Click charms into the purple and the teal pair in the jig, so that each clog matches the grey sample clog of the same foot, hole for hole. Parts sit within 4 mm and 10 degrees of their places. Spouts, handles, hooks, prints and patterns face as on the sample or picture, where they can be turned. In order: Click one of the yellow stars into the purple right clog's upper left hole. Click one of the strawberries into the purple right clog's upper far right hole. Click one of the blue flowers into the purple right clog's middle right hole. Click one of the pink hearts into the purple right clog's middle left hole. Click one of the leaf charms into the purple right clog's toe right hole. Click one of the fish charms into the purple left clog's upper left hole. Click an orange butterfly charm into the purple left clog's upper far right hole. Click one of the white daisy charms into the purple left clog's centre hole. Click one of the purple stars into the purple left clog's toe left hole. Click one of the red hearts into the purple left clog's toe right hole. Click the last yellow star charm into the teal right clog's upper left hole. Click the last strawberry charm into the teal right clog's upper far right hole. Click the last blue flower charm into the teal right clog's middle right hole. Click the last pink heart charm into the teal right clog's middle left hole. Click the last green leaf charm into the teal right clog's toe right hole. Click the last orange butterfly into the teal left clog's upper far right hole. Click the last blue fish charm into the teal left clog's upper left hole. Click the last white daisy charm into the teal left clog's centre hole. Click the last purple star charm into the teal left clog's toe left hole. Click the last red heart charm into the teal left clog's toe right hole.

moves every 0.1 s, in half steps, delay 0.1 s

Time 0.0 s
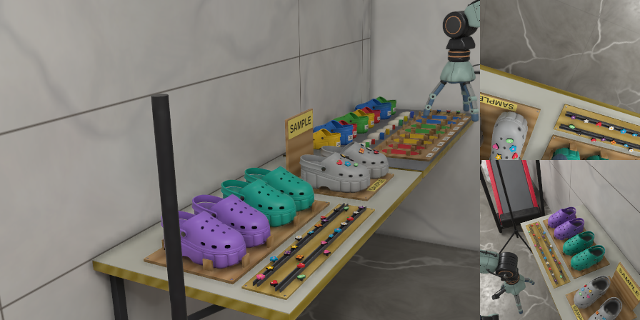C516 R656590661499600500434500425142t500418647i571541647m429541647e707504594

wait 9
R499500504t500501500i499500500m501500500
R495506521t500512500i490494500m510494500
R490514542
R482520568t500511499i491495499m509495499
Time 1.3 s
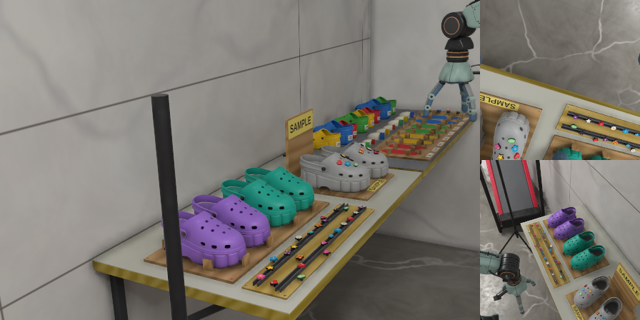C516 R655590664499600500434500425134t500425647i565537647m435537647e706505596

R478526589t500507499i491495499m509495499
R477528596t500506500i490495500m510495500
R477528596t500505500i490494500m510494500
R479528597t500505500i491495500m509495500
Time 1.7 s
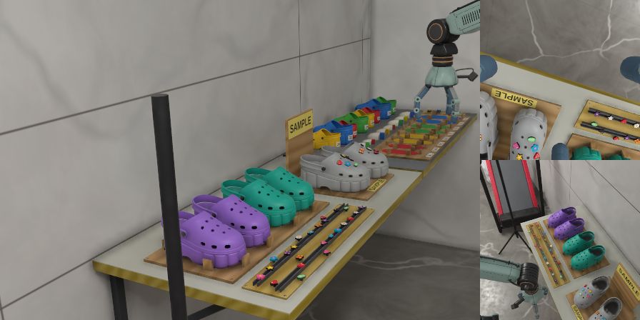C516 R650597686500600499434499425107t500436647i552530647m448530647e695513614

R478528599t500507500i496497500m504497500
R476528598t500508500i497498500m503498500
R477528596503500499500t500499500i496498500m504498500
R483524578t500507500i483490498m517490498
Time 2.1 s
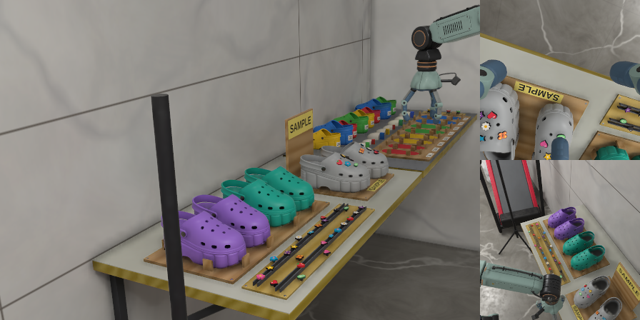C516 R646603707500600499434499425094t500443647i546527647m454527647e687528632

R487516554t500503500i499500500m501500500
R493508527t500503500i501500500m499500500
Rt500501500i508505501m492505501
hold
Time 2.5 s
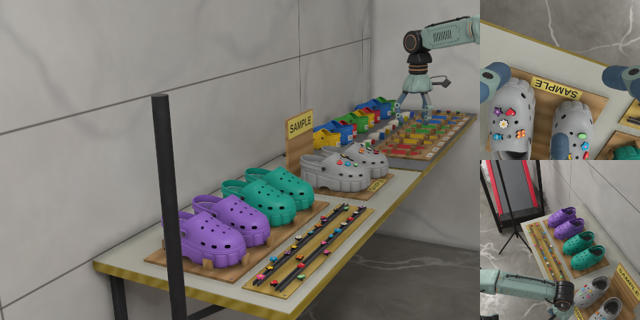C516 R644605715500600500434500425085t500446647i542524646m458524646e685535638

hold
R492500480500504500500t500506500i494497500m506497500
R483502457500506500500t500512496i490494496m510494496
R474502431500508500500t500512495i490494495m510494495
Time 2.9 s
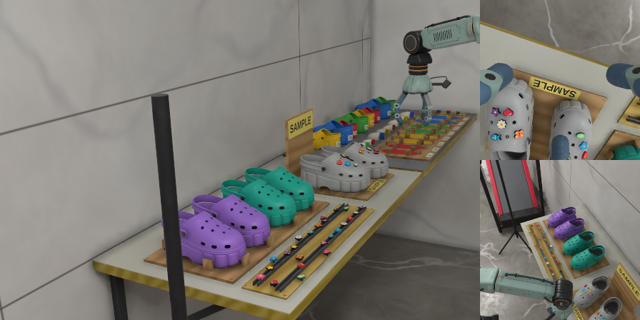C516 R642605710500600500432500427078t500452646i540524646m460524646e685531635

R468504412500512500500t500511492i490494490m510494490
R465504406500512500500t500512490i489494489m511494489
R465504403500512500500t500512491i490494491m510494491
R467504407500512500500i491494495m509494495
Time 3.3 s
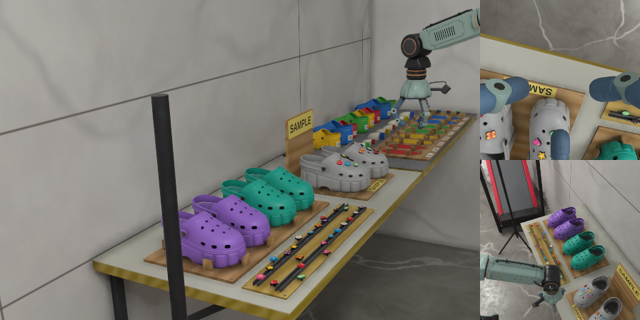C516 R636606693500600501427500432050t500466636i528517636m472517636e685524626

R467504407498512499500t500504498i492495498m508495498
R465504406497512501500t500502500i495497500m505497500
R464504407499512502500t500503500i496498500m504498500
R466504408500512500500t500506500
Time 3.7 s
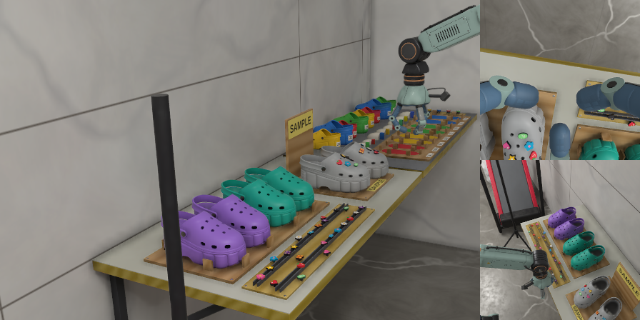C516 R627607670500600501420500440032t500473633i520511633m480511633e686516612

R465504406498512499500t500504499i498499499m502499499
R465504406497512501500t500507496i492496495m508496495
R465504406499512502500t500501499i497498499m503498499
R467504407499512502500t500505498i492495496m508495496
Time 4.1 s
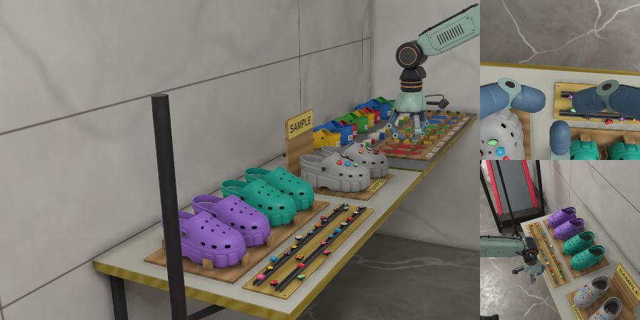C516 R619608649500600501415501448020t500480631i514508630m486508630e686513604

R465504406499514502500t500499501i501500501m499500501
R465506406498512499500t500500502i504502503m496502503
R464506407498512499500
R465506406499512502500i504502502m496502502
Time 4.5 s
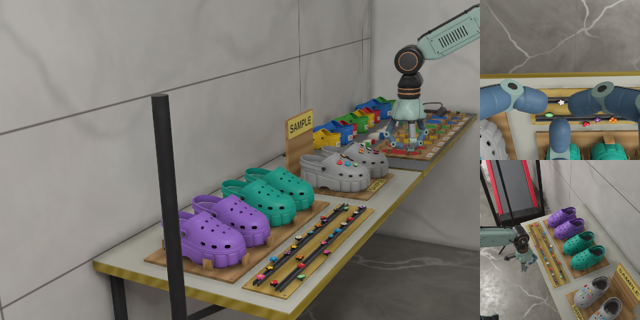C516 R611609628501600500410501457022t500480632i516509632m484509632e685512598

R468504410499512502500
R472502427499510502500
R479502449497506501500
R491502474
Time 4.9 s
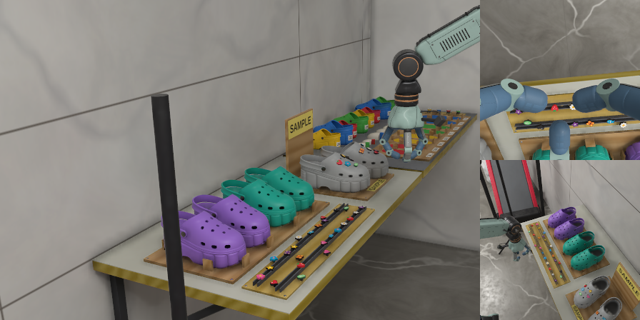C516 R605610612500600500407500463025t500480633i518510633m482510633e682512594

R498500492500502500500
hold
R500500500
hold
B501502501
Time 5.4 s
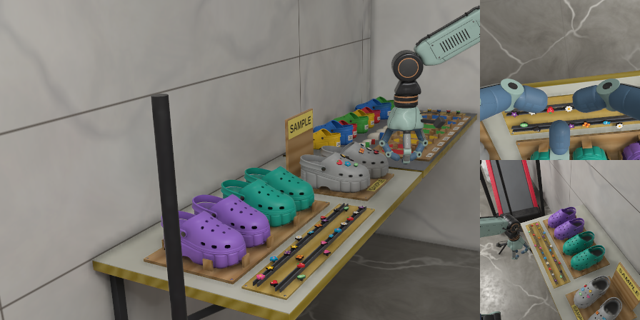C516 R604610611500600500407500464025t500480633i518510633m482510633e682512594

B504506502
B507510503
B510514505
B512518506
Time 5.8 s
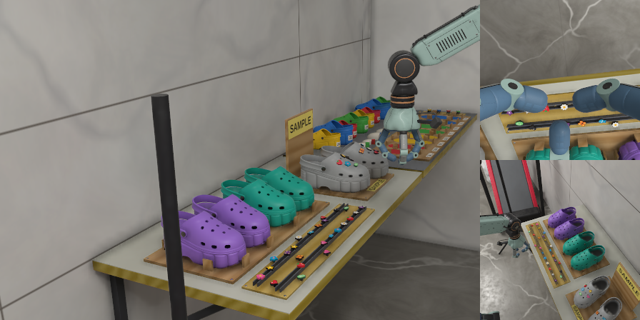C516 R600610609500600500407500463025t500480633i518510633m482510633e677512592

B514522507
B517525508
B519528510
B520530511
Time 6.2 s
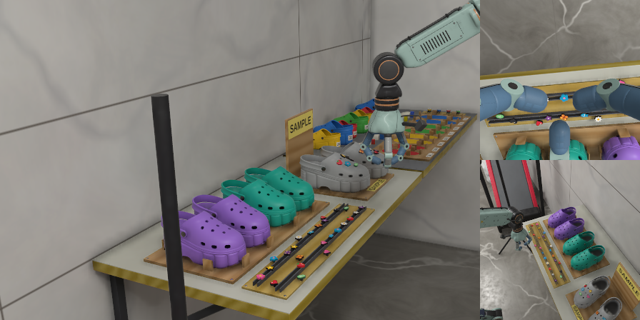C516 R586610602500600500408500461025t500480633i518510633m482510633e664512588

B522532511
B523535511
B524536512
B525538513
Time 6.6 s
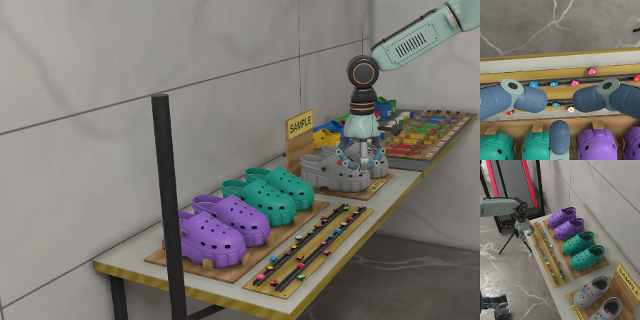C516 R571610594500600500409500458025t500480633i518510633m482510633e652512583

B525538513
B525538513
B525537512
B525536512
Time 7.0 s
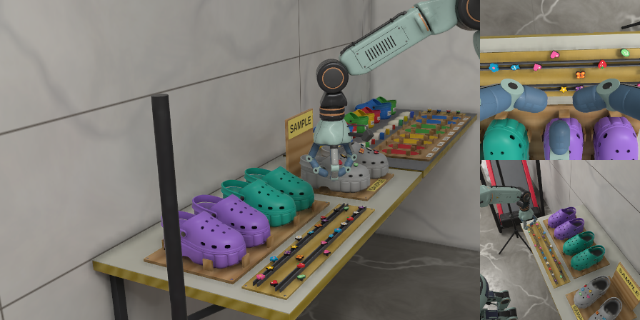C516 R551610583500600500411500455025t500480633i518510633m482510633e632512575

B523535512
B523534512
B521532511
B519529510
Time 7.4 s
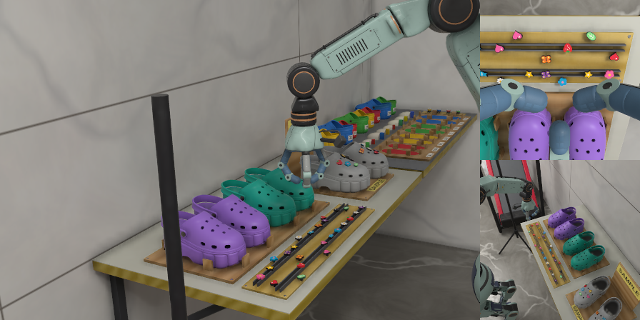C516 R531610571500600500413500451025t500480633i518510633m482510633e610512566

B518527509
B516523508
B514520507
B511516505
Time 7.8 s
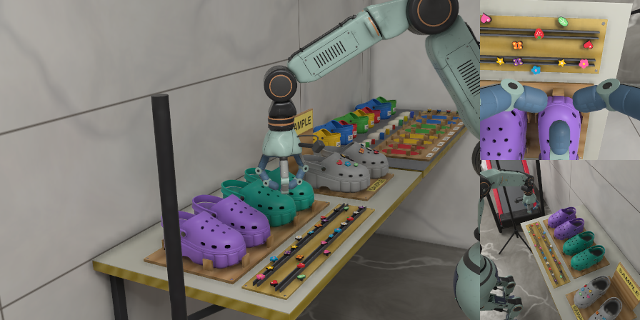C516 R519611563500600500414500449025t500480633i518510633m482510633e599512560

B508512504
B505508503
B503504502
hold
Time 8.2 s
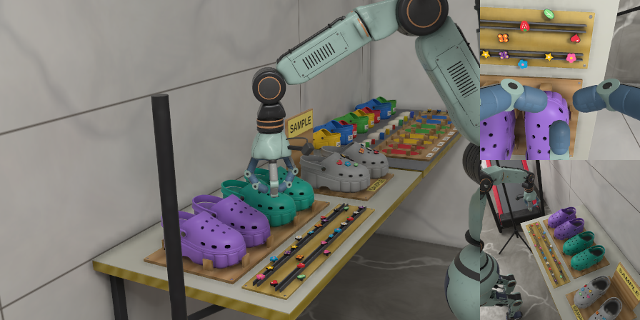C516 R515610560500600500415500448025t500480633i518510633m482510633e594512557

hold
hold
hold
hold
R500502500
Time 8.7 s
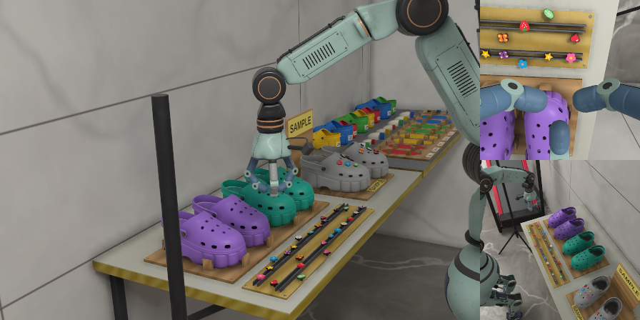C516 R515610560500600500415500448025t500480633i518510633m482510633e594512557

R500510500e500510500
R501522498e500524500
R501534498e502538501
R500544500e499544502
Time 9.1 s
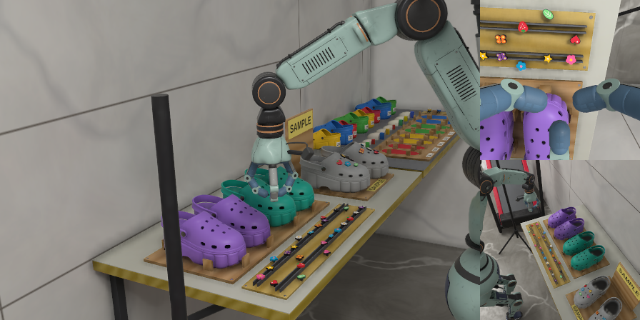C516 R515615560500600500415500448025t500480633i518510633m482510633e594517558

R500550500e496544502
R499546502e497540501
R499540502e499538502
R500538500e499538502
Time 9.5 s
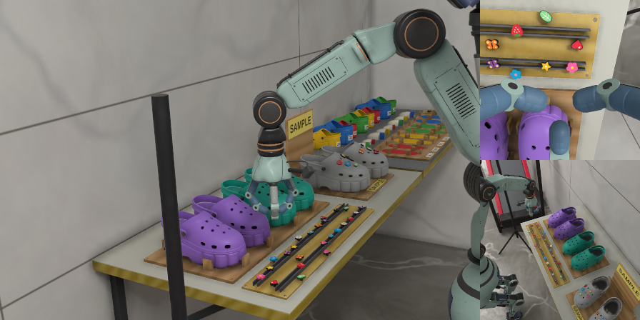C516 R515625560500600500415500448025t500480633i518510633m482510633e594524558

R500538500e499538502
R500538500e499538502
R500536500e501538503
R500542500e498542503
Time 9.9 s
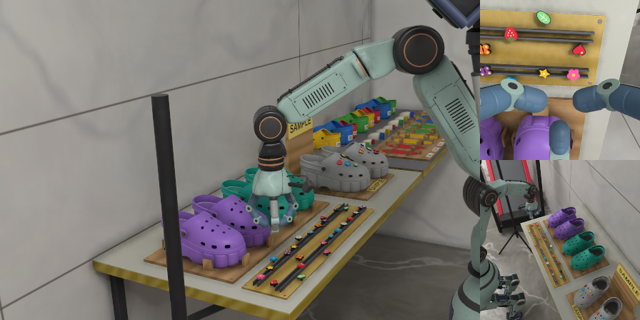C516 R515634560500600500415500448025t500480633i518510633m482510633e593535558

R500542500e498542503
R500540500e499542504
R500530500e504540505
R500516500e505526503
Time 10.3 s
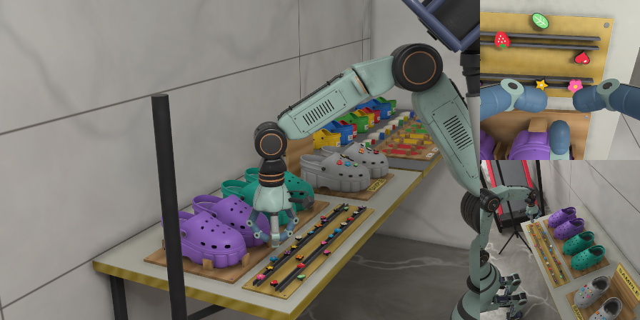C516 R515642560500600500415500448025t500480633i518510633m482510633e593542559

hold
R500500500
hold
hold
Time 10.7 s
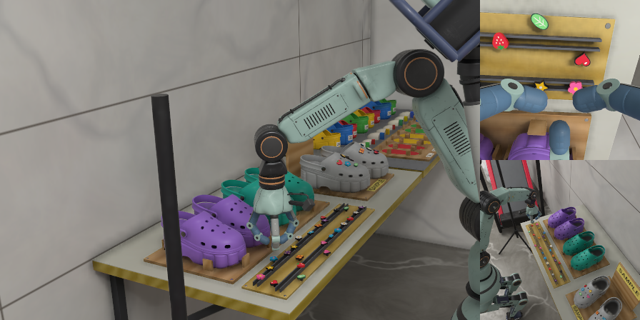C516 R515643560500600500415500448025t500480633i518510633m482510633e594545559

hold
R499490502
R498480506
R495494521
R491518535
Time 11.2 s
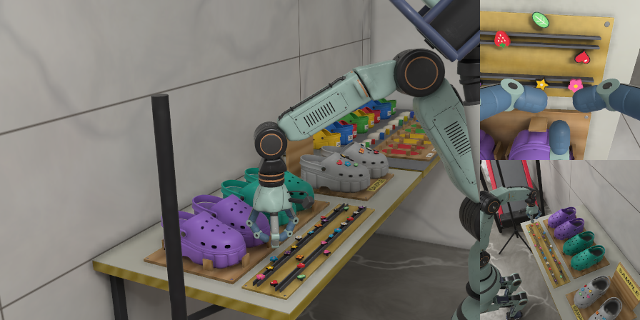C516 R515640561500600500415500448025t500480633i518510633m482510633e594545560

R488542535
R490558532
R494556520499500502500
R498550511
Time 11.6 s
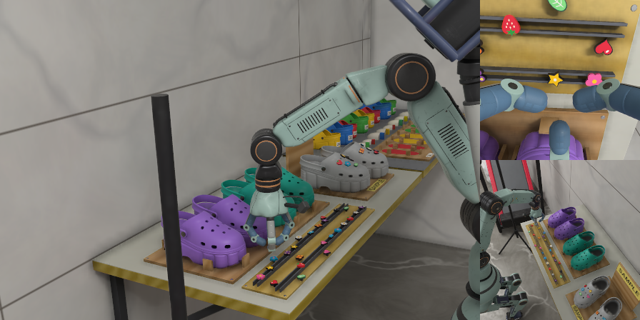C516 R512650569500600500415500448025t500480633i518510633m482510633e589548562

R499538504
R499526502
R500514500
hold
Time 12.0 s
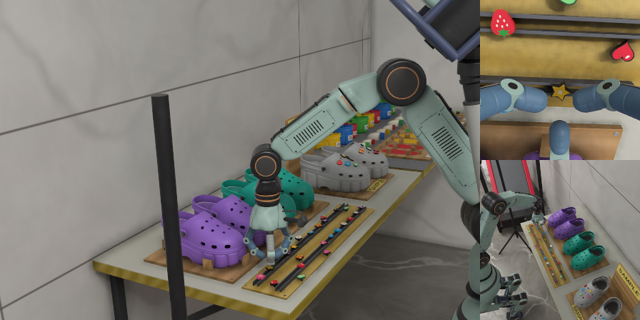C516 R512658569500600500415500448025t500480633i518510633m482510633e586550562

hold
hold
R500502500
R500506500500498500500
R502510501
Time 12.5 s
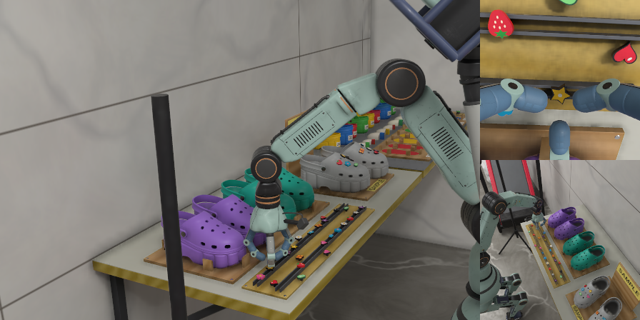C516 R512658569500600500415499448025t500480633i518510633m482510633e586550562

R502510501500498500500
R500508500
R500508500
R500510500
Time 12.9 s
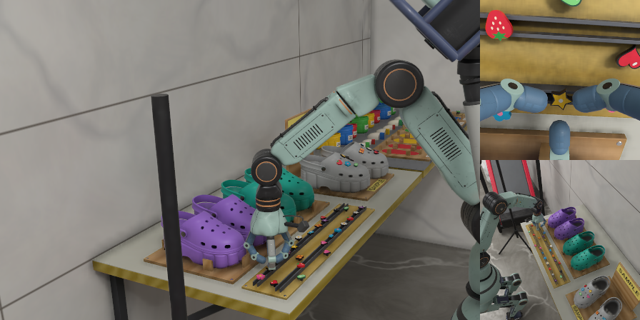C516 R512660569500600500415499447025t500480633i518510633m482510633e586550563

R500510500
R500508500
hold
R500502500
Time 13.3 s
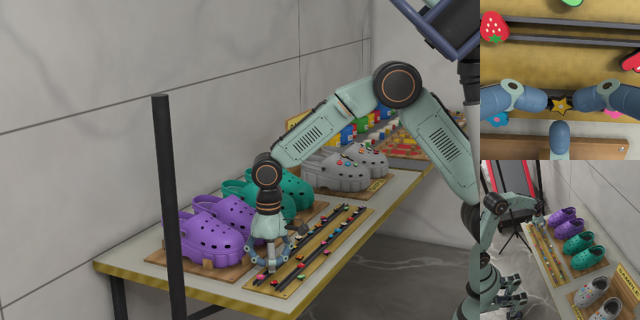C516 R513662569500600500415499447025t500480633i518510633m482510633e585551563

R500502500
R500504500
R500504500
R500504500
hold
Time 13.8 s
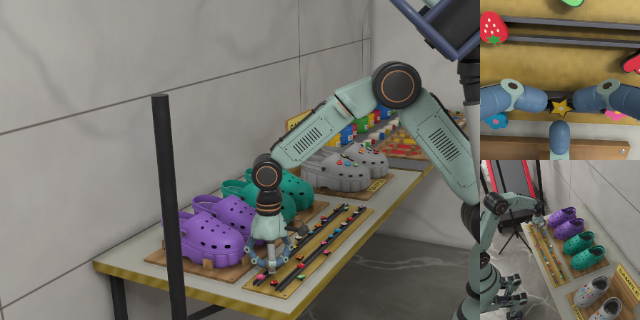C516 R512663569500600500415499447025t500480633i518510633m482510633e585551563

R500502500
R500504500
hold
R500500500
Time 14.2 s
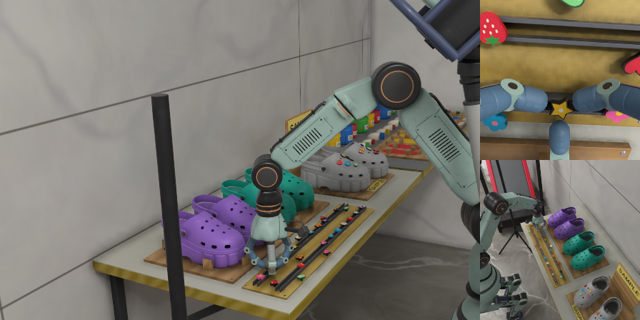C516 R513663569500600500415499447025t500479633i518510632m482510633e584551563

Rt500499500
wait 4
R499498502
R497494501
R497496501
hold
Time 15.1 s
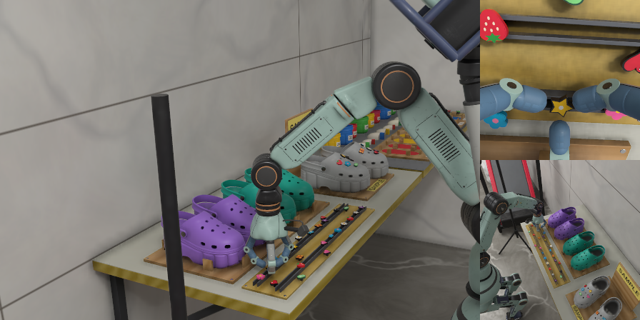C516 R512662570499600500415499447025t500479633i518510632m482510633e584551563

hold
Rt500505500i496498500m505498500
hold
Rt500505500i496498500m505498500
Rt500504500i496498500m505497500
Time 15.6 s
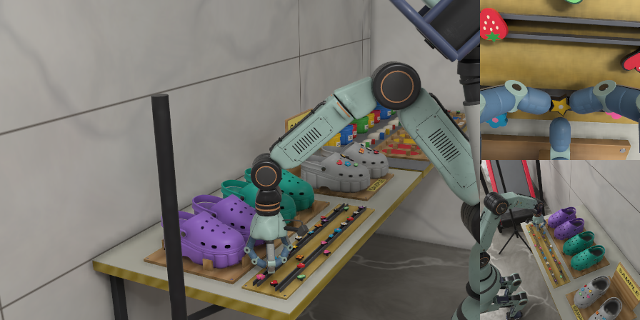C516 R512662570500600500415499447017t500483633i515508633m486508633e584551563

Rt500504500i496498500m504497500
Rt500500499i499499499m501499499
Rt500502498i496498497m504497496
Rt500502497i495497496m505497495
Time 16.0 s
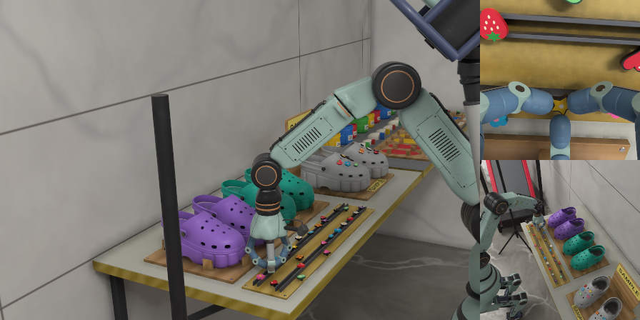C516 R512662570499600500415499447015t500485633i514508633m487507634e584551563

hold
hold
R500488500i496498497m505498497
R500472500
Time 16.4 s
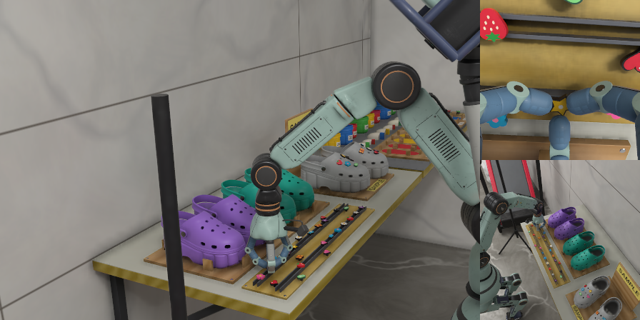C516 R512662570500600500415500447015t500484632i514507632m487507633e584551563

R498454503501502506500
R492440509502504511500
R481428516503508517500
R469422527503512524500
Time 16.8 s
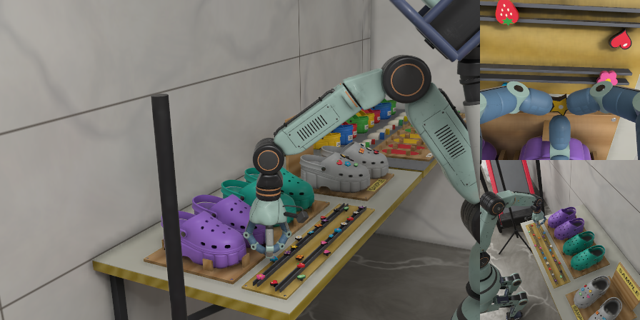C516 R511651571494600501414495449015t500484632i514507632m487507633e589548562

R458426537505512528500
R447434541506512531500
R443446544506514531500
R437452549506514531500
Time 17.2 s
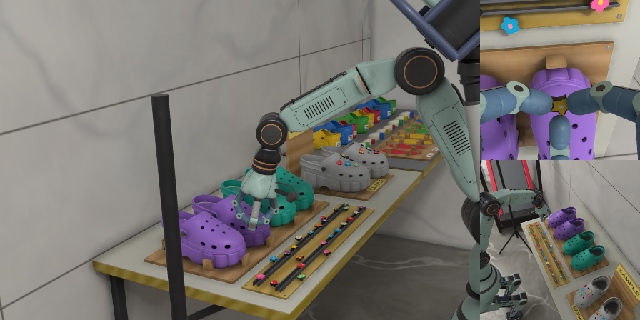C516 R500636579473596506413478457015t500484632i514507632m487507633e597544563

R437466549505512528500
R435478548505510525500
R445492537504508519500
R455504530503506514500
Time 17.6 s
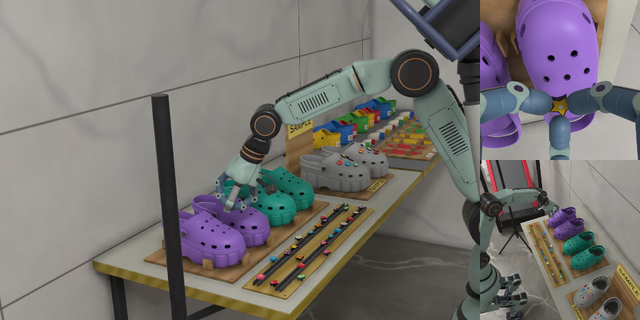C516 R485629591455588513415462464015t500484632i514507632m487507633e594546565

R468514519502504508500
R479518510501502506500
R491512503
hold
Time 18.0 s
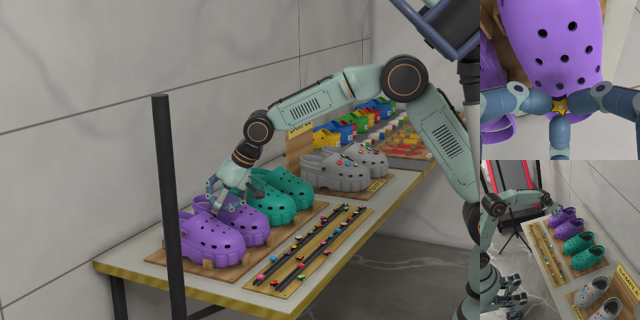C516 R480631594452586515416459465015t500484632i514507632m487507633e590548566

hold
hold
R497510501500502500500
R493518503502502501500
R491518503
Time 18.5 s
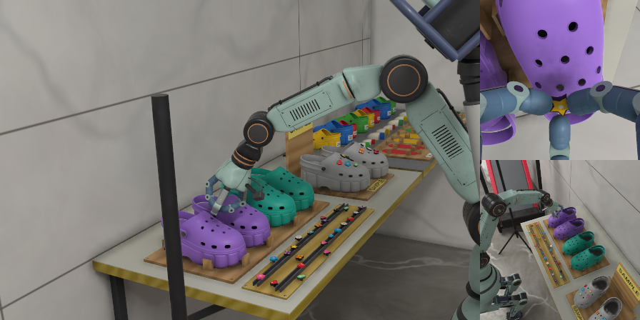C516 R479633594452586515416459466015t500484632i514507632m487507633e589549566

R493514503
R494510501
R496508502
R497504501
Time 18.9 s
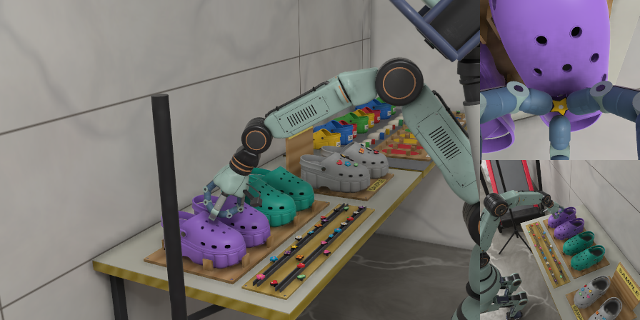C516 R478636595451586516416459465015t500484632i514507632m487507633e587550566

hold
hold
hold
R499504502498500499500
R497504501497498498500i497499499m504498498
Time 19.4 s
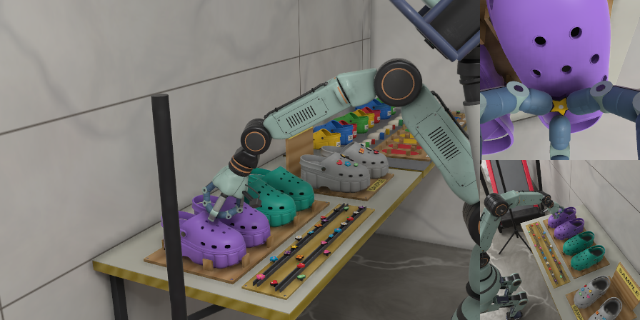C516 R477636595451586515416459466015t500484632i514507632m487507633e587551567

R497502501497498498500t500501499i499499499m501499499
Rt500499500i501501500m499500500
Rt500498500i502501500m498501500
Rt500498500
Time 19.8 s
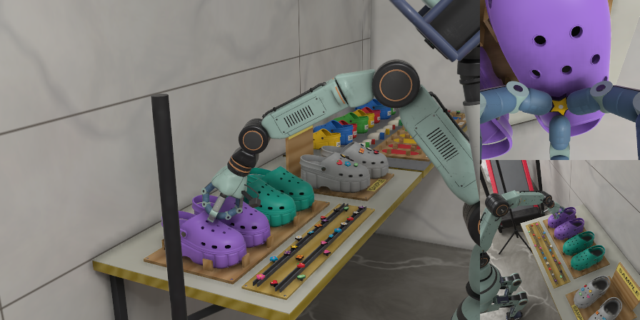C516 R477637595452587514416459465016t500483632i514508632m487507633e586551567

Rm498502500
hold
Ri500501500
R503498499
R506494499
R506490499
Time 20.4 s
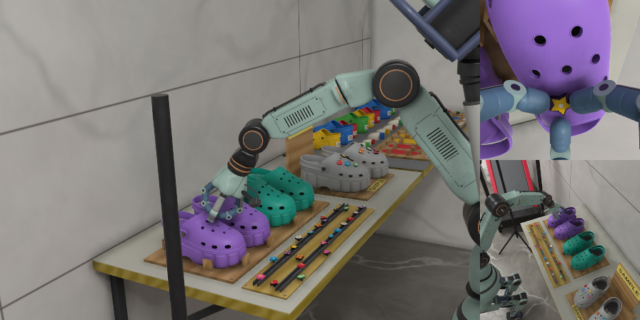C516 R478636595452587514416459465020t500482632i515509632m485509633e587551567

R503492499
hold
hold
R501500498t500505500i496497500m504497500
hold
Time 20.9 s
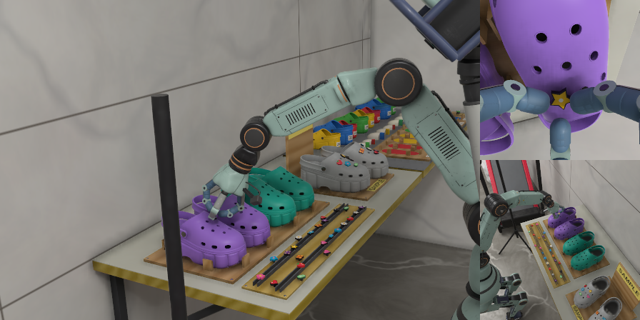C516 R478635595452587514416459465020t500482632i515509632m485509633e587550567

R499502497i496497500m505497500
Rt500504500i496498500m505497499
R498504499t500504500i496498500m505497499
R498504499t500504500i496498500m505497500
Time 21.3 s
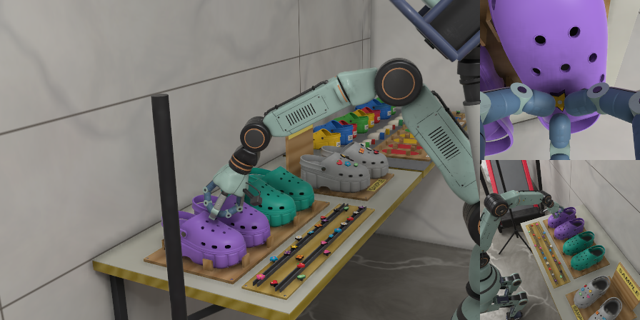C516 R478635594452587514416459465007t500488632i510506633m490506633e587550567

R494510501t500504500i495498500m504498500
R491516503t500504500i495498500m504498500
R491516503t500505500i496498500
R493518503t500502499i496498498m504498498
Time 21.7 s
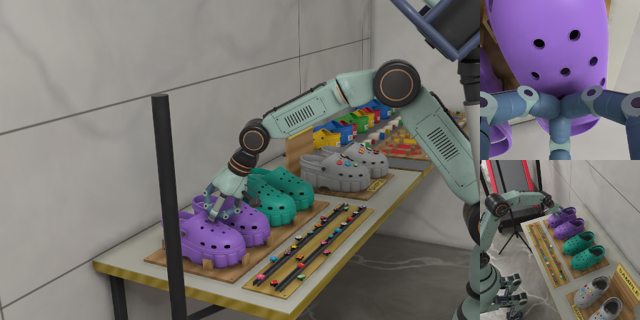C516 R477636595452587514416459465000t500492633i507504633m493504633e586551567

R492520502t500507495i490494492m511494492
Rt500512491i484490486m516490486
Rt500513491i483489485m517489485
R493516503
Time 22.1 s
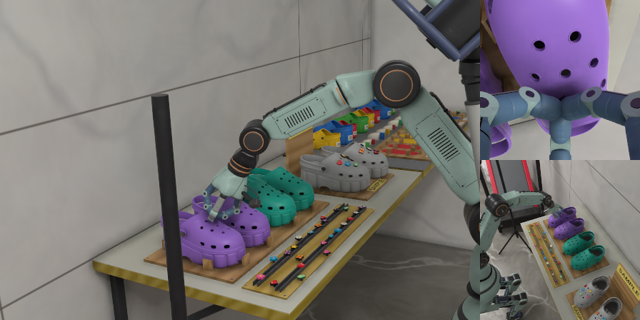C516 R477637594452586514416458465000t500494631i506503631m495503631e586551567

hold
R492520504
R491522503
R488524504
R488526504
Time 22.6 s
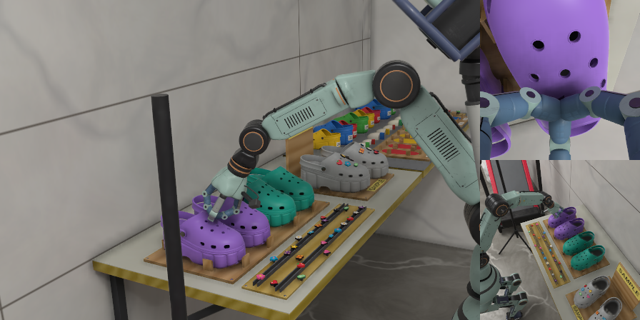C516 R477637595451586514416458465000t500494631i506503631m495503631e585551567

hold
Ri484491486
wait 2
R487530505
R485532504
R485532504
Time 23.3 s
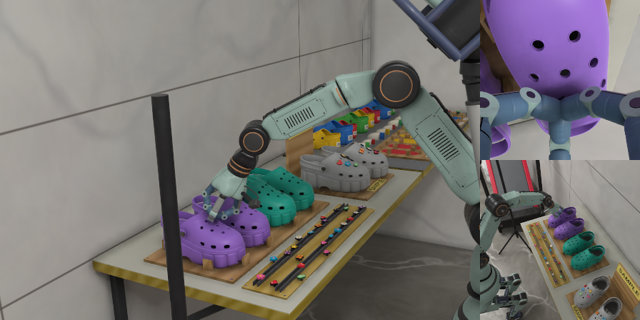C516 R477637595451586514416458465000t500494631i506503631m495503631e585552567

R484534506
hold
hold
R493514503
R503496499t500511493i484491487m516491487
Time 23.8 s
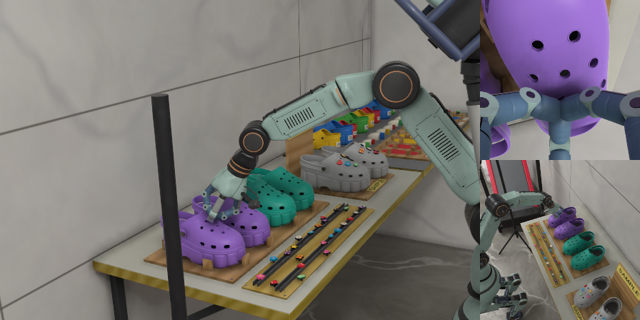C516 R477637595451586514416458465000t500494630i506503631m495503630e585552567

R512482496499500497500t500506495i489494491m511494491
R525472493499500497500t500498499i500500498m500500498
R547474484500496493500t500491501i507504501m493505501
R566486475499492487500i508505502m492505502
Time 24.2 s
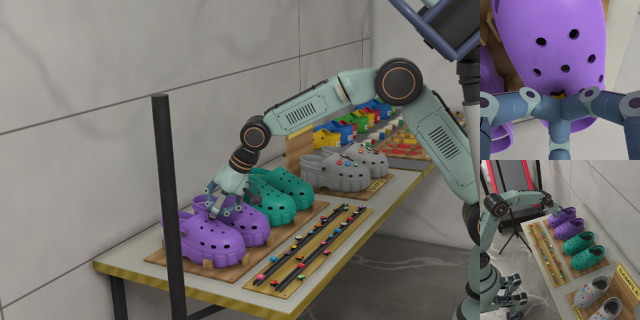C516 R479634594453587514415460465000t500493631i506503631m494503631e588549566

R584498466496490481500t500494502i506504502
R595508461495488475500i503502501
R598520460496486471500
R597528462496486471500
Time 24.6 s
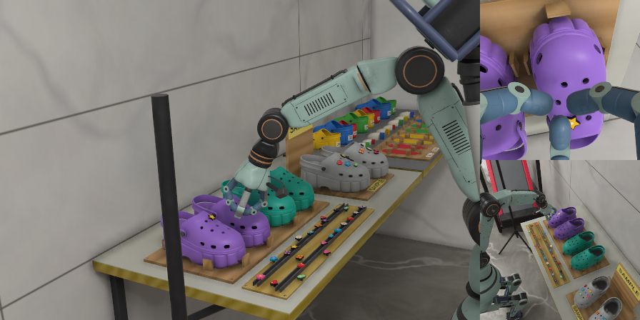C516 R497633586464593509414470460014t500485633i513507633m487507633e599543564

R594536463496486471500
R592544461496484468500
R581552464496486471500
R569558470497488476500
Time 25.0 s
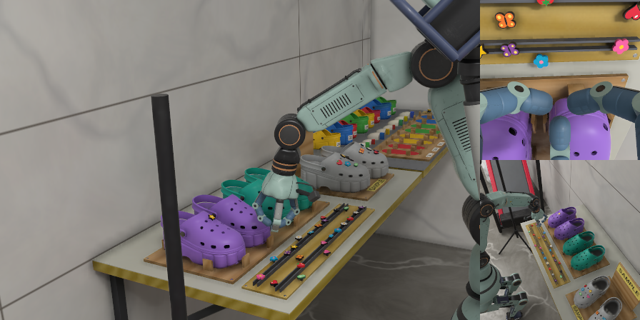C516 R520642576486599502414489449015t500484633i513508633m487508633e605540562

R554560479496490481500
R537558484497492486500
R518548491498496492500
R507534497499498494500
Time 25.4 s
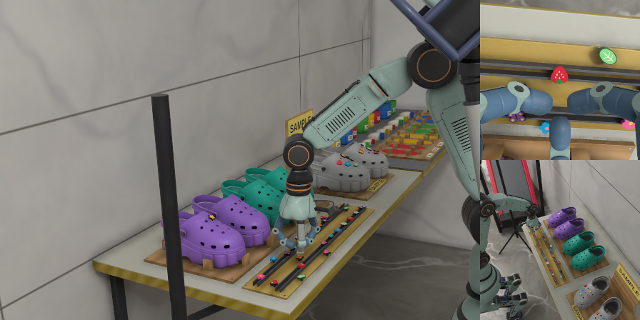C516 R531655572498600500417499444015t500484633i513508633m487508633e602542562

R502520501
hold
hold
hold
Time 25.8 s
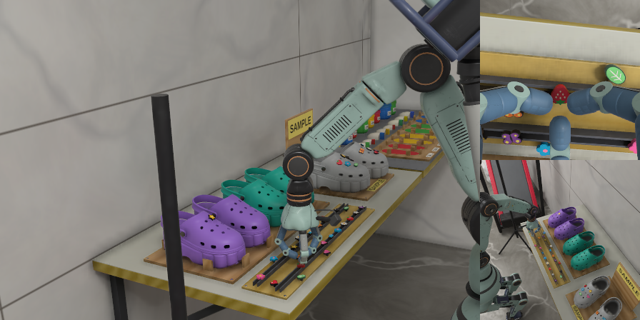C516 R531658572500600500417500444015t500484633i513508633m487508633e600542562

R498512499500502500500
R498522499
R500520500500502500500
R500512500
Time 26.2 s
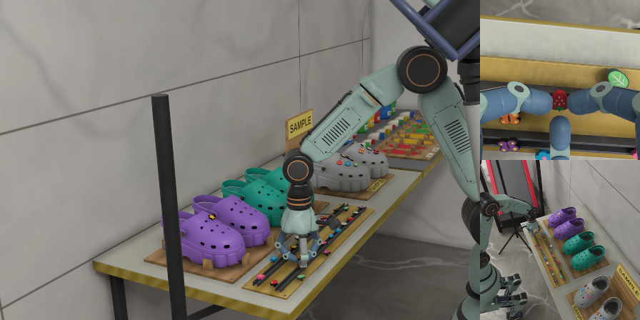C516 R531661572500600500417500445015t500484633i513508633m487508633e598543563

R500508500
hold
R500502500
Rt500506500i495497500m504497500
hold
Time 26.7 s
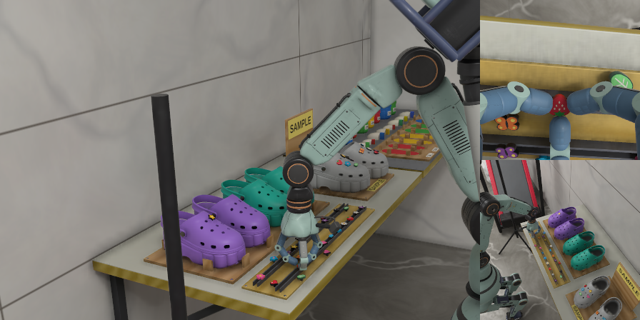C516 R531663572500600500417500445015t500485633i513508633m487508633e597544563

Rm505497500
Rt500501498i497498497m503499498
Rt500503497i494497495m505498496
Rt500503496m505498495
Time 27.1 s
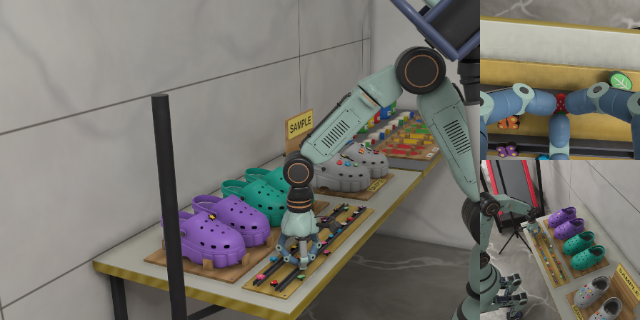C516 R531662572500600500417500445010t500487633i512507634m488506634e597544563

Rm505498496
Ri495497496
hold
hold
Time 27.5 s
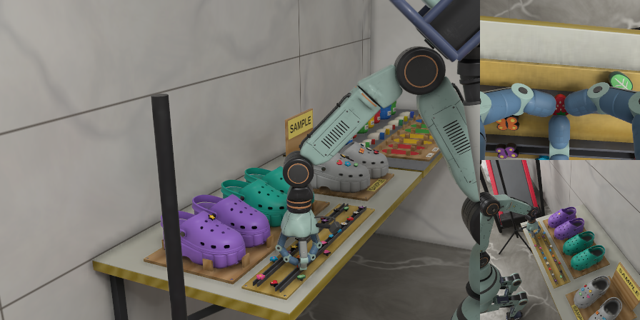C516 R531662572500600500417500445011t500487632i512507633m488506633e597544563

R500486500
R497468501503500499500
R486448500509504501500
R470434498516506501500
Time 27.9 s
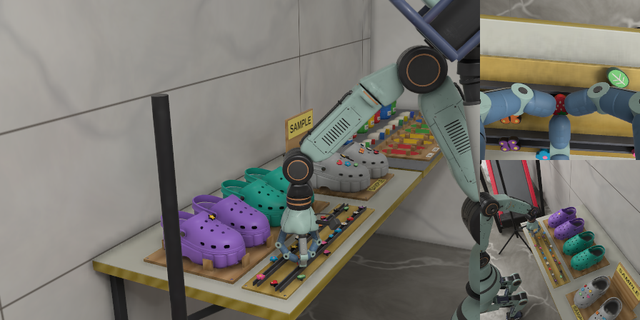C516 R531658572500600501416501445010t500487632i512506633m488506632e600542562

R447432500526508501500
R425436499532510503500
R413446499535512502500
R411458499537514503500
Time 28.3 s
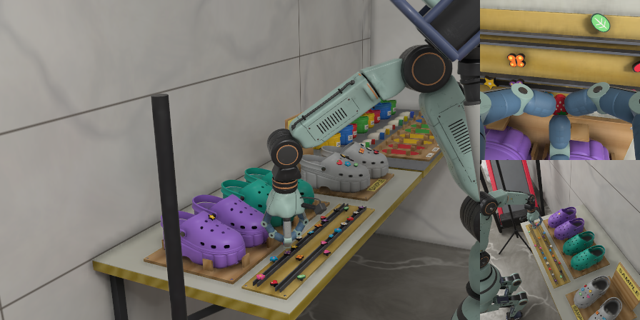C516 R520645572500598518414509450010t500487632i512506633m488507632e598543560

R410466501537514503500
R412472500537512503500
R410478501537512503500
R407482504537512503500
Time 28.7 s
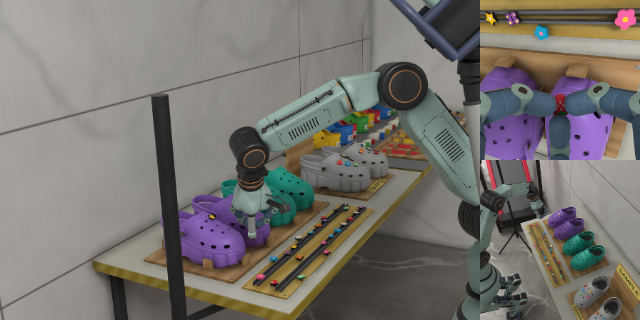C516 R501636573502590543409519463010t500487632i512506633m488507632e582552554

R404488509535510502500
R404492509532508503500
R416500513527508504500
R433508517520506502500
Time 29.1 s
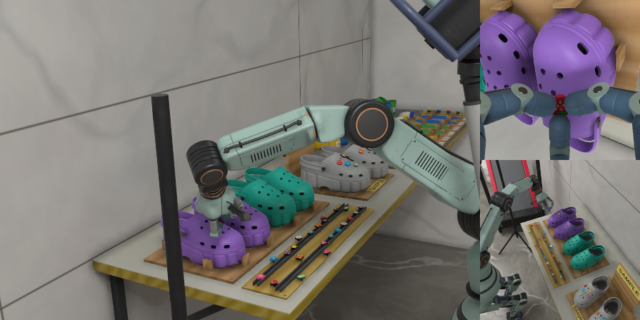C516 R481632576505577564406526477010t500487632i512506633m488507632e562571547

R459514520512502501500
R482520519507500500500
R495512514
hold
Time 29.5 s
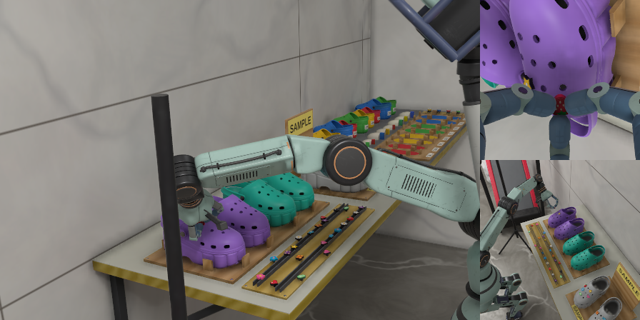C516 R471635580507570571405528483010t500487632i512506633m488507632e553588544

R499502502
hold
R499502502499500502500
R499508509499502504500
R499516516498504506500
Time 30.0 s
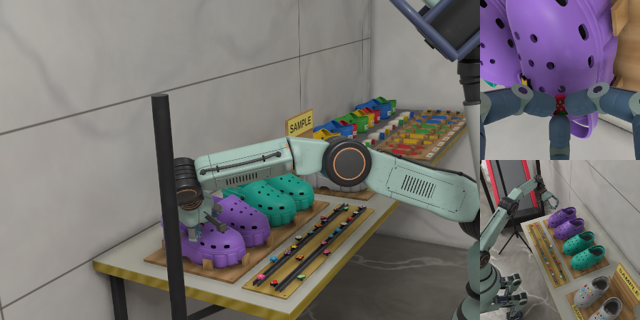C516 R471635581506570571405527483010t500487632i512506633m488507632e553587545

R499516516498504506500
R500510510
R500508507
R500506507
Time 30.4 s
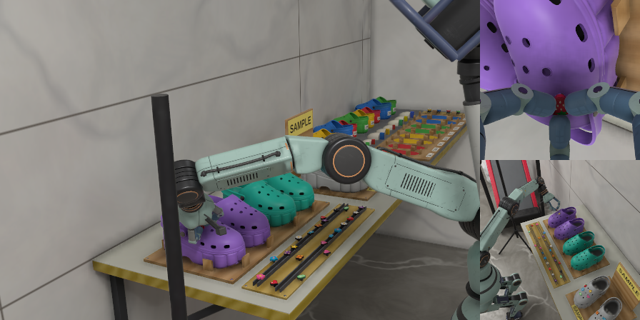C516 R471638584506570571404523485010t500487632i512506633m488507632e553587546

hold
hold
hold
R501502503
R501504503502502501500t500502499i495498498m504499498
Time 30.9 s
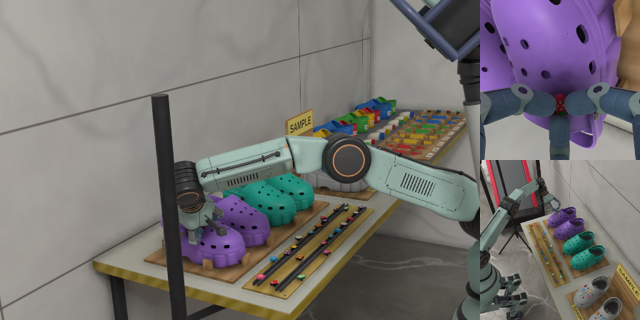C516 R471639584506570571404523485010t500487632i512506633m488507632e553587547

Rt500501499i498499499m501499499
Rt500499500i501501500m499501500
Rt500498500i502501500m498501500
Rt500498500
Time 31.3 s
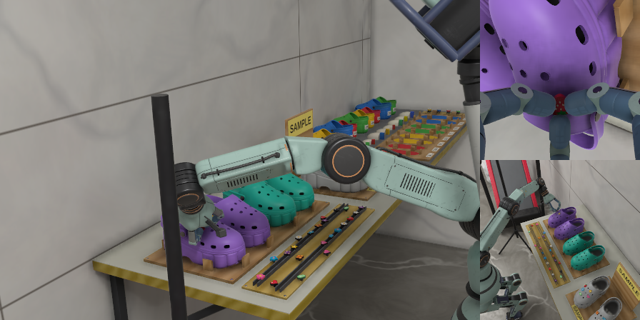C516 R471639585506570571404523486011t500487632i512506633m488507633e553587547

Rt500498500
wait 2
R500498500
R501496496
R500492493
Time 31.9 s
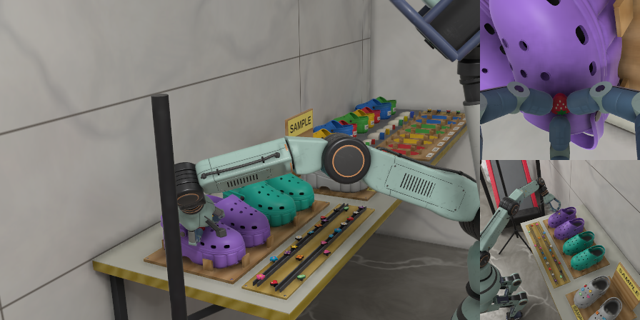C516 R471639585506570571404523486015t500484632i513507633m486508633e553587547

R499494494
R499498497
hold
hold
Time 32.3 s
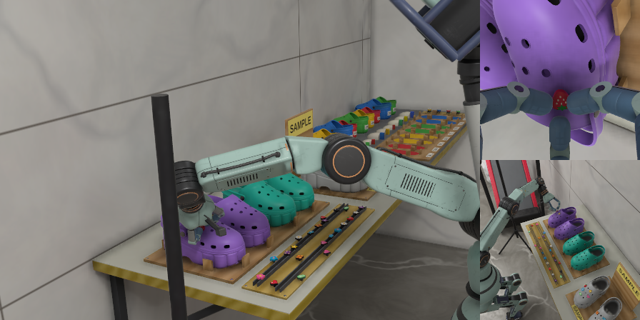C516 R471638584506570571404523486015t500484632i513507633m486508633e553587546

Rt500505500i495497500m504498500
hold
R499502502t500505500i495497499m505497500
Rt500504500i495497499m505497500
R500500500t500504500i495497500m505497500
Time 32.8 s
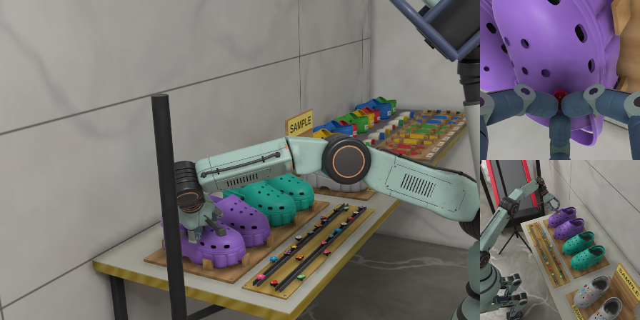C516 R470639584506570571404523486003t500490632i508504633m491505633e553587546

Rt500504500m505497500
Rt500501500i499500499m501499499
R500502500t500503498i496498497m504498497
R499502502i495497496m505497496
R499502502t500503498i495497497
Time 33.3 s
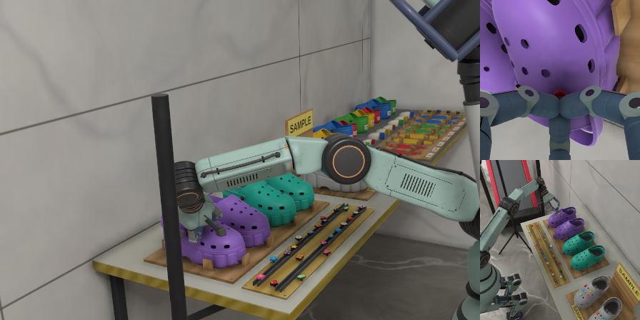C516 R470639584506570571404523486000t500492633i507504633m493504634e553587546

R500506507
R500514514
R502518518
R502520518t500508495i490494492m511495492
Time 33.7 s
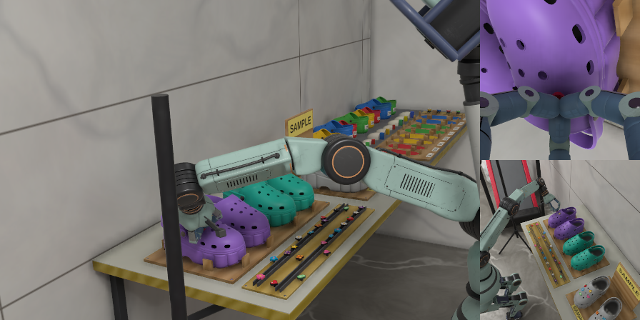C516 R470640585506570571404523485000t500492633i506503633m493503633e553587547

R502522518t500512491i484491486m517491486
Rt500514490i481489484m519489484
R500518517i483490486m518490486
hold
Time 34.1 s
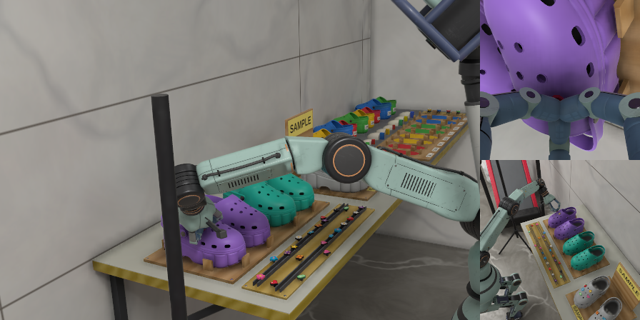C516 R471640585505570571404522485000t500494631i505503631m494503631e553587547

hold
R500508507
R501496496t500512492m517491486
R502486487497502498500t500507495i489493491m511494491
R509478480494502498500t500496499i501500497m500501497
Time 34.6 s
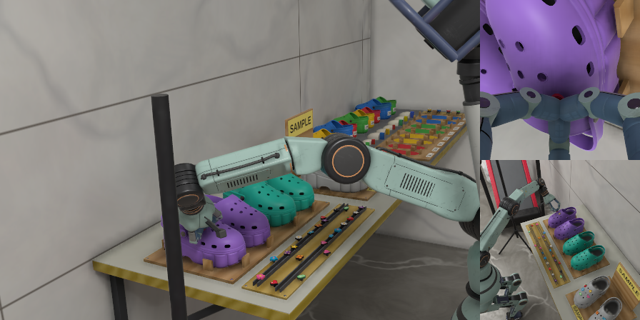C516 R471639584507571571404523486000t500494632i505503632m494503632e553587547

R532482481485502497500t500489501i510505501m491506501
R557486488475504497500t500489501i510506501m491506501
R570496497469504496500
R568506503466504496500
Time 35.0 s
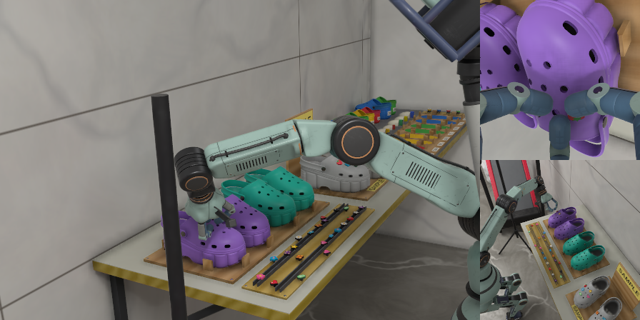C516 R479636581509579561404522485015t500483632i513507632m487507632e558577549

R563512507465506495500
R564514510463506494500
R558516511463506494500
R557520513463506494500
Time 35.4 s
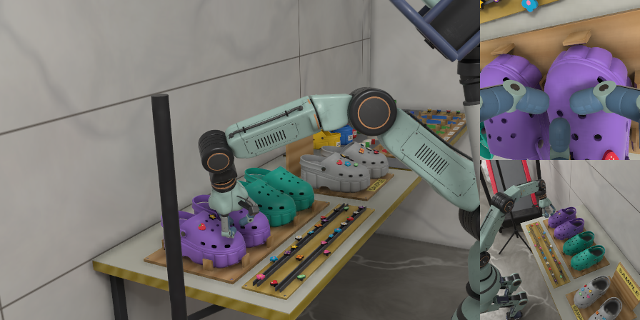C516 R495640582514593534404521482020t500482632i515509632m485509633e571562558

R555524511463506494500
R555528511463506494500
R554536513465506495500
R553544515465506495500
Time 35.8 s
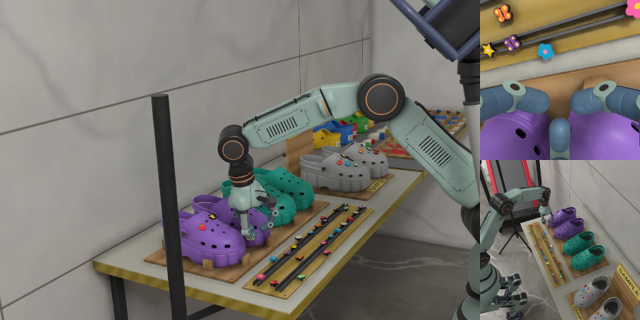C516 R508647583518598507404519481020t500482632i515509632m485509633e578557565

R543550512469504496500
R530552509476504496500
R517544504485502497500
R506532502491500499500
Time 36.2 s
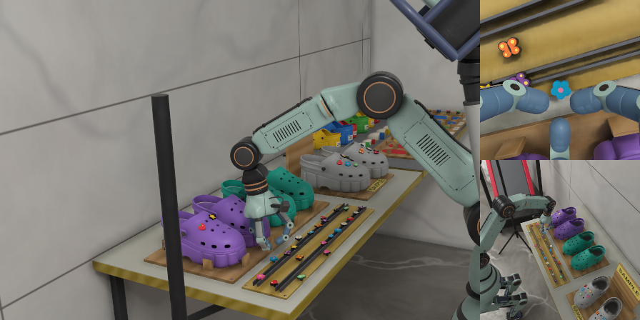C516 R515657585520597489404518480020t500482632i515509632m485509633e578558570

R502518501
hold
R500500500
hold
R500502500
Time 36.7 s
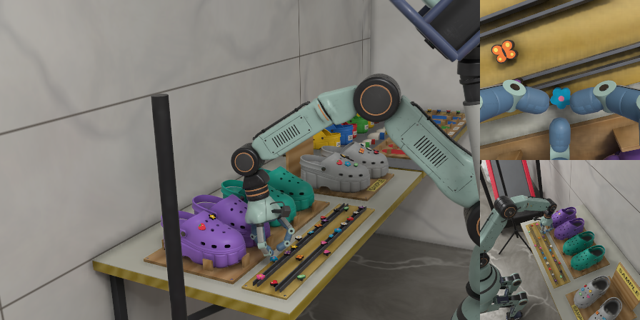C516 R515659585520597487404517480020t500482632i515509632m485509633e577559571

R500514500
R500524500
R500522500
R500512500
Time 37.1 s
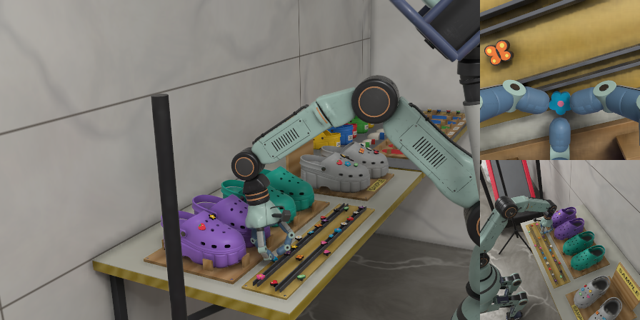C516 R515663585520597487404518480020t500482632i515509632m485509633e576561571

R500506500
R500504500t500501500m501500499
R500502500503498507500t500503499i497498498m504498498
R497500501506498512500t500501500i500500501m501500500
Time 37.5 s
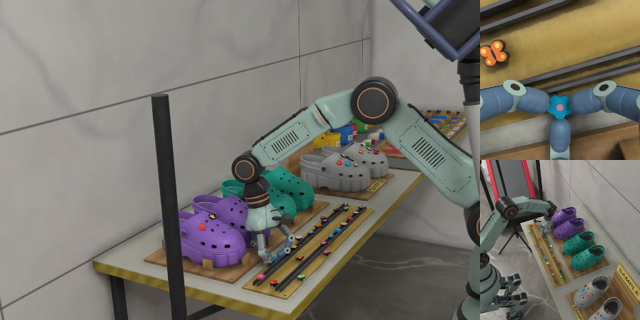C516 R515664585519598488403516480018t500483632i515509632m486508632e576560571

R497496501509500518500t500502499i498498499m502498499
R497498501511500522500t500500501i500500501m499500501
R500498500510500517500
R501498498506500509500m499501501
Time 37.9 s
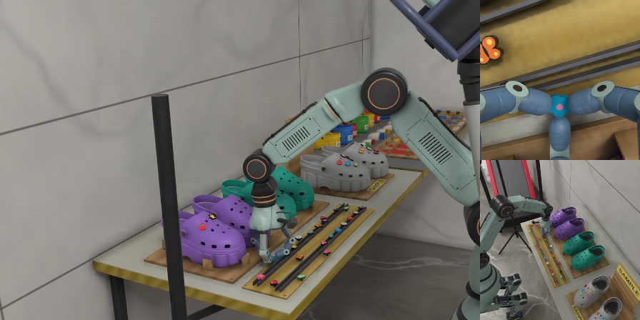C516 R514664585505600496402504480016t500483632i514508632m486508632e582555569

hold
hold
hold
Rt500505500i496497500m504498500
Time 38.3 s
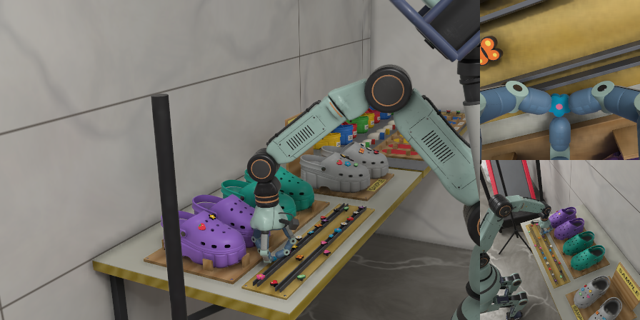C516 R514664585504600496402503480017t500483633i514508633m486508633e583554569

hold
Rt500503500i498499500m502499500
Rt500502497i497498497m503498497
Rt500504496i495497495m505497495
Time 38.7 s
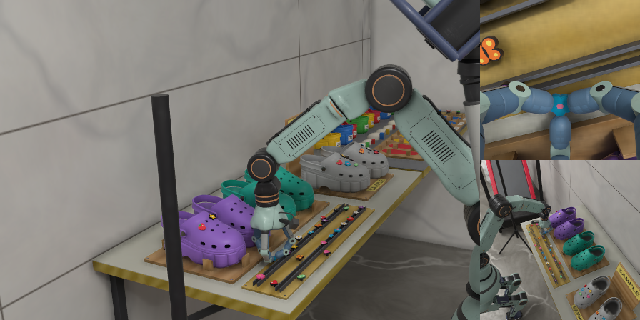C516 R514663585504600496402503480015t500485634i513508634m487508633e583554569

Rm505497496
Rm504498497
Rt500503498i495497497m504498498
hold
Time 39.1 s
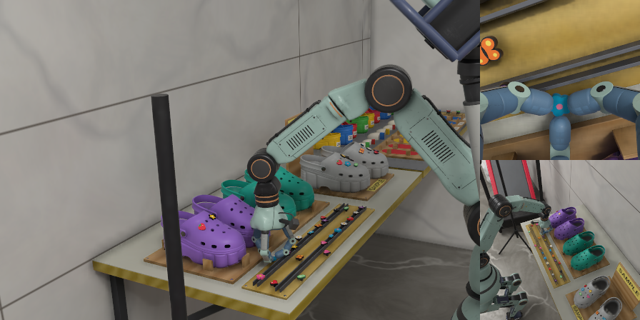C516 R514663585504600496402503480015t500485633i513508633m487508632e583554569

hold
R500486500
R500468500503500499500
R492446497509500504500
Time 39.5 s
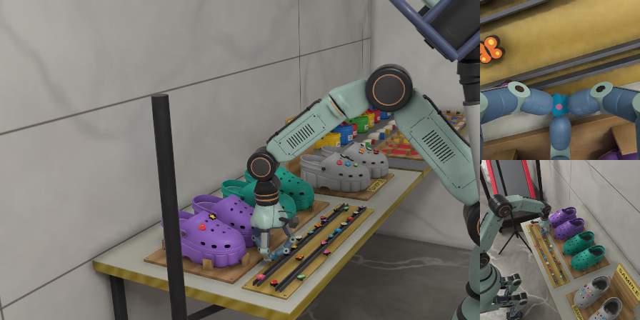C516 R514660585504600497402504480015t500485633i513508633m487508633e584553568

R480430494517498507500
R462422488524494507500
R444422483532492507500
R432432480535494509500
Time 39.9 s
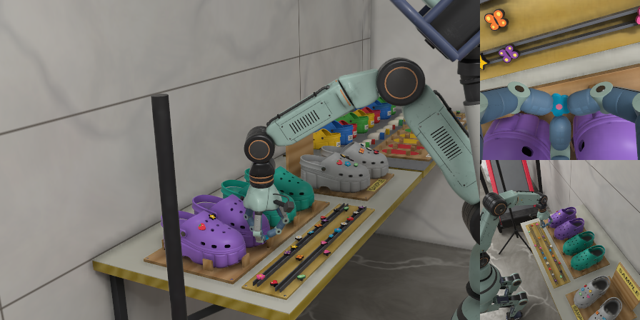C516 R506644583499599515403502477015t500485633i513508633m487508633e587550563

R424442477535494512500
R418456478534494511500
R413468481532494510500
R420484489526494508500
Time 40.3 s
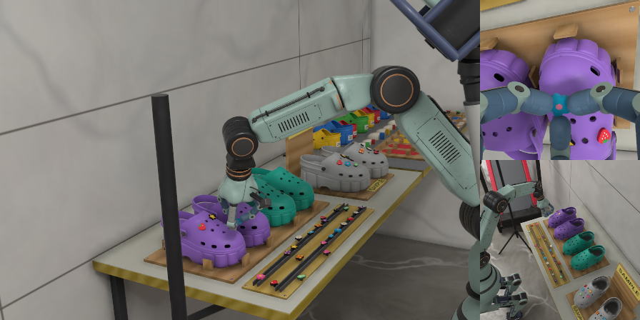C516 R488633579491592539404502473015t500485633i513508633m487508633e578555557

R434498493519496508500
R459512503511498505500
R479520510506498502500
R492514509503498502500
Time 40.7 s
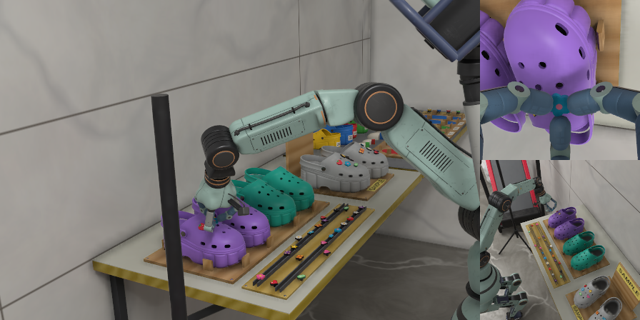C516 R479634580488587547404502472015t500485633i513508633m487508633e572561554

hold
hold
hold
R500510507
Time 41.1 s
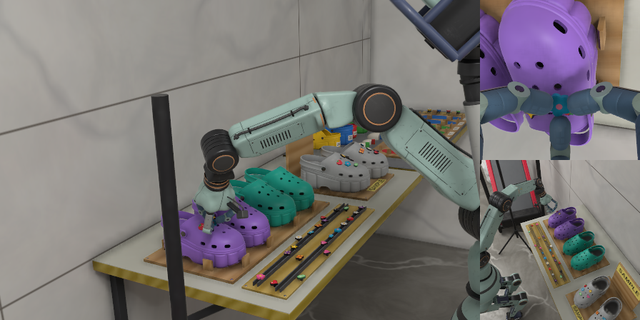C516 R478635581486587548404501471015t500485633i513508633m487508633e571561554

R501520513
R499520512
R499514509
R498510506
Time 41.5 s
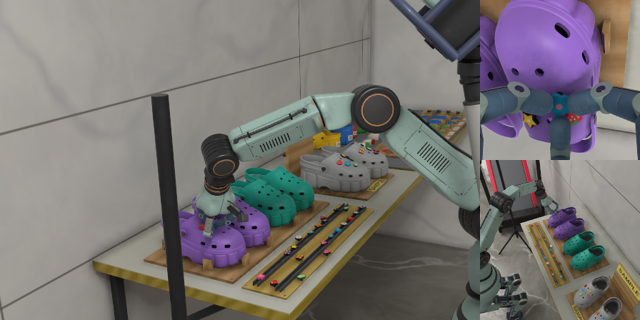C516 R478639583486587548404501471015t500485633i513508633m487508633e570562555

R499508504
R499506502
hold
hold
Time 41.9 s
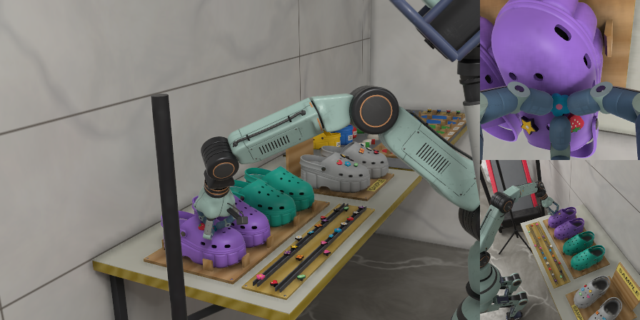C516 R478640584487587548404501471015t500485633i513508633m487508633e570563555

R500498500
hold
hold
R499502502499502497500
R499504502498504496500t500503498i497497498m503498498
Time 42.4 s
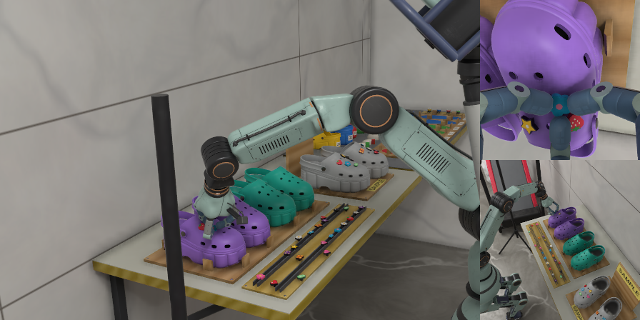C516 R478640584486587548404501471015t500485633i513508633m487508633e570563555

R499504502t500501499i499499499m501499499
Rt500499500i501501500m499501500
R500500500501500498500t500498500i502501500m498501500
hold
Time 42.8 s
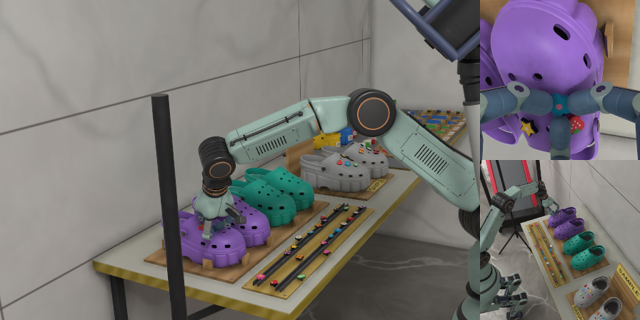C516 R477641584489587547404503473015t500484633i514508633m487508632e568564555

hold
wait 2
R500498500
R502494497
R502490494
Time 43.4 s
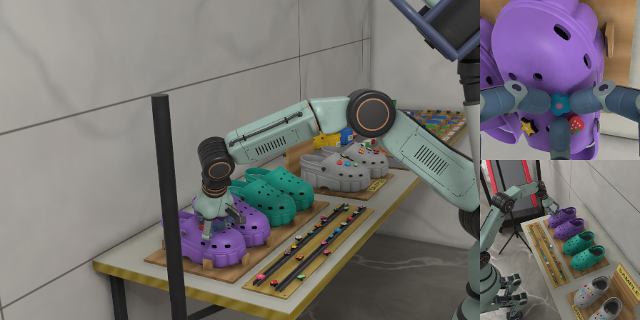C516 R477640584489587548404503473019t500483633i515509633m485509633e569564555

hold
hold
hold
Rt500506500i496497500m504497500
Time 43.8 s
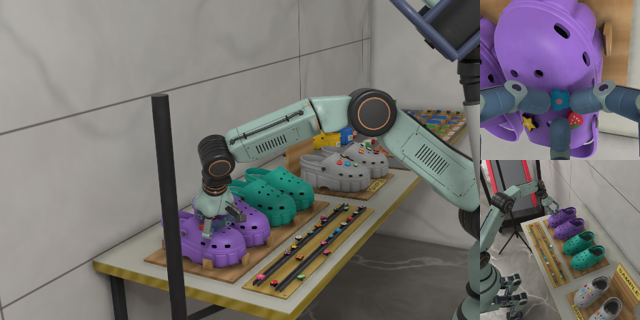C516 R478639583489587548404503473019t500483633i515509633m485509633e569564555

hold
Ri496497500m504497500
Rt500505500i495498500m505497500
Rt500505500i495498500m505498500
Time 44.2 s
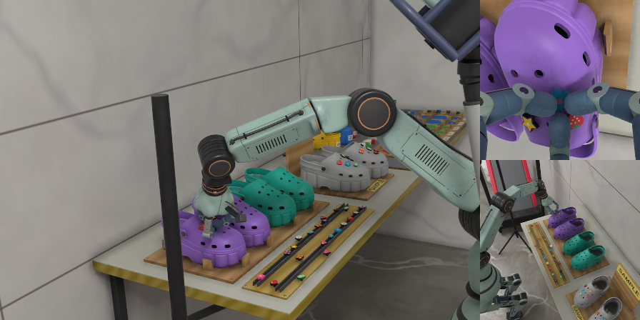C516 R478639583489587548404503473007t500489633i511506633m490506633e569564555

Rt500505500i495498500m505498500
Rt500505500i495497500m505497500
Rt500502498i498498498m502498498
R502500501t500503498i496497497m504497497
Rt500504497i496497496m505497496
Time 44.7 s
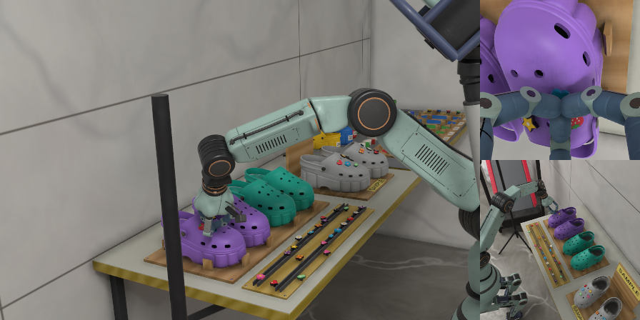C516 R478639583489587548404503473000t500493634i507504634m493504634e569564555

R502502501
hold
R498508503
R496518509
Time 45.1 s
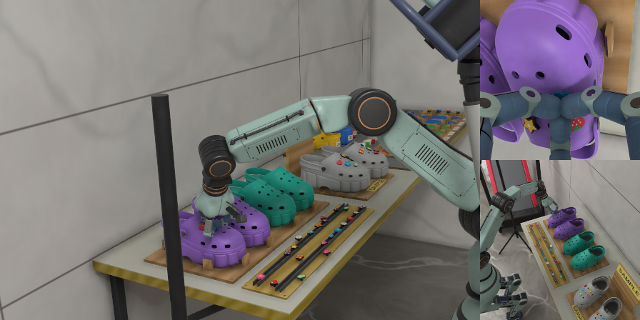C516 R478640583489587548404503473000t500493633i507504633m493504633e569564555

R495524514
R496530517t500506497i493496496m507495496
R494532515t500511493i487492490m513492490
R494530515t500514491i482490486m518489485
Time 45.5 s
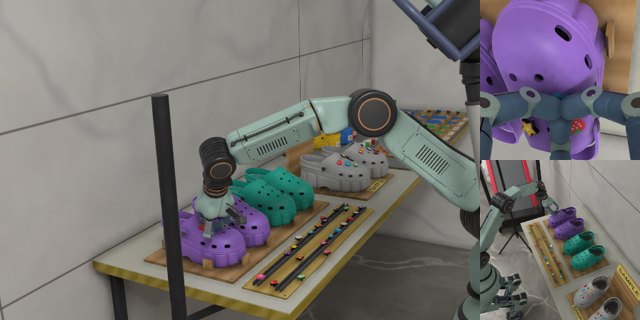C516 R478641584488587548404502472000t500494632i506504631m493504632e568564556

hold
Ri483490487
hold
R497520508
R500504500
R502490494t500511493i485491488m515491488
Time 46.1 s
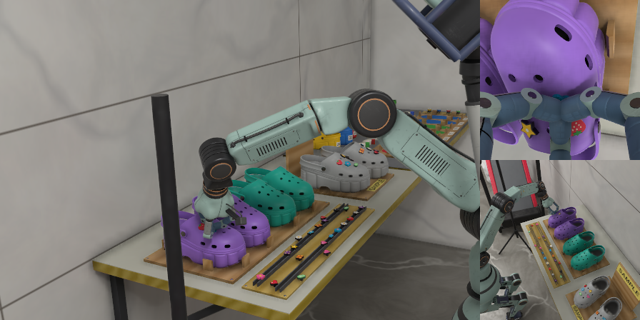C516 R477641584489587548404502473000t500495631i506504631m494504631e568565556

R507478490498498499500t500502496i494496494m506496494
R523472491497496498500t500493500i504502499m496502499
R548478501495494497500t500490501i508504501m492504501
R570486512491488496500t500492501
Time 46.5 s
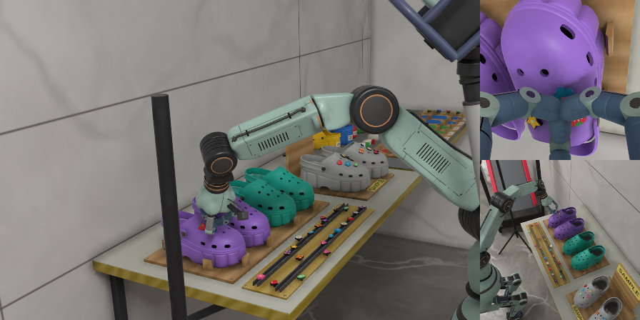C516 R481637583489588546405504471001t500491631i507504631m493504631e574559556

R588494520486484493500
R596500527485482490500
R596506530484478489500m499501500
R596512530482476488500
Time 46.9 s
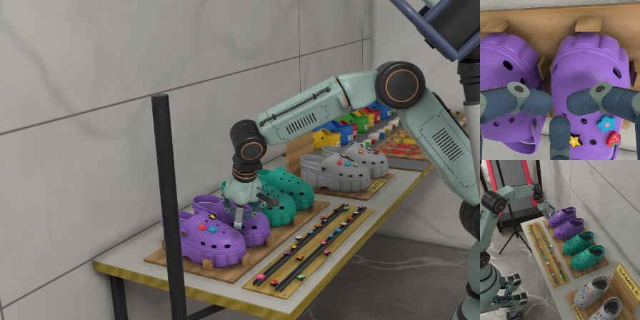C516 R500636587488593536409505458015t500484632i513508633m487507633e591547561

R597516533480476486500
R594518533480476486500
R592520532480476486500
R592526532482476488500
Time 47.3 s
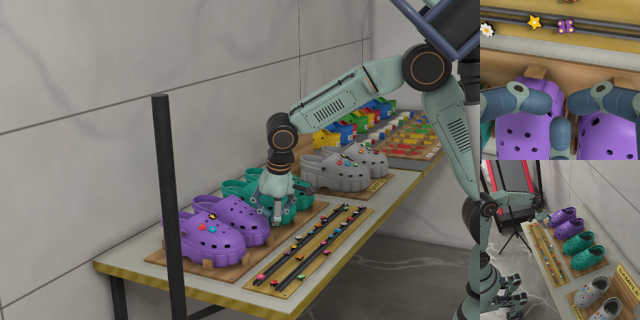C516 R519639592490597522418505443015t500484632i513508633m486508633e602542563

R589530532482478488500
R586534530484478489500
R577540529485480490500
R563544524488486492500
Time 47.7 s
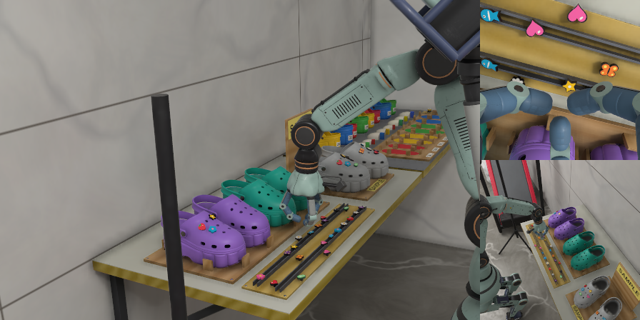C516 R539646598495600507429502429015t500484632i513508633m486508633e610539564

R545544516492490494500
R528540509495492497500
R514534505498494496500
R503522502
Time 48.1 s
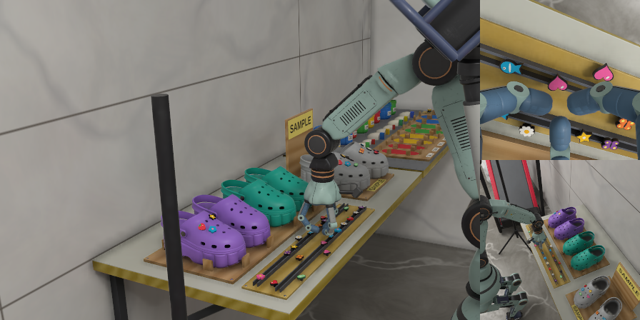C516 R550656602499600500436499423015t500484632i513508633m486508633e608540567

R500510500
hold
hold
hold
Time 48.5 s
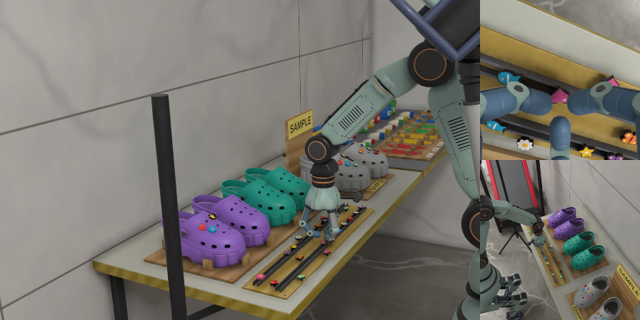C516 R550658602500600500437500423015t500484632i513508633m486508633e608540567

R500512500
R500522500500498500500
R500520500
R499512502
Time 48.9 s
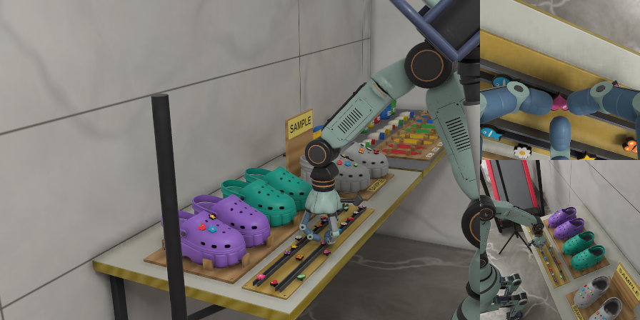C516 R550661602500600500437500422015t500484632i513508633m486508633e606541568

R500508500
hold
R500502500
Rt500505500i496498500m504497500
hold
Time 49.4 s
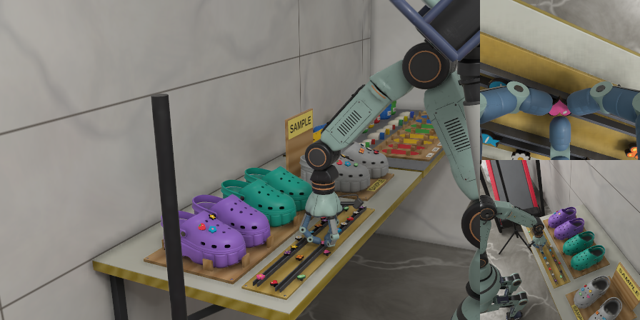C516 R550662602500600500437500422015t500484632i513508633m486508633e605541568

Rt500505500i496498500m504497500
Rt500500499i499499499m501499499
Rt500502497i496497496m504498496
Rt500503497i495497496m505497496
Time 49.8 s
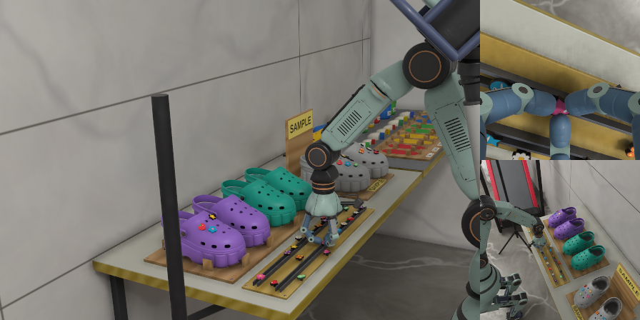C516 R550662602500600500437500422011t500487633i512507634m488507634e605541568

hold
hold
R500486500
R497468501499500502500
R488450499497504505500
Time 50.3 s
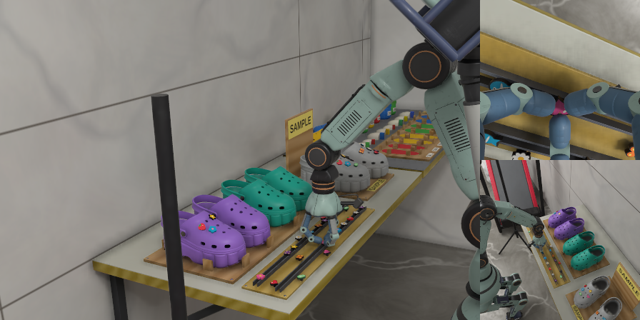C516 R550661602500600500437500422010t500487632i512506633m489506632e606541568

R475440497494508508500
R452434496494510513500
R432434492491512516500
R419442490490514518500
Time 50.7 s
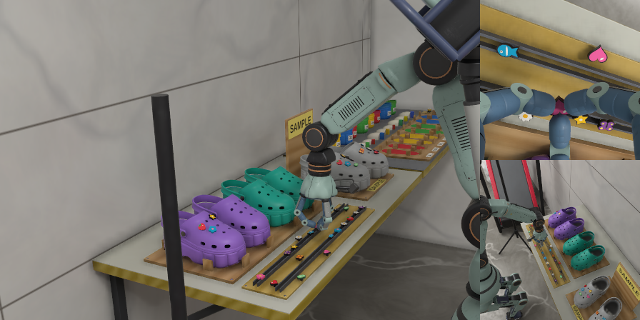C516 R542647602492600496433492426010t500487632i512506633m489506632e610539565

R411450492489518519500
R406460491490518522500
R402468491489518524500
R402474491489518524500
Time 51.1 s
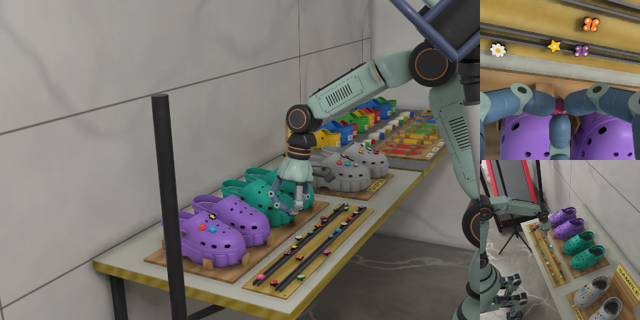C516 R524637600479597492427478435010t500487632i512506633m489506632e607540567

R400478490489518524500
R403486489491516520500
R408494490492512519500
R420502489493510514500
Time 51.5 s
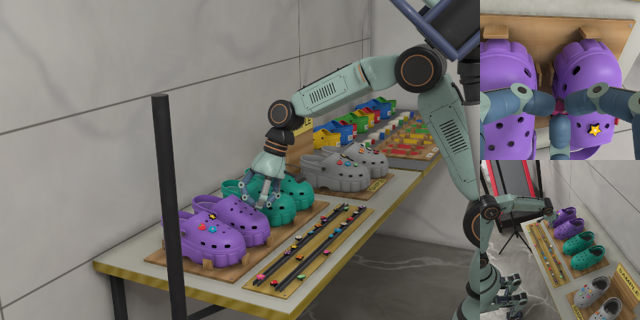C516 R503632598462592488424462447010t500487632i512506633m489506632e599544569

R437508493495508511500i495498496m504498498
R458516493
R475518495499502504500
R489512498
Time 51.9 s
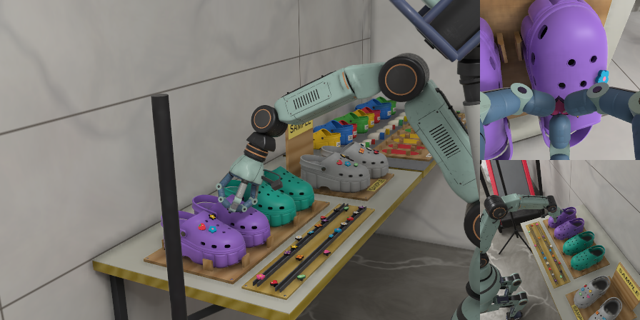C516 R488634596455588487424454453010t500487632i512506633m489506633e591549572

hold
hold
R496512499502500501500
R489522498503502502500
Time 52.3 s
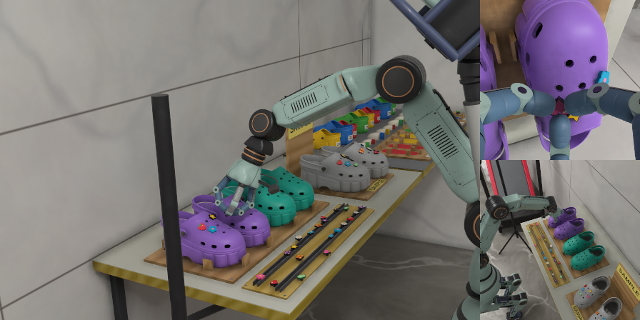C516 R487635596454588487425454453010t500487632i512506633m489506633e590550572

R489522495
R493514495
R494510498
R496508499
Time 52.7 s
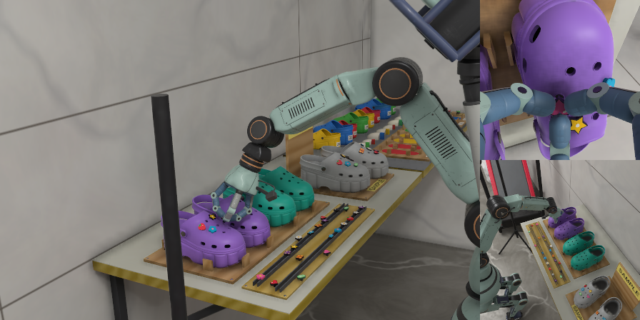C516 R485639595453588489425454453010t500487632i512506633m489506633e588551572

hold
hold
hold
R497502501
R497504501t500503498i496498497m503498498
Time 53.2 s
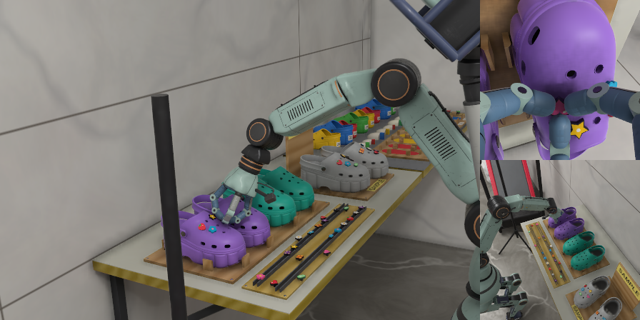C516 R484640595453588489425454453010t500487632i512506633m489506633e588551572

R498502499500498500500t500501499i499499499m501499499
R500500500t500499500i501501500m499501500
Rt500498500i502501500m498501500
hold
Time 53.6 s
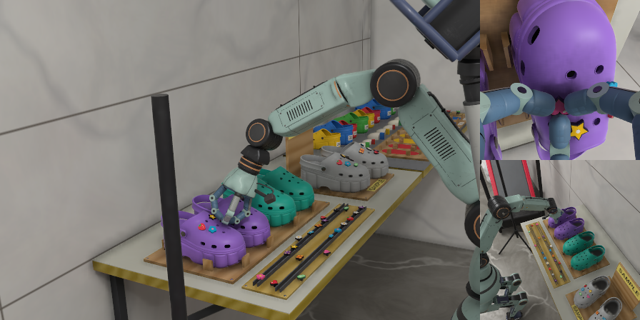C516 R484640595453588488425454453011t500487632i512506633m489506632e587552572

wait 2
Ri500501500
R500498500
R504494501
R506490502
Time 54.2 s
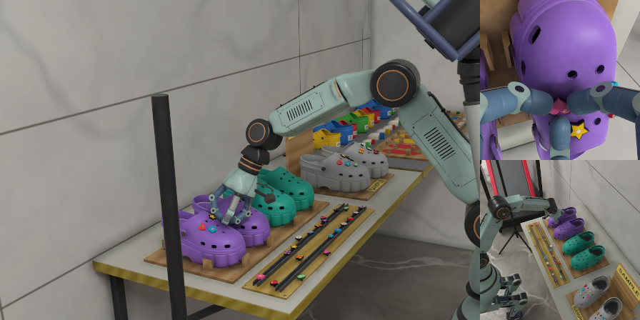C516 R484640595453588488425454453015t500485632i513508633m487507633e587552572

R504492501
hold
R500500500
hold
Rt500505500i496497500m504498500
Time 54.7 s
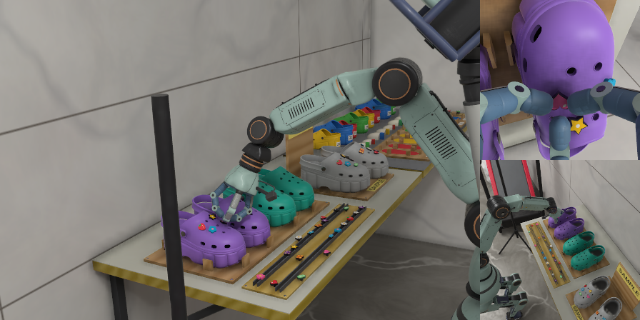C516 R485639595453588488425454453015t500485632i513508633m487507633e588551572

hold
Rt500505500i496497500m504498500
Rt500504500i495497500m504498500
Rt500504500i495498500m504498500
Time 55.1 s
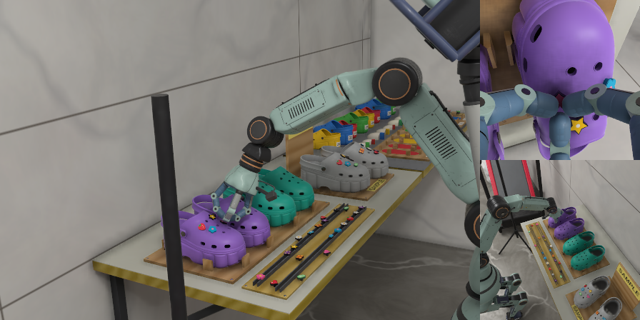C516 R485639595453588488425454453005t500490632i509505633m490505633e588551572

Rt500505500i495497500m504497500
Rt500502500i498499499m503498500
R500502500t500503498i496497497m504498497
Ri495497496
R500502500t500503498m504497497
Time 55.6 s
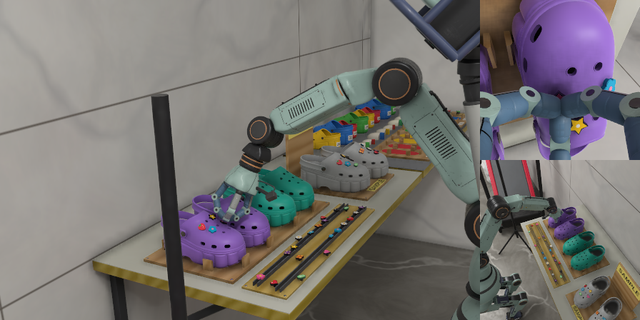C516 R485639595453588488425454453000t500493633i507504634m493504634e588551572

R498504499m504497497
R492514497
R487522498
R485528497t500505497i493496495m507496495
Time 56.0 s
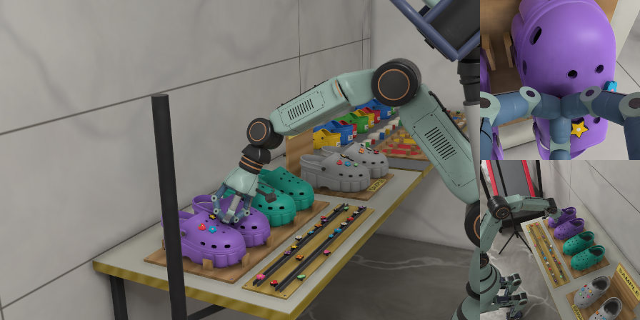C516 R484640595453587488425453453000t500493633i506504633m493504633e587552572

R482534498t500510494i487492490m513492490
R482534498t500514491i481489485m518489485
Rm517490486
Rt500512493
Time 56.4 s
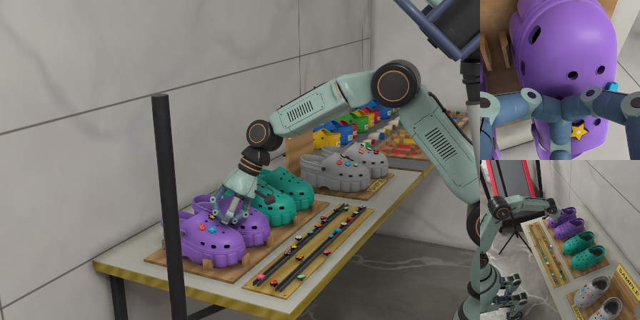C516 R484641595452587489426453453000t500495630i506504631m494504630e587552572

hold
R488528499
R496512499
R503496502499502497500i482490487m516490487
R512482501498504499500t500507495i488493491m511493491
R521474498496510499500t500497499i500500497m500500497
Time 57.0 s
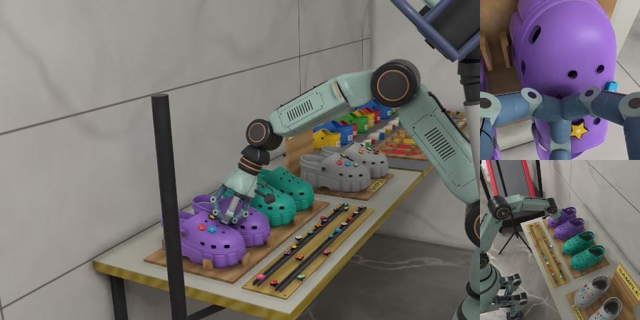C516 R484640595453587488425453453000t500494632i506503632m494503632e588552572

R532476488494520498500t500490501i508505500m492504500
R541484480491530499500t500490502i509505501m491505501
R543490473489534498500t500492502
R540496474489534498500
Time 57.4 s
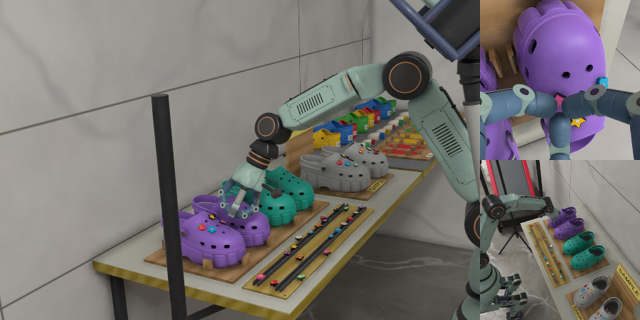C516 R491635592451587492418451470013t500485633i512507632m488507632e597545568

R533502474489536498500i501501500
R531504476489536498500
R530504477488534499500
R529504476488534499500
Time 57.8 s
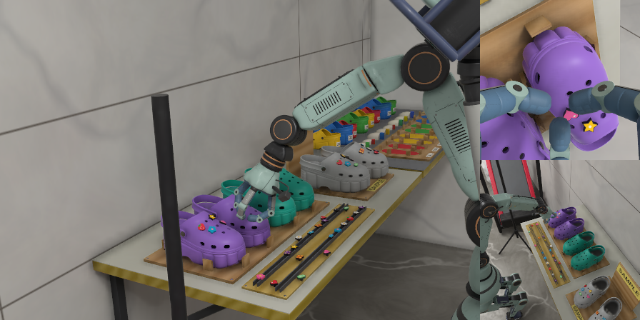C516 R499636586451587498413451497018t500483633i514508633m485508633e604541564

R528504478489534498500
R526506477488534496500
R525506478489536498500
R525508478489536498500
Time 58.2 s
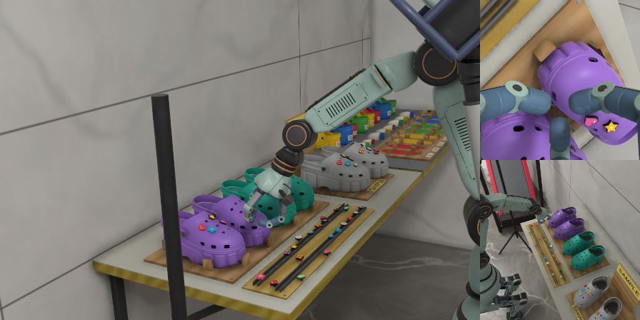C516 R504636582452588502414452520018t500483633i514508633m485508633e608539562

R524508480488536499500
R524508480488536499500
R524508480488534496500
R525508481488536496500
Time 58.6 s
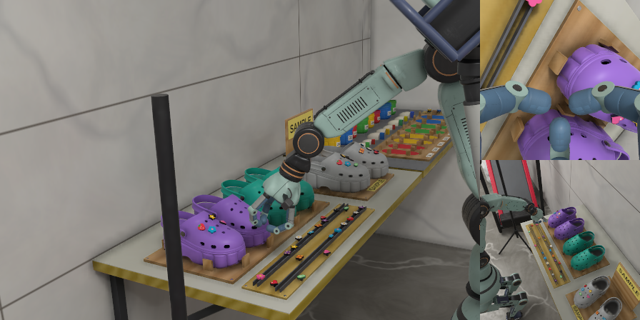C516 R510639577454589508425457550018t500483633i514509633m485508633e613538560

R524508480488536499500
R524510480488536499500
R522510479489534498500
R522512479489534498500
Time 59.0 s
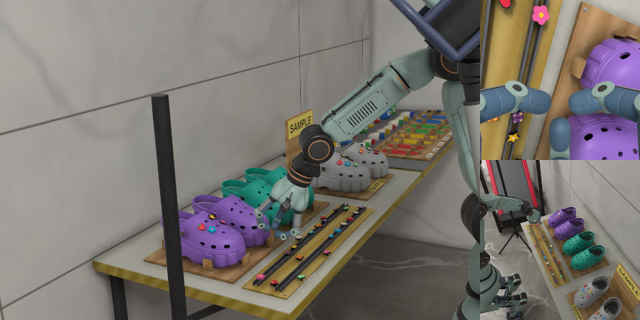C516 R516640572458590512440463571018t500483633i514509633m485508633e615537560

R525514478488536499500
R524514480488536499500
R522514479489536498500
R523518477489536498500
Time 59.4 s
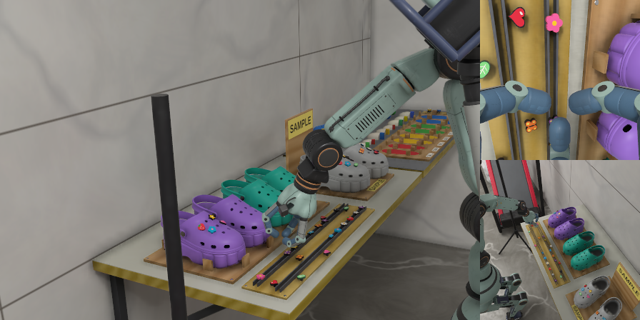C516 R521643568463591515461470587018t500483633i514509633m485508633e616537559

R525520478488534499500
R525520478487534498500
R525524478488536496500
R523530477489536498500
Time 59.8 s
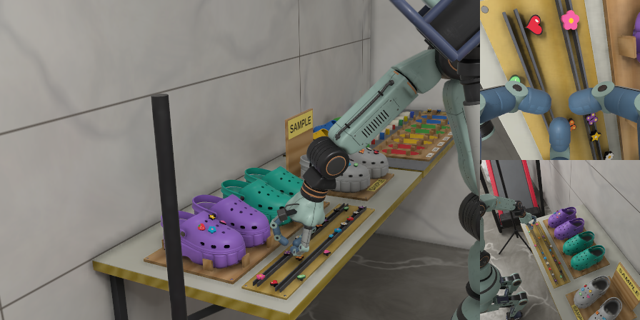C516 R526647563467593516482477596018t500483633i514509633m485508633e615537559

R521538480488534499500
R519542484488532499500
R512538489493524500500
R505530496496514499500
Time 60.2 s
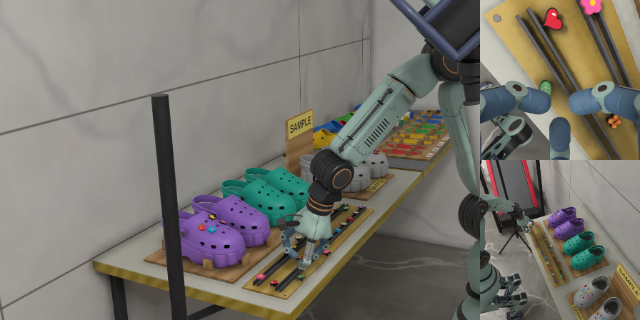C516 R531656559473595516510486599018t500483633i514509633m485508633e610538558

R501518498
hold
hold
hold
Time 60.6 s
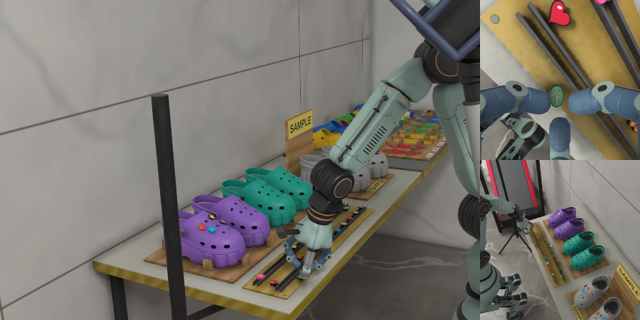C516 R531659558474595516514487598018t500483633i514509633m485508633e609538558

R499514502
R499526502
R500524500
R500514500
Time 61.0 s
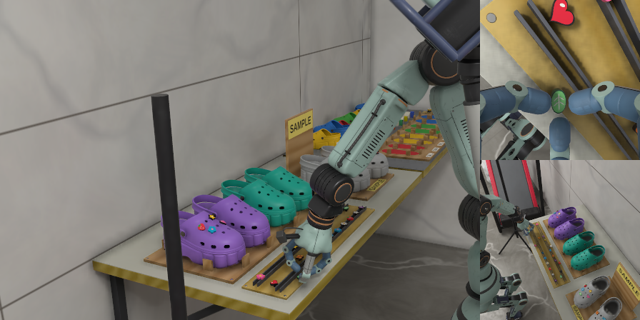C516 R531663559474595516514487598018t500483633i514509633m485508633e606539558

R500508500
R500504500499498497500t500501500i500499500m501500500
R502502501495500489500t500503498i497498498m504498498
R502498501491500482500t500501500i500499500m501500500
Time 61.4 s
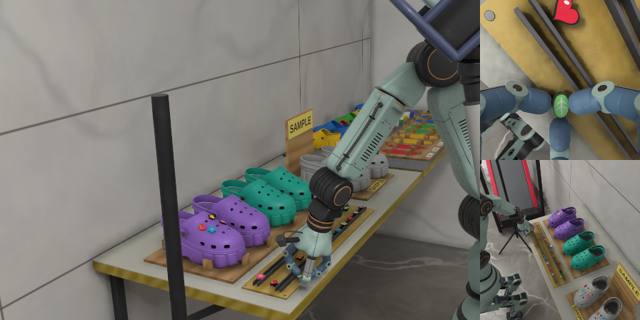C516 R531664559476596515513488598017t500484633i514508633m486508633e604540558

R500498500484500474500t500502499i497499499m503498499
R497498501482500470500t500500501i500500501m500500501
R498498499485500475500
R498498499490500483500
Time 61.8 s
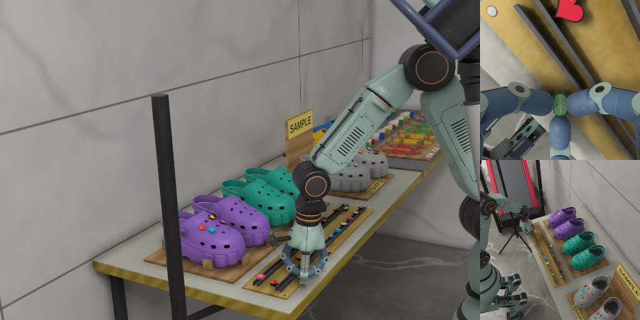C516 R531664558496600503511498599013t500485633i513507632m488507633e598543559

R500498500494500491500
R499498502496500495500
hold
hold
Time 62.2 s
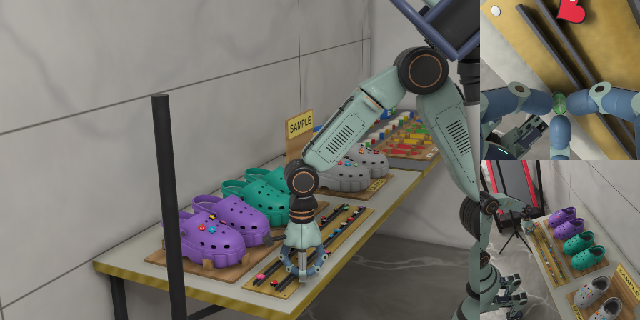C516 R531663558500600499511501599014t500485633i513507633m487507633e597544560

hold
Rt500505500i496498500m504497500
hold
Rt500501500i499500500m505497500
Rt500502497i497498497m503499497
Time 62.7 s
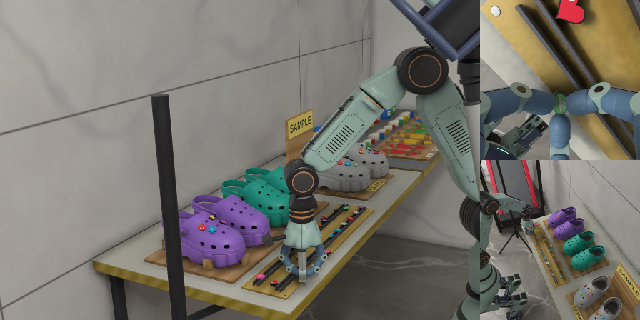C516 R531663558500600500511500599011t500486634i512507634m489506634e597543560

Rt500504496i494496495m505498495
Rt500504497i496497497m502499497
R500502500
Rt500503498
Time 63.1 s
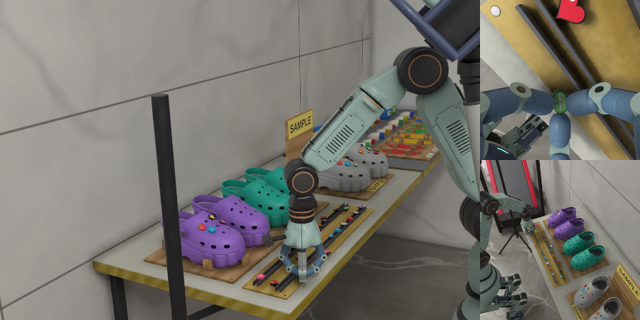C516 R531663558500600500511500599011t500486633i512507633m490506632e597543560

hold
Rt500504497
Ri495496496m503499498
R500494500
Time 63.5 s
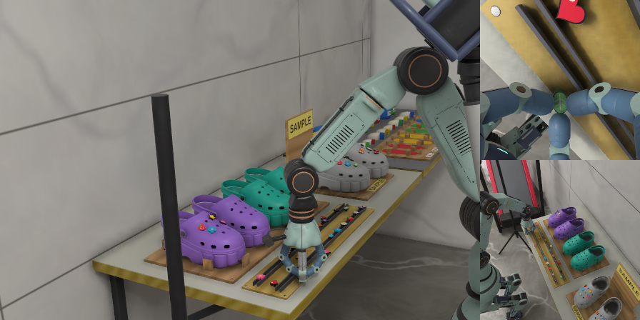C516 R531663558500600500511500599011t500486633i512508633m490506632e597543560

R500480500i496496497m502500499
R496460502503496499500
R485440507506490502500t500503498i497496497
R468430514509484504500
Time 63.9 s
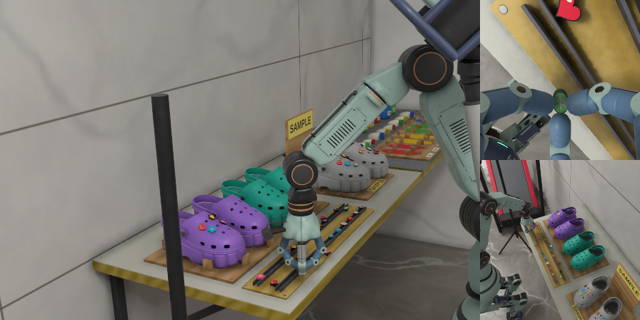C516 R531657559500600501509499600011t500486633i512508633m490506632e599542559

R450428524513480506500m501500500
R434434532515474506500
R423440537517470504500
R417450540517470507500
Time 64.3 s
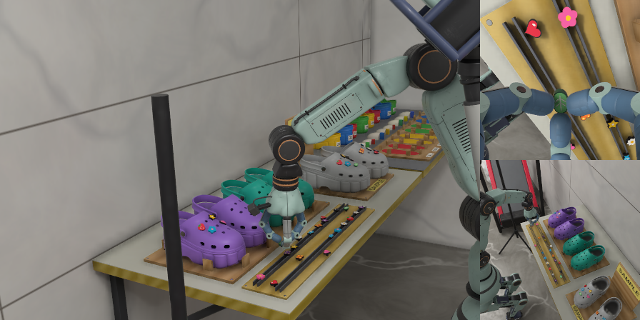C516 R519642565495599510492489599011t500486633i512508633m490506632e601541559

R413460542519470508500
R413470542517472507500
R414480543515474506500
R423490542513478506500
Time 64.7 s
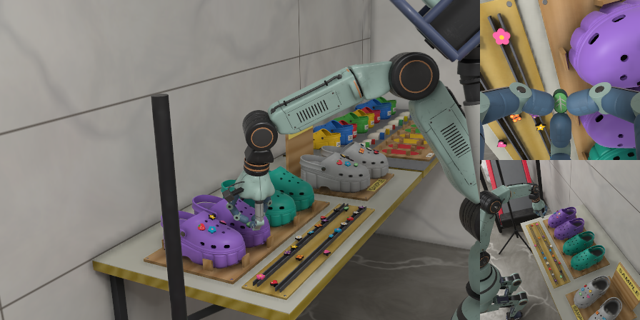C516 R497633576487597522469475592011t500486633i512508633m490506633e589548559

R435502535510484507500
R454512524507490505500
R474520516503494502500
R489518509502496501500m500499500
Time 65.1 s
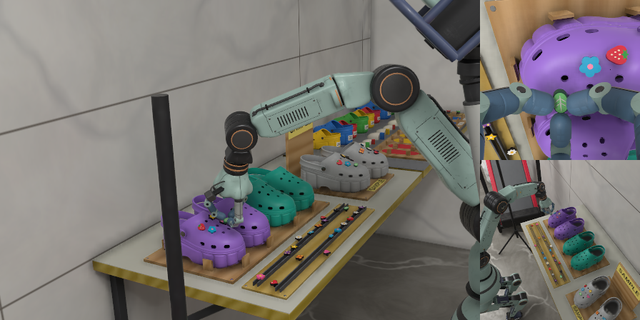C516 R487635582482595525462470587011t500486633i512508633m490507633e582553561

R498510503502498501500
R500502500
hold
hold
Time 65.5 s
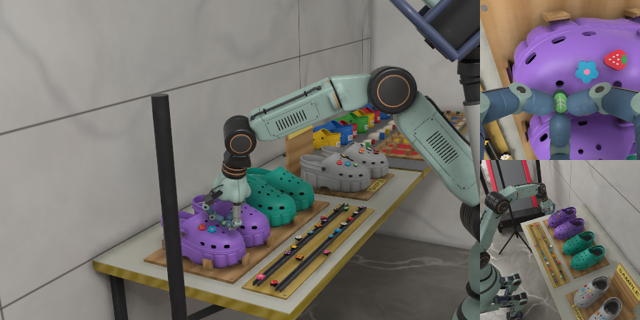C516 R486636583482595526461469587011t500486633i512508633m490506633e581553561

R497510501502502501500
R496520502503504502500
R496520502502504501500
R496514502
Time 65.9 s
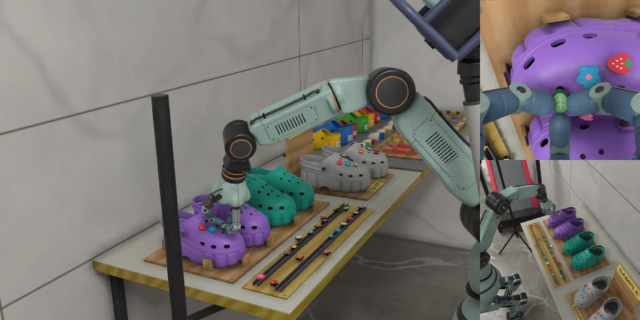C516 R486639583481594527463468587011t500486633i512508633m490506633e580554560

R498512503
R498510503
hold
hold
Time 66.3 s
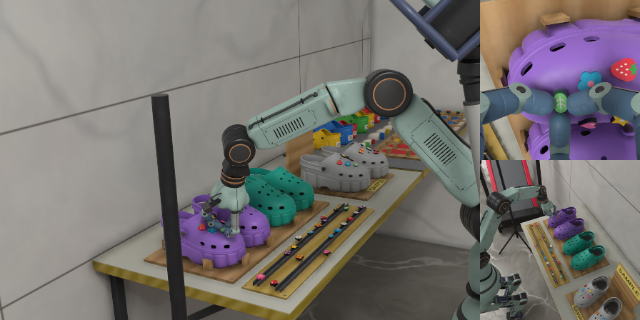C516 R485641584481594527463468587011t500486633i512508633m490506633e579555561

hold
R500504500
R499506502t500502499i498497498m500501500
Rt500501500i499499500m500501500
R500500500t500499500i501501500m499501500
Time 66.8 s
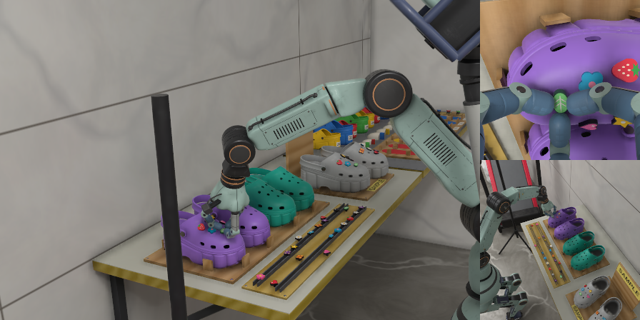C516 R485642584482594527463468587011t500486633i512508633m490506633e579555561

Rt500498500i502501500m498501500
hold
Ri501500500m497501500
Rm498501500
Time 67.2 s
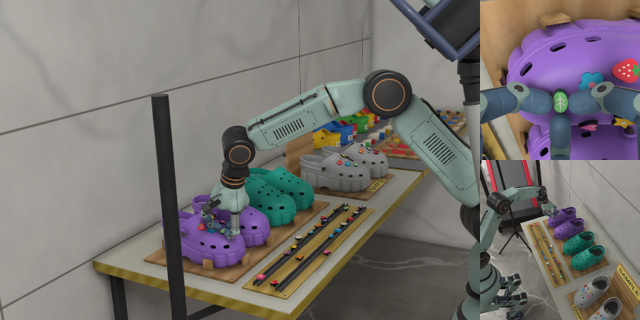C516 R485642584481594527463468587016t500484633i514508633m487507633e579555561

hold
R500498500
R501494498
R502490497
R502492497
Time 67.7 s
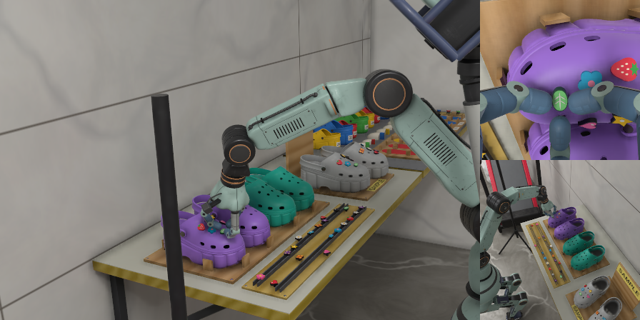C516 R485641583481594527463468587016t500484633i514508633m486508633e579555561

hold
hold
Rt500506500i495497500m505497500
R497502498
hold
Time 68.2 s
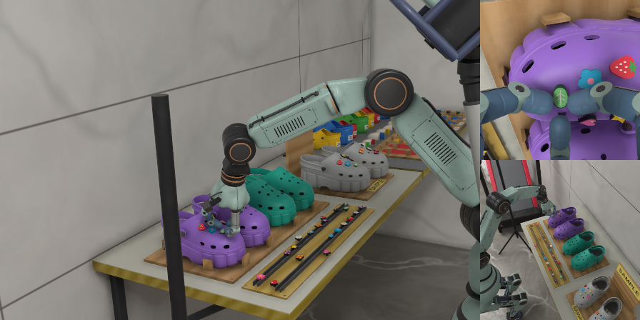C516 R485641583481594527463468587009t500488633i511507633m489506633e579555561

R497502498t500505499i495497499m505497499
R498502499t500505500i495497500m505497500
R497504501t500505500
R497514505t500501499i499499499m501499499
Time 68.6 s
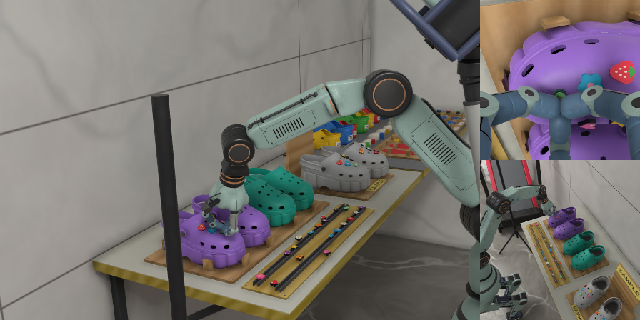C516 R485641583482594527463468587000t500492633i507504633m493504633e579555560

R495524507t500504497i496497496m504497496
R494532508t500506496i493496495m507496495
R494534508498500499500t500511494i487492491m514492491
R493534510t500514491i481489485m519489485
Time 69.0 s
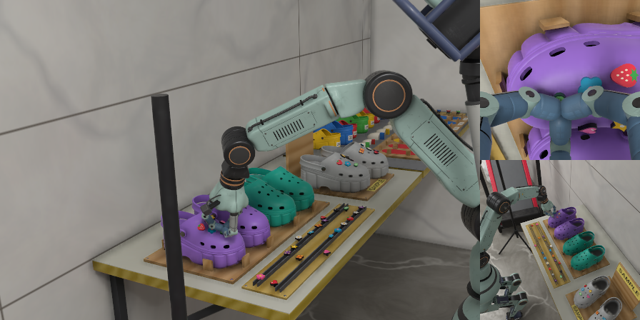C516 R484642583480594527464467587000t500494631i507505632m493504631e578556561

R494534508
hold
hold
R498514503
R501496498i483490487m517490487
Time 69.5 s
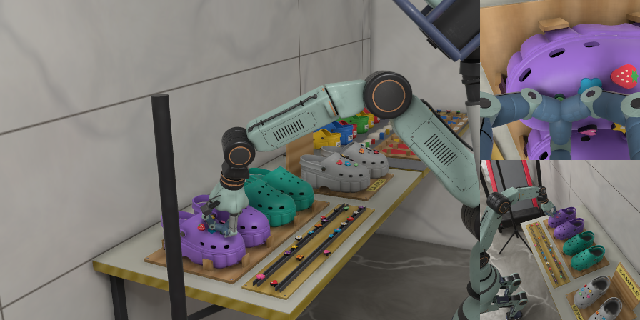C516 R484643583480594527464468587000t500495631i506504631m494504631e578556561

R507482497499498497500t500507495i489493491m511493491
R516470499499496497500t500496499i500499497m500500498
R538472512498490496500t500489501i508504500m492504500
R557480530496482495500t500489502i509505501m491505502
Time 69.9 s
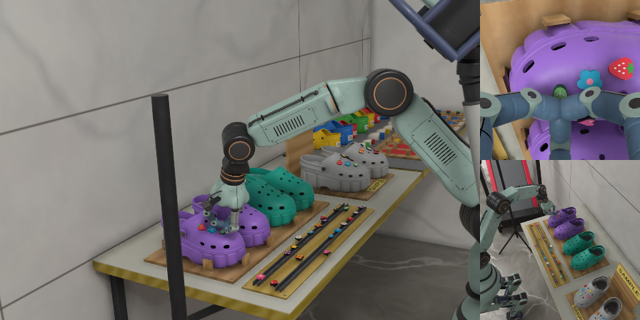C516 R487638583482595526461469586000t500492631i507504632m494504631e583552561

R571490544496474492500t500493502m493505502
R579500552495470489500t500497500
R579506552494466488500m498501500
R572508550494466488500m499500500
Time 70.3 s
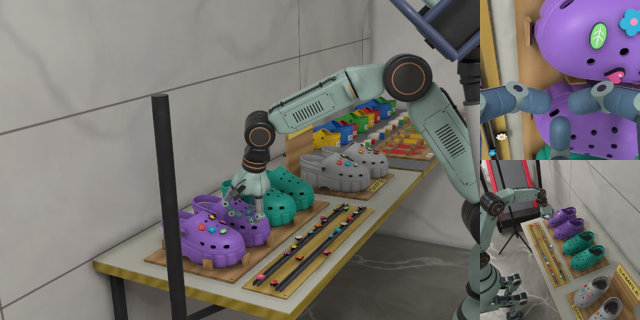C516 R503637593483597519442474577018t500483633i515508633m486509633e595545565

R566512548495466487500
R566514548495466487500
R563516546495466487500
R563520546495466487500
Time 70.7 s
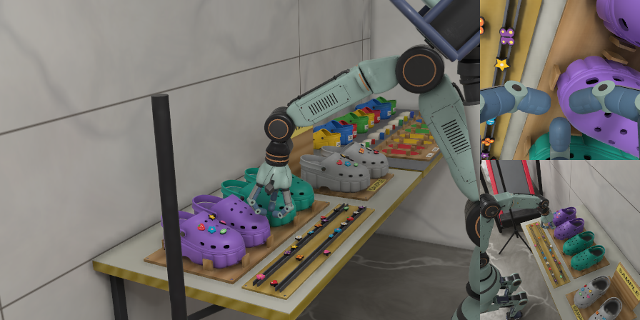C516 R516639601486598511424482563018t500483632i515508633m485508633e600543567

R565526547495466487500
R565528547494466488500
R566534548495468489500
R565542547495470489500
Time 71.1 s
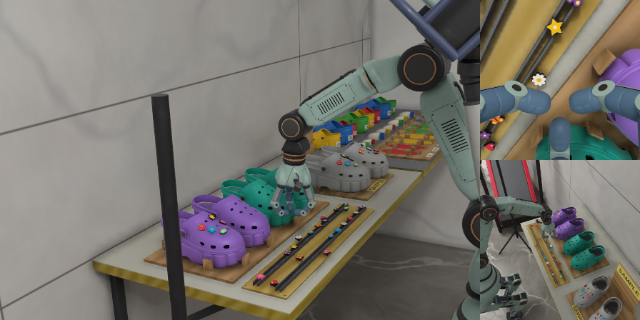C516 R533645613494600503408493539018t500483632i515508633m485508633e603543570

R550546537497476491500
R535546527497482493500
R519540515498488496500
R508532506499494497500
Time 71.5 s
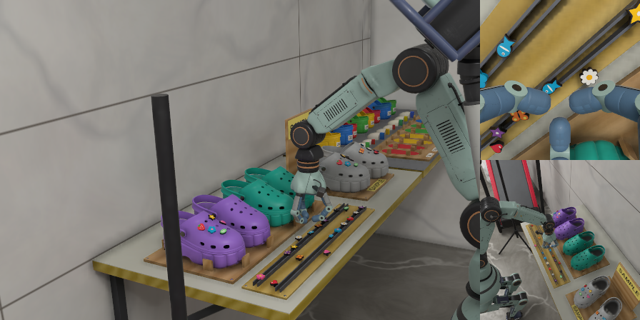C516 R543655620499600500403499523018t500483632i515508633m485508633e600545575

R502518501501498498500
hold
hold
hold
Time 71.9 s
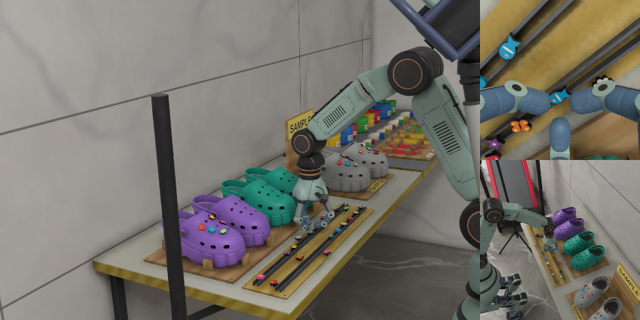C516 R544658620500600500402500522018t500483632i515508633m485508633e599546576

R500510500500496500500
R500522500500492500500
R500520500
R500512500
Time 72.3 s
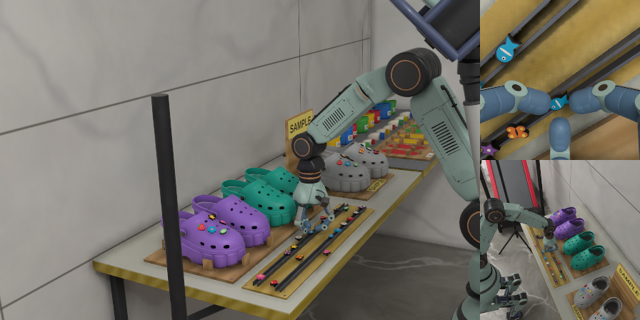C516 R544661620500600500402500518018t500483632i515508633m485508633e598547577

R500508500
hold
R500502500
Rt500505500i495498500m504498500
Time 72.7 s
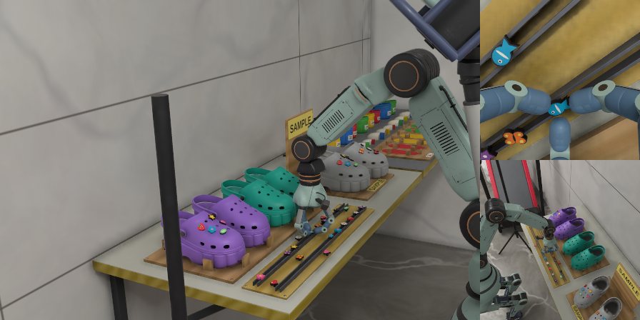C516 R544662620500600500402500518018t500483632i515508633m485508633e598547577

hold
Rt500505500i495497500m504497500
Rt500500499i499499499m501499499
Rt500502498i497498497m504497497
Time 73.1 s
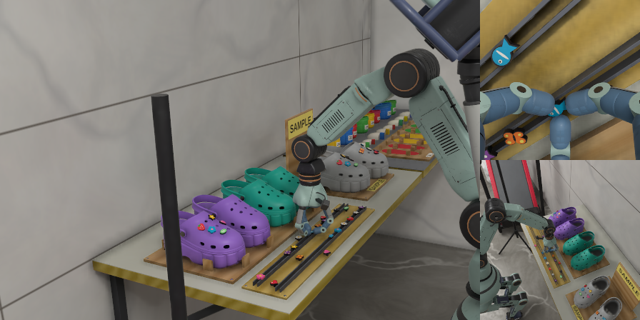C516 R544662620500600500402500518013t500486633i512507634m487508634e598547577

Rt500503497i496497496m505496495
Ri496498497m505497496
Ri497498498
hold
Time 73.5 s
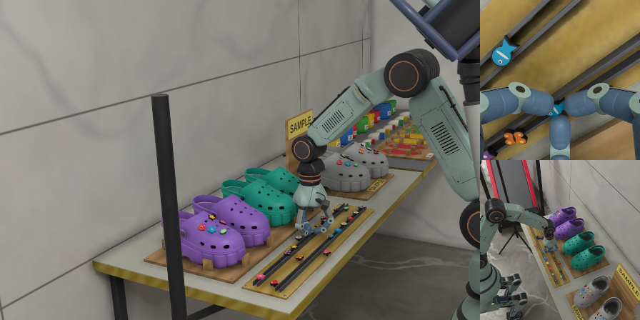C516 R544662620500600500402500518012t500485633i511506632m487507633e598547577

hold
R500486500
R498470499
R493452500503498507500
R486436500505496511500
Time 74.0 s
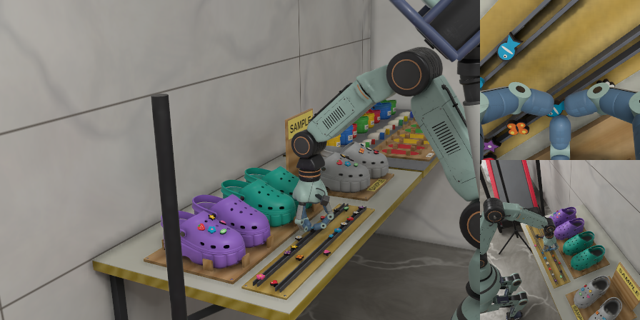C516 R543658620499600500402499518012t500485633i511506632m487507633e599546576

R468426500506494516500
R451424500509492523500
R434428501511490527500
R424436501512490528500
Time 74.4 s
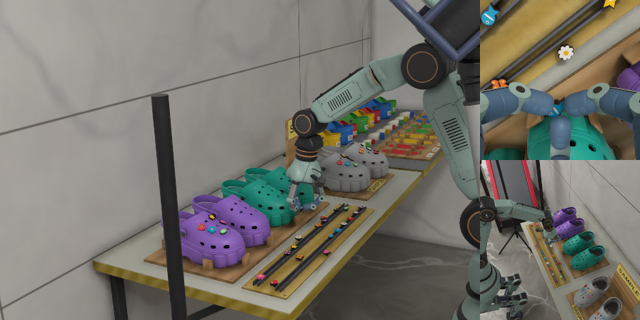C516 R532640621482598507402481511012t500485633i511506632m487507633e606541569

R417446501511490530500i497499499m505496496
R412456500510490528500
R413468503509492526500
R415478504509492523500
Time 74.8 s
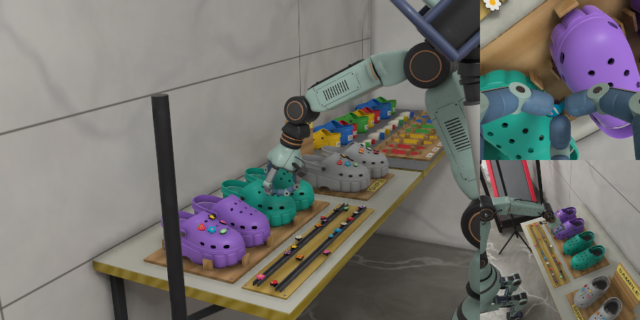C516 R513630621462592513408462502012t500485633i511507633m487507633e605542569

R424492504506494519500
R439504504505496513500
R461514504503498509500
R478518504
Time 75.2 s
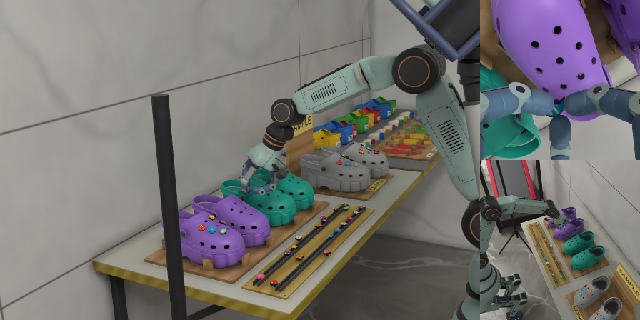C516 R500629623453587515412453498012t500486633i511507633m487507633e600544571

R492512502
hold
Rt500504497i498499499m504495496
hold
R500502500502498501500
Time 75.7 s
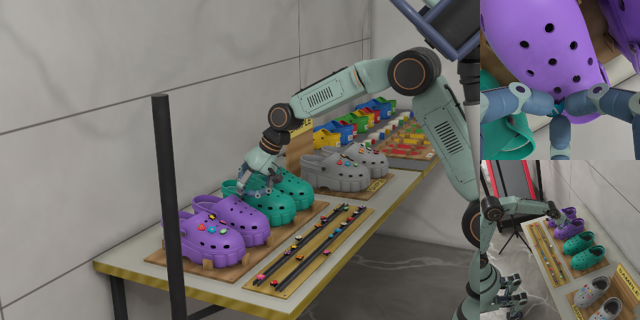C516 R498631623452586515412452497012t500486633i511507633m487507633e598545572

R494510501
R491518503502500501500
R488518504502500501500
R492514502
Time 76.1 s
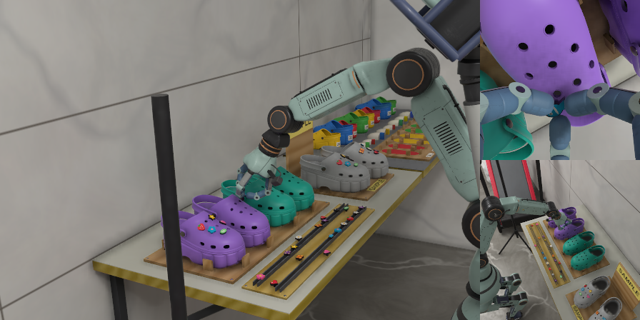C516 R497634623451586516413451496012t500485632i511507633m487507633e596547573

R494510501t500503498i499500500m503496497
R496508502
hold
hold
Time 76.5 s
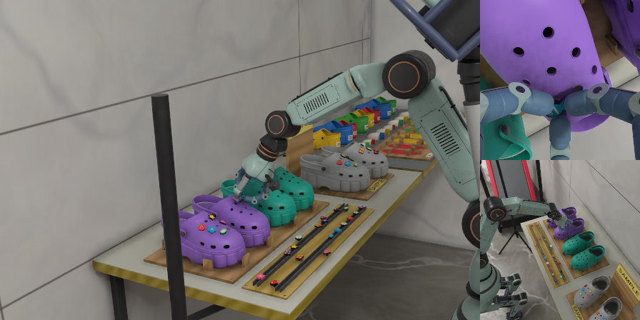C516 R496636624451586516413451496012t500485632i511507633m487507633e595547574

R500500500
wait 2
R499502502498500499500
R497504501497502498500m503497498
R497504501t500501500i500500499m501499500
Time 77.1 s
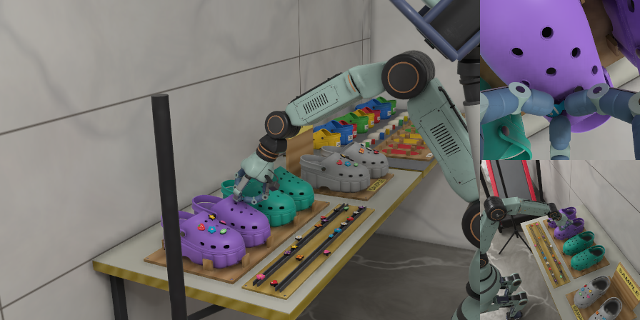C516 R495636624451586515413451496012t500485632i511507633m487507633e595548574

Rt500499500i501501500m499501500
Rt500498500i502501500m498501500
R500500500
Ri503501500
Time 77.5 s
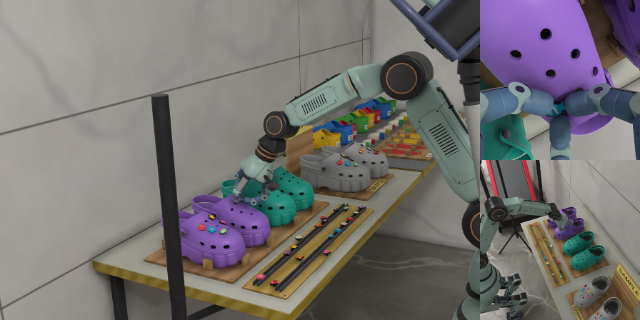C516 R495637624452586515412452498016t500484633i512508633m486508633e594548574

Ri502501500
hold
R502498501
R503494499
R507490497
hold
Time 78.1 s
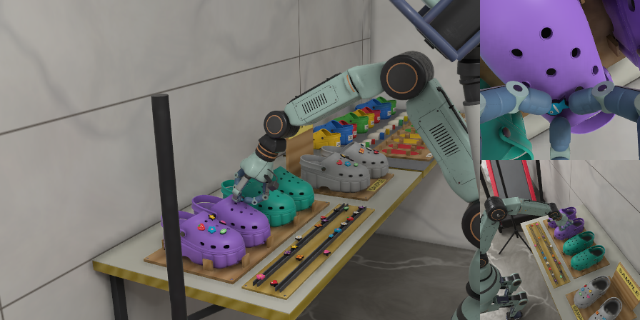C516 R496636624452586515412452498018t500484632i514508633m485509633e595547574

hold
R500500500
hold
Rt500505500i496497500m505497500
R501500503
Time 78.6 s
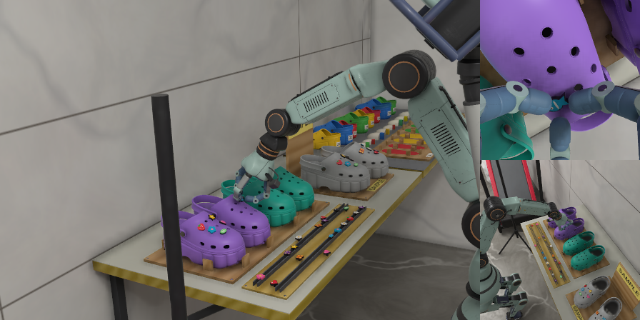C516 R496635624452586515412452498017t500484632i514508633m485509633e595547574

R499502504t500505500i495497500
R499502504t500504500i495498499m505497499
R499502504t500504500i495498499m505497499
R501502503t500504500i495498500m505497500
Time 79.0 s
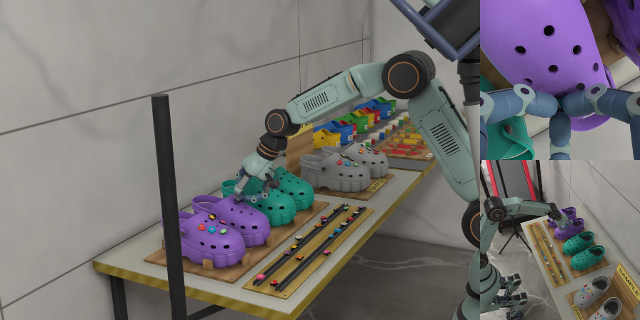C516 R496635624452586515412452498006t500489632i509505633m490506633e595547574

R499504502t500505500i496498500m504497500
R492514502t500501499i499499499m502499499
R486522503t500503498i496498497m504498497
R486528503t500505497i493496495m507496495
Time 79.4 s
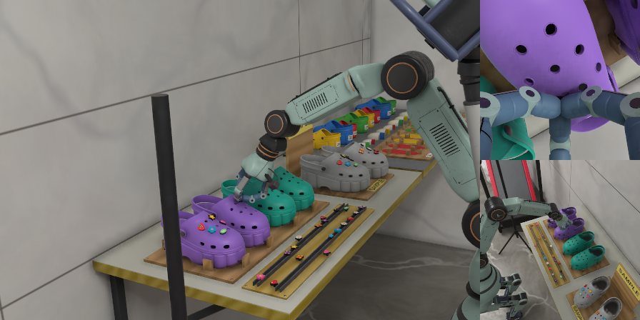C516 R495636625452586515413451497000t500492632i507504633m493504633e594548575

R485532504498500499500t500510494i487492491m513492490
R485532504t500514491i483489486m518489485
Rm518490486
hold
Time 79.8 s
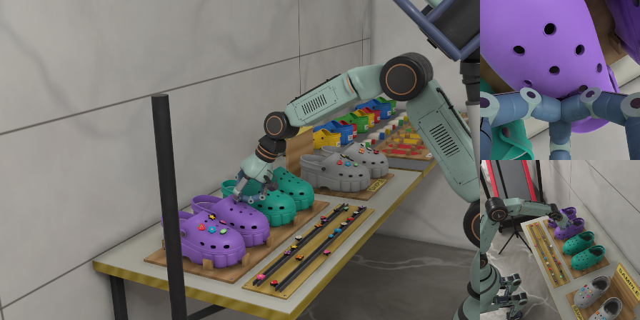C516 R495637625451586515413451497000t500494630i506504630m494504631e593549575

hold
R494512501
R503496499t500512493m517490487
R511484498t500506495i490493492m511493491
R524474497499498497500t500496499i501500498m499500497
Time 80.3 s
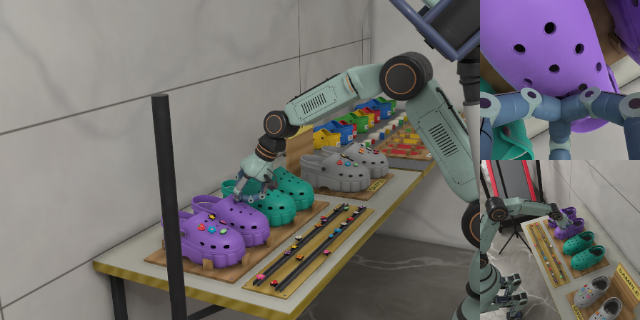C516 R496635625452587515412452498000t500494632i505504632m494503632e595548574

R548474501498496492500t500488502i510505501m491505501
R568486508497494486500t500489502i510506502m490506501
R584498512496492481500
R599510515495490475500t500497500
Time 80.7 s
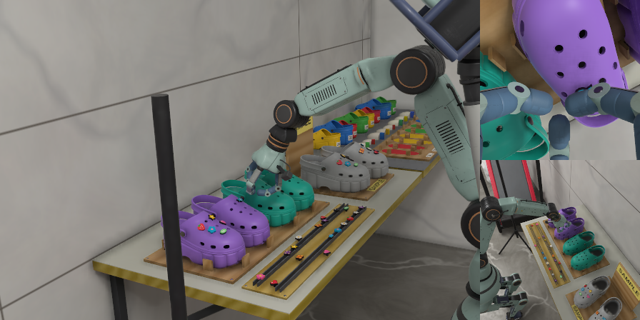C516 R510632626460591511409460494018t500483633i514508633m485508632e602544572

R601520516495488472500i502501500
R598528519496488471500
R597538518494488469500
R592544518494488469500
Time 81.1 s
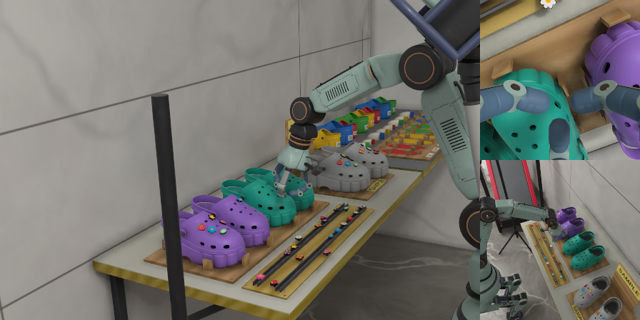C516 R532638629478597504403479487021t500482633i516509633m484509633e605542573

R585554517496488471500
R572560516497490476500
R553562512498492482500
R532556507497494486500
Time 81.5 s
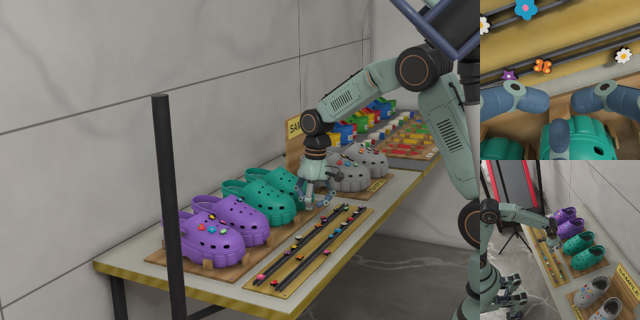C516 R547649632494600501402494481021t500482633i516509633m484509633e604544576

R515546503500496490500
R506534502
R503516499
R501504498
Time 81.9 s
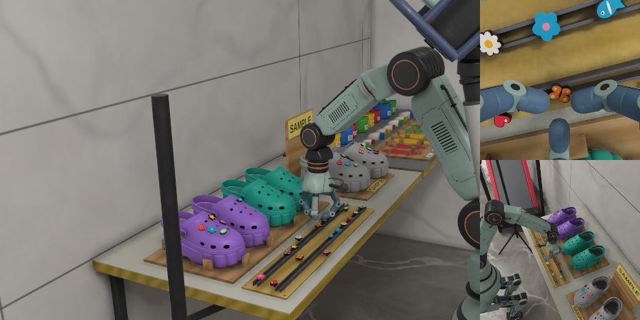C516 R551658632499600500402499478021t500482633i516509633m484509633e601547579

hold
hold
R499512502498498499500
R499522502498496499500
R498522499500496500500
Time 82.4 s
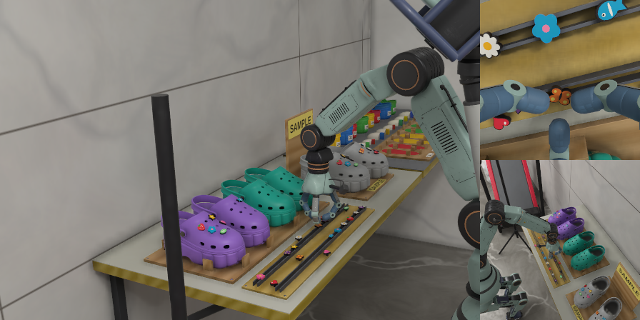C516 R551659632500600500403500478021t500482633i516509633m484509633e600547580

R498512499
R500506500
R500504500
hold
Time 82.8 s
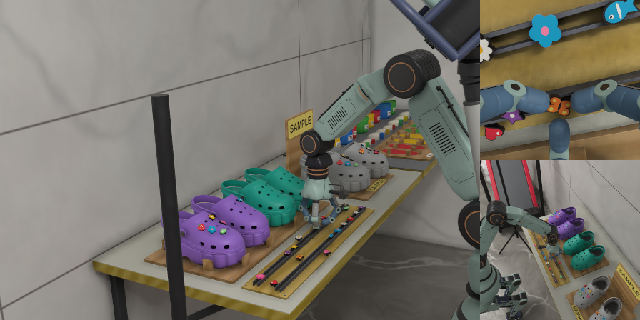C516 R551662632500600500403500476021t500482633i516509633m484509633e599548581

hold
Rt500505500i496498500m505498500
hold
Rt500505500i496497500m505498500
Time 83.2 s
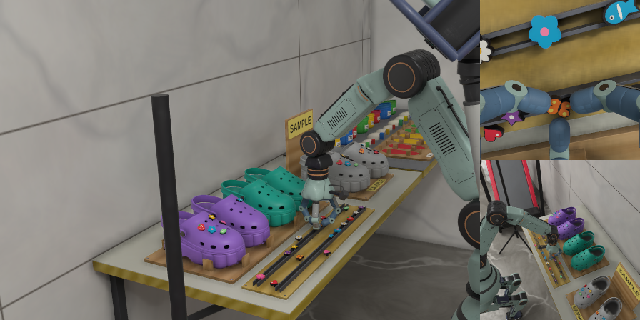C516 R551662632500600500403500476017t500484633i515508633m486508633e599548581

Rt500500499i499500499m501500499
Rt500502498i496498497m504498497
Rt500503497i494497495m505497495
R500502500t500502499i496498498m504498498
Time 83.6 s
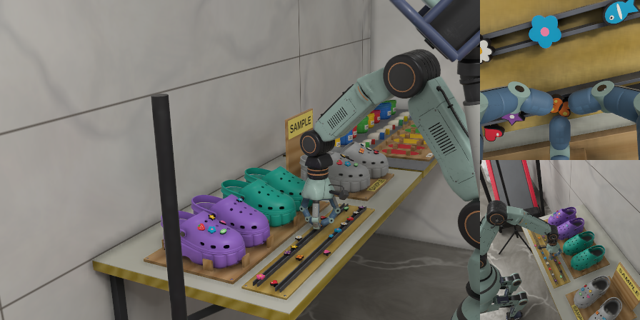C516 R551662632500600500403500476015t500485632i514508633m487507633e599548581

Rm504499498
Rm504500498
Ri496497498m505500498
Rt500502499i495497497m505499497
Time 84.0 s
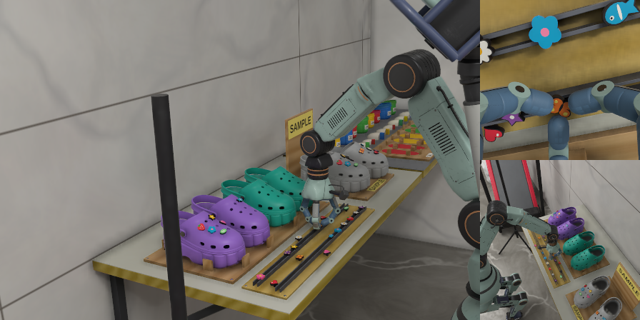C516 R551662632500600500403500476015t500485632i514508633m487506633e599548581

R500500500t500503499m506499497
R500488500t500502499i496498498m504500498
R497472501503500499500
R489452495507496497500i495498497
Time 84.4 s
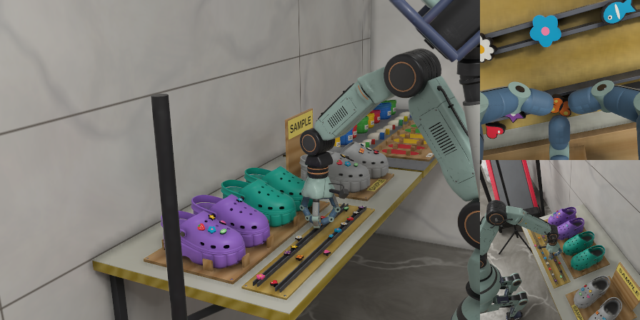C516 R551659632500600501403500476015t500485633i515508633m487507633e600547580

R475440487512492494500
R454438475520488492500
R434440469526484491500
R427450464527482489500
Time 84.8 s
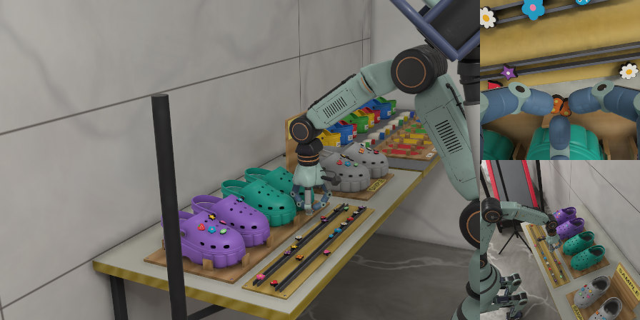C516 R541646628505599514406509468015t500485633i515508633m487507633e601545573

R423458464527482489500
R423468464528482490500i494497496m504499497
R425474465528482490500m505499497
R425476465528482490500
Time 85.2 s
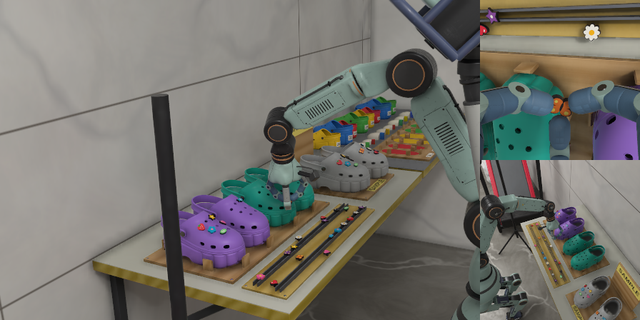C516 R527639622509594533412523460015t500485633i515508633m487507633e596546570

R425480465528482490500t500503498
R420482464528482490500
R416486464528482490500
R416490464528484490500
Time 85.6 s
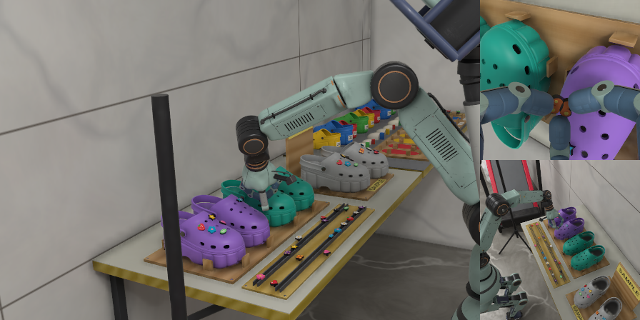C516 R507634614511582556421541454015t500485632i515508633m487507633e581554565

R416492467526484491500
R427498476519488494500
R443506487512492496500
R463514501509494497500
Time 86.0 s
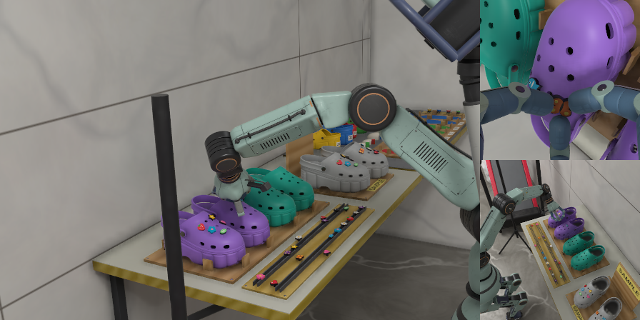C516 R491633609510573568428552455015t500485632i515508633m487507633e568565560

R483516510506496499500
R496510509
hold
hold
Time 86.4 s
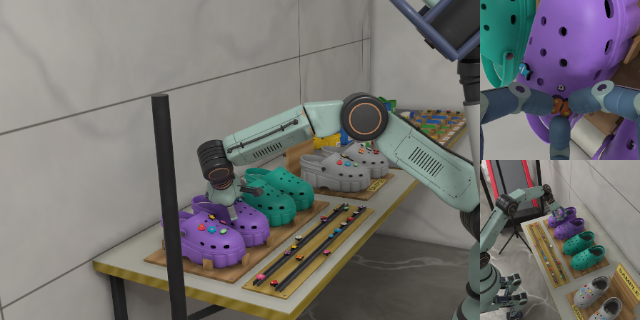C516 R489635610509571570429554455015t500485632i515508633m487507633e566567560

hold
R502508508498500503500
R501516516498500506500
R501514516
R501512513
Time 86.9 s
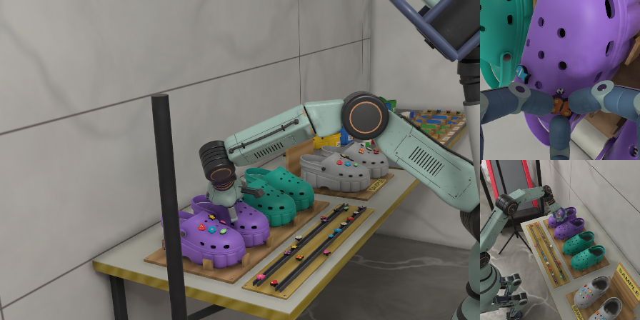C516 R489637613507572569428552454015t500485632i515508633m487507633e567567562

R500508510
R500506507
R501504503t500502499i493497495m505499498
hold
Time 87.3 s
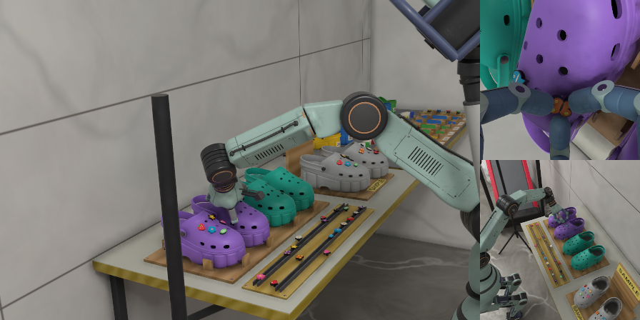C516 R489639614507572569428552454015t500485632i515508633m487507633e567567562

hold
R499502502499502502500
R501502503t500502499i495498497m504499498
R501502503499502502500t500501500i498499499m501500499
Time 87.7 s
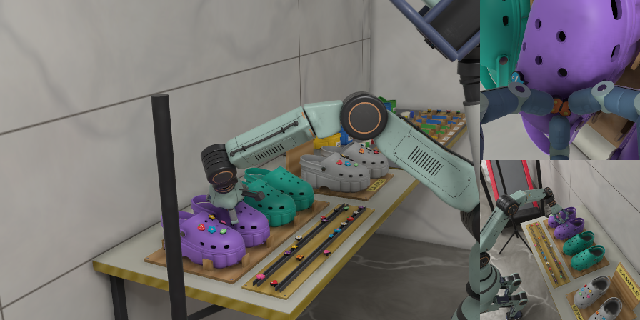C516 R489639615507572569427551455015t500485633i514508633m487507633e567567562

Rt500499500i501501500m499501500
Rt500497500i502501500m498501500
R500500500
Ri501500500m498501500
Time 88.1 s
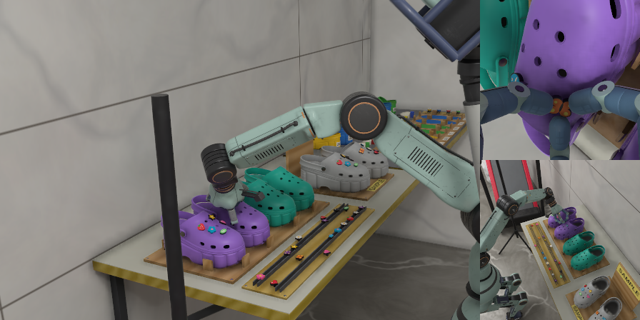C516 R489640615507572569426550455018t500483633i515509633m486508633e567568563

hold
Ri499500500
R499498497
R499494494
R500492493
R499494494
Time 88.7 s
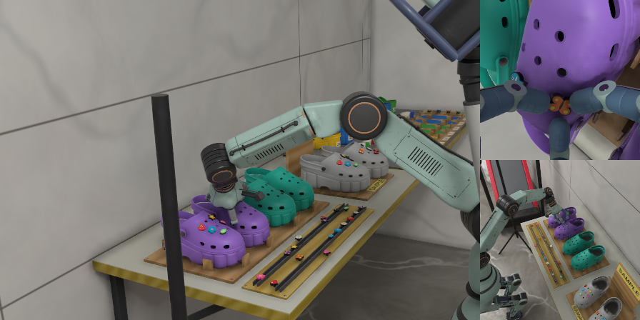C516 R489639614507572569426550455020t500482633i515509633m484509633e567567562

hold
hold
hold
R500502500t500505500i496497500m505498500
hold
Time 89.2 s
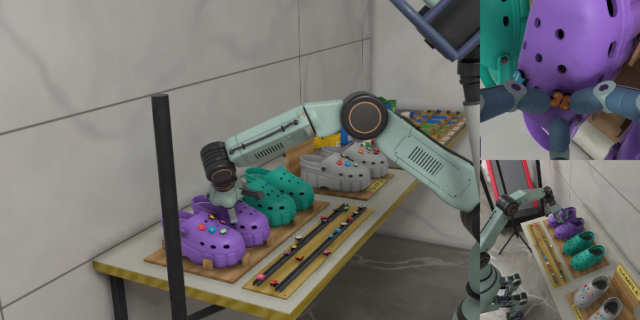C516 R489638614507572569426550455020t500482633i515509633m484509633e567567562

R500502500t500505500i496497500m505497500
R499502502t500505500i495497500m505497500
R499502502t500504500i495498500m505497500
R501504503t500505500i495498500m505497500
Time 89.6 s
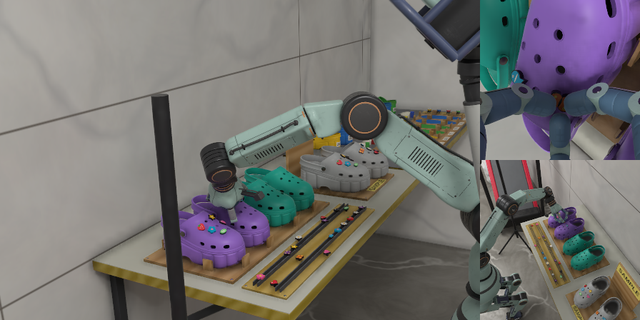C516 R489639614507572569426550455006t500489633i510505633m490506633e567567562

R502512511t500505500i495497500m505497500
R502518518t500505500m504498499
R502522521t500504497i494497496m506497496
R502528526t500509493i488493490m513493490
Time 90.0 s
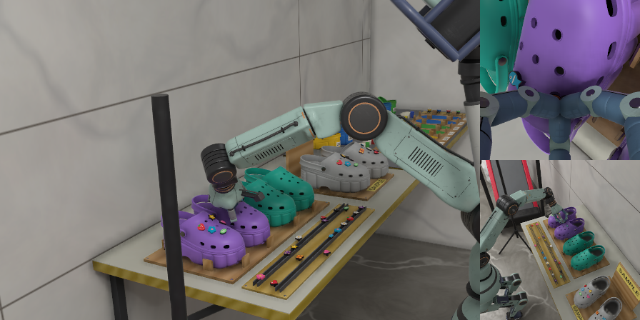C516 R489639614507572569426550455000t500492633i507504633m493504633e567568563

R502528526t500513490i482490484m518490484
hold
Ri484490487
hold
R502520518
R500510507
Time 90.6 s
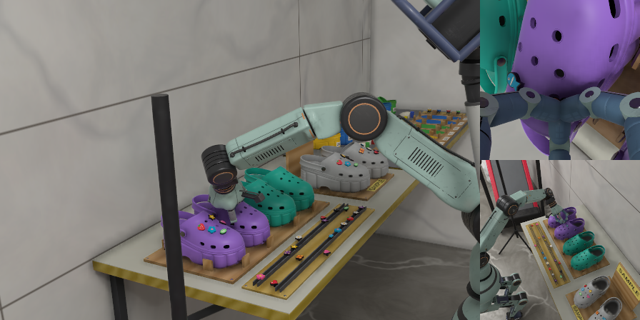C516 R489640615507572569426550455000t500494630i505503630m494503631e566568563

R501496496m517491487
R502486487497500498500t500506496i490494492m511494492
R509478480494502501500t500495500i502501498m499501498
R535478481486504503500t500488503i511506501m490506501
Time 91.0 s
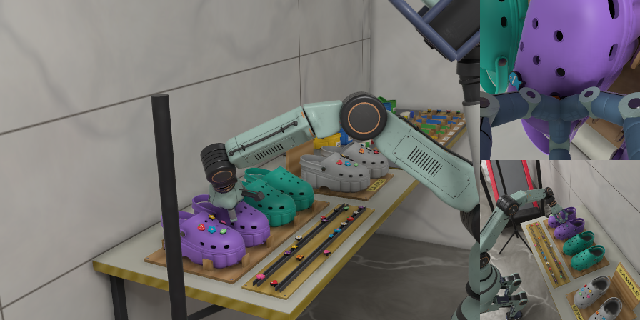C516 R489638614508573568426550454000t500493631i505503632m494503632e568566562

R564486491478504504500t500488502i511506501m489507501
R578500503471506504500i509505502
R584510509465508505500
R579516513464508507500
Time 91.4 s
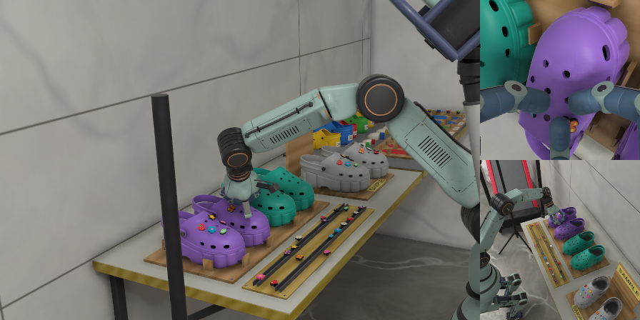C516 R503637611507584553423539449021t500481633i516509632m484509633e582554565

R574520512462508506500
R572526516462508506500
R571532517462508506500
R569540516463508504500
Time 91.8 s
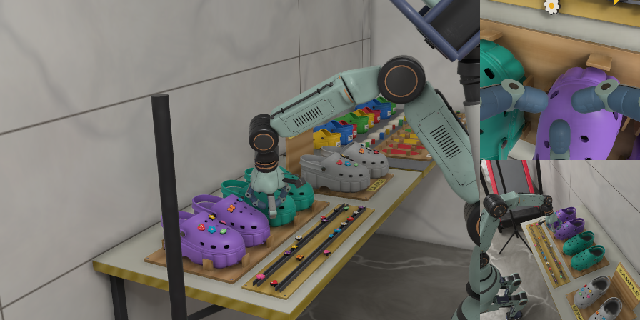C516 R520642613504596528418519446023t500480633i517510633m483510633e593547569

R565548515465506505500
R551554514471506504500
R536554511478504504500
R518546505486502503500
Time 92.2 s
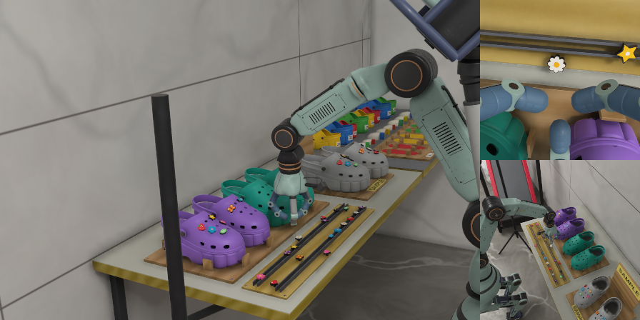C516 R532653616501600505415503447023t500480633i517510633m483510633e596547574

R507534500493502500500
R503516499
R500506500
hold
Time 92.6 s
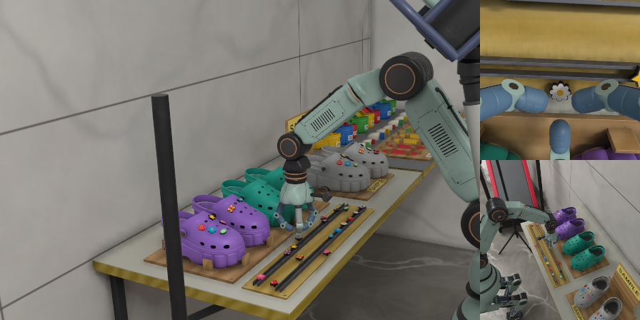C516 R534659616500600500414500448023t500480633i517510633m483510633e594549576

hold
R500510500500498500500
R500522500500496500500
R500522500
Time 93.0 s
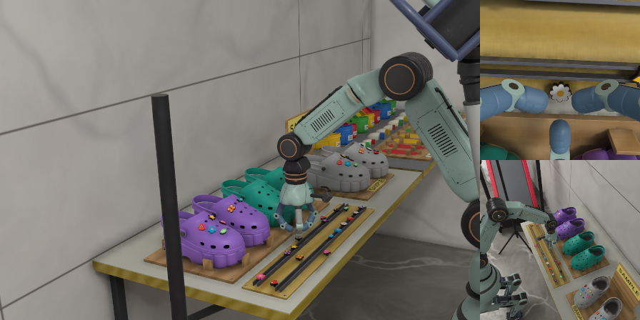C516 R534660616500600500415500448023t500480633i517510633m483510633e594549576

R500514500
R500506500
R500504500
Rt500506500i496498500m505497500
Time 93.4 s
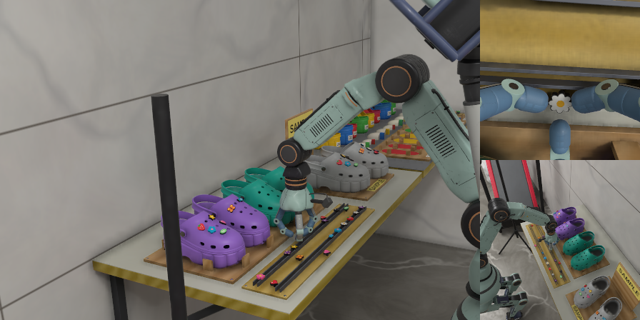C516 R534664616500600500415500447023t500480633i517510633m483510633e593550577

hold
Ri496498500
Rt500499500i501500500m505497500
Rt500501498i497498498m503499498
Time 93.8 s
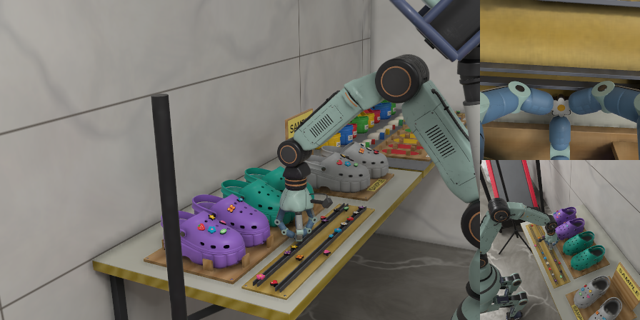C516 R534664616500600500415500447015t500485633i514509633m487508633e593550577

Rt500503497i495497496m505497496
Rm503499497
hold
Rm503498498
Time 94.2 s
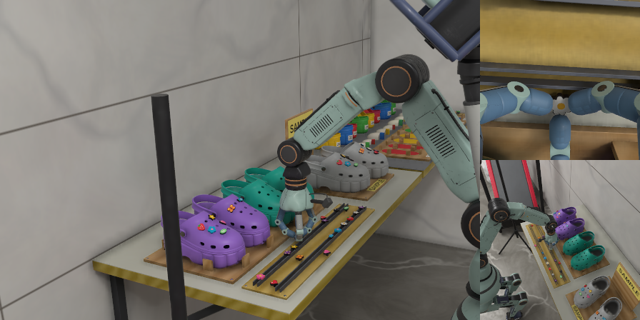C516 R534664616500600500415500447014t500485632i514508632m488507632e593550577

hold
Ri496497498
R500498500
R500488500
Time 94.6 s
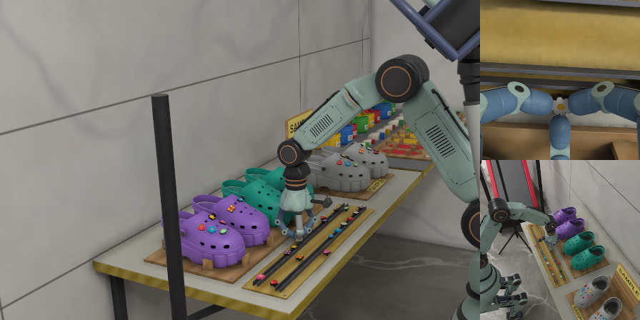C516 R534663616500600500415500447014t500485632i514508632m488507632e593550577

R500472500501500503500
R496450499503504507500t500503499m503498498
R488434499505506511500t500502499i497498498m502499498
R471422500507508517500
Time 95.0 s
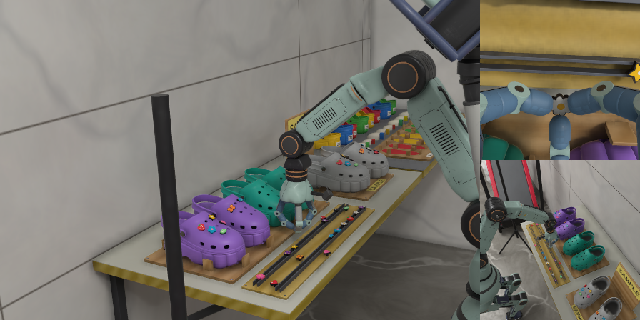C516 R532653616495600502414497449014t500485633i514508632m488507632e598546574

R457418499510512521500
R442422499512514525500
R428430499511514527500
R421446502509514526500
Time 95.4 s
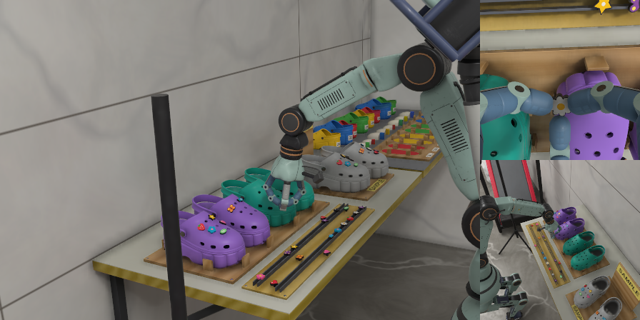C516 R522638616481598510411487456014t500485632i514508632m487507632e603543570

R421462502510512524500
R428482502509510518500t500503498m503498498
R439500504505506513500i496497497
R459514506503504509500i496498498
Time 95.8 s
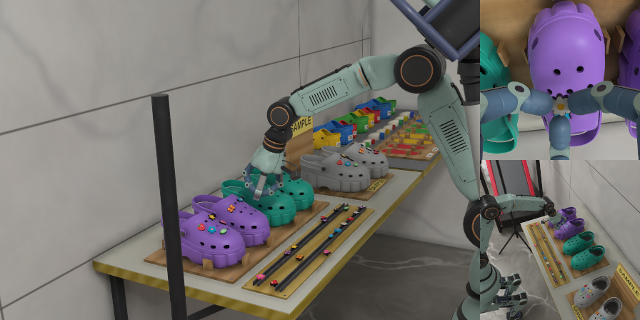C516 R505631617468593519411476462014t500485632i514508632m487507632e600544569

R479520505t500502499i497498498m502498499
R493512503
hold
hold
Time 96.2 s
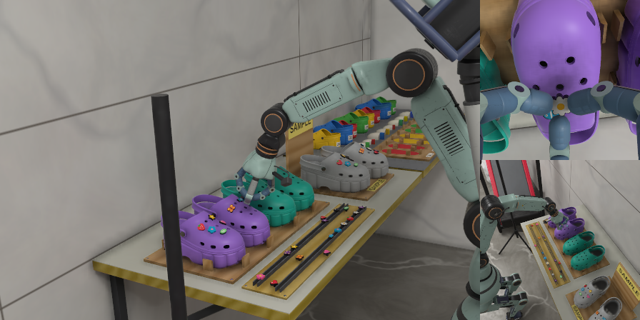C516 R501634618465592520411474463014t500485633i514508632m487507632e596546570

hold
R496510502
R492520504499500497500
R492520504
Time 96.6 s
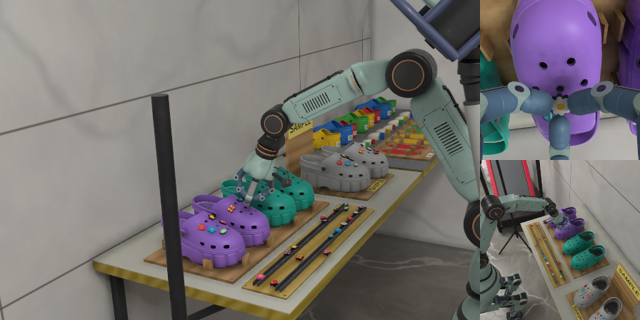C516 R500636619466592520411475463014t500485633i514508632m487507632e595547571

R496514502
R497510501
R496510502
hold
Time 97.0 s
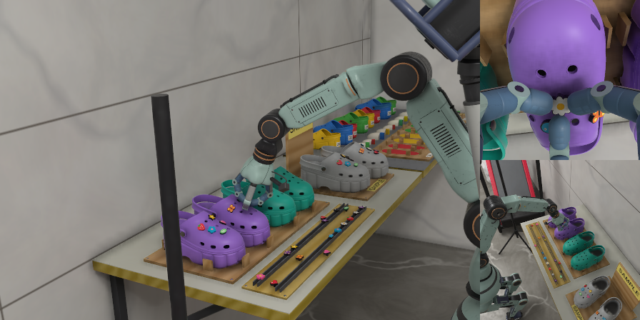C516 R499639619466592520410475463015t500485633i514508632m487507632e593548572

hold
hold
R500502500
R499504502501500498500i498498499m501499499
Rt500501500i499499500
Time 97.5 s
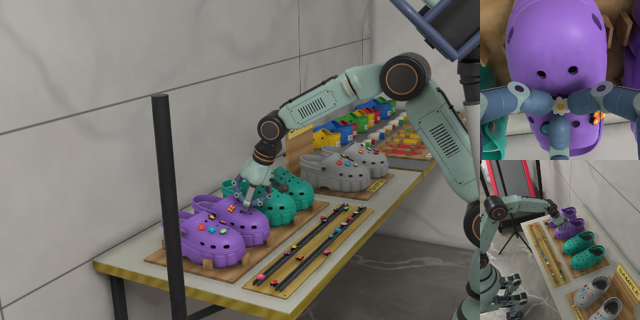C516 R499639619466592520410475463015t500485633i514508632m487507632e592548572

Rt500499500i501501500m499501500
Rt500498500i502501500m498501500
hold
Ri501500500
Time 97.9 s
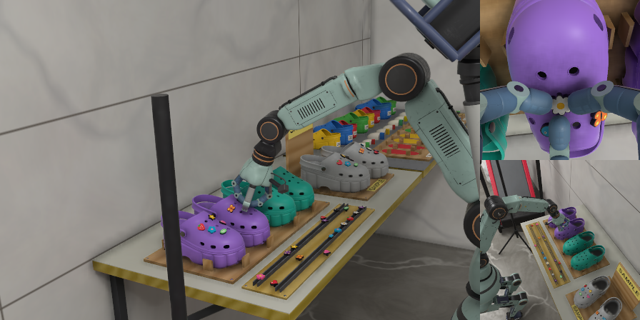C516 R499639619467592520410476463016t500484633i515508632m487507632e592548572

Rt500499500m498501501
hold
R501498498
R501494498
R504492498m498501501
R504492498i500501500m499501500
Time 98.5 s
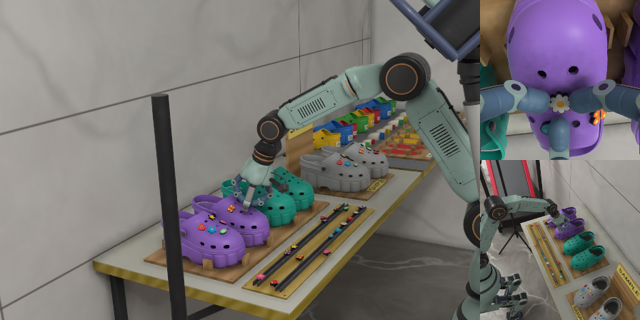C516 R499638619467592520410476463019t500482633i516508633m485508632e593548572

hold
R500500500
hold
Rt500505500i496498500m504498500
hold
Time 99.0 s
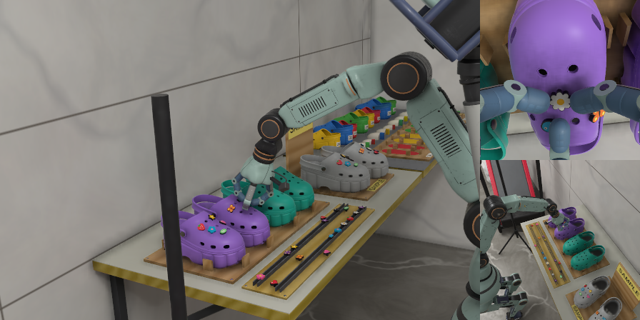C516 R500638619467592520410476463019t500483633i515509633m485508632e593548572

Rt500505500i496498500m504498500
Rt500505500i496497500m504498500
Rt500505500i496497500m504498500
Rt500505500i496497500m504498500
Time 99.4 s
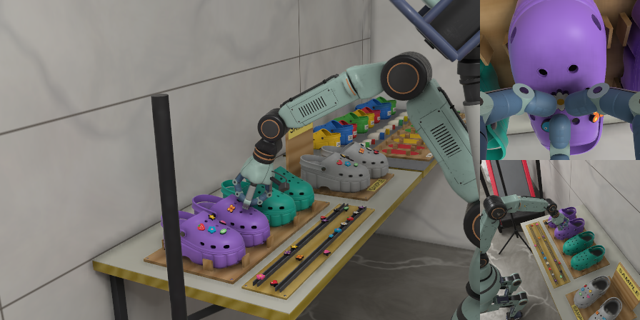C516 R500638619467592520410476463006t500490633i510506633m490506633e593548572

Rt500505500i495498500m504498500
Rt500505500i495498500m504498500
Ri495498500m504497500
R498502499t500503498i497498497m503498498
Rt500504497i495497496m504497497
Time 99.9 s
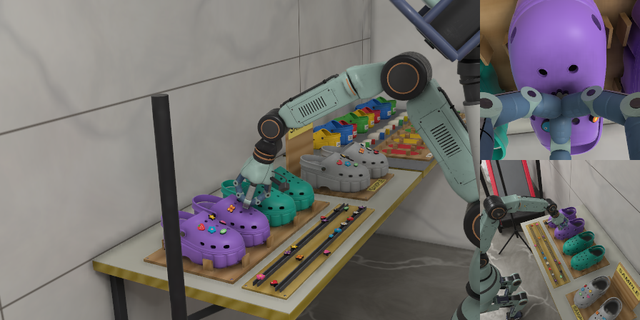C516 R500638619467592520410476463000t500494634i507505634m493505634e593548572

R500502500t500505497m505497497
R499504502m504497497
R495516504
R491524506t500504497i495496496
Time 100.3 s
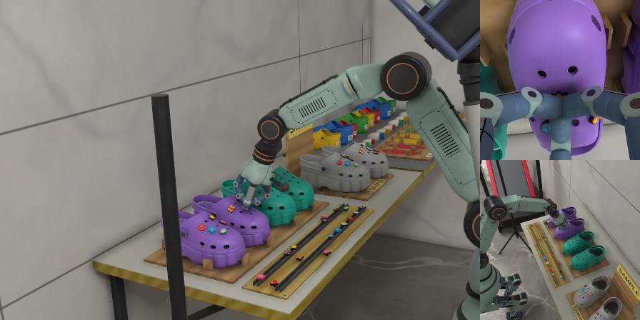C516 R499639619467592520410476463000t500494634i507505634m493504634e593548572

R488532506t500508494i489493492m510494492
R485538507t500513491i483489486m515490487
Rt500515490i481488484m517489485
R488534506t500514491i482489486
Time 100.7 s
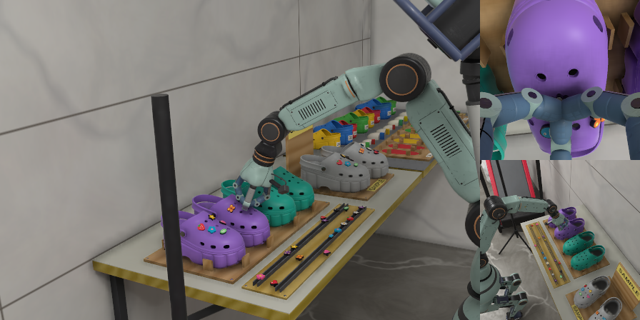C516 R499640619466592521411475463000t500495631i506504631m494504631e592549572

hold
hold
R495514504
R503496499t500513492m516490487
R509482497t500507494i489492491m511493491
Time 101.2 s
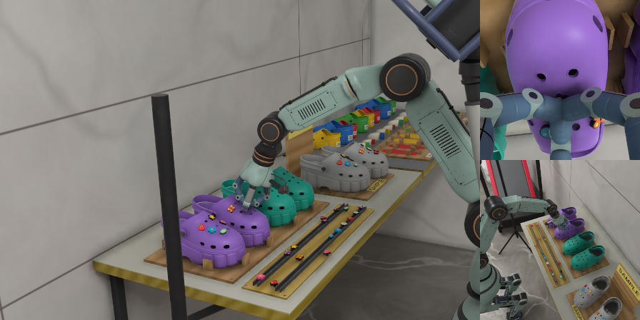C516 R499639619467592520410476463000t500495632i506504632m494504632e593548572

R518472498498504499500t500496498i501499497m499500497
R540474506497512498500t500488500i509504500m491504500
R559482516493518495500t500489501i510505501m490505501
R571490524490526493500i508505502
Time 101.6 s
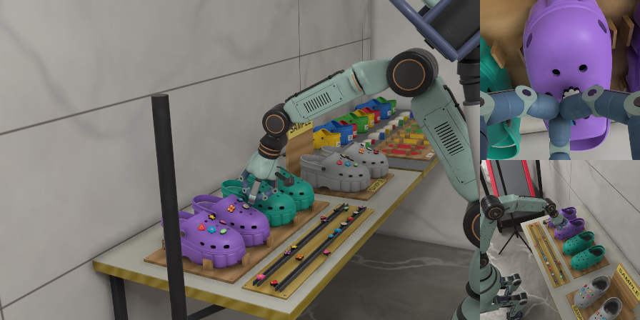C516 R507634620470593520407476471011t500486632i512506631m488506631e598545570

R576500531488530492500
R575508532487532491500m499501501
R569512530487532491500t500499500
R564516530487532491500
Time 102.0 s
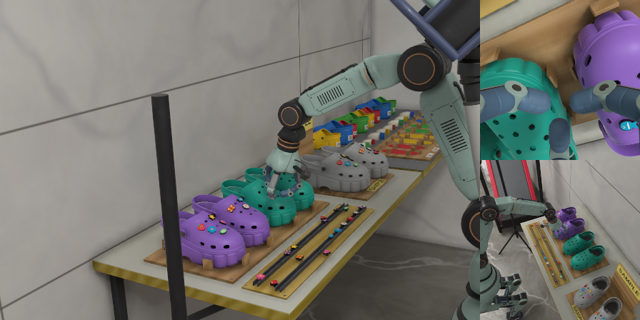C516 R524636627480596517402480496020t500482633i516509633m484509633e603543571

R561518528487532491500
R561520528490532490500
R563522529490534490500
R562526530487534491500
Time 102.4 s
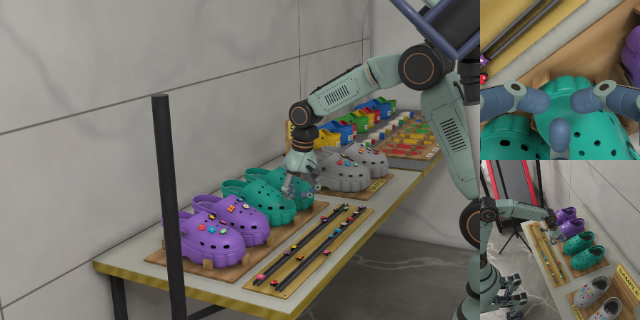C516 R538640632489599512403487522020t500482633i516509633m485509633e605543573

R562532530487532491500
R562540530487530491500
R557546530488528492500
R549552524490526493500
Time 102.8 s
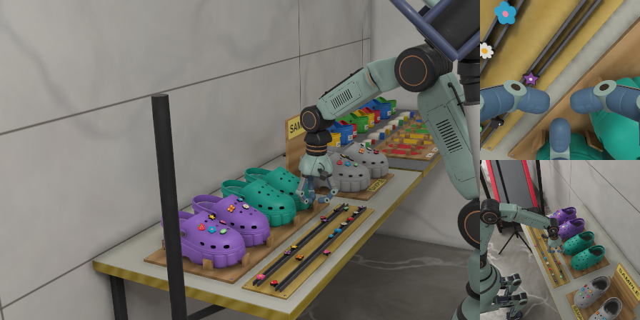C516 R552648639497600503411496544020t500482633i516509633m485509633e604545578

R533548515495518494500
R516540509498510496500
R505532503498506499500
hold
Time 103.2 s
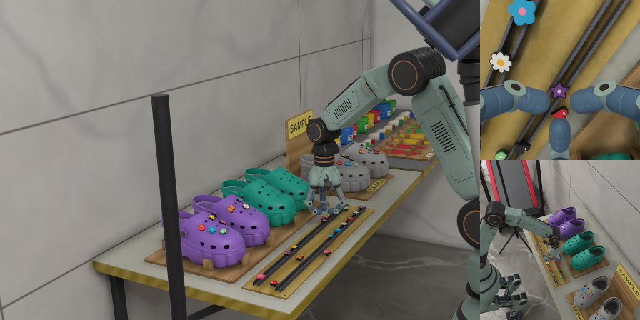C516 R557657641499600500415500553020t500482633i516509633m485509633e601548583

R500504500
hold
hold
R500512500
R501522498500498500500
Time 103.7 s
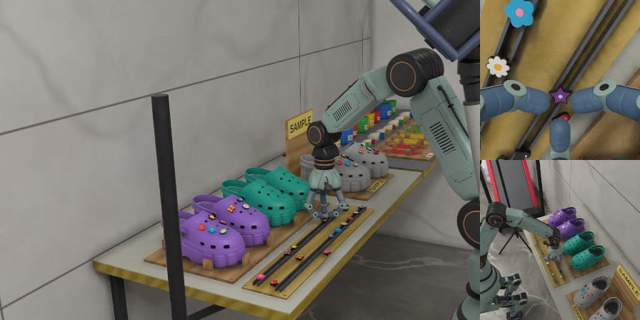C516 R557658641499600500415500553020t500482633i516509633m485509633e601548583

R499522497
R498514499
R499506502
R500504500
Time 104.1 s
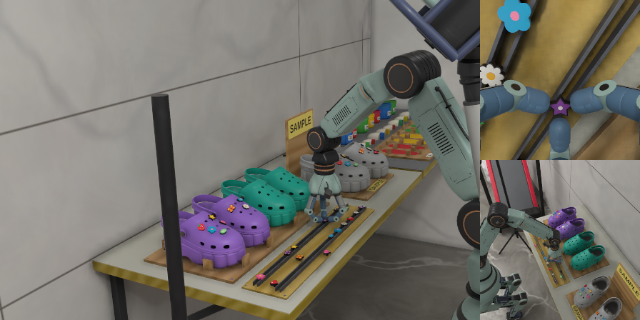C516 R557662641500600500415500553020t500482633i516509633m485509633e600549584

R500502500
hold
Rt500505500i495497500m505497500
hold
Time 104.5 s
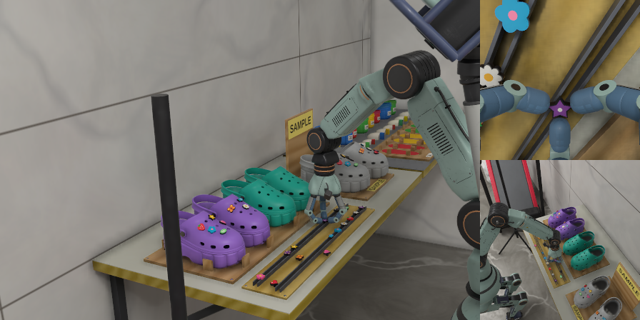C516 R557663641499600500415500553018t500483633i515509633m485508633e600549585

Rt500505500m505497500
Rt500501499i498499498m502499498
Rt500503496i495497495m505497495
hold
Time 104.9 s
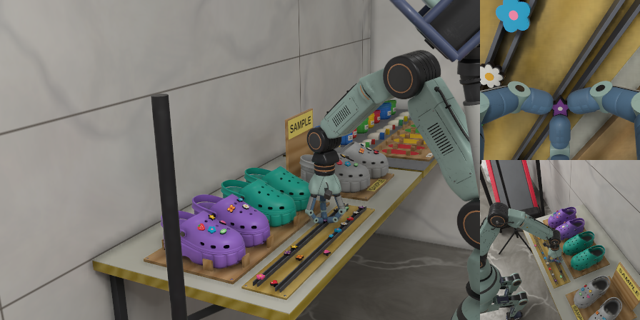C516 R557662641499600500415500553015t500485633i514508633m487508634e600549585

Rt500503498i495498497
Ri496498498m503498498
Rt500502499i497499499
Ri497498498
hold
R500498500
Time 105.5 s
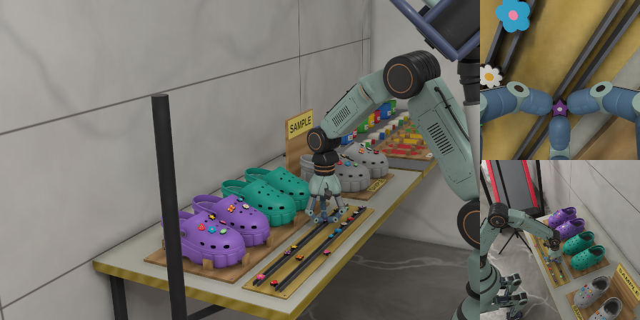C516 R557662641499600500415500553015t500484633i514507633m487507632e600549585

R500486500
R498470499502498501500
R489450495502494504500
R477434487503490507500
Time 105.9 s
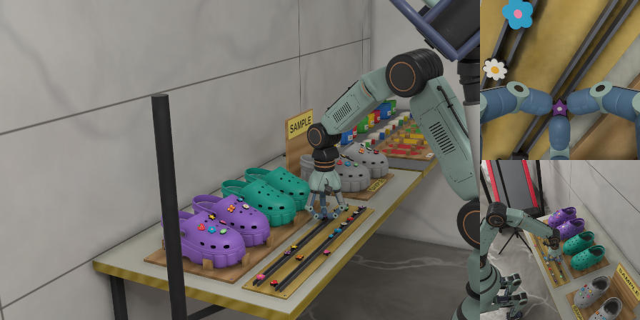C516 R556656640498600501414498551015t500484633i513507633m487507632e602547582

R458428476503484509500
R438430467503480514500
R422438461505476518500
R417448455505474518500
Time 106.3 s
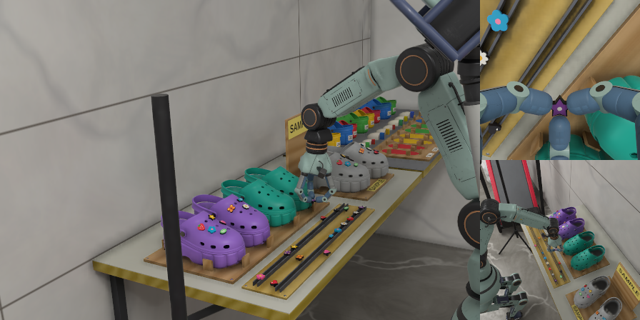C516 R545643635490599503409490540015t500484633i513507633m487507632e605544576

R412458454505474518500t500503498i496498497
R410468455505474518500
R410478455505476518500m504498498
R413486457506478516500
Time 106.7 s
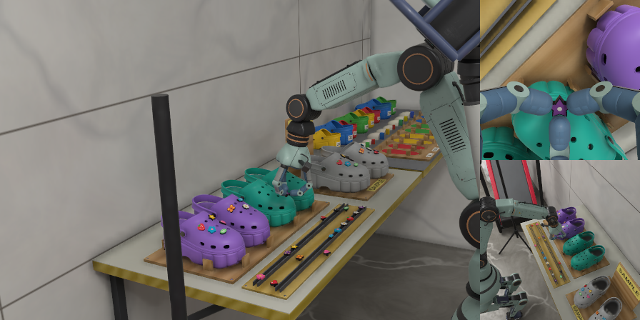C516 R523634624475597504405475519015t500484632i513507632m487507632e603543572

R426496463504482512500
R440506474502488508500
R460518484501494506500
R477522494499496504500
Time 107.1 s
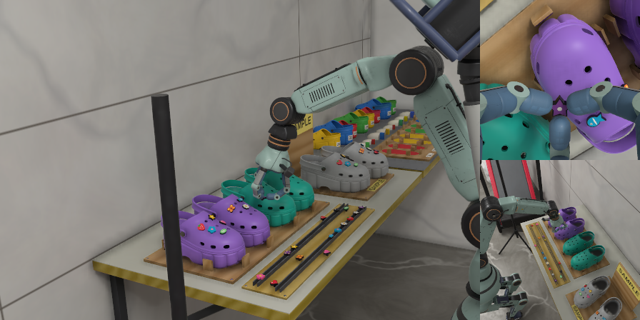C516 R510634618469595503405469509015t500484632i513507632m487507633e599545572

R492514497
hold
hold
R497512501500502500500
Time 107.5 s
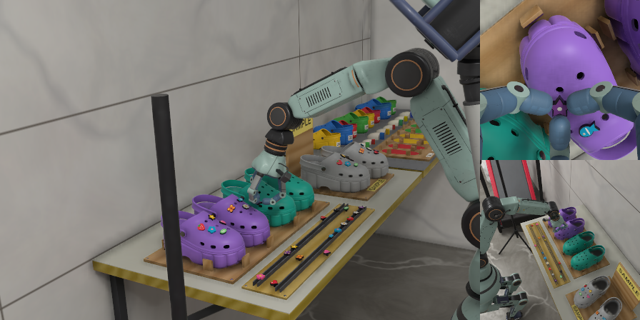C516 R508636618468595503406468508015t500484632i513507632m487507633e597546573

R492522502
R491520499500502500500
R494514501
R497512501
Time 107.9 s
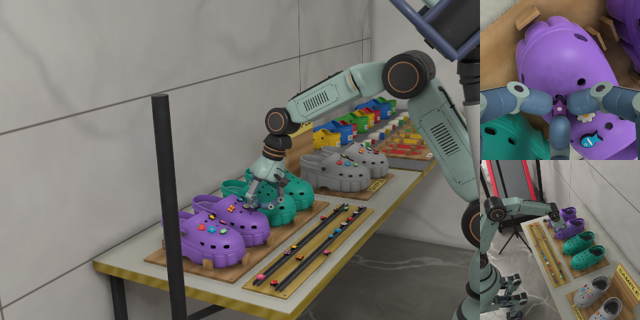C516 R506640618468595503406468509015t500484632i513507632m487507633e595548574

R497510501
hold
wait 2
R500502500
R499504502502502501500i497498498m503498498
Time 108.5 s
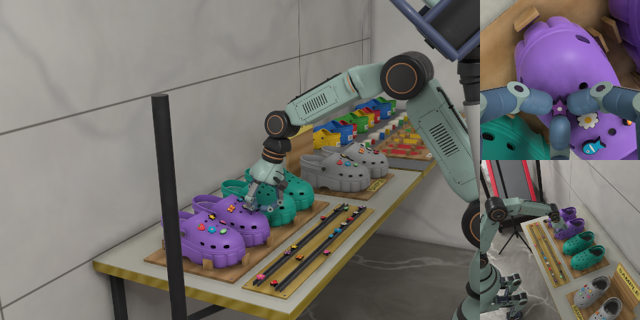C516 R506642618468595503406468509015t500484632i514507632m487507633e594548575

Rt500501499i499499499m501499499
Rt500499500i501501500m499501500
Rt500498500i502501500m498501500
Rt500498500
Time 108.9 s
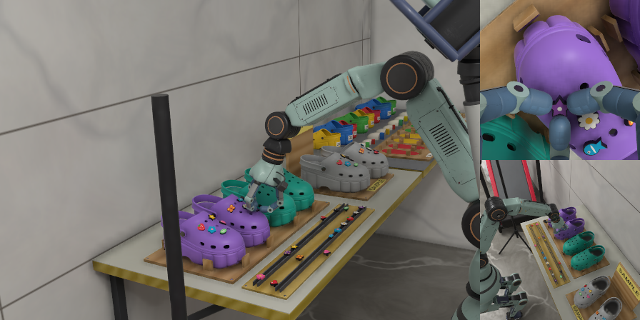C516 R506642618468594504406467510016t500484632i514508632m487508632e594548574

Rm498501500
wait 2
R500498500
R503492499
R504488498
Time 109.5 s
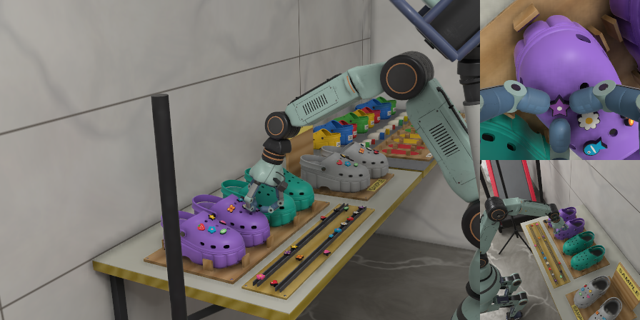C516 R506642618468595504406467510020t500482632i515508633m485509632e594548574

R503492499
hold
hold
R500500500
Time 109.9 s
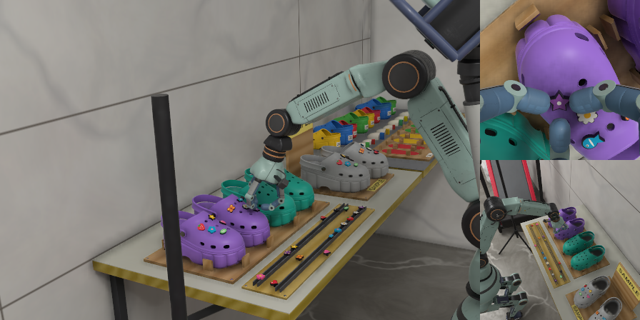C516 R506640618468594504406467510020t500482632i515508633m484509632e595547574

Rt500505500i496498500m504498500
hold
Rt500505500i496498500m504498500
R500502500t500504500i495498500m504498500
Rt500504500i496498500m504498500
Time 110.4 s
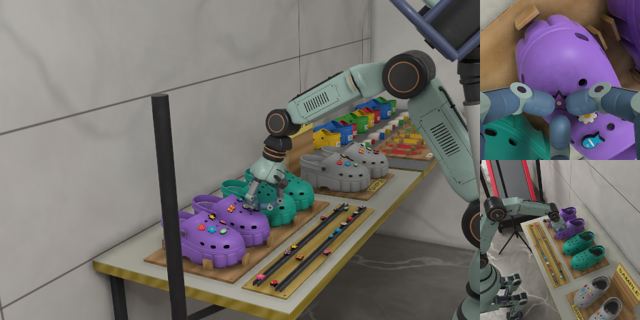C516 R506640618468594504406467510011t500487632i512507633m488507632e595547574

Rt500504500i496498500m504498500
Rt500504500i496497500m504497500
Rt500505500i496497500m504497500
Ri496498500m504497500
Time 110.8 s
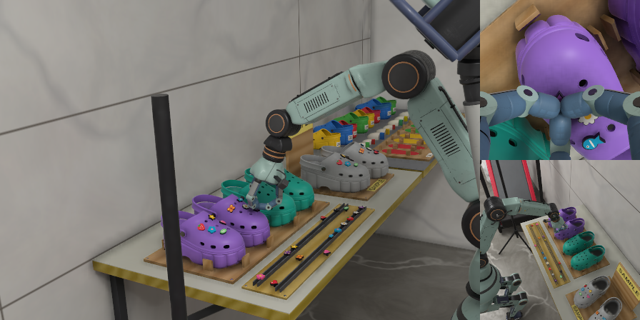C516 R506641618468594504406467510001t500492633i507504633m492504633e595547574

R499500502t500503498i496498497m504498497
Rt500503497i495497496m505497496
R499502502t500504497
R499506502m505497497
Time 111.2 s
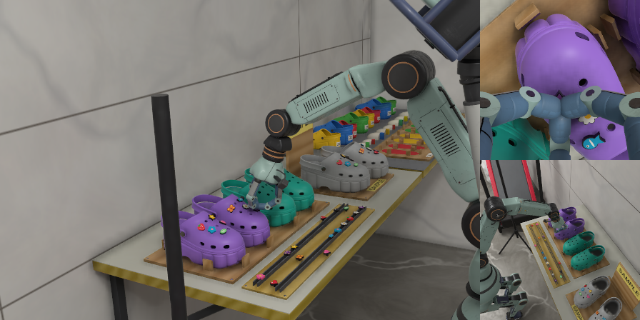C516 R506641618468595504406467510000t500493633i507504634m493504633e595548574

R494514501
R493524500t500503498
R490532500t500505497i493496495m507496495
R490536500t500510494i486492490m513493490
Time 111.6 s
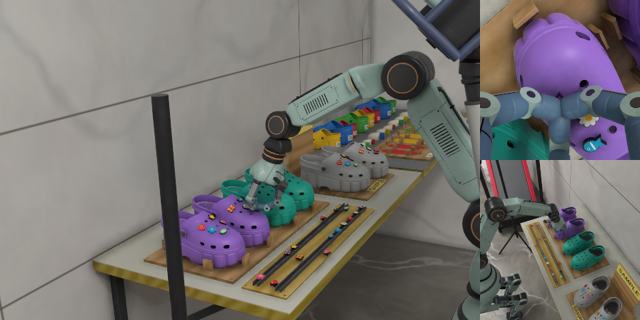C516 R506642618467594505406466510000t500494632i507504632m493503632e594548575

R490536500t500514491i481489485m519490485
Rt500513492
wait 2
R496514499
R503494499i483490487m517490487
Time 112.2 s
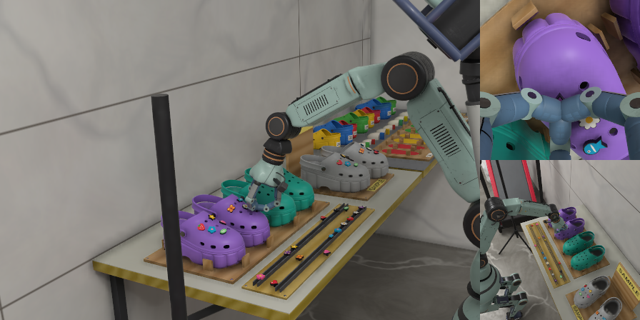C516 R506642618466594505406466510000t500495630i506504631m494504631e594548575

R507482497498498499500t500506495i490493491m511494491
R511472491500496500500t500493500i503501497m497502497
R514472469501492496500t500485501i512507500m488507500
R513480443502486494500t500485502i513507501m487507501
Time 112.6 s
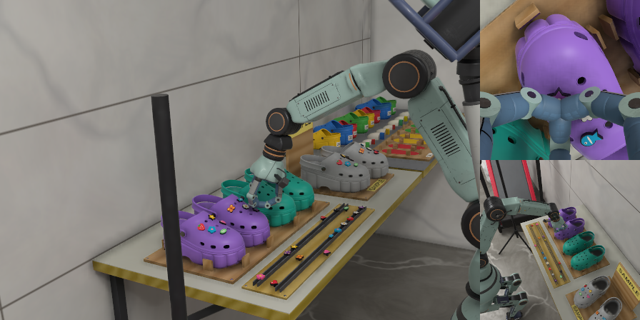C516 R507638617468595504406467508000t500492630i507504631m493504631e597546572

R512490423503478492500m490506502
R512500411504472488500
R509506409503470485500
R506510414504468488500
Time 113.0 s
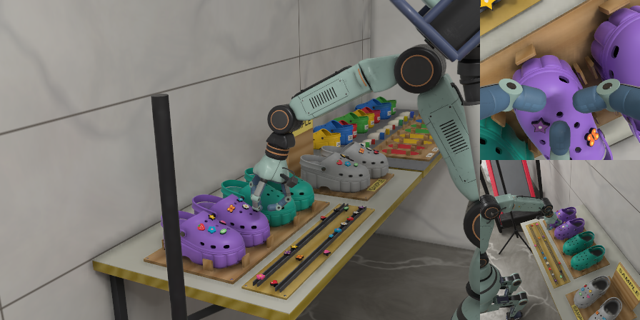C516 R510636599474597501404474490027t500478633i518510632m481511632e600543567

R506514417504468488500
R506516421502468487500
R505520419502468487500
R504524420504468488500
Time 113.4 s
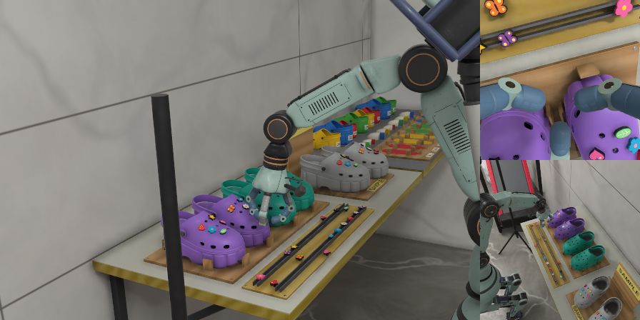C516 R511639583483598499406483469028t500478633i519511632m481511632e599543564

R506528421504468488500
R505532419504468488500
R503538422504472488500
R503544429502476489500
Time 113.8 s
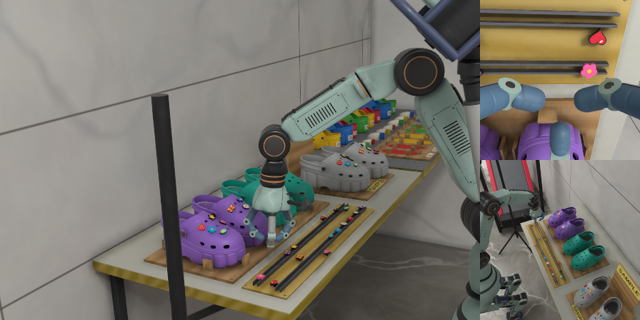C516 R512645565492600499416493447028t500478633i519511632m481511632e595545561

R503548446500480493500
R503546463499486494500
R501538481501492496500
R499528494501496498500
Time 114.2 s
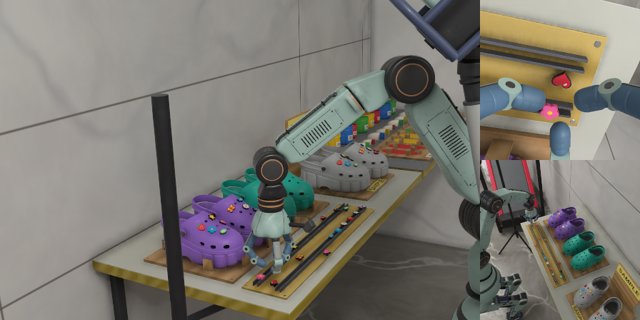C516 R513655553499600499424499435028t500478633i519511632m481511632e588548557

R500516500500498500500
hold
R500500500
hold
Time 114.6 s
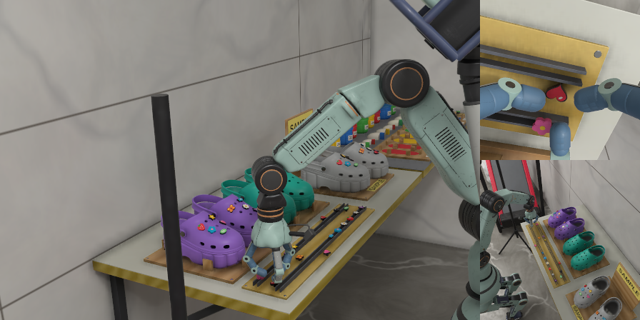C516 R513659552500600500426500433028t500478633i519511632m481511632e586549557

R500502500
R500512500500502500500
R501522498500506500500
R501520498
R500512500
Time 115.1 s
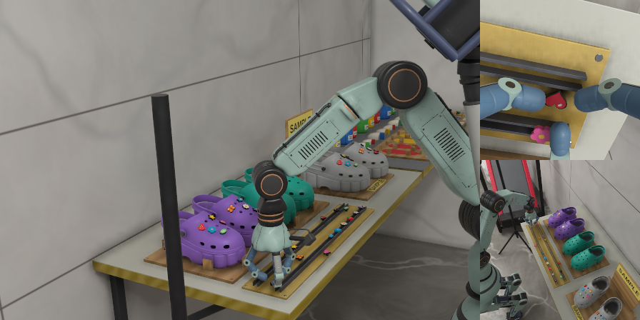C516 R513663552500600500424500435028t500478633i519511632m481511632e584550557

R500506500
R500504500
Rt500506500i496498501m504497500
hold
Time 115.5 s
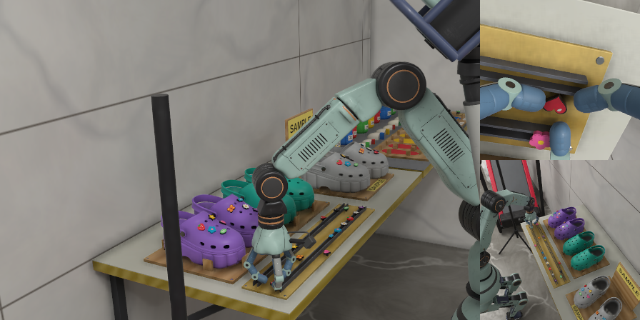C516 R513663552500600500424500435026t500479633i518510632m482511633e584551557

Rm504498500
Rt500504500i496498501m504498500
Rt500504500i496498501m504498500
Rt500504500i496498501m504498500
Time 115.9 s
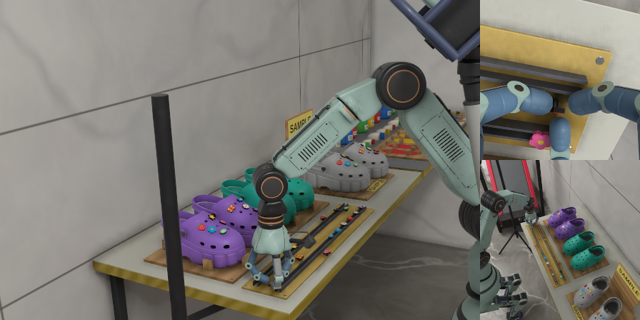C516 R513663552500600500424500435015t500485633i513508632m486508633e584551557

Rt500505500i496498501m504497500
Rt500505499i496498500m504497500
Rt500505500i496498500m504497500
Rt500500499i496497500m500500499
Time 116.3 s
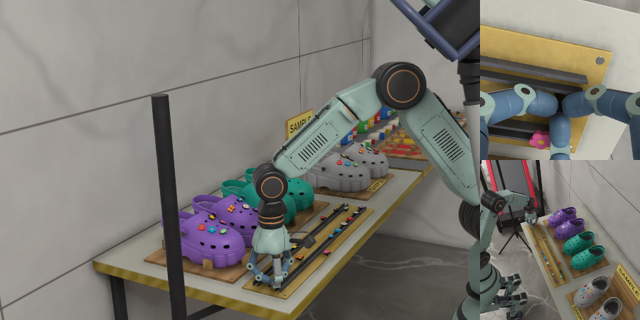C516 R513663552500600500424500435006t500490634i508505633m490506633e584551557

R500504500i496497500m500500499
Rt500503498i500500499m502499499
Rt500506498i498499498m505497498
Rt500506497i497498497m506497497
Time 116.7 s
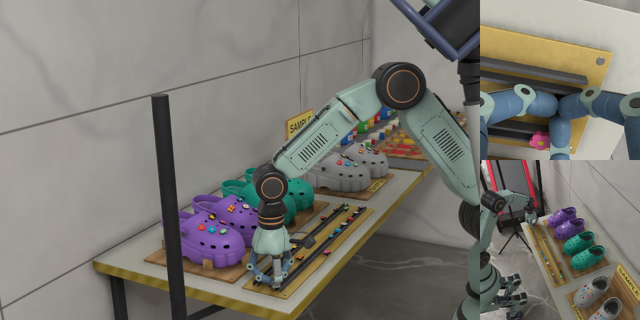C516 R513664552500600500424500435004t500490634i506504632m490506633e584551557

Rt500505497i497498498
Rm505496497
hold
Rt500505496
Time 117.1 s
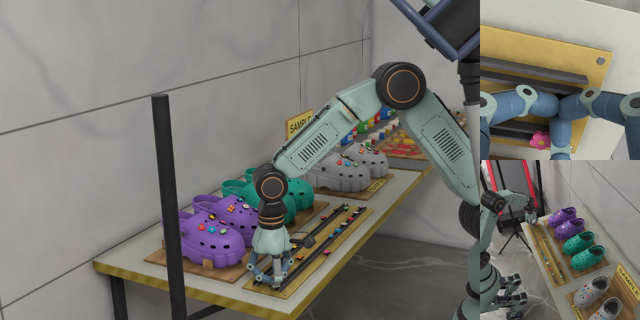C516 R513663552500600500424500435003t500490634i506504632m490506632e584551557

hold
Rt500504497i498499499m504498499
R500502500t500501499i499500500m501499500
Rt500499500i501501500m499501500
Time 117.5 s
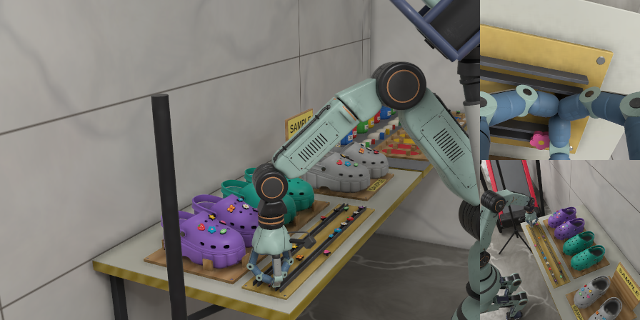C516 R513663552500600500424500435003t500490634i506504632m490505632e584551557

Rt500497500i503502500m497502500
R500500500t500495500i505502500m496503500
Ri504502500
Rt500497499i504502500m500500501
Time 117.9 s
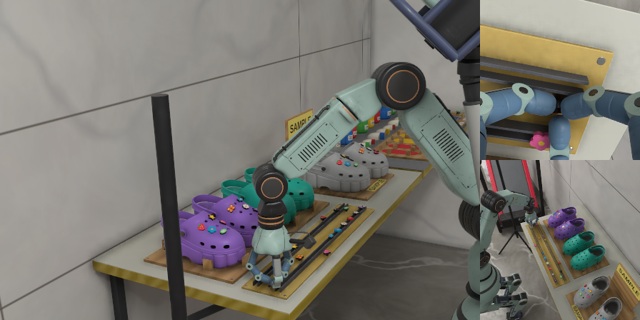C516 R513664552500600500424500435010t500486634i509505632m487507632e584551557

Rt500499499i503501501
Rt500500499i502501501
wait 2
R500496500i501501501
R500492500t500499500i503502501m498502500
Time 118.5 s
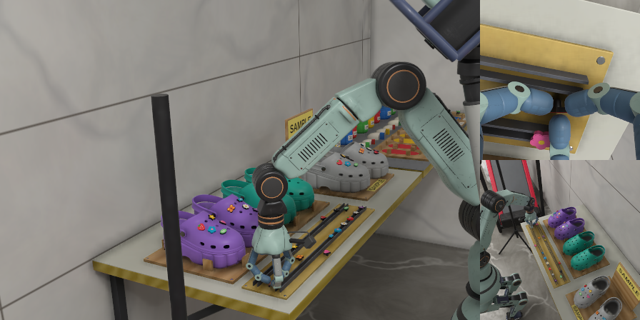C516 R513663552500600500424500435013t500485633i512507632m488507633e584551557

R500488500
R500486500
R500484500
R500482500
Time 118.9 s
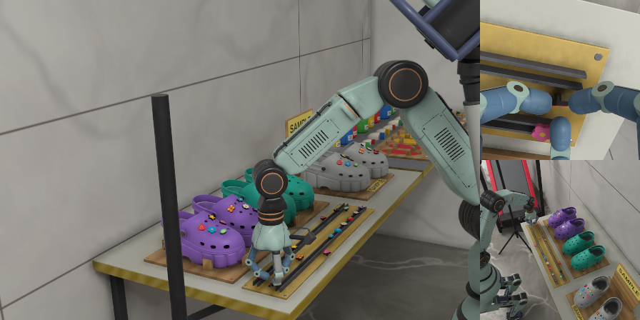C516 R513661552500600500424500435017t500484633i514508633m486508633e585550557

R500484500
R500490500
R500496500
hold
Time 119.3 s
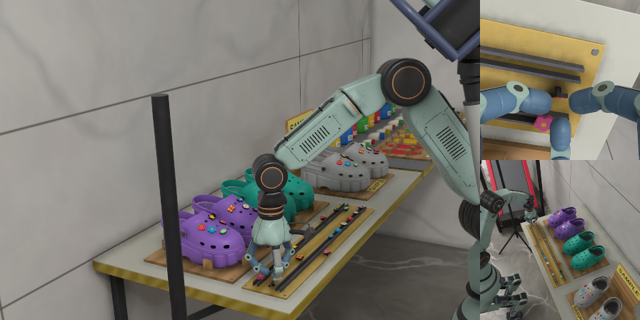C516 R513658552500600500424500435017t500484633i515509633m486509633e587549557

hold
R500500500500516500500t500506500i495497500m504497500
R499502502500532500500
R499502502500538500500m504497500
R499502502500538500500t500505499i495497499m505497499
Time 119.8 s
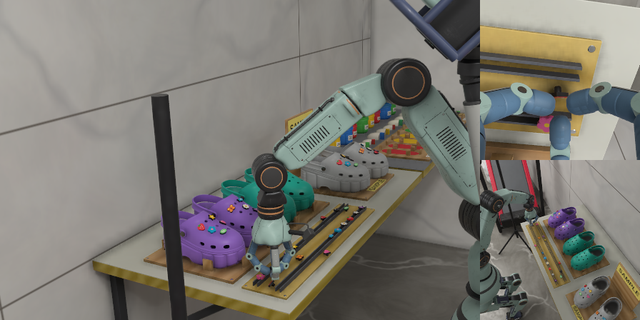C516 R513658552500600500417500445010t500488633i512507633m488507633e587549557

R499502502500538500500t500505500i495497500m505497500
R497502501500538500500t500505500i495497500m505498500
R497500501500538500500t500504500i496497500m504498500
R500500500500538500500t500503498i496498497m503498497
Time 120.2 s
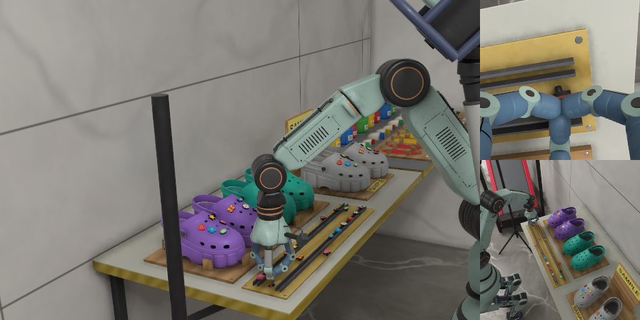C516 R513658552500600500403500475000t500493634i507504634m493504634e586549557

R499502502500538500500t500504497i495497496m504497496
R499502502500536500500m505497497
R499502502500538500500m505497497
R499500502500538500500
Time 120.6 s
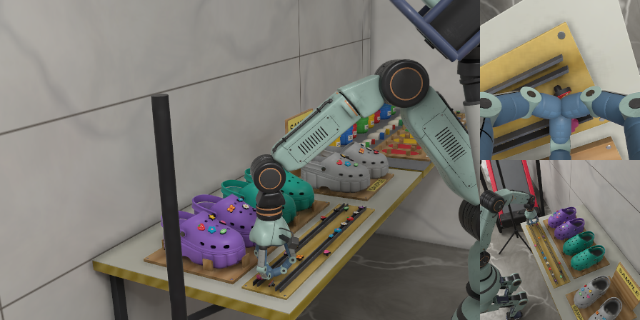C516 R512659553500600500400500503000t500493633i506504634m493504634e586550557

R499500502500538500500
R497502501500536500500
R497502501500528500500
R499502502500520500500
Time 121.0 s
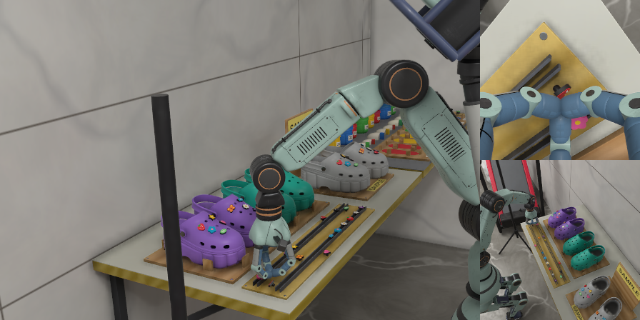C516 R512659553500600500405500531000t500493633i506504634m493504634e585550557

hold
R500500500
hold
hold
R500508500
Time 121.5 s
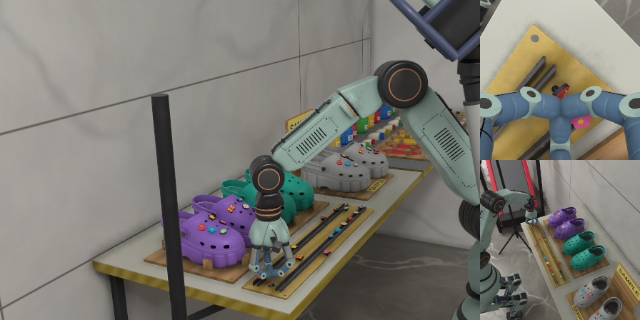C516 R512659553500600500407500536000t500493633i506504634m493504634e585550557

R500514500t500503498i496498497
R500512500
R500508500
R500506500
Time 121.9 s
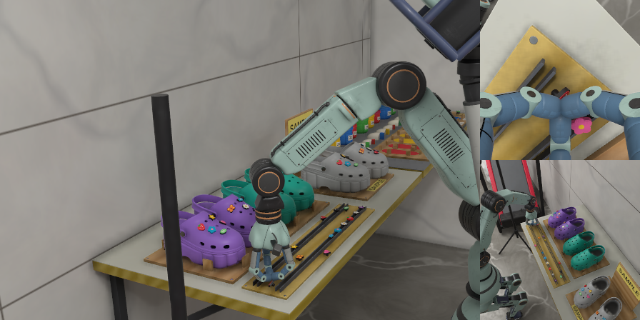C516 R512661553500600500407500536000t500493633i506504634m493504634e584551557

R501504498
R503504499
R506502499
R507502497
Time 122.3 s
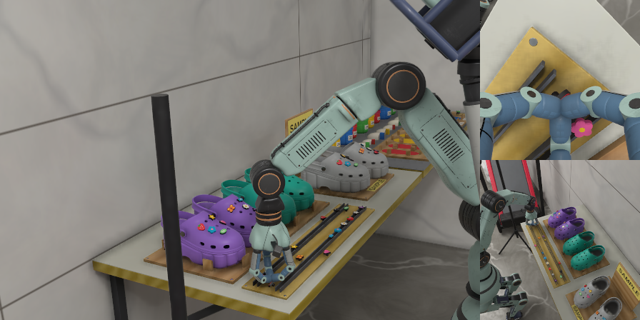C516 R512662553500600500407500536000t500494633i506505634m493504633e584551557

R505504496t500502498
R504504498
R504504498
R504504498
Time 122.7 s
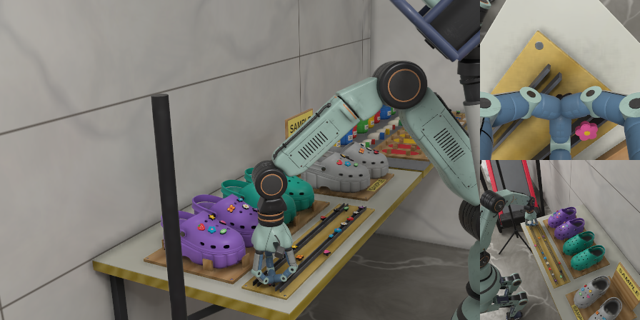C516 R514662552500600500407500536000t500493633i506504634m493504633e585550557

R504502498
R506502499m504498497
R506504499
R504504498
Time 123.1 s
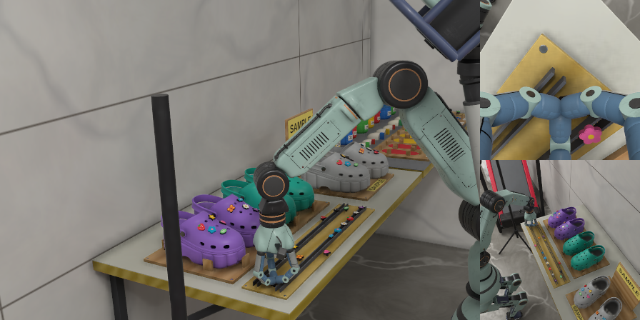C516 R515663552500600500407500536000t500493633i506504633m493504633e585550557

R504504498
hold
hold
R500502500
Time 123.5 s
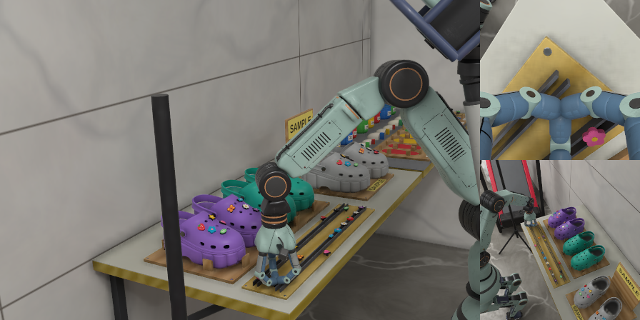C516 R515663552500600500407500536000t500493632i506504633m493504633e586550557

R500498500t500502499i497499498
R500492500t500498499i500500498m501500498
R500486500t500492500i505504499m495503499
R500484500t500488501i509506500m492505500
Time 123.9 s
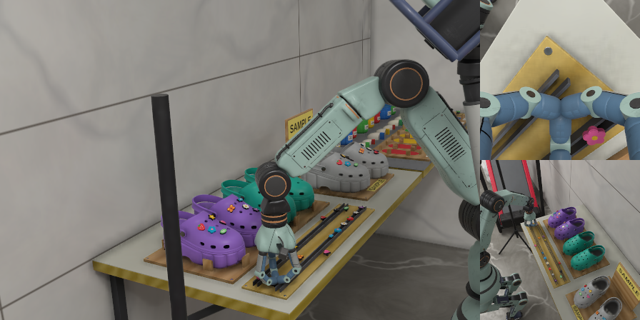C516 R515662552500600500407500536000t500493632i507505633m493504633e586549557

R500486500t500491500i508505500
R500490500t500495500m495503501
R500494500t500499500
Ri501500500
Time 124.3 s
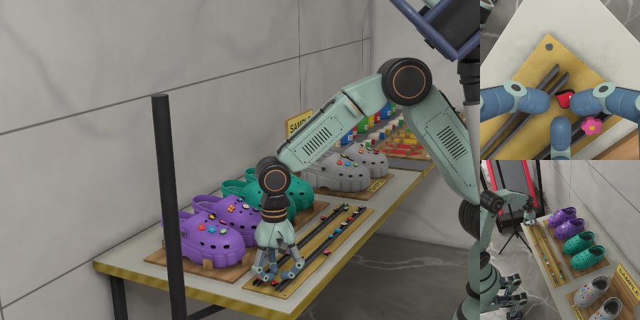C516 R515659552500600500407500536019t500482632i515510632m486509633e587548557

Rt500501500i500499500
hold
hold
R500500500497484501500m500499500
R499500502497468501500
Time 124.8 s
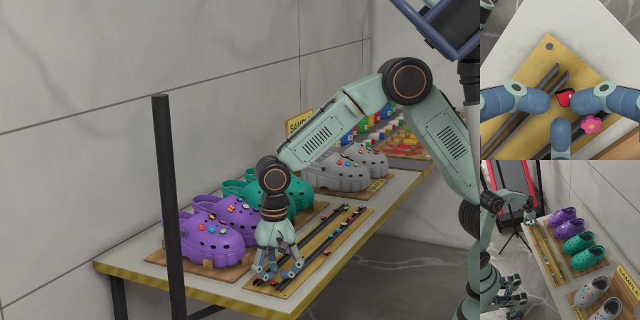C516 R515659552500600499405501532019t500482633i515509632m485509633e587548557

R499500502497464498500
R497500501497464498500
R497502501496462499500
R499502502496462499500
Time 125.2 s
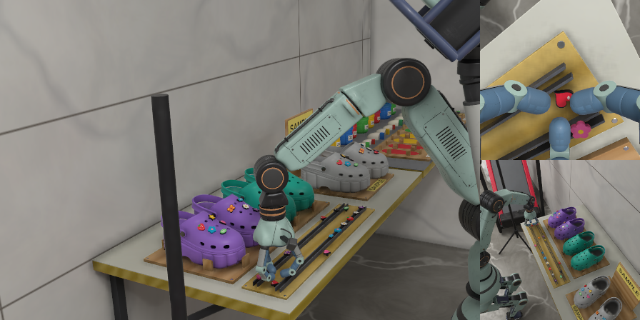C516 R515659552501600496400502504019t500482633i515509632m485508633e587549558

R499500502497464498500
R499500502497462498500
R499500502497462498500
R499500502497462498500
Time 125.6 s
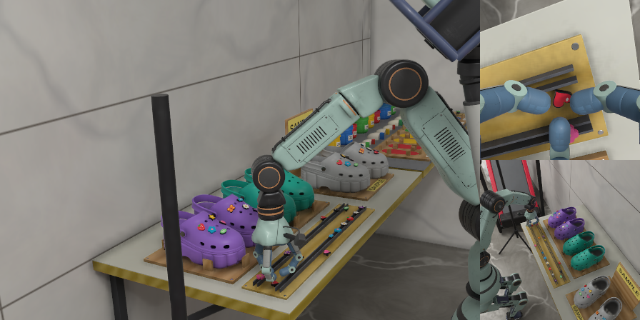C516 R515659552504600495402502479019t500482633i515509632m485508633e586550558

R497500501496462499500
R497500501496464499500
R499500502497464498500
R499500502498462499500
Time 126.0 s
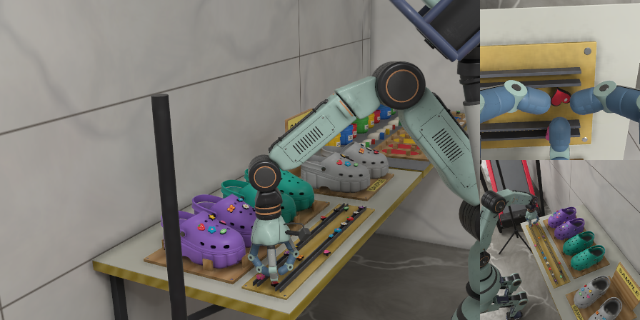C516 R514659552507600493414502449019t500482633i515509632m485508633e584551558

R497502501497462501500
R497502501496462499500
R497500501497464498500
R499500502497466498500
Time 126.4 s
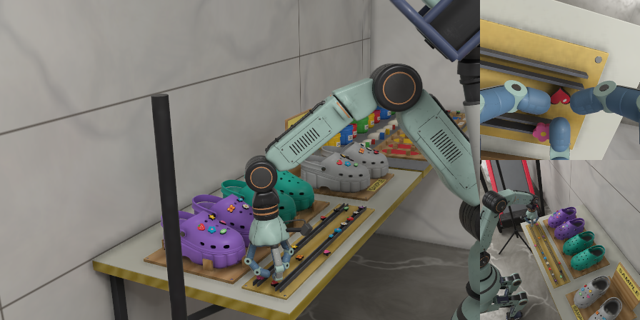C516 R514659553509599493430501429019t500482633i515509632m485508633e583552558

R497500501498476499500
R499500502500490500500
hold
R500500500
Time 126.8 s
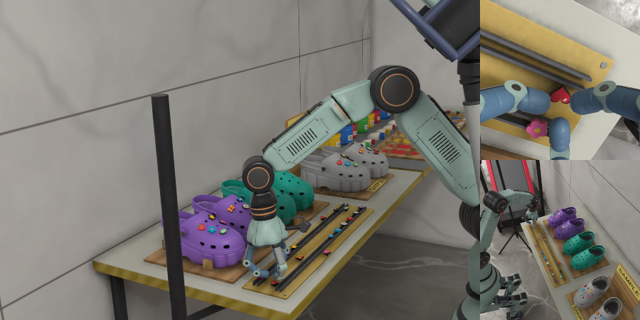C516 R513659553510599493441501419019t500482633i515509632m485508633e582552558

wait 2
R500512500500502500500
R500522500500506500500
R500520500
R500512500
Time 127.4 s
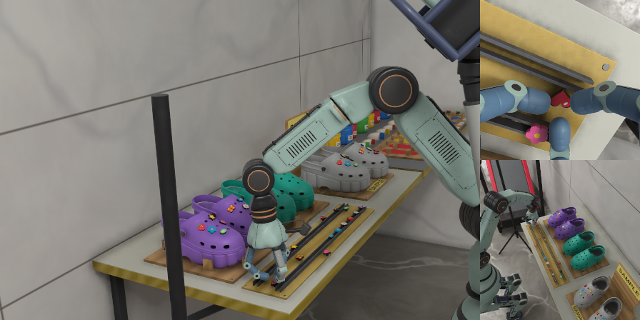C516 R513662553510599493439501421019t500482633i515509632m485508633e580554558

R500506500
R500504500
hold
hold
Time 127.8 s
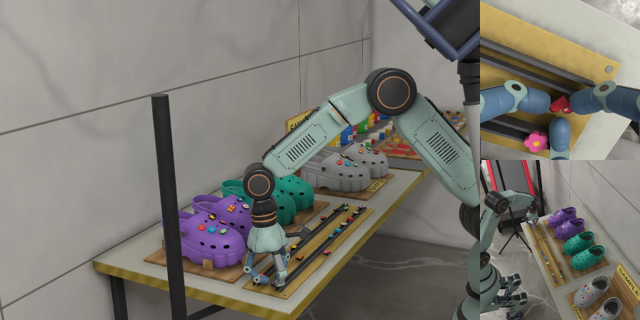C516 R513663553510599493439501421019t500482633i515509632m485508633e580554558

R500502500499500502500
Rt500505500i496497500m504498500
R502502501499500502500
Rt500505500i496497500m505498500
Rt500504500i496498500m505497500
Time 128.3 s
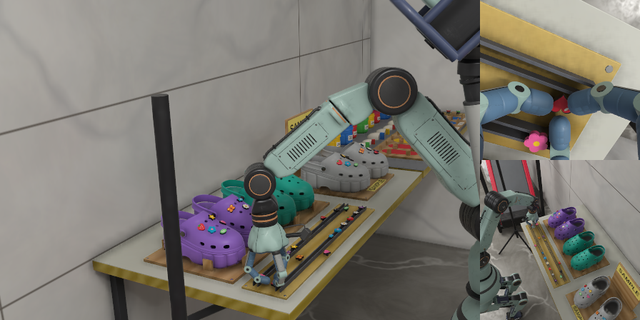C516 R513664553509599492439499421013t500486633i513507633m487507633e581553559

Rt500500499i499500499m501499499
Rt500502498i496498497m504497497
Ri495497496m505497495
Ri495498497m504497496
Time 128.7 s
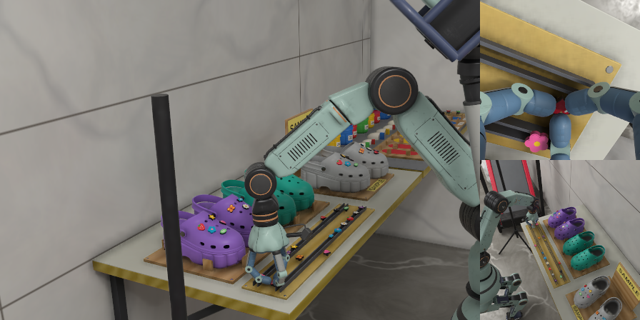C516 R514663553508599492439499421011t500487632i512506633m489507633e581553559

Rt500503498
hold
hold
R500486500
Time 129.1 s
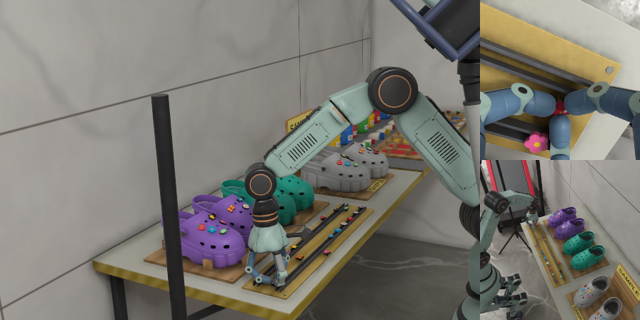C516 R514664553509599492439499421010t500487632i512506633m489507632e581553559

R500470500502502501500
R499454509503504502500
R497442522507508505500
R492432543509514508500
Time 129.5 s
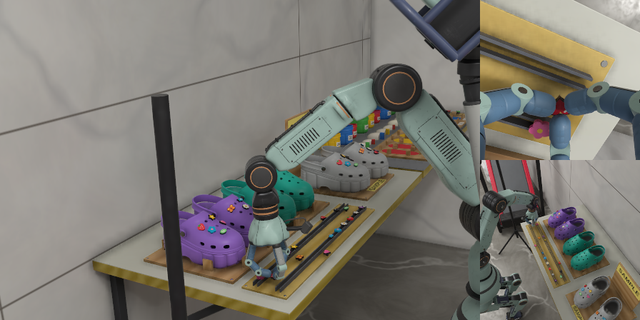C516 R514658554508599493438500422010t500487632i512506633m489506632e584551559

R490432561509518511500
R489440575513520514500
R487448583515522513500
R485456589515524513500
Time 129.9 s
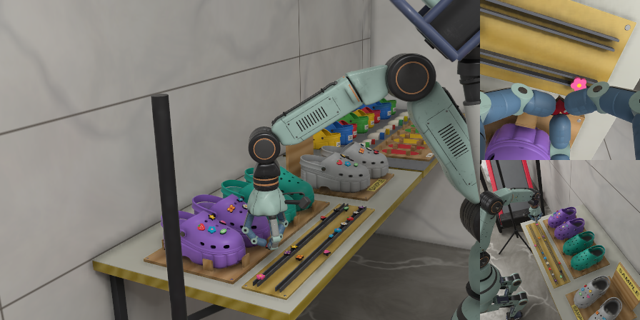C516 R512644566499600501428500430010t500487632i512506633m489506632e592546561

R484464594516524516500i494499496m504498498
R484472594516524516500
R483476595514522515500
R481482591514520512500
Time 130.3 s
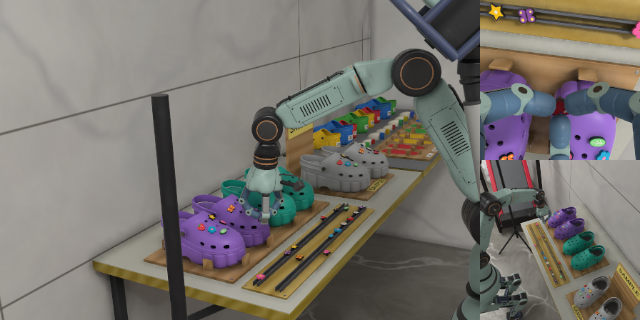C516 R508634589489598514416498446010t500487632i512506632m489507633e595545564

R483490585512518511500
R484502572510512510500
R487510557508508506500
R491516535505506503500
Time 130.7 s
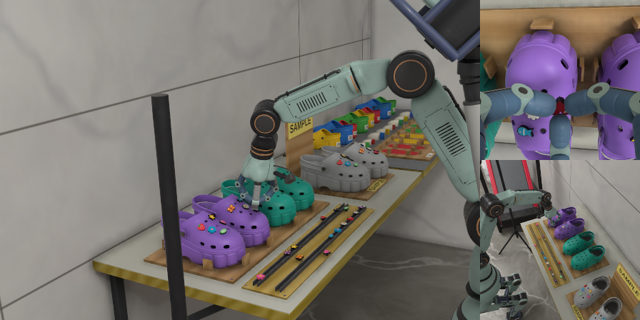C516 R505633606484596522411496455010t500487632i512506632m488507633e594546567

R495520518
R497514508
R499504502502500501500
hold
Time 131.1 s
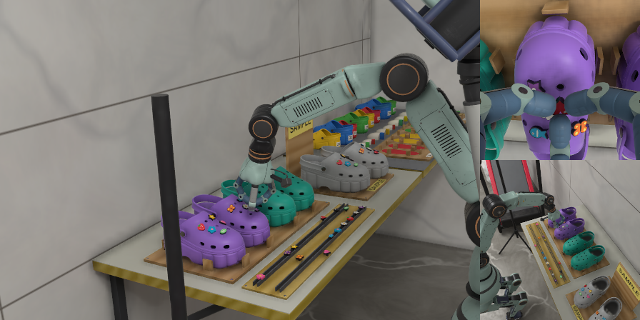C516 R503636611483595525409495458010t500487632i512506632m488507633e591548569

hold
R498512503504498505500
R497522505508498510500
R498520503
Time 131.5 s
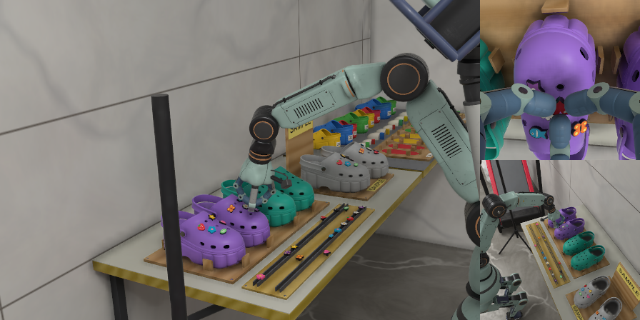C516 R503638612481594527410494457010t500487632i512506632m488507633e592548568

R498514503
R498512503
R499510502
hold
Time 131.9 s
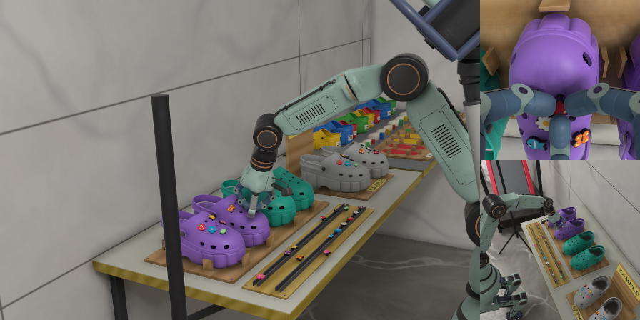C516 R502641612479594528410493457010t500487632i511506632m488507633e591548569

hold
hold
R499502502500498500500
R499504502500496500500t500502499i496499498m504497497
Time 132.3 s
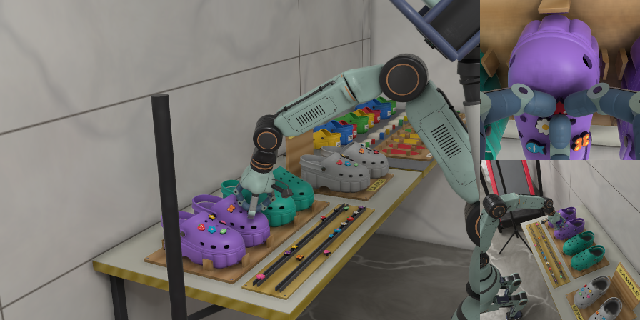C516 R502642612479594528410493457010t500487632i511506632m488507633e591548569

Rt500501499i499500499m501499499
Rt500499500i501501500m499501500
Rt500498500i502501500m498501500
Rt500498500
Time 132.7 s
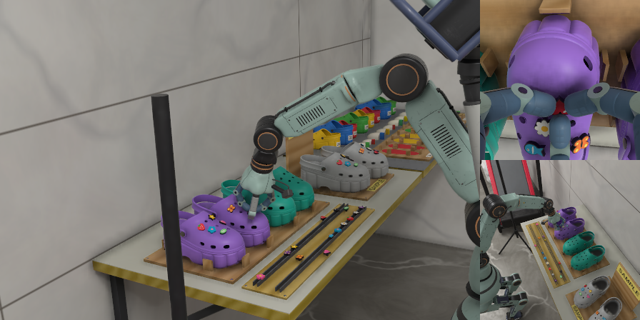C516 R502642613478593528411493455011t500487632i512507632m488507633e591548569

Rt500498500
hold
hold
R500498500
R501494498
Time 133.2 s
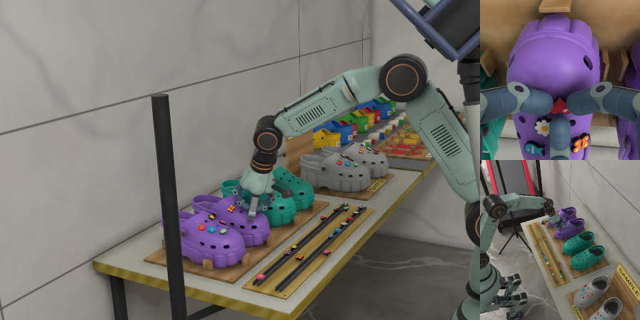C516 R502642613478594528411493455015t500485632i513507632m486508633e591548569

R502490497
R502492497
hold
hold
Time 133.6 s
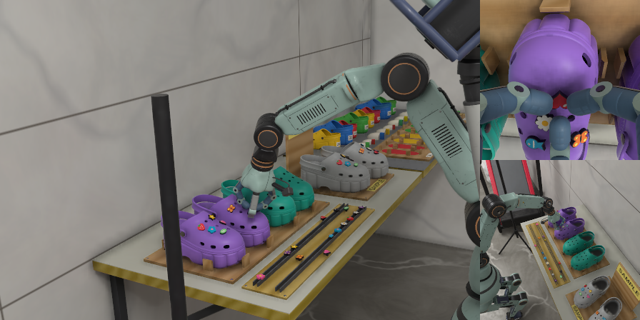C516 R503640612478594528411493455015t500485632i513507632m486508633e592548569

Rt500505500i496498500m505497499
hold
R499500502t500505500
Rt500504500i496498500m504498500
Rt500504500i496498500m504498500
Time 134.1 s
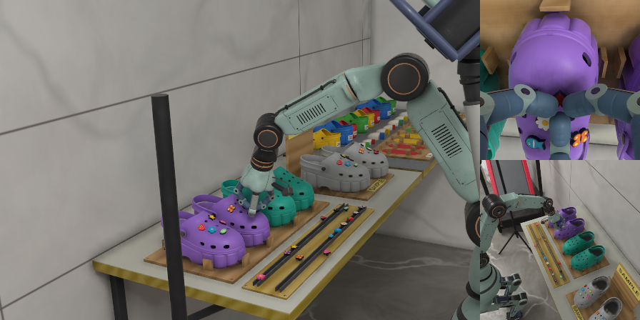C516 R502640612478594528411493455004t500490632i509505632m491505632e592548569

Rt500504500m504498500
Rt500504500i496498500m504498500
R500502500t500501499i498499499m502499499
Rt500503498i496498497m504497497
R500502500i496497497
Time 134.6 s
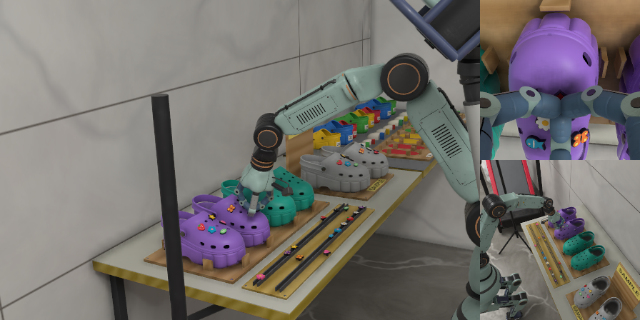C516 R502641612478594528411493455000t500493633i507504633m493504634e592548569

R499504502
R497516505m504497497
R495524507
R494530508t500505497i493496496m507496495
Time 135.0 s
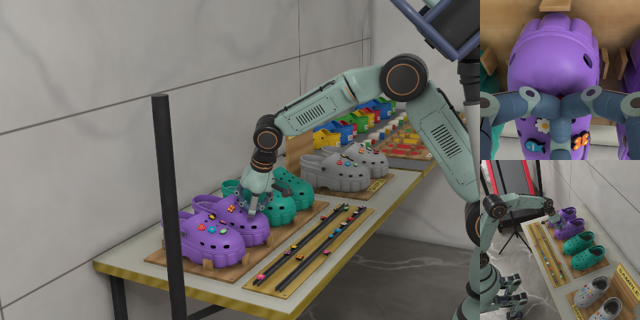C516 R502642613478593528411492455000t500493632i507504632m494504633e591548569

R493536510t500510494i487492491m513492490
R494536508t500513491i483490486m517490485
R494534508499500497500t500513492i483490487m517490486
hold
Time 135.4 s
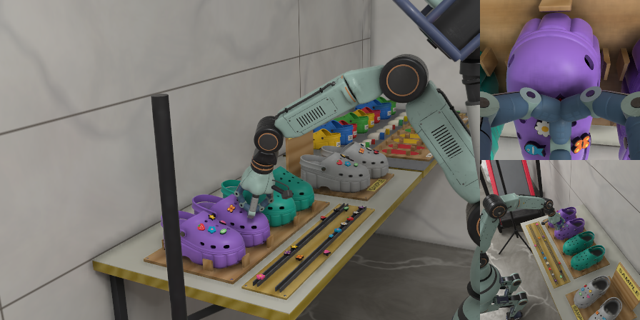C516 R502642613477593528411492455000t500494630i506504630m494504630e590549569

Rm517490487
R495528507
R498512503
R501494498t500512493i484490488
R505480493499498497500t500507495i489494492m511493491
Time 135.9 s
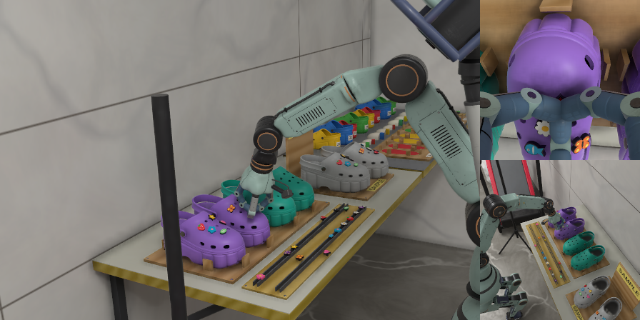C516 R502642613479594528411493455000t500494632i506503632m495503632e591548569

R514470487497498498500t500496499i501500498m499500497
R535472478493496495500t500489501i509505501m491505500
R558486469490494490500t500489501i510506501m490506501
R575508462483490483500i508505502
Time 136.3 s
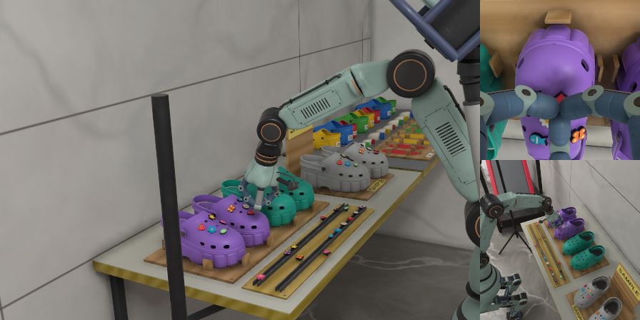C516 R510637608481596523412494453012t500485632i512507632m489507632e597544567

R580530461478486480500
R574550466478486480500
R563564473479488481500
R544566482483490483500
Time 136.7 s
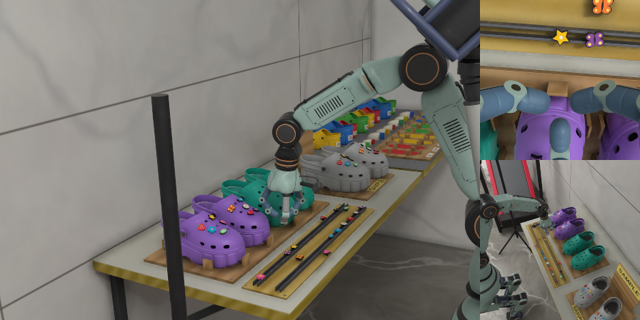C516 R524645600492599508416498446020t500482632i516509633m484509633e601543566

R527560489487492486500
R512548494493496493500
R503532499497498498500
R502518501
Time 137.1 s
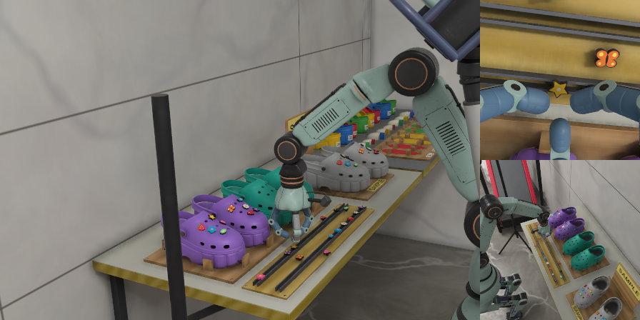C516 R529657598499600500419499441020t500482632i516509633m484509633e596546570

hold
hold
hold
R500512500500502500500
R500522500500504500500
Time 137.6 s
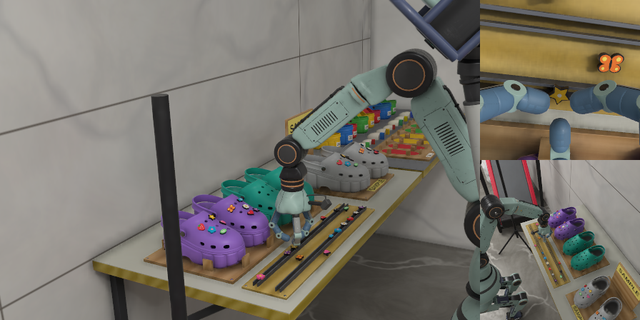C516 R530658598500600500419499441020t500482632i516509633m484509633e596546570

R500520500
R500514500
R500508500
R500504500
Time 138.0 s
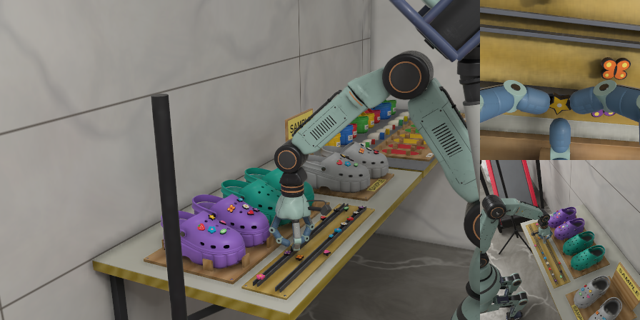C516 R530662598500600500418499443020t500482632i516509633m484509633e594547571

hold
Rt500505500i496498500m505497500
hold
Rt500505500i496498500
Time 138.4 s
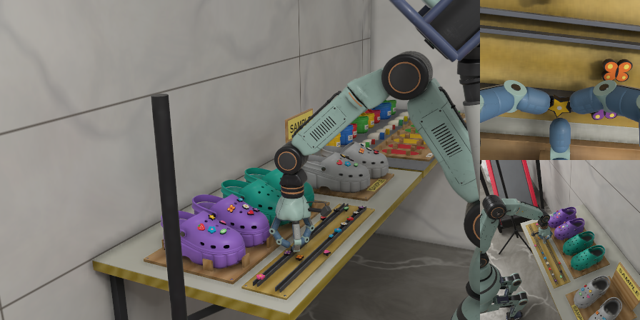C516 R530663598500600500418499443019t500483632i515509633m485509633e594547571

Rt500500499i499499499m501499499
Rt500502498i496497496m504497496
Ri495496496m505496496
Ri496497497m504497497
Rt500502499i497498498m503498498
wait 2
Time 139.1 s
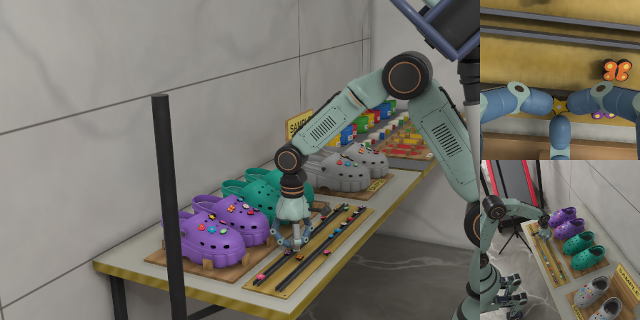C516 R530662598500600500418499443015t500485632i514508633m487507633e594547571

R500488500
R499470502
R499452509502498504500
R499438519503498509500
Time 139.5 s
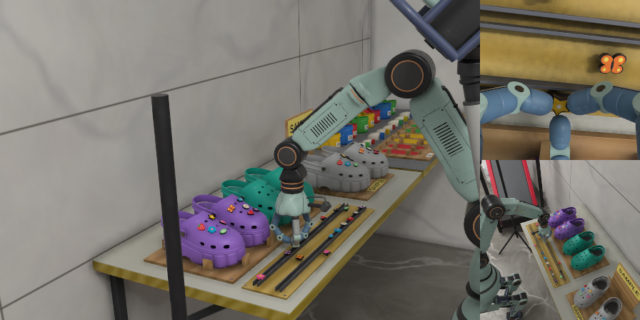C516 R529656599498600500418499442015t500485633i514508633m487507633e597545569

R497430539504496515500
R494426561507496517500
R491434576508494520500
R489444582509494523500
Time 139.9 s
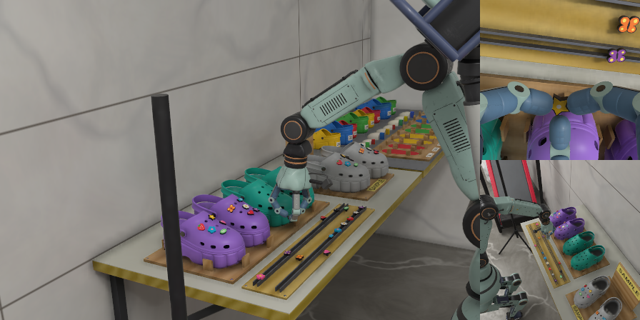C516 R528641611485599505421491439015t500485633i514508633m487507633e605542568

R489452590510494524500
R487460593509494526500
R485466596509494526500
R485472596509494523500
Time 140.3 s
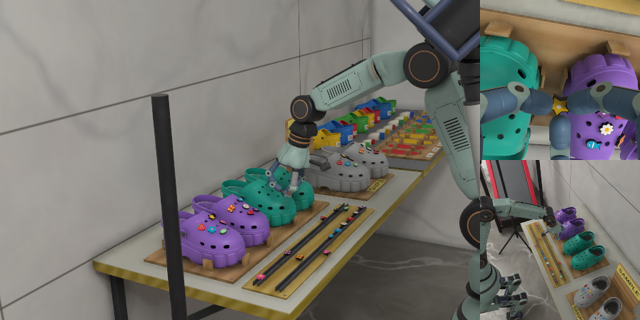C516 R525631632467594510427481435015t500485633i514508633m487507633e606542571

R485480592508494520500t500503498i496497497m504498497
R483486588509496518500m504497497
R482498572507498515500
R483506556505498511500
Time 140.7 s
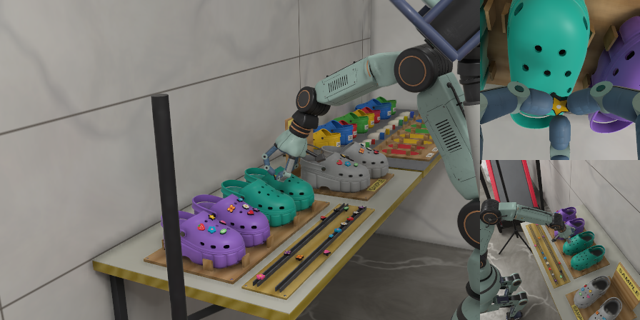C516 R522628649455588514431476431015t500485633i514508633m487507633e604544577

R482514536503498507500
R486518517t500502499i497498498m503498498
R491512506
hold
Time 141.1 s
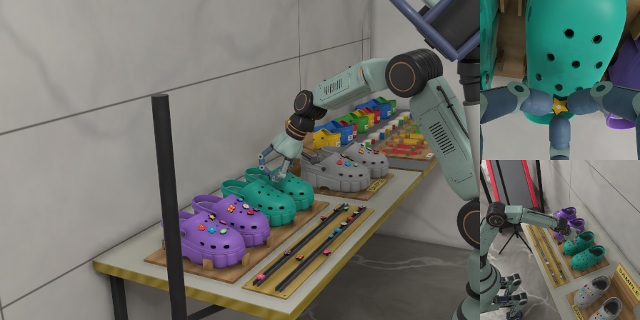C516 R518631656452587514433474430015t500485633i514507633m487507633e601548583

hold
R494510501502500501500
R489518502503500502500
R489520502
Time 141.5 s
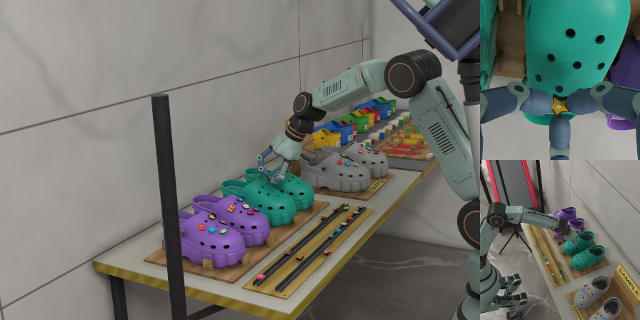C516 R517633656451586515433475430015t500484633i514507633m487507633e600549584

R493514503
R493508503
R494508501500498500500
hold
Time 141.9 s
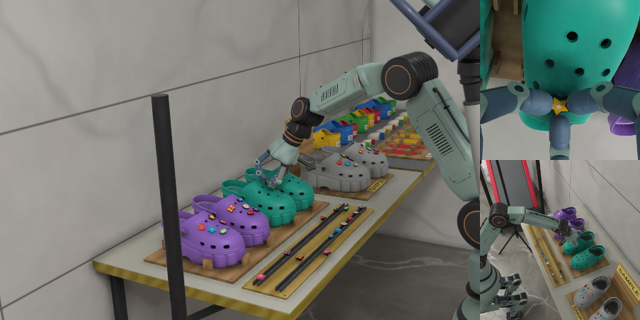C516 R516636657451586515434475430015t500484633i514507633m487507633e598550585

hold
hold
R499502502498500499500
R499504502i498498499m502499499
Rt500501500i499499500m501500500
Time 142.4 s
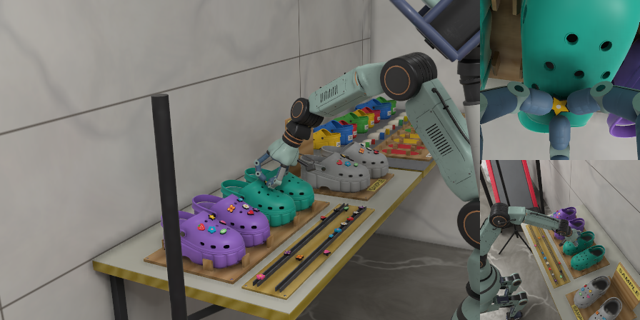C516 R515636657451586515434475430015t500484633i514507633m487507633e598551586

Rt500499500i501501500m499500500
Rt500497500i502501500m498501500
hold
Rt500499500m498501500
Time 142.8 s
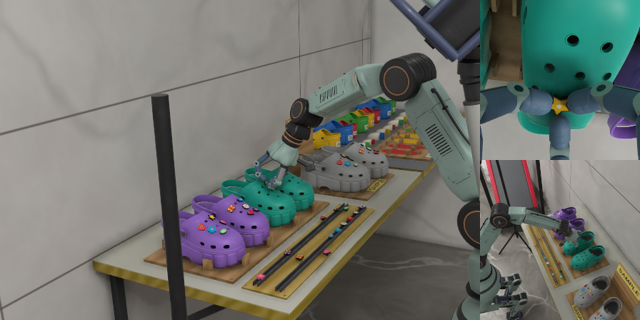C516 R515636657451586515434475430017t500483633i515508633m486508633e598551586

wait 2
R500498500
R503494499
R506490499
hold
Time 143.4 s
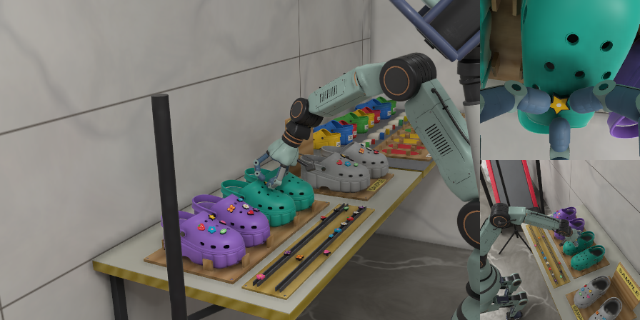C516 R516635657451586515434475430019t500482633i516509633m485509633e599550585

R503498499
hold
R500500500
Rt500505500i495498500m505497500
hold
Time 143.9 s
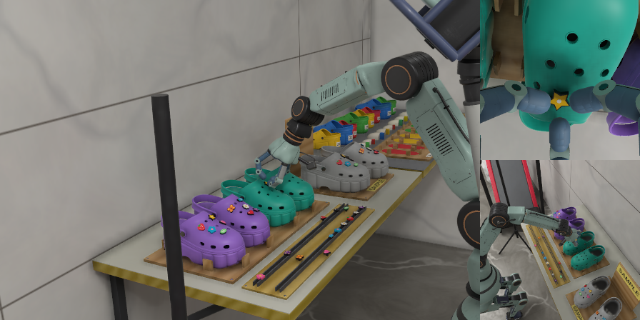C516 R516635657451586515434475430018t500483633i515508633m485508633e599550585

Rt500505500i495497500m505497500
Rt500505500i495497499m505497499
Rt500504500i495497500m505497500
Rt500505500i495497500m505497500
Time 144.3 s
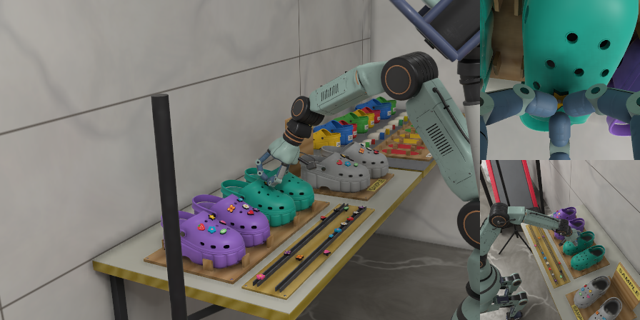C516 R516635657451586515434475430005t500489633i509505633m491505633e599550585

Rt500505500i495497500m505498500
Rt500501500i499499499m502499499
Rt500503498i495497497m505497497
R502502501t500503497i495497496m505497496
hold
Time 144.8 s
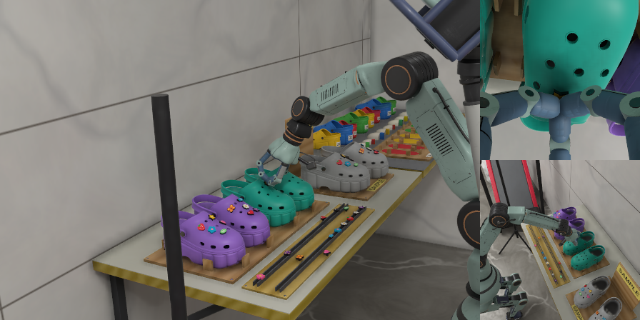C516 R516635657451586515434475430000t500492633i507504634m494503634e599550585

R499502502
R497504501
R492514502
R488522504
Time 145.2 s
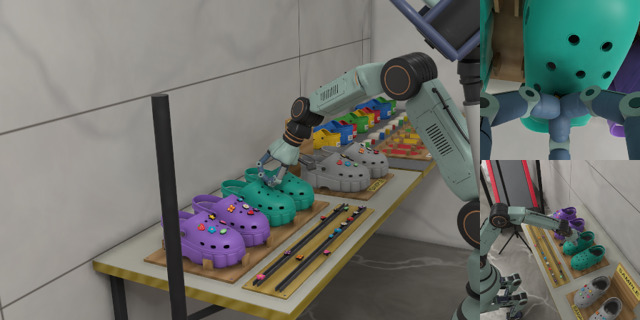C516 R516636657451586515434475430000t500493633i507503633m493503633e598551586

R488526504
R485532504t500507496i489494493m511494493
R485532504t500512493i484491488m517491488
Rt500513492i482490486m519490486
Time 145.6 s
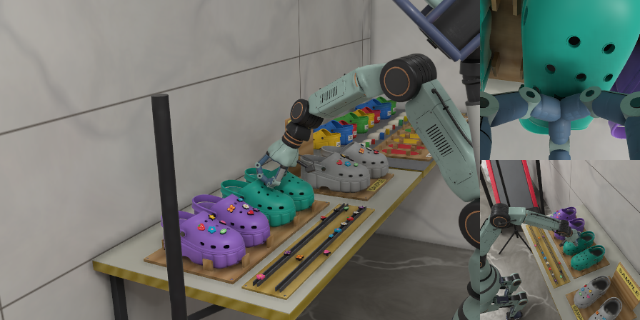C516 R515637657451586515434475429000t500494630i506504631m494504631e597551586

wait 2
R494512501
R503496499i483490487m518490487
R511484498t500507495i489493491m512493491
R521476495497502498500t500498499i500499497m501499497
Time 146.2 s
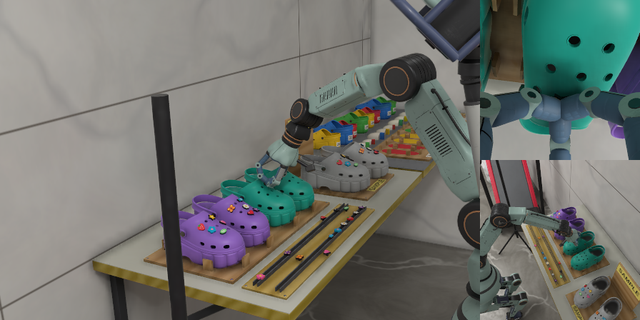C516 R516636657451586515434475430000t500494632i505503632m495503632e599550585

R540476491496504495500t500491501i507504500m493504500
R560484488495506489500t500491501i508505500m492505500
R577492483493510485500
R589502481491514482500
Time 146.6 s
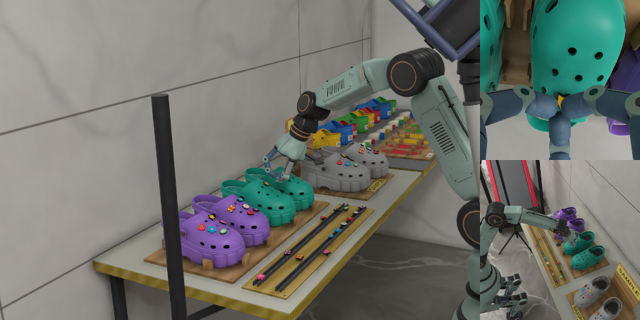C516 R526632655456589514430476433011t500486633i511507632m489507632e604546581

R591512480490516479500
R594520480490516476500
R594526480488518475500
R593530481488518475500
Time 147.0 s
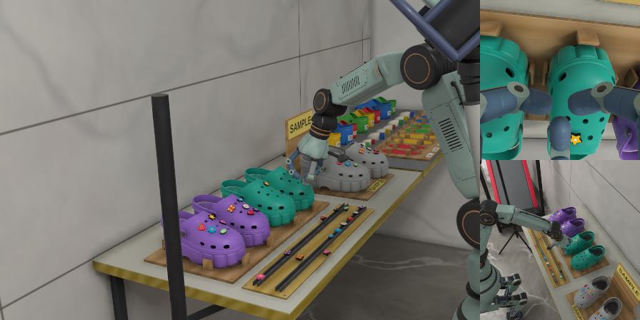C516 R544634650469595511421481442016t500484633i514508632m486508633e609542577

R590538482488518475500
R586544481488518475500
R573550485490514479500
R561554489491512482500
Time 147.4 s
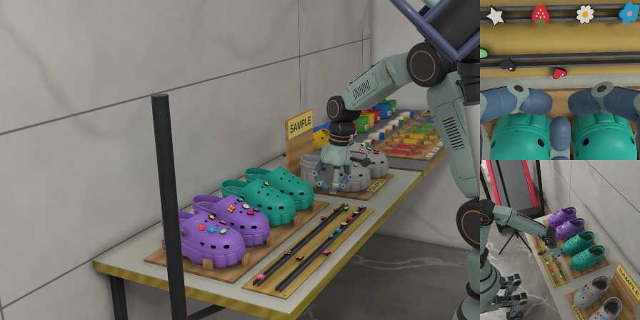C516 R566644645490599505410493456016t500484633i514508632m486508633e611541576

R545554492493510485500
R529550493495506489500
R514540497496504495500
R506530499
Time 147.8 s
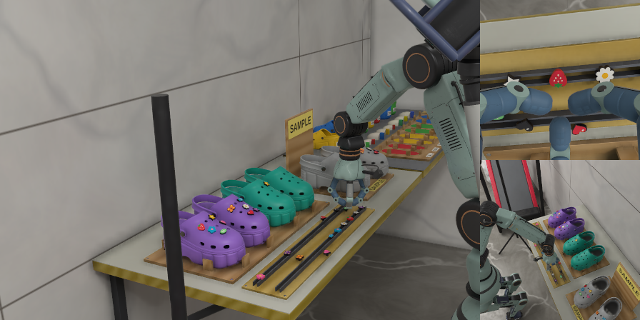C516 R575655643499600500408499462016t500484633i514508632m486508633e609544580

R500516500
R498506499501500498500
R500500500
hold
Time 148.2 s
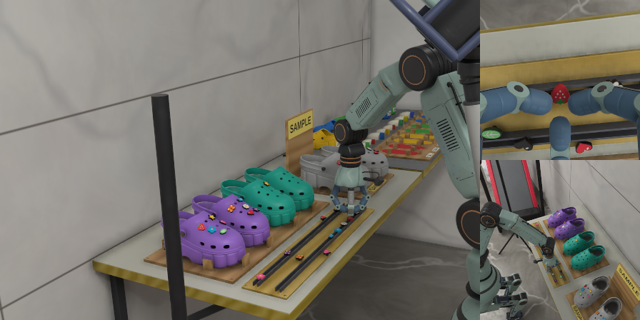C516 R576658643500600500407500463016t500484633i514508632m486508633e608544581

R500500500
R500510500
R500522500
R500520500
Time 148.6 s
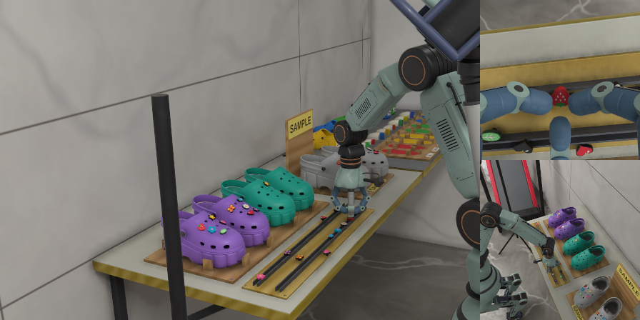C516 R576660643500600500407500463016t500484633i514508632m486508633e608545582

R498514499
R500508500
R500504500
hold
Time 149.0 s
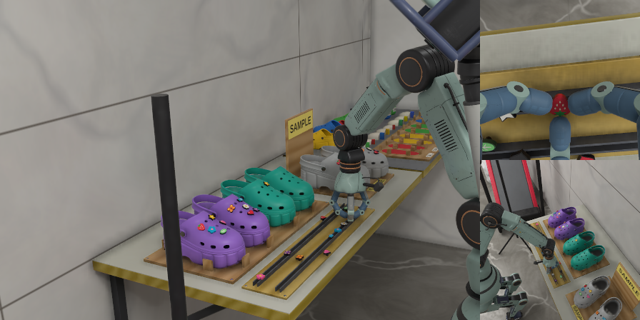C516 R576662643500600500407500463016t500484633i514508632m486508633e607545583

Rt500505500i496498500m504497500
hold
Rt500505500i496498500m504497500
Rt500501499i499499499m501499499
Rt500502498i496497497m504498497
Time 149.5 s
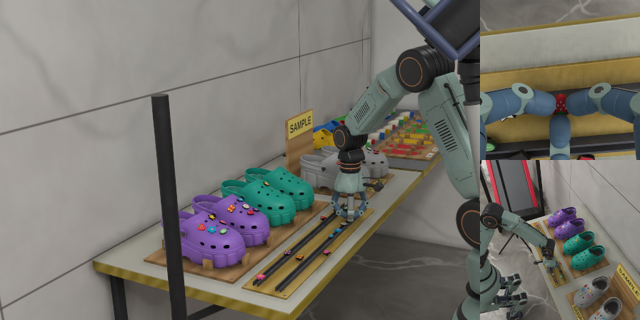C516 R576662643500600500407500463011t500487634i512507633m488507634e607545583

Rt500503497i495497496m505497496
Ri496497497m505498497
hold
hold
R500486500m504498497
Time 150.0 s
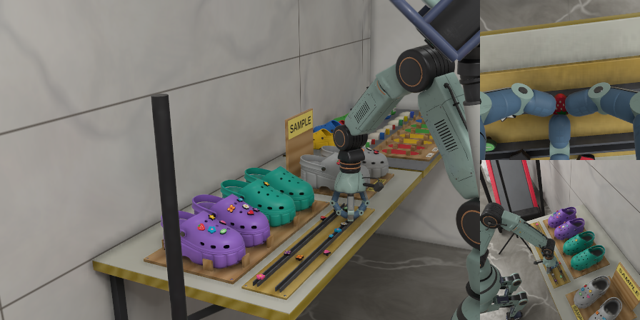C516 R576662643500600500407500463010t500487633i512507632m489506633e607545583

R498468499503502499500
R485448497509502501500
R467436495514502500500
R442434492523504499500
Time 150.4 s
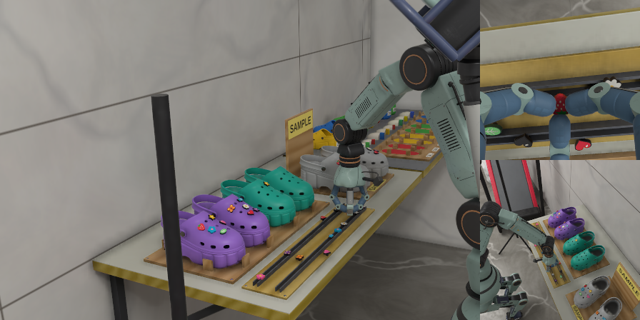C516 R573654643499600505407501464010t500487633i512507633m489506633e610542576

R420438489530504499500
R409448488533504498500
R401454488536506501500
R400466487538506502500
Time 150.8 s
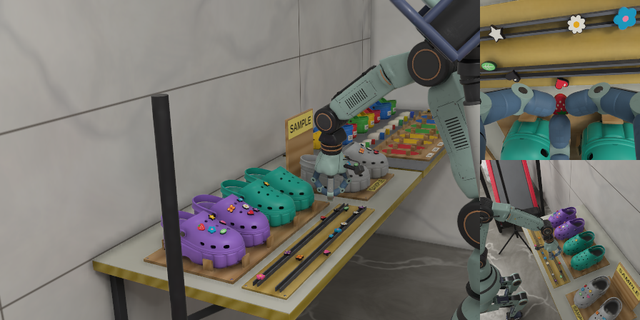C516 R556641641502596527406511468010t500487633i512507633m489506632e609540570

R397470487538506502500
R398476490536506501500
R396480492536506501500
R395484493535506502500
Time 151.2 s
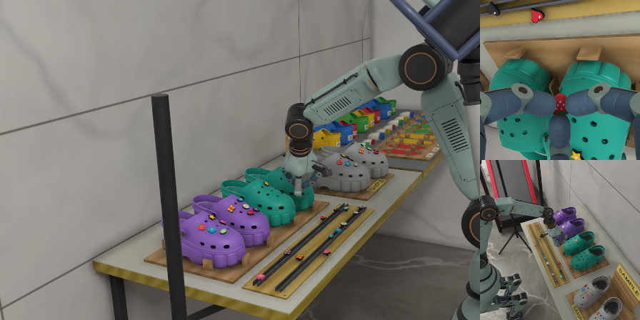C516 R536635640504587549405518475010t500487633i512507633m489506632e602543570

R399490496530504502500
R414498501524504500500
R434506508519502501500
R459512513512500501500
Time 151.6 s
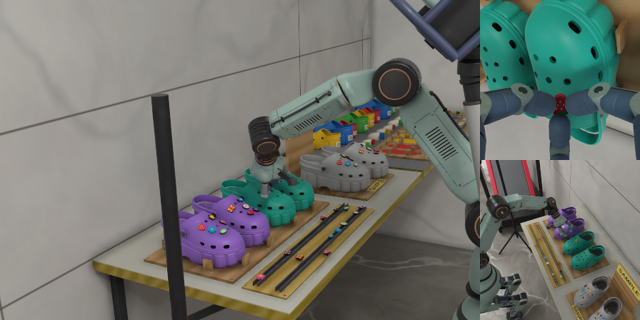C516 R513633640507573568404524484010t500487633i512507633m489506632e583554571

R481516516
R494512513502500501500
hold
hold
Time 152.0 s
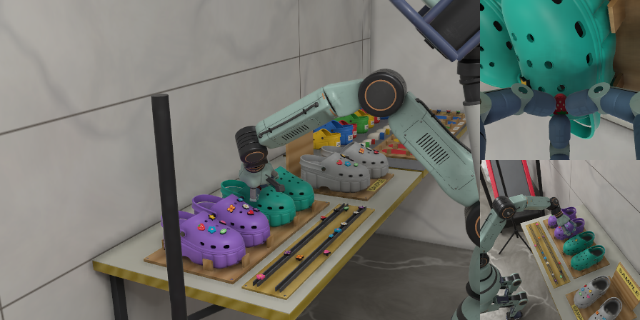C516 R509635643507570571404524485010t500487633i512507633m489506632e580557572

hold
R500508507501500503500
R501516516501502503500
R501514516
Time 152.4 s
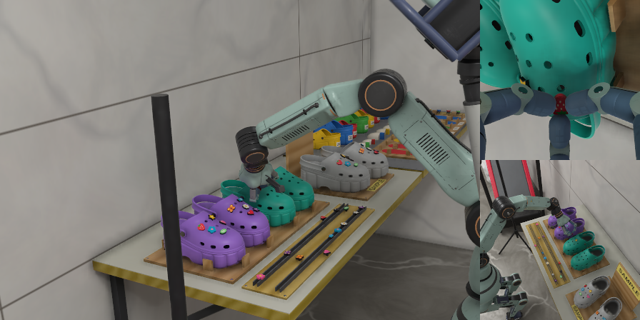C516 R509636644506570571404523486010t500487633i512507633m489506632e580558573

R499510512
R500508507
R501508506
hold
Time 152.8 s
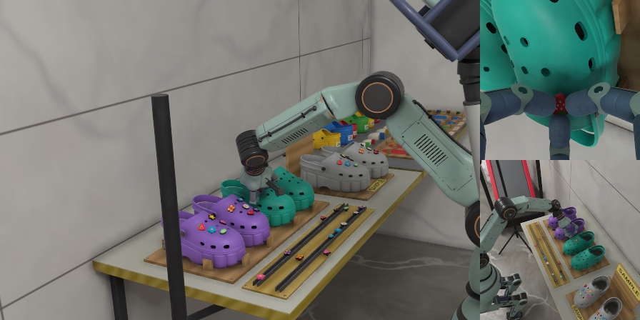C516 R509638646506570571404523486010t500487633i512507633m489506632e579558574

hold
Ri495497496m504499498
hold
R499500502
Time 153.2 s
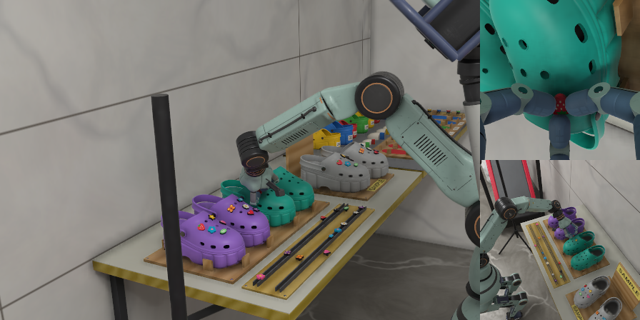C516 R509639647506570571404523486010t500487633i512507632m489506633e579559574

R501502503502500501500t500503498i496498497m503499498
R502502504t500502499i497499498m502499499
R501502503t500501500i499499500m501500500
R499500502t500499500i501500500m499500500
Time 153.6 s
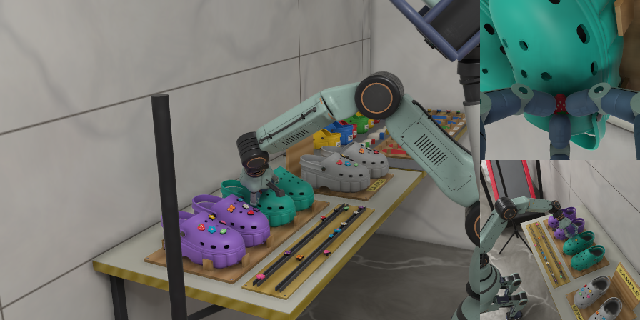C516 R509639647506570571403522486011t500487633i512507632m489506633e579559574

Rt500497500i502501500m498501500
hold
Ri501501500
hold
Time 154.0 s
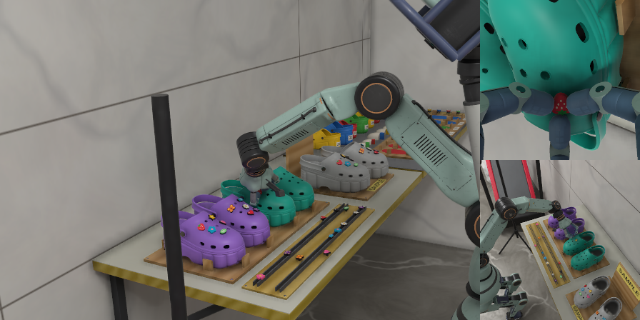C516 R509639647506570571403522486014t500485633i513508632m487507633e579559574

hold
R499498497
R499494494
R500492493
R499494494
R499498497
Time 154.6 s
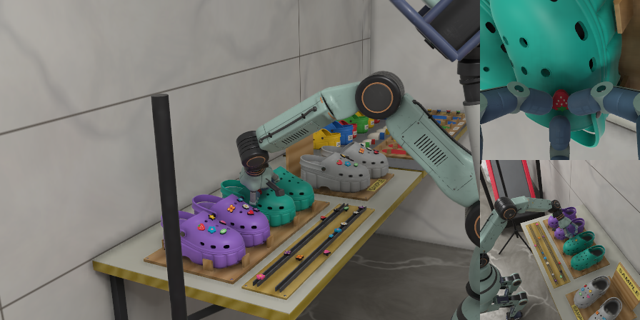C516 R509638646506570571403522486015t500484633i514508632m487507633e579558574

hold
hold
Rt500506500i496497500m505498500
R502502501
Ri496497500m505497500
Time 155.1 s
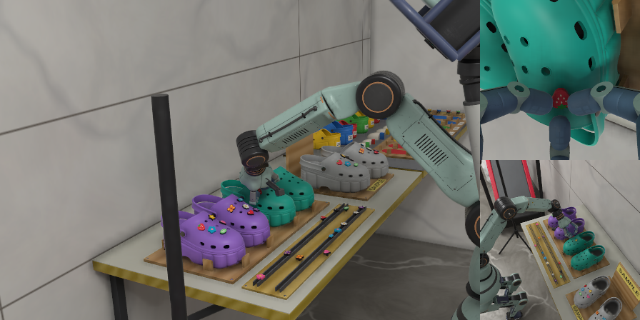C516 R509638646506570571403522486014t500485633i513508632m487507633e579558574

R500502500t500505500i496498500m505497500
R500504500t500505500i496498500m505497500
R501504503t500505500i496498500
R502510511i495497500m503498499
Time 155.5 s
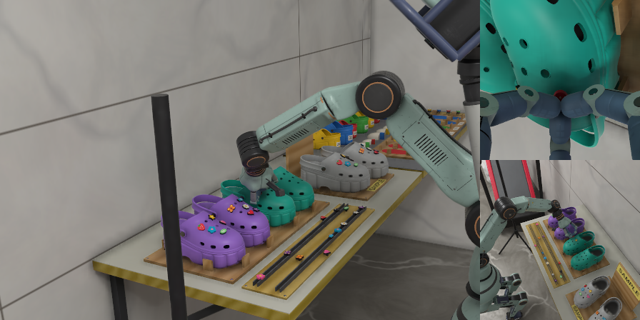C516 R509639646506570571403522486001t500492633i508505633m493504633e579558574

R502518518t500503498i496498498m504497497
R501522520t500508494i490494492m511493492
R500526524t500513490i485491486m516490485
R501526523t500515489i482490484m519488483
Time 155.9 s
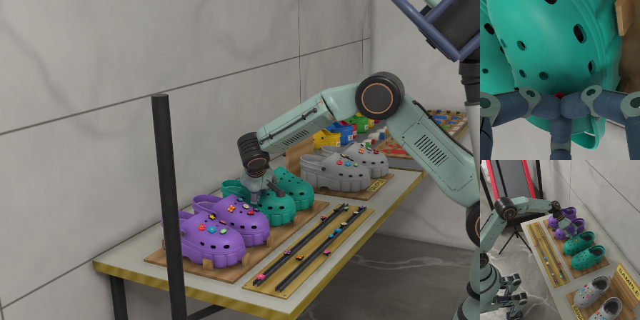C516 R509639647505570572403522486000t500493632i507504632m494504633e579559575

Ri483491486m517489485
R502524521498502499500t500513492m517489486
hold
R502522518
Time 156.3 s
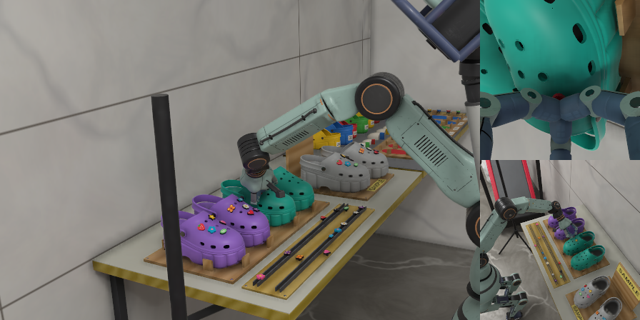C516 R509640648505570572403521487000t500494631i506503631m495504631e579559575

R502510508
R501496496i484491487
R500486486t500507495i489494492m511493491
R507480476497502501500t500496499i500500498m499500497
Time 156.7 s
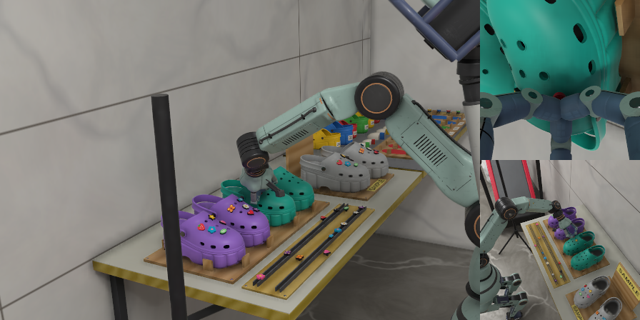C516 R509638647506570571403522487000t500495632i506503632m495504632e579558574

R528480466489502502500t500488500i508505500m490504500
R552486463481504504500t500489501i509506501m490505501
R573494465475508505500
R584504466469508506500t500497501
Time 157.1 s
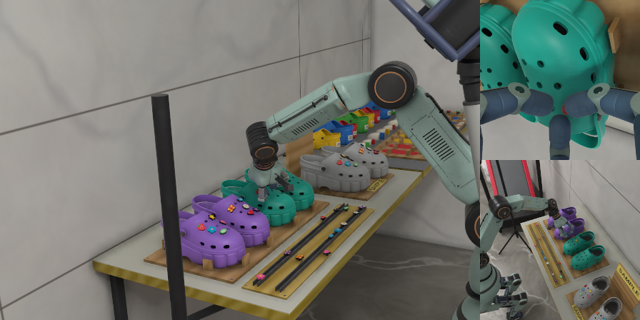C516 R517636639506577564403518487015t500484632i513507632m487507632e586553572

R584508470465508505500
R581512474465510505500
R579518477465510505500
R579522477463510504500
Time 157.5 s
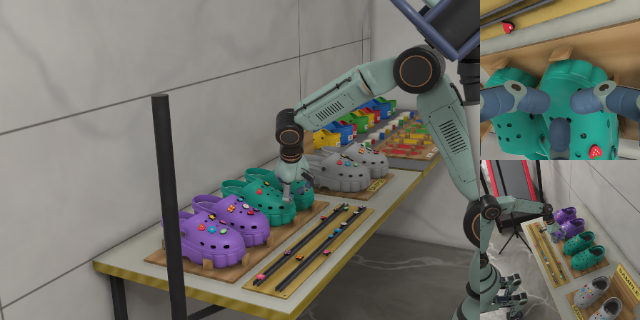C516 R537639631505591540401510491020t500482633i515509633m485509633e603543569

R578526478462510506500
R577530480464510507500
R576538482468508504500
R571546481471508504500
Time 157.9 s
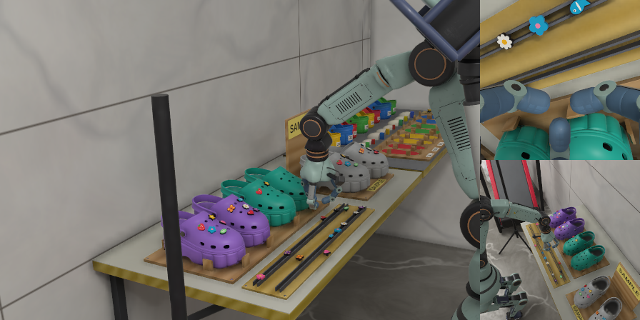C516 R552644626502598518400503495020t500482633i515509633m485509633e609540568

R555550487475506505500
R537548492482504502500
R519542496488504499500
R506532499494502501500
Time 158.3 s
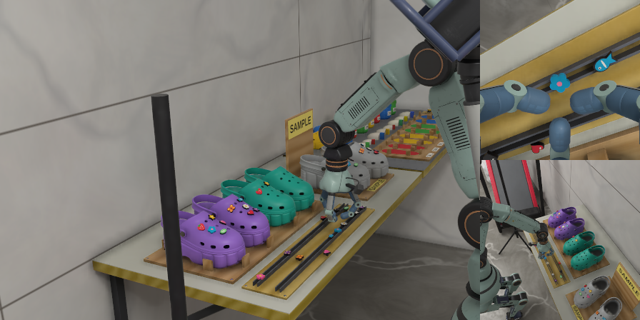C516 R563655623500600501400500499020t500482633i515509633m485509633e610540570

R501518498
R500504500
hold
hold
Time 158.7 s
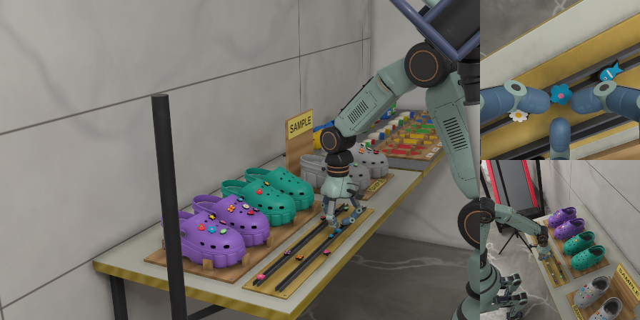C516 R563658623499600500400499500020t500482633i515509633m485509633e609541572

R500512500500496500500
R500522500500494500500
R500520500
R500512500
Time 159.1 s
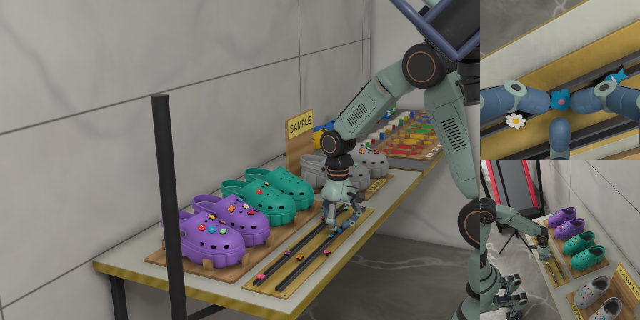C516 R563661623499600500400499497020t500482633i515509633m485509633e607542573

R500506500
R500504500
hold
hold
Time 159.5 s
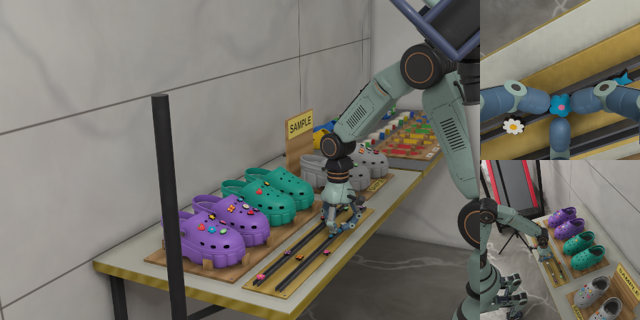C516 R563662623499600500400499497020t500482633i515509633m485509633e607542574

Rt500506500i496497500m505497500
hold
Ri496497500
Rt500501499i498499498m502499498
Rt500502497i495498496m505498495
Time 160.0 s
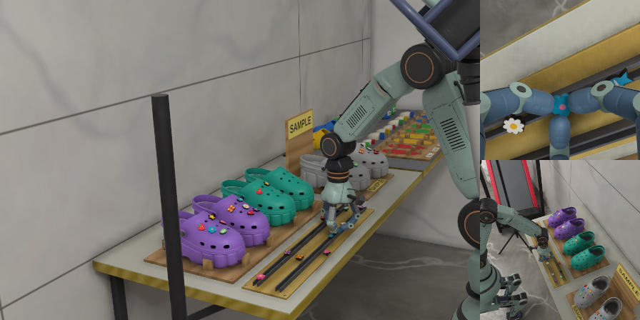C516 R563662623499600500400499497014t500486633i514508634m487507634e607542574

Ri494497495m506498495
Ri494497496
hold
hold
R500486500m506499497
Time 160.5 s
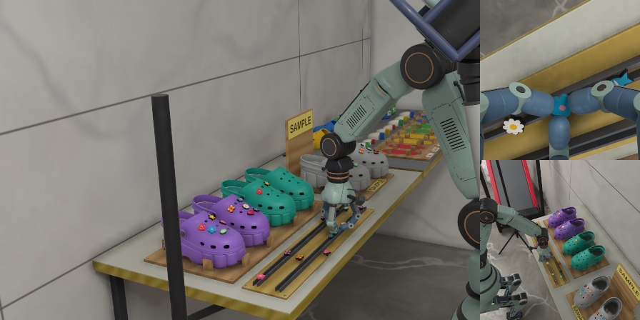C516 R563662623499600500400499497014t500486632i514508633m487507633e607542574

R499470502
R491450503506502502500
R479438505512506504500
R459430510517508507500
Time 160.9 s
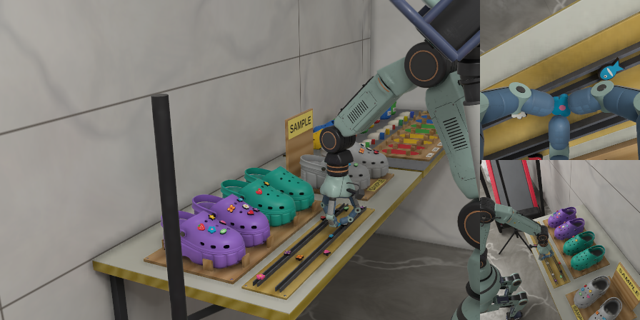C516 R562654624498600503400498498014t500486632i514508633m487507633e611540569

R439428518520510509500
R424436525525512510500
R415446529528514512500
R409456530528514512500
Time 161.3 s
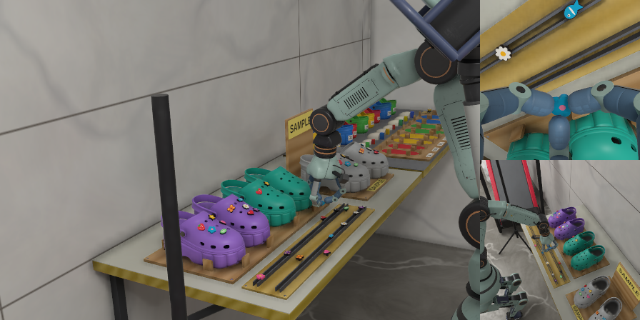C516 R548640629493598520401492506014t500486632i514508633m487507633e611539567

R411466531527514514500
R411476534525512513500
R414486533522510510500
R428498531517508507500
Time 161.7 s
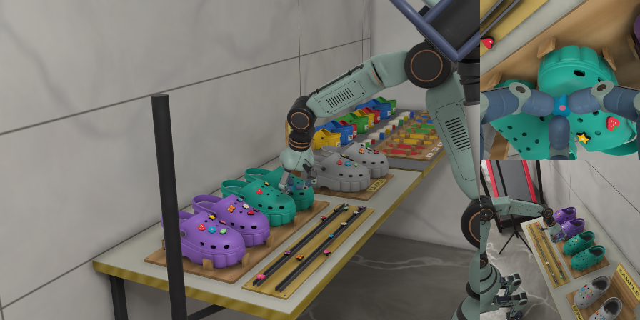C516 R530633635489592537402483512014t500486632i514508633m487507633e605542569

R445506527513506506500
R465514522508502506500
R483520517505500503500
R495514511
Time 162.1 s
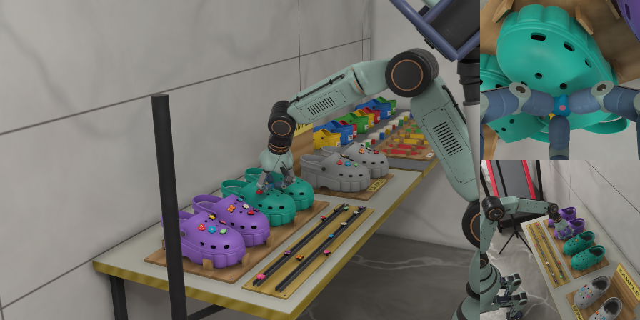C516 R517634642487587547404477515014t500486632i514508633m487507633e595547573

hold
hold
hold
R499510504499504502500
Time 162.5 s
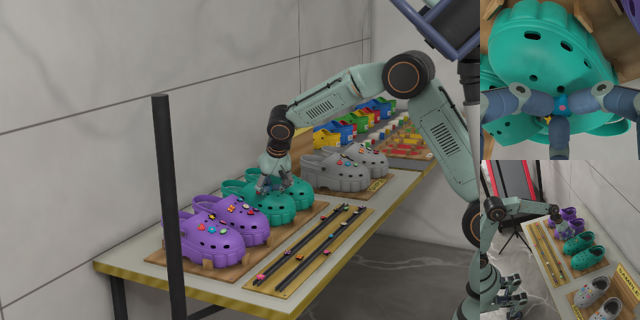C516 R517636643486587547404477515014t500486632i514508633m487507633e595547573

R499520512499508504500t500502499i494498496
R498518513
R497512508
R498510503
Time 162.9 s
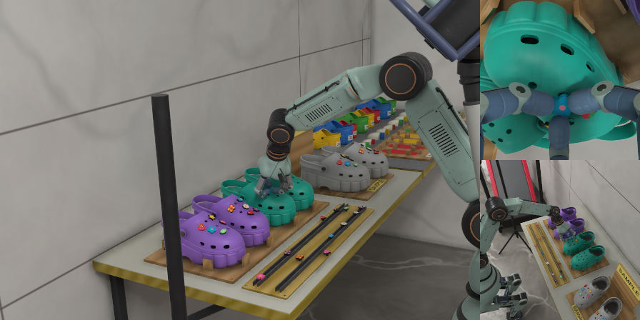C516 R517639645486587548405475518014t500486632i514508633m487507633e593549575

R499510504
hold
hold
hold
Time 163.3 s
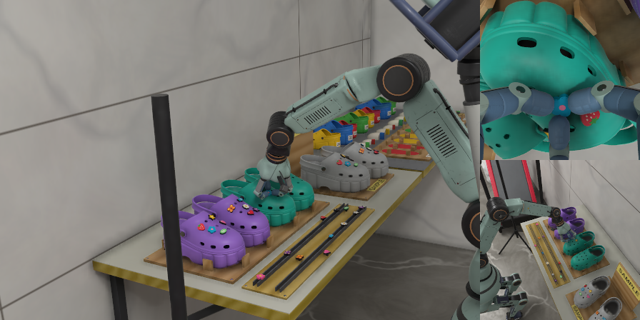C516 R517640646486587548405475518015t500486632i514508633m487507633e593549575

R499502502501492496500
R499504502503486492500t500501500i495498497m505500497
R499502502502490494500i498499499m502500499
R500500500501496498500t500499500i501501500m499501500
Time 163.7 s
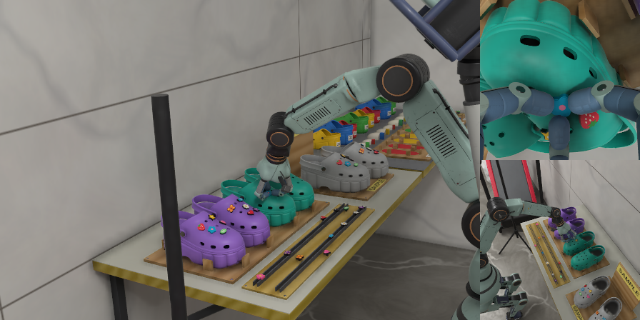C516 R516641646487587548403479511015t500486633i514508633m487507633e592550576

Rt500498500i502501500m498501500
hold
Rt500498500i500501500m498501500
Rm499501500
Rt500499500
R500498500
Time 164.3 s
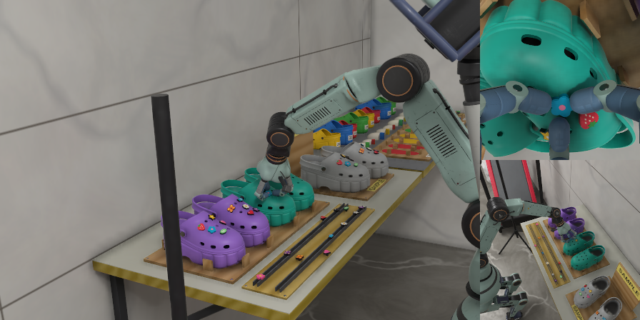C516 R517641646486587548403479511019t500483632i515509633m484509633e593549576

R501494496
R502490494
hold
R501498498
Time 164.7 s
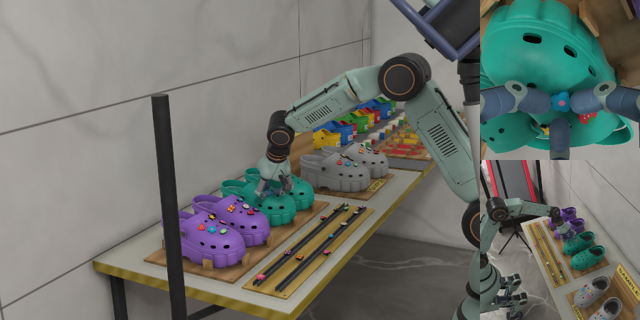C516 R517639645486587548403478511019t500483633i515509633m484509633e593549575

hold
hold
R500500500502488494500t500499500
R497500501504480488500
R497500501504484491500
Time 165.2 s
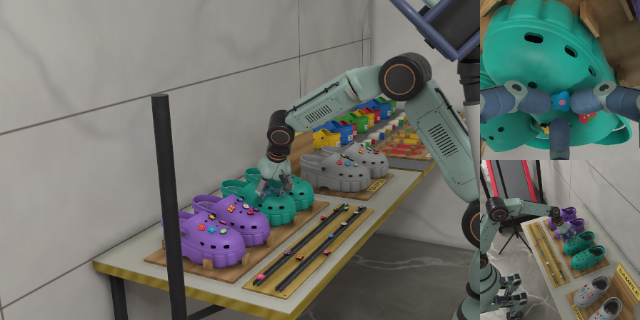C516 R517639645486587548402481505020t500482633i515509633m484509633e593549575

hold
R499504502501498498500
R499508504
R499508504
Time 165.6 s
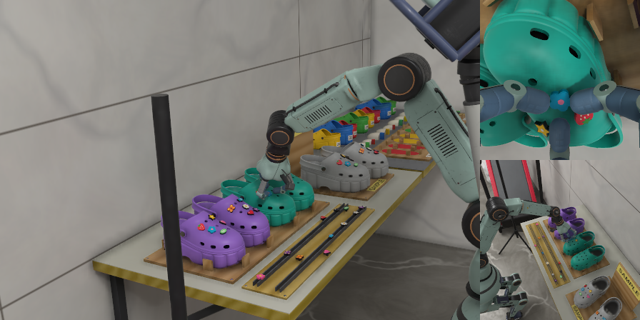C516 R516640646487586549401485500020t500482633i515509633m484509633e593549575

R499504504
hold
R500500500
Rt500505500i496497500m505498500
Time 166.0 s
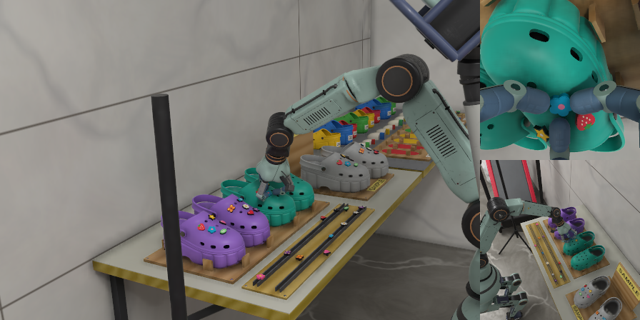C516 R516641646487586549401485500020t500482633i515509633m484509633e592550576

hold
Rt500505500i496497500m505497500
Rt500500499i499499499m501499499
Rt500502497i496497496m504497496
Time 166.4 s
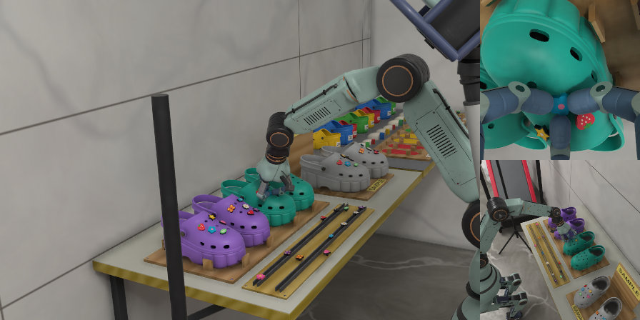C516 R516640646487586549401485500014t500485634i513508634m487508634e592549575

Rt500503497i495497496m505497496
Rt500503498i496498497m504498497
Ri496499498
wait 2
R500500500495514507500
R500500500493526514500
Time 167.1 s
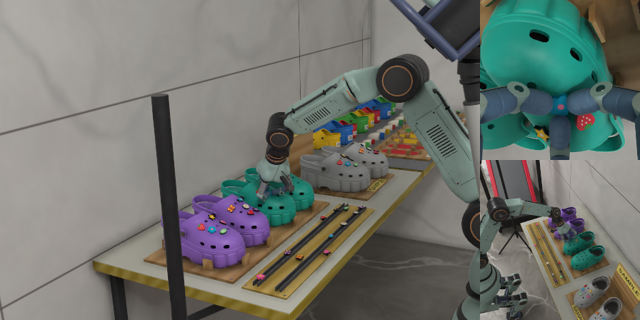C516 R516641646487586549401485500015t500485633i513507633m487507633e592550575

R500500500494524513500
R500500500496518509500
R499500502498510506500
R500500500499504502500
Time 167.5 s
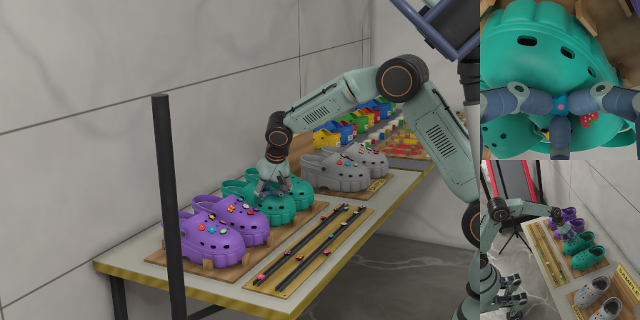C516 R516641646487587547405476518015t500485633i513508633m487507633e592550576

R500500500
hold
Rt500502499i497498498m503499498
Rt500501500i499499500m501500500
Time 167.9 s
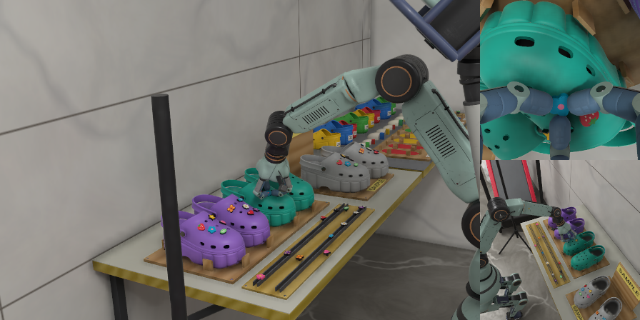C516 R516641646487587547405476519015t500485633i513508633m487507633e592550576

Rt500499500i501501500m499501500
Rt500498500i502501500m498501500
hold
Rm498501500
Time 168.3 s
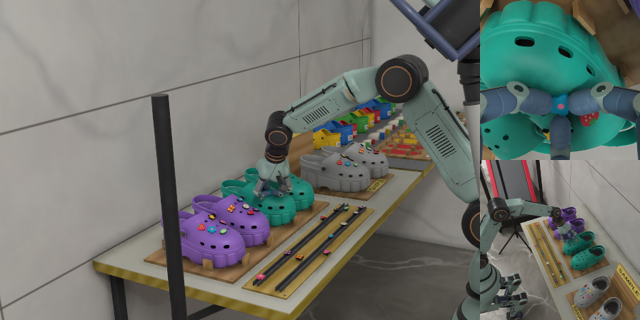C516 R516641646487587547405476519016t500484633i514508633m486508633e592550576

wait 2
R501498498
R502494497
R502490494
hold
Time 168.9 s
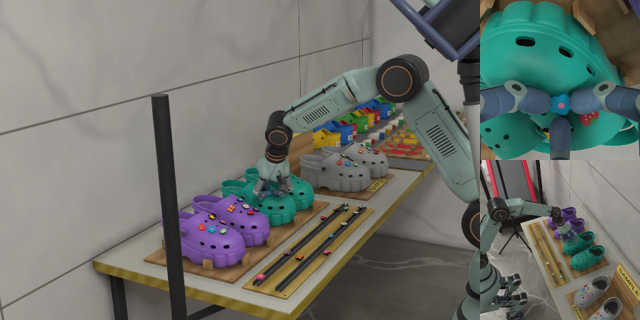C516 R516640646487587547405476519019t500483633i515509633m485509633e593549575

hold
hold
R500500500501508506500t500499500
R500500500500516510500
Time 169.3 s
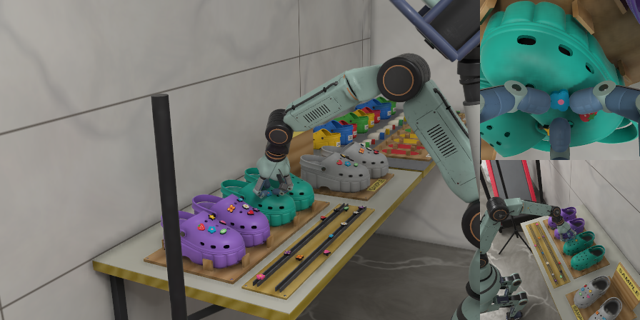C516 R516639646487587547405475520019t500483633i515509633m485509633e593549575

R500500500499514509500
R500500500499506504500
R501504503
R499508504
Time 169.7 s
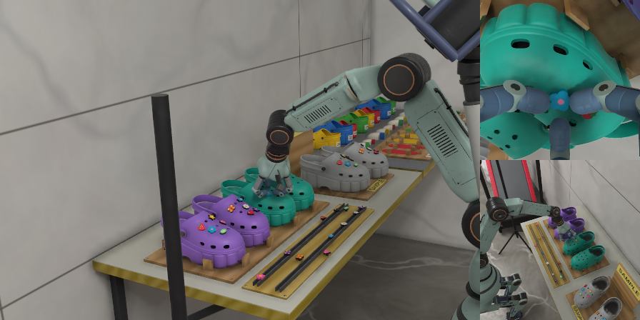C516 R517639646486587548408471527020t500482633i515509633m485509633e593549575

R498508503
R499504502
hold
Rt500505500i495497500m505497500
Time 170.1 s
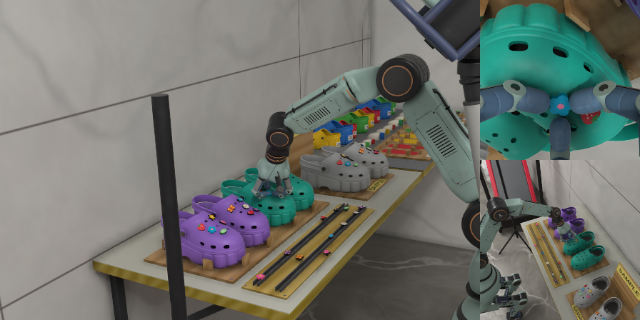C516 R516641646486587548408471527020t500482633i515509633m485509633e592550576

hold
Rt500505500
Rt500501499i498499498m502499498
Rt500503497i495497496m505497495
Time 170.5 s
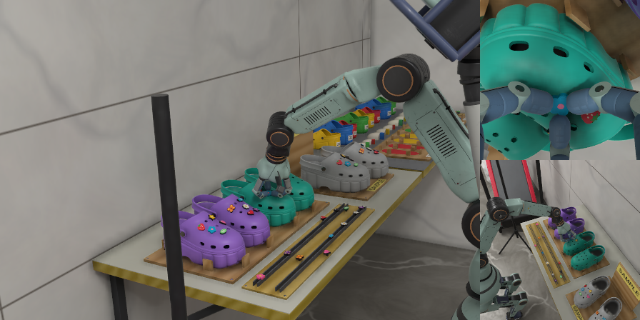C516 R516640646486587548408471527014t500485634i513507634m487508634e593549575

Rm506497495
hold
hold
R499500502502492494500
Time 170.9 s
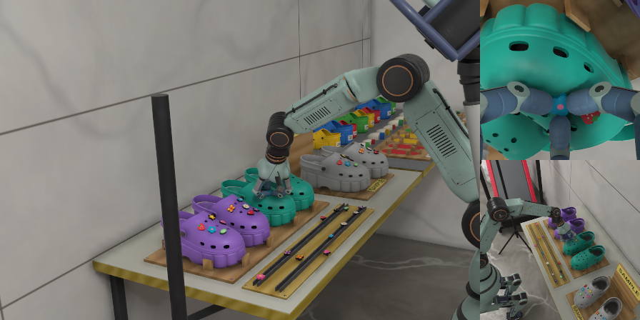C516 R516640646486587548408471527014t500484633i513507633m487508633e593549575

R499500502504482488500
R500500500504478488500
R500500500504478488500
R500500500503484492500
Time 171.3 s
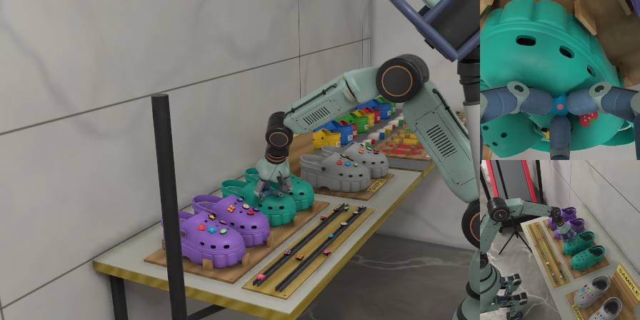C516 R516640646487587548403479512014t500484633i513507633m487508633e592550576

R500500500501490496500
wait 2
Rt500503498i496498497m504498497
Rt500501499i499499499m501499499
Rt500499500i501501500m499501500
Rt500498500i502501500m498501500
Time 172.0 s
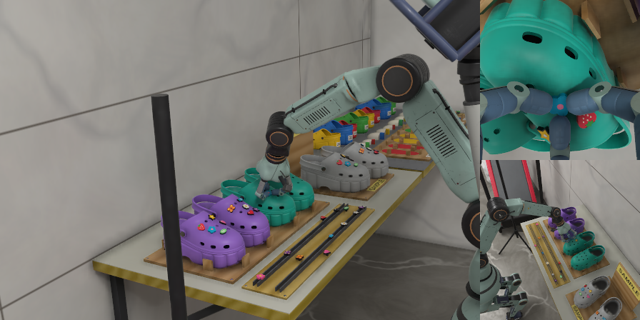C516 R516640646486587548402480508015t500484633i513507633m487508633e592550576

hold
Ri502501500
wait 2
R500498500
R499494497
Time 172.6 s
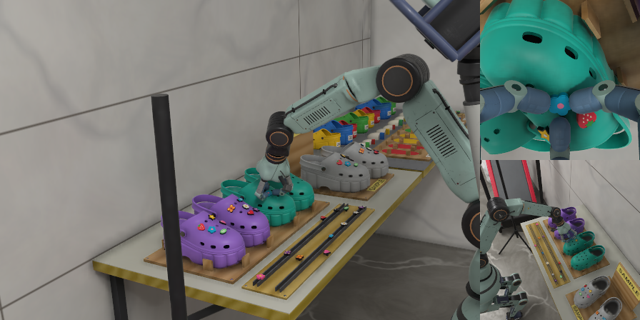C516 R516640646486587548402480508019t500482633i515509633m485509633e592550576

R501492496
R502494497
R501498498
hold
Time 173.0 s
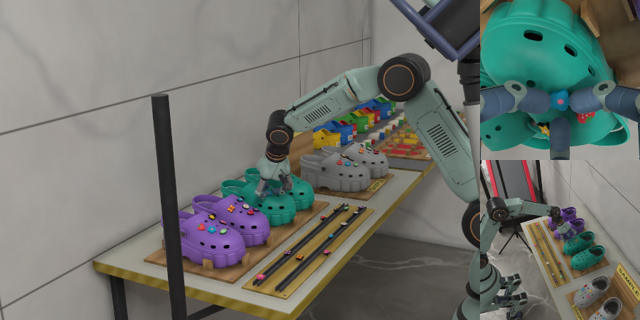C516 R516639646486587548402480508019t500482633i515509633m485509633e593549575

hold
Rt500506500i495497500m505497500
R500502500
Ri495497500m505497500
Rt500505499i495497499m505497499
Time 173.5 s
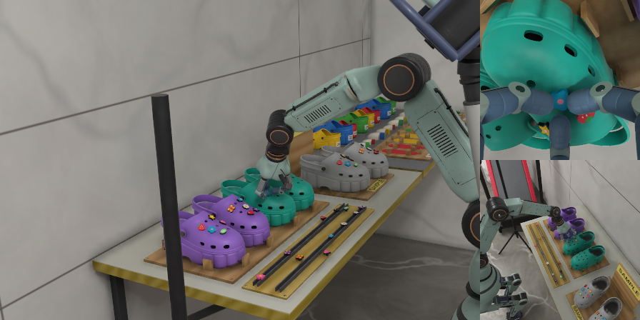C516 R516639646486587548402480508010t500487633i512506633m489506633e593549575

Rt500505499i495497499m505497499
Rt500505500i495497500m505497500
Rt500504500i496498500m505498500
Rt500501500i498499499m502499499
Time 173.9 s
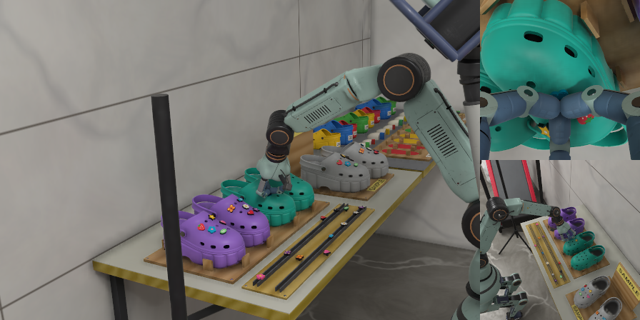C516 R516639646486587548402480508000t500492633i507504633m493504633e593549575

Rt500503498i496498497m504497497
Ri495497496m505497496
R500502500
R499504502
R498508506i495498497
R498518511
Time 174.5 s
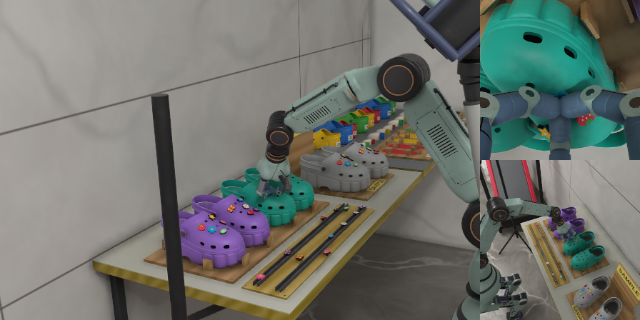C516 R516640646486587548402480508000t500492633i507503633m494504633e593549575

R496526512t500503498i495498497
R496532517t500508496i489495493m510494493
R495534518t500512492i483491487m516491487
Rt500513491i481490485m519490485
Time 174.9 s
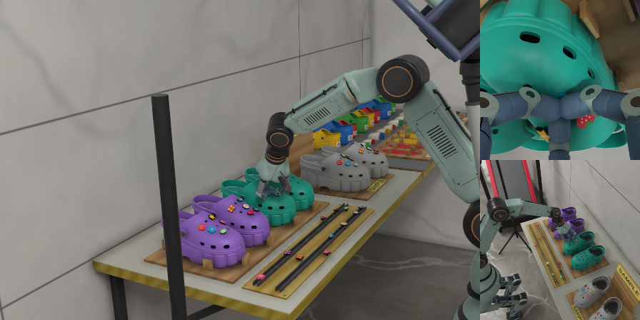C516 R516641646486586548402479507000t500494631i507503631m493503631e592550576

Rt500513492
Ri482491487
Rm517490487
R498522511
R499504502
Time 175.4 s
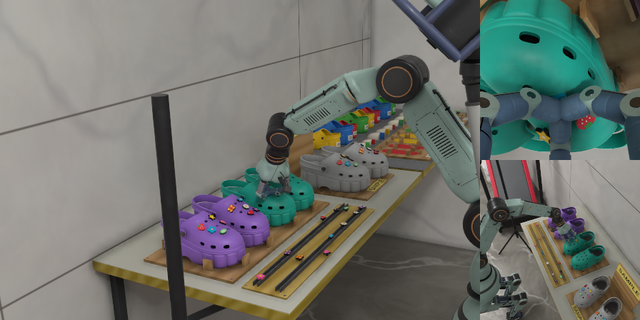C516 R516641646486586548402480508000t500494631i506503631m495503631e592550576

R502490494t500510493i485492488m515491488
R505480486t500501497i494497494m505497494
R515474471497504498500t500491500i506504499m493503499
R526478455491508499500t500488501i510506501m489506501
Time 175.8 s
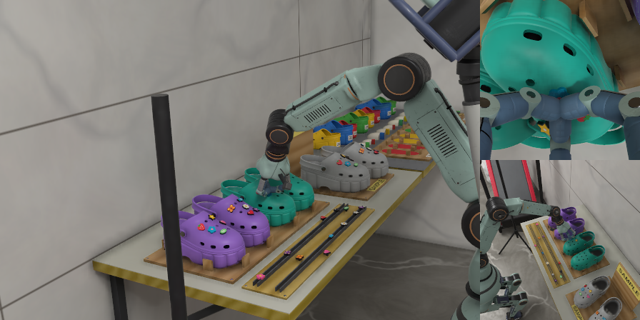C516 R517637643487587547402481509000t500492630i507503631m494504631e594548574

R538486438488510499500
R547496425484512499500
R552504417478516497500
R554512418475518497500i501501500
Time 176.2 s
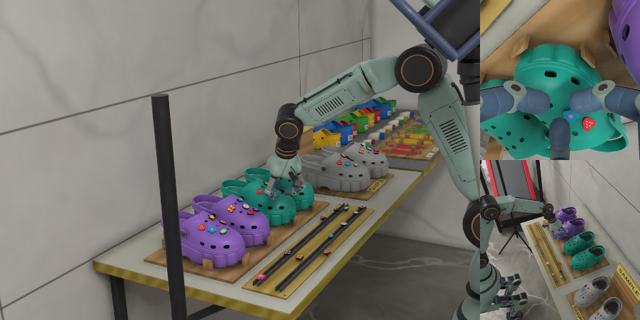C516 R525636629491591540403482518020t500482632i515509633m484509633e601543569

R555518417472520498500
R556524419472520498500
R553530423473520496500
R552534424473518496500
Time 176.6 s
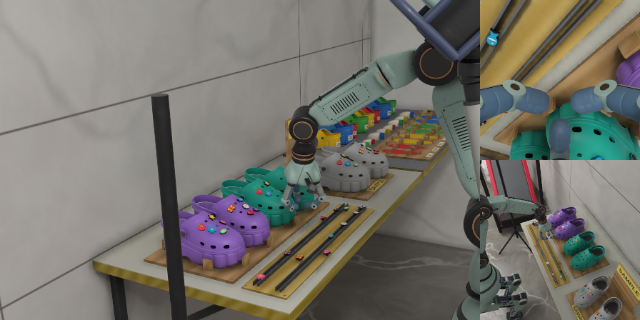C516 R539641609497598520408489537021t500482632i516509633m484509633e610539564

R551542426475518497500
R547548432477516499500
R535550446482512498500
R525550464487508498500
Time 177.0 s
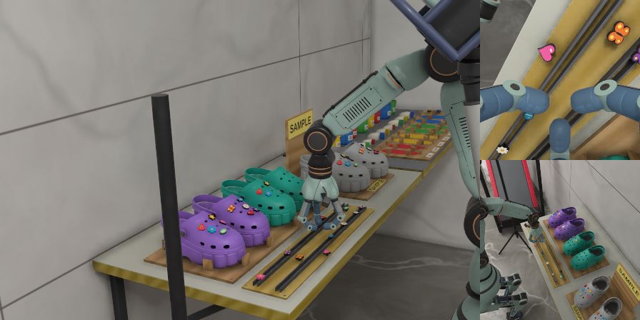C516 R548651594499600505413497549021t500482632i516509633m484509633e613538562

R515544479491506499500
R506534492494504498500
R502524497
hold
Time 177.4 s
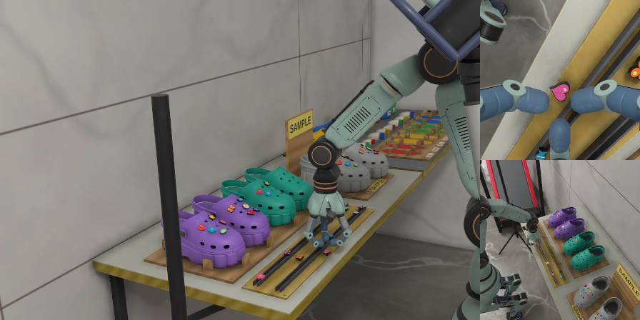C516 R550659591501600500414501551021t500482632i516509633m484509633e610539564

hold
R500500500
hold
R500506500
R500516500499500502500
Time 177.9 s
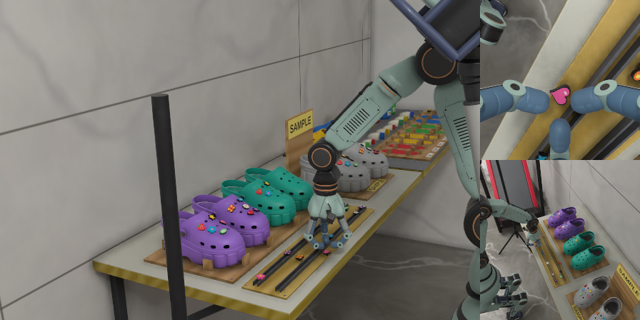C516 R550659591501600500414500551021t500482632i516509633m484509633e610539564

R500520500
R500518500
R500512500
hold
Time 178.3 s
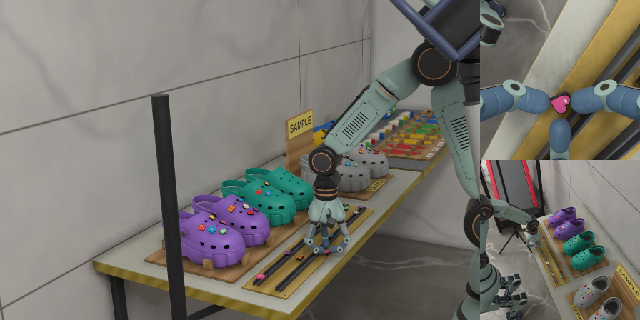C516 R550663590500600499414500551021t500482632i516509633m484509633e607540565

R500502500
Rt500505500i495497500m505497500
hold
Rt500505500
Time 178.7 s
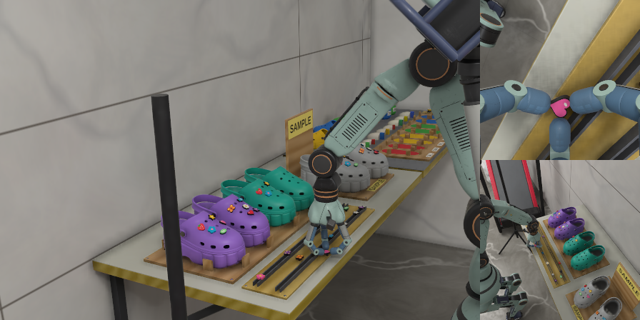C516 R550664591500600500414500551017t500484633i514508633m486508633e607540565

Rt500501499i498499498m502499498
Rt500503497i495497496m505497496
hold
Rt500503498i495497497m505497497
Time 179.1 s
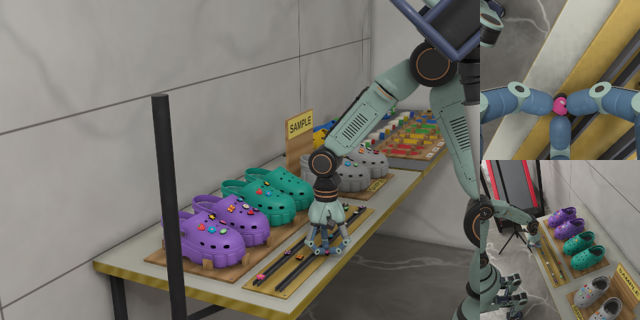C516 R550664591500600499414500551011t500486632i512506632m489507632e607540565

Rm503498498
hold
Rt500501500i498499499m501499500
hold
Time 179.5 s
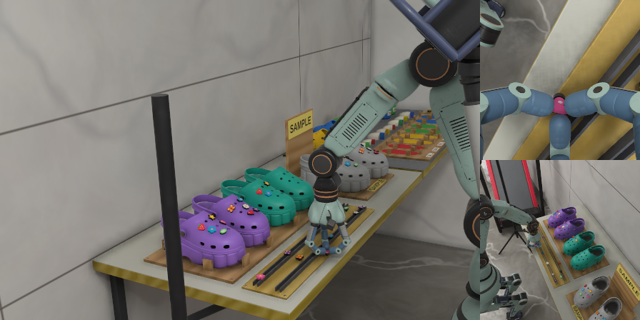C516 R550664591500600499414500551011t500486632i512506632m489506631e607540565

R500498500
R500486500
R501468503500502500500t500503499i497499499m503499499
R495450514498510503500
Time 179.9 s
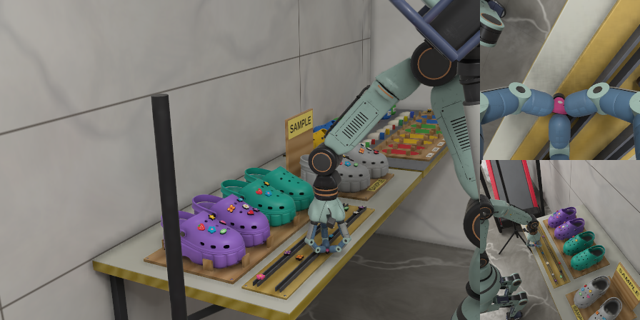C516 R550660591500600500414500552011t500486632i511506632m489506632e609539564

R491438530493518507500m503499498
R486436551492524509500i497498498
R481440567489530509500
R478450575488534511500
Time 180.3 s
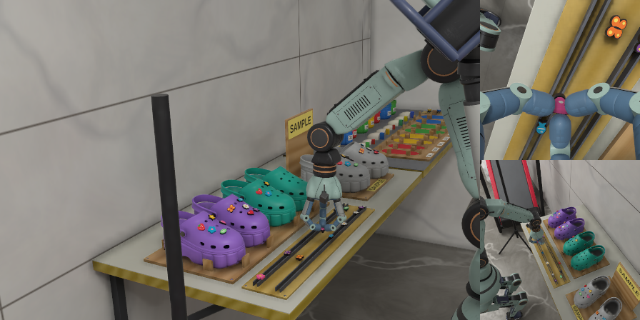C516 R547647601493600494425499566010t500486633i512507632m489506632e613538564

R479462573488534511500t500502498
R478470570489532512500i496497497m503498498
R478474570489532512500t500503498
R478476570489534512500m504498497
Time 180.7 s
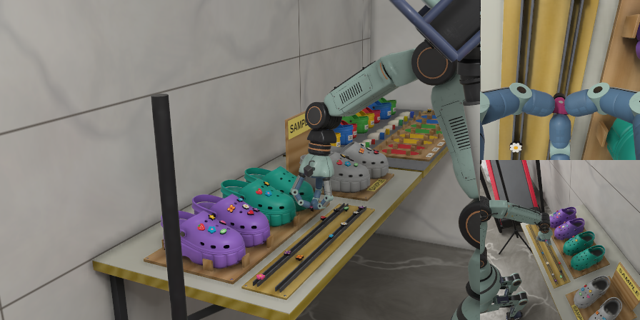C516 R542639616481597488444500583010t500486632i512506632m489506632e610540569

R480478568489534512500
R478482567489532512500
R477484569489532512500
R476486573488534514500
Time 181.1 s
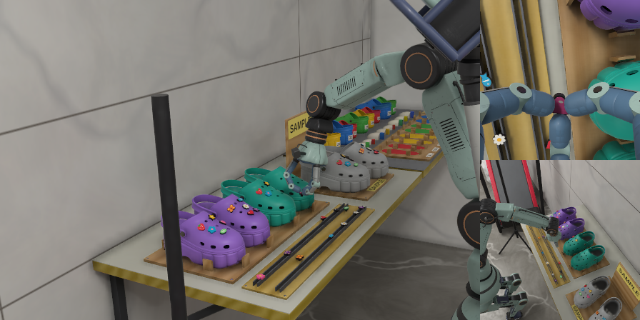C516 R537634632469594485467504594010t500486632i512506632m489506632e606544577

R474488577489532512500
R470490582489532512500
R469494581489530512500
R470500572492526509500
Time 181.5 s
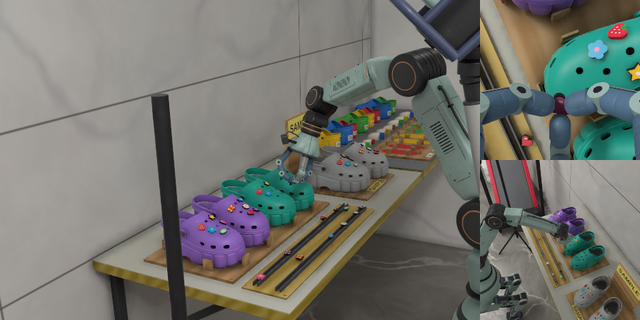C516 R532632647459590486487509599010t500486632i512506632m489506632e603548585

R470508557494520508500
R476516535497512505500
R481518516499506504500
R489512505
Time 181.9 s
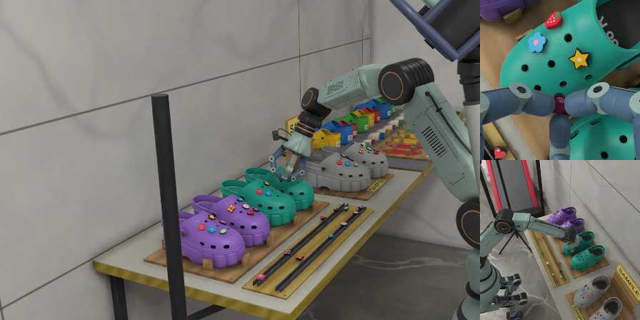C516 R526635659453587487499514599010t500486632i512506632m489506632e599555595

hold
hold
hold
R495510497502500501500
R491520496503502502500
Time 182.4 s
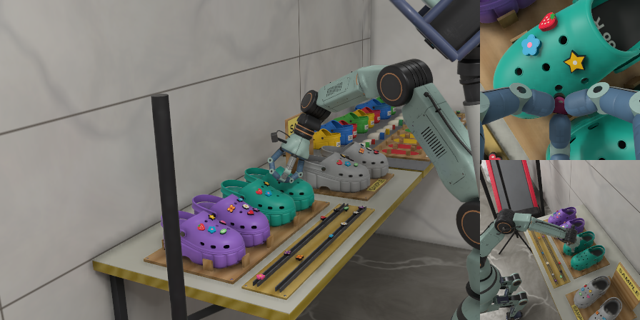C516 R525635659452587488499513599010t500486632i512506632m489506632e599556595

R491520496
R492514497
R494510498
R496508499i495498497m503499498
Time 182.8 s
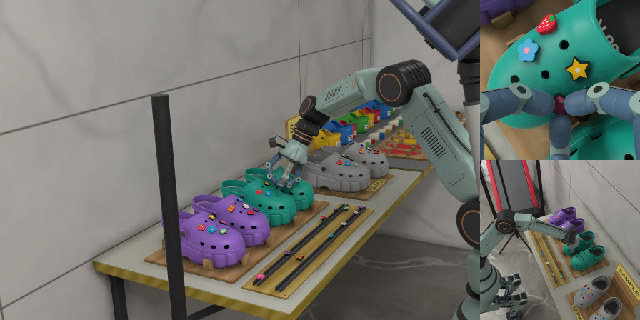C516 R523639658451587490500512599010t500486632i512506632m489506632e598556595

hold
hold
hold
R500502500498500499500
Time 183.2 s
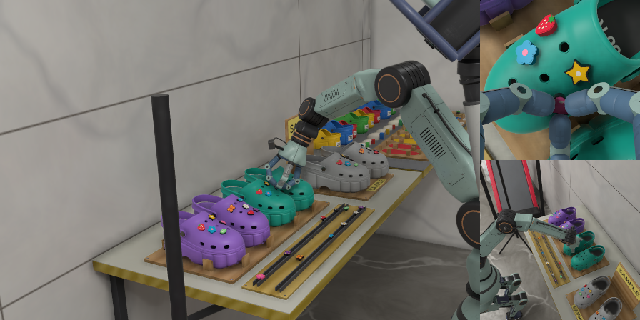C516 R523640658451587490500512599011t500486632i512507632m489506632e598556595

R497504501498500496500t500502499i496498498m503499499
Rt500501499i499499499m501500499
Rt500499500i501501500m499501500
Rt500498500i502501500m498501500
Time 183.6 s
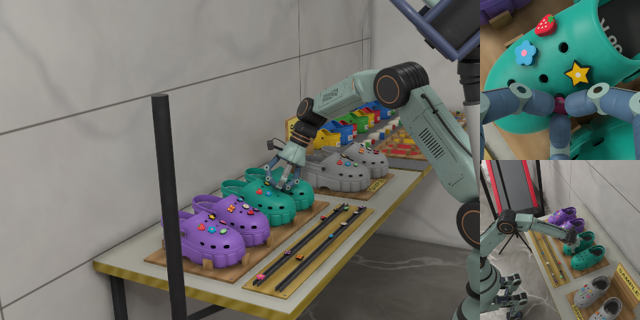C516 R523640658453587489500513599011t500486633i511507632m489506632e597557596

hold
Rm498501500
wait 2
R503498499
R504494501
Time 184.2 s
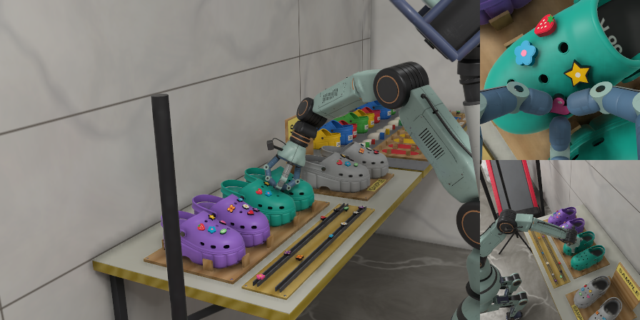C516 R523640658453587489500513599015t500484633i513508632m487508632e597557596

R506490502
R504492501
hold
hold
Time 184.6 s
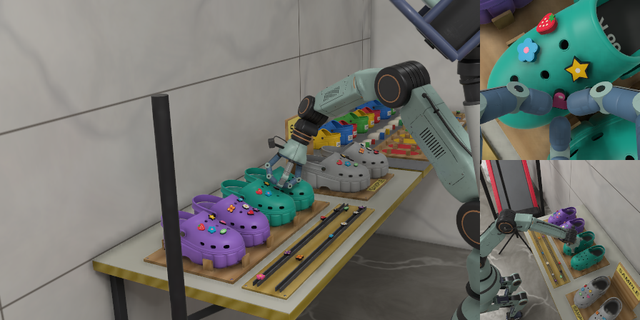C516 R524639658453587489500513599015t500484633i513508632m487508632e598556595

hold
Rt500505500i496498500m504498500
hold
Rt500505500i496498500
Rt500505500i496498500m504498500
Rt500505500i496498500m504498500
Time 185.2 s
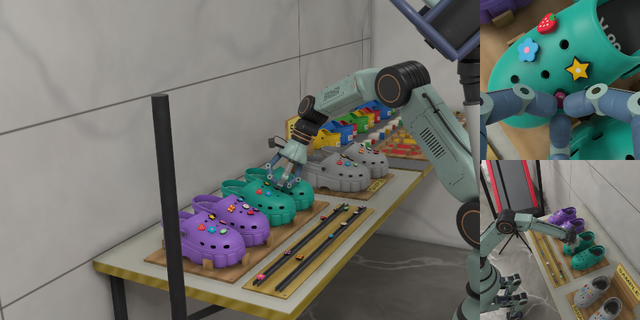C516 R524639658453587489500513599007t500489633i510506632m490506632e598556595

Rt500505500i496498500m504498500
Rt500504500i496497500m504497500
Rt500501499i499499499m500499499
R498502499t500503498i496497497m503497498
Rt500504497m504497497
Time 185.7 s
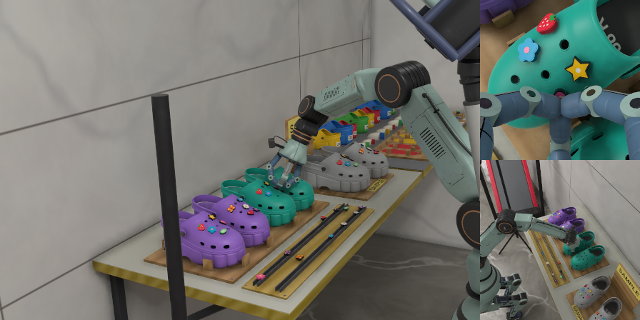C516 R524639658453587489500513599000t500493633i507504633m493504633e598556595

hold
R500502500
R496508499
R489520498m503498498
R486524495
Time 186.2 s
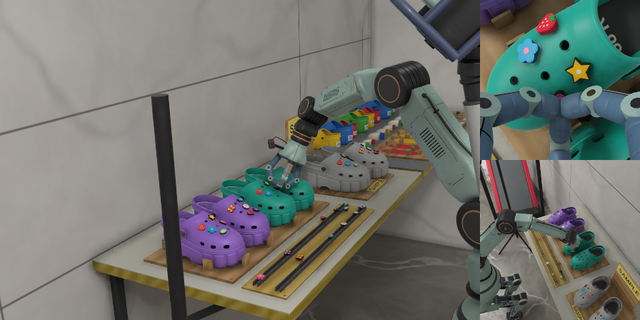C516 R523640658453587489500513599000t500493633i507505633m493504633e597557596

R483530496t500508495i490494493m509495493
R483534496t500512492i484490487m514491488
Rt500514491i482489485m516490486
Ri483490487
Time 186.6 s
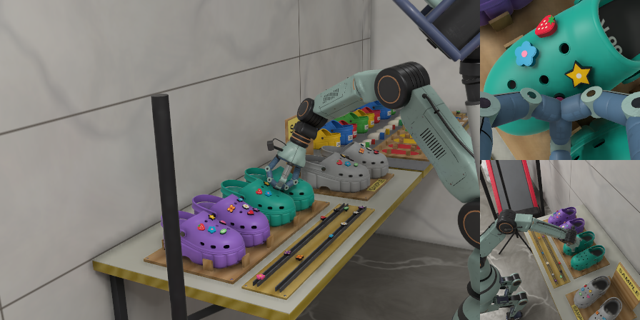C516 R522641657452587490500512599000t500495630i506504630m494504630e597557596

Rm516490488
hold
R491520499
R497504501
R506490502498496499500t500511493i485491488m514491489
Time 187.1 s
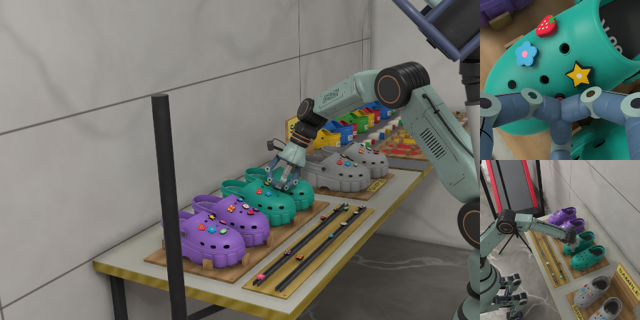C516 R523640657453587489500513599000t500495631i506504631m494504631e597557596

R515478503501492498500t500501497i495496494m505496495
R525474505506484499500t500491500i505502499m494502499
R533480508510472500500t500488501i509505501m490505501
R535488509512466501500t500490502
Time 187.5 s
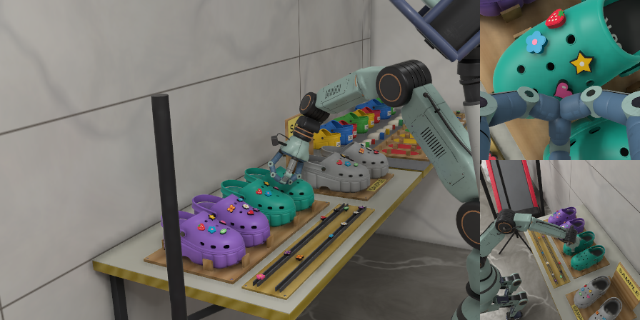C516 R527636658454588487491510599002t500490631i508504631m492504630e598556595

R533494508510464500500
R533496508510464500500
R532500507512464501500
R530502506513466499500i501500500
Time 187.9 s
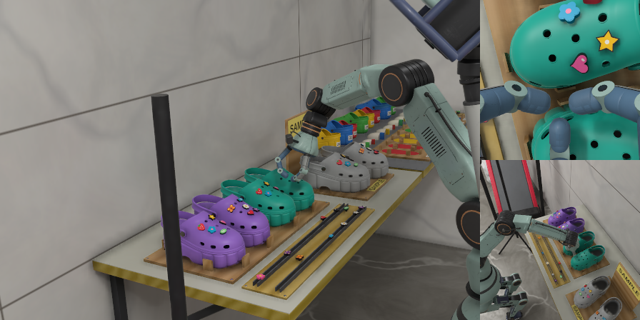C516 R535635660458589482461500592019t500482633i515509633m485509632e601556597

R528502505511466498500
R525502505511464498500
R525504505512464501500
R524504504512466501500
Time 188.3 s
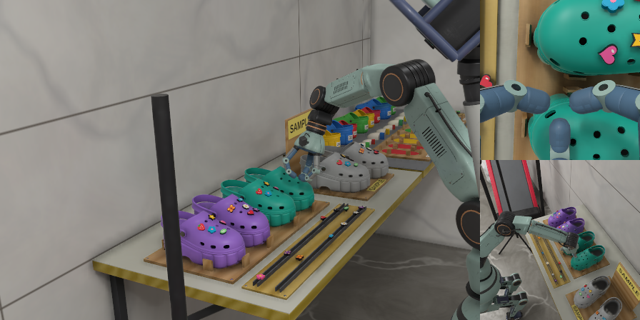C516 R541636661464591480438492578020t500482633i515509633m484509633e602556598

R524504504511466498500
R523504506511464498500
R523506506512464501500
R524506504512464501500
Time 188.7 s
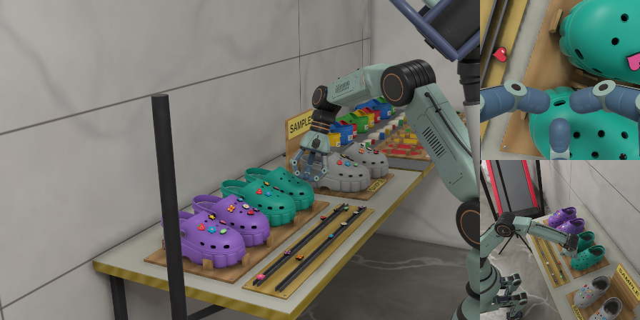C516 R547637662470593480419486557020t500482633i515509633m484509633e602556599

R522504503513466499500
R522506503513466499500
R522506503511464498500
R524506504511464498500
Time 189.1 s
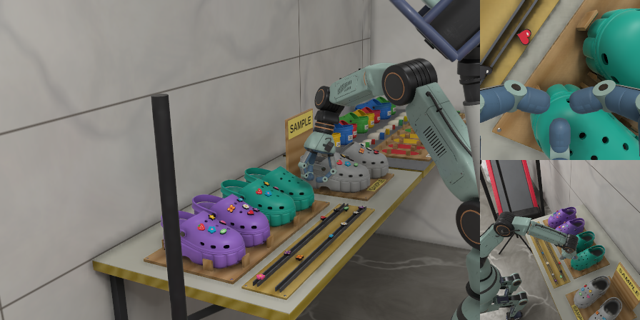C516 R552638663476595481407482532020t500482633i515509633m484509633e603556598

R521506505512466501500
R522506503512466501500
R522508503513464499500
R521508505513464499500
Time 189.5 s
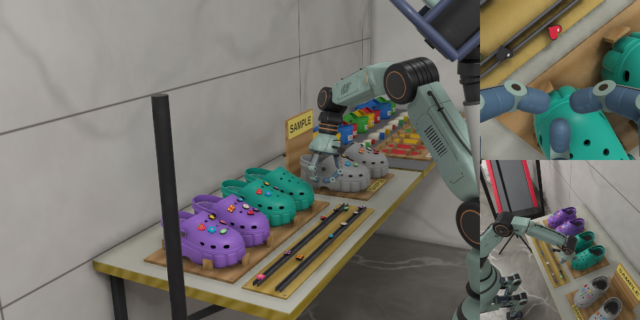C516 R556639663479596484402481509020t500482633i515509633m484509633e603555598

R521508505511464498500
R522508503510466500500
R522510503512464501500
R522510503513466499500
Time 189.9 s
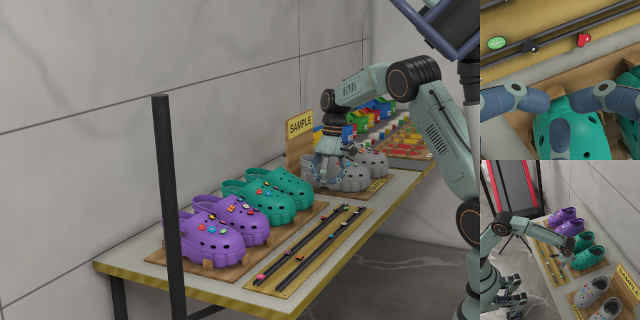C516 R562642664484598488405482476020t500482633i515509633m484509633e605553596

R522510503513466499500
R522512503512464501500
R522512503510464500500
R522514503511464498500
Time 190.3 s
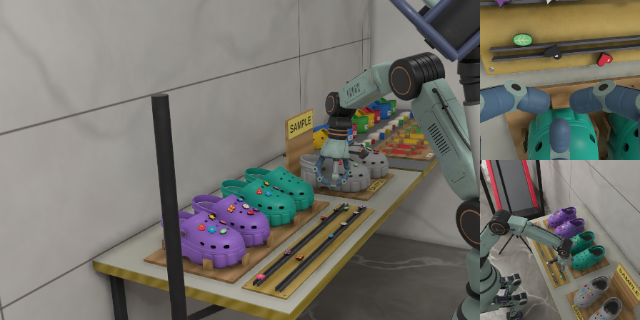C516 R566644665487599492413485453020t500482633i515509633m484509633e606552595

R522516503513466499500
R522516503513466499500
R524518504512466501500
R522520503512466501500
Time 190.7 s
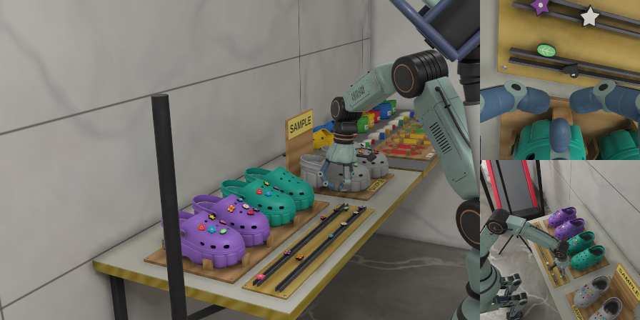C516 R571647666489599498429491431020t500482633i515509633m484509633e607550593

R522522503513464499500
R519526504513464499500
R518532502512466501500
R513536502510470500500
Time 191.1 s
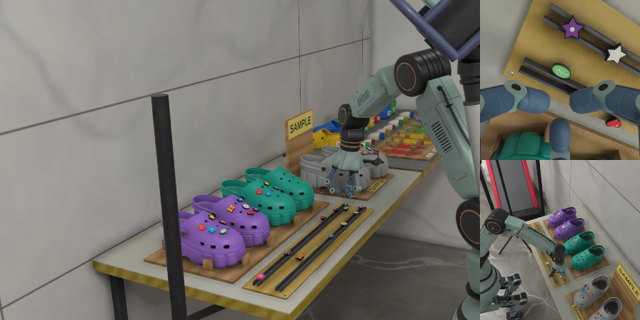C516 R576654667488599505453499412020t500482633i515509633m484509633e608549592

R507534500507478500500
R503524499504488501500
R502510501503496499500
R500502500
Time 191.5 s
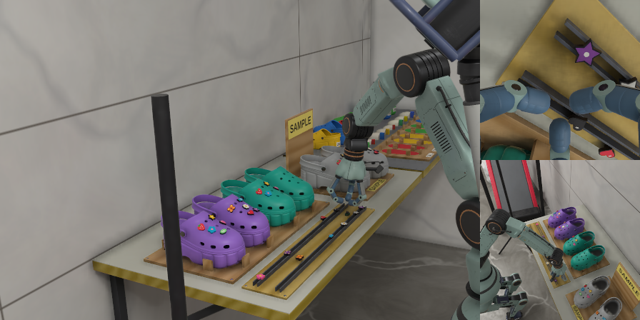C516 R577659667487599508463502407020t500482633i515509633m484509633e608550593

hold
hold
R500482500
R500464500
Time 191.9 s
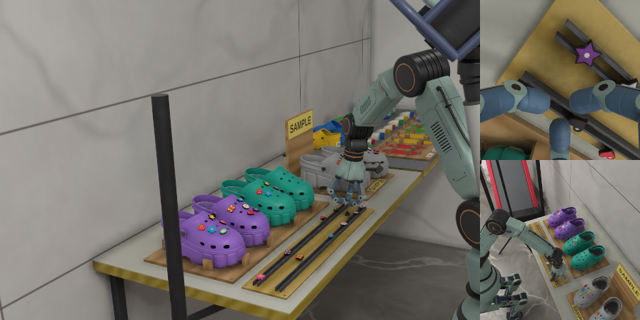C516 R577659667488599508463503407020t500482633i515509633m484509633e608550593

R500456500
R500460500
R500458500
R500462500
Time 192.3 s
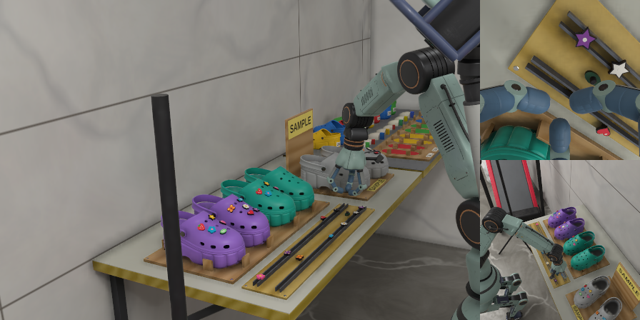C516 R577648667488599508462503407020t500482633i515509633m484509633e610547588

R500476500
hold
hold
hold
R499506497498516499500
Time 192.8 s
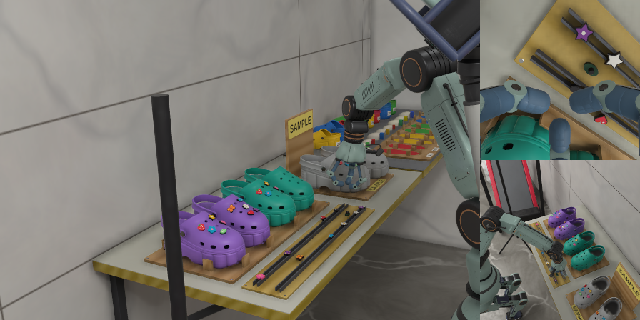C516 R577645667488599508462503407020t500482633i515509633m484509633e610546587

R499512494497532498500t500504500i497498500m504498500
R498514492496536499500t500504498i495497497m504498497
R498514492494536498500t500503500i497499500m503498500
R498514492495538497500t500504498i494497497m505497497
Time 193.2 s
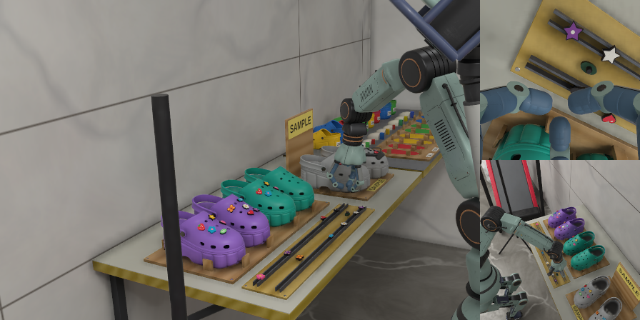C516 R577647666490599508446501416014t500485632i513507632m487508632e610546588

R498514492497538498500t500499501i501501501m499501501
R498514492497538498500t500503498i495497497m504498497
R498514492497538498500t500499501i502501502m499501502
R498514492494536498500
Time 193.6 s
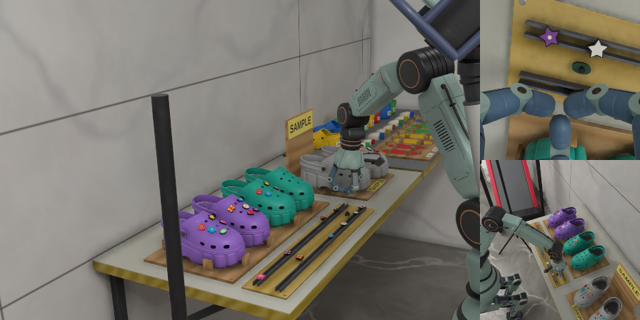C516 R577650664494600507424500435009t500487632i510506631m489506631e609547588

R498514492494536498500
R498514492497538498500
R498514492497538498500t500498500i502501500m498501500
R498514492496536499500
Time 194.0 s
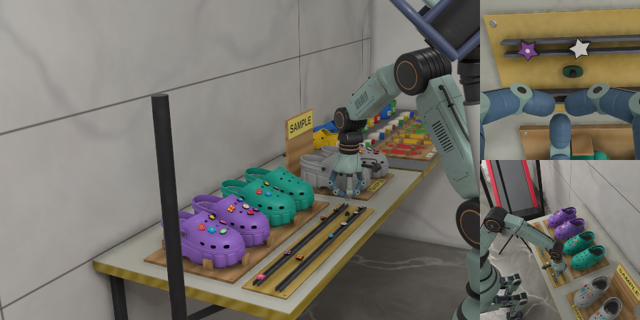C516 R577653662497600504409499459011t500487632i511507633m489507632e607548589

R500514493494538498500m498501500
R500514493495538497500
R498514492497534498500
R498514492498524499500
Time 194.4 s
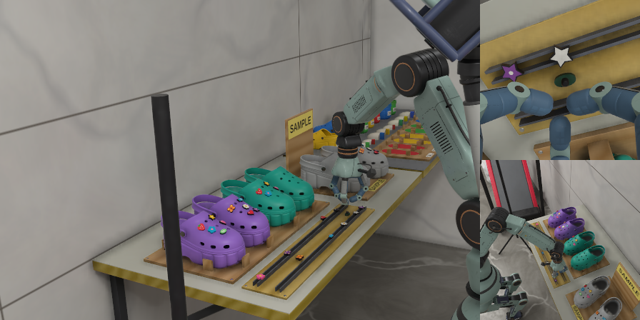C516 R576656660499600501401499487014t500485632i513507633m487508632e606549591

R500512493498514499500
R499508494
hold
hold
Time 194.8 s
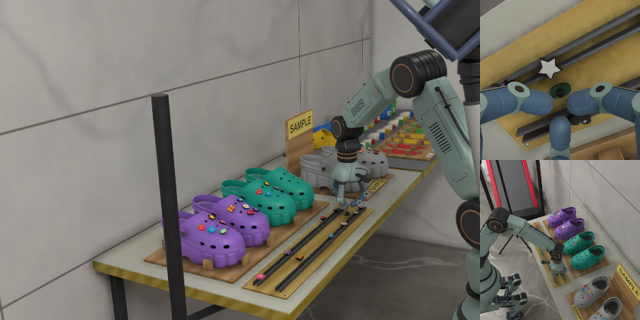C516 R576659659500600500400500500015t500485632i513508633m487508633e605550591

hold
R502502501t500501500i498499499m502499499
R502506501t500505497i492496495m507496495
R500510500t500502499i497498498m502498498
R500512500t500506497i492495495m508495495
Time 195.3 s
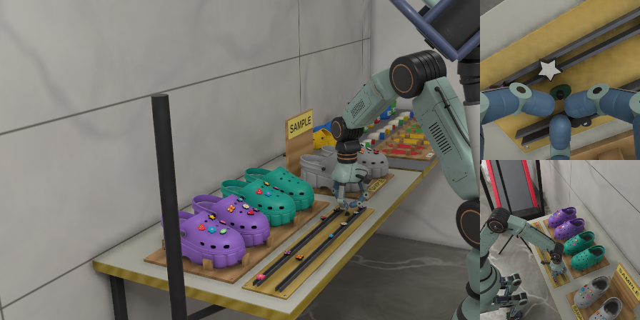C516 R576660659500600500400500499006t500488631i508505630m491505630e605550592

R500510500t500500501i501500501m499500501
R500510500t500504498i494497497m506497497
R500510500t500499501i500501502m499501502
R500508500t500504499i495498498m505498498
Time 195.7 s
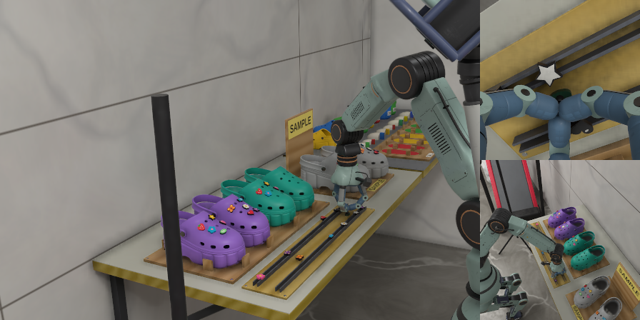C516 R576662659500600500400500499001t500490630i507503629m492504629e605551592

R500506500t500498503i503503503m498502503
R500504500
R500504500i503502502
R500504500
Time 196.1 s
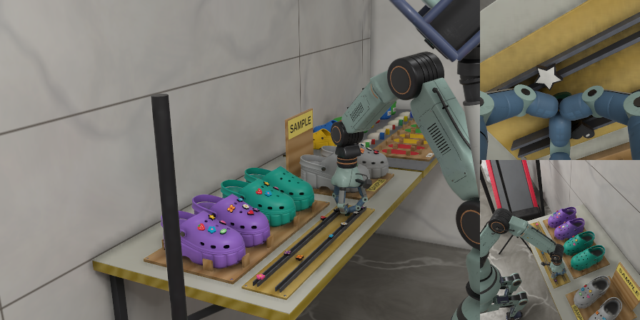C516 R576663659500600500400500499005t500489633i508505631m491505632e605551593

R500504500i503502503
R500504500i504502503
R500500500i504502504
Ri505502504
Ri505503504
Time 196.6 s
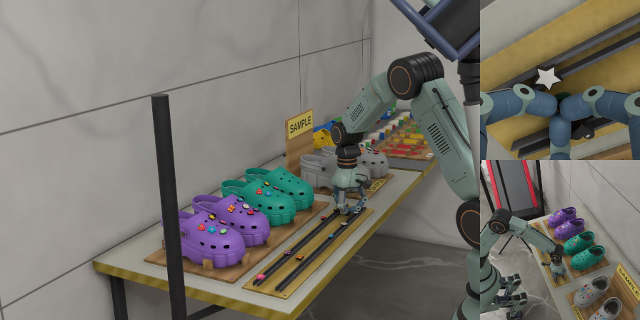C516 R576663659500600500400500499006t500488633i508505631m490506632e605551593

Ri500501500
Ri498499499
hold
Rt500503500i497498499m502499501
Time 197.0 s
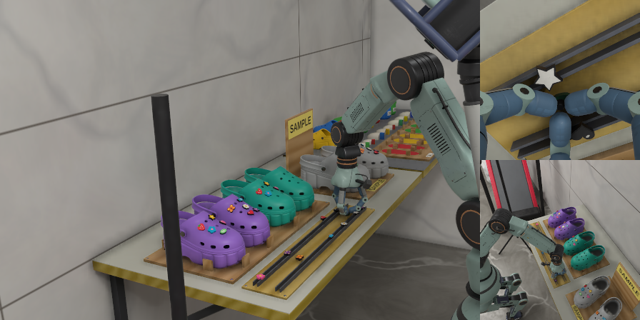C516 R576664659500600500400500499007t500488633i511506633m490506632e605551593

Rt500505499i495497499m504498500
R500500500501500503500t500505500m504497500
Ri498499500m505497500
R500500500500500500500t500502498i497498497m503498497
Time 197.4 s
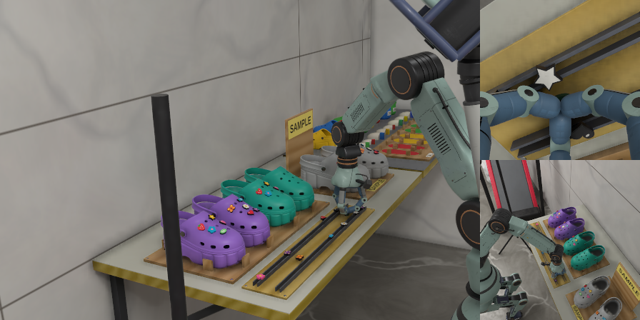C516 R576663659499600500400499499002t500492634i508505634m493504634e605551593

R500502500t500503496i495497495m505497495
Rt500502497i496498496m503498496
hold
R500490500
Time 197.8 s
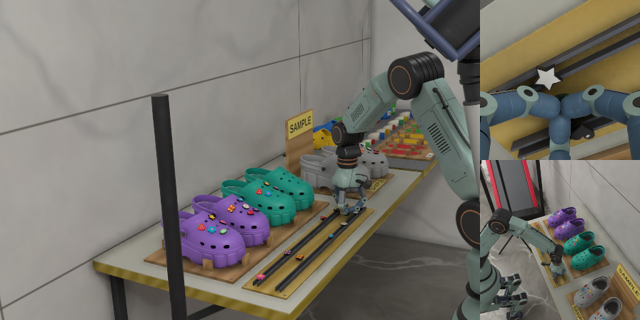C516 R576664659499600500400499499002t500491633i508505633m492504633e605551593

R500478500
R497466491500498500500
R491454477500496500500t500503498
R482454456500492500500
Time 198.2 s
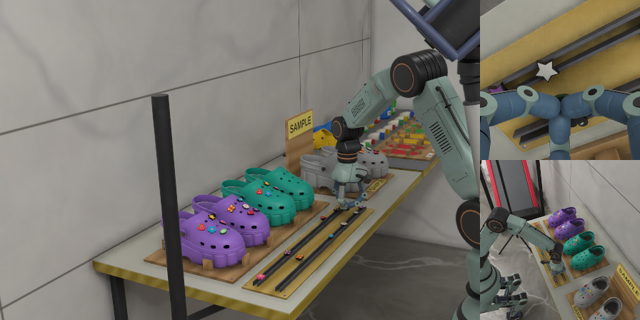C516 R575656656499600500400499498002t500491633i508505633m492504633e606548589

R472462432498488499500i496497497m504498497
R465474417498486499500
R462484411500484500500
R465496417500486500500m505498497
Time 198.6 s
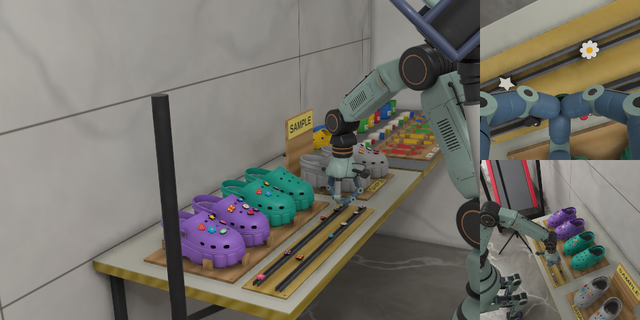C516 R569651642500600500401500489002t500491633i508505633m492504633e608544580

R467506421498488499500
R472516435497490501500
R478522451499492502500i495497497
R488524472
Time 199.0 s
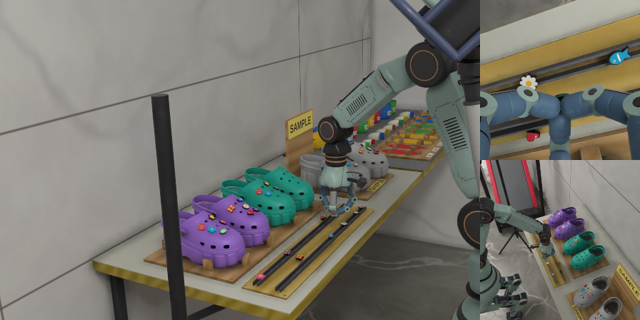C516 R562653625500600500402500480002t500491633i508505633m493504633e609541572

R495522487500498500500
R498514496
hold
R500502500
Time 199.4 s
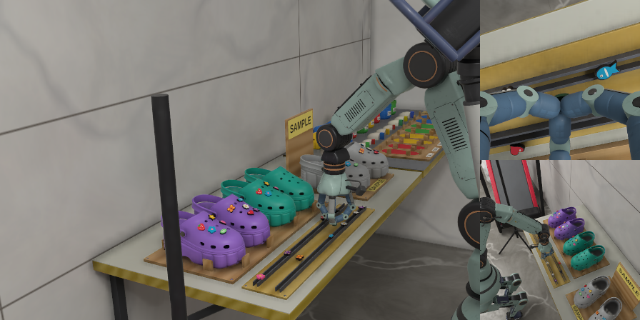C516 R561656624500600500402500479002t500491633i508505633m493504633e608541572

hold
Ri496497497m504498497
Rt500501499i498499499m502499499
Rt500499500i501500500m499500500
Rt500497500i502501500m498501500
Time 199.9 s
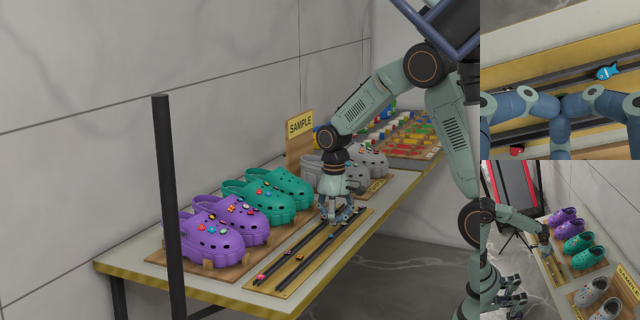C516 R561657624500600500402500479002t500491633i508504633m493504633e608541572

Rt500495500i504503500m496503500
Rt500493500i506504500m493504500
hold
hold
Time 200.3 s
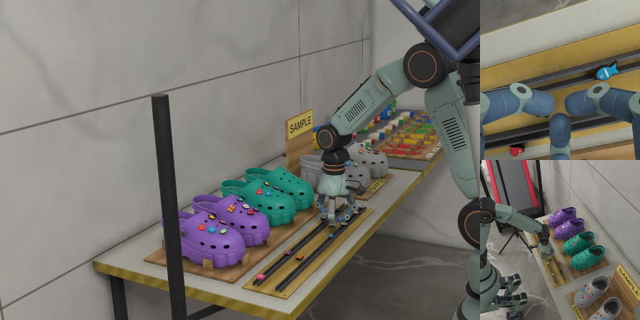C516 R561657624500600500402500479013t500485633i512507633m488507633e608541572

hold
hold
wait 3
R495500504
R488500506
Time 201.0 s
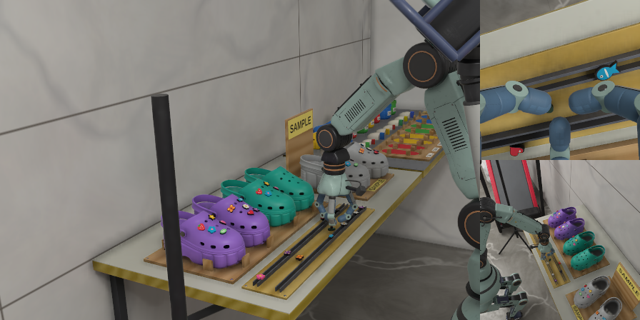C516 R561657624500600500402500479018t500483633i515508633m485508633e608541572

R483500510
R480500511
R484500509
hold
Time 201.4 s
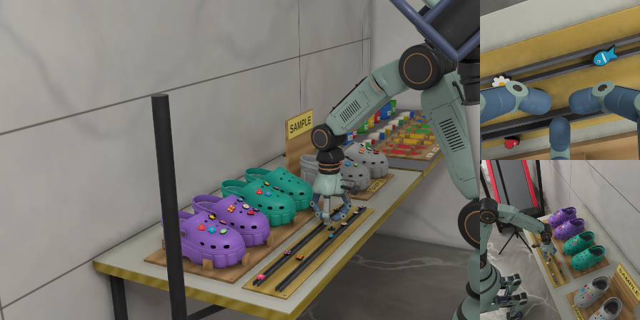C516 R557657626500600500402500479018t500483633i515508633m485508633e606543574

hold
R503502502500484500500
R504504508500468500500
R505504511500462500500
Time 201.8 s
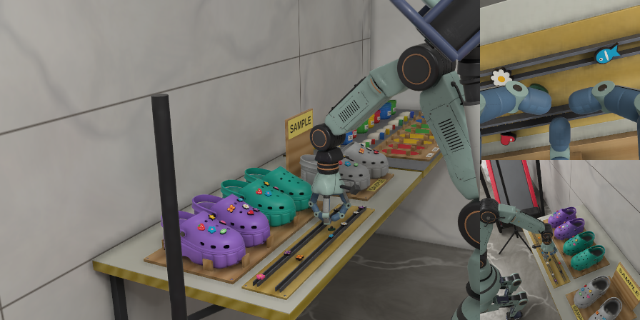C516 R557657626500600500404500471018t500483633i515508633m485508633e605543575

R506504512500460500500
R508504510500462500500
R506504509500462500500
R504504508500462500500
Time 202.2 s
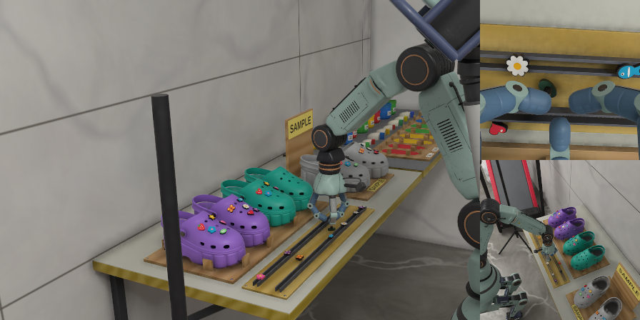C516 R559658629500600500419500441018t500483633i515508633m485508633e605544576

R505506511500464500500
R505506511500472500500
R506504509500480500500
hold
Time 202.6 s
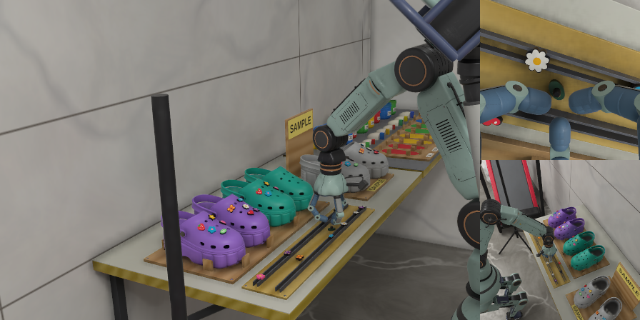C516 R560659631500600500434500425018t500483633i515508633m485508633e605544577

hold
R500500500500500500500
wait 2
R499506502500502500500t500505500i495497500m505497500
R497512501500504500500t500502499i497498498m503498498
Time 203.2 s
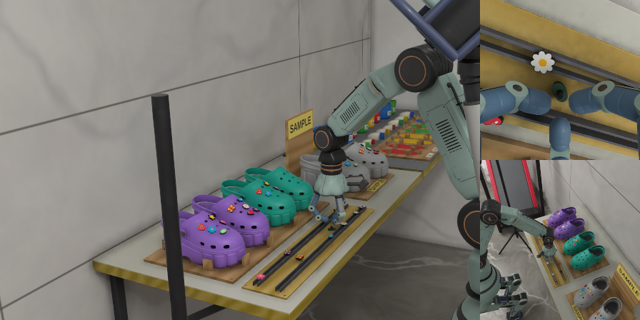C516 R560659631500600500435500424018t500483633i515508633m485508633e605544578

R497514501t500504500i496498500m504498500
R500512500t500502499i497499498m503499498
R500512500t500502500i499499500m502499500
R500510500t500501499i498498498m502499498
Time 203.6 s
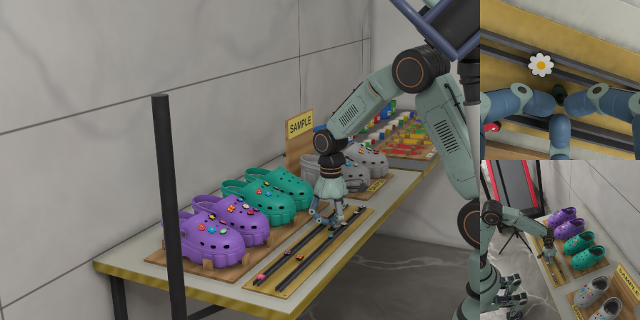C516 R560662631500600500434500425009t500487632i511506632m489506632e603545579

R500508500t500499501i501500501m499500501
Rt500501499i498499499m502499499
R500504500t500503499i496498498m503498498
Rt500504501i497498501m503498501
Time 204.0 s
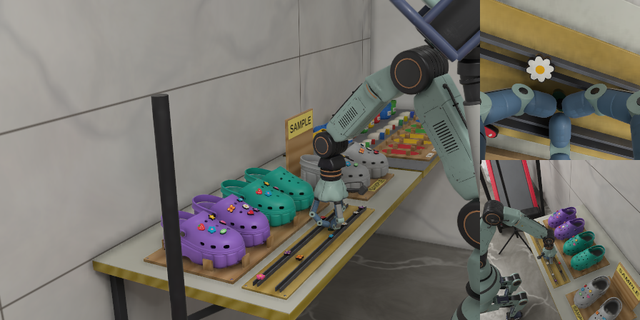C516 R560663631500600500434500425007t500488632i510505632m490506632e603546579

Rt500504501i497499501
Rt500499500i500501500m499500500
Rt500500498i497499497m503499497
Rt500501498i497498496m504498496
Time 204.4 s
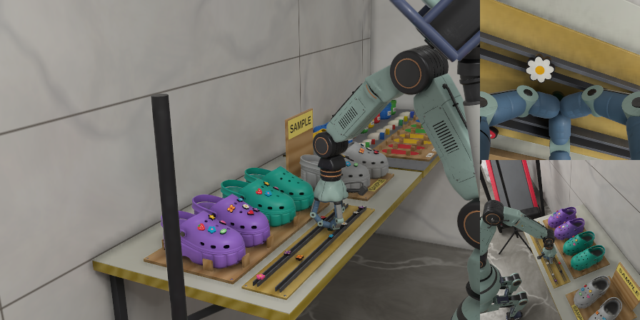C516 R560664631500600500434500425002t500491633i508505633m492504633e603546580

Rt500503499i496498498m504498498
Rt500503499
hold
hold
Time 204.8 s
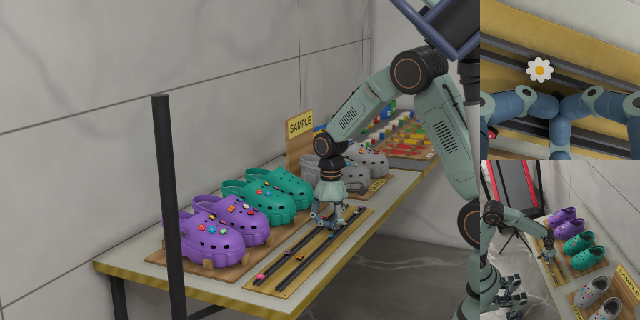C516 R560664631500600500434500425002t500490632i507504632m492504632e603546580

R500488500
R501474498500498500500
R502476497500486500500
R502484494500474500500
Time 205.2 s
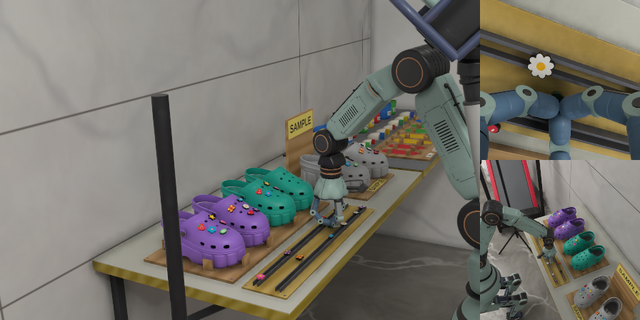C516 R560660631500600500435500424002t500490632i507504632m492504632e604545578

R501490491500466500500
R501494488500464500500
R502498487498466499500
R502498489498466499500
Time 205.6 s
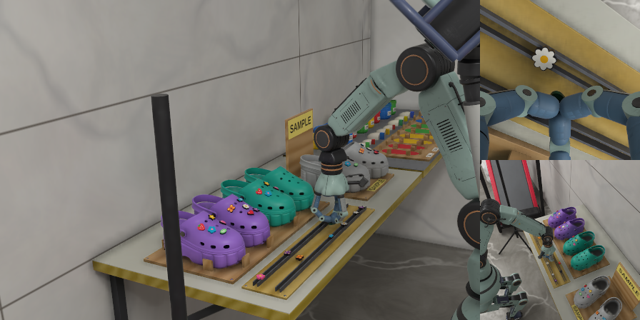C516 R560658629500600500456500410002t500490632i507504632m492504632e605543576

R501498491500466500500
R502500489500466500500
R502502489500466500500
R502502489500466500500
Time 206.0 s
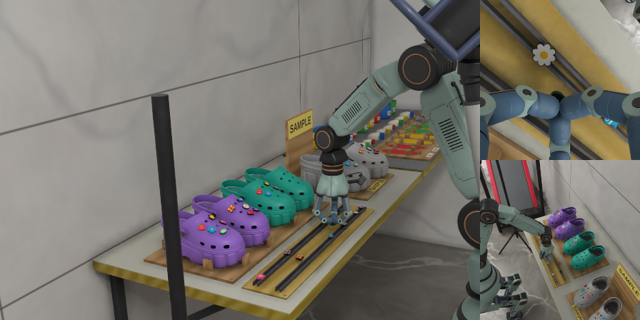C516 R561658627500600500481500402002t500490632i507504632m492504632e606543575

R501504488500466500500
R501506488500466500500
R501508491500472500500
R502510494500482500500
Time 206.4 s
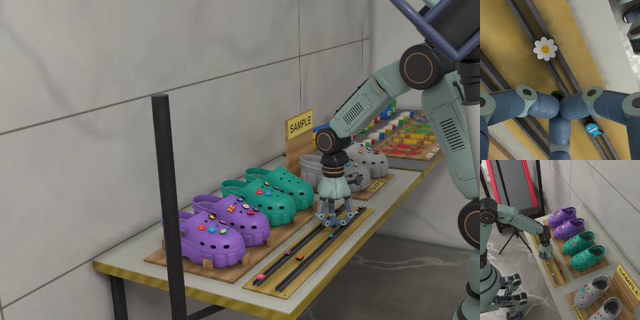C516 R561659624500600500507500400002t500490632i507504632m492504632e606542574

R501508498500490500500
R500504500
hold
hold
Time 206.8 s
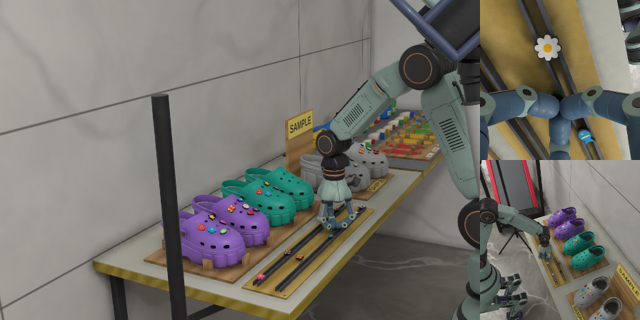C516 R561661624500600500513500401002t500490632i507504632m492504632e606543574

R503500499
R503502499t500502499i497498498m503498498
Rt500501499i499499499m501499499
Rt500499500i501501500m499501500
Rt500497500i503502500m497502500
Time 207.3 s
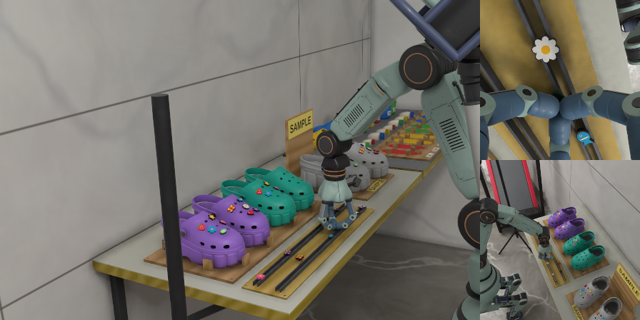C516 R561661624500600500513500401002t500490632i507504632m492504632e606543574

Rt500494500i505503500m495503500
Rt500494500i506503500m494503500
hold
hold
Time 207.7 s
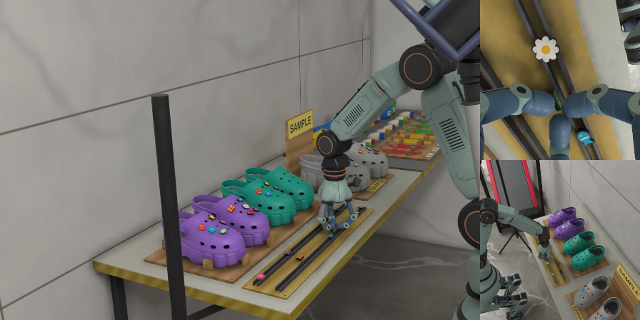C516 R561661624500600500513500401014t500484632i512507632m487507632e606543574

Ri502501501m499501501
R500498500
hold
R500494500
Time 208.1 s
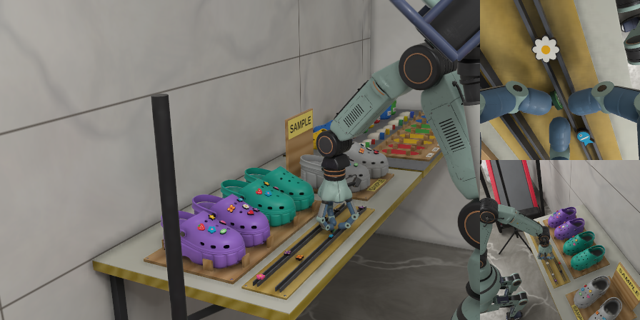C516 R561661624500600500513500401017t500483632i514508633m485508633e606543574

R500490500
R497488501
R496486502
R496488502
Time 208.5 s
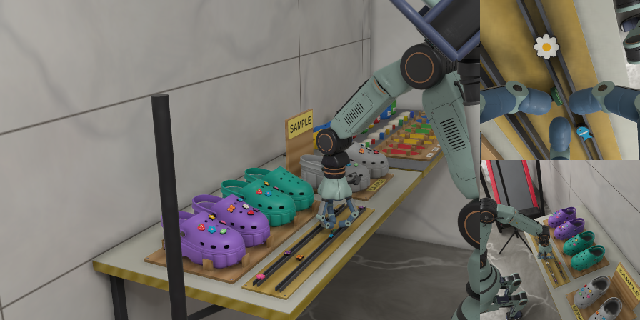C516 R561659624500600500513500401018t500483632i515508633m485508633e607542573

R496492502
hold
hold
hold
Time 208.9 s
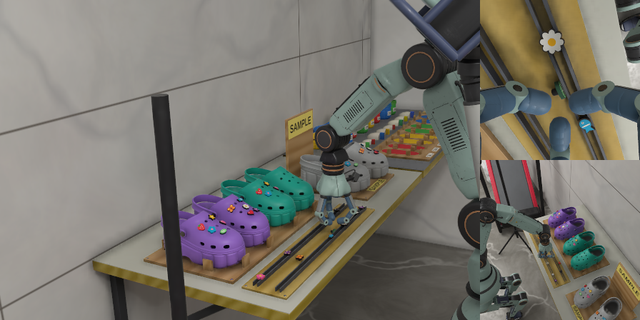C516 R560657624500600500513500401018t500483632i515508633m485508633e607542573

R500500500500516500500t500505501i496497500m505497500
R503502499500532500500
R503502499500538500500t500505500i495497500
R501502498500538500500t500505500i495498500m505497500
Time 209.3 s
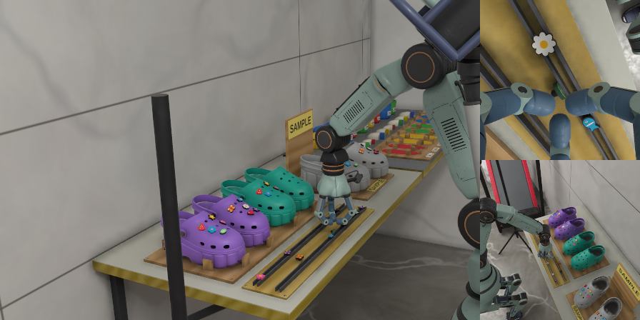C516 R561657624500600500497500400010t500488633i512506633m489506633e607542573

R501504498500538500500t500505500i495498500m505497500
R501504498500538500500t500505500i495497500m505497500
R501502498500538500500t500505499i495497499m504498499
R501502498500538500500t500503498i496498497m504498497
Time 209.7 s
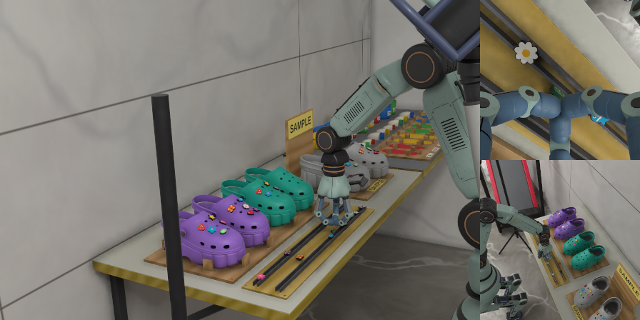C516 R561658624500600500469500405000t500492634i507504634m493504634e607542573

R501502498500538500500t500504497i496497496m505497496
R501502498500536500500
R501502498500538500500i496497497
R503504499500538500500
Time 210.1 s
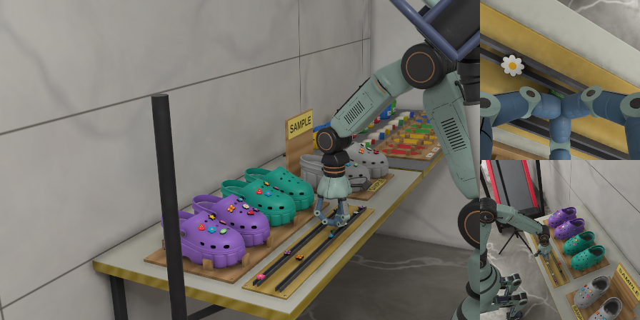C516 R561658624500600500443500418000t500493633i507505633m493504634e607542573

R502504501500536500500
R500502500500536500500
R501502498500538500500
R501502498500536500500
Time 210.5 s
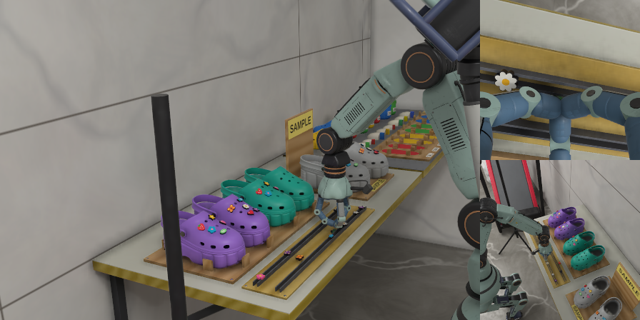C516 R561659623500600499420500440000t500493633i507505633m493504634e607542573

R501502498500530500500
R501502498500520500500
hold
hold
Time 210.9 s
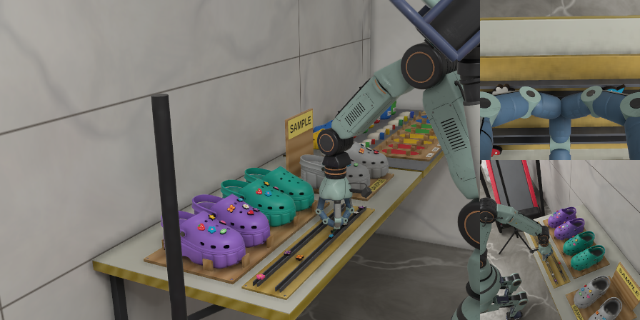C516 R562660623500600499411499454000t500493633i507505633m493504634e607542573

R500502500500500500500
R500506500
R500508500
R500510500
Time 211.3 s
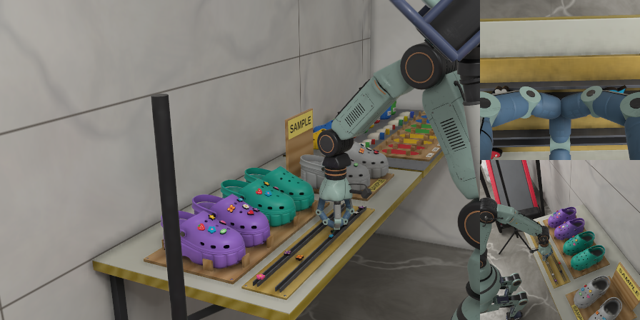C516 R562660623500600499411499454000t500493633i507505633m493504634e607542574

R500510500
R500510500
hold
R500504500
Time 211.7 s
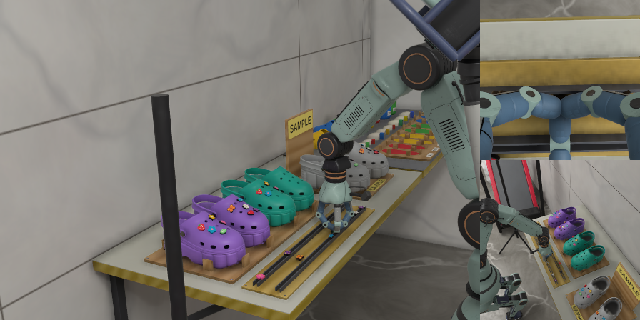C516 R562662623500600499411499454000t500493633i507505633m493504634e606543574

R499504502
hold
R496502502t500503498m504498497
R495502504
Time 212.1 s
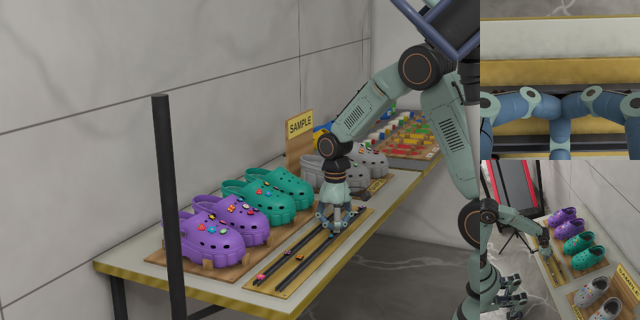C516 R561662623500600499411499454000t500493633i507504633m494504633e606543575

R495502504
R495502504t500502499
R495502504m504498498
R495502504
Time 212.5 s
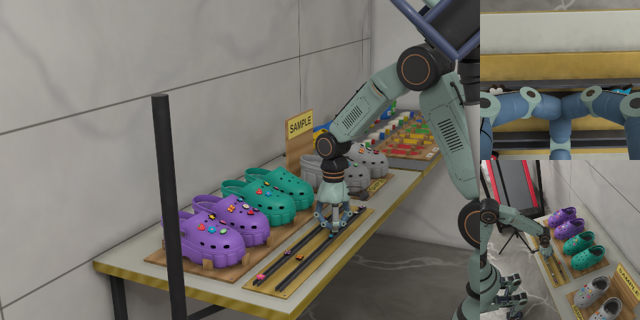C516 R560662624500600499411499454000t500493632i507504633m494504633e605543575

R495502504
R495502504m504499498
R493502503
R493502503t500501499m503499498
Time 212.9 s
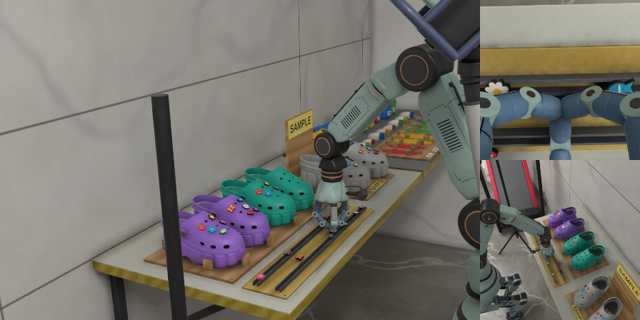C516 R559662625500600499411499454000t500493632i507504633m494504633e604544576

R495502504
R495504504
R495504504
R496504502
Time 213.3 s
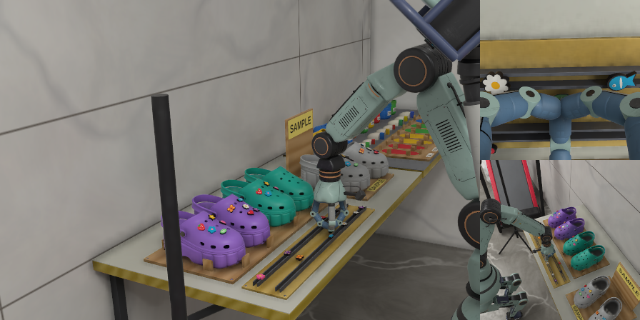C516 R558662626500600499411499454000t500493632i506504633m494504633e604544576

R496504502
R494504501
R495504504
R496504502t500504498i494497496m505498496
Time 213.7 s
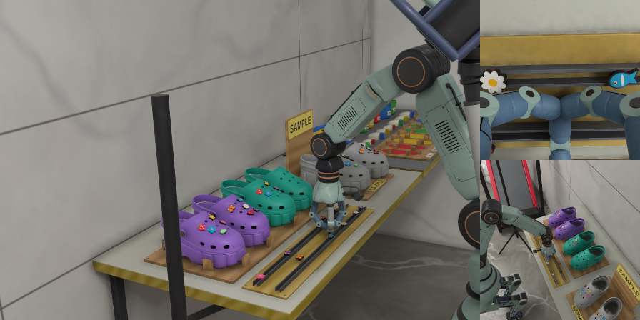C516 R557663626500600499411499454000t500493632i507504633m494504633e603545577

R499502502m506497496
R500500500
R500496500t500503499i495497497m505497497
R500492500t500498499i500500498m500500498
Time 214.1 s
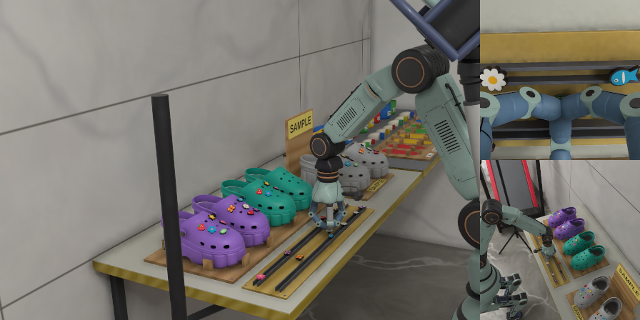C516 R557663626500600499411499454000t500493632i506504633m494504633e603545577

R500488500t500492500i506503499m494503499
R500488500t500490501i508504500m492504500
R500488500t500492501m493504501
R500488500
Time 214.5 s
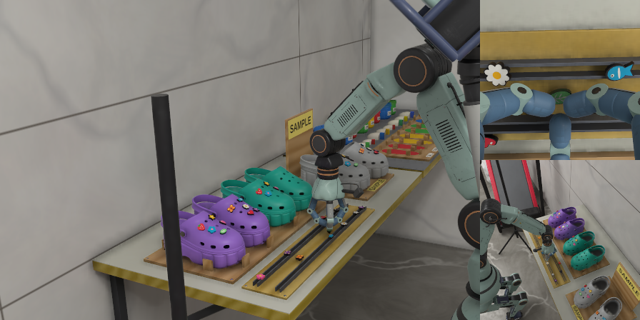C516 R557660626500600499411499454012t500485633i512507632m488507632e604544576

R500490500i502501500
hold
hold
hold
R498502499496490495500
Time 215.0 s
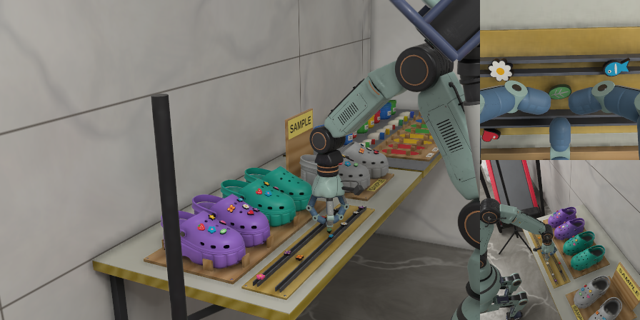C516 R557659626500600499411499454018t500483633i515508633m486508633e604544576

R497502498494476491500
R498502499495448494500
R500500500496422499500
R500498500496410502500
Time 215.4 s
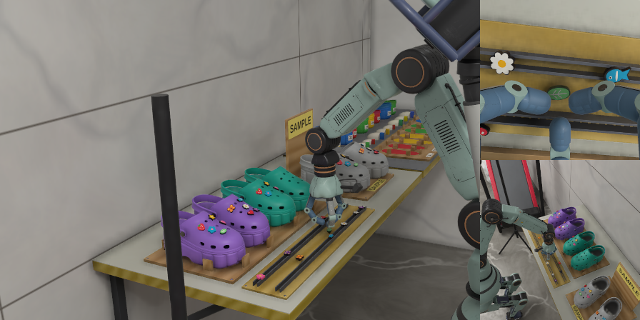C516 R557659626504600497423501437018t500483633i515508633m486508633e602545577

R500500500496408502500
R500500500496410502500
R500500500493410503500
R500500500493408503500
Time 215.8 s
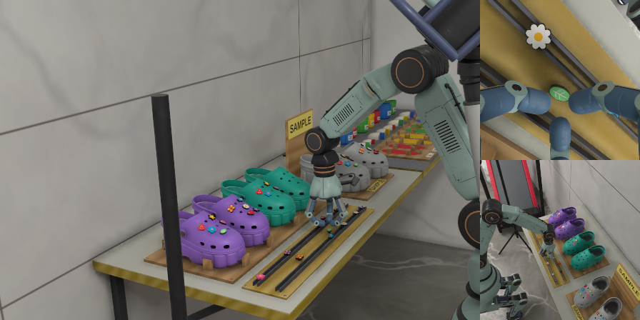C516 R557659626505600497480498402018t500483633i515508633m486508633e602545577

R500500500496416502500
R500500500498448503500
R500500500499482502500
hold
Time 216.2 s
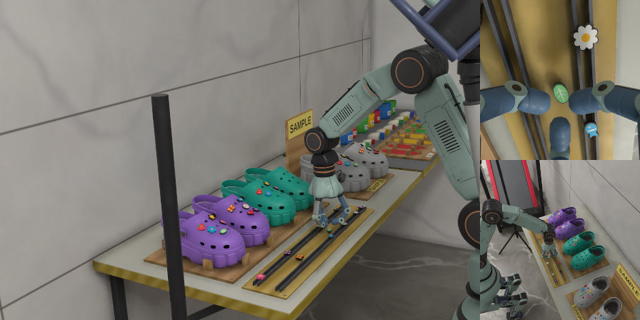C516 R557659626505600496537495407018t500483633i515508633m486508633e602545577

hold
R500512500500498500500
R500522500
R500522500500498500500
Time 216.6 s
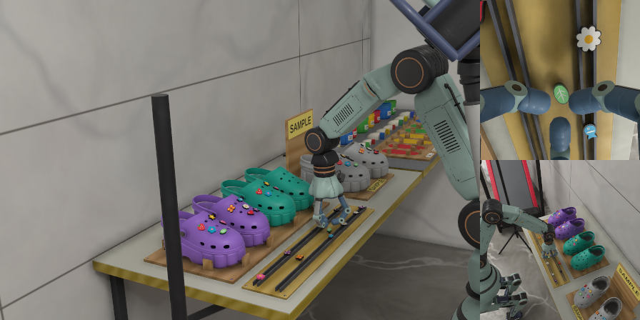C516 R557660626505600496538495408018t500483633i515508633m486508633e602545578

R500514500
R500508500
hold
hold
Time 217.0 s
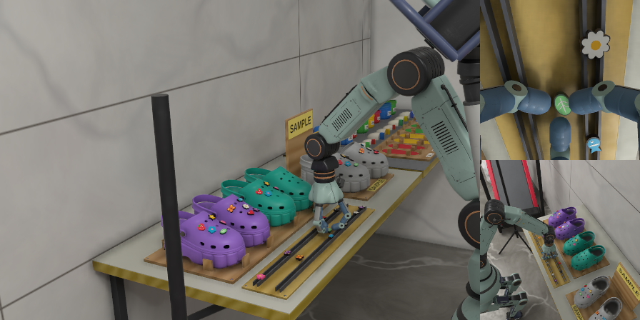C516 R557663626505600497539495408018t500483632i515508633m486508633e601547579

Rt500505500i496498500m504497500
hold
Rt500505500i496498500m504497500
Rt500499500i499500500m501500500
R500502500t500502498i497498498m504498497
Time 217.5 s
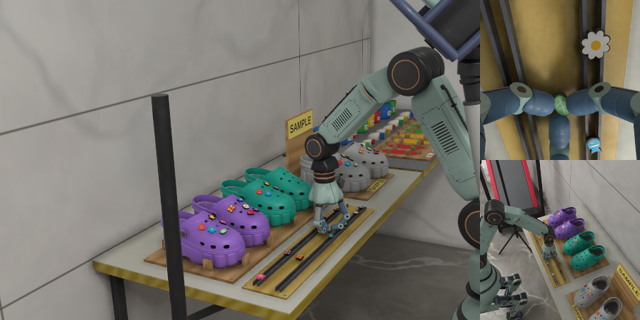C516 R557663626505600497539495408012t500487633i512507633m488507634e601547579

Rt500503497i495497496m506497495
hold
Rm505498497
hold
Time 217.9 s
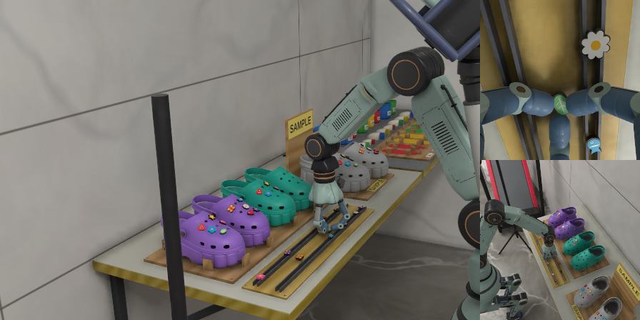C516 R557664626505600497539495408012t500486633i512507632m488506633e601547579

hold
R500496500i496497498m504498498
R500490500t500503498m503498498
R500484500i497498498
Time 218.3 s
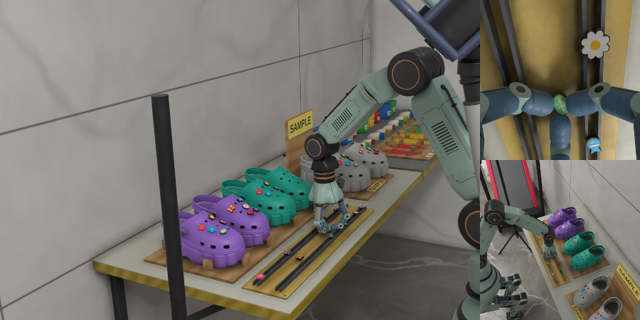C516 R557663626505600496539495408012t500486633i512507633m489507633e601546579

R500480500t500502499m502498498
R500476500i498498498
R500476500500506500500
R500486500501540498500m502498498
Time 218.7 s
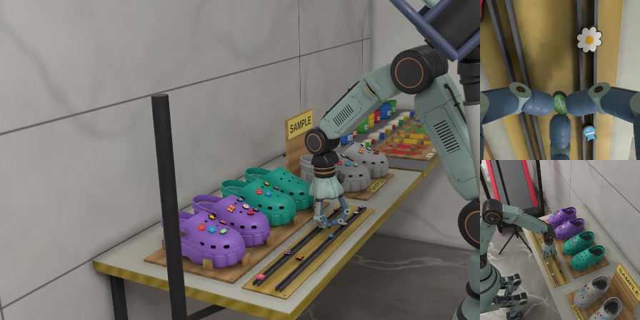C516 R557658626505600497539495408012t500486633i512507633m488507633e603545577

R500496500504578498500
R500500500505594496500
R500500500505596496500
R500500500505594496500
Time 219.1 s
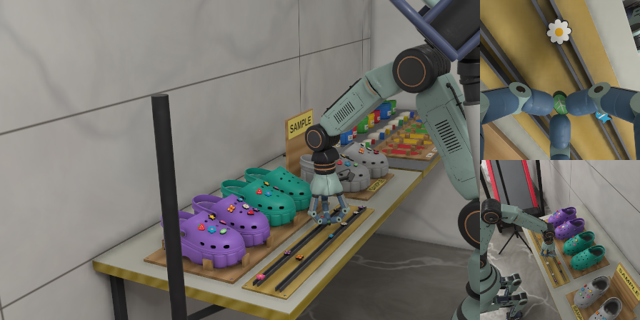C516 R557657626505600496491497400012t500486633i512507633m488507633e603545577

R500500500505596496500
R500500500505596496500
R500500500505596496500
R500500500505596496500
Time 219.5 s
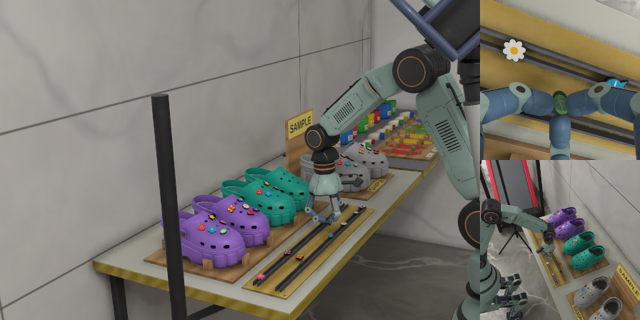C516 R557657626505600496428501431012t500486633i512507633m488507633e603545577

R499498502506592499500
R497482501504566501500
R496464502501538503500
R492458504500530507500
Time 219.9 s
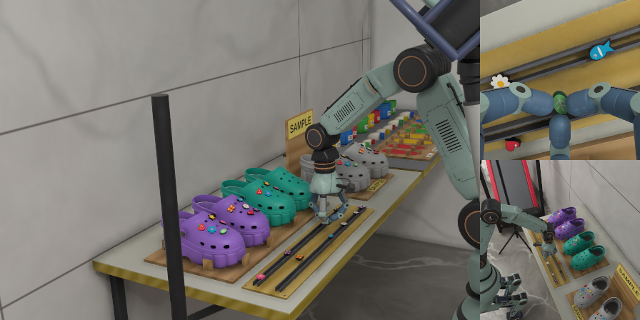C516 R557656626504600497401504487012t500486633i512507632m488507633e604544576

R487458508500534507500
R483462510500536507500t500503498i498498499m501498499
R482466512500536507500
R481470514502534508500
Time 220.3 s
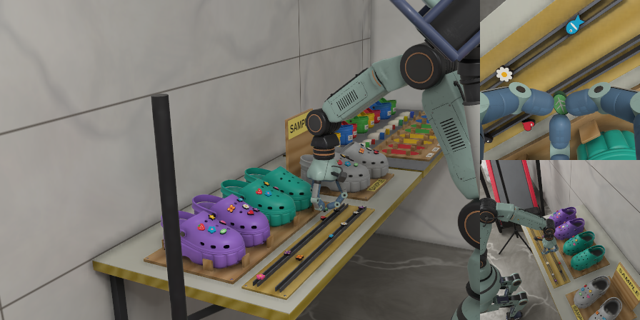C516 R554646628498600497401498513012t500486633i512507633m488507633e607542574

R479474512500536510500
R476478513500536510500
R476480513502536508500
R476480513502536508500
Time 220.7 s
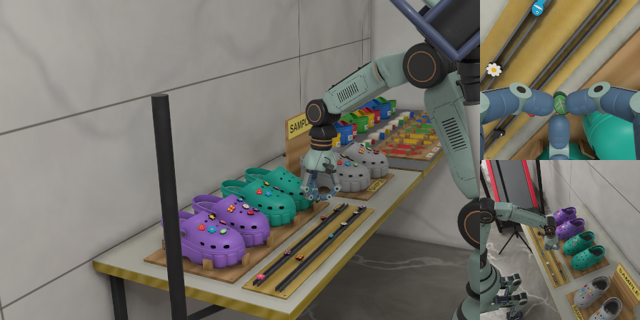C516 R548640631490599499410491542012t500486633i512507633m488506633e608542573

R476482513500536510500
R475484515499536509500
R475486515500536507500
R473488515502536508500
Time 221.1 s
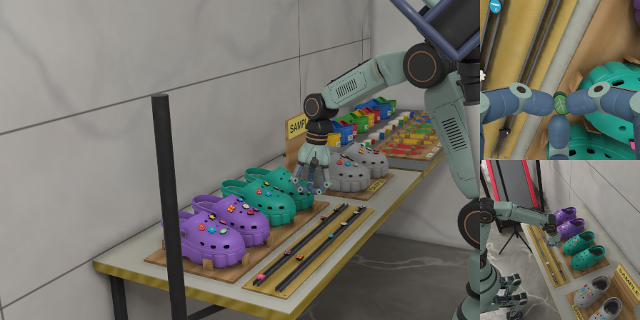C516 R543636634484599503426486566012t500486633i512507633m488506633e607542573

R473488515502536508500
R471488517502536508500
R469490517500536510500
R468492519500536510500
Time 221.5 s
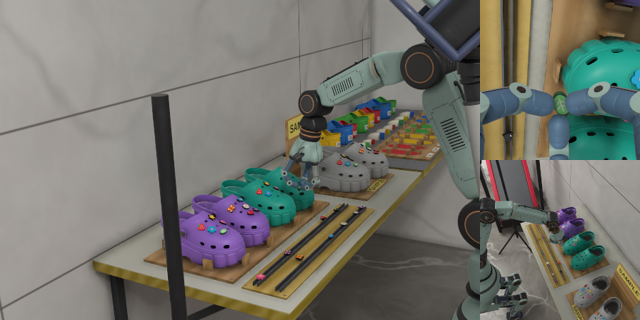C516 R537634638480598508445482581012t500486633i512507633m488506633e606542574

R465496519502536508500
R461504522502534508500
R461510522502532508500
R471518517501524506500
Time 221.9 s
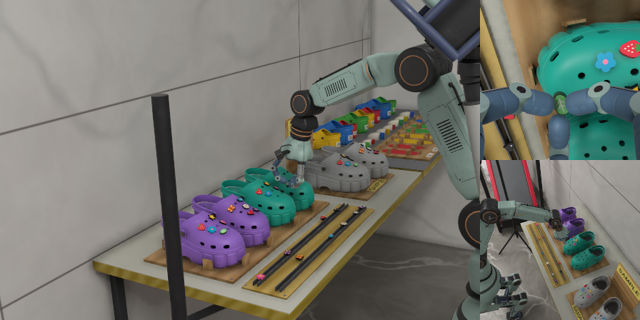C516 R529633643477596515473479594012t500486633i512507633m488506633e602545577

R483520510501514503500
R492514504501508503500
hold
hold
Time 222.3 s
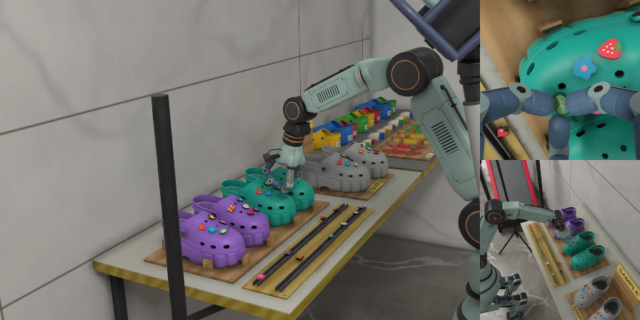C516 R525637645476595518483478596012t500486633i512507633m488506633e600547578

hold
R499510502502498501500
R496520502504496501500
R495520504
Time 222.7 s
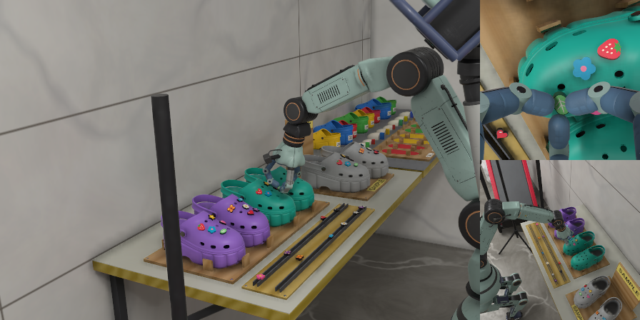C516 R525638645475595519482477596012t500486633i512507633m488506633e599547578

R496514502
R496512502
R498510503
R499504502
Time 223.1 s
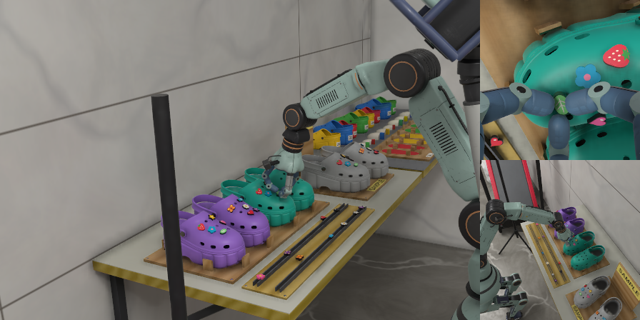C516 R524641646475595519482476595012t500486633i512507633m488506633e598548579

hold
Ri497498498m503499498
hold
hold
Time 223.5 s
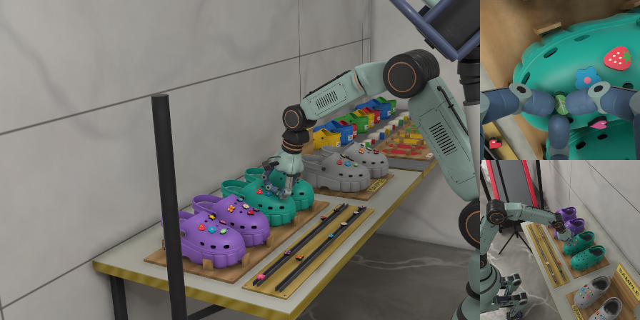C516 R524641646475595519482476595012t500486632i513507633m488506633e598548579

R500502500
R499504502497500501500t500502499i498499498m502499499
Rt500501500i499500500m501500500
Rt500499500i501501500m499501500
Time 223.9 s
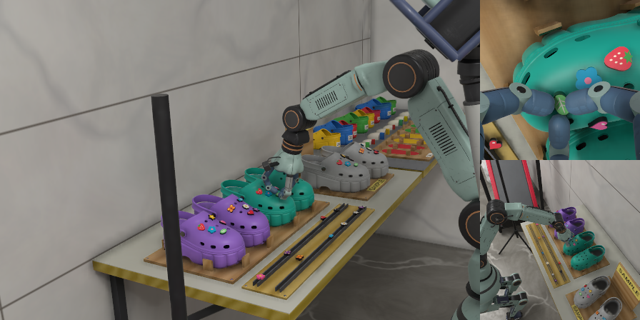C516 R524642646475595518482477596012t500486633i513507633m488506633e598548580

Rt500498500i502501500m498501500
hold
hold
hold
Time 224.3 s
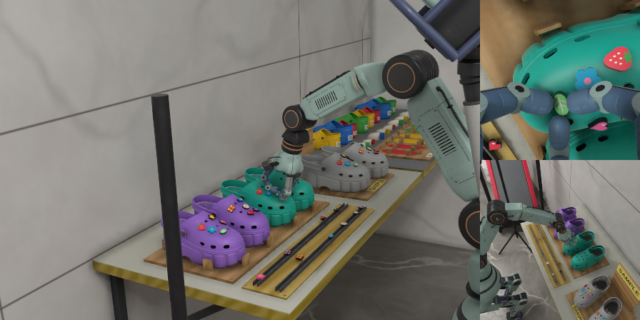C516 R524642646475595518482477596016t500484633i514507633m486507633e598548580

Rm500501500
R503498499
R503494499
R502490497
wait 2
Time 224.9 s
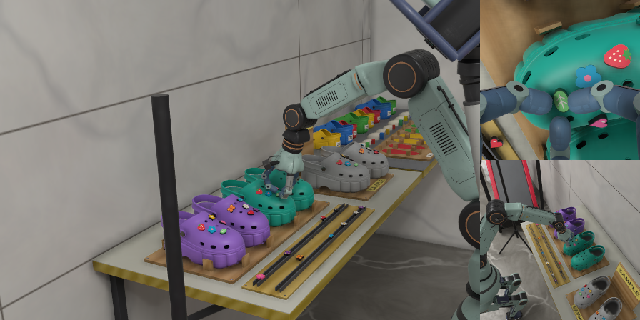C516 R524641646475595518482477596016t500484633i514508633m486508633e599548579

hold
R497498501500516500500t500505500i495498500m505497500
R498498499503532499500
R497500498504536501500t500505500i495498500
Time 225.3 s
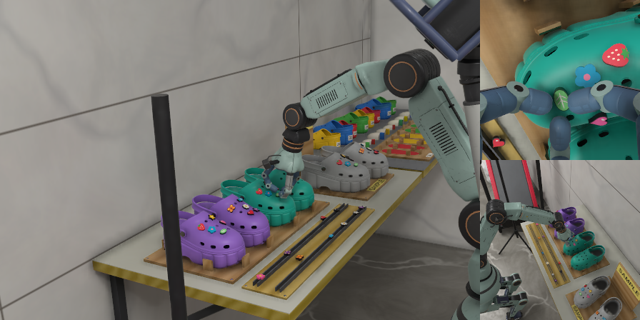C516 R524640646477595520490477597012t500486633i513507633m488507633e598548579

R497502498504534501500t500505500i495497500m505497500
R497502501503522499500t500505500i495497500m505497500
Rt500505500i495497500m505497500
R498500499t500501499i498499498m503498498
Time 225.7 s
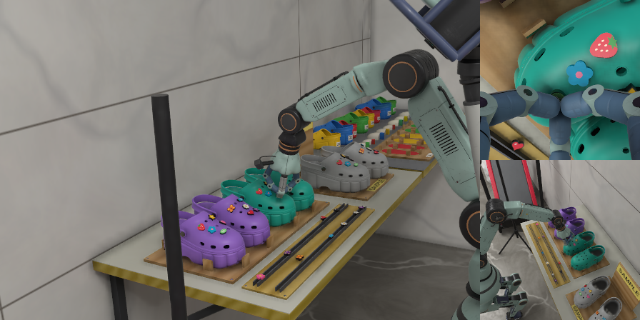C516 R524641646481595527509475596001t500492633i508504633m493504633e597548578

R500504500t500503498i495497497m505497497
R498516503i495497496m505497496
R495526507t500504498
R494530508t500506497i492496495m507496495
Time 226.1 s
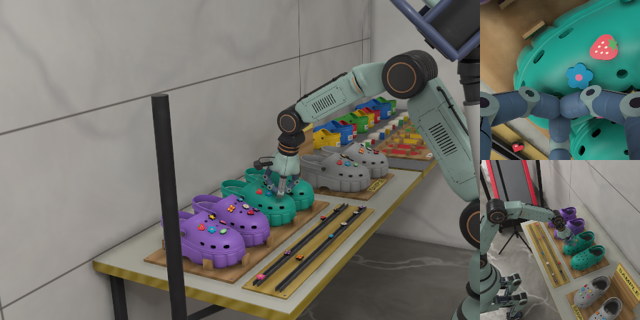C516 R523642646481594527509474596000t500492633i507504633m494503633e597548578

R493536510t500510494i486492490m513493490
R492536509498500499500t500513491i481490485m518490485
Ri482490486
hold
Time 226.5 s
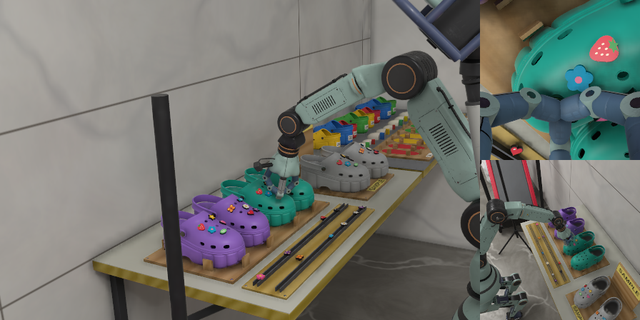C516 R523642646480594527509474596000t500494630i506504630m494504631e596549579

Ri483490487
R495528507
R498514503
R501496498t500512493
R505480493498502499500t500506495i489494491m511493491
R508470481498504499500t500495499i501501497m499500497
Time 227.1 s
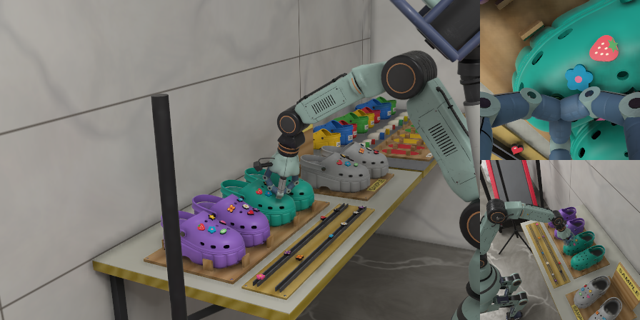C516 R523641646481595527509475596000t500494632i505503632m494503632e597548578

R511472456494510498500t500488501i510506500m490505500
R512482433491518496500t500488502i510506501m490506501
R513492417489526495500
R512502411486532493500
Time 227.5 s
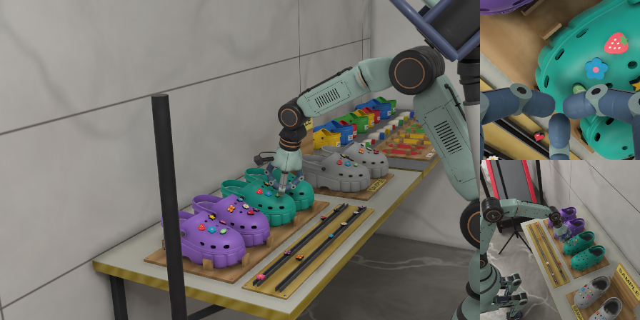C516 R526636635486596524519479596016t500483632i513508632m486507632e601544572

R511510410484534491500
R508514418484534491500
R510518422484532491500
R510522422484534491500
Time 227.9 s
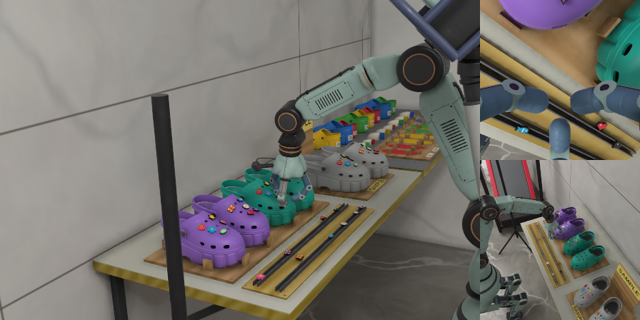C516 R528639615496599515542488590021t500481633i516509632m484509633e602543568

R510526422483534493500
R509532424483532493500
R507540422485532494500
R508546425486530493500
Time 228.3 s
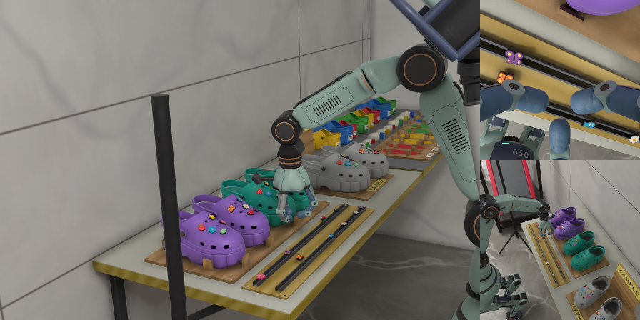C516 R530645597504600503563495578021t500481633i516509632m484509633e600543567

R506550441487524494500
R504552459491518496500
R503544478494512498500
R500532493496506499500
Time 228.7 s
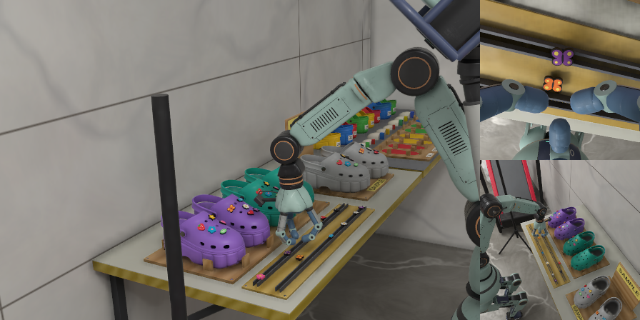C516 R531656585508600495575498566021t500481633i516509632m484509633e595546567

R501518498
hold
R500500500
hold
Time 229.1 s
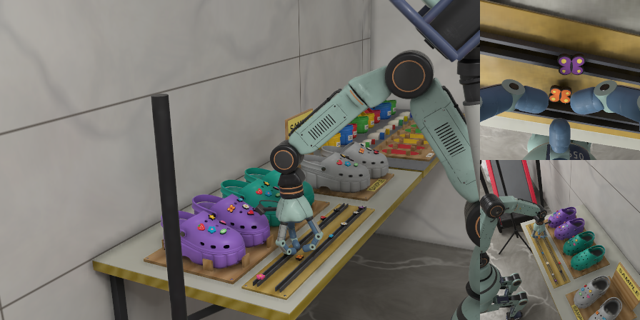C516 R532659585508599493576498565021t500481633i516509632m484509633e594546568

R500502500
R500512500
R500522500500498500500
R500520500
R500512500
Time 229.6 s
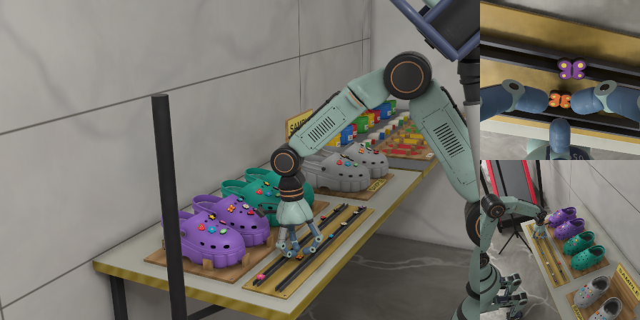C516 R532662585508599493576498565021t500481633i516509632m484509633e592547568

R500506500
R500504500
hold
hold
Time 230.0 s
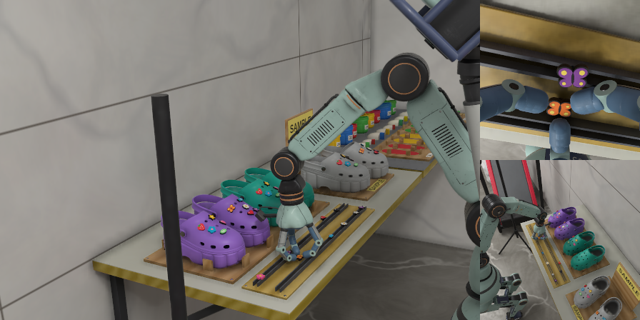C516 R532664585508599493576498565021t500481633i516509632m484509633e592548568

Rt500506500i496498500m504498500
hold
Rt500505500i496498500m505498500
Rt500500499i499499499m501499499
Rt500502497i497498497m504497496
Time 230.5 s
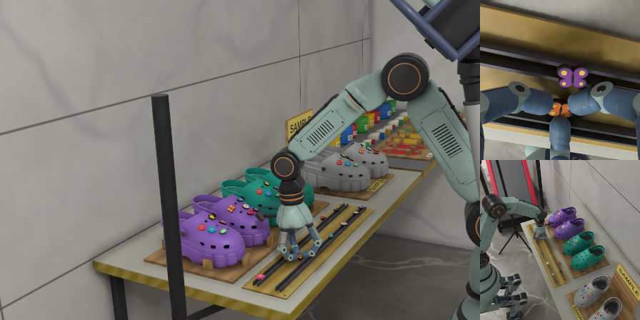C516 R532663585508599493576498565015t500485634i514508633m486508634e592548568

Rt500503497i495497496m505497495
Rm505497496
Rm505498497
hold
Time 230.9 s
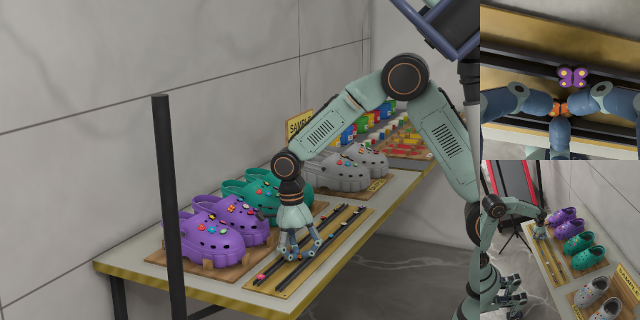C516 R532664585508599493576498565015t500485632i514508632m487508632e592548568

hold
R500496500
R500492500
R500484500
R500478500
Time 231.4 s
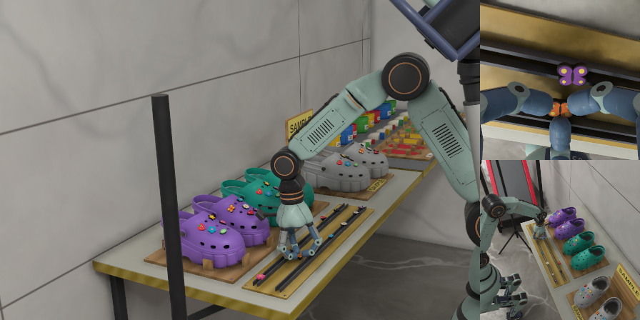C516 R532662585508599493576498565015t500485632i514508632m487508632e593547568

R500476500
R500478500500492500500
R499486502496458502500
R499496502494424505500
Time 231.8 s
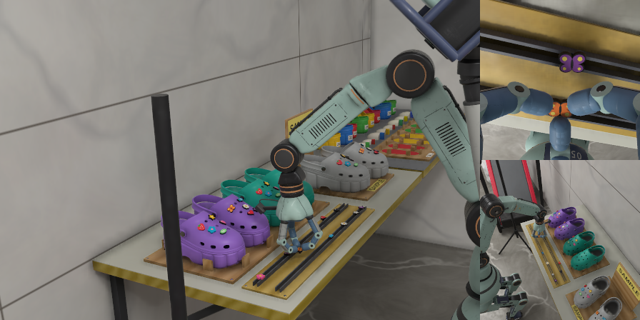C516 R532658585508599493574499567015t500485632i514508632m487508632e595546567

R500502500491410506500
R501500498491406506500
R500500500491404506500
R502498501494410505500
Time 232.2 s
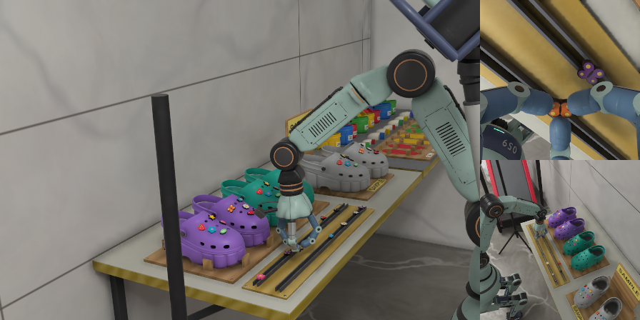C516 R532657585508599493519506598015t500485632i514508632m487508632e595546567

R501482506496440502500
R499464512501470498500
R497454529506478495500
R495450545507472493500t500503499i495498497m504497498
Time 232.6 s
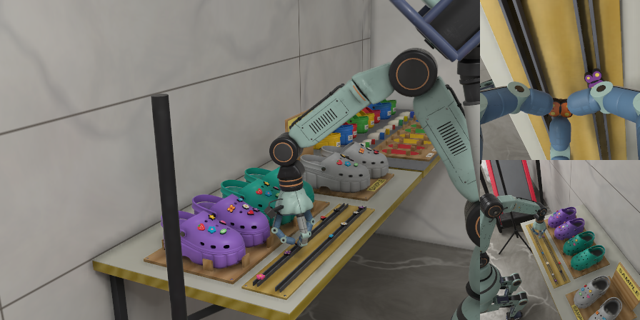C516 R532652587510599495470507595015t500485632i514508632m487508632e596545567

R496456555508468491500
R497464561511468491500
R495472560511468491500
R496476558510466490500
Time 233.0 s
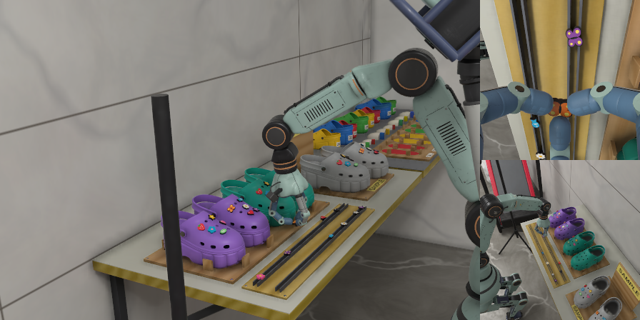C516 R531644598515599503451504587015t500485633i513508632m487508633e596546568

R496480555510466490500
R497482554511466491500
R497484554511466491500
R498486552510466492500
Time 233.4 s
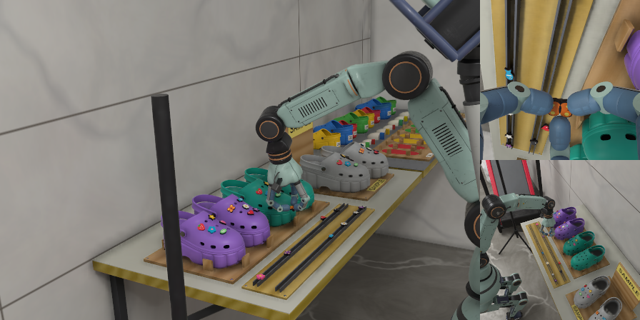C516 R531638612520596517428503570015t500485633i513508632m487508633e593548570

R496488551510466492500
R496488551511466491500
R496490551511466491500
R498490552511466491500
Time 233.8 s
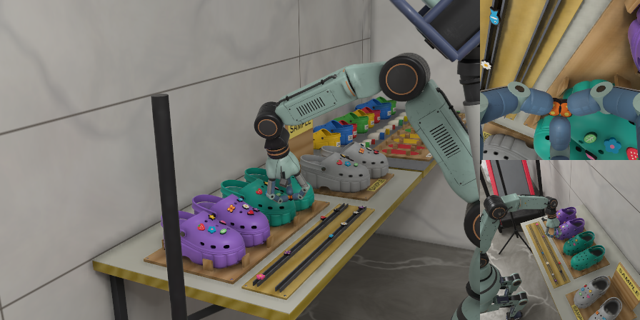C516 R530636623521594527414504552015t500485633i513508632m487508633e592548572

R498490552510464492500
R498492552510464492500
R498492552511466491500
R497492554511466491500
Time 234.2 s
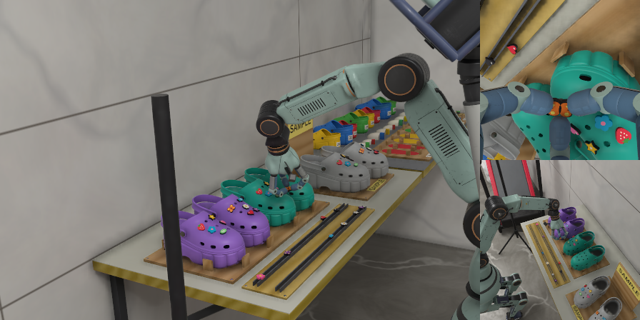C516 R530633636517590541403507525015t500485633i513508632m487508633e592549573

R497494557510466492500
R499494558508466491500
R498494559510466490500
R497496564511466491500
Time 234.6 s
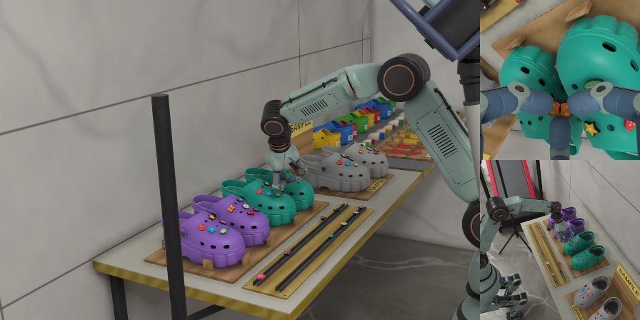C516 R530632647512586549401512503015t500485633i513508632m487508633e593549575

R497498568510466492500
R497500571510466492500
R497506568509470494500
R498510562508476496500
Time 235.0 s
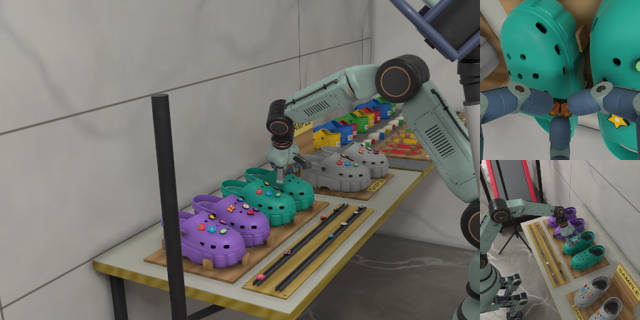C516 R529632664503581558405521476015t500485633i513508632m487508633e593551580

R500514546505484496500
R499516526504492498500
R499510512
R501502503
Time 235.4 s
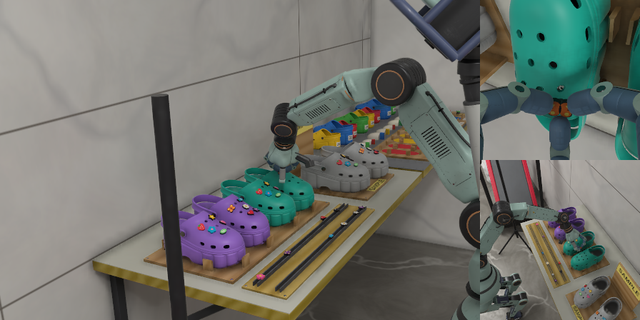C516 R529635673499579561409524467015t500485633i513508632m487508633e592553583

hold
hold
R498510506499494497500
R498518513499490494500
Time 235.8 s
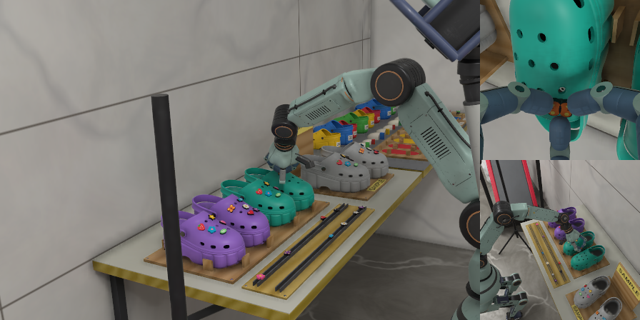C516 R529635673498579561409524466015t500485633i513508632m487508633e591553583

R499516512
R499512509
R500508507
R500508507
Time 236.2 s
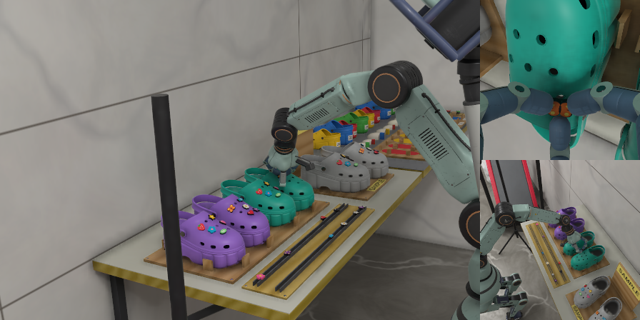C516 R528638676498579561411526463015t500485633i513508632m486508633e590555585

hold
hold
Rt500502498i498498499m503498498
Rt500502499
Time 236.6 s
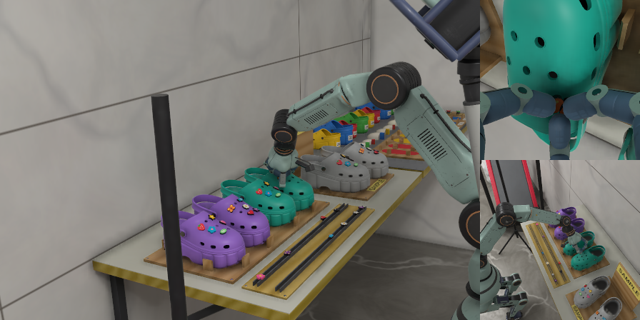C516 R528639677498579561411526463006t500488631i509506629m491505630e590555585

Rt500503501i499499503m502499502
hold
Rt500503502i498499503m502499503
Rt500504501i497498501m503498501
Rt500504500i496498500m504498500
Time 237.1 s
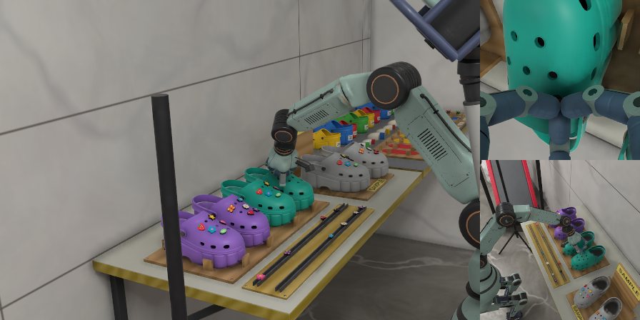C516 R528639676498579561411526463001t500492633i508504633m493504633e590555585

Rt500501500i498499499m502499499
Rt500502498i497498497m503498497
R500500500t500500499i498499498m502499498
R499498497t500496500i503502499m497502499
R499494497t500489501i509505500m491505500
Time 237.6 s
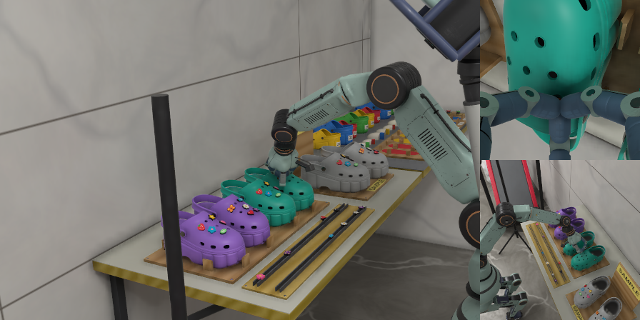C516 R528639676498579561411526463000t500492633i507504633m493504633e590555585

R499494497m491505500
Rt500493500
R501498498t500498499m497502500
hold
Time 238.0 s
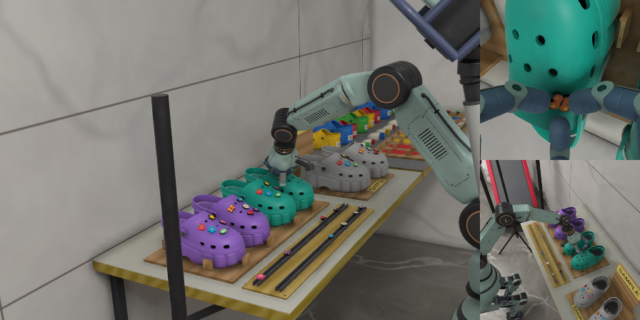C516 R528638676498579561411526463020t500481633i515509633m485509633e590555585

hold
hold
R497500501506494487500
R496500499513486475500
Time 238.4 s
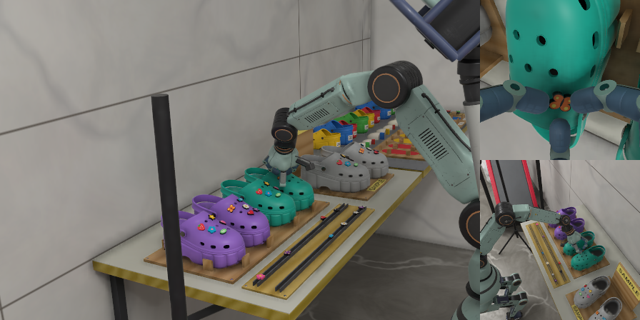C516 R528638676500578562413530462021t500482633i516509633m484509633e590555585

R494502498514484469500
R496502499516486470500
R497502501511490481500
R497502501504496491500
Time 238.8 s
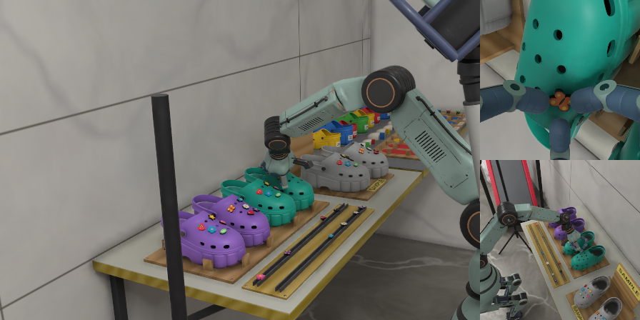C516 R528638676508571570425550457021t500482633i516509633m484509633e586557584

R501504503
R501506506
R501506506
R499504504
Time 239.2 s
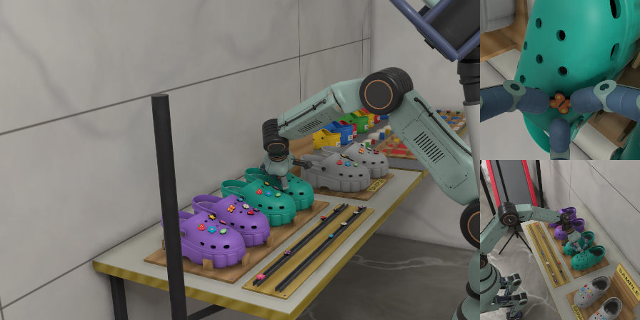C516 R528639677509571570426552457021t500482633i516509633m484509633e585558585

hold
hold
Rt500506500i495497500m505497500
hold
Ri495497499
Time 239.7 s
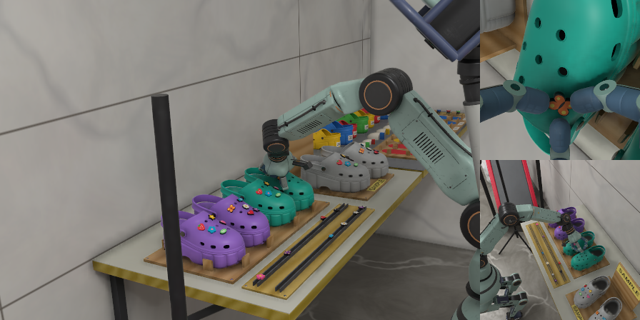C516 R528639677509571570426552457016t500484633i514508633m486508633e585559585

Rt500501499i497499498m502499498
Rt500503497i494497495m505497496
Rm506497495
hold
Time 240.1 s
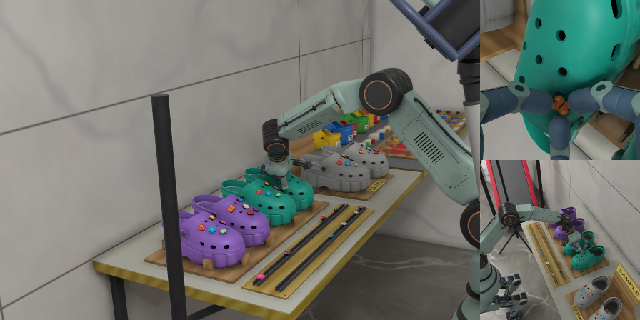C516 R528639677509571570426552457016t500484633i514508634m486508634e585559585

hold
R500500500500488490500m505497496
R500500500499478480500
R500500500497476476500
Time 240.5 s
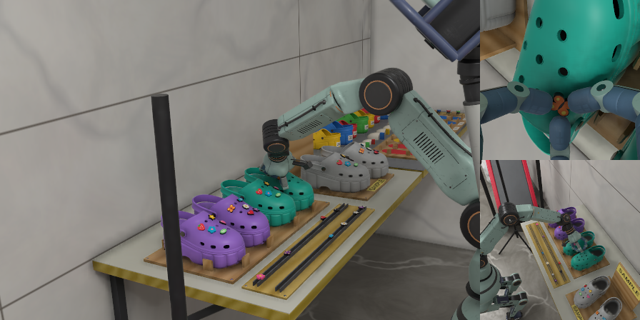C516 R528639677508571570429554454016t500484633i514508634m486508633e585558585

R500500500496478478500
R500502500499486484500
R500500500500492493500
R498500499499496497500
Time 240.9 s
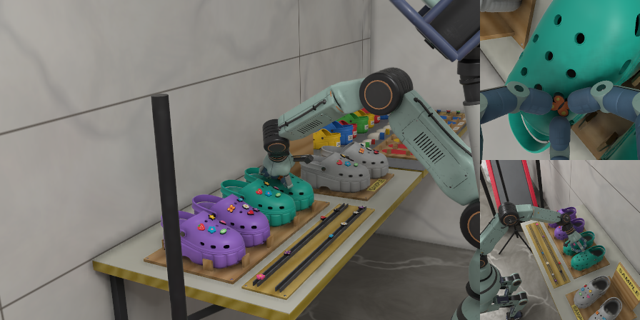C516 R528639677509571570447563443016t500484633i514508633m486508633e585558585

R500500500
hold
hold
Rt500502498i497499498m503499498
Rt500500501i499500500m501500500
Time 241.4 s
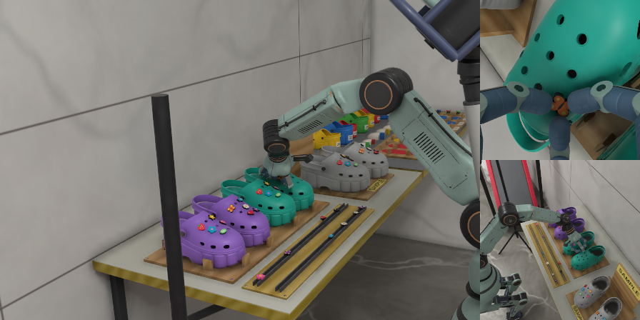C516 R528639677508571570448563442016t500484633i514508633m486508633e585558585

Rt500498500i502501500m498501500
hold
hold
hold
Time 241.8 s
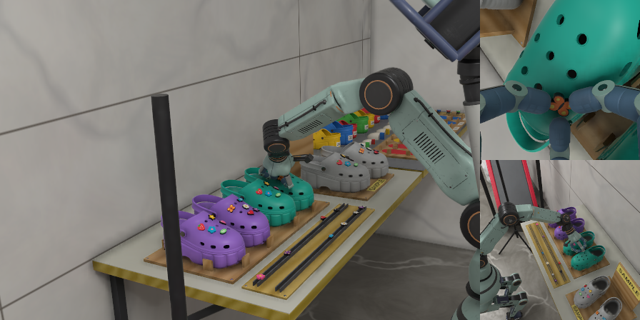C516 R528639677508571570448563442020t500482633i516509633m485509633e585558585

hold
Ri500500499
R499498497
R500494493
R498492492
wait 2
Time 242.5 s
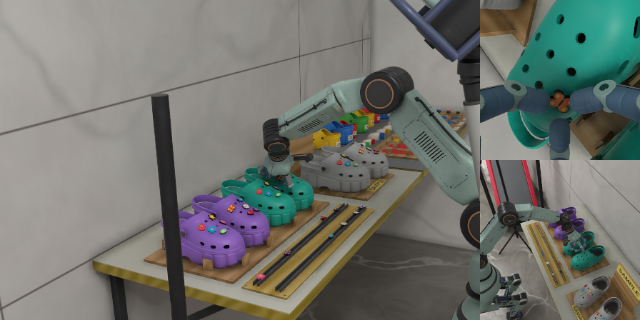C516 R527638676508571570448563442020t500482633i516509633m484509633e586558584

hold
Rt500505500i496498500m505497500
R502502501
Rt500505500i496498500
Rt500505500i496498500m505497500
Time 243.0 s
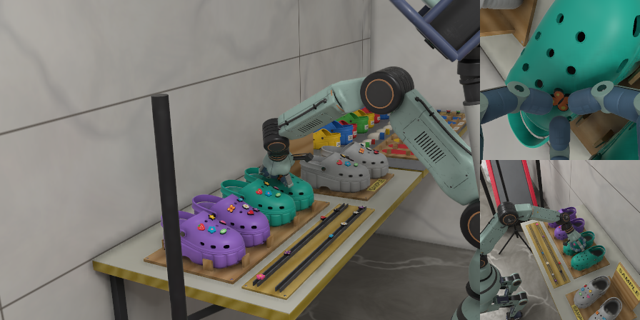C516 R528638676508571570448563442012t500486633i513507633m488507633e586558584

Rt500505500i496498500m505497500
Rt500505500i496498500m505497500
Rt500505500i495497500m505497500
Rt500505500m504498499
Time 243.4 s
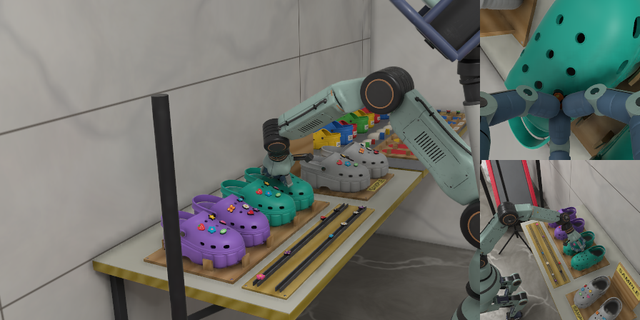C516 R528638676508571570448563442003t500491633i509505633m492504633e586558585

Ri495497500
Rt500504497i496498497m505497496
R500502500t500504497i496497497m506496496
R501502503i496497496
R500508507m506496496
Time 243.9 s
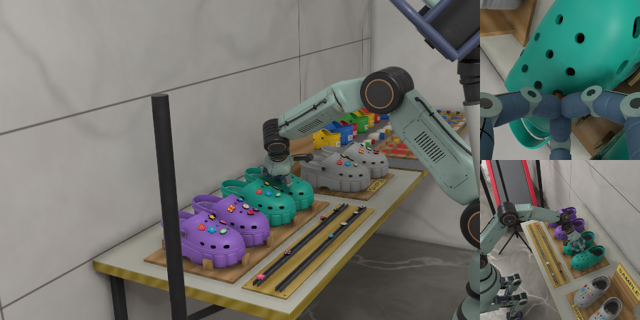C516 R528638676508571570448563442000t500494634i507504634m494504634e586558585

R501516516
R502520518m505497496
R503524524t500509495i490494493m511493492
R503526524t500513491i484490487m517490486
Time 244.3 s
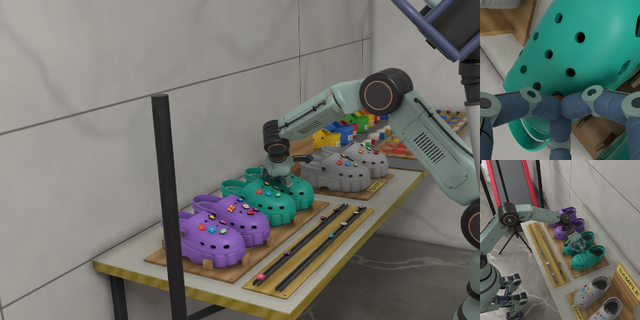C516 R527639677508571570448563443000t500494632i507504632m495504632e585559586

R504526522t500514490i482489485m519488484
Rt500514491
Ri483490486
hold
R503516514
R501504503
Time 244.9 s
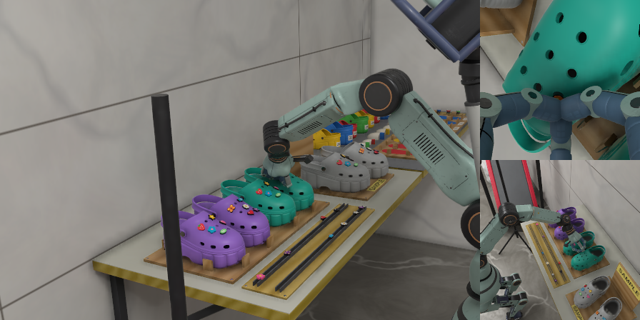C516 R527640677508571570448563443000t500495631i506504631m495504631e585559586

R500492490t500511492i485491488m516490487
R501482481498502499500t500502496i494496494m506495493
R506478463496506502500t500492500i504502499m495502499
R513482446491512506500t500489501i508505501m490505500
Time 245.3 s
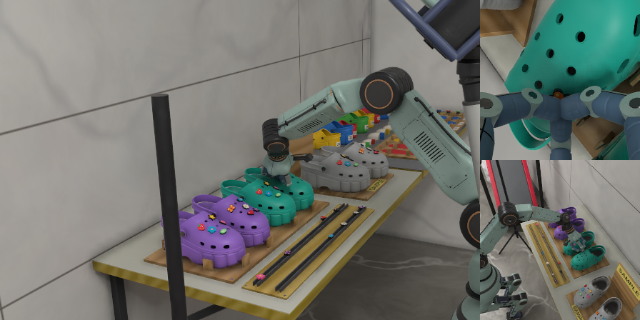C516 R528638676509571570448563442000t500494632i506504632m495504633e586558584

R524488434484518509500
R531496427480522511500
R535502425476524513500t500498500
R536504430476524513500
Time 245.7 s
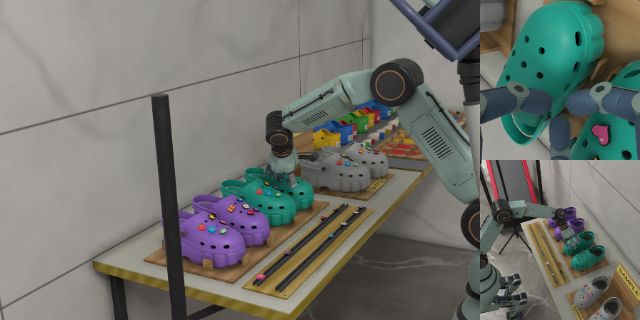C516 R533635659512580559435551444017t500484633i514508633m486508632e593550577

R534508436475526512500
R533510438475526512500
R531512441476524513500
R531514441476524513500
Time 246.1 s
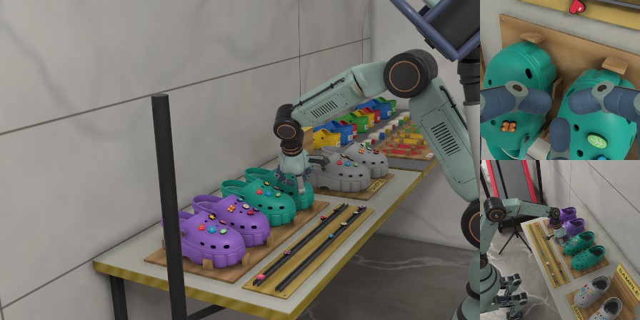C516 R539637646513589544422537449018t500483633i514508633m485509633e597546574

R533516442478526511500
R533518442476526510500
R534520441475526512500
R535524442476524513500
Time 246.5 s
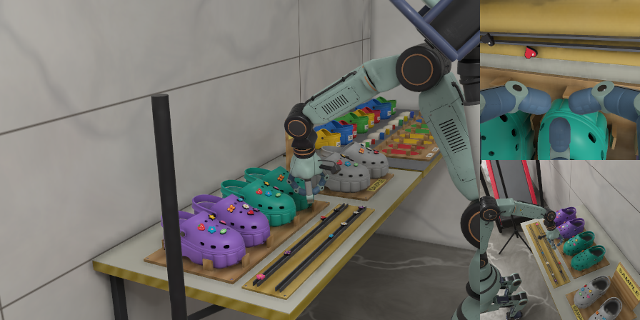C516 R547641631510596524409519462018t500483633i514508633m485509633e605542570

R535530442478524511500
R534538441478524511500
R530546446480520511500
R524548461484516509500
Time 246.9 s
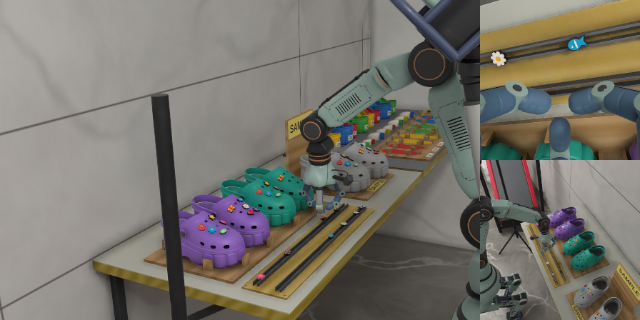C516 R554649617504600507403505478018t500483633i514508633m485509633e610540567

R514544476488510506500
R506536487493506503500
R502522497497504501500
R500510500
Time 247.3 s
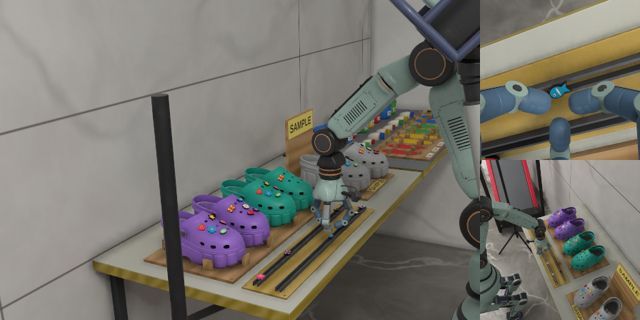C516 R556657612500600501401500484018t500483633i514508633m485509633e609540568

hold
hold
hold
R500512500500498500500
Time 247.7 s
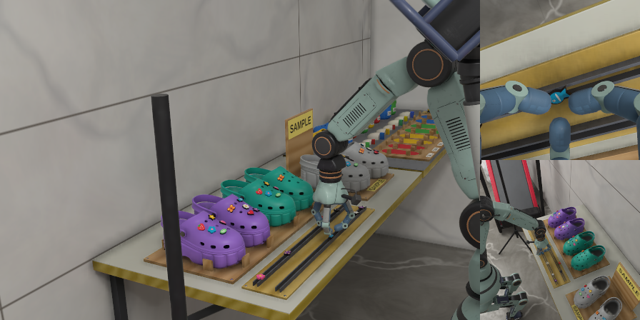C516 R556658612500600500401500485018t500483633i514508633m485509633e608540569

R500522500500496500500
R500520500
R500512500
R500508500
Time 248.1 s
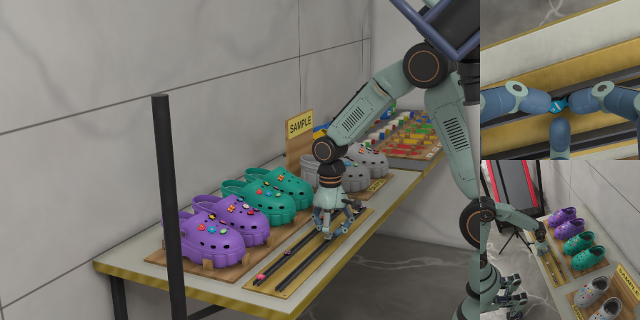C516 R557662612500600500401500483018t500483633i514508633m485509633e607541570

hold
hold
R500500500t500506500i495497500m504498500
hold
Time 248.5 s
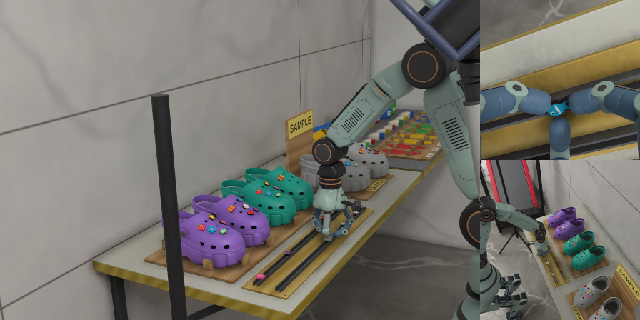C516 R556663612500600500401500483018t500483633i514508633m485509633e606542571

Rm504498500
Rt500501499i498499499m501499499
Rt500503497i496498497m504497496
Rt500504496i496498496m505496495
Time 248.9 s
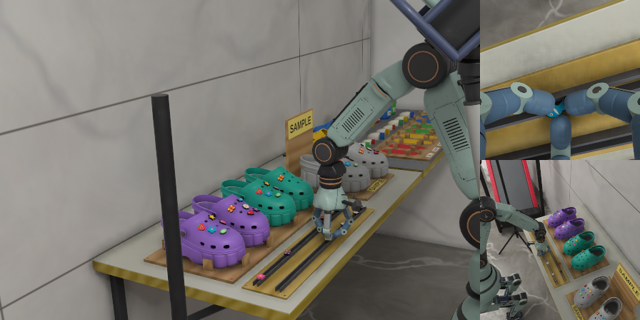C516 R557662612500600500401500483012t500486634i511506633m487508634e606542571

Rm505496496
Ri497498498
Rm504496497
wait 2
R500486500
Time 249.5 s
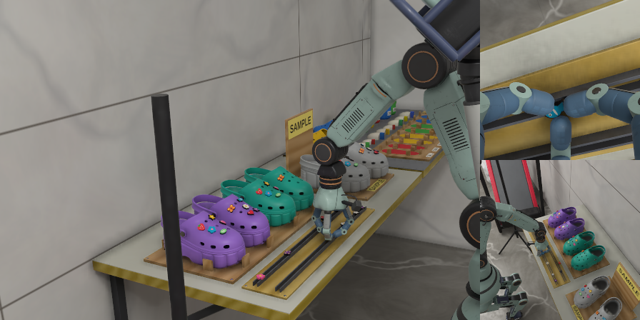C516 R557663612500600500401500483012t500486633i510506632m487508633e606542571

R501470503499500502500
R498450513499502504500
R495438525502504508500i498499499m504495496
R489432548502504511500
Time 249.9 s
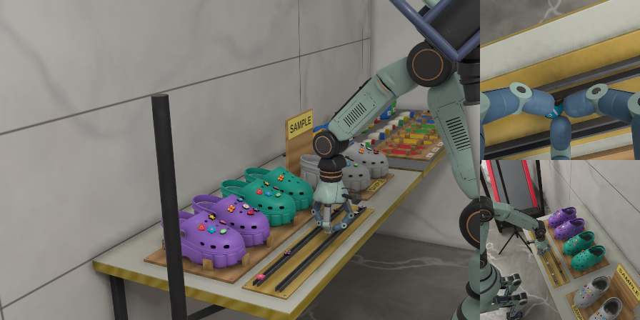C516 R556654614497600500401497484012t500486633i510506632m487508633e611539567

R487434569503506514500
R483440585505506518500t500503498i500499500m503495497
R481450591505506521500t500504498i499499500
R480458593504508522500
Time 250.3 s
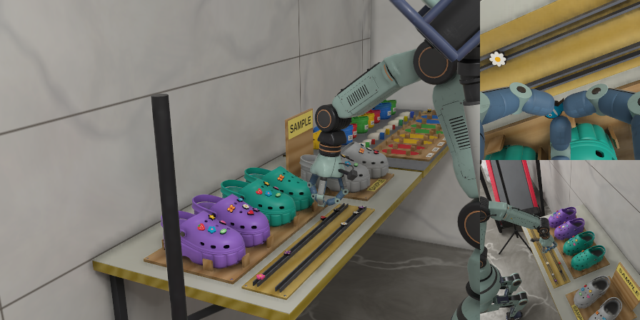C516 R553640630485599503402486488012t500486633i510506632m487508633e612539570

R477464596504508522500t500504497m504495497
R477468596505508521500m504495496
R476474598507508522500t500505496m505494496
R475478597507508522500t500505497m504494496
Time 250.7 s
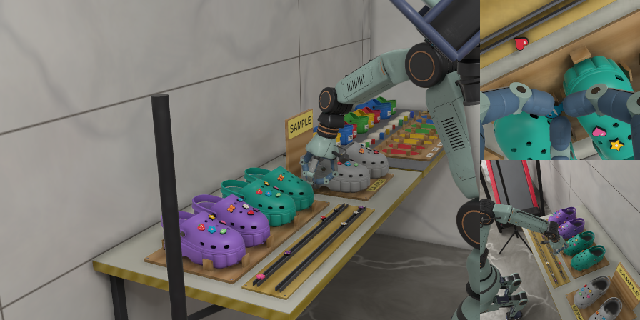C516 R548633649472596507404472493012t500486633i510506633m487508633e610542576

R475482597505508521500
R473486596504506519500
R474492591503506517500
R477500576504506512500
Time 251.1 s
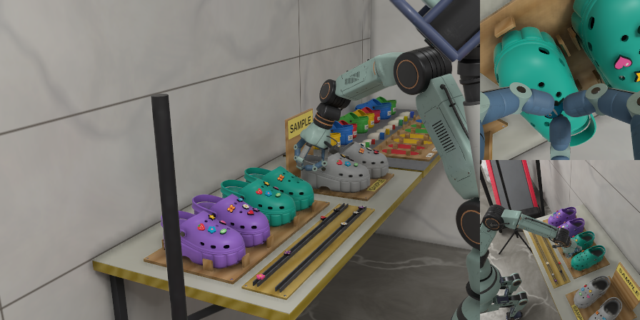C516 R543629671458590512409458496012t500486633i510506633m487508633e606548588

R476508559503504509500
R479514537503502507500
R484518520t500504497i499500500m504495497
R491512506m503496497
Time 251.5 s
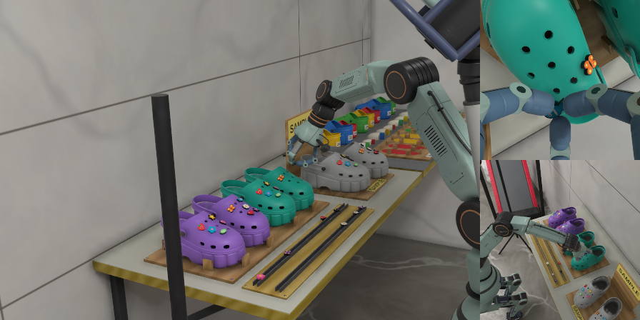C516 R538630684453587515412452498012t500486633i510506633m487508633e603555598

hold
R500500500502500501500t500503498i500500499m503496498
hold
hold
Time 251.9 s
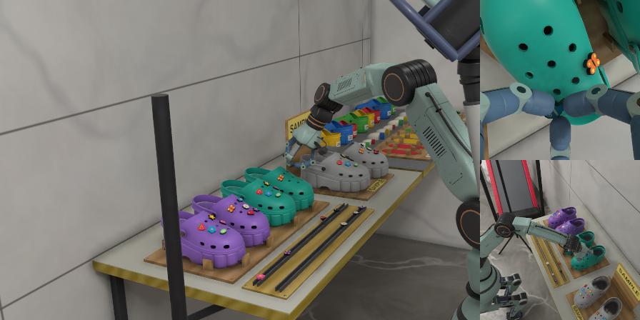C516 R537631685452586515412452498012t500486633i510506633m486508633e603556599

R493510503m503496497
R488520506
R488520506
R492512502
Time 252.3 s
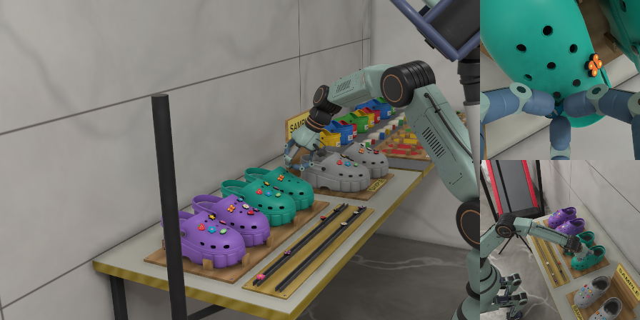C516 R535633686452586515412452498012t500486633i510506632m486508633e602558600

R494510501
R496510502
hold
Ri498499499
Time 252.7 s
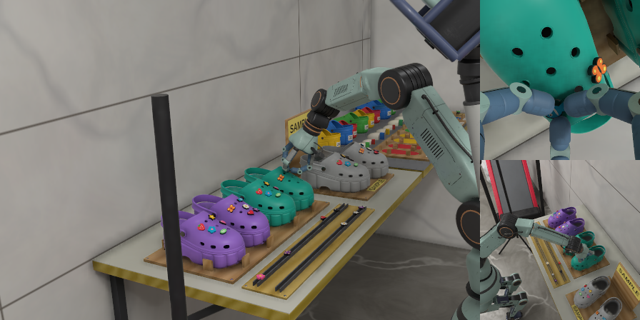C516 R534636687452586515413452498012t500486633i511507632m486508633e601559601

hold
Ri497498498m504497498
hold
R497502501497502501500
R497502501494504501500m503498498
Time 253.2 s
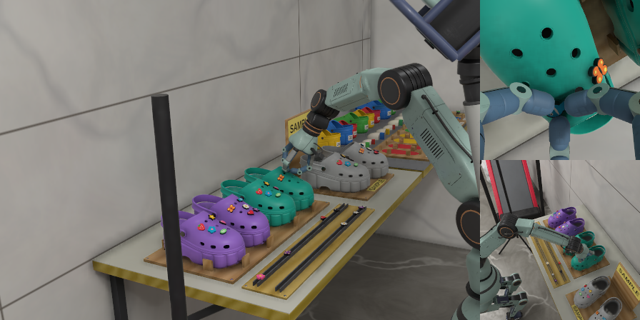C516 R534636687452586515413452498012t500486633i511507633m486507633e601559602

R499502502494504501500t500501499i499500499m501499499
Rt500499500i501501500m499501500
Rt500498500i502501500m498501500
Rt500498500i502501500
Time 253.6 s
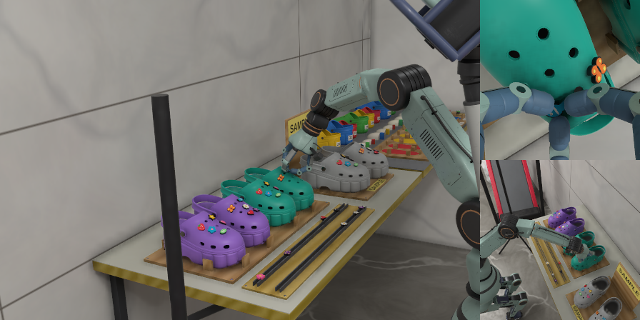C516 R534636687452586514413451502013t500485633i512507632m486507633e601560602

Rt500498500i502501500m499500500
hold
Rm501500500
R501498498
R504494498
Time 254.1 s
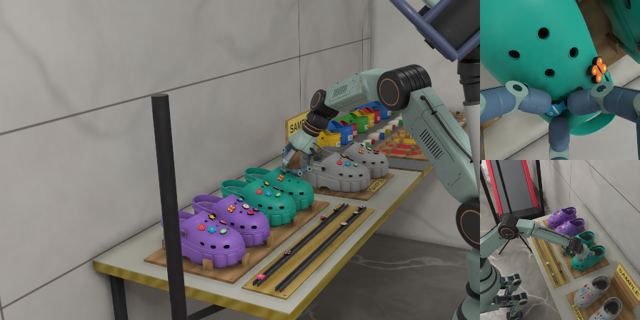C516 R534636687452586514413451501017t500483633i514508632m485508633e601560602

R506490499
R504492498
hold
R500500500
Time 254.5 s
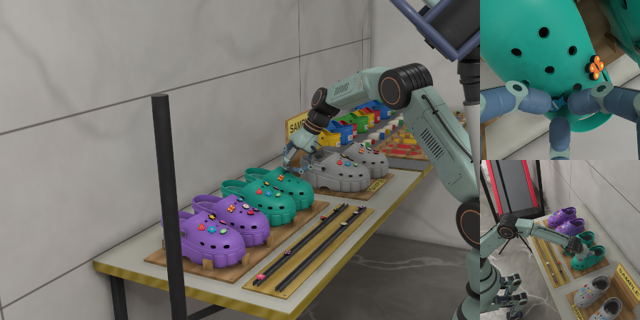C516 R534635686452586514413451501017t500483633i514508632m486508633e601559602

hold
Rt500505500i496498500m505498500
R501500503
R501502506t500505500i496498500m505497500
Rt500505500i496497500m505497500
R501502503t500505500i496497500m504497500
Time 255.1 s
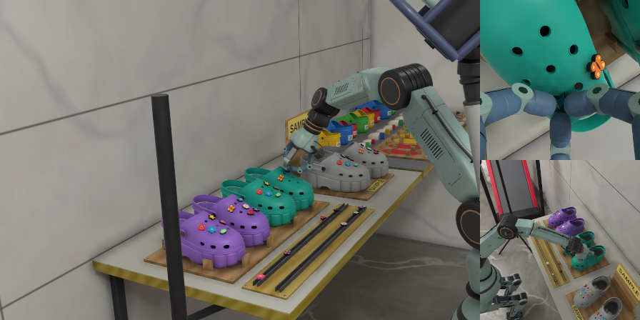C516 R535635687452586514413451501008t500488633i510506632m490506633e601559602

R501502503t500505500i496497500m505497500
R498504503t500505500i496498500
R493514503t500502499i497499499m503498498
R488522504t500504497i496498497m504497496
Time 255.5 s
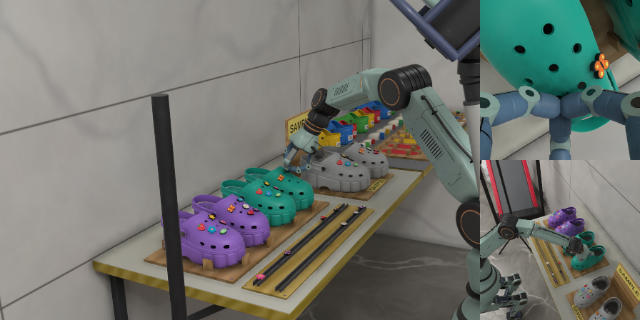C516 R534636688452586514413451501000t500493634i507504634m494504634e601560603

R482530505500500500500t500508494i490494492m510493492
R482534505t500513492i484491487m516490487
R482534505t500514490i482490485m518488484
R483532503t500513492i483491487m517489486
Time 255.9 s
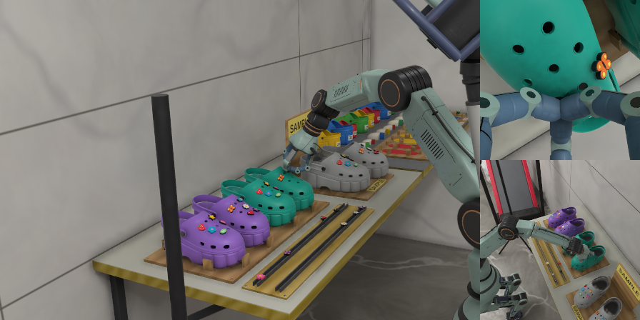C516 R534637688451586515413450501000t500494631i506503630m495504631e600561603

hold
hold
R494514501
R503496499t500512493
R511484495498498499500t500506495i489494492m511493491
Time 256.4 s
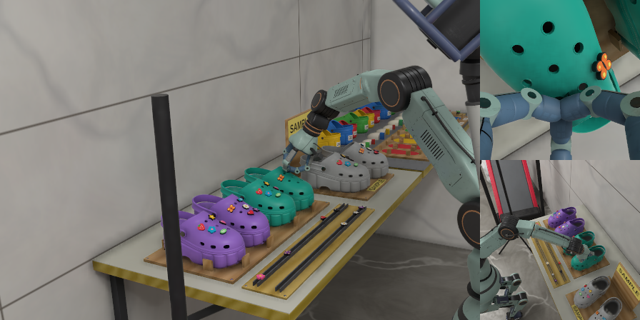C516 R534636688451586514413451501000t500495631i506503631m495504632e601560603

R520474489499494497500t500496499i500501498m499499497
R532476471502486494500t500489501i508505500m491504500
R540484452504478491500t500489502i509506502m490505501
R543492442505472486500t500492502i507505502
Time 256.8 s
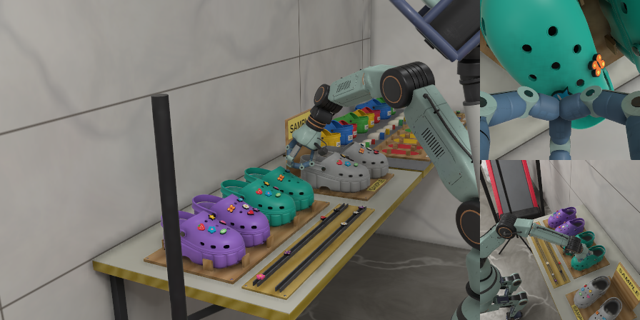C516 R539632683453588511412454494007t500488632i510505631m491505631e604555598

R540500442505468486500t500497500
R536506445505466486500
R534508448503468485500
R530510450504468483500
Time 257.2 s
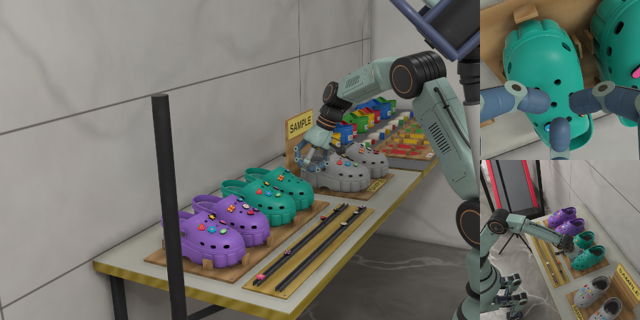C516 R548632670460592505412463471019t500483632i515509633m485509633e607549591

R527512453506468485500
R527514453505466486500
R529514454503468485500
R527516453504468483500
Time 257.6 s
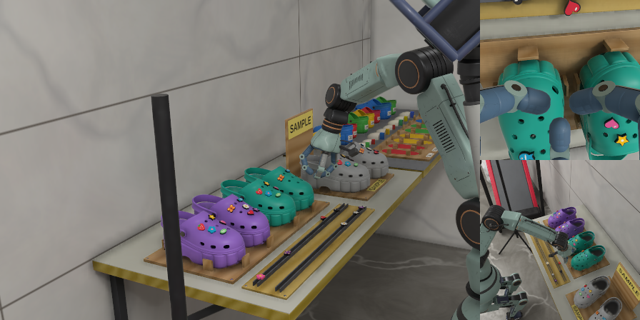C516 R554635659470595500418474448019t500482632i515509633m485509633e608546585

R526518455505468486500
R526520455505468486500
R526522455506468485500
R525524454506468485500
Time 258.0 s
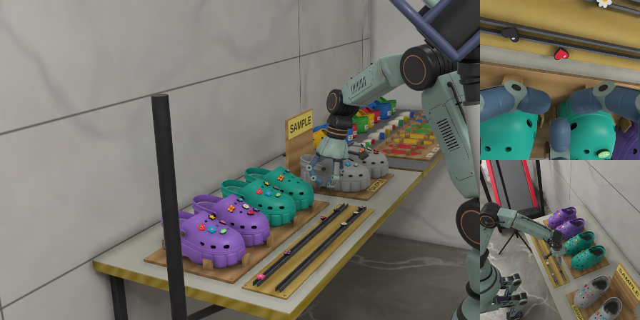C516 R560639649481598498431485429019t500482632i515509633m485509633e609543579

R526530452503468485500
R527538450503466485500
R526542452505468486500
R521548459504472488500
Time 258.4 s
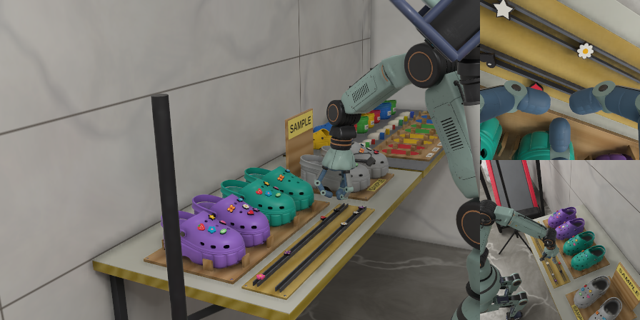C516 R566646640491600498447494415019t500482632i515509633m485509633e610542576

R515550471502478489500
R507544486503486492500
R502532494502492497500
R501516498
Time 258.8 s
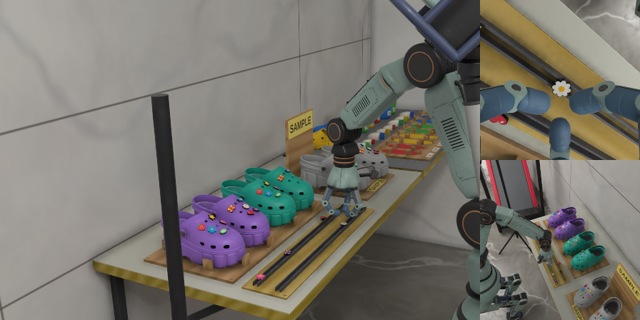C516 R569656633499600500462500407019t500482632i515509633m485509633e609542575

hold
hold
R500512500500498500500
R500522500500496500500
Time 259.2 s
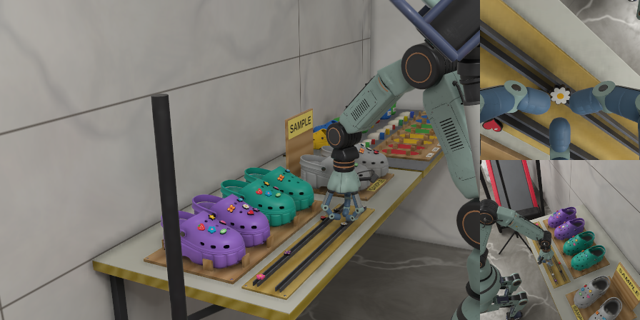C516 R569658633500600500463500407019t500482632i515509633m485509633e608542576

R500520500500496500500
R500514500
R500508500
R500504500
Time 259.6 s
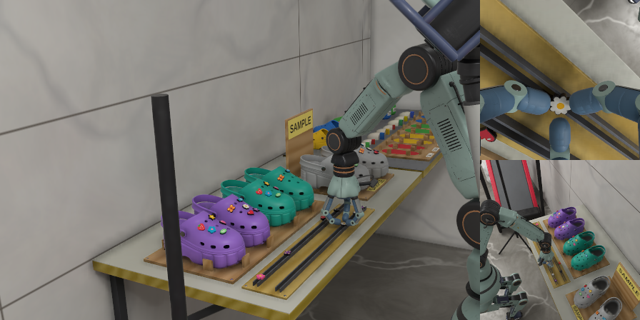C516 R569662633500600500466500406019t500482632i515509633m485509633e607544578

hold
Rt500505500i496497500m505497500
hold
Rt500505500i496497500
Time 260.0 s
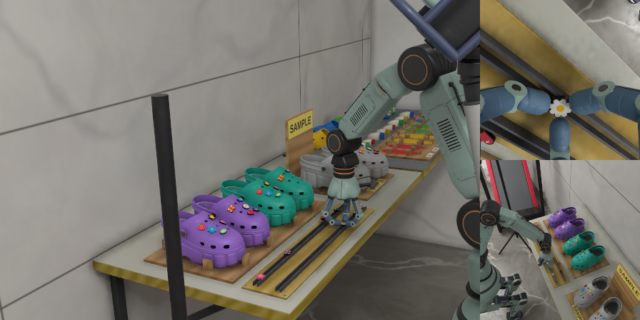C516 R569663633500600500466500406015t500485632i514508633m486508633e607544578

Rt500500499i498499498m503499498
Rt500502497i494498495m505498495
hold
Ri496498497m504497497
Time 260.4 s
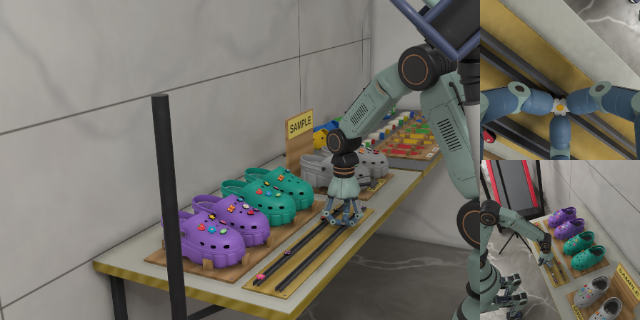C516 R569662633500600500466500406014t500484633i513507633m487508633e607544578

Rt500503498i497498498m503497498
Rt500502499i498498499m502498499
Ri498498499
Rt500503499
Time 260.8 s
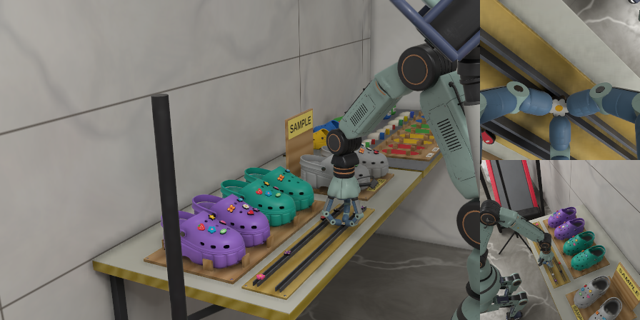C516 R569662633500600500466500406014t500484632i513508632m487507632e607544578

R500494500t500503498i497498498m503498498
R500482500i498498499m502498499
R498464503501502503500
R495448511501506506500
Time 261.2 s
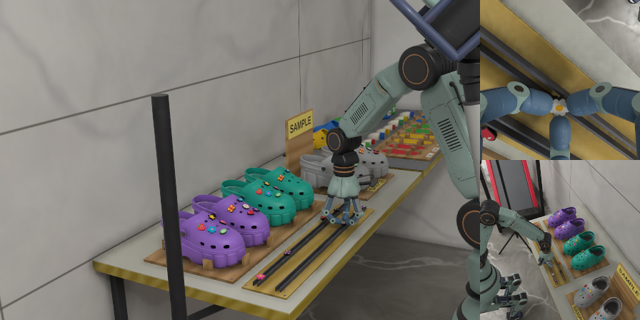C516 R569660633500600500466500406014t500485632i513507632m487508632e608542576

R489438524503508509500t500502499
R477432540504512512500
R467434555505514513500
R460442565507516517500
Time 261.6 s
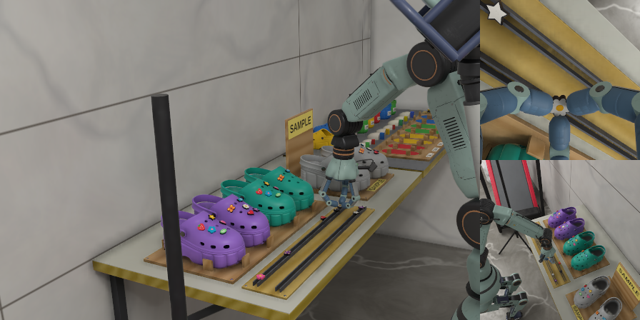C516 R565646640492600503459499409014t500485632i513507633m487507633e611541574

R457450570508518520500
R453456575507520522500
R452464576508520520500i496498498m503498498
R450472580508518520500t500503498i496498497
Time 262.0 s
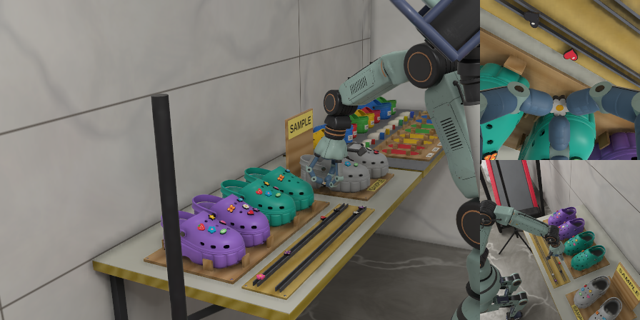C516 R557636654480598509448498414014t500485632i513507633m487507633e610543578

R451480575508516520500m504498497
R453486572507514517500
R459494564505512513500
R463504554505510511500
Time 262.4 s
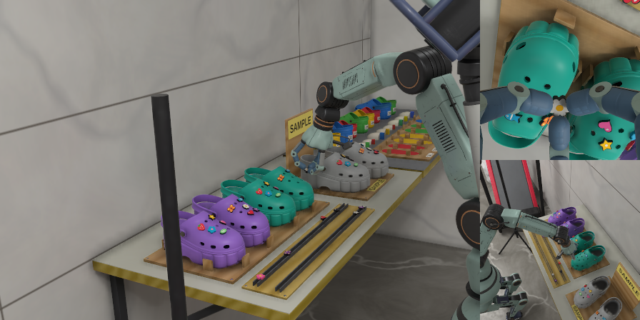C516 R545631673468593518438494422014t500485632i513507632m487507632e604549589

R472514537503506507500
R482518519502502504500
R490516508t500502499i497499498m502498499
R496508502
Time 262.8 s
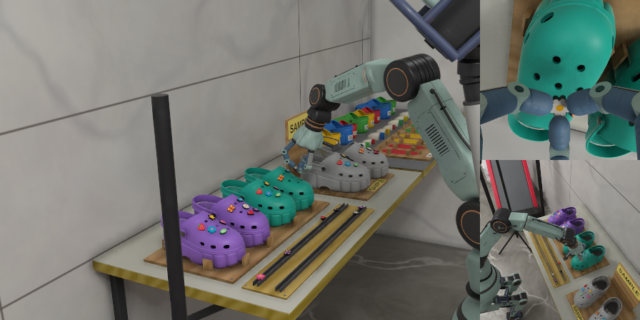C516 R540633680465592521435493424014t500485632i513507632m487507632e602553593

hold
hold
hold
R499510502
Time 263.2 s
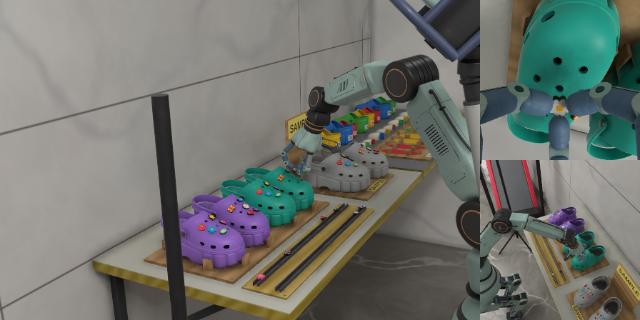C516 R539634680465591521435493424014t500485632i513508632m486507633e602553594

R497520505
R494520505499500502500
R495514504
R496510502
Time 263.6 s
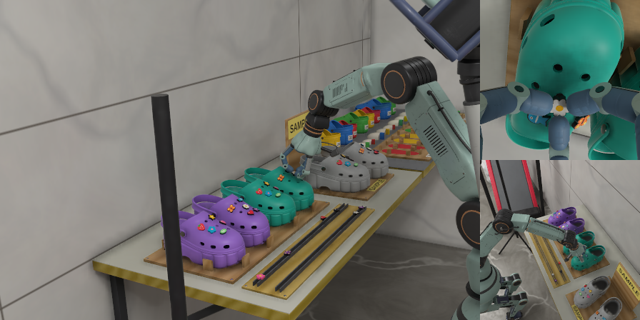C516 R539637681465591521435492424014t500485632i513508632m486507633e601554595

R497508501
hold
hold
R500500500i498498499m503499498
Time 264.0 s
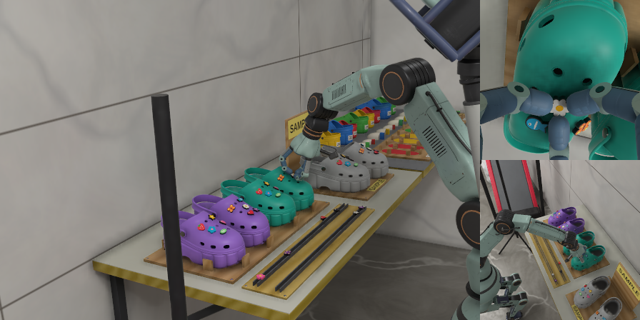C516 R538639681464591521435492424015t500485632i513508632m486507633e601555596

hold
hold
R499502502502498501500
R497504501i498499499m502499499
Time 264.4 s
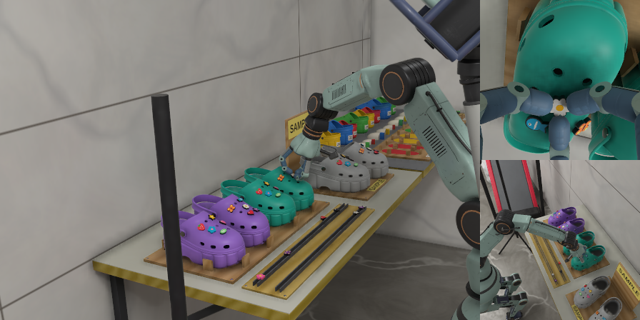C516 R538639681464591521435492424015t500485632i513507633m487507633e601555596

Rt500501500i499500500m501500500
R500502500t500499500i501501500m499501500
Rt500497500i502501500m498501500
hold
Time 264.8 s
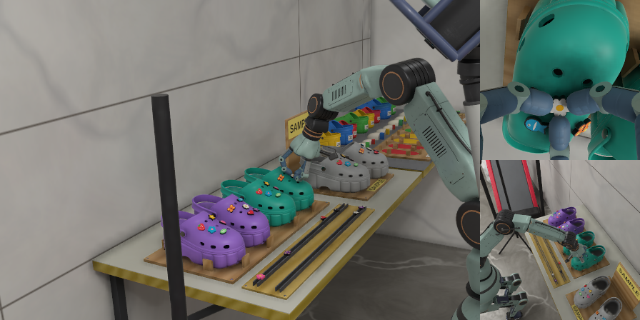C516 R538639681464591521436492424015t500484632i513508633m486508633e601555596

Rt500499500i502501500
Rm499501500
hold
R500498500
R503494499
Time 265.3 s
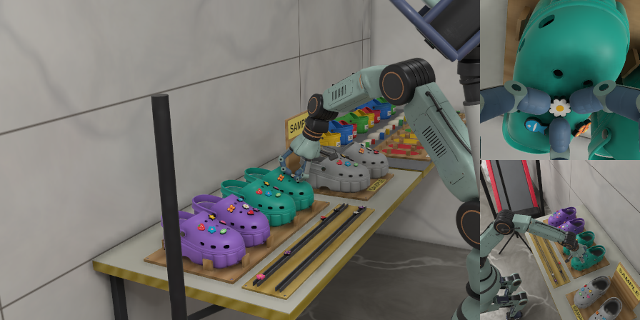C516 R538640681464591521436492424019t500483632i516509633m484509633e601555596

R504490498t500499500
R504492498
hold
R500500500
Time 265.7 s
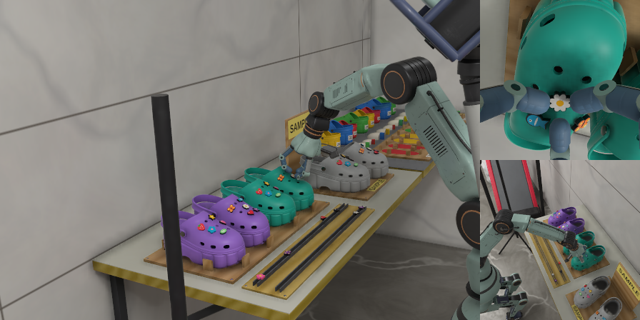C516 R539638681464591521436492424020t500482632i516509633m484509633e601554595

hold
Rt500505500i495498500m505497500
hold
R499502502i495497500
Rt500504501i495497500m505497500
R497502501t500504501i496497500m505497500
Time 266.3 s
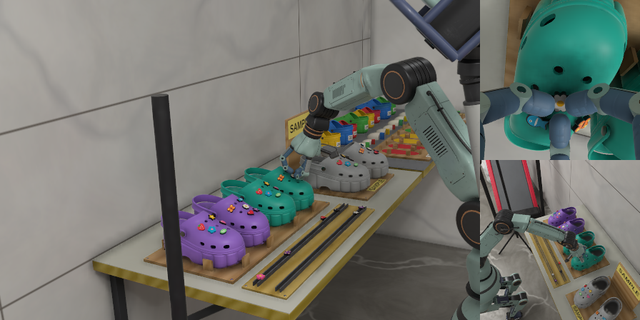C516 R538638681464591521436492424009t500487632i510506633m489506633e601555595

R497502501t500504500i495497500m505497500
R497504501t500505500i495497500m505497500
R495514504t500505500
R491522506t500501500i498499499m502499499
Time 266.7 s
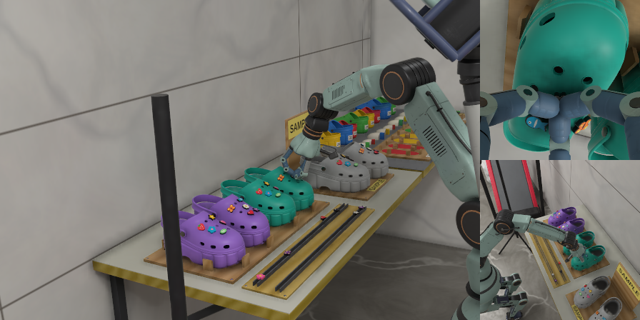C516 R538639681464591521436492424000t500491633i507504634m493503634e601555596

R488532506t500506496i491495494m509495494
R487538508t500510492i485491488m515491488
R487536508t500514490i482489484m519489484
Rt500512492i483490486m518490486
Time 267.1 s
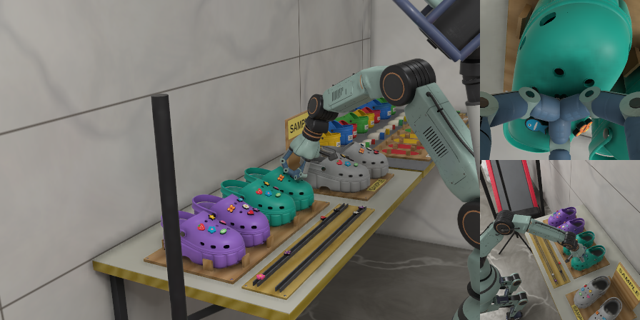C516 R537640682463590522436493424000t500493630i506503630m494503631e600556596

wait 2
R496514502
R503496499i483490487m517490487
R509482497498502496500t500506495i489494491m511494491
R517472493498506499500t500497499i501501498m499501497
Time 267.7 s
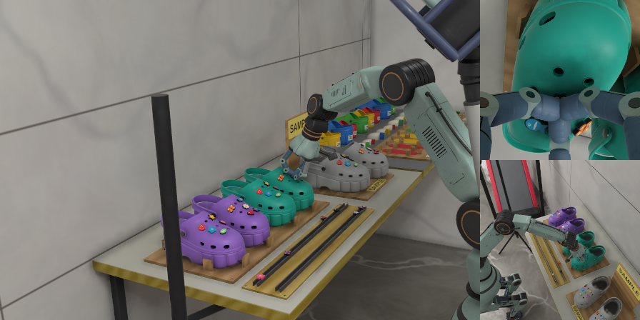C516 R538639681464591521436492424000t500493631i505503631m495503632e600555596

R537474484495514497500t500490501i509506501m491506500
R555482480492522494500t500490502i510506502m490506501
R561490479489530495500i508505502m492505502
R561500479487532494500
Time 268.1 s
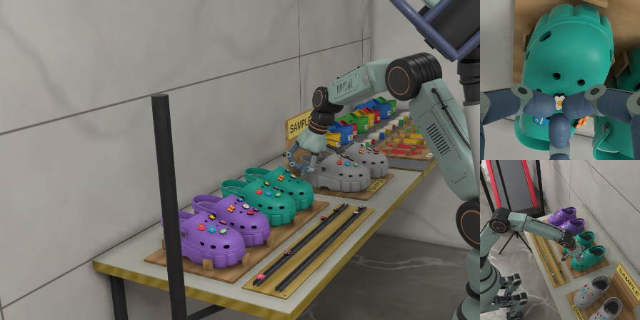C516 R545634678468592521428491431012t500485632i512506632m488506631e604551591

R557506481488532492500t500499500
R553508483488532492500
R549510485487532494500
R549514485487534494500
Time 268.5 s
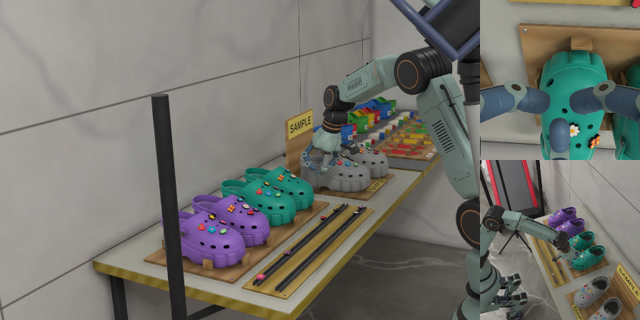C516 R559635673478596519412489454020t500482633i515509633m484509633e608547587

R547516484488532492500
R546516486488532492500
R546518486488534492500
R546522486487532494500
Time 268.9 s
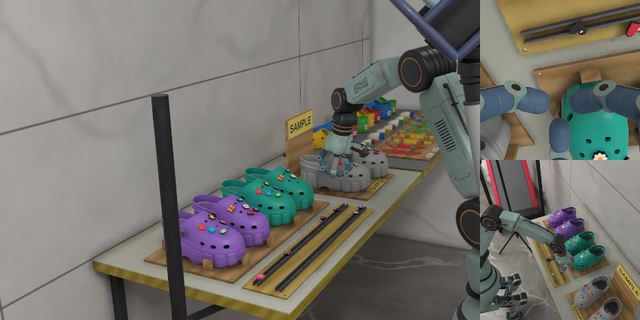C516 R569638670486598515403490476020t500482633i515509633m484509633e609546586

R546524486487532494500
R545528487487532494500
R546536486488532492500
R545542487488532492500
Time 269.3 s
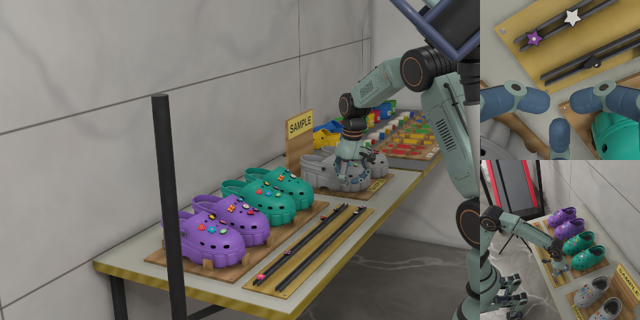C516 R579644667493599508400493501020t500482633i515509633m484509633e610546587

R538548487490528493500
R527548492491522496500
R515542496494516498500
R506532499497508498500
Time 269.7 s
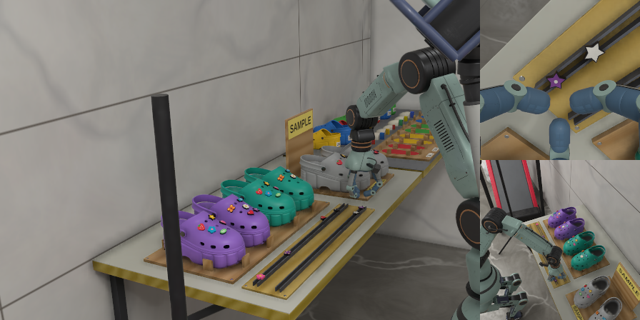C516 R588655664499600501403499524020t500482633i515509633m484509633e610549592

R501516498
R500506500
hold
hold
R500510500500502500500
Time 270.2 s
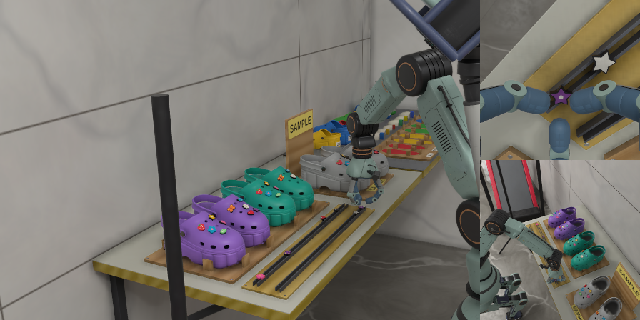C516 R589658664500600500403500526020t500482633i515509633m484509633e609549593

R498522499
R498522499
R500514500
hold
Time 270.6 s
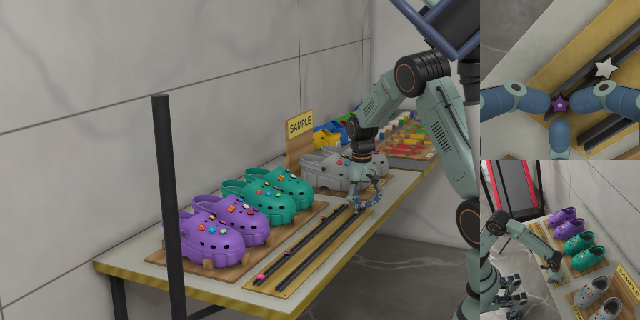C516 R588661663500600500404500527020t500482633i515509633m484509633e609550594

R500504500
Rt500505500i496498500m504498500
hold
Rt500505500i496498500m505498500
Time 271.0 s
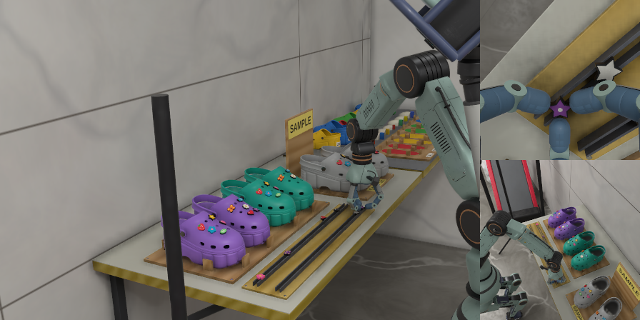C516 R588663663500600500404500527018t500483633i515508633m485508633e609551595

Rt500501499i498499499m502499499
Rt500502497i496497496m504497496
Rt500503497i495497496m505497496
Rt500502498i497498497m503498497
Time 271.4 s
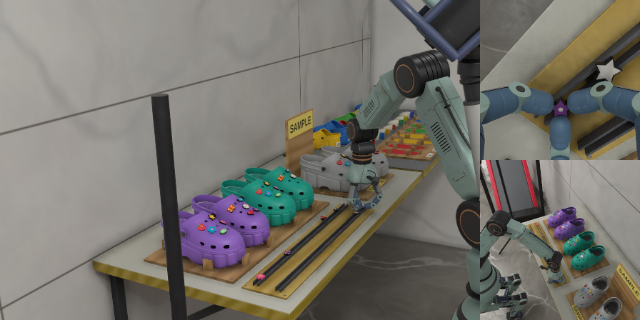C516 R588662663500600500404500527015t500485633i514508633m486508633e609551595

Rm503499499
hold
hold
R500488500
R500472500
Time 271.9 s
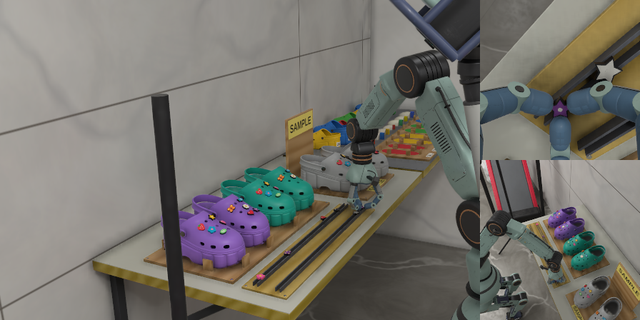C516 R588662663500600500404500527015t500485632i514507632m487508633e609550594

R495454504502498504500
R485440507503496507500m502497498
R468430512502494511500
R449430521501492516500
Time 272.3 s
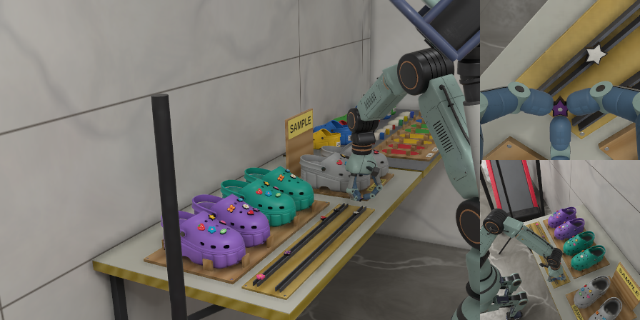C516 R587653664497600501403497526015t500485632i513507632m487508633e610548591

R435436528501490516500
R426446529502490518500m503497497
R421456530504490519500t500503498i496499498m504497497
R420464532504492519500
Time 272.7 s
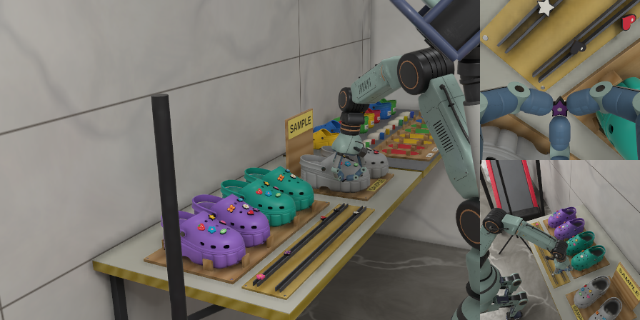C516 R571638671483599502403483518015t500485633i513507632m486508633e609549592

R417474533502492518500
R422486532501492516500
R433498527504494512500
R447508517503496509500
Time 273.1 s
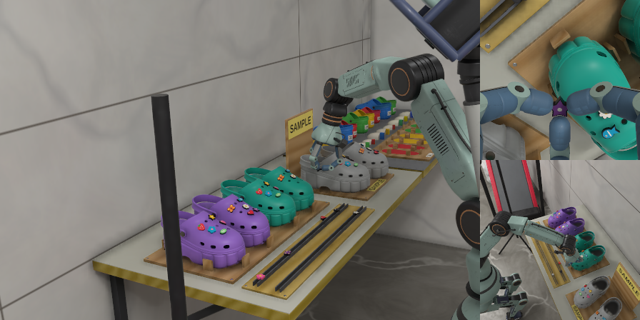C516 R555633677473596502405473512015t500485632i513507632m486508633e605554597

R466516511m503497497
R481520506t500502499i497499499m503497498
R492514502501500503500
hold
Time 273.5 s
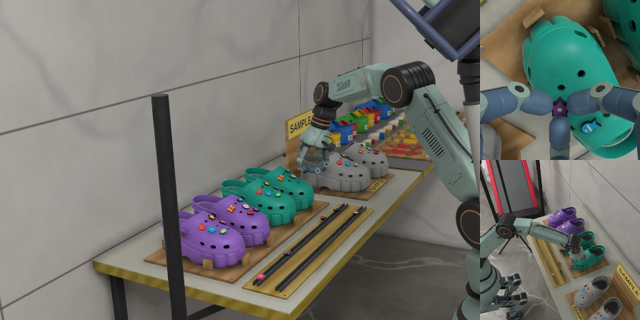C516 R547636680469595503405469510015t500485632i513507632m486508633e602558601

hold
hold
R497512501502500501500
R494520498
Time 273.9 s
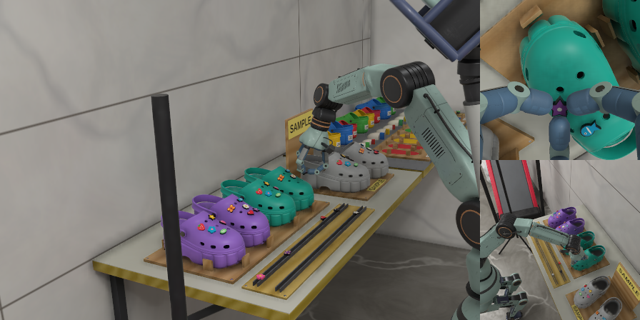C516 R546636680468595504406468510015t500485633i513507632m486507633e602558601

R493520500502498501500
R494516501
R497512501
R497508501
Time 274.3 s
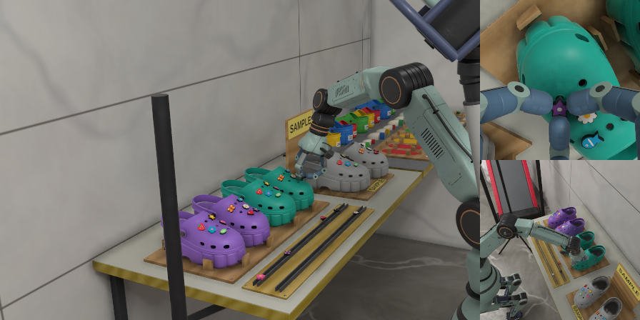C516 R545640680467594504406467509015t500485633i513507632m486507633e601559602

hold
hold
R500500500
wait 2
R500502500
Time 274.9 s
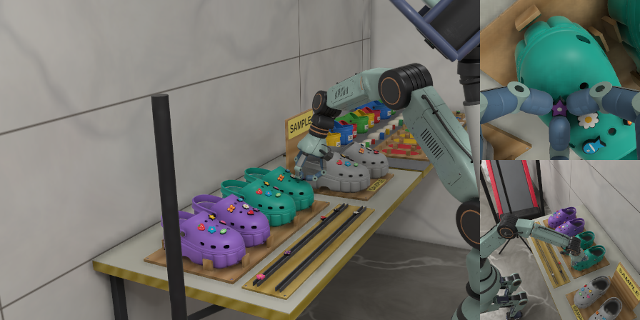C516 R545641680467594504406467509015t500485633i513507632m486507633e601559602

R498504499499500497500i498499499m502498498
Rt500501500i499500500m501500500
Rt500499500i501500500m499501500
Rt500498500i502501500m498502500
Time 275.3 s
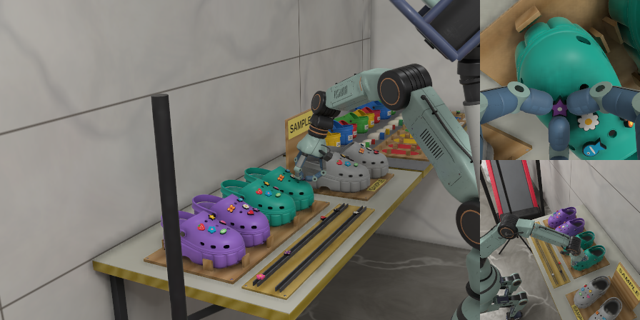C516 R545642680468595504406468509015t500485633i513507633m486507633e601559602

hold
Rt500498500m499501500
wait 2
R502498501
R502492501
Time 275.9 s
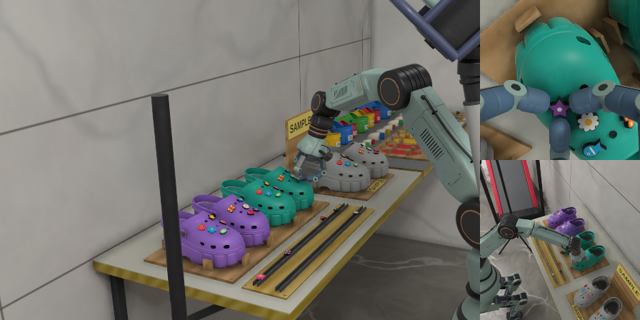C516 R545642680468595504406468509020t500482633i515508633m484509633e601559602

R503488499
R503492499
hold
hold
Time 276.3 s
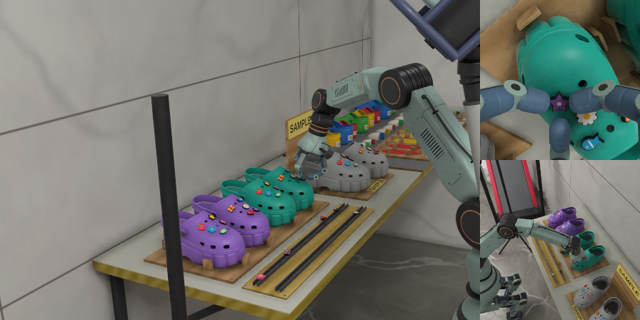C516 R545640680468595504406468509020t500482633i515508633m484509633e601559602

Rt500506500i495498500m504498500
R499502502
R501502503i495498500m504498500
Rt500505500i495497500m504498500
R499502502t500505500i495497500m504498500
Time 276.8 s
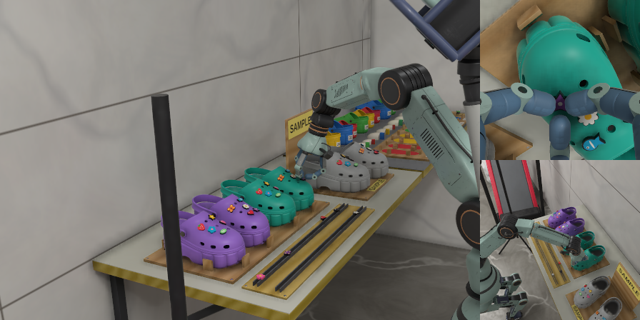C516 R545641680468595504406468509010t500487633i511507633m488507633e601559602

R497504501t500505500i495497500m504498500
R494514501t500505500i495497500m504497500
R493524500t500504500m504497500
R490530500m505497500
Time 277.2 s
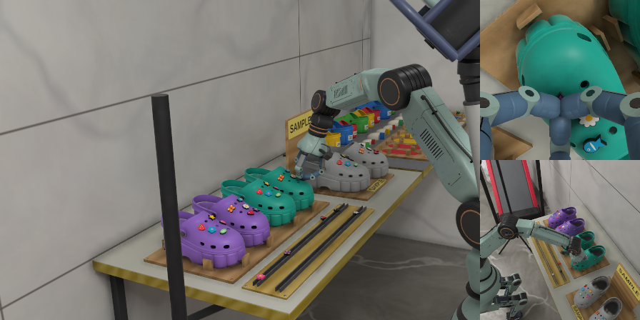C516 R545641681468595504406468509001t500492633i506504633m492505633e601560602

R487536501t500505496i493495495m506496495
R487538501t500510493i487491489m512493490
R489536502t500514490i482489484m517490485
Rt500512492
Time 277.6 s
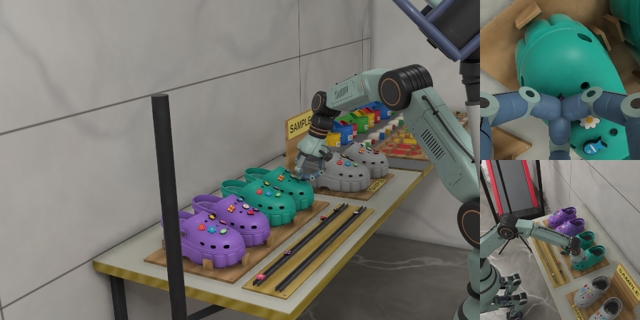C516 R544642681468595505406468509000t500494630i505504630m493503630e600560603

Ri484490488m516491488
R492528502
R497512501
R503496499498498499500m515492488
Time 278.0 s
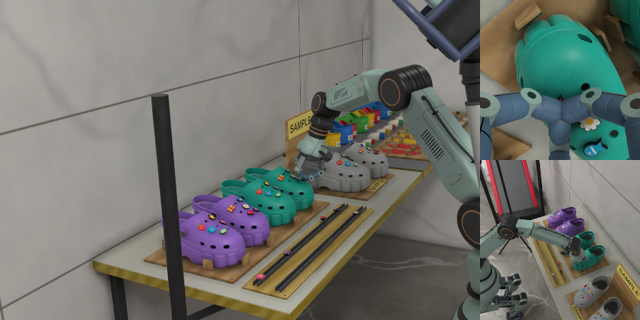C516 R545642681468595505406468509000t500494630i505504630m494503630e600560603

R507480497498496499500t500506495i490493492m510495492
R513470492499494497500t500496499i501499498m500501498
R520472470498486492500t500489502i509504501m493505501
R524482451500476486500t500490502i510505502m492505502
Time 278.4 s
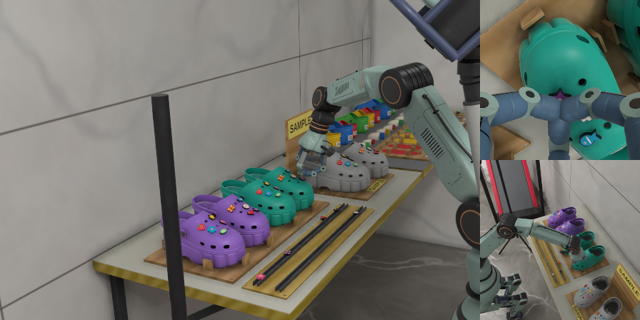C516 R547637678471596502404471503002t500490631i507504630m492504631e602557600

R523498443500468483500t500493501
R519510445498466482500i504502501
R515518450498468482500
R514524451498468482500
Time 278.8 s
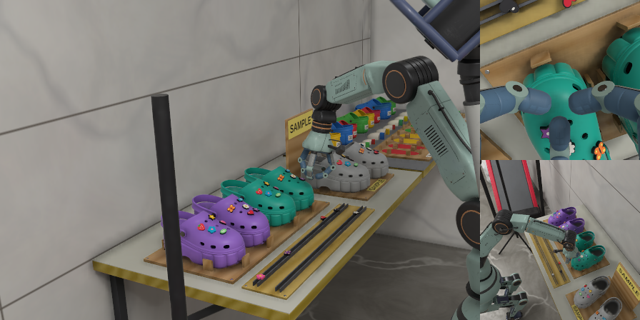C516 R552639665484599496404483480017t500483632i515508633m486508633e602553594

R513528453498466482500
R511532456498466482500
R510538458498468482500
R507544461498468482500
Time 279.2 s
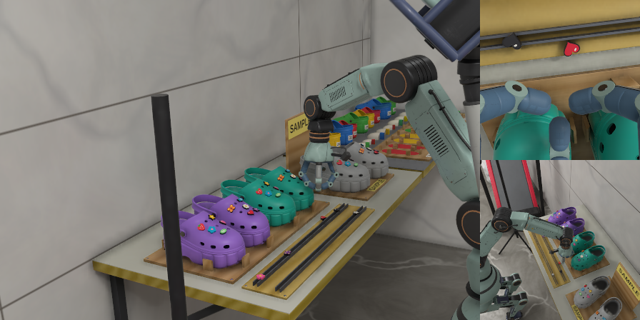C516 R554645657497600493409494459018t500483632i515508633m486508633e600553592

R505552467497470483500
R504554476497474486500
R503548485500482490500
R501534496501492496500
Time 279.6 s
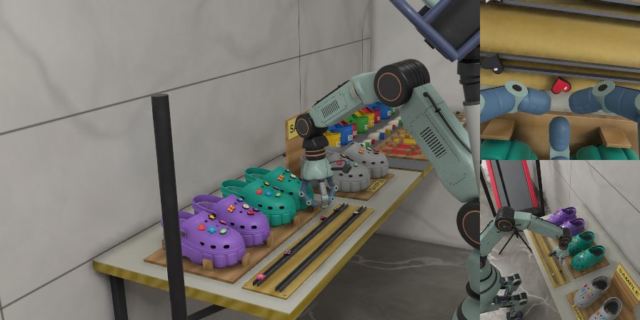C516 R556657650511599492420504440018t500483632i515508633m486508633e596556592

R501518498
R500504500500500500500
hold
hold
R500512500
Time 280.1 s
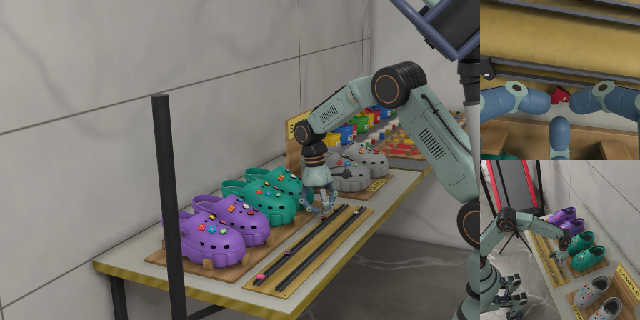C516 R556659650511599492421504439018t500483632i515508633m486508633e595556593

R500522500
R500520500
R500514500
R500508500
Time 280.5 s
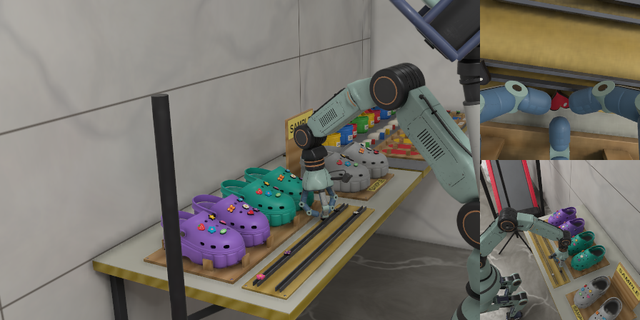C516 R556663650511599492421504439018t500483632i515508633m486508633e594558594

R500504500
R500502500
Rt500505500i496498500m505498500
hold
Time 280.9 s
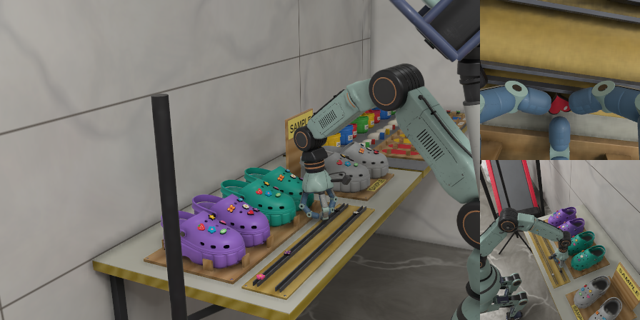C516 R556664650511599492421504439018t500483632i515508632m486508633e594558594

Rt500505500i496498500m505497499
Rt500499500i501500500m505497499
Rt500501499i498498498m502498498
Rt500503497i495497496m505497496
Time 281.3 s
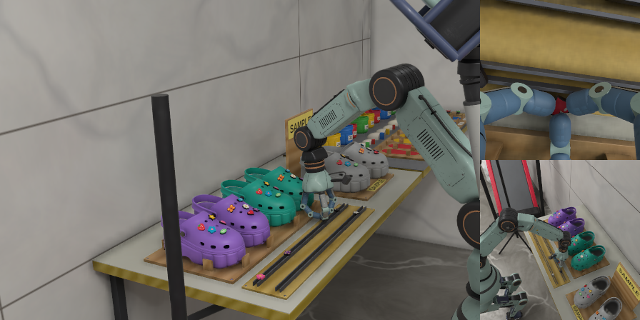C516 R556663650511599492421504439011t500486633i513507633m490506633e594558594

Rt500503498i495498497m502499498
hold
hold
R500488500i496497498
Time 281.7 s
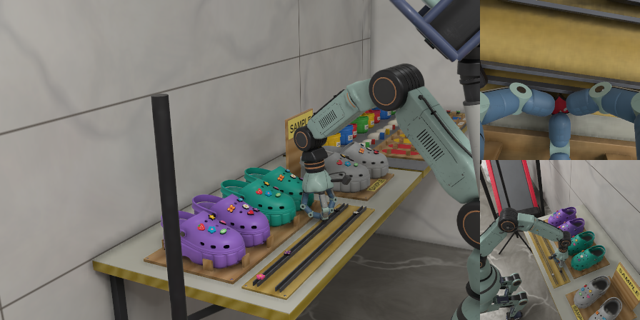C516 R556664650511599492421504439011t500486632i513507633m490506633e594558594

R500472500502500501500
R498452503505504506500
R496436509509508508500
R489426519514512512500
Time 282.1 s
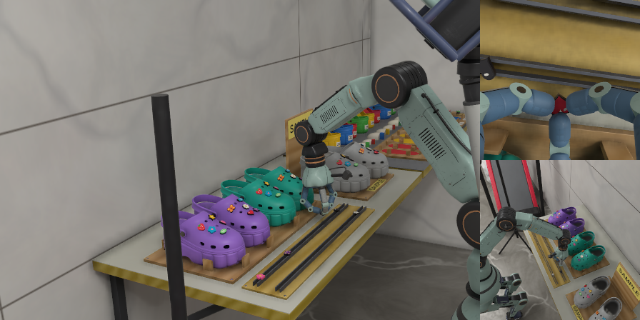C516 R556658650509599494420504440011t500486632i512507633m490506633e596555592

R482422529519516518500
R476426539520518521500i496497497
R473436547520518521500
R467450555521518519500
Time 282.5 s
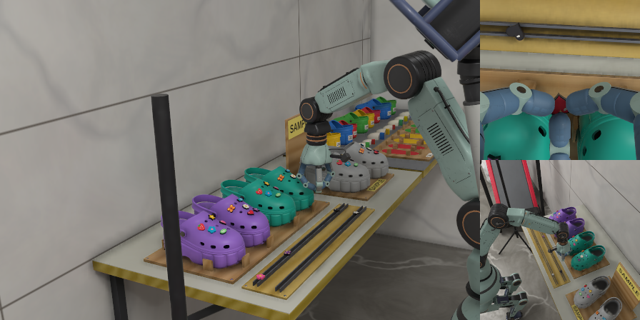C516 R551640658496600508413500451011t500486632i512507633m490506633e602549586

R462460559519516518500i496496496
R464482555514512515500t500503498
R471502546512508511500i495496496m503499498
R481516531508506506500t500504498
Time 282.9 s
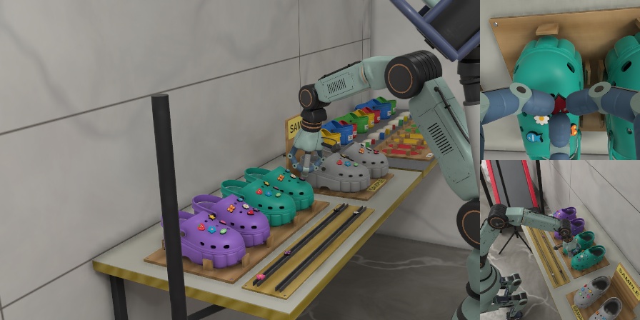C516 R544633670486597521408495461011t500486632i513507633m490506632e600551588

R490520515505502503500
R497514505
hold
hold
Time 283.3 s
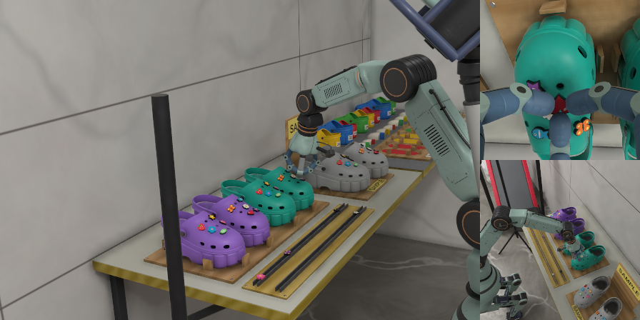C516 R542636674484596525408494462010t500486633i513507633m490506632e599552590

hold
R498512503501500503500
R497522505502500504500
R497522505
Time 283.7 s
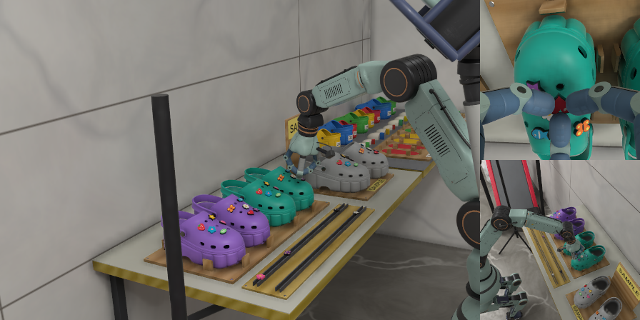C516 R541637674483595525408494462010t500486633i513507633m490506632e599552590

R498514503
R499510502
R499510502
Rt500504497i495495496m502499499
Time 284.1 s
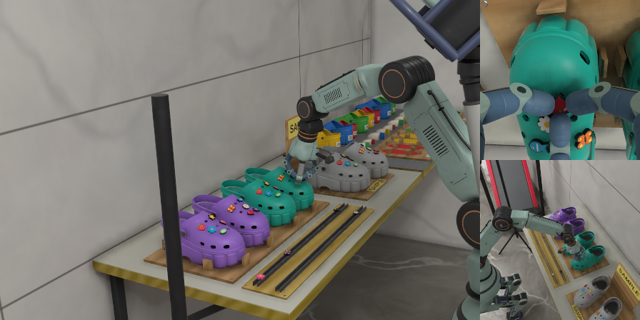C516 R541641675482595526408493462011t500486633i513507633m490506632e599553591

hold
hold
R499502502498500499500
R498504503498500496500t500503498i496498497m502499499
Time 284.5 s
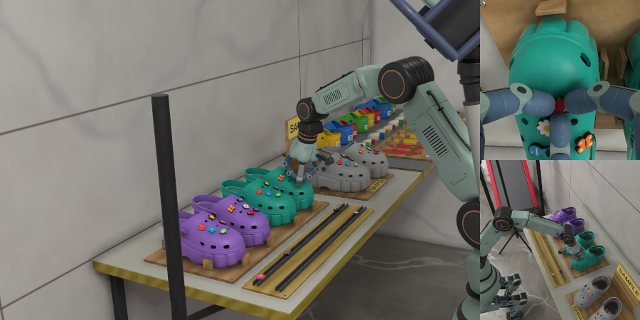C516 R541641675483595526408493462010t500487632i513505632m490506633e598554592

Rt500501499i498500499m501499499
Rt500499500i501501500m499500500
Rt500497500i502502500m498501500
Rt500498500
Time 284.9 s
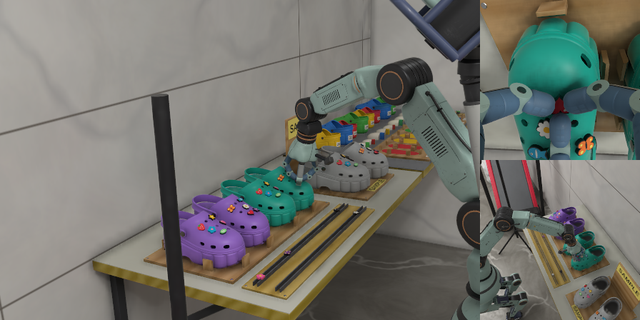C516 R541642675484596525408494462011t500486632i513505632m490506632e598554592

Ri501501500
hold
R500500500m498501501
R501498498
R501492498m498501501
R502488497m498501500
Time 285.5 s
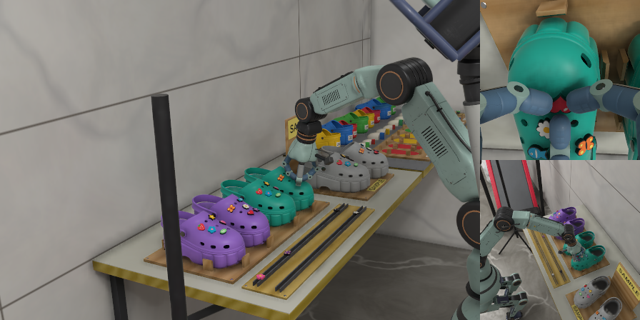C516 R541641675484596525408494462015t500484632i515506632m488507633e598554592

Ri499501500
hold
hold
Ri499501500
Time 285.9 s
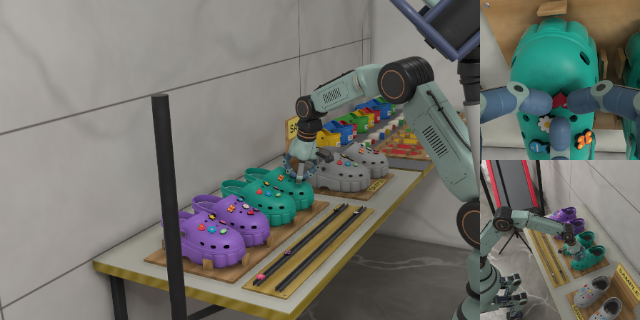C516 R541640675484596525408494462016t500484632i514507632m486508632e598553591

hold
R501500498501500503500
R503502499502502504500
R503506499
R499508502
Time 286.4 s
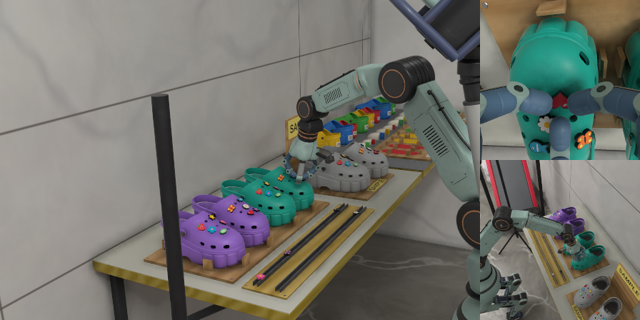C516 R541640675483595526407493463016t500484632i513508632m486508632e599553591

R498508503
R499506502
hold
Rt500505500i496498500m504498500
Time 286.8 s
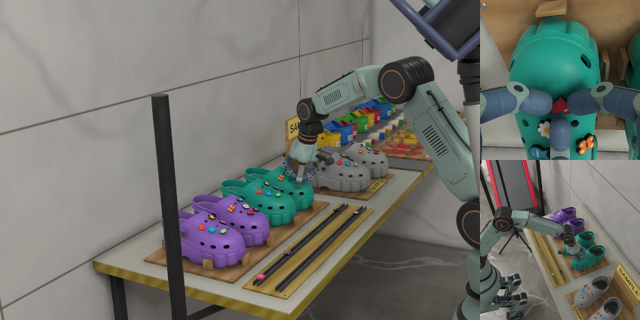C516 R541642675483595526407493463016t500484632i513508632m486508632e598553591

hold
Ri496498500m504498500
Rt500499500i500499500m500499500
Rt500502498i497498497m503498497
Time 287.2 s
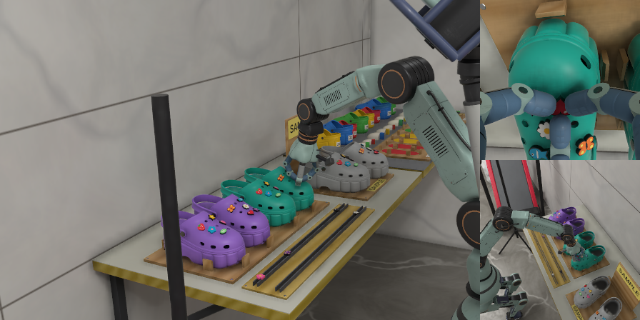C516 R541642675483595526407493463010t500487633i511507633m488507633e598553591

Rt500503497i495497496m505497496
hold
Ri495498497m504498497
hold
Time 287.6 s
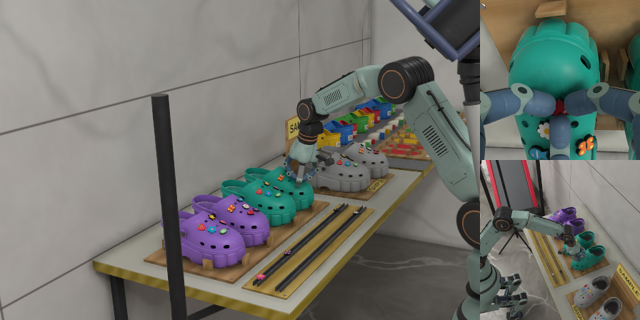C516 R541642675483595526407493463010t500487632i512506633m488507632e598553591

hold
R500500500502492501500
R500500500504484501500
R500500500504488501500
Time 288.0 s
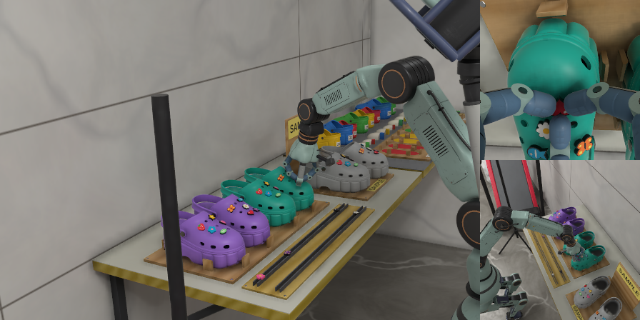C516 R541642675481595526410494457010t500487632i512506633m488507632e599553591

Rt500502499i496499497m503498498
hold
Ri496499498
hold
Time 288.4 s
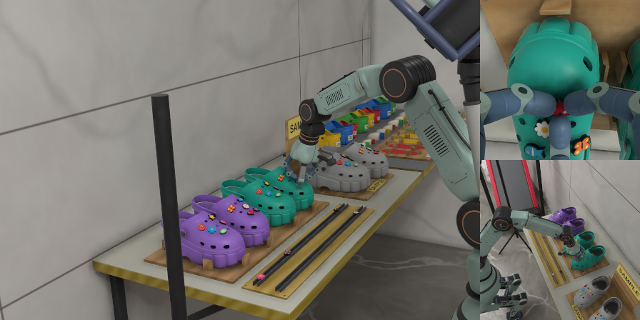C516 R541642675480594527411494456010t500487632i512506632m488507632e599553591

hold
Rt500501500i498500499m502499499
Rt500500499i500500499m501500500
Rt500498500i502501500m498501500
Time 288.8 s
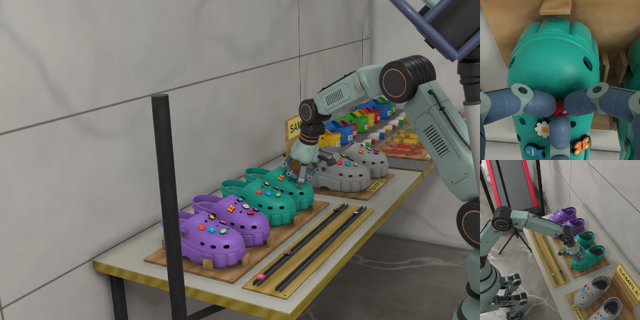C516 R541642675480594527411494456010t500487632i512506633m488507632e599553591

hold
Rt500498500i502501500
Rt500498500i501501500
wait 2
R501496498
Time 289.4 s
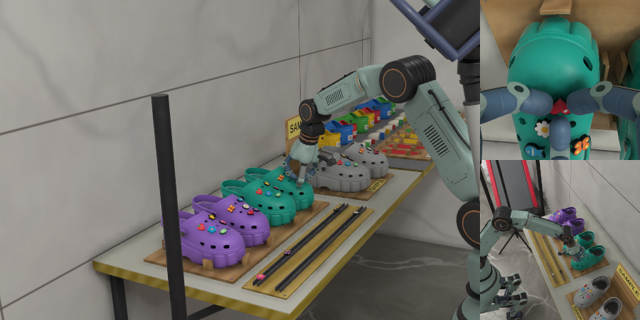C516 R541642675480594527411494456015t500484632i514507632m486508632e599553591

R502490497
R504490498
hold
R500498500
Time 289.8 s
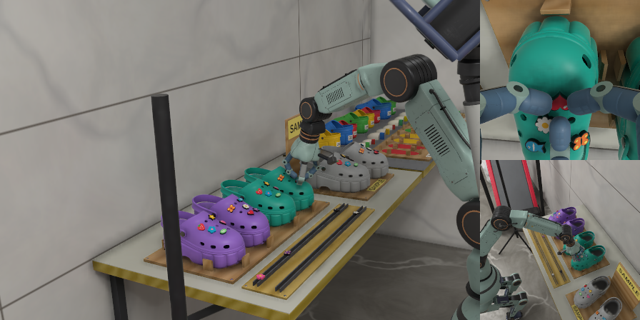C516 R541640674480594527411494456016t500484632i514507632m486508632e600552590

hold
hold
Rt500505500i496498500m504498500
R500502500
Ri496498500m504498500
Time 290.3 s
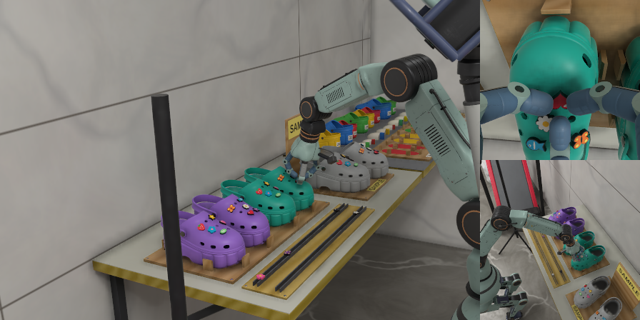C516 R541640674480594527411494456012t500486632i512507633m488507632e600552590

Rt500504500i496498500m504498500
Rt500504500i496498500m504498500
Rt500504500i496498500m504497500
Rt500504501i496498500m504497500
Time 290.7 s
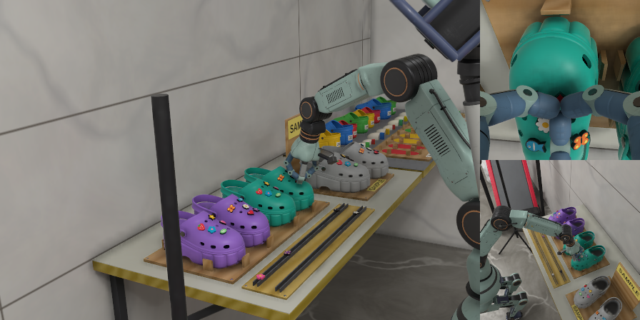C516 R541640674480594527411494456000t500492633i507504633m493504633e600552590

Rt500501500i498499499m502499499
Rt500502498i496498497m504498497
R499500502t500503498i495497497m504497497
R499502502
hold
R499510502i496498497
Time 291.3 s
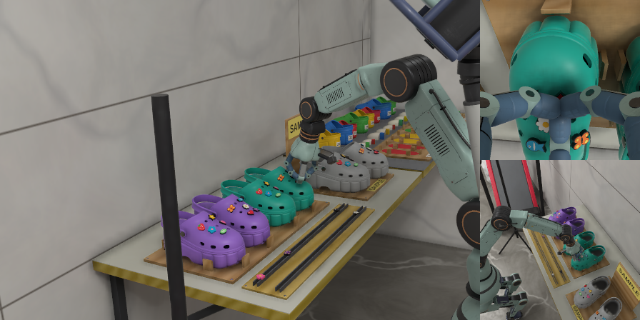C516 R541641675480594527411494456000t500493633i507504634m493504633e600552590

R497520505
R495526507
R494534508t500507496i490495493m510494493
R493536510t500511493i484491488m516491488
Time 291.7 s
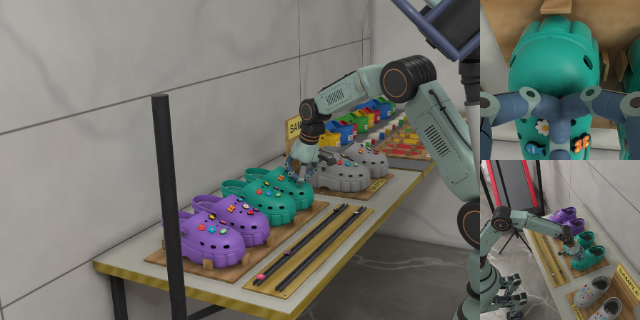C516 R541642675480594527411494456000t500494631i507504632m493504632e599553591

Rt500512492i482490486m517490486
hold
Ri483490487
hold
R497522505
R500504500
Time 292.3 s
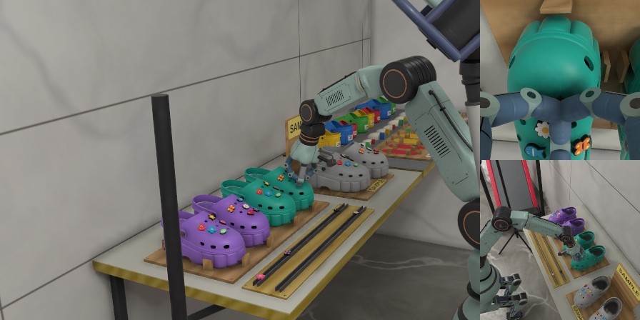C516 R541642675480594527411494456000t500494630i505504631m494504631e599553591

R502488497t500509494i486492489m514492489
R505474493498498499500t500497500i499499496m502499496
R512458489497498498500t500484502i513508500m487508500
R523446484492500494500t500482501i519511501m482511501
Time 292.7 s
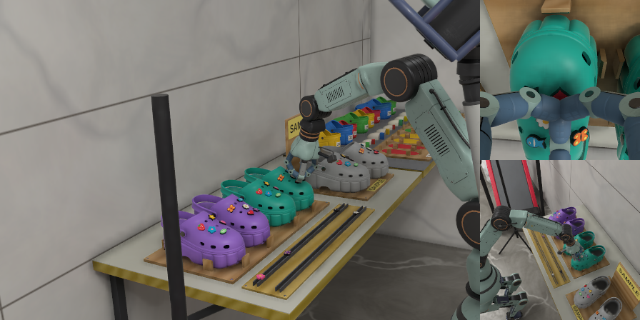C516 R542638674480595526411494455000t500492631i506504631m494504631e600552590

R540444477488502489500t500482502
R561448464483500486500
R576460457480500484500
R581474456478500482500
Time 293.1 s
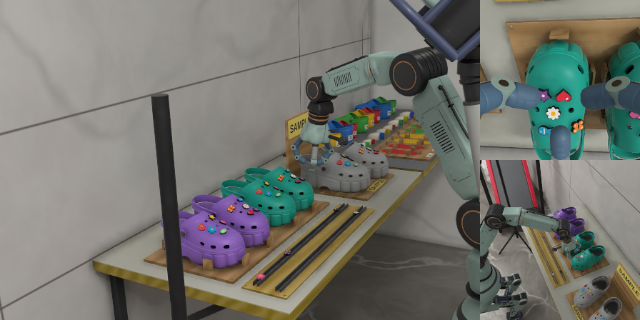C516 R552627667488598516410496456038t500473633i524514632m477514633e604548586

R578486457480500484500m499500500
R568494464484500489500
R556496471487500491500
R540498477491500492500
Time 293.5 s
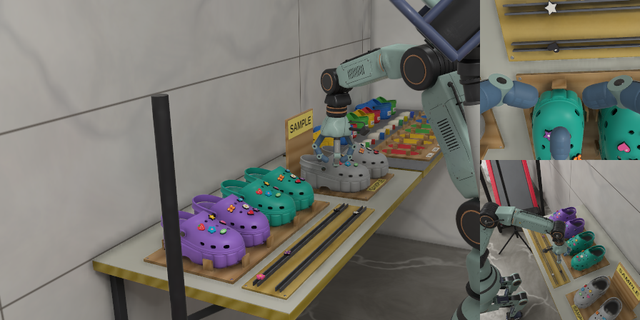C516 R570624657498600502410499456040t500472633i524514633m476514633e610543580

R527500485
hold
hold
hold
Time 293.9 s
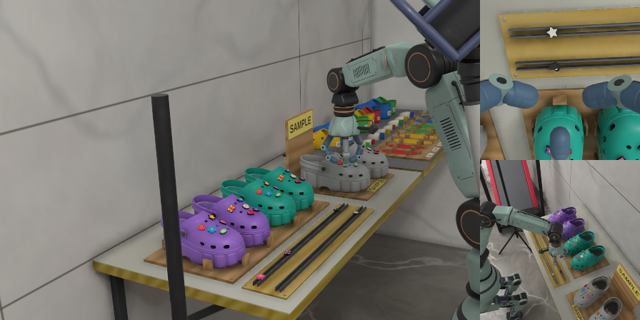C516 R573624655500600500410500456040t500472633i524514633m476514633e611543579

hold
hold
hold
hold
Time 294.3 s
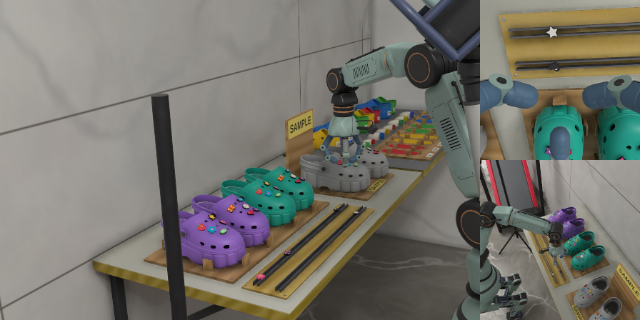C516 R573624655500600500410500456040t500472633i524514633m476514633e611543579

hold
hold
hold
hold
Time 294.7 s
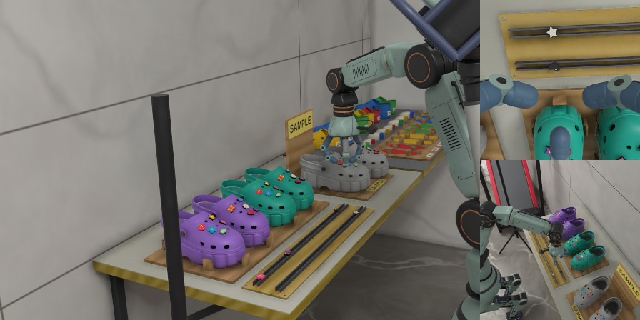C516 R573624655500600500410500456040t500472633i524514633m476514633e611543579

done
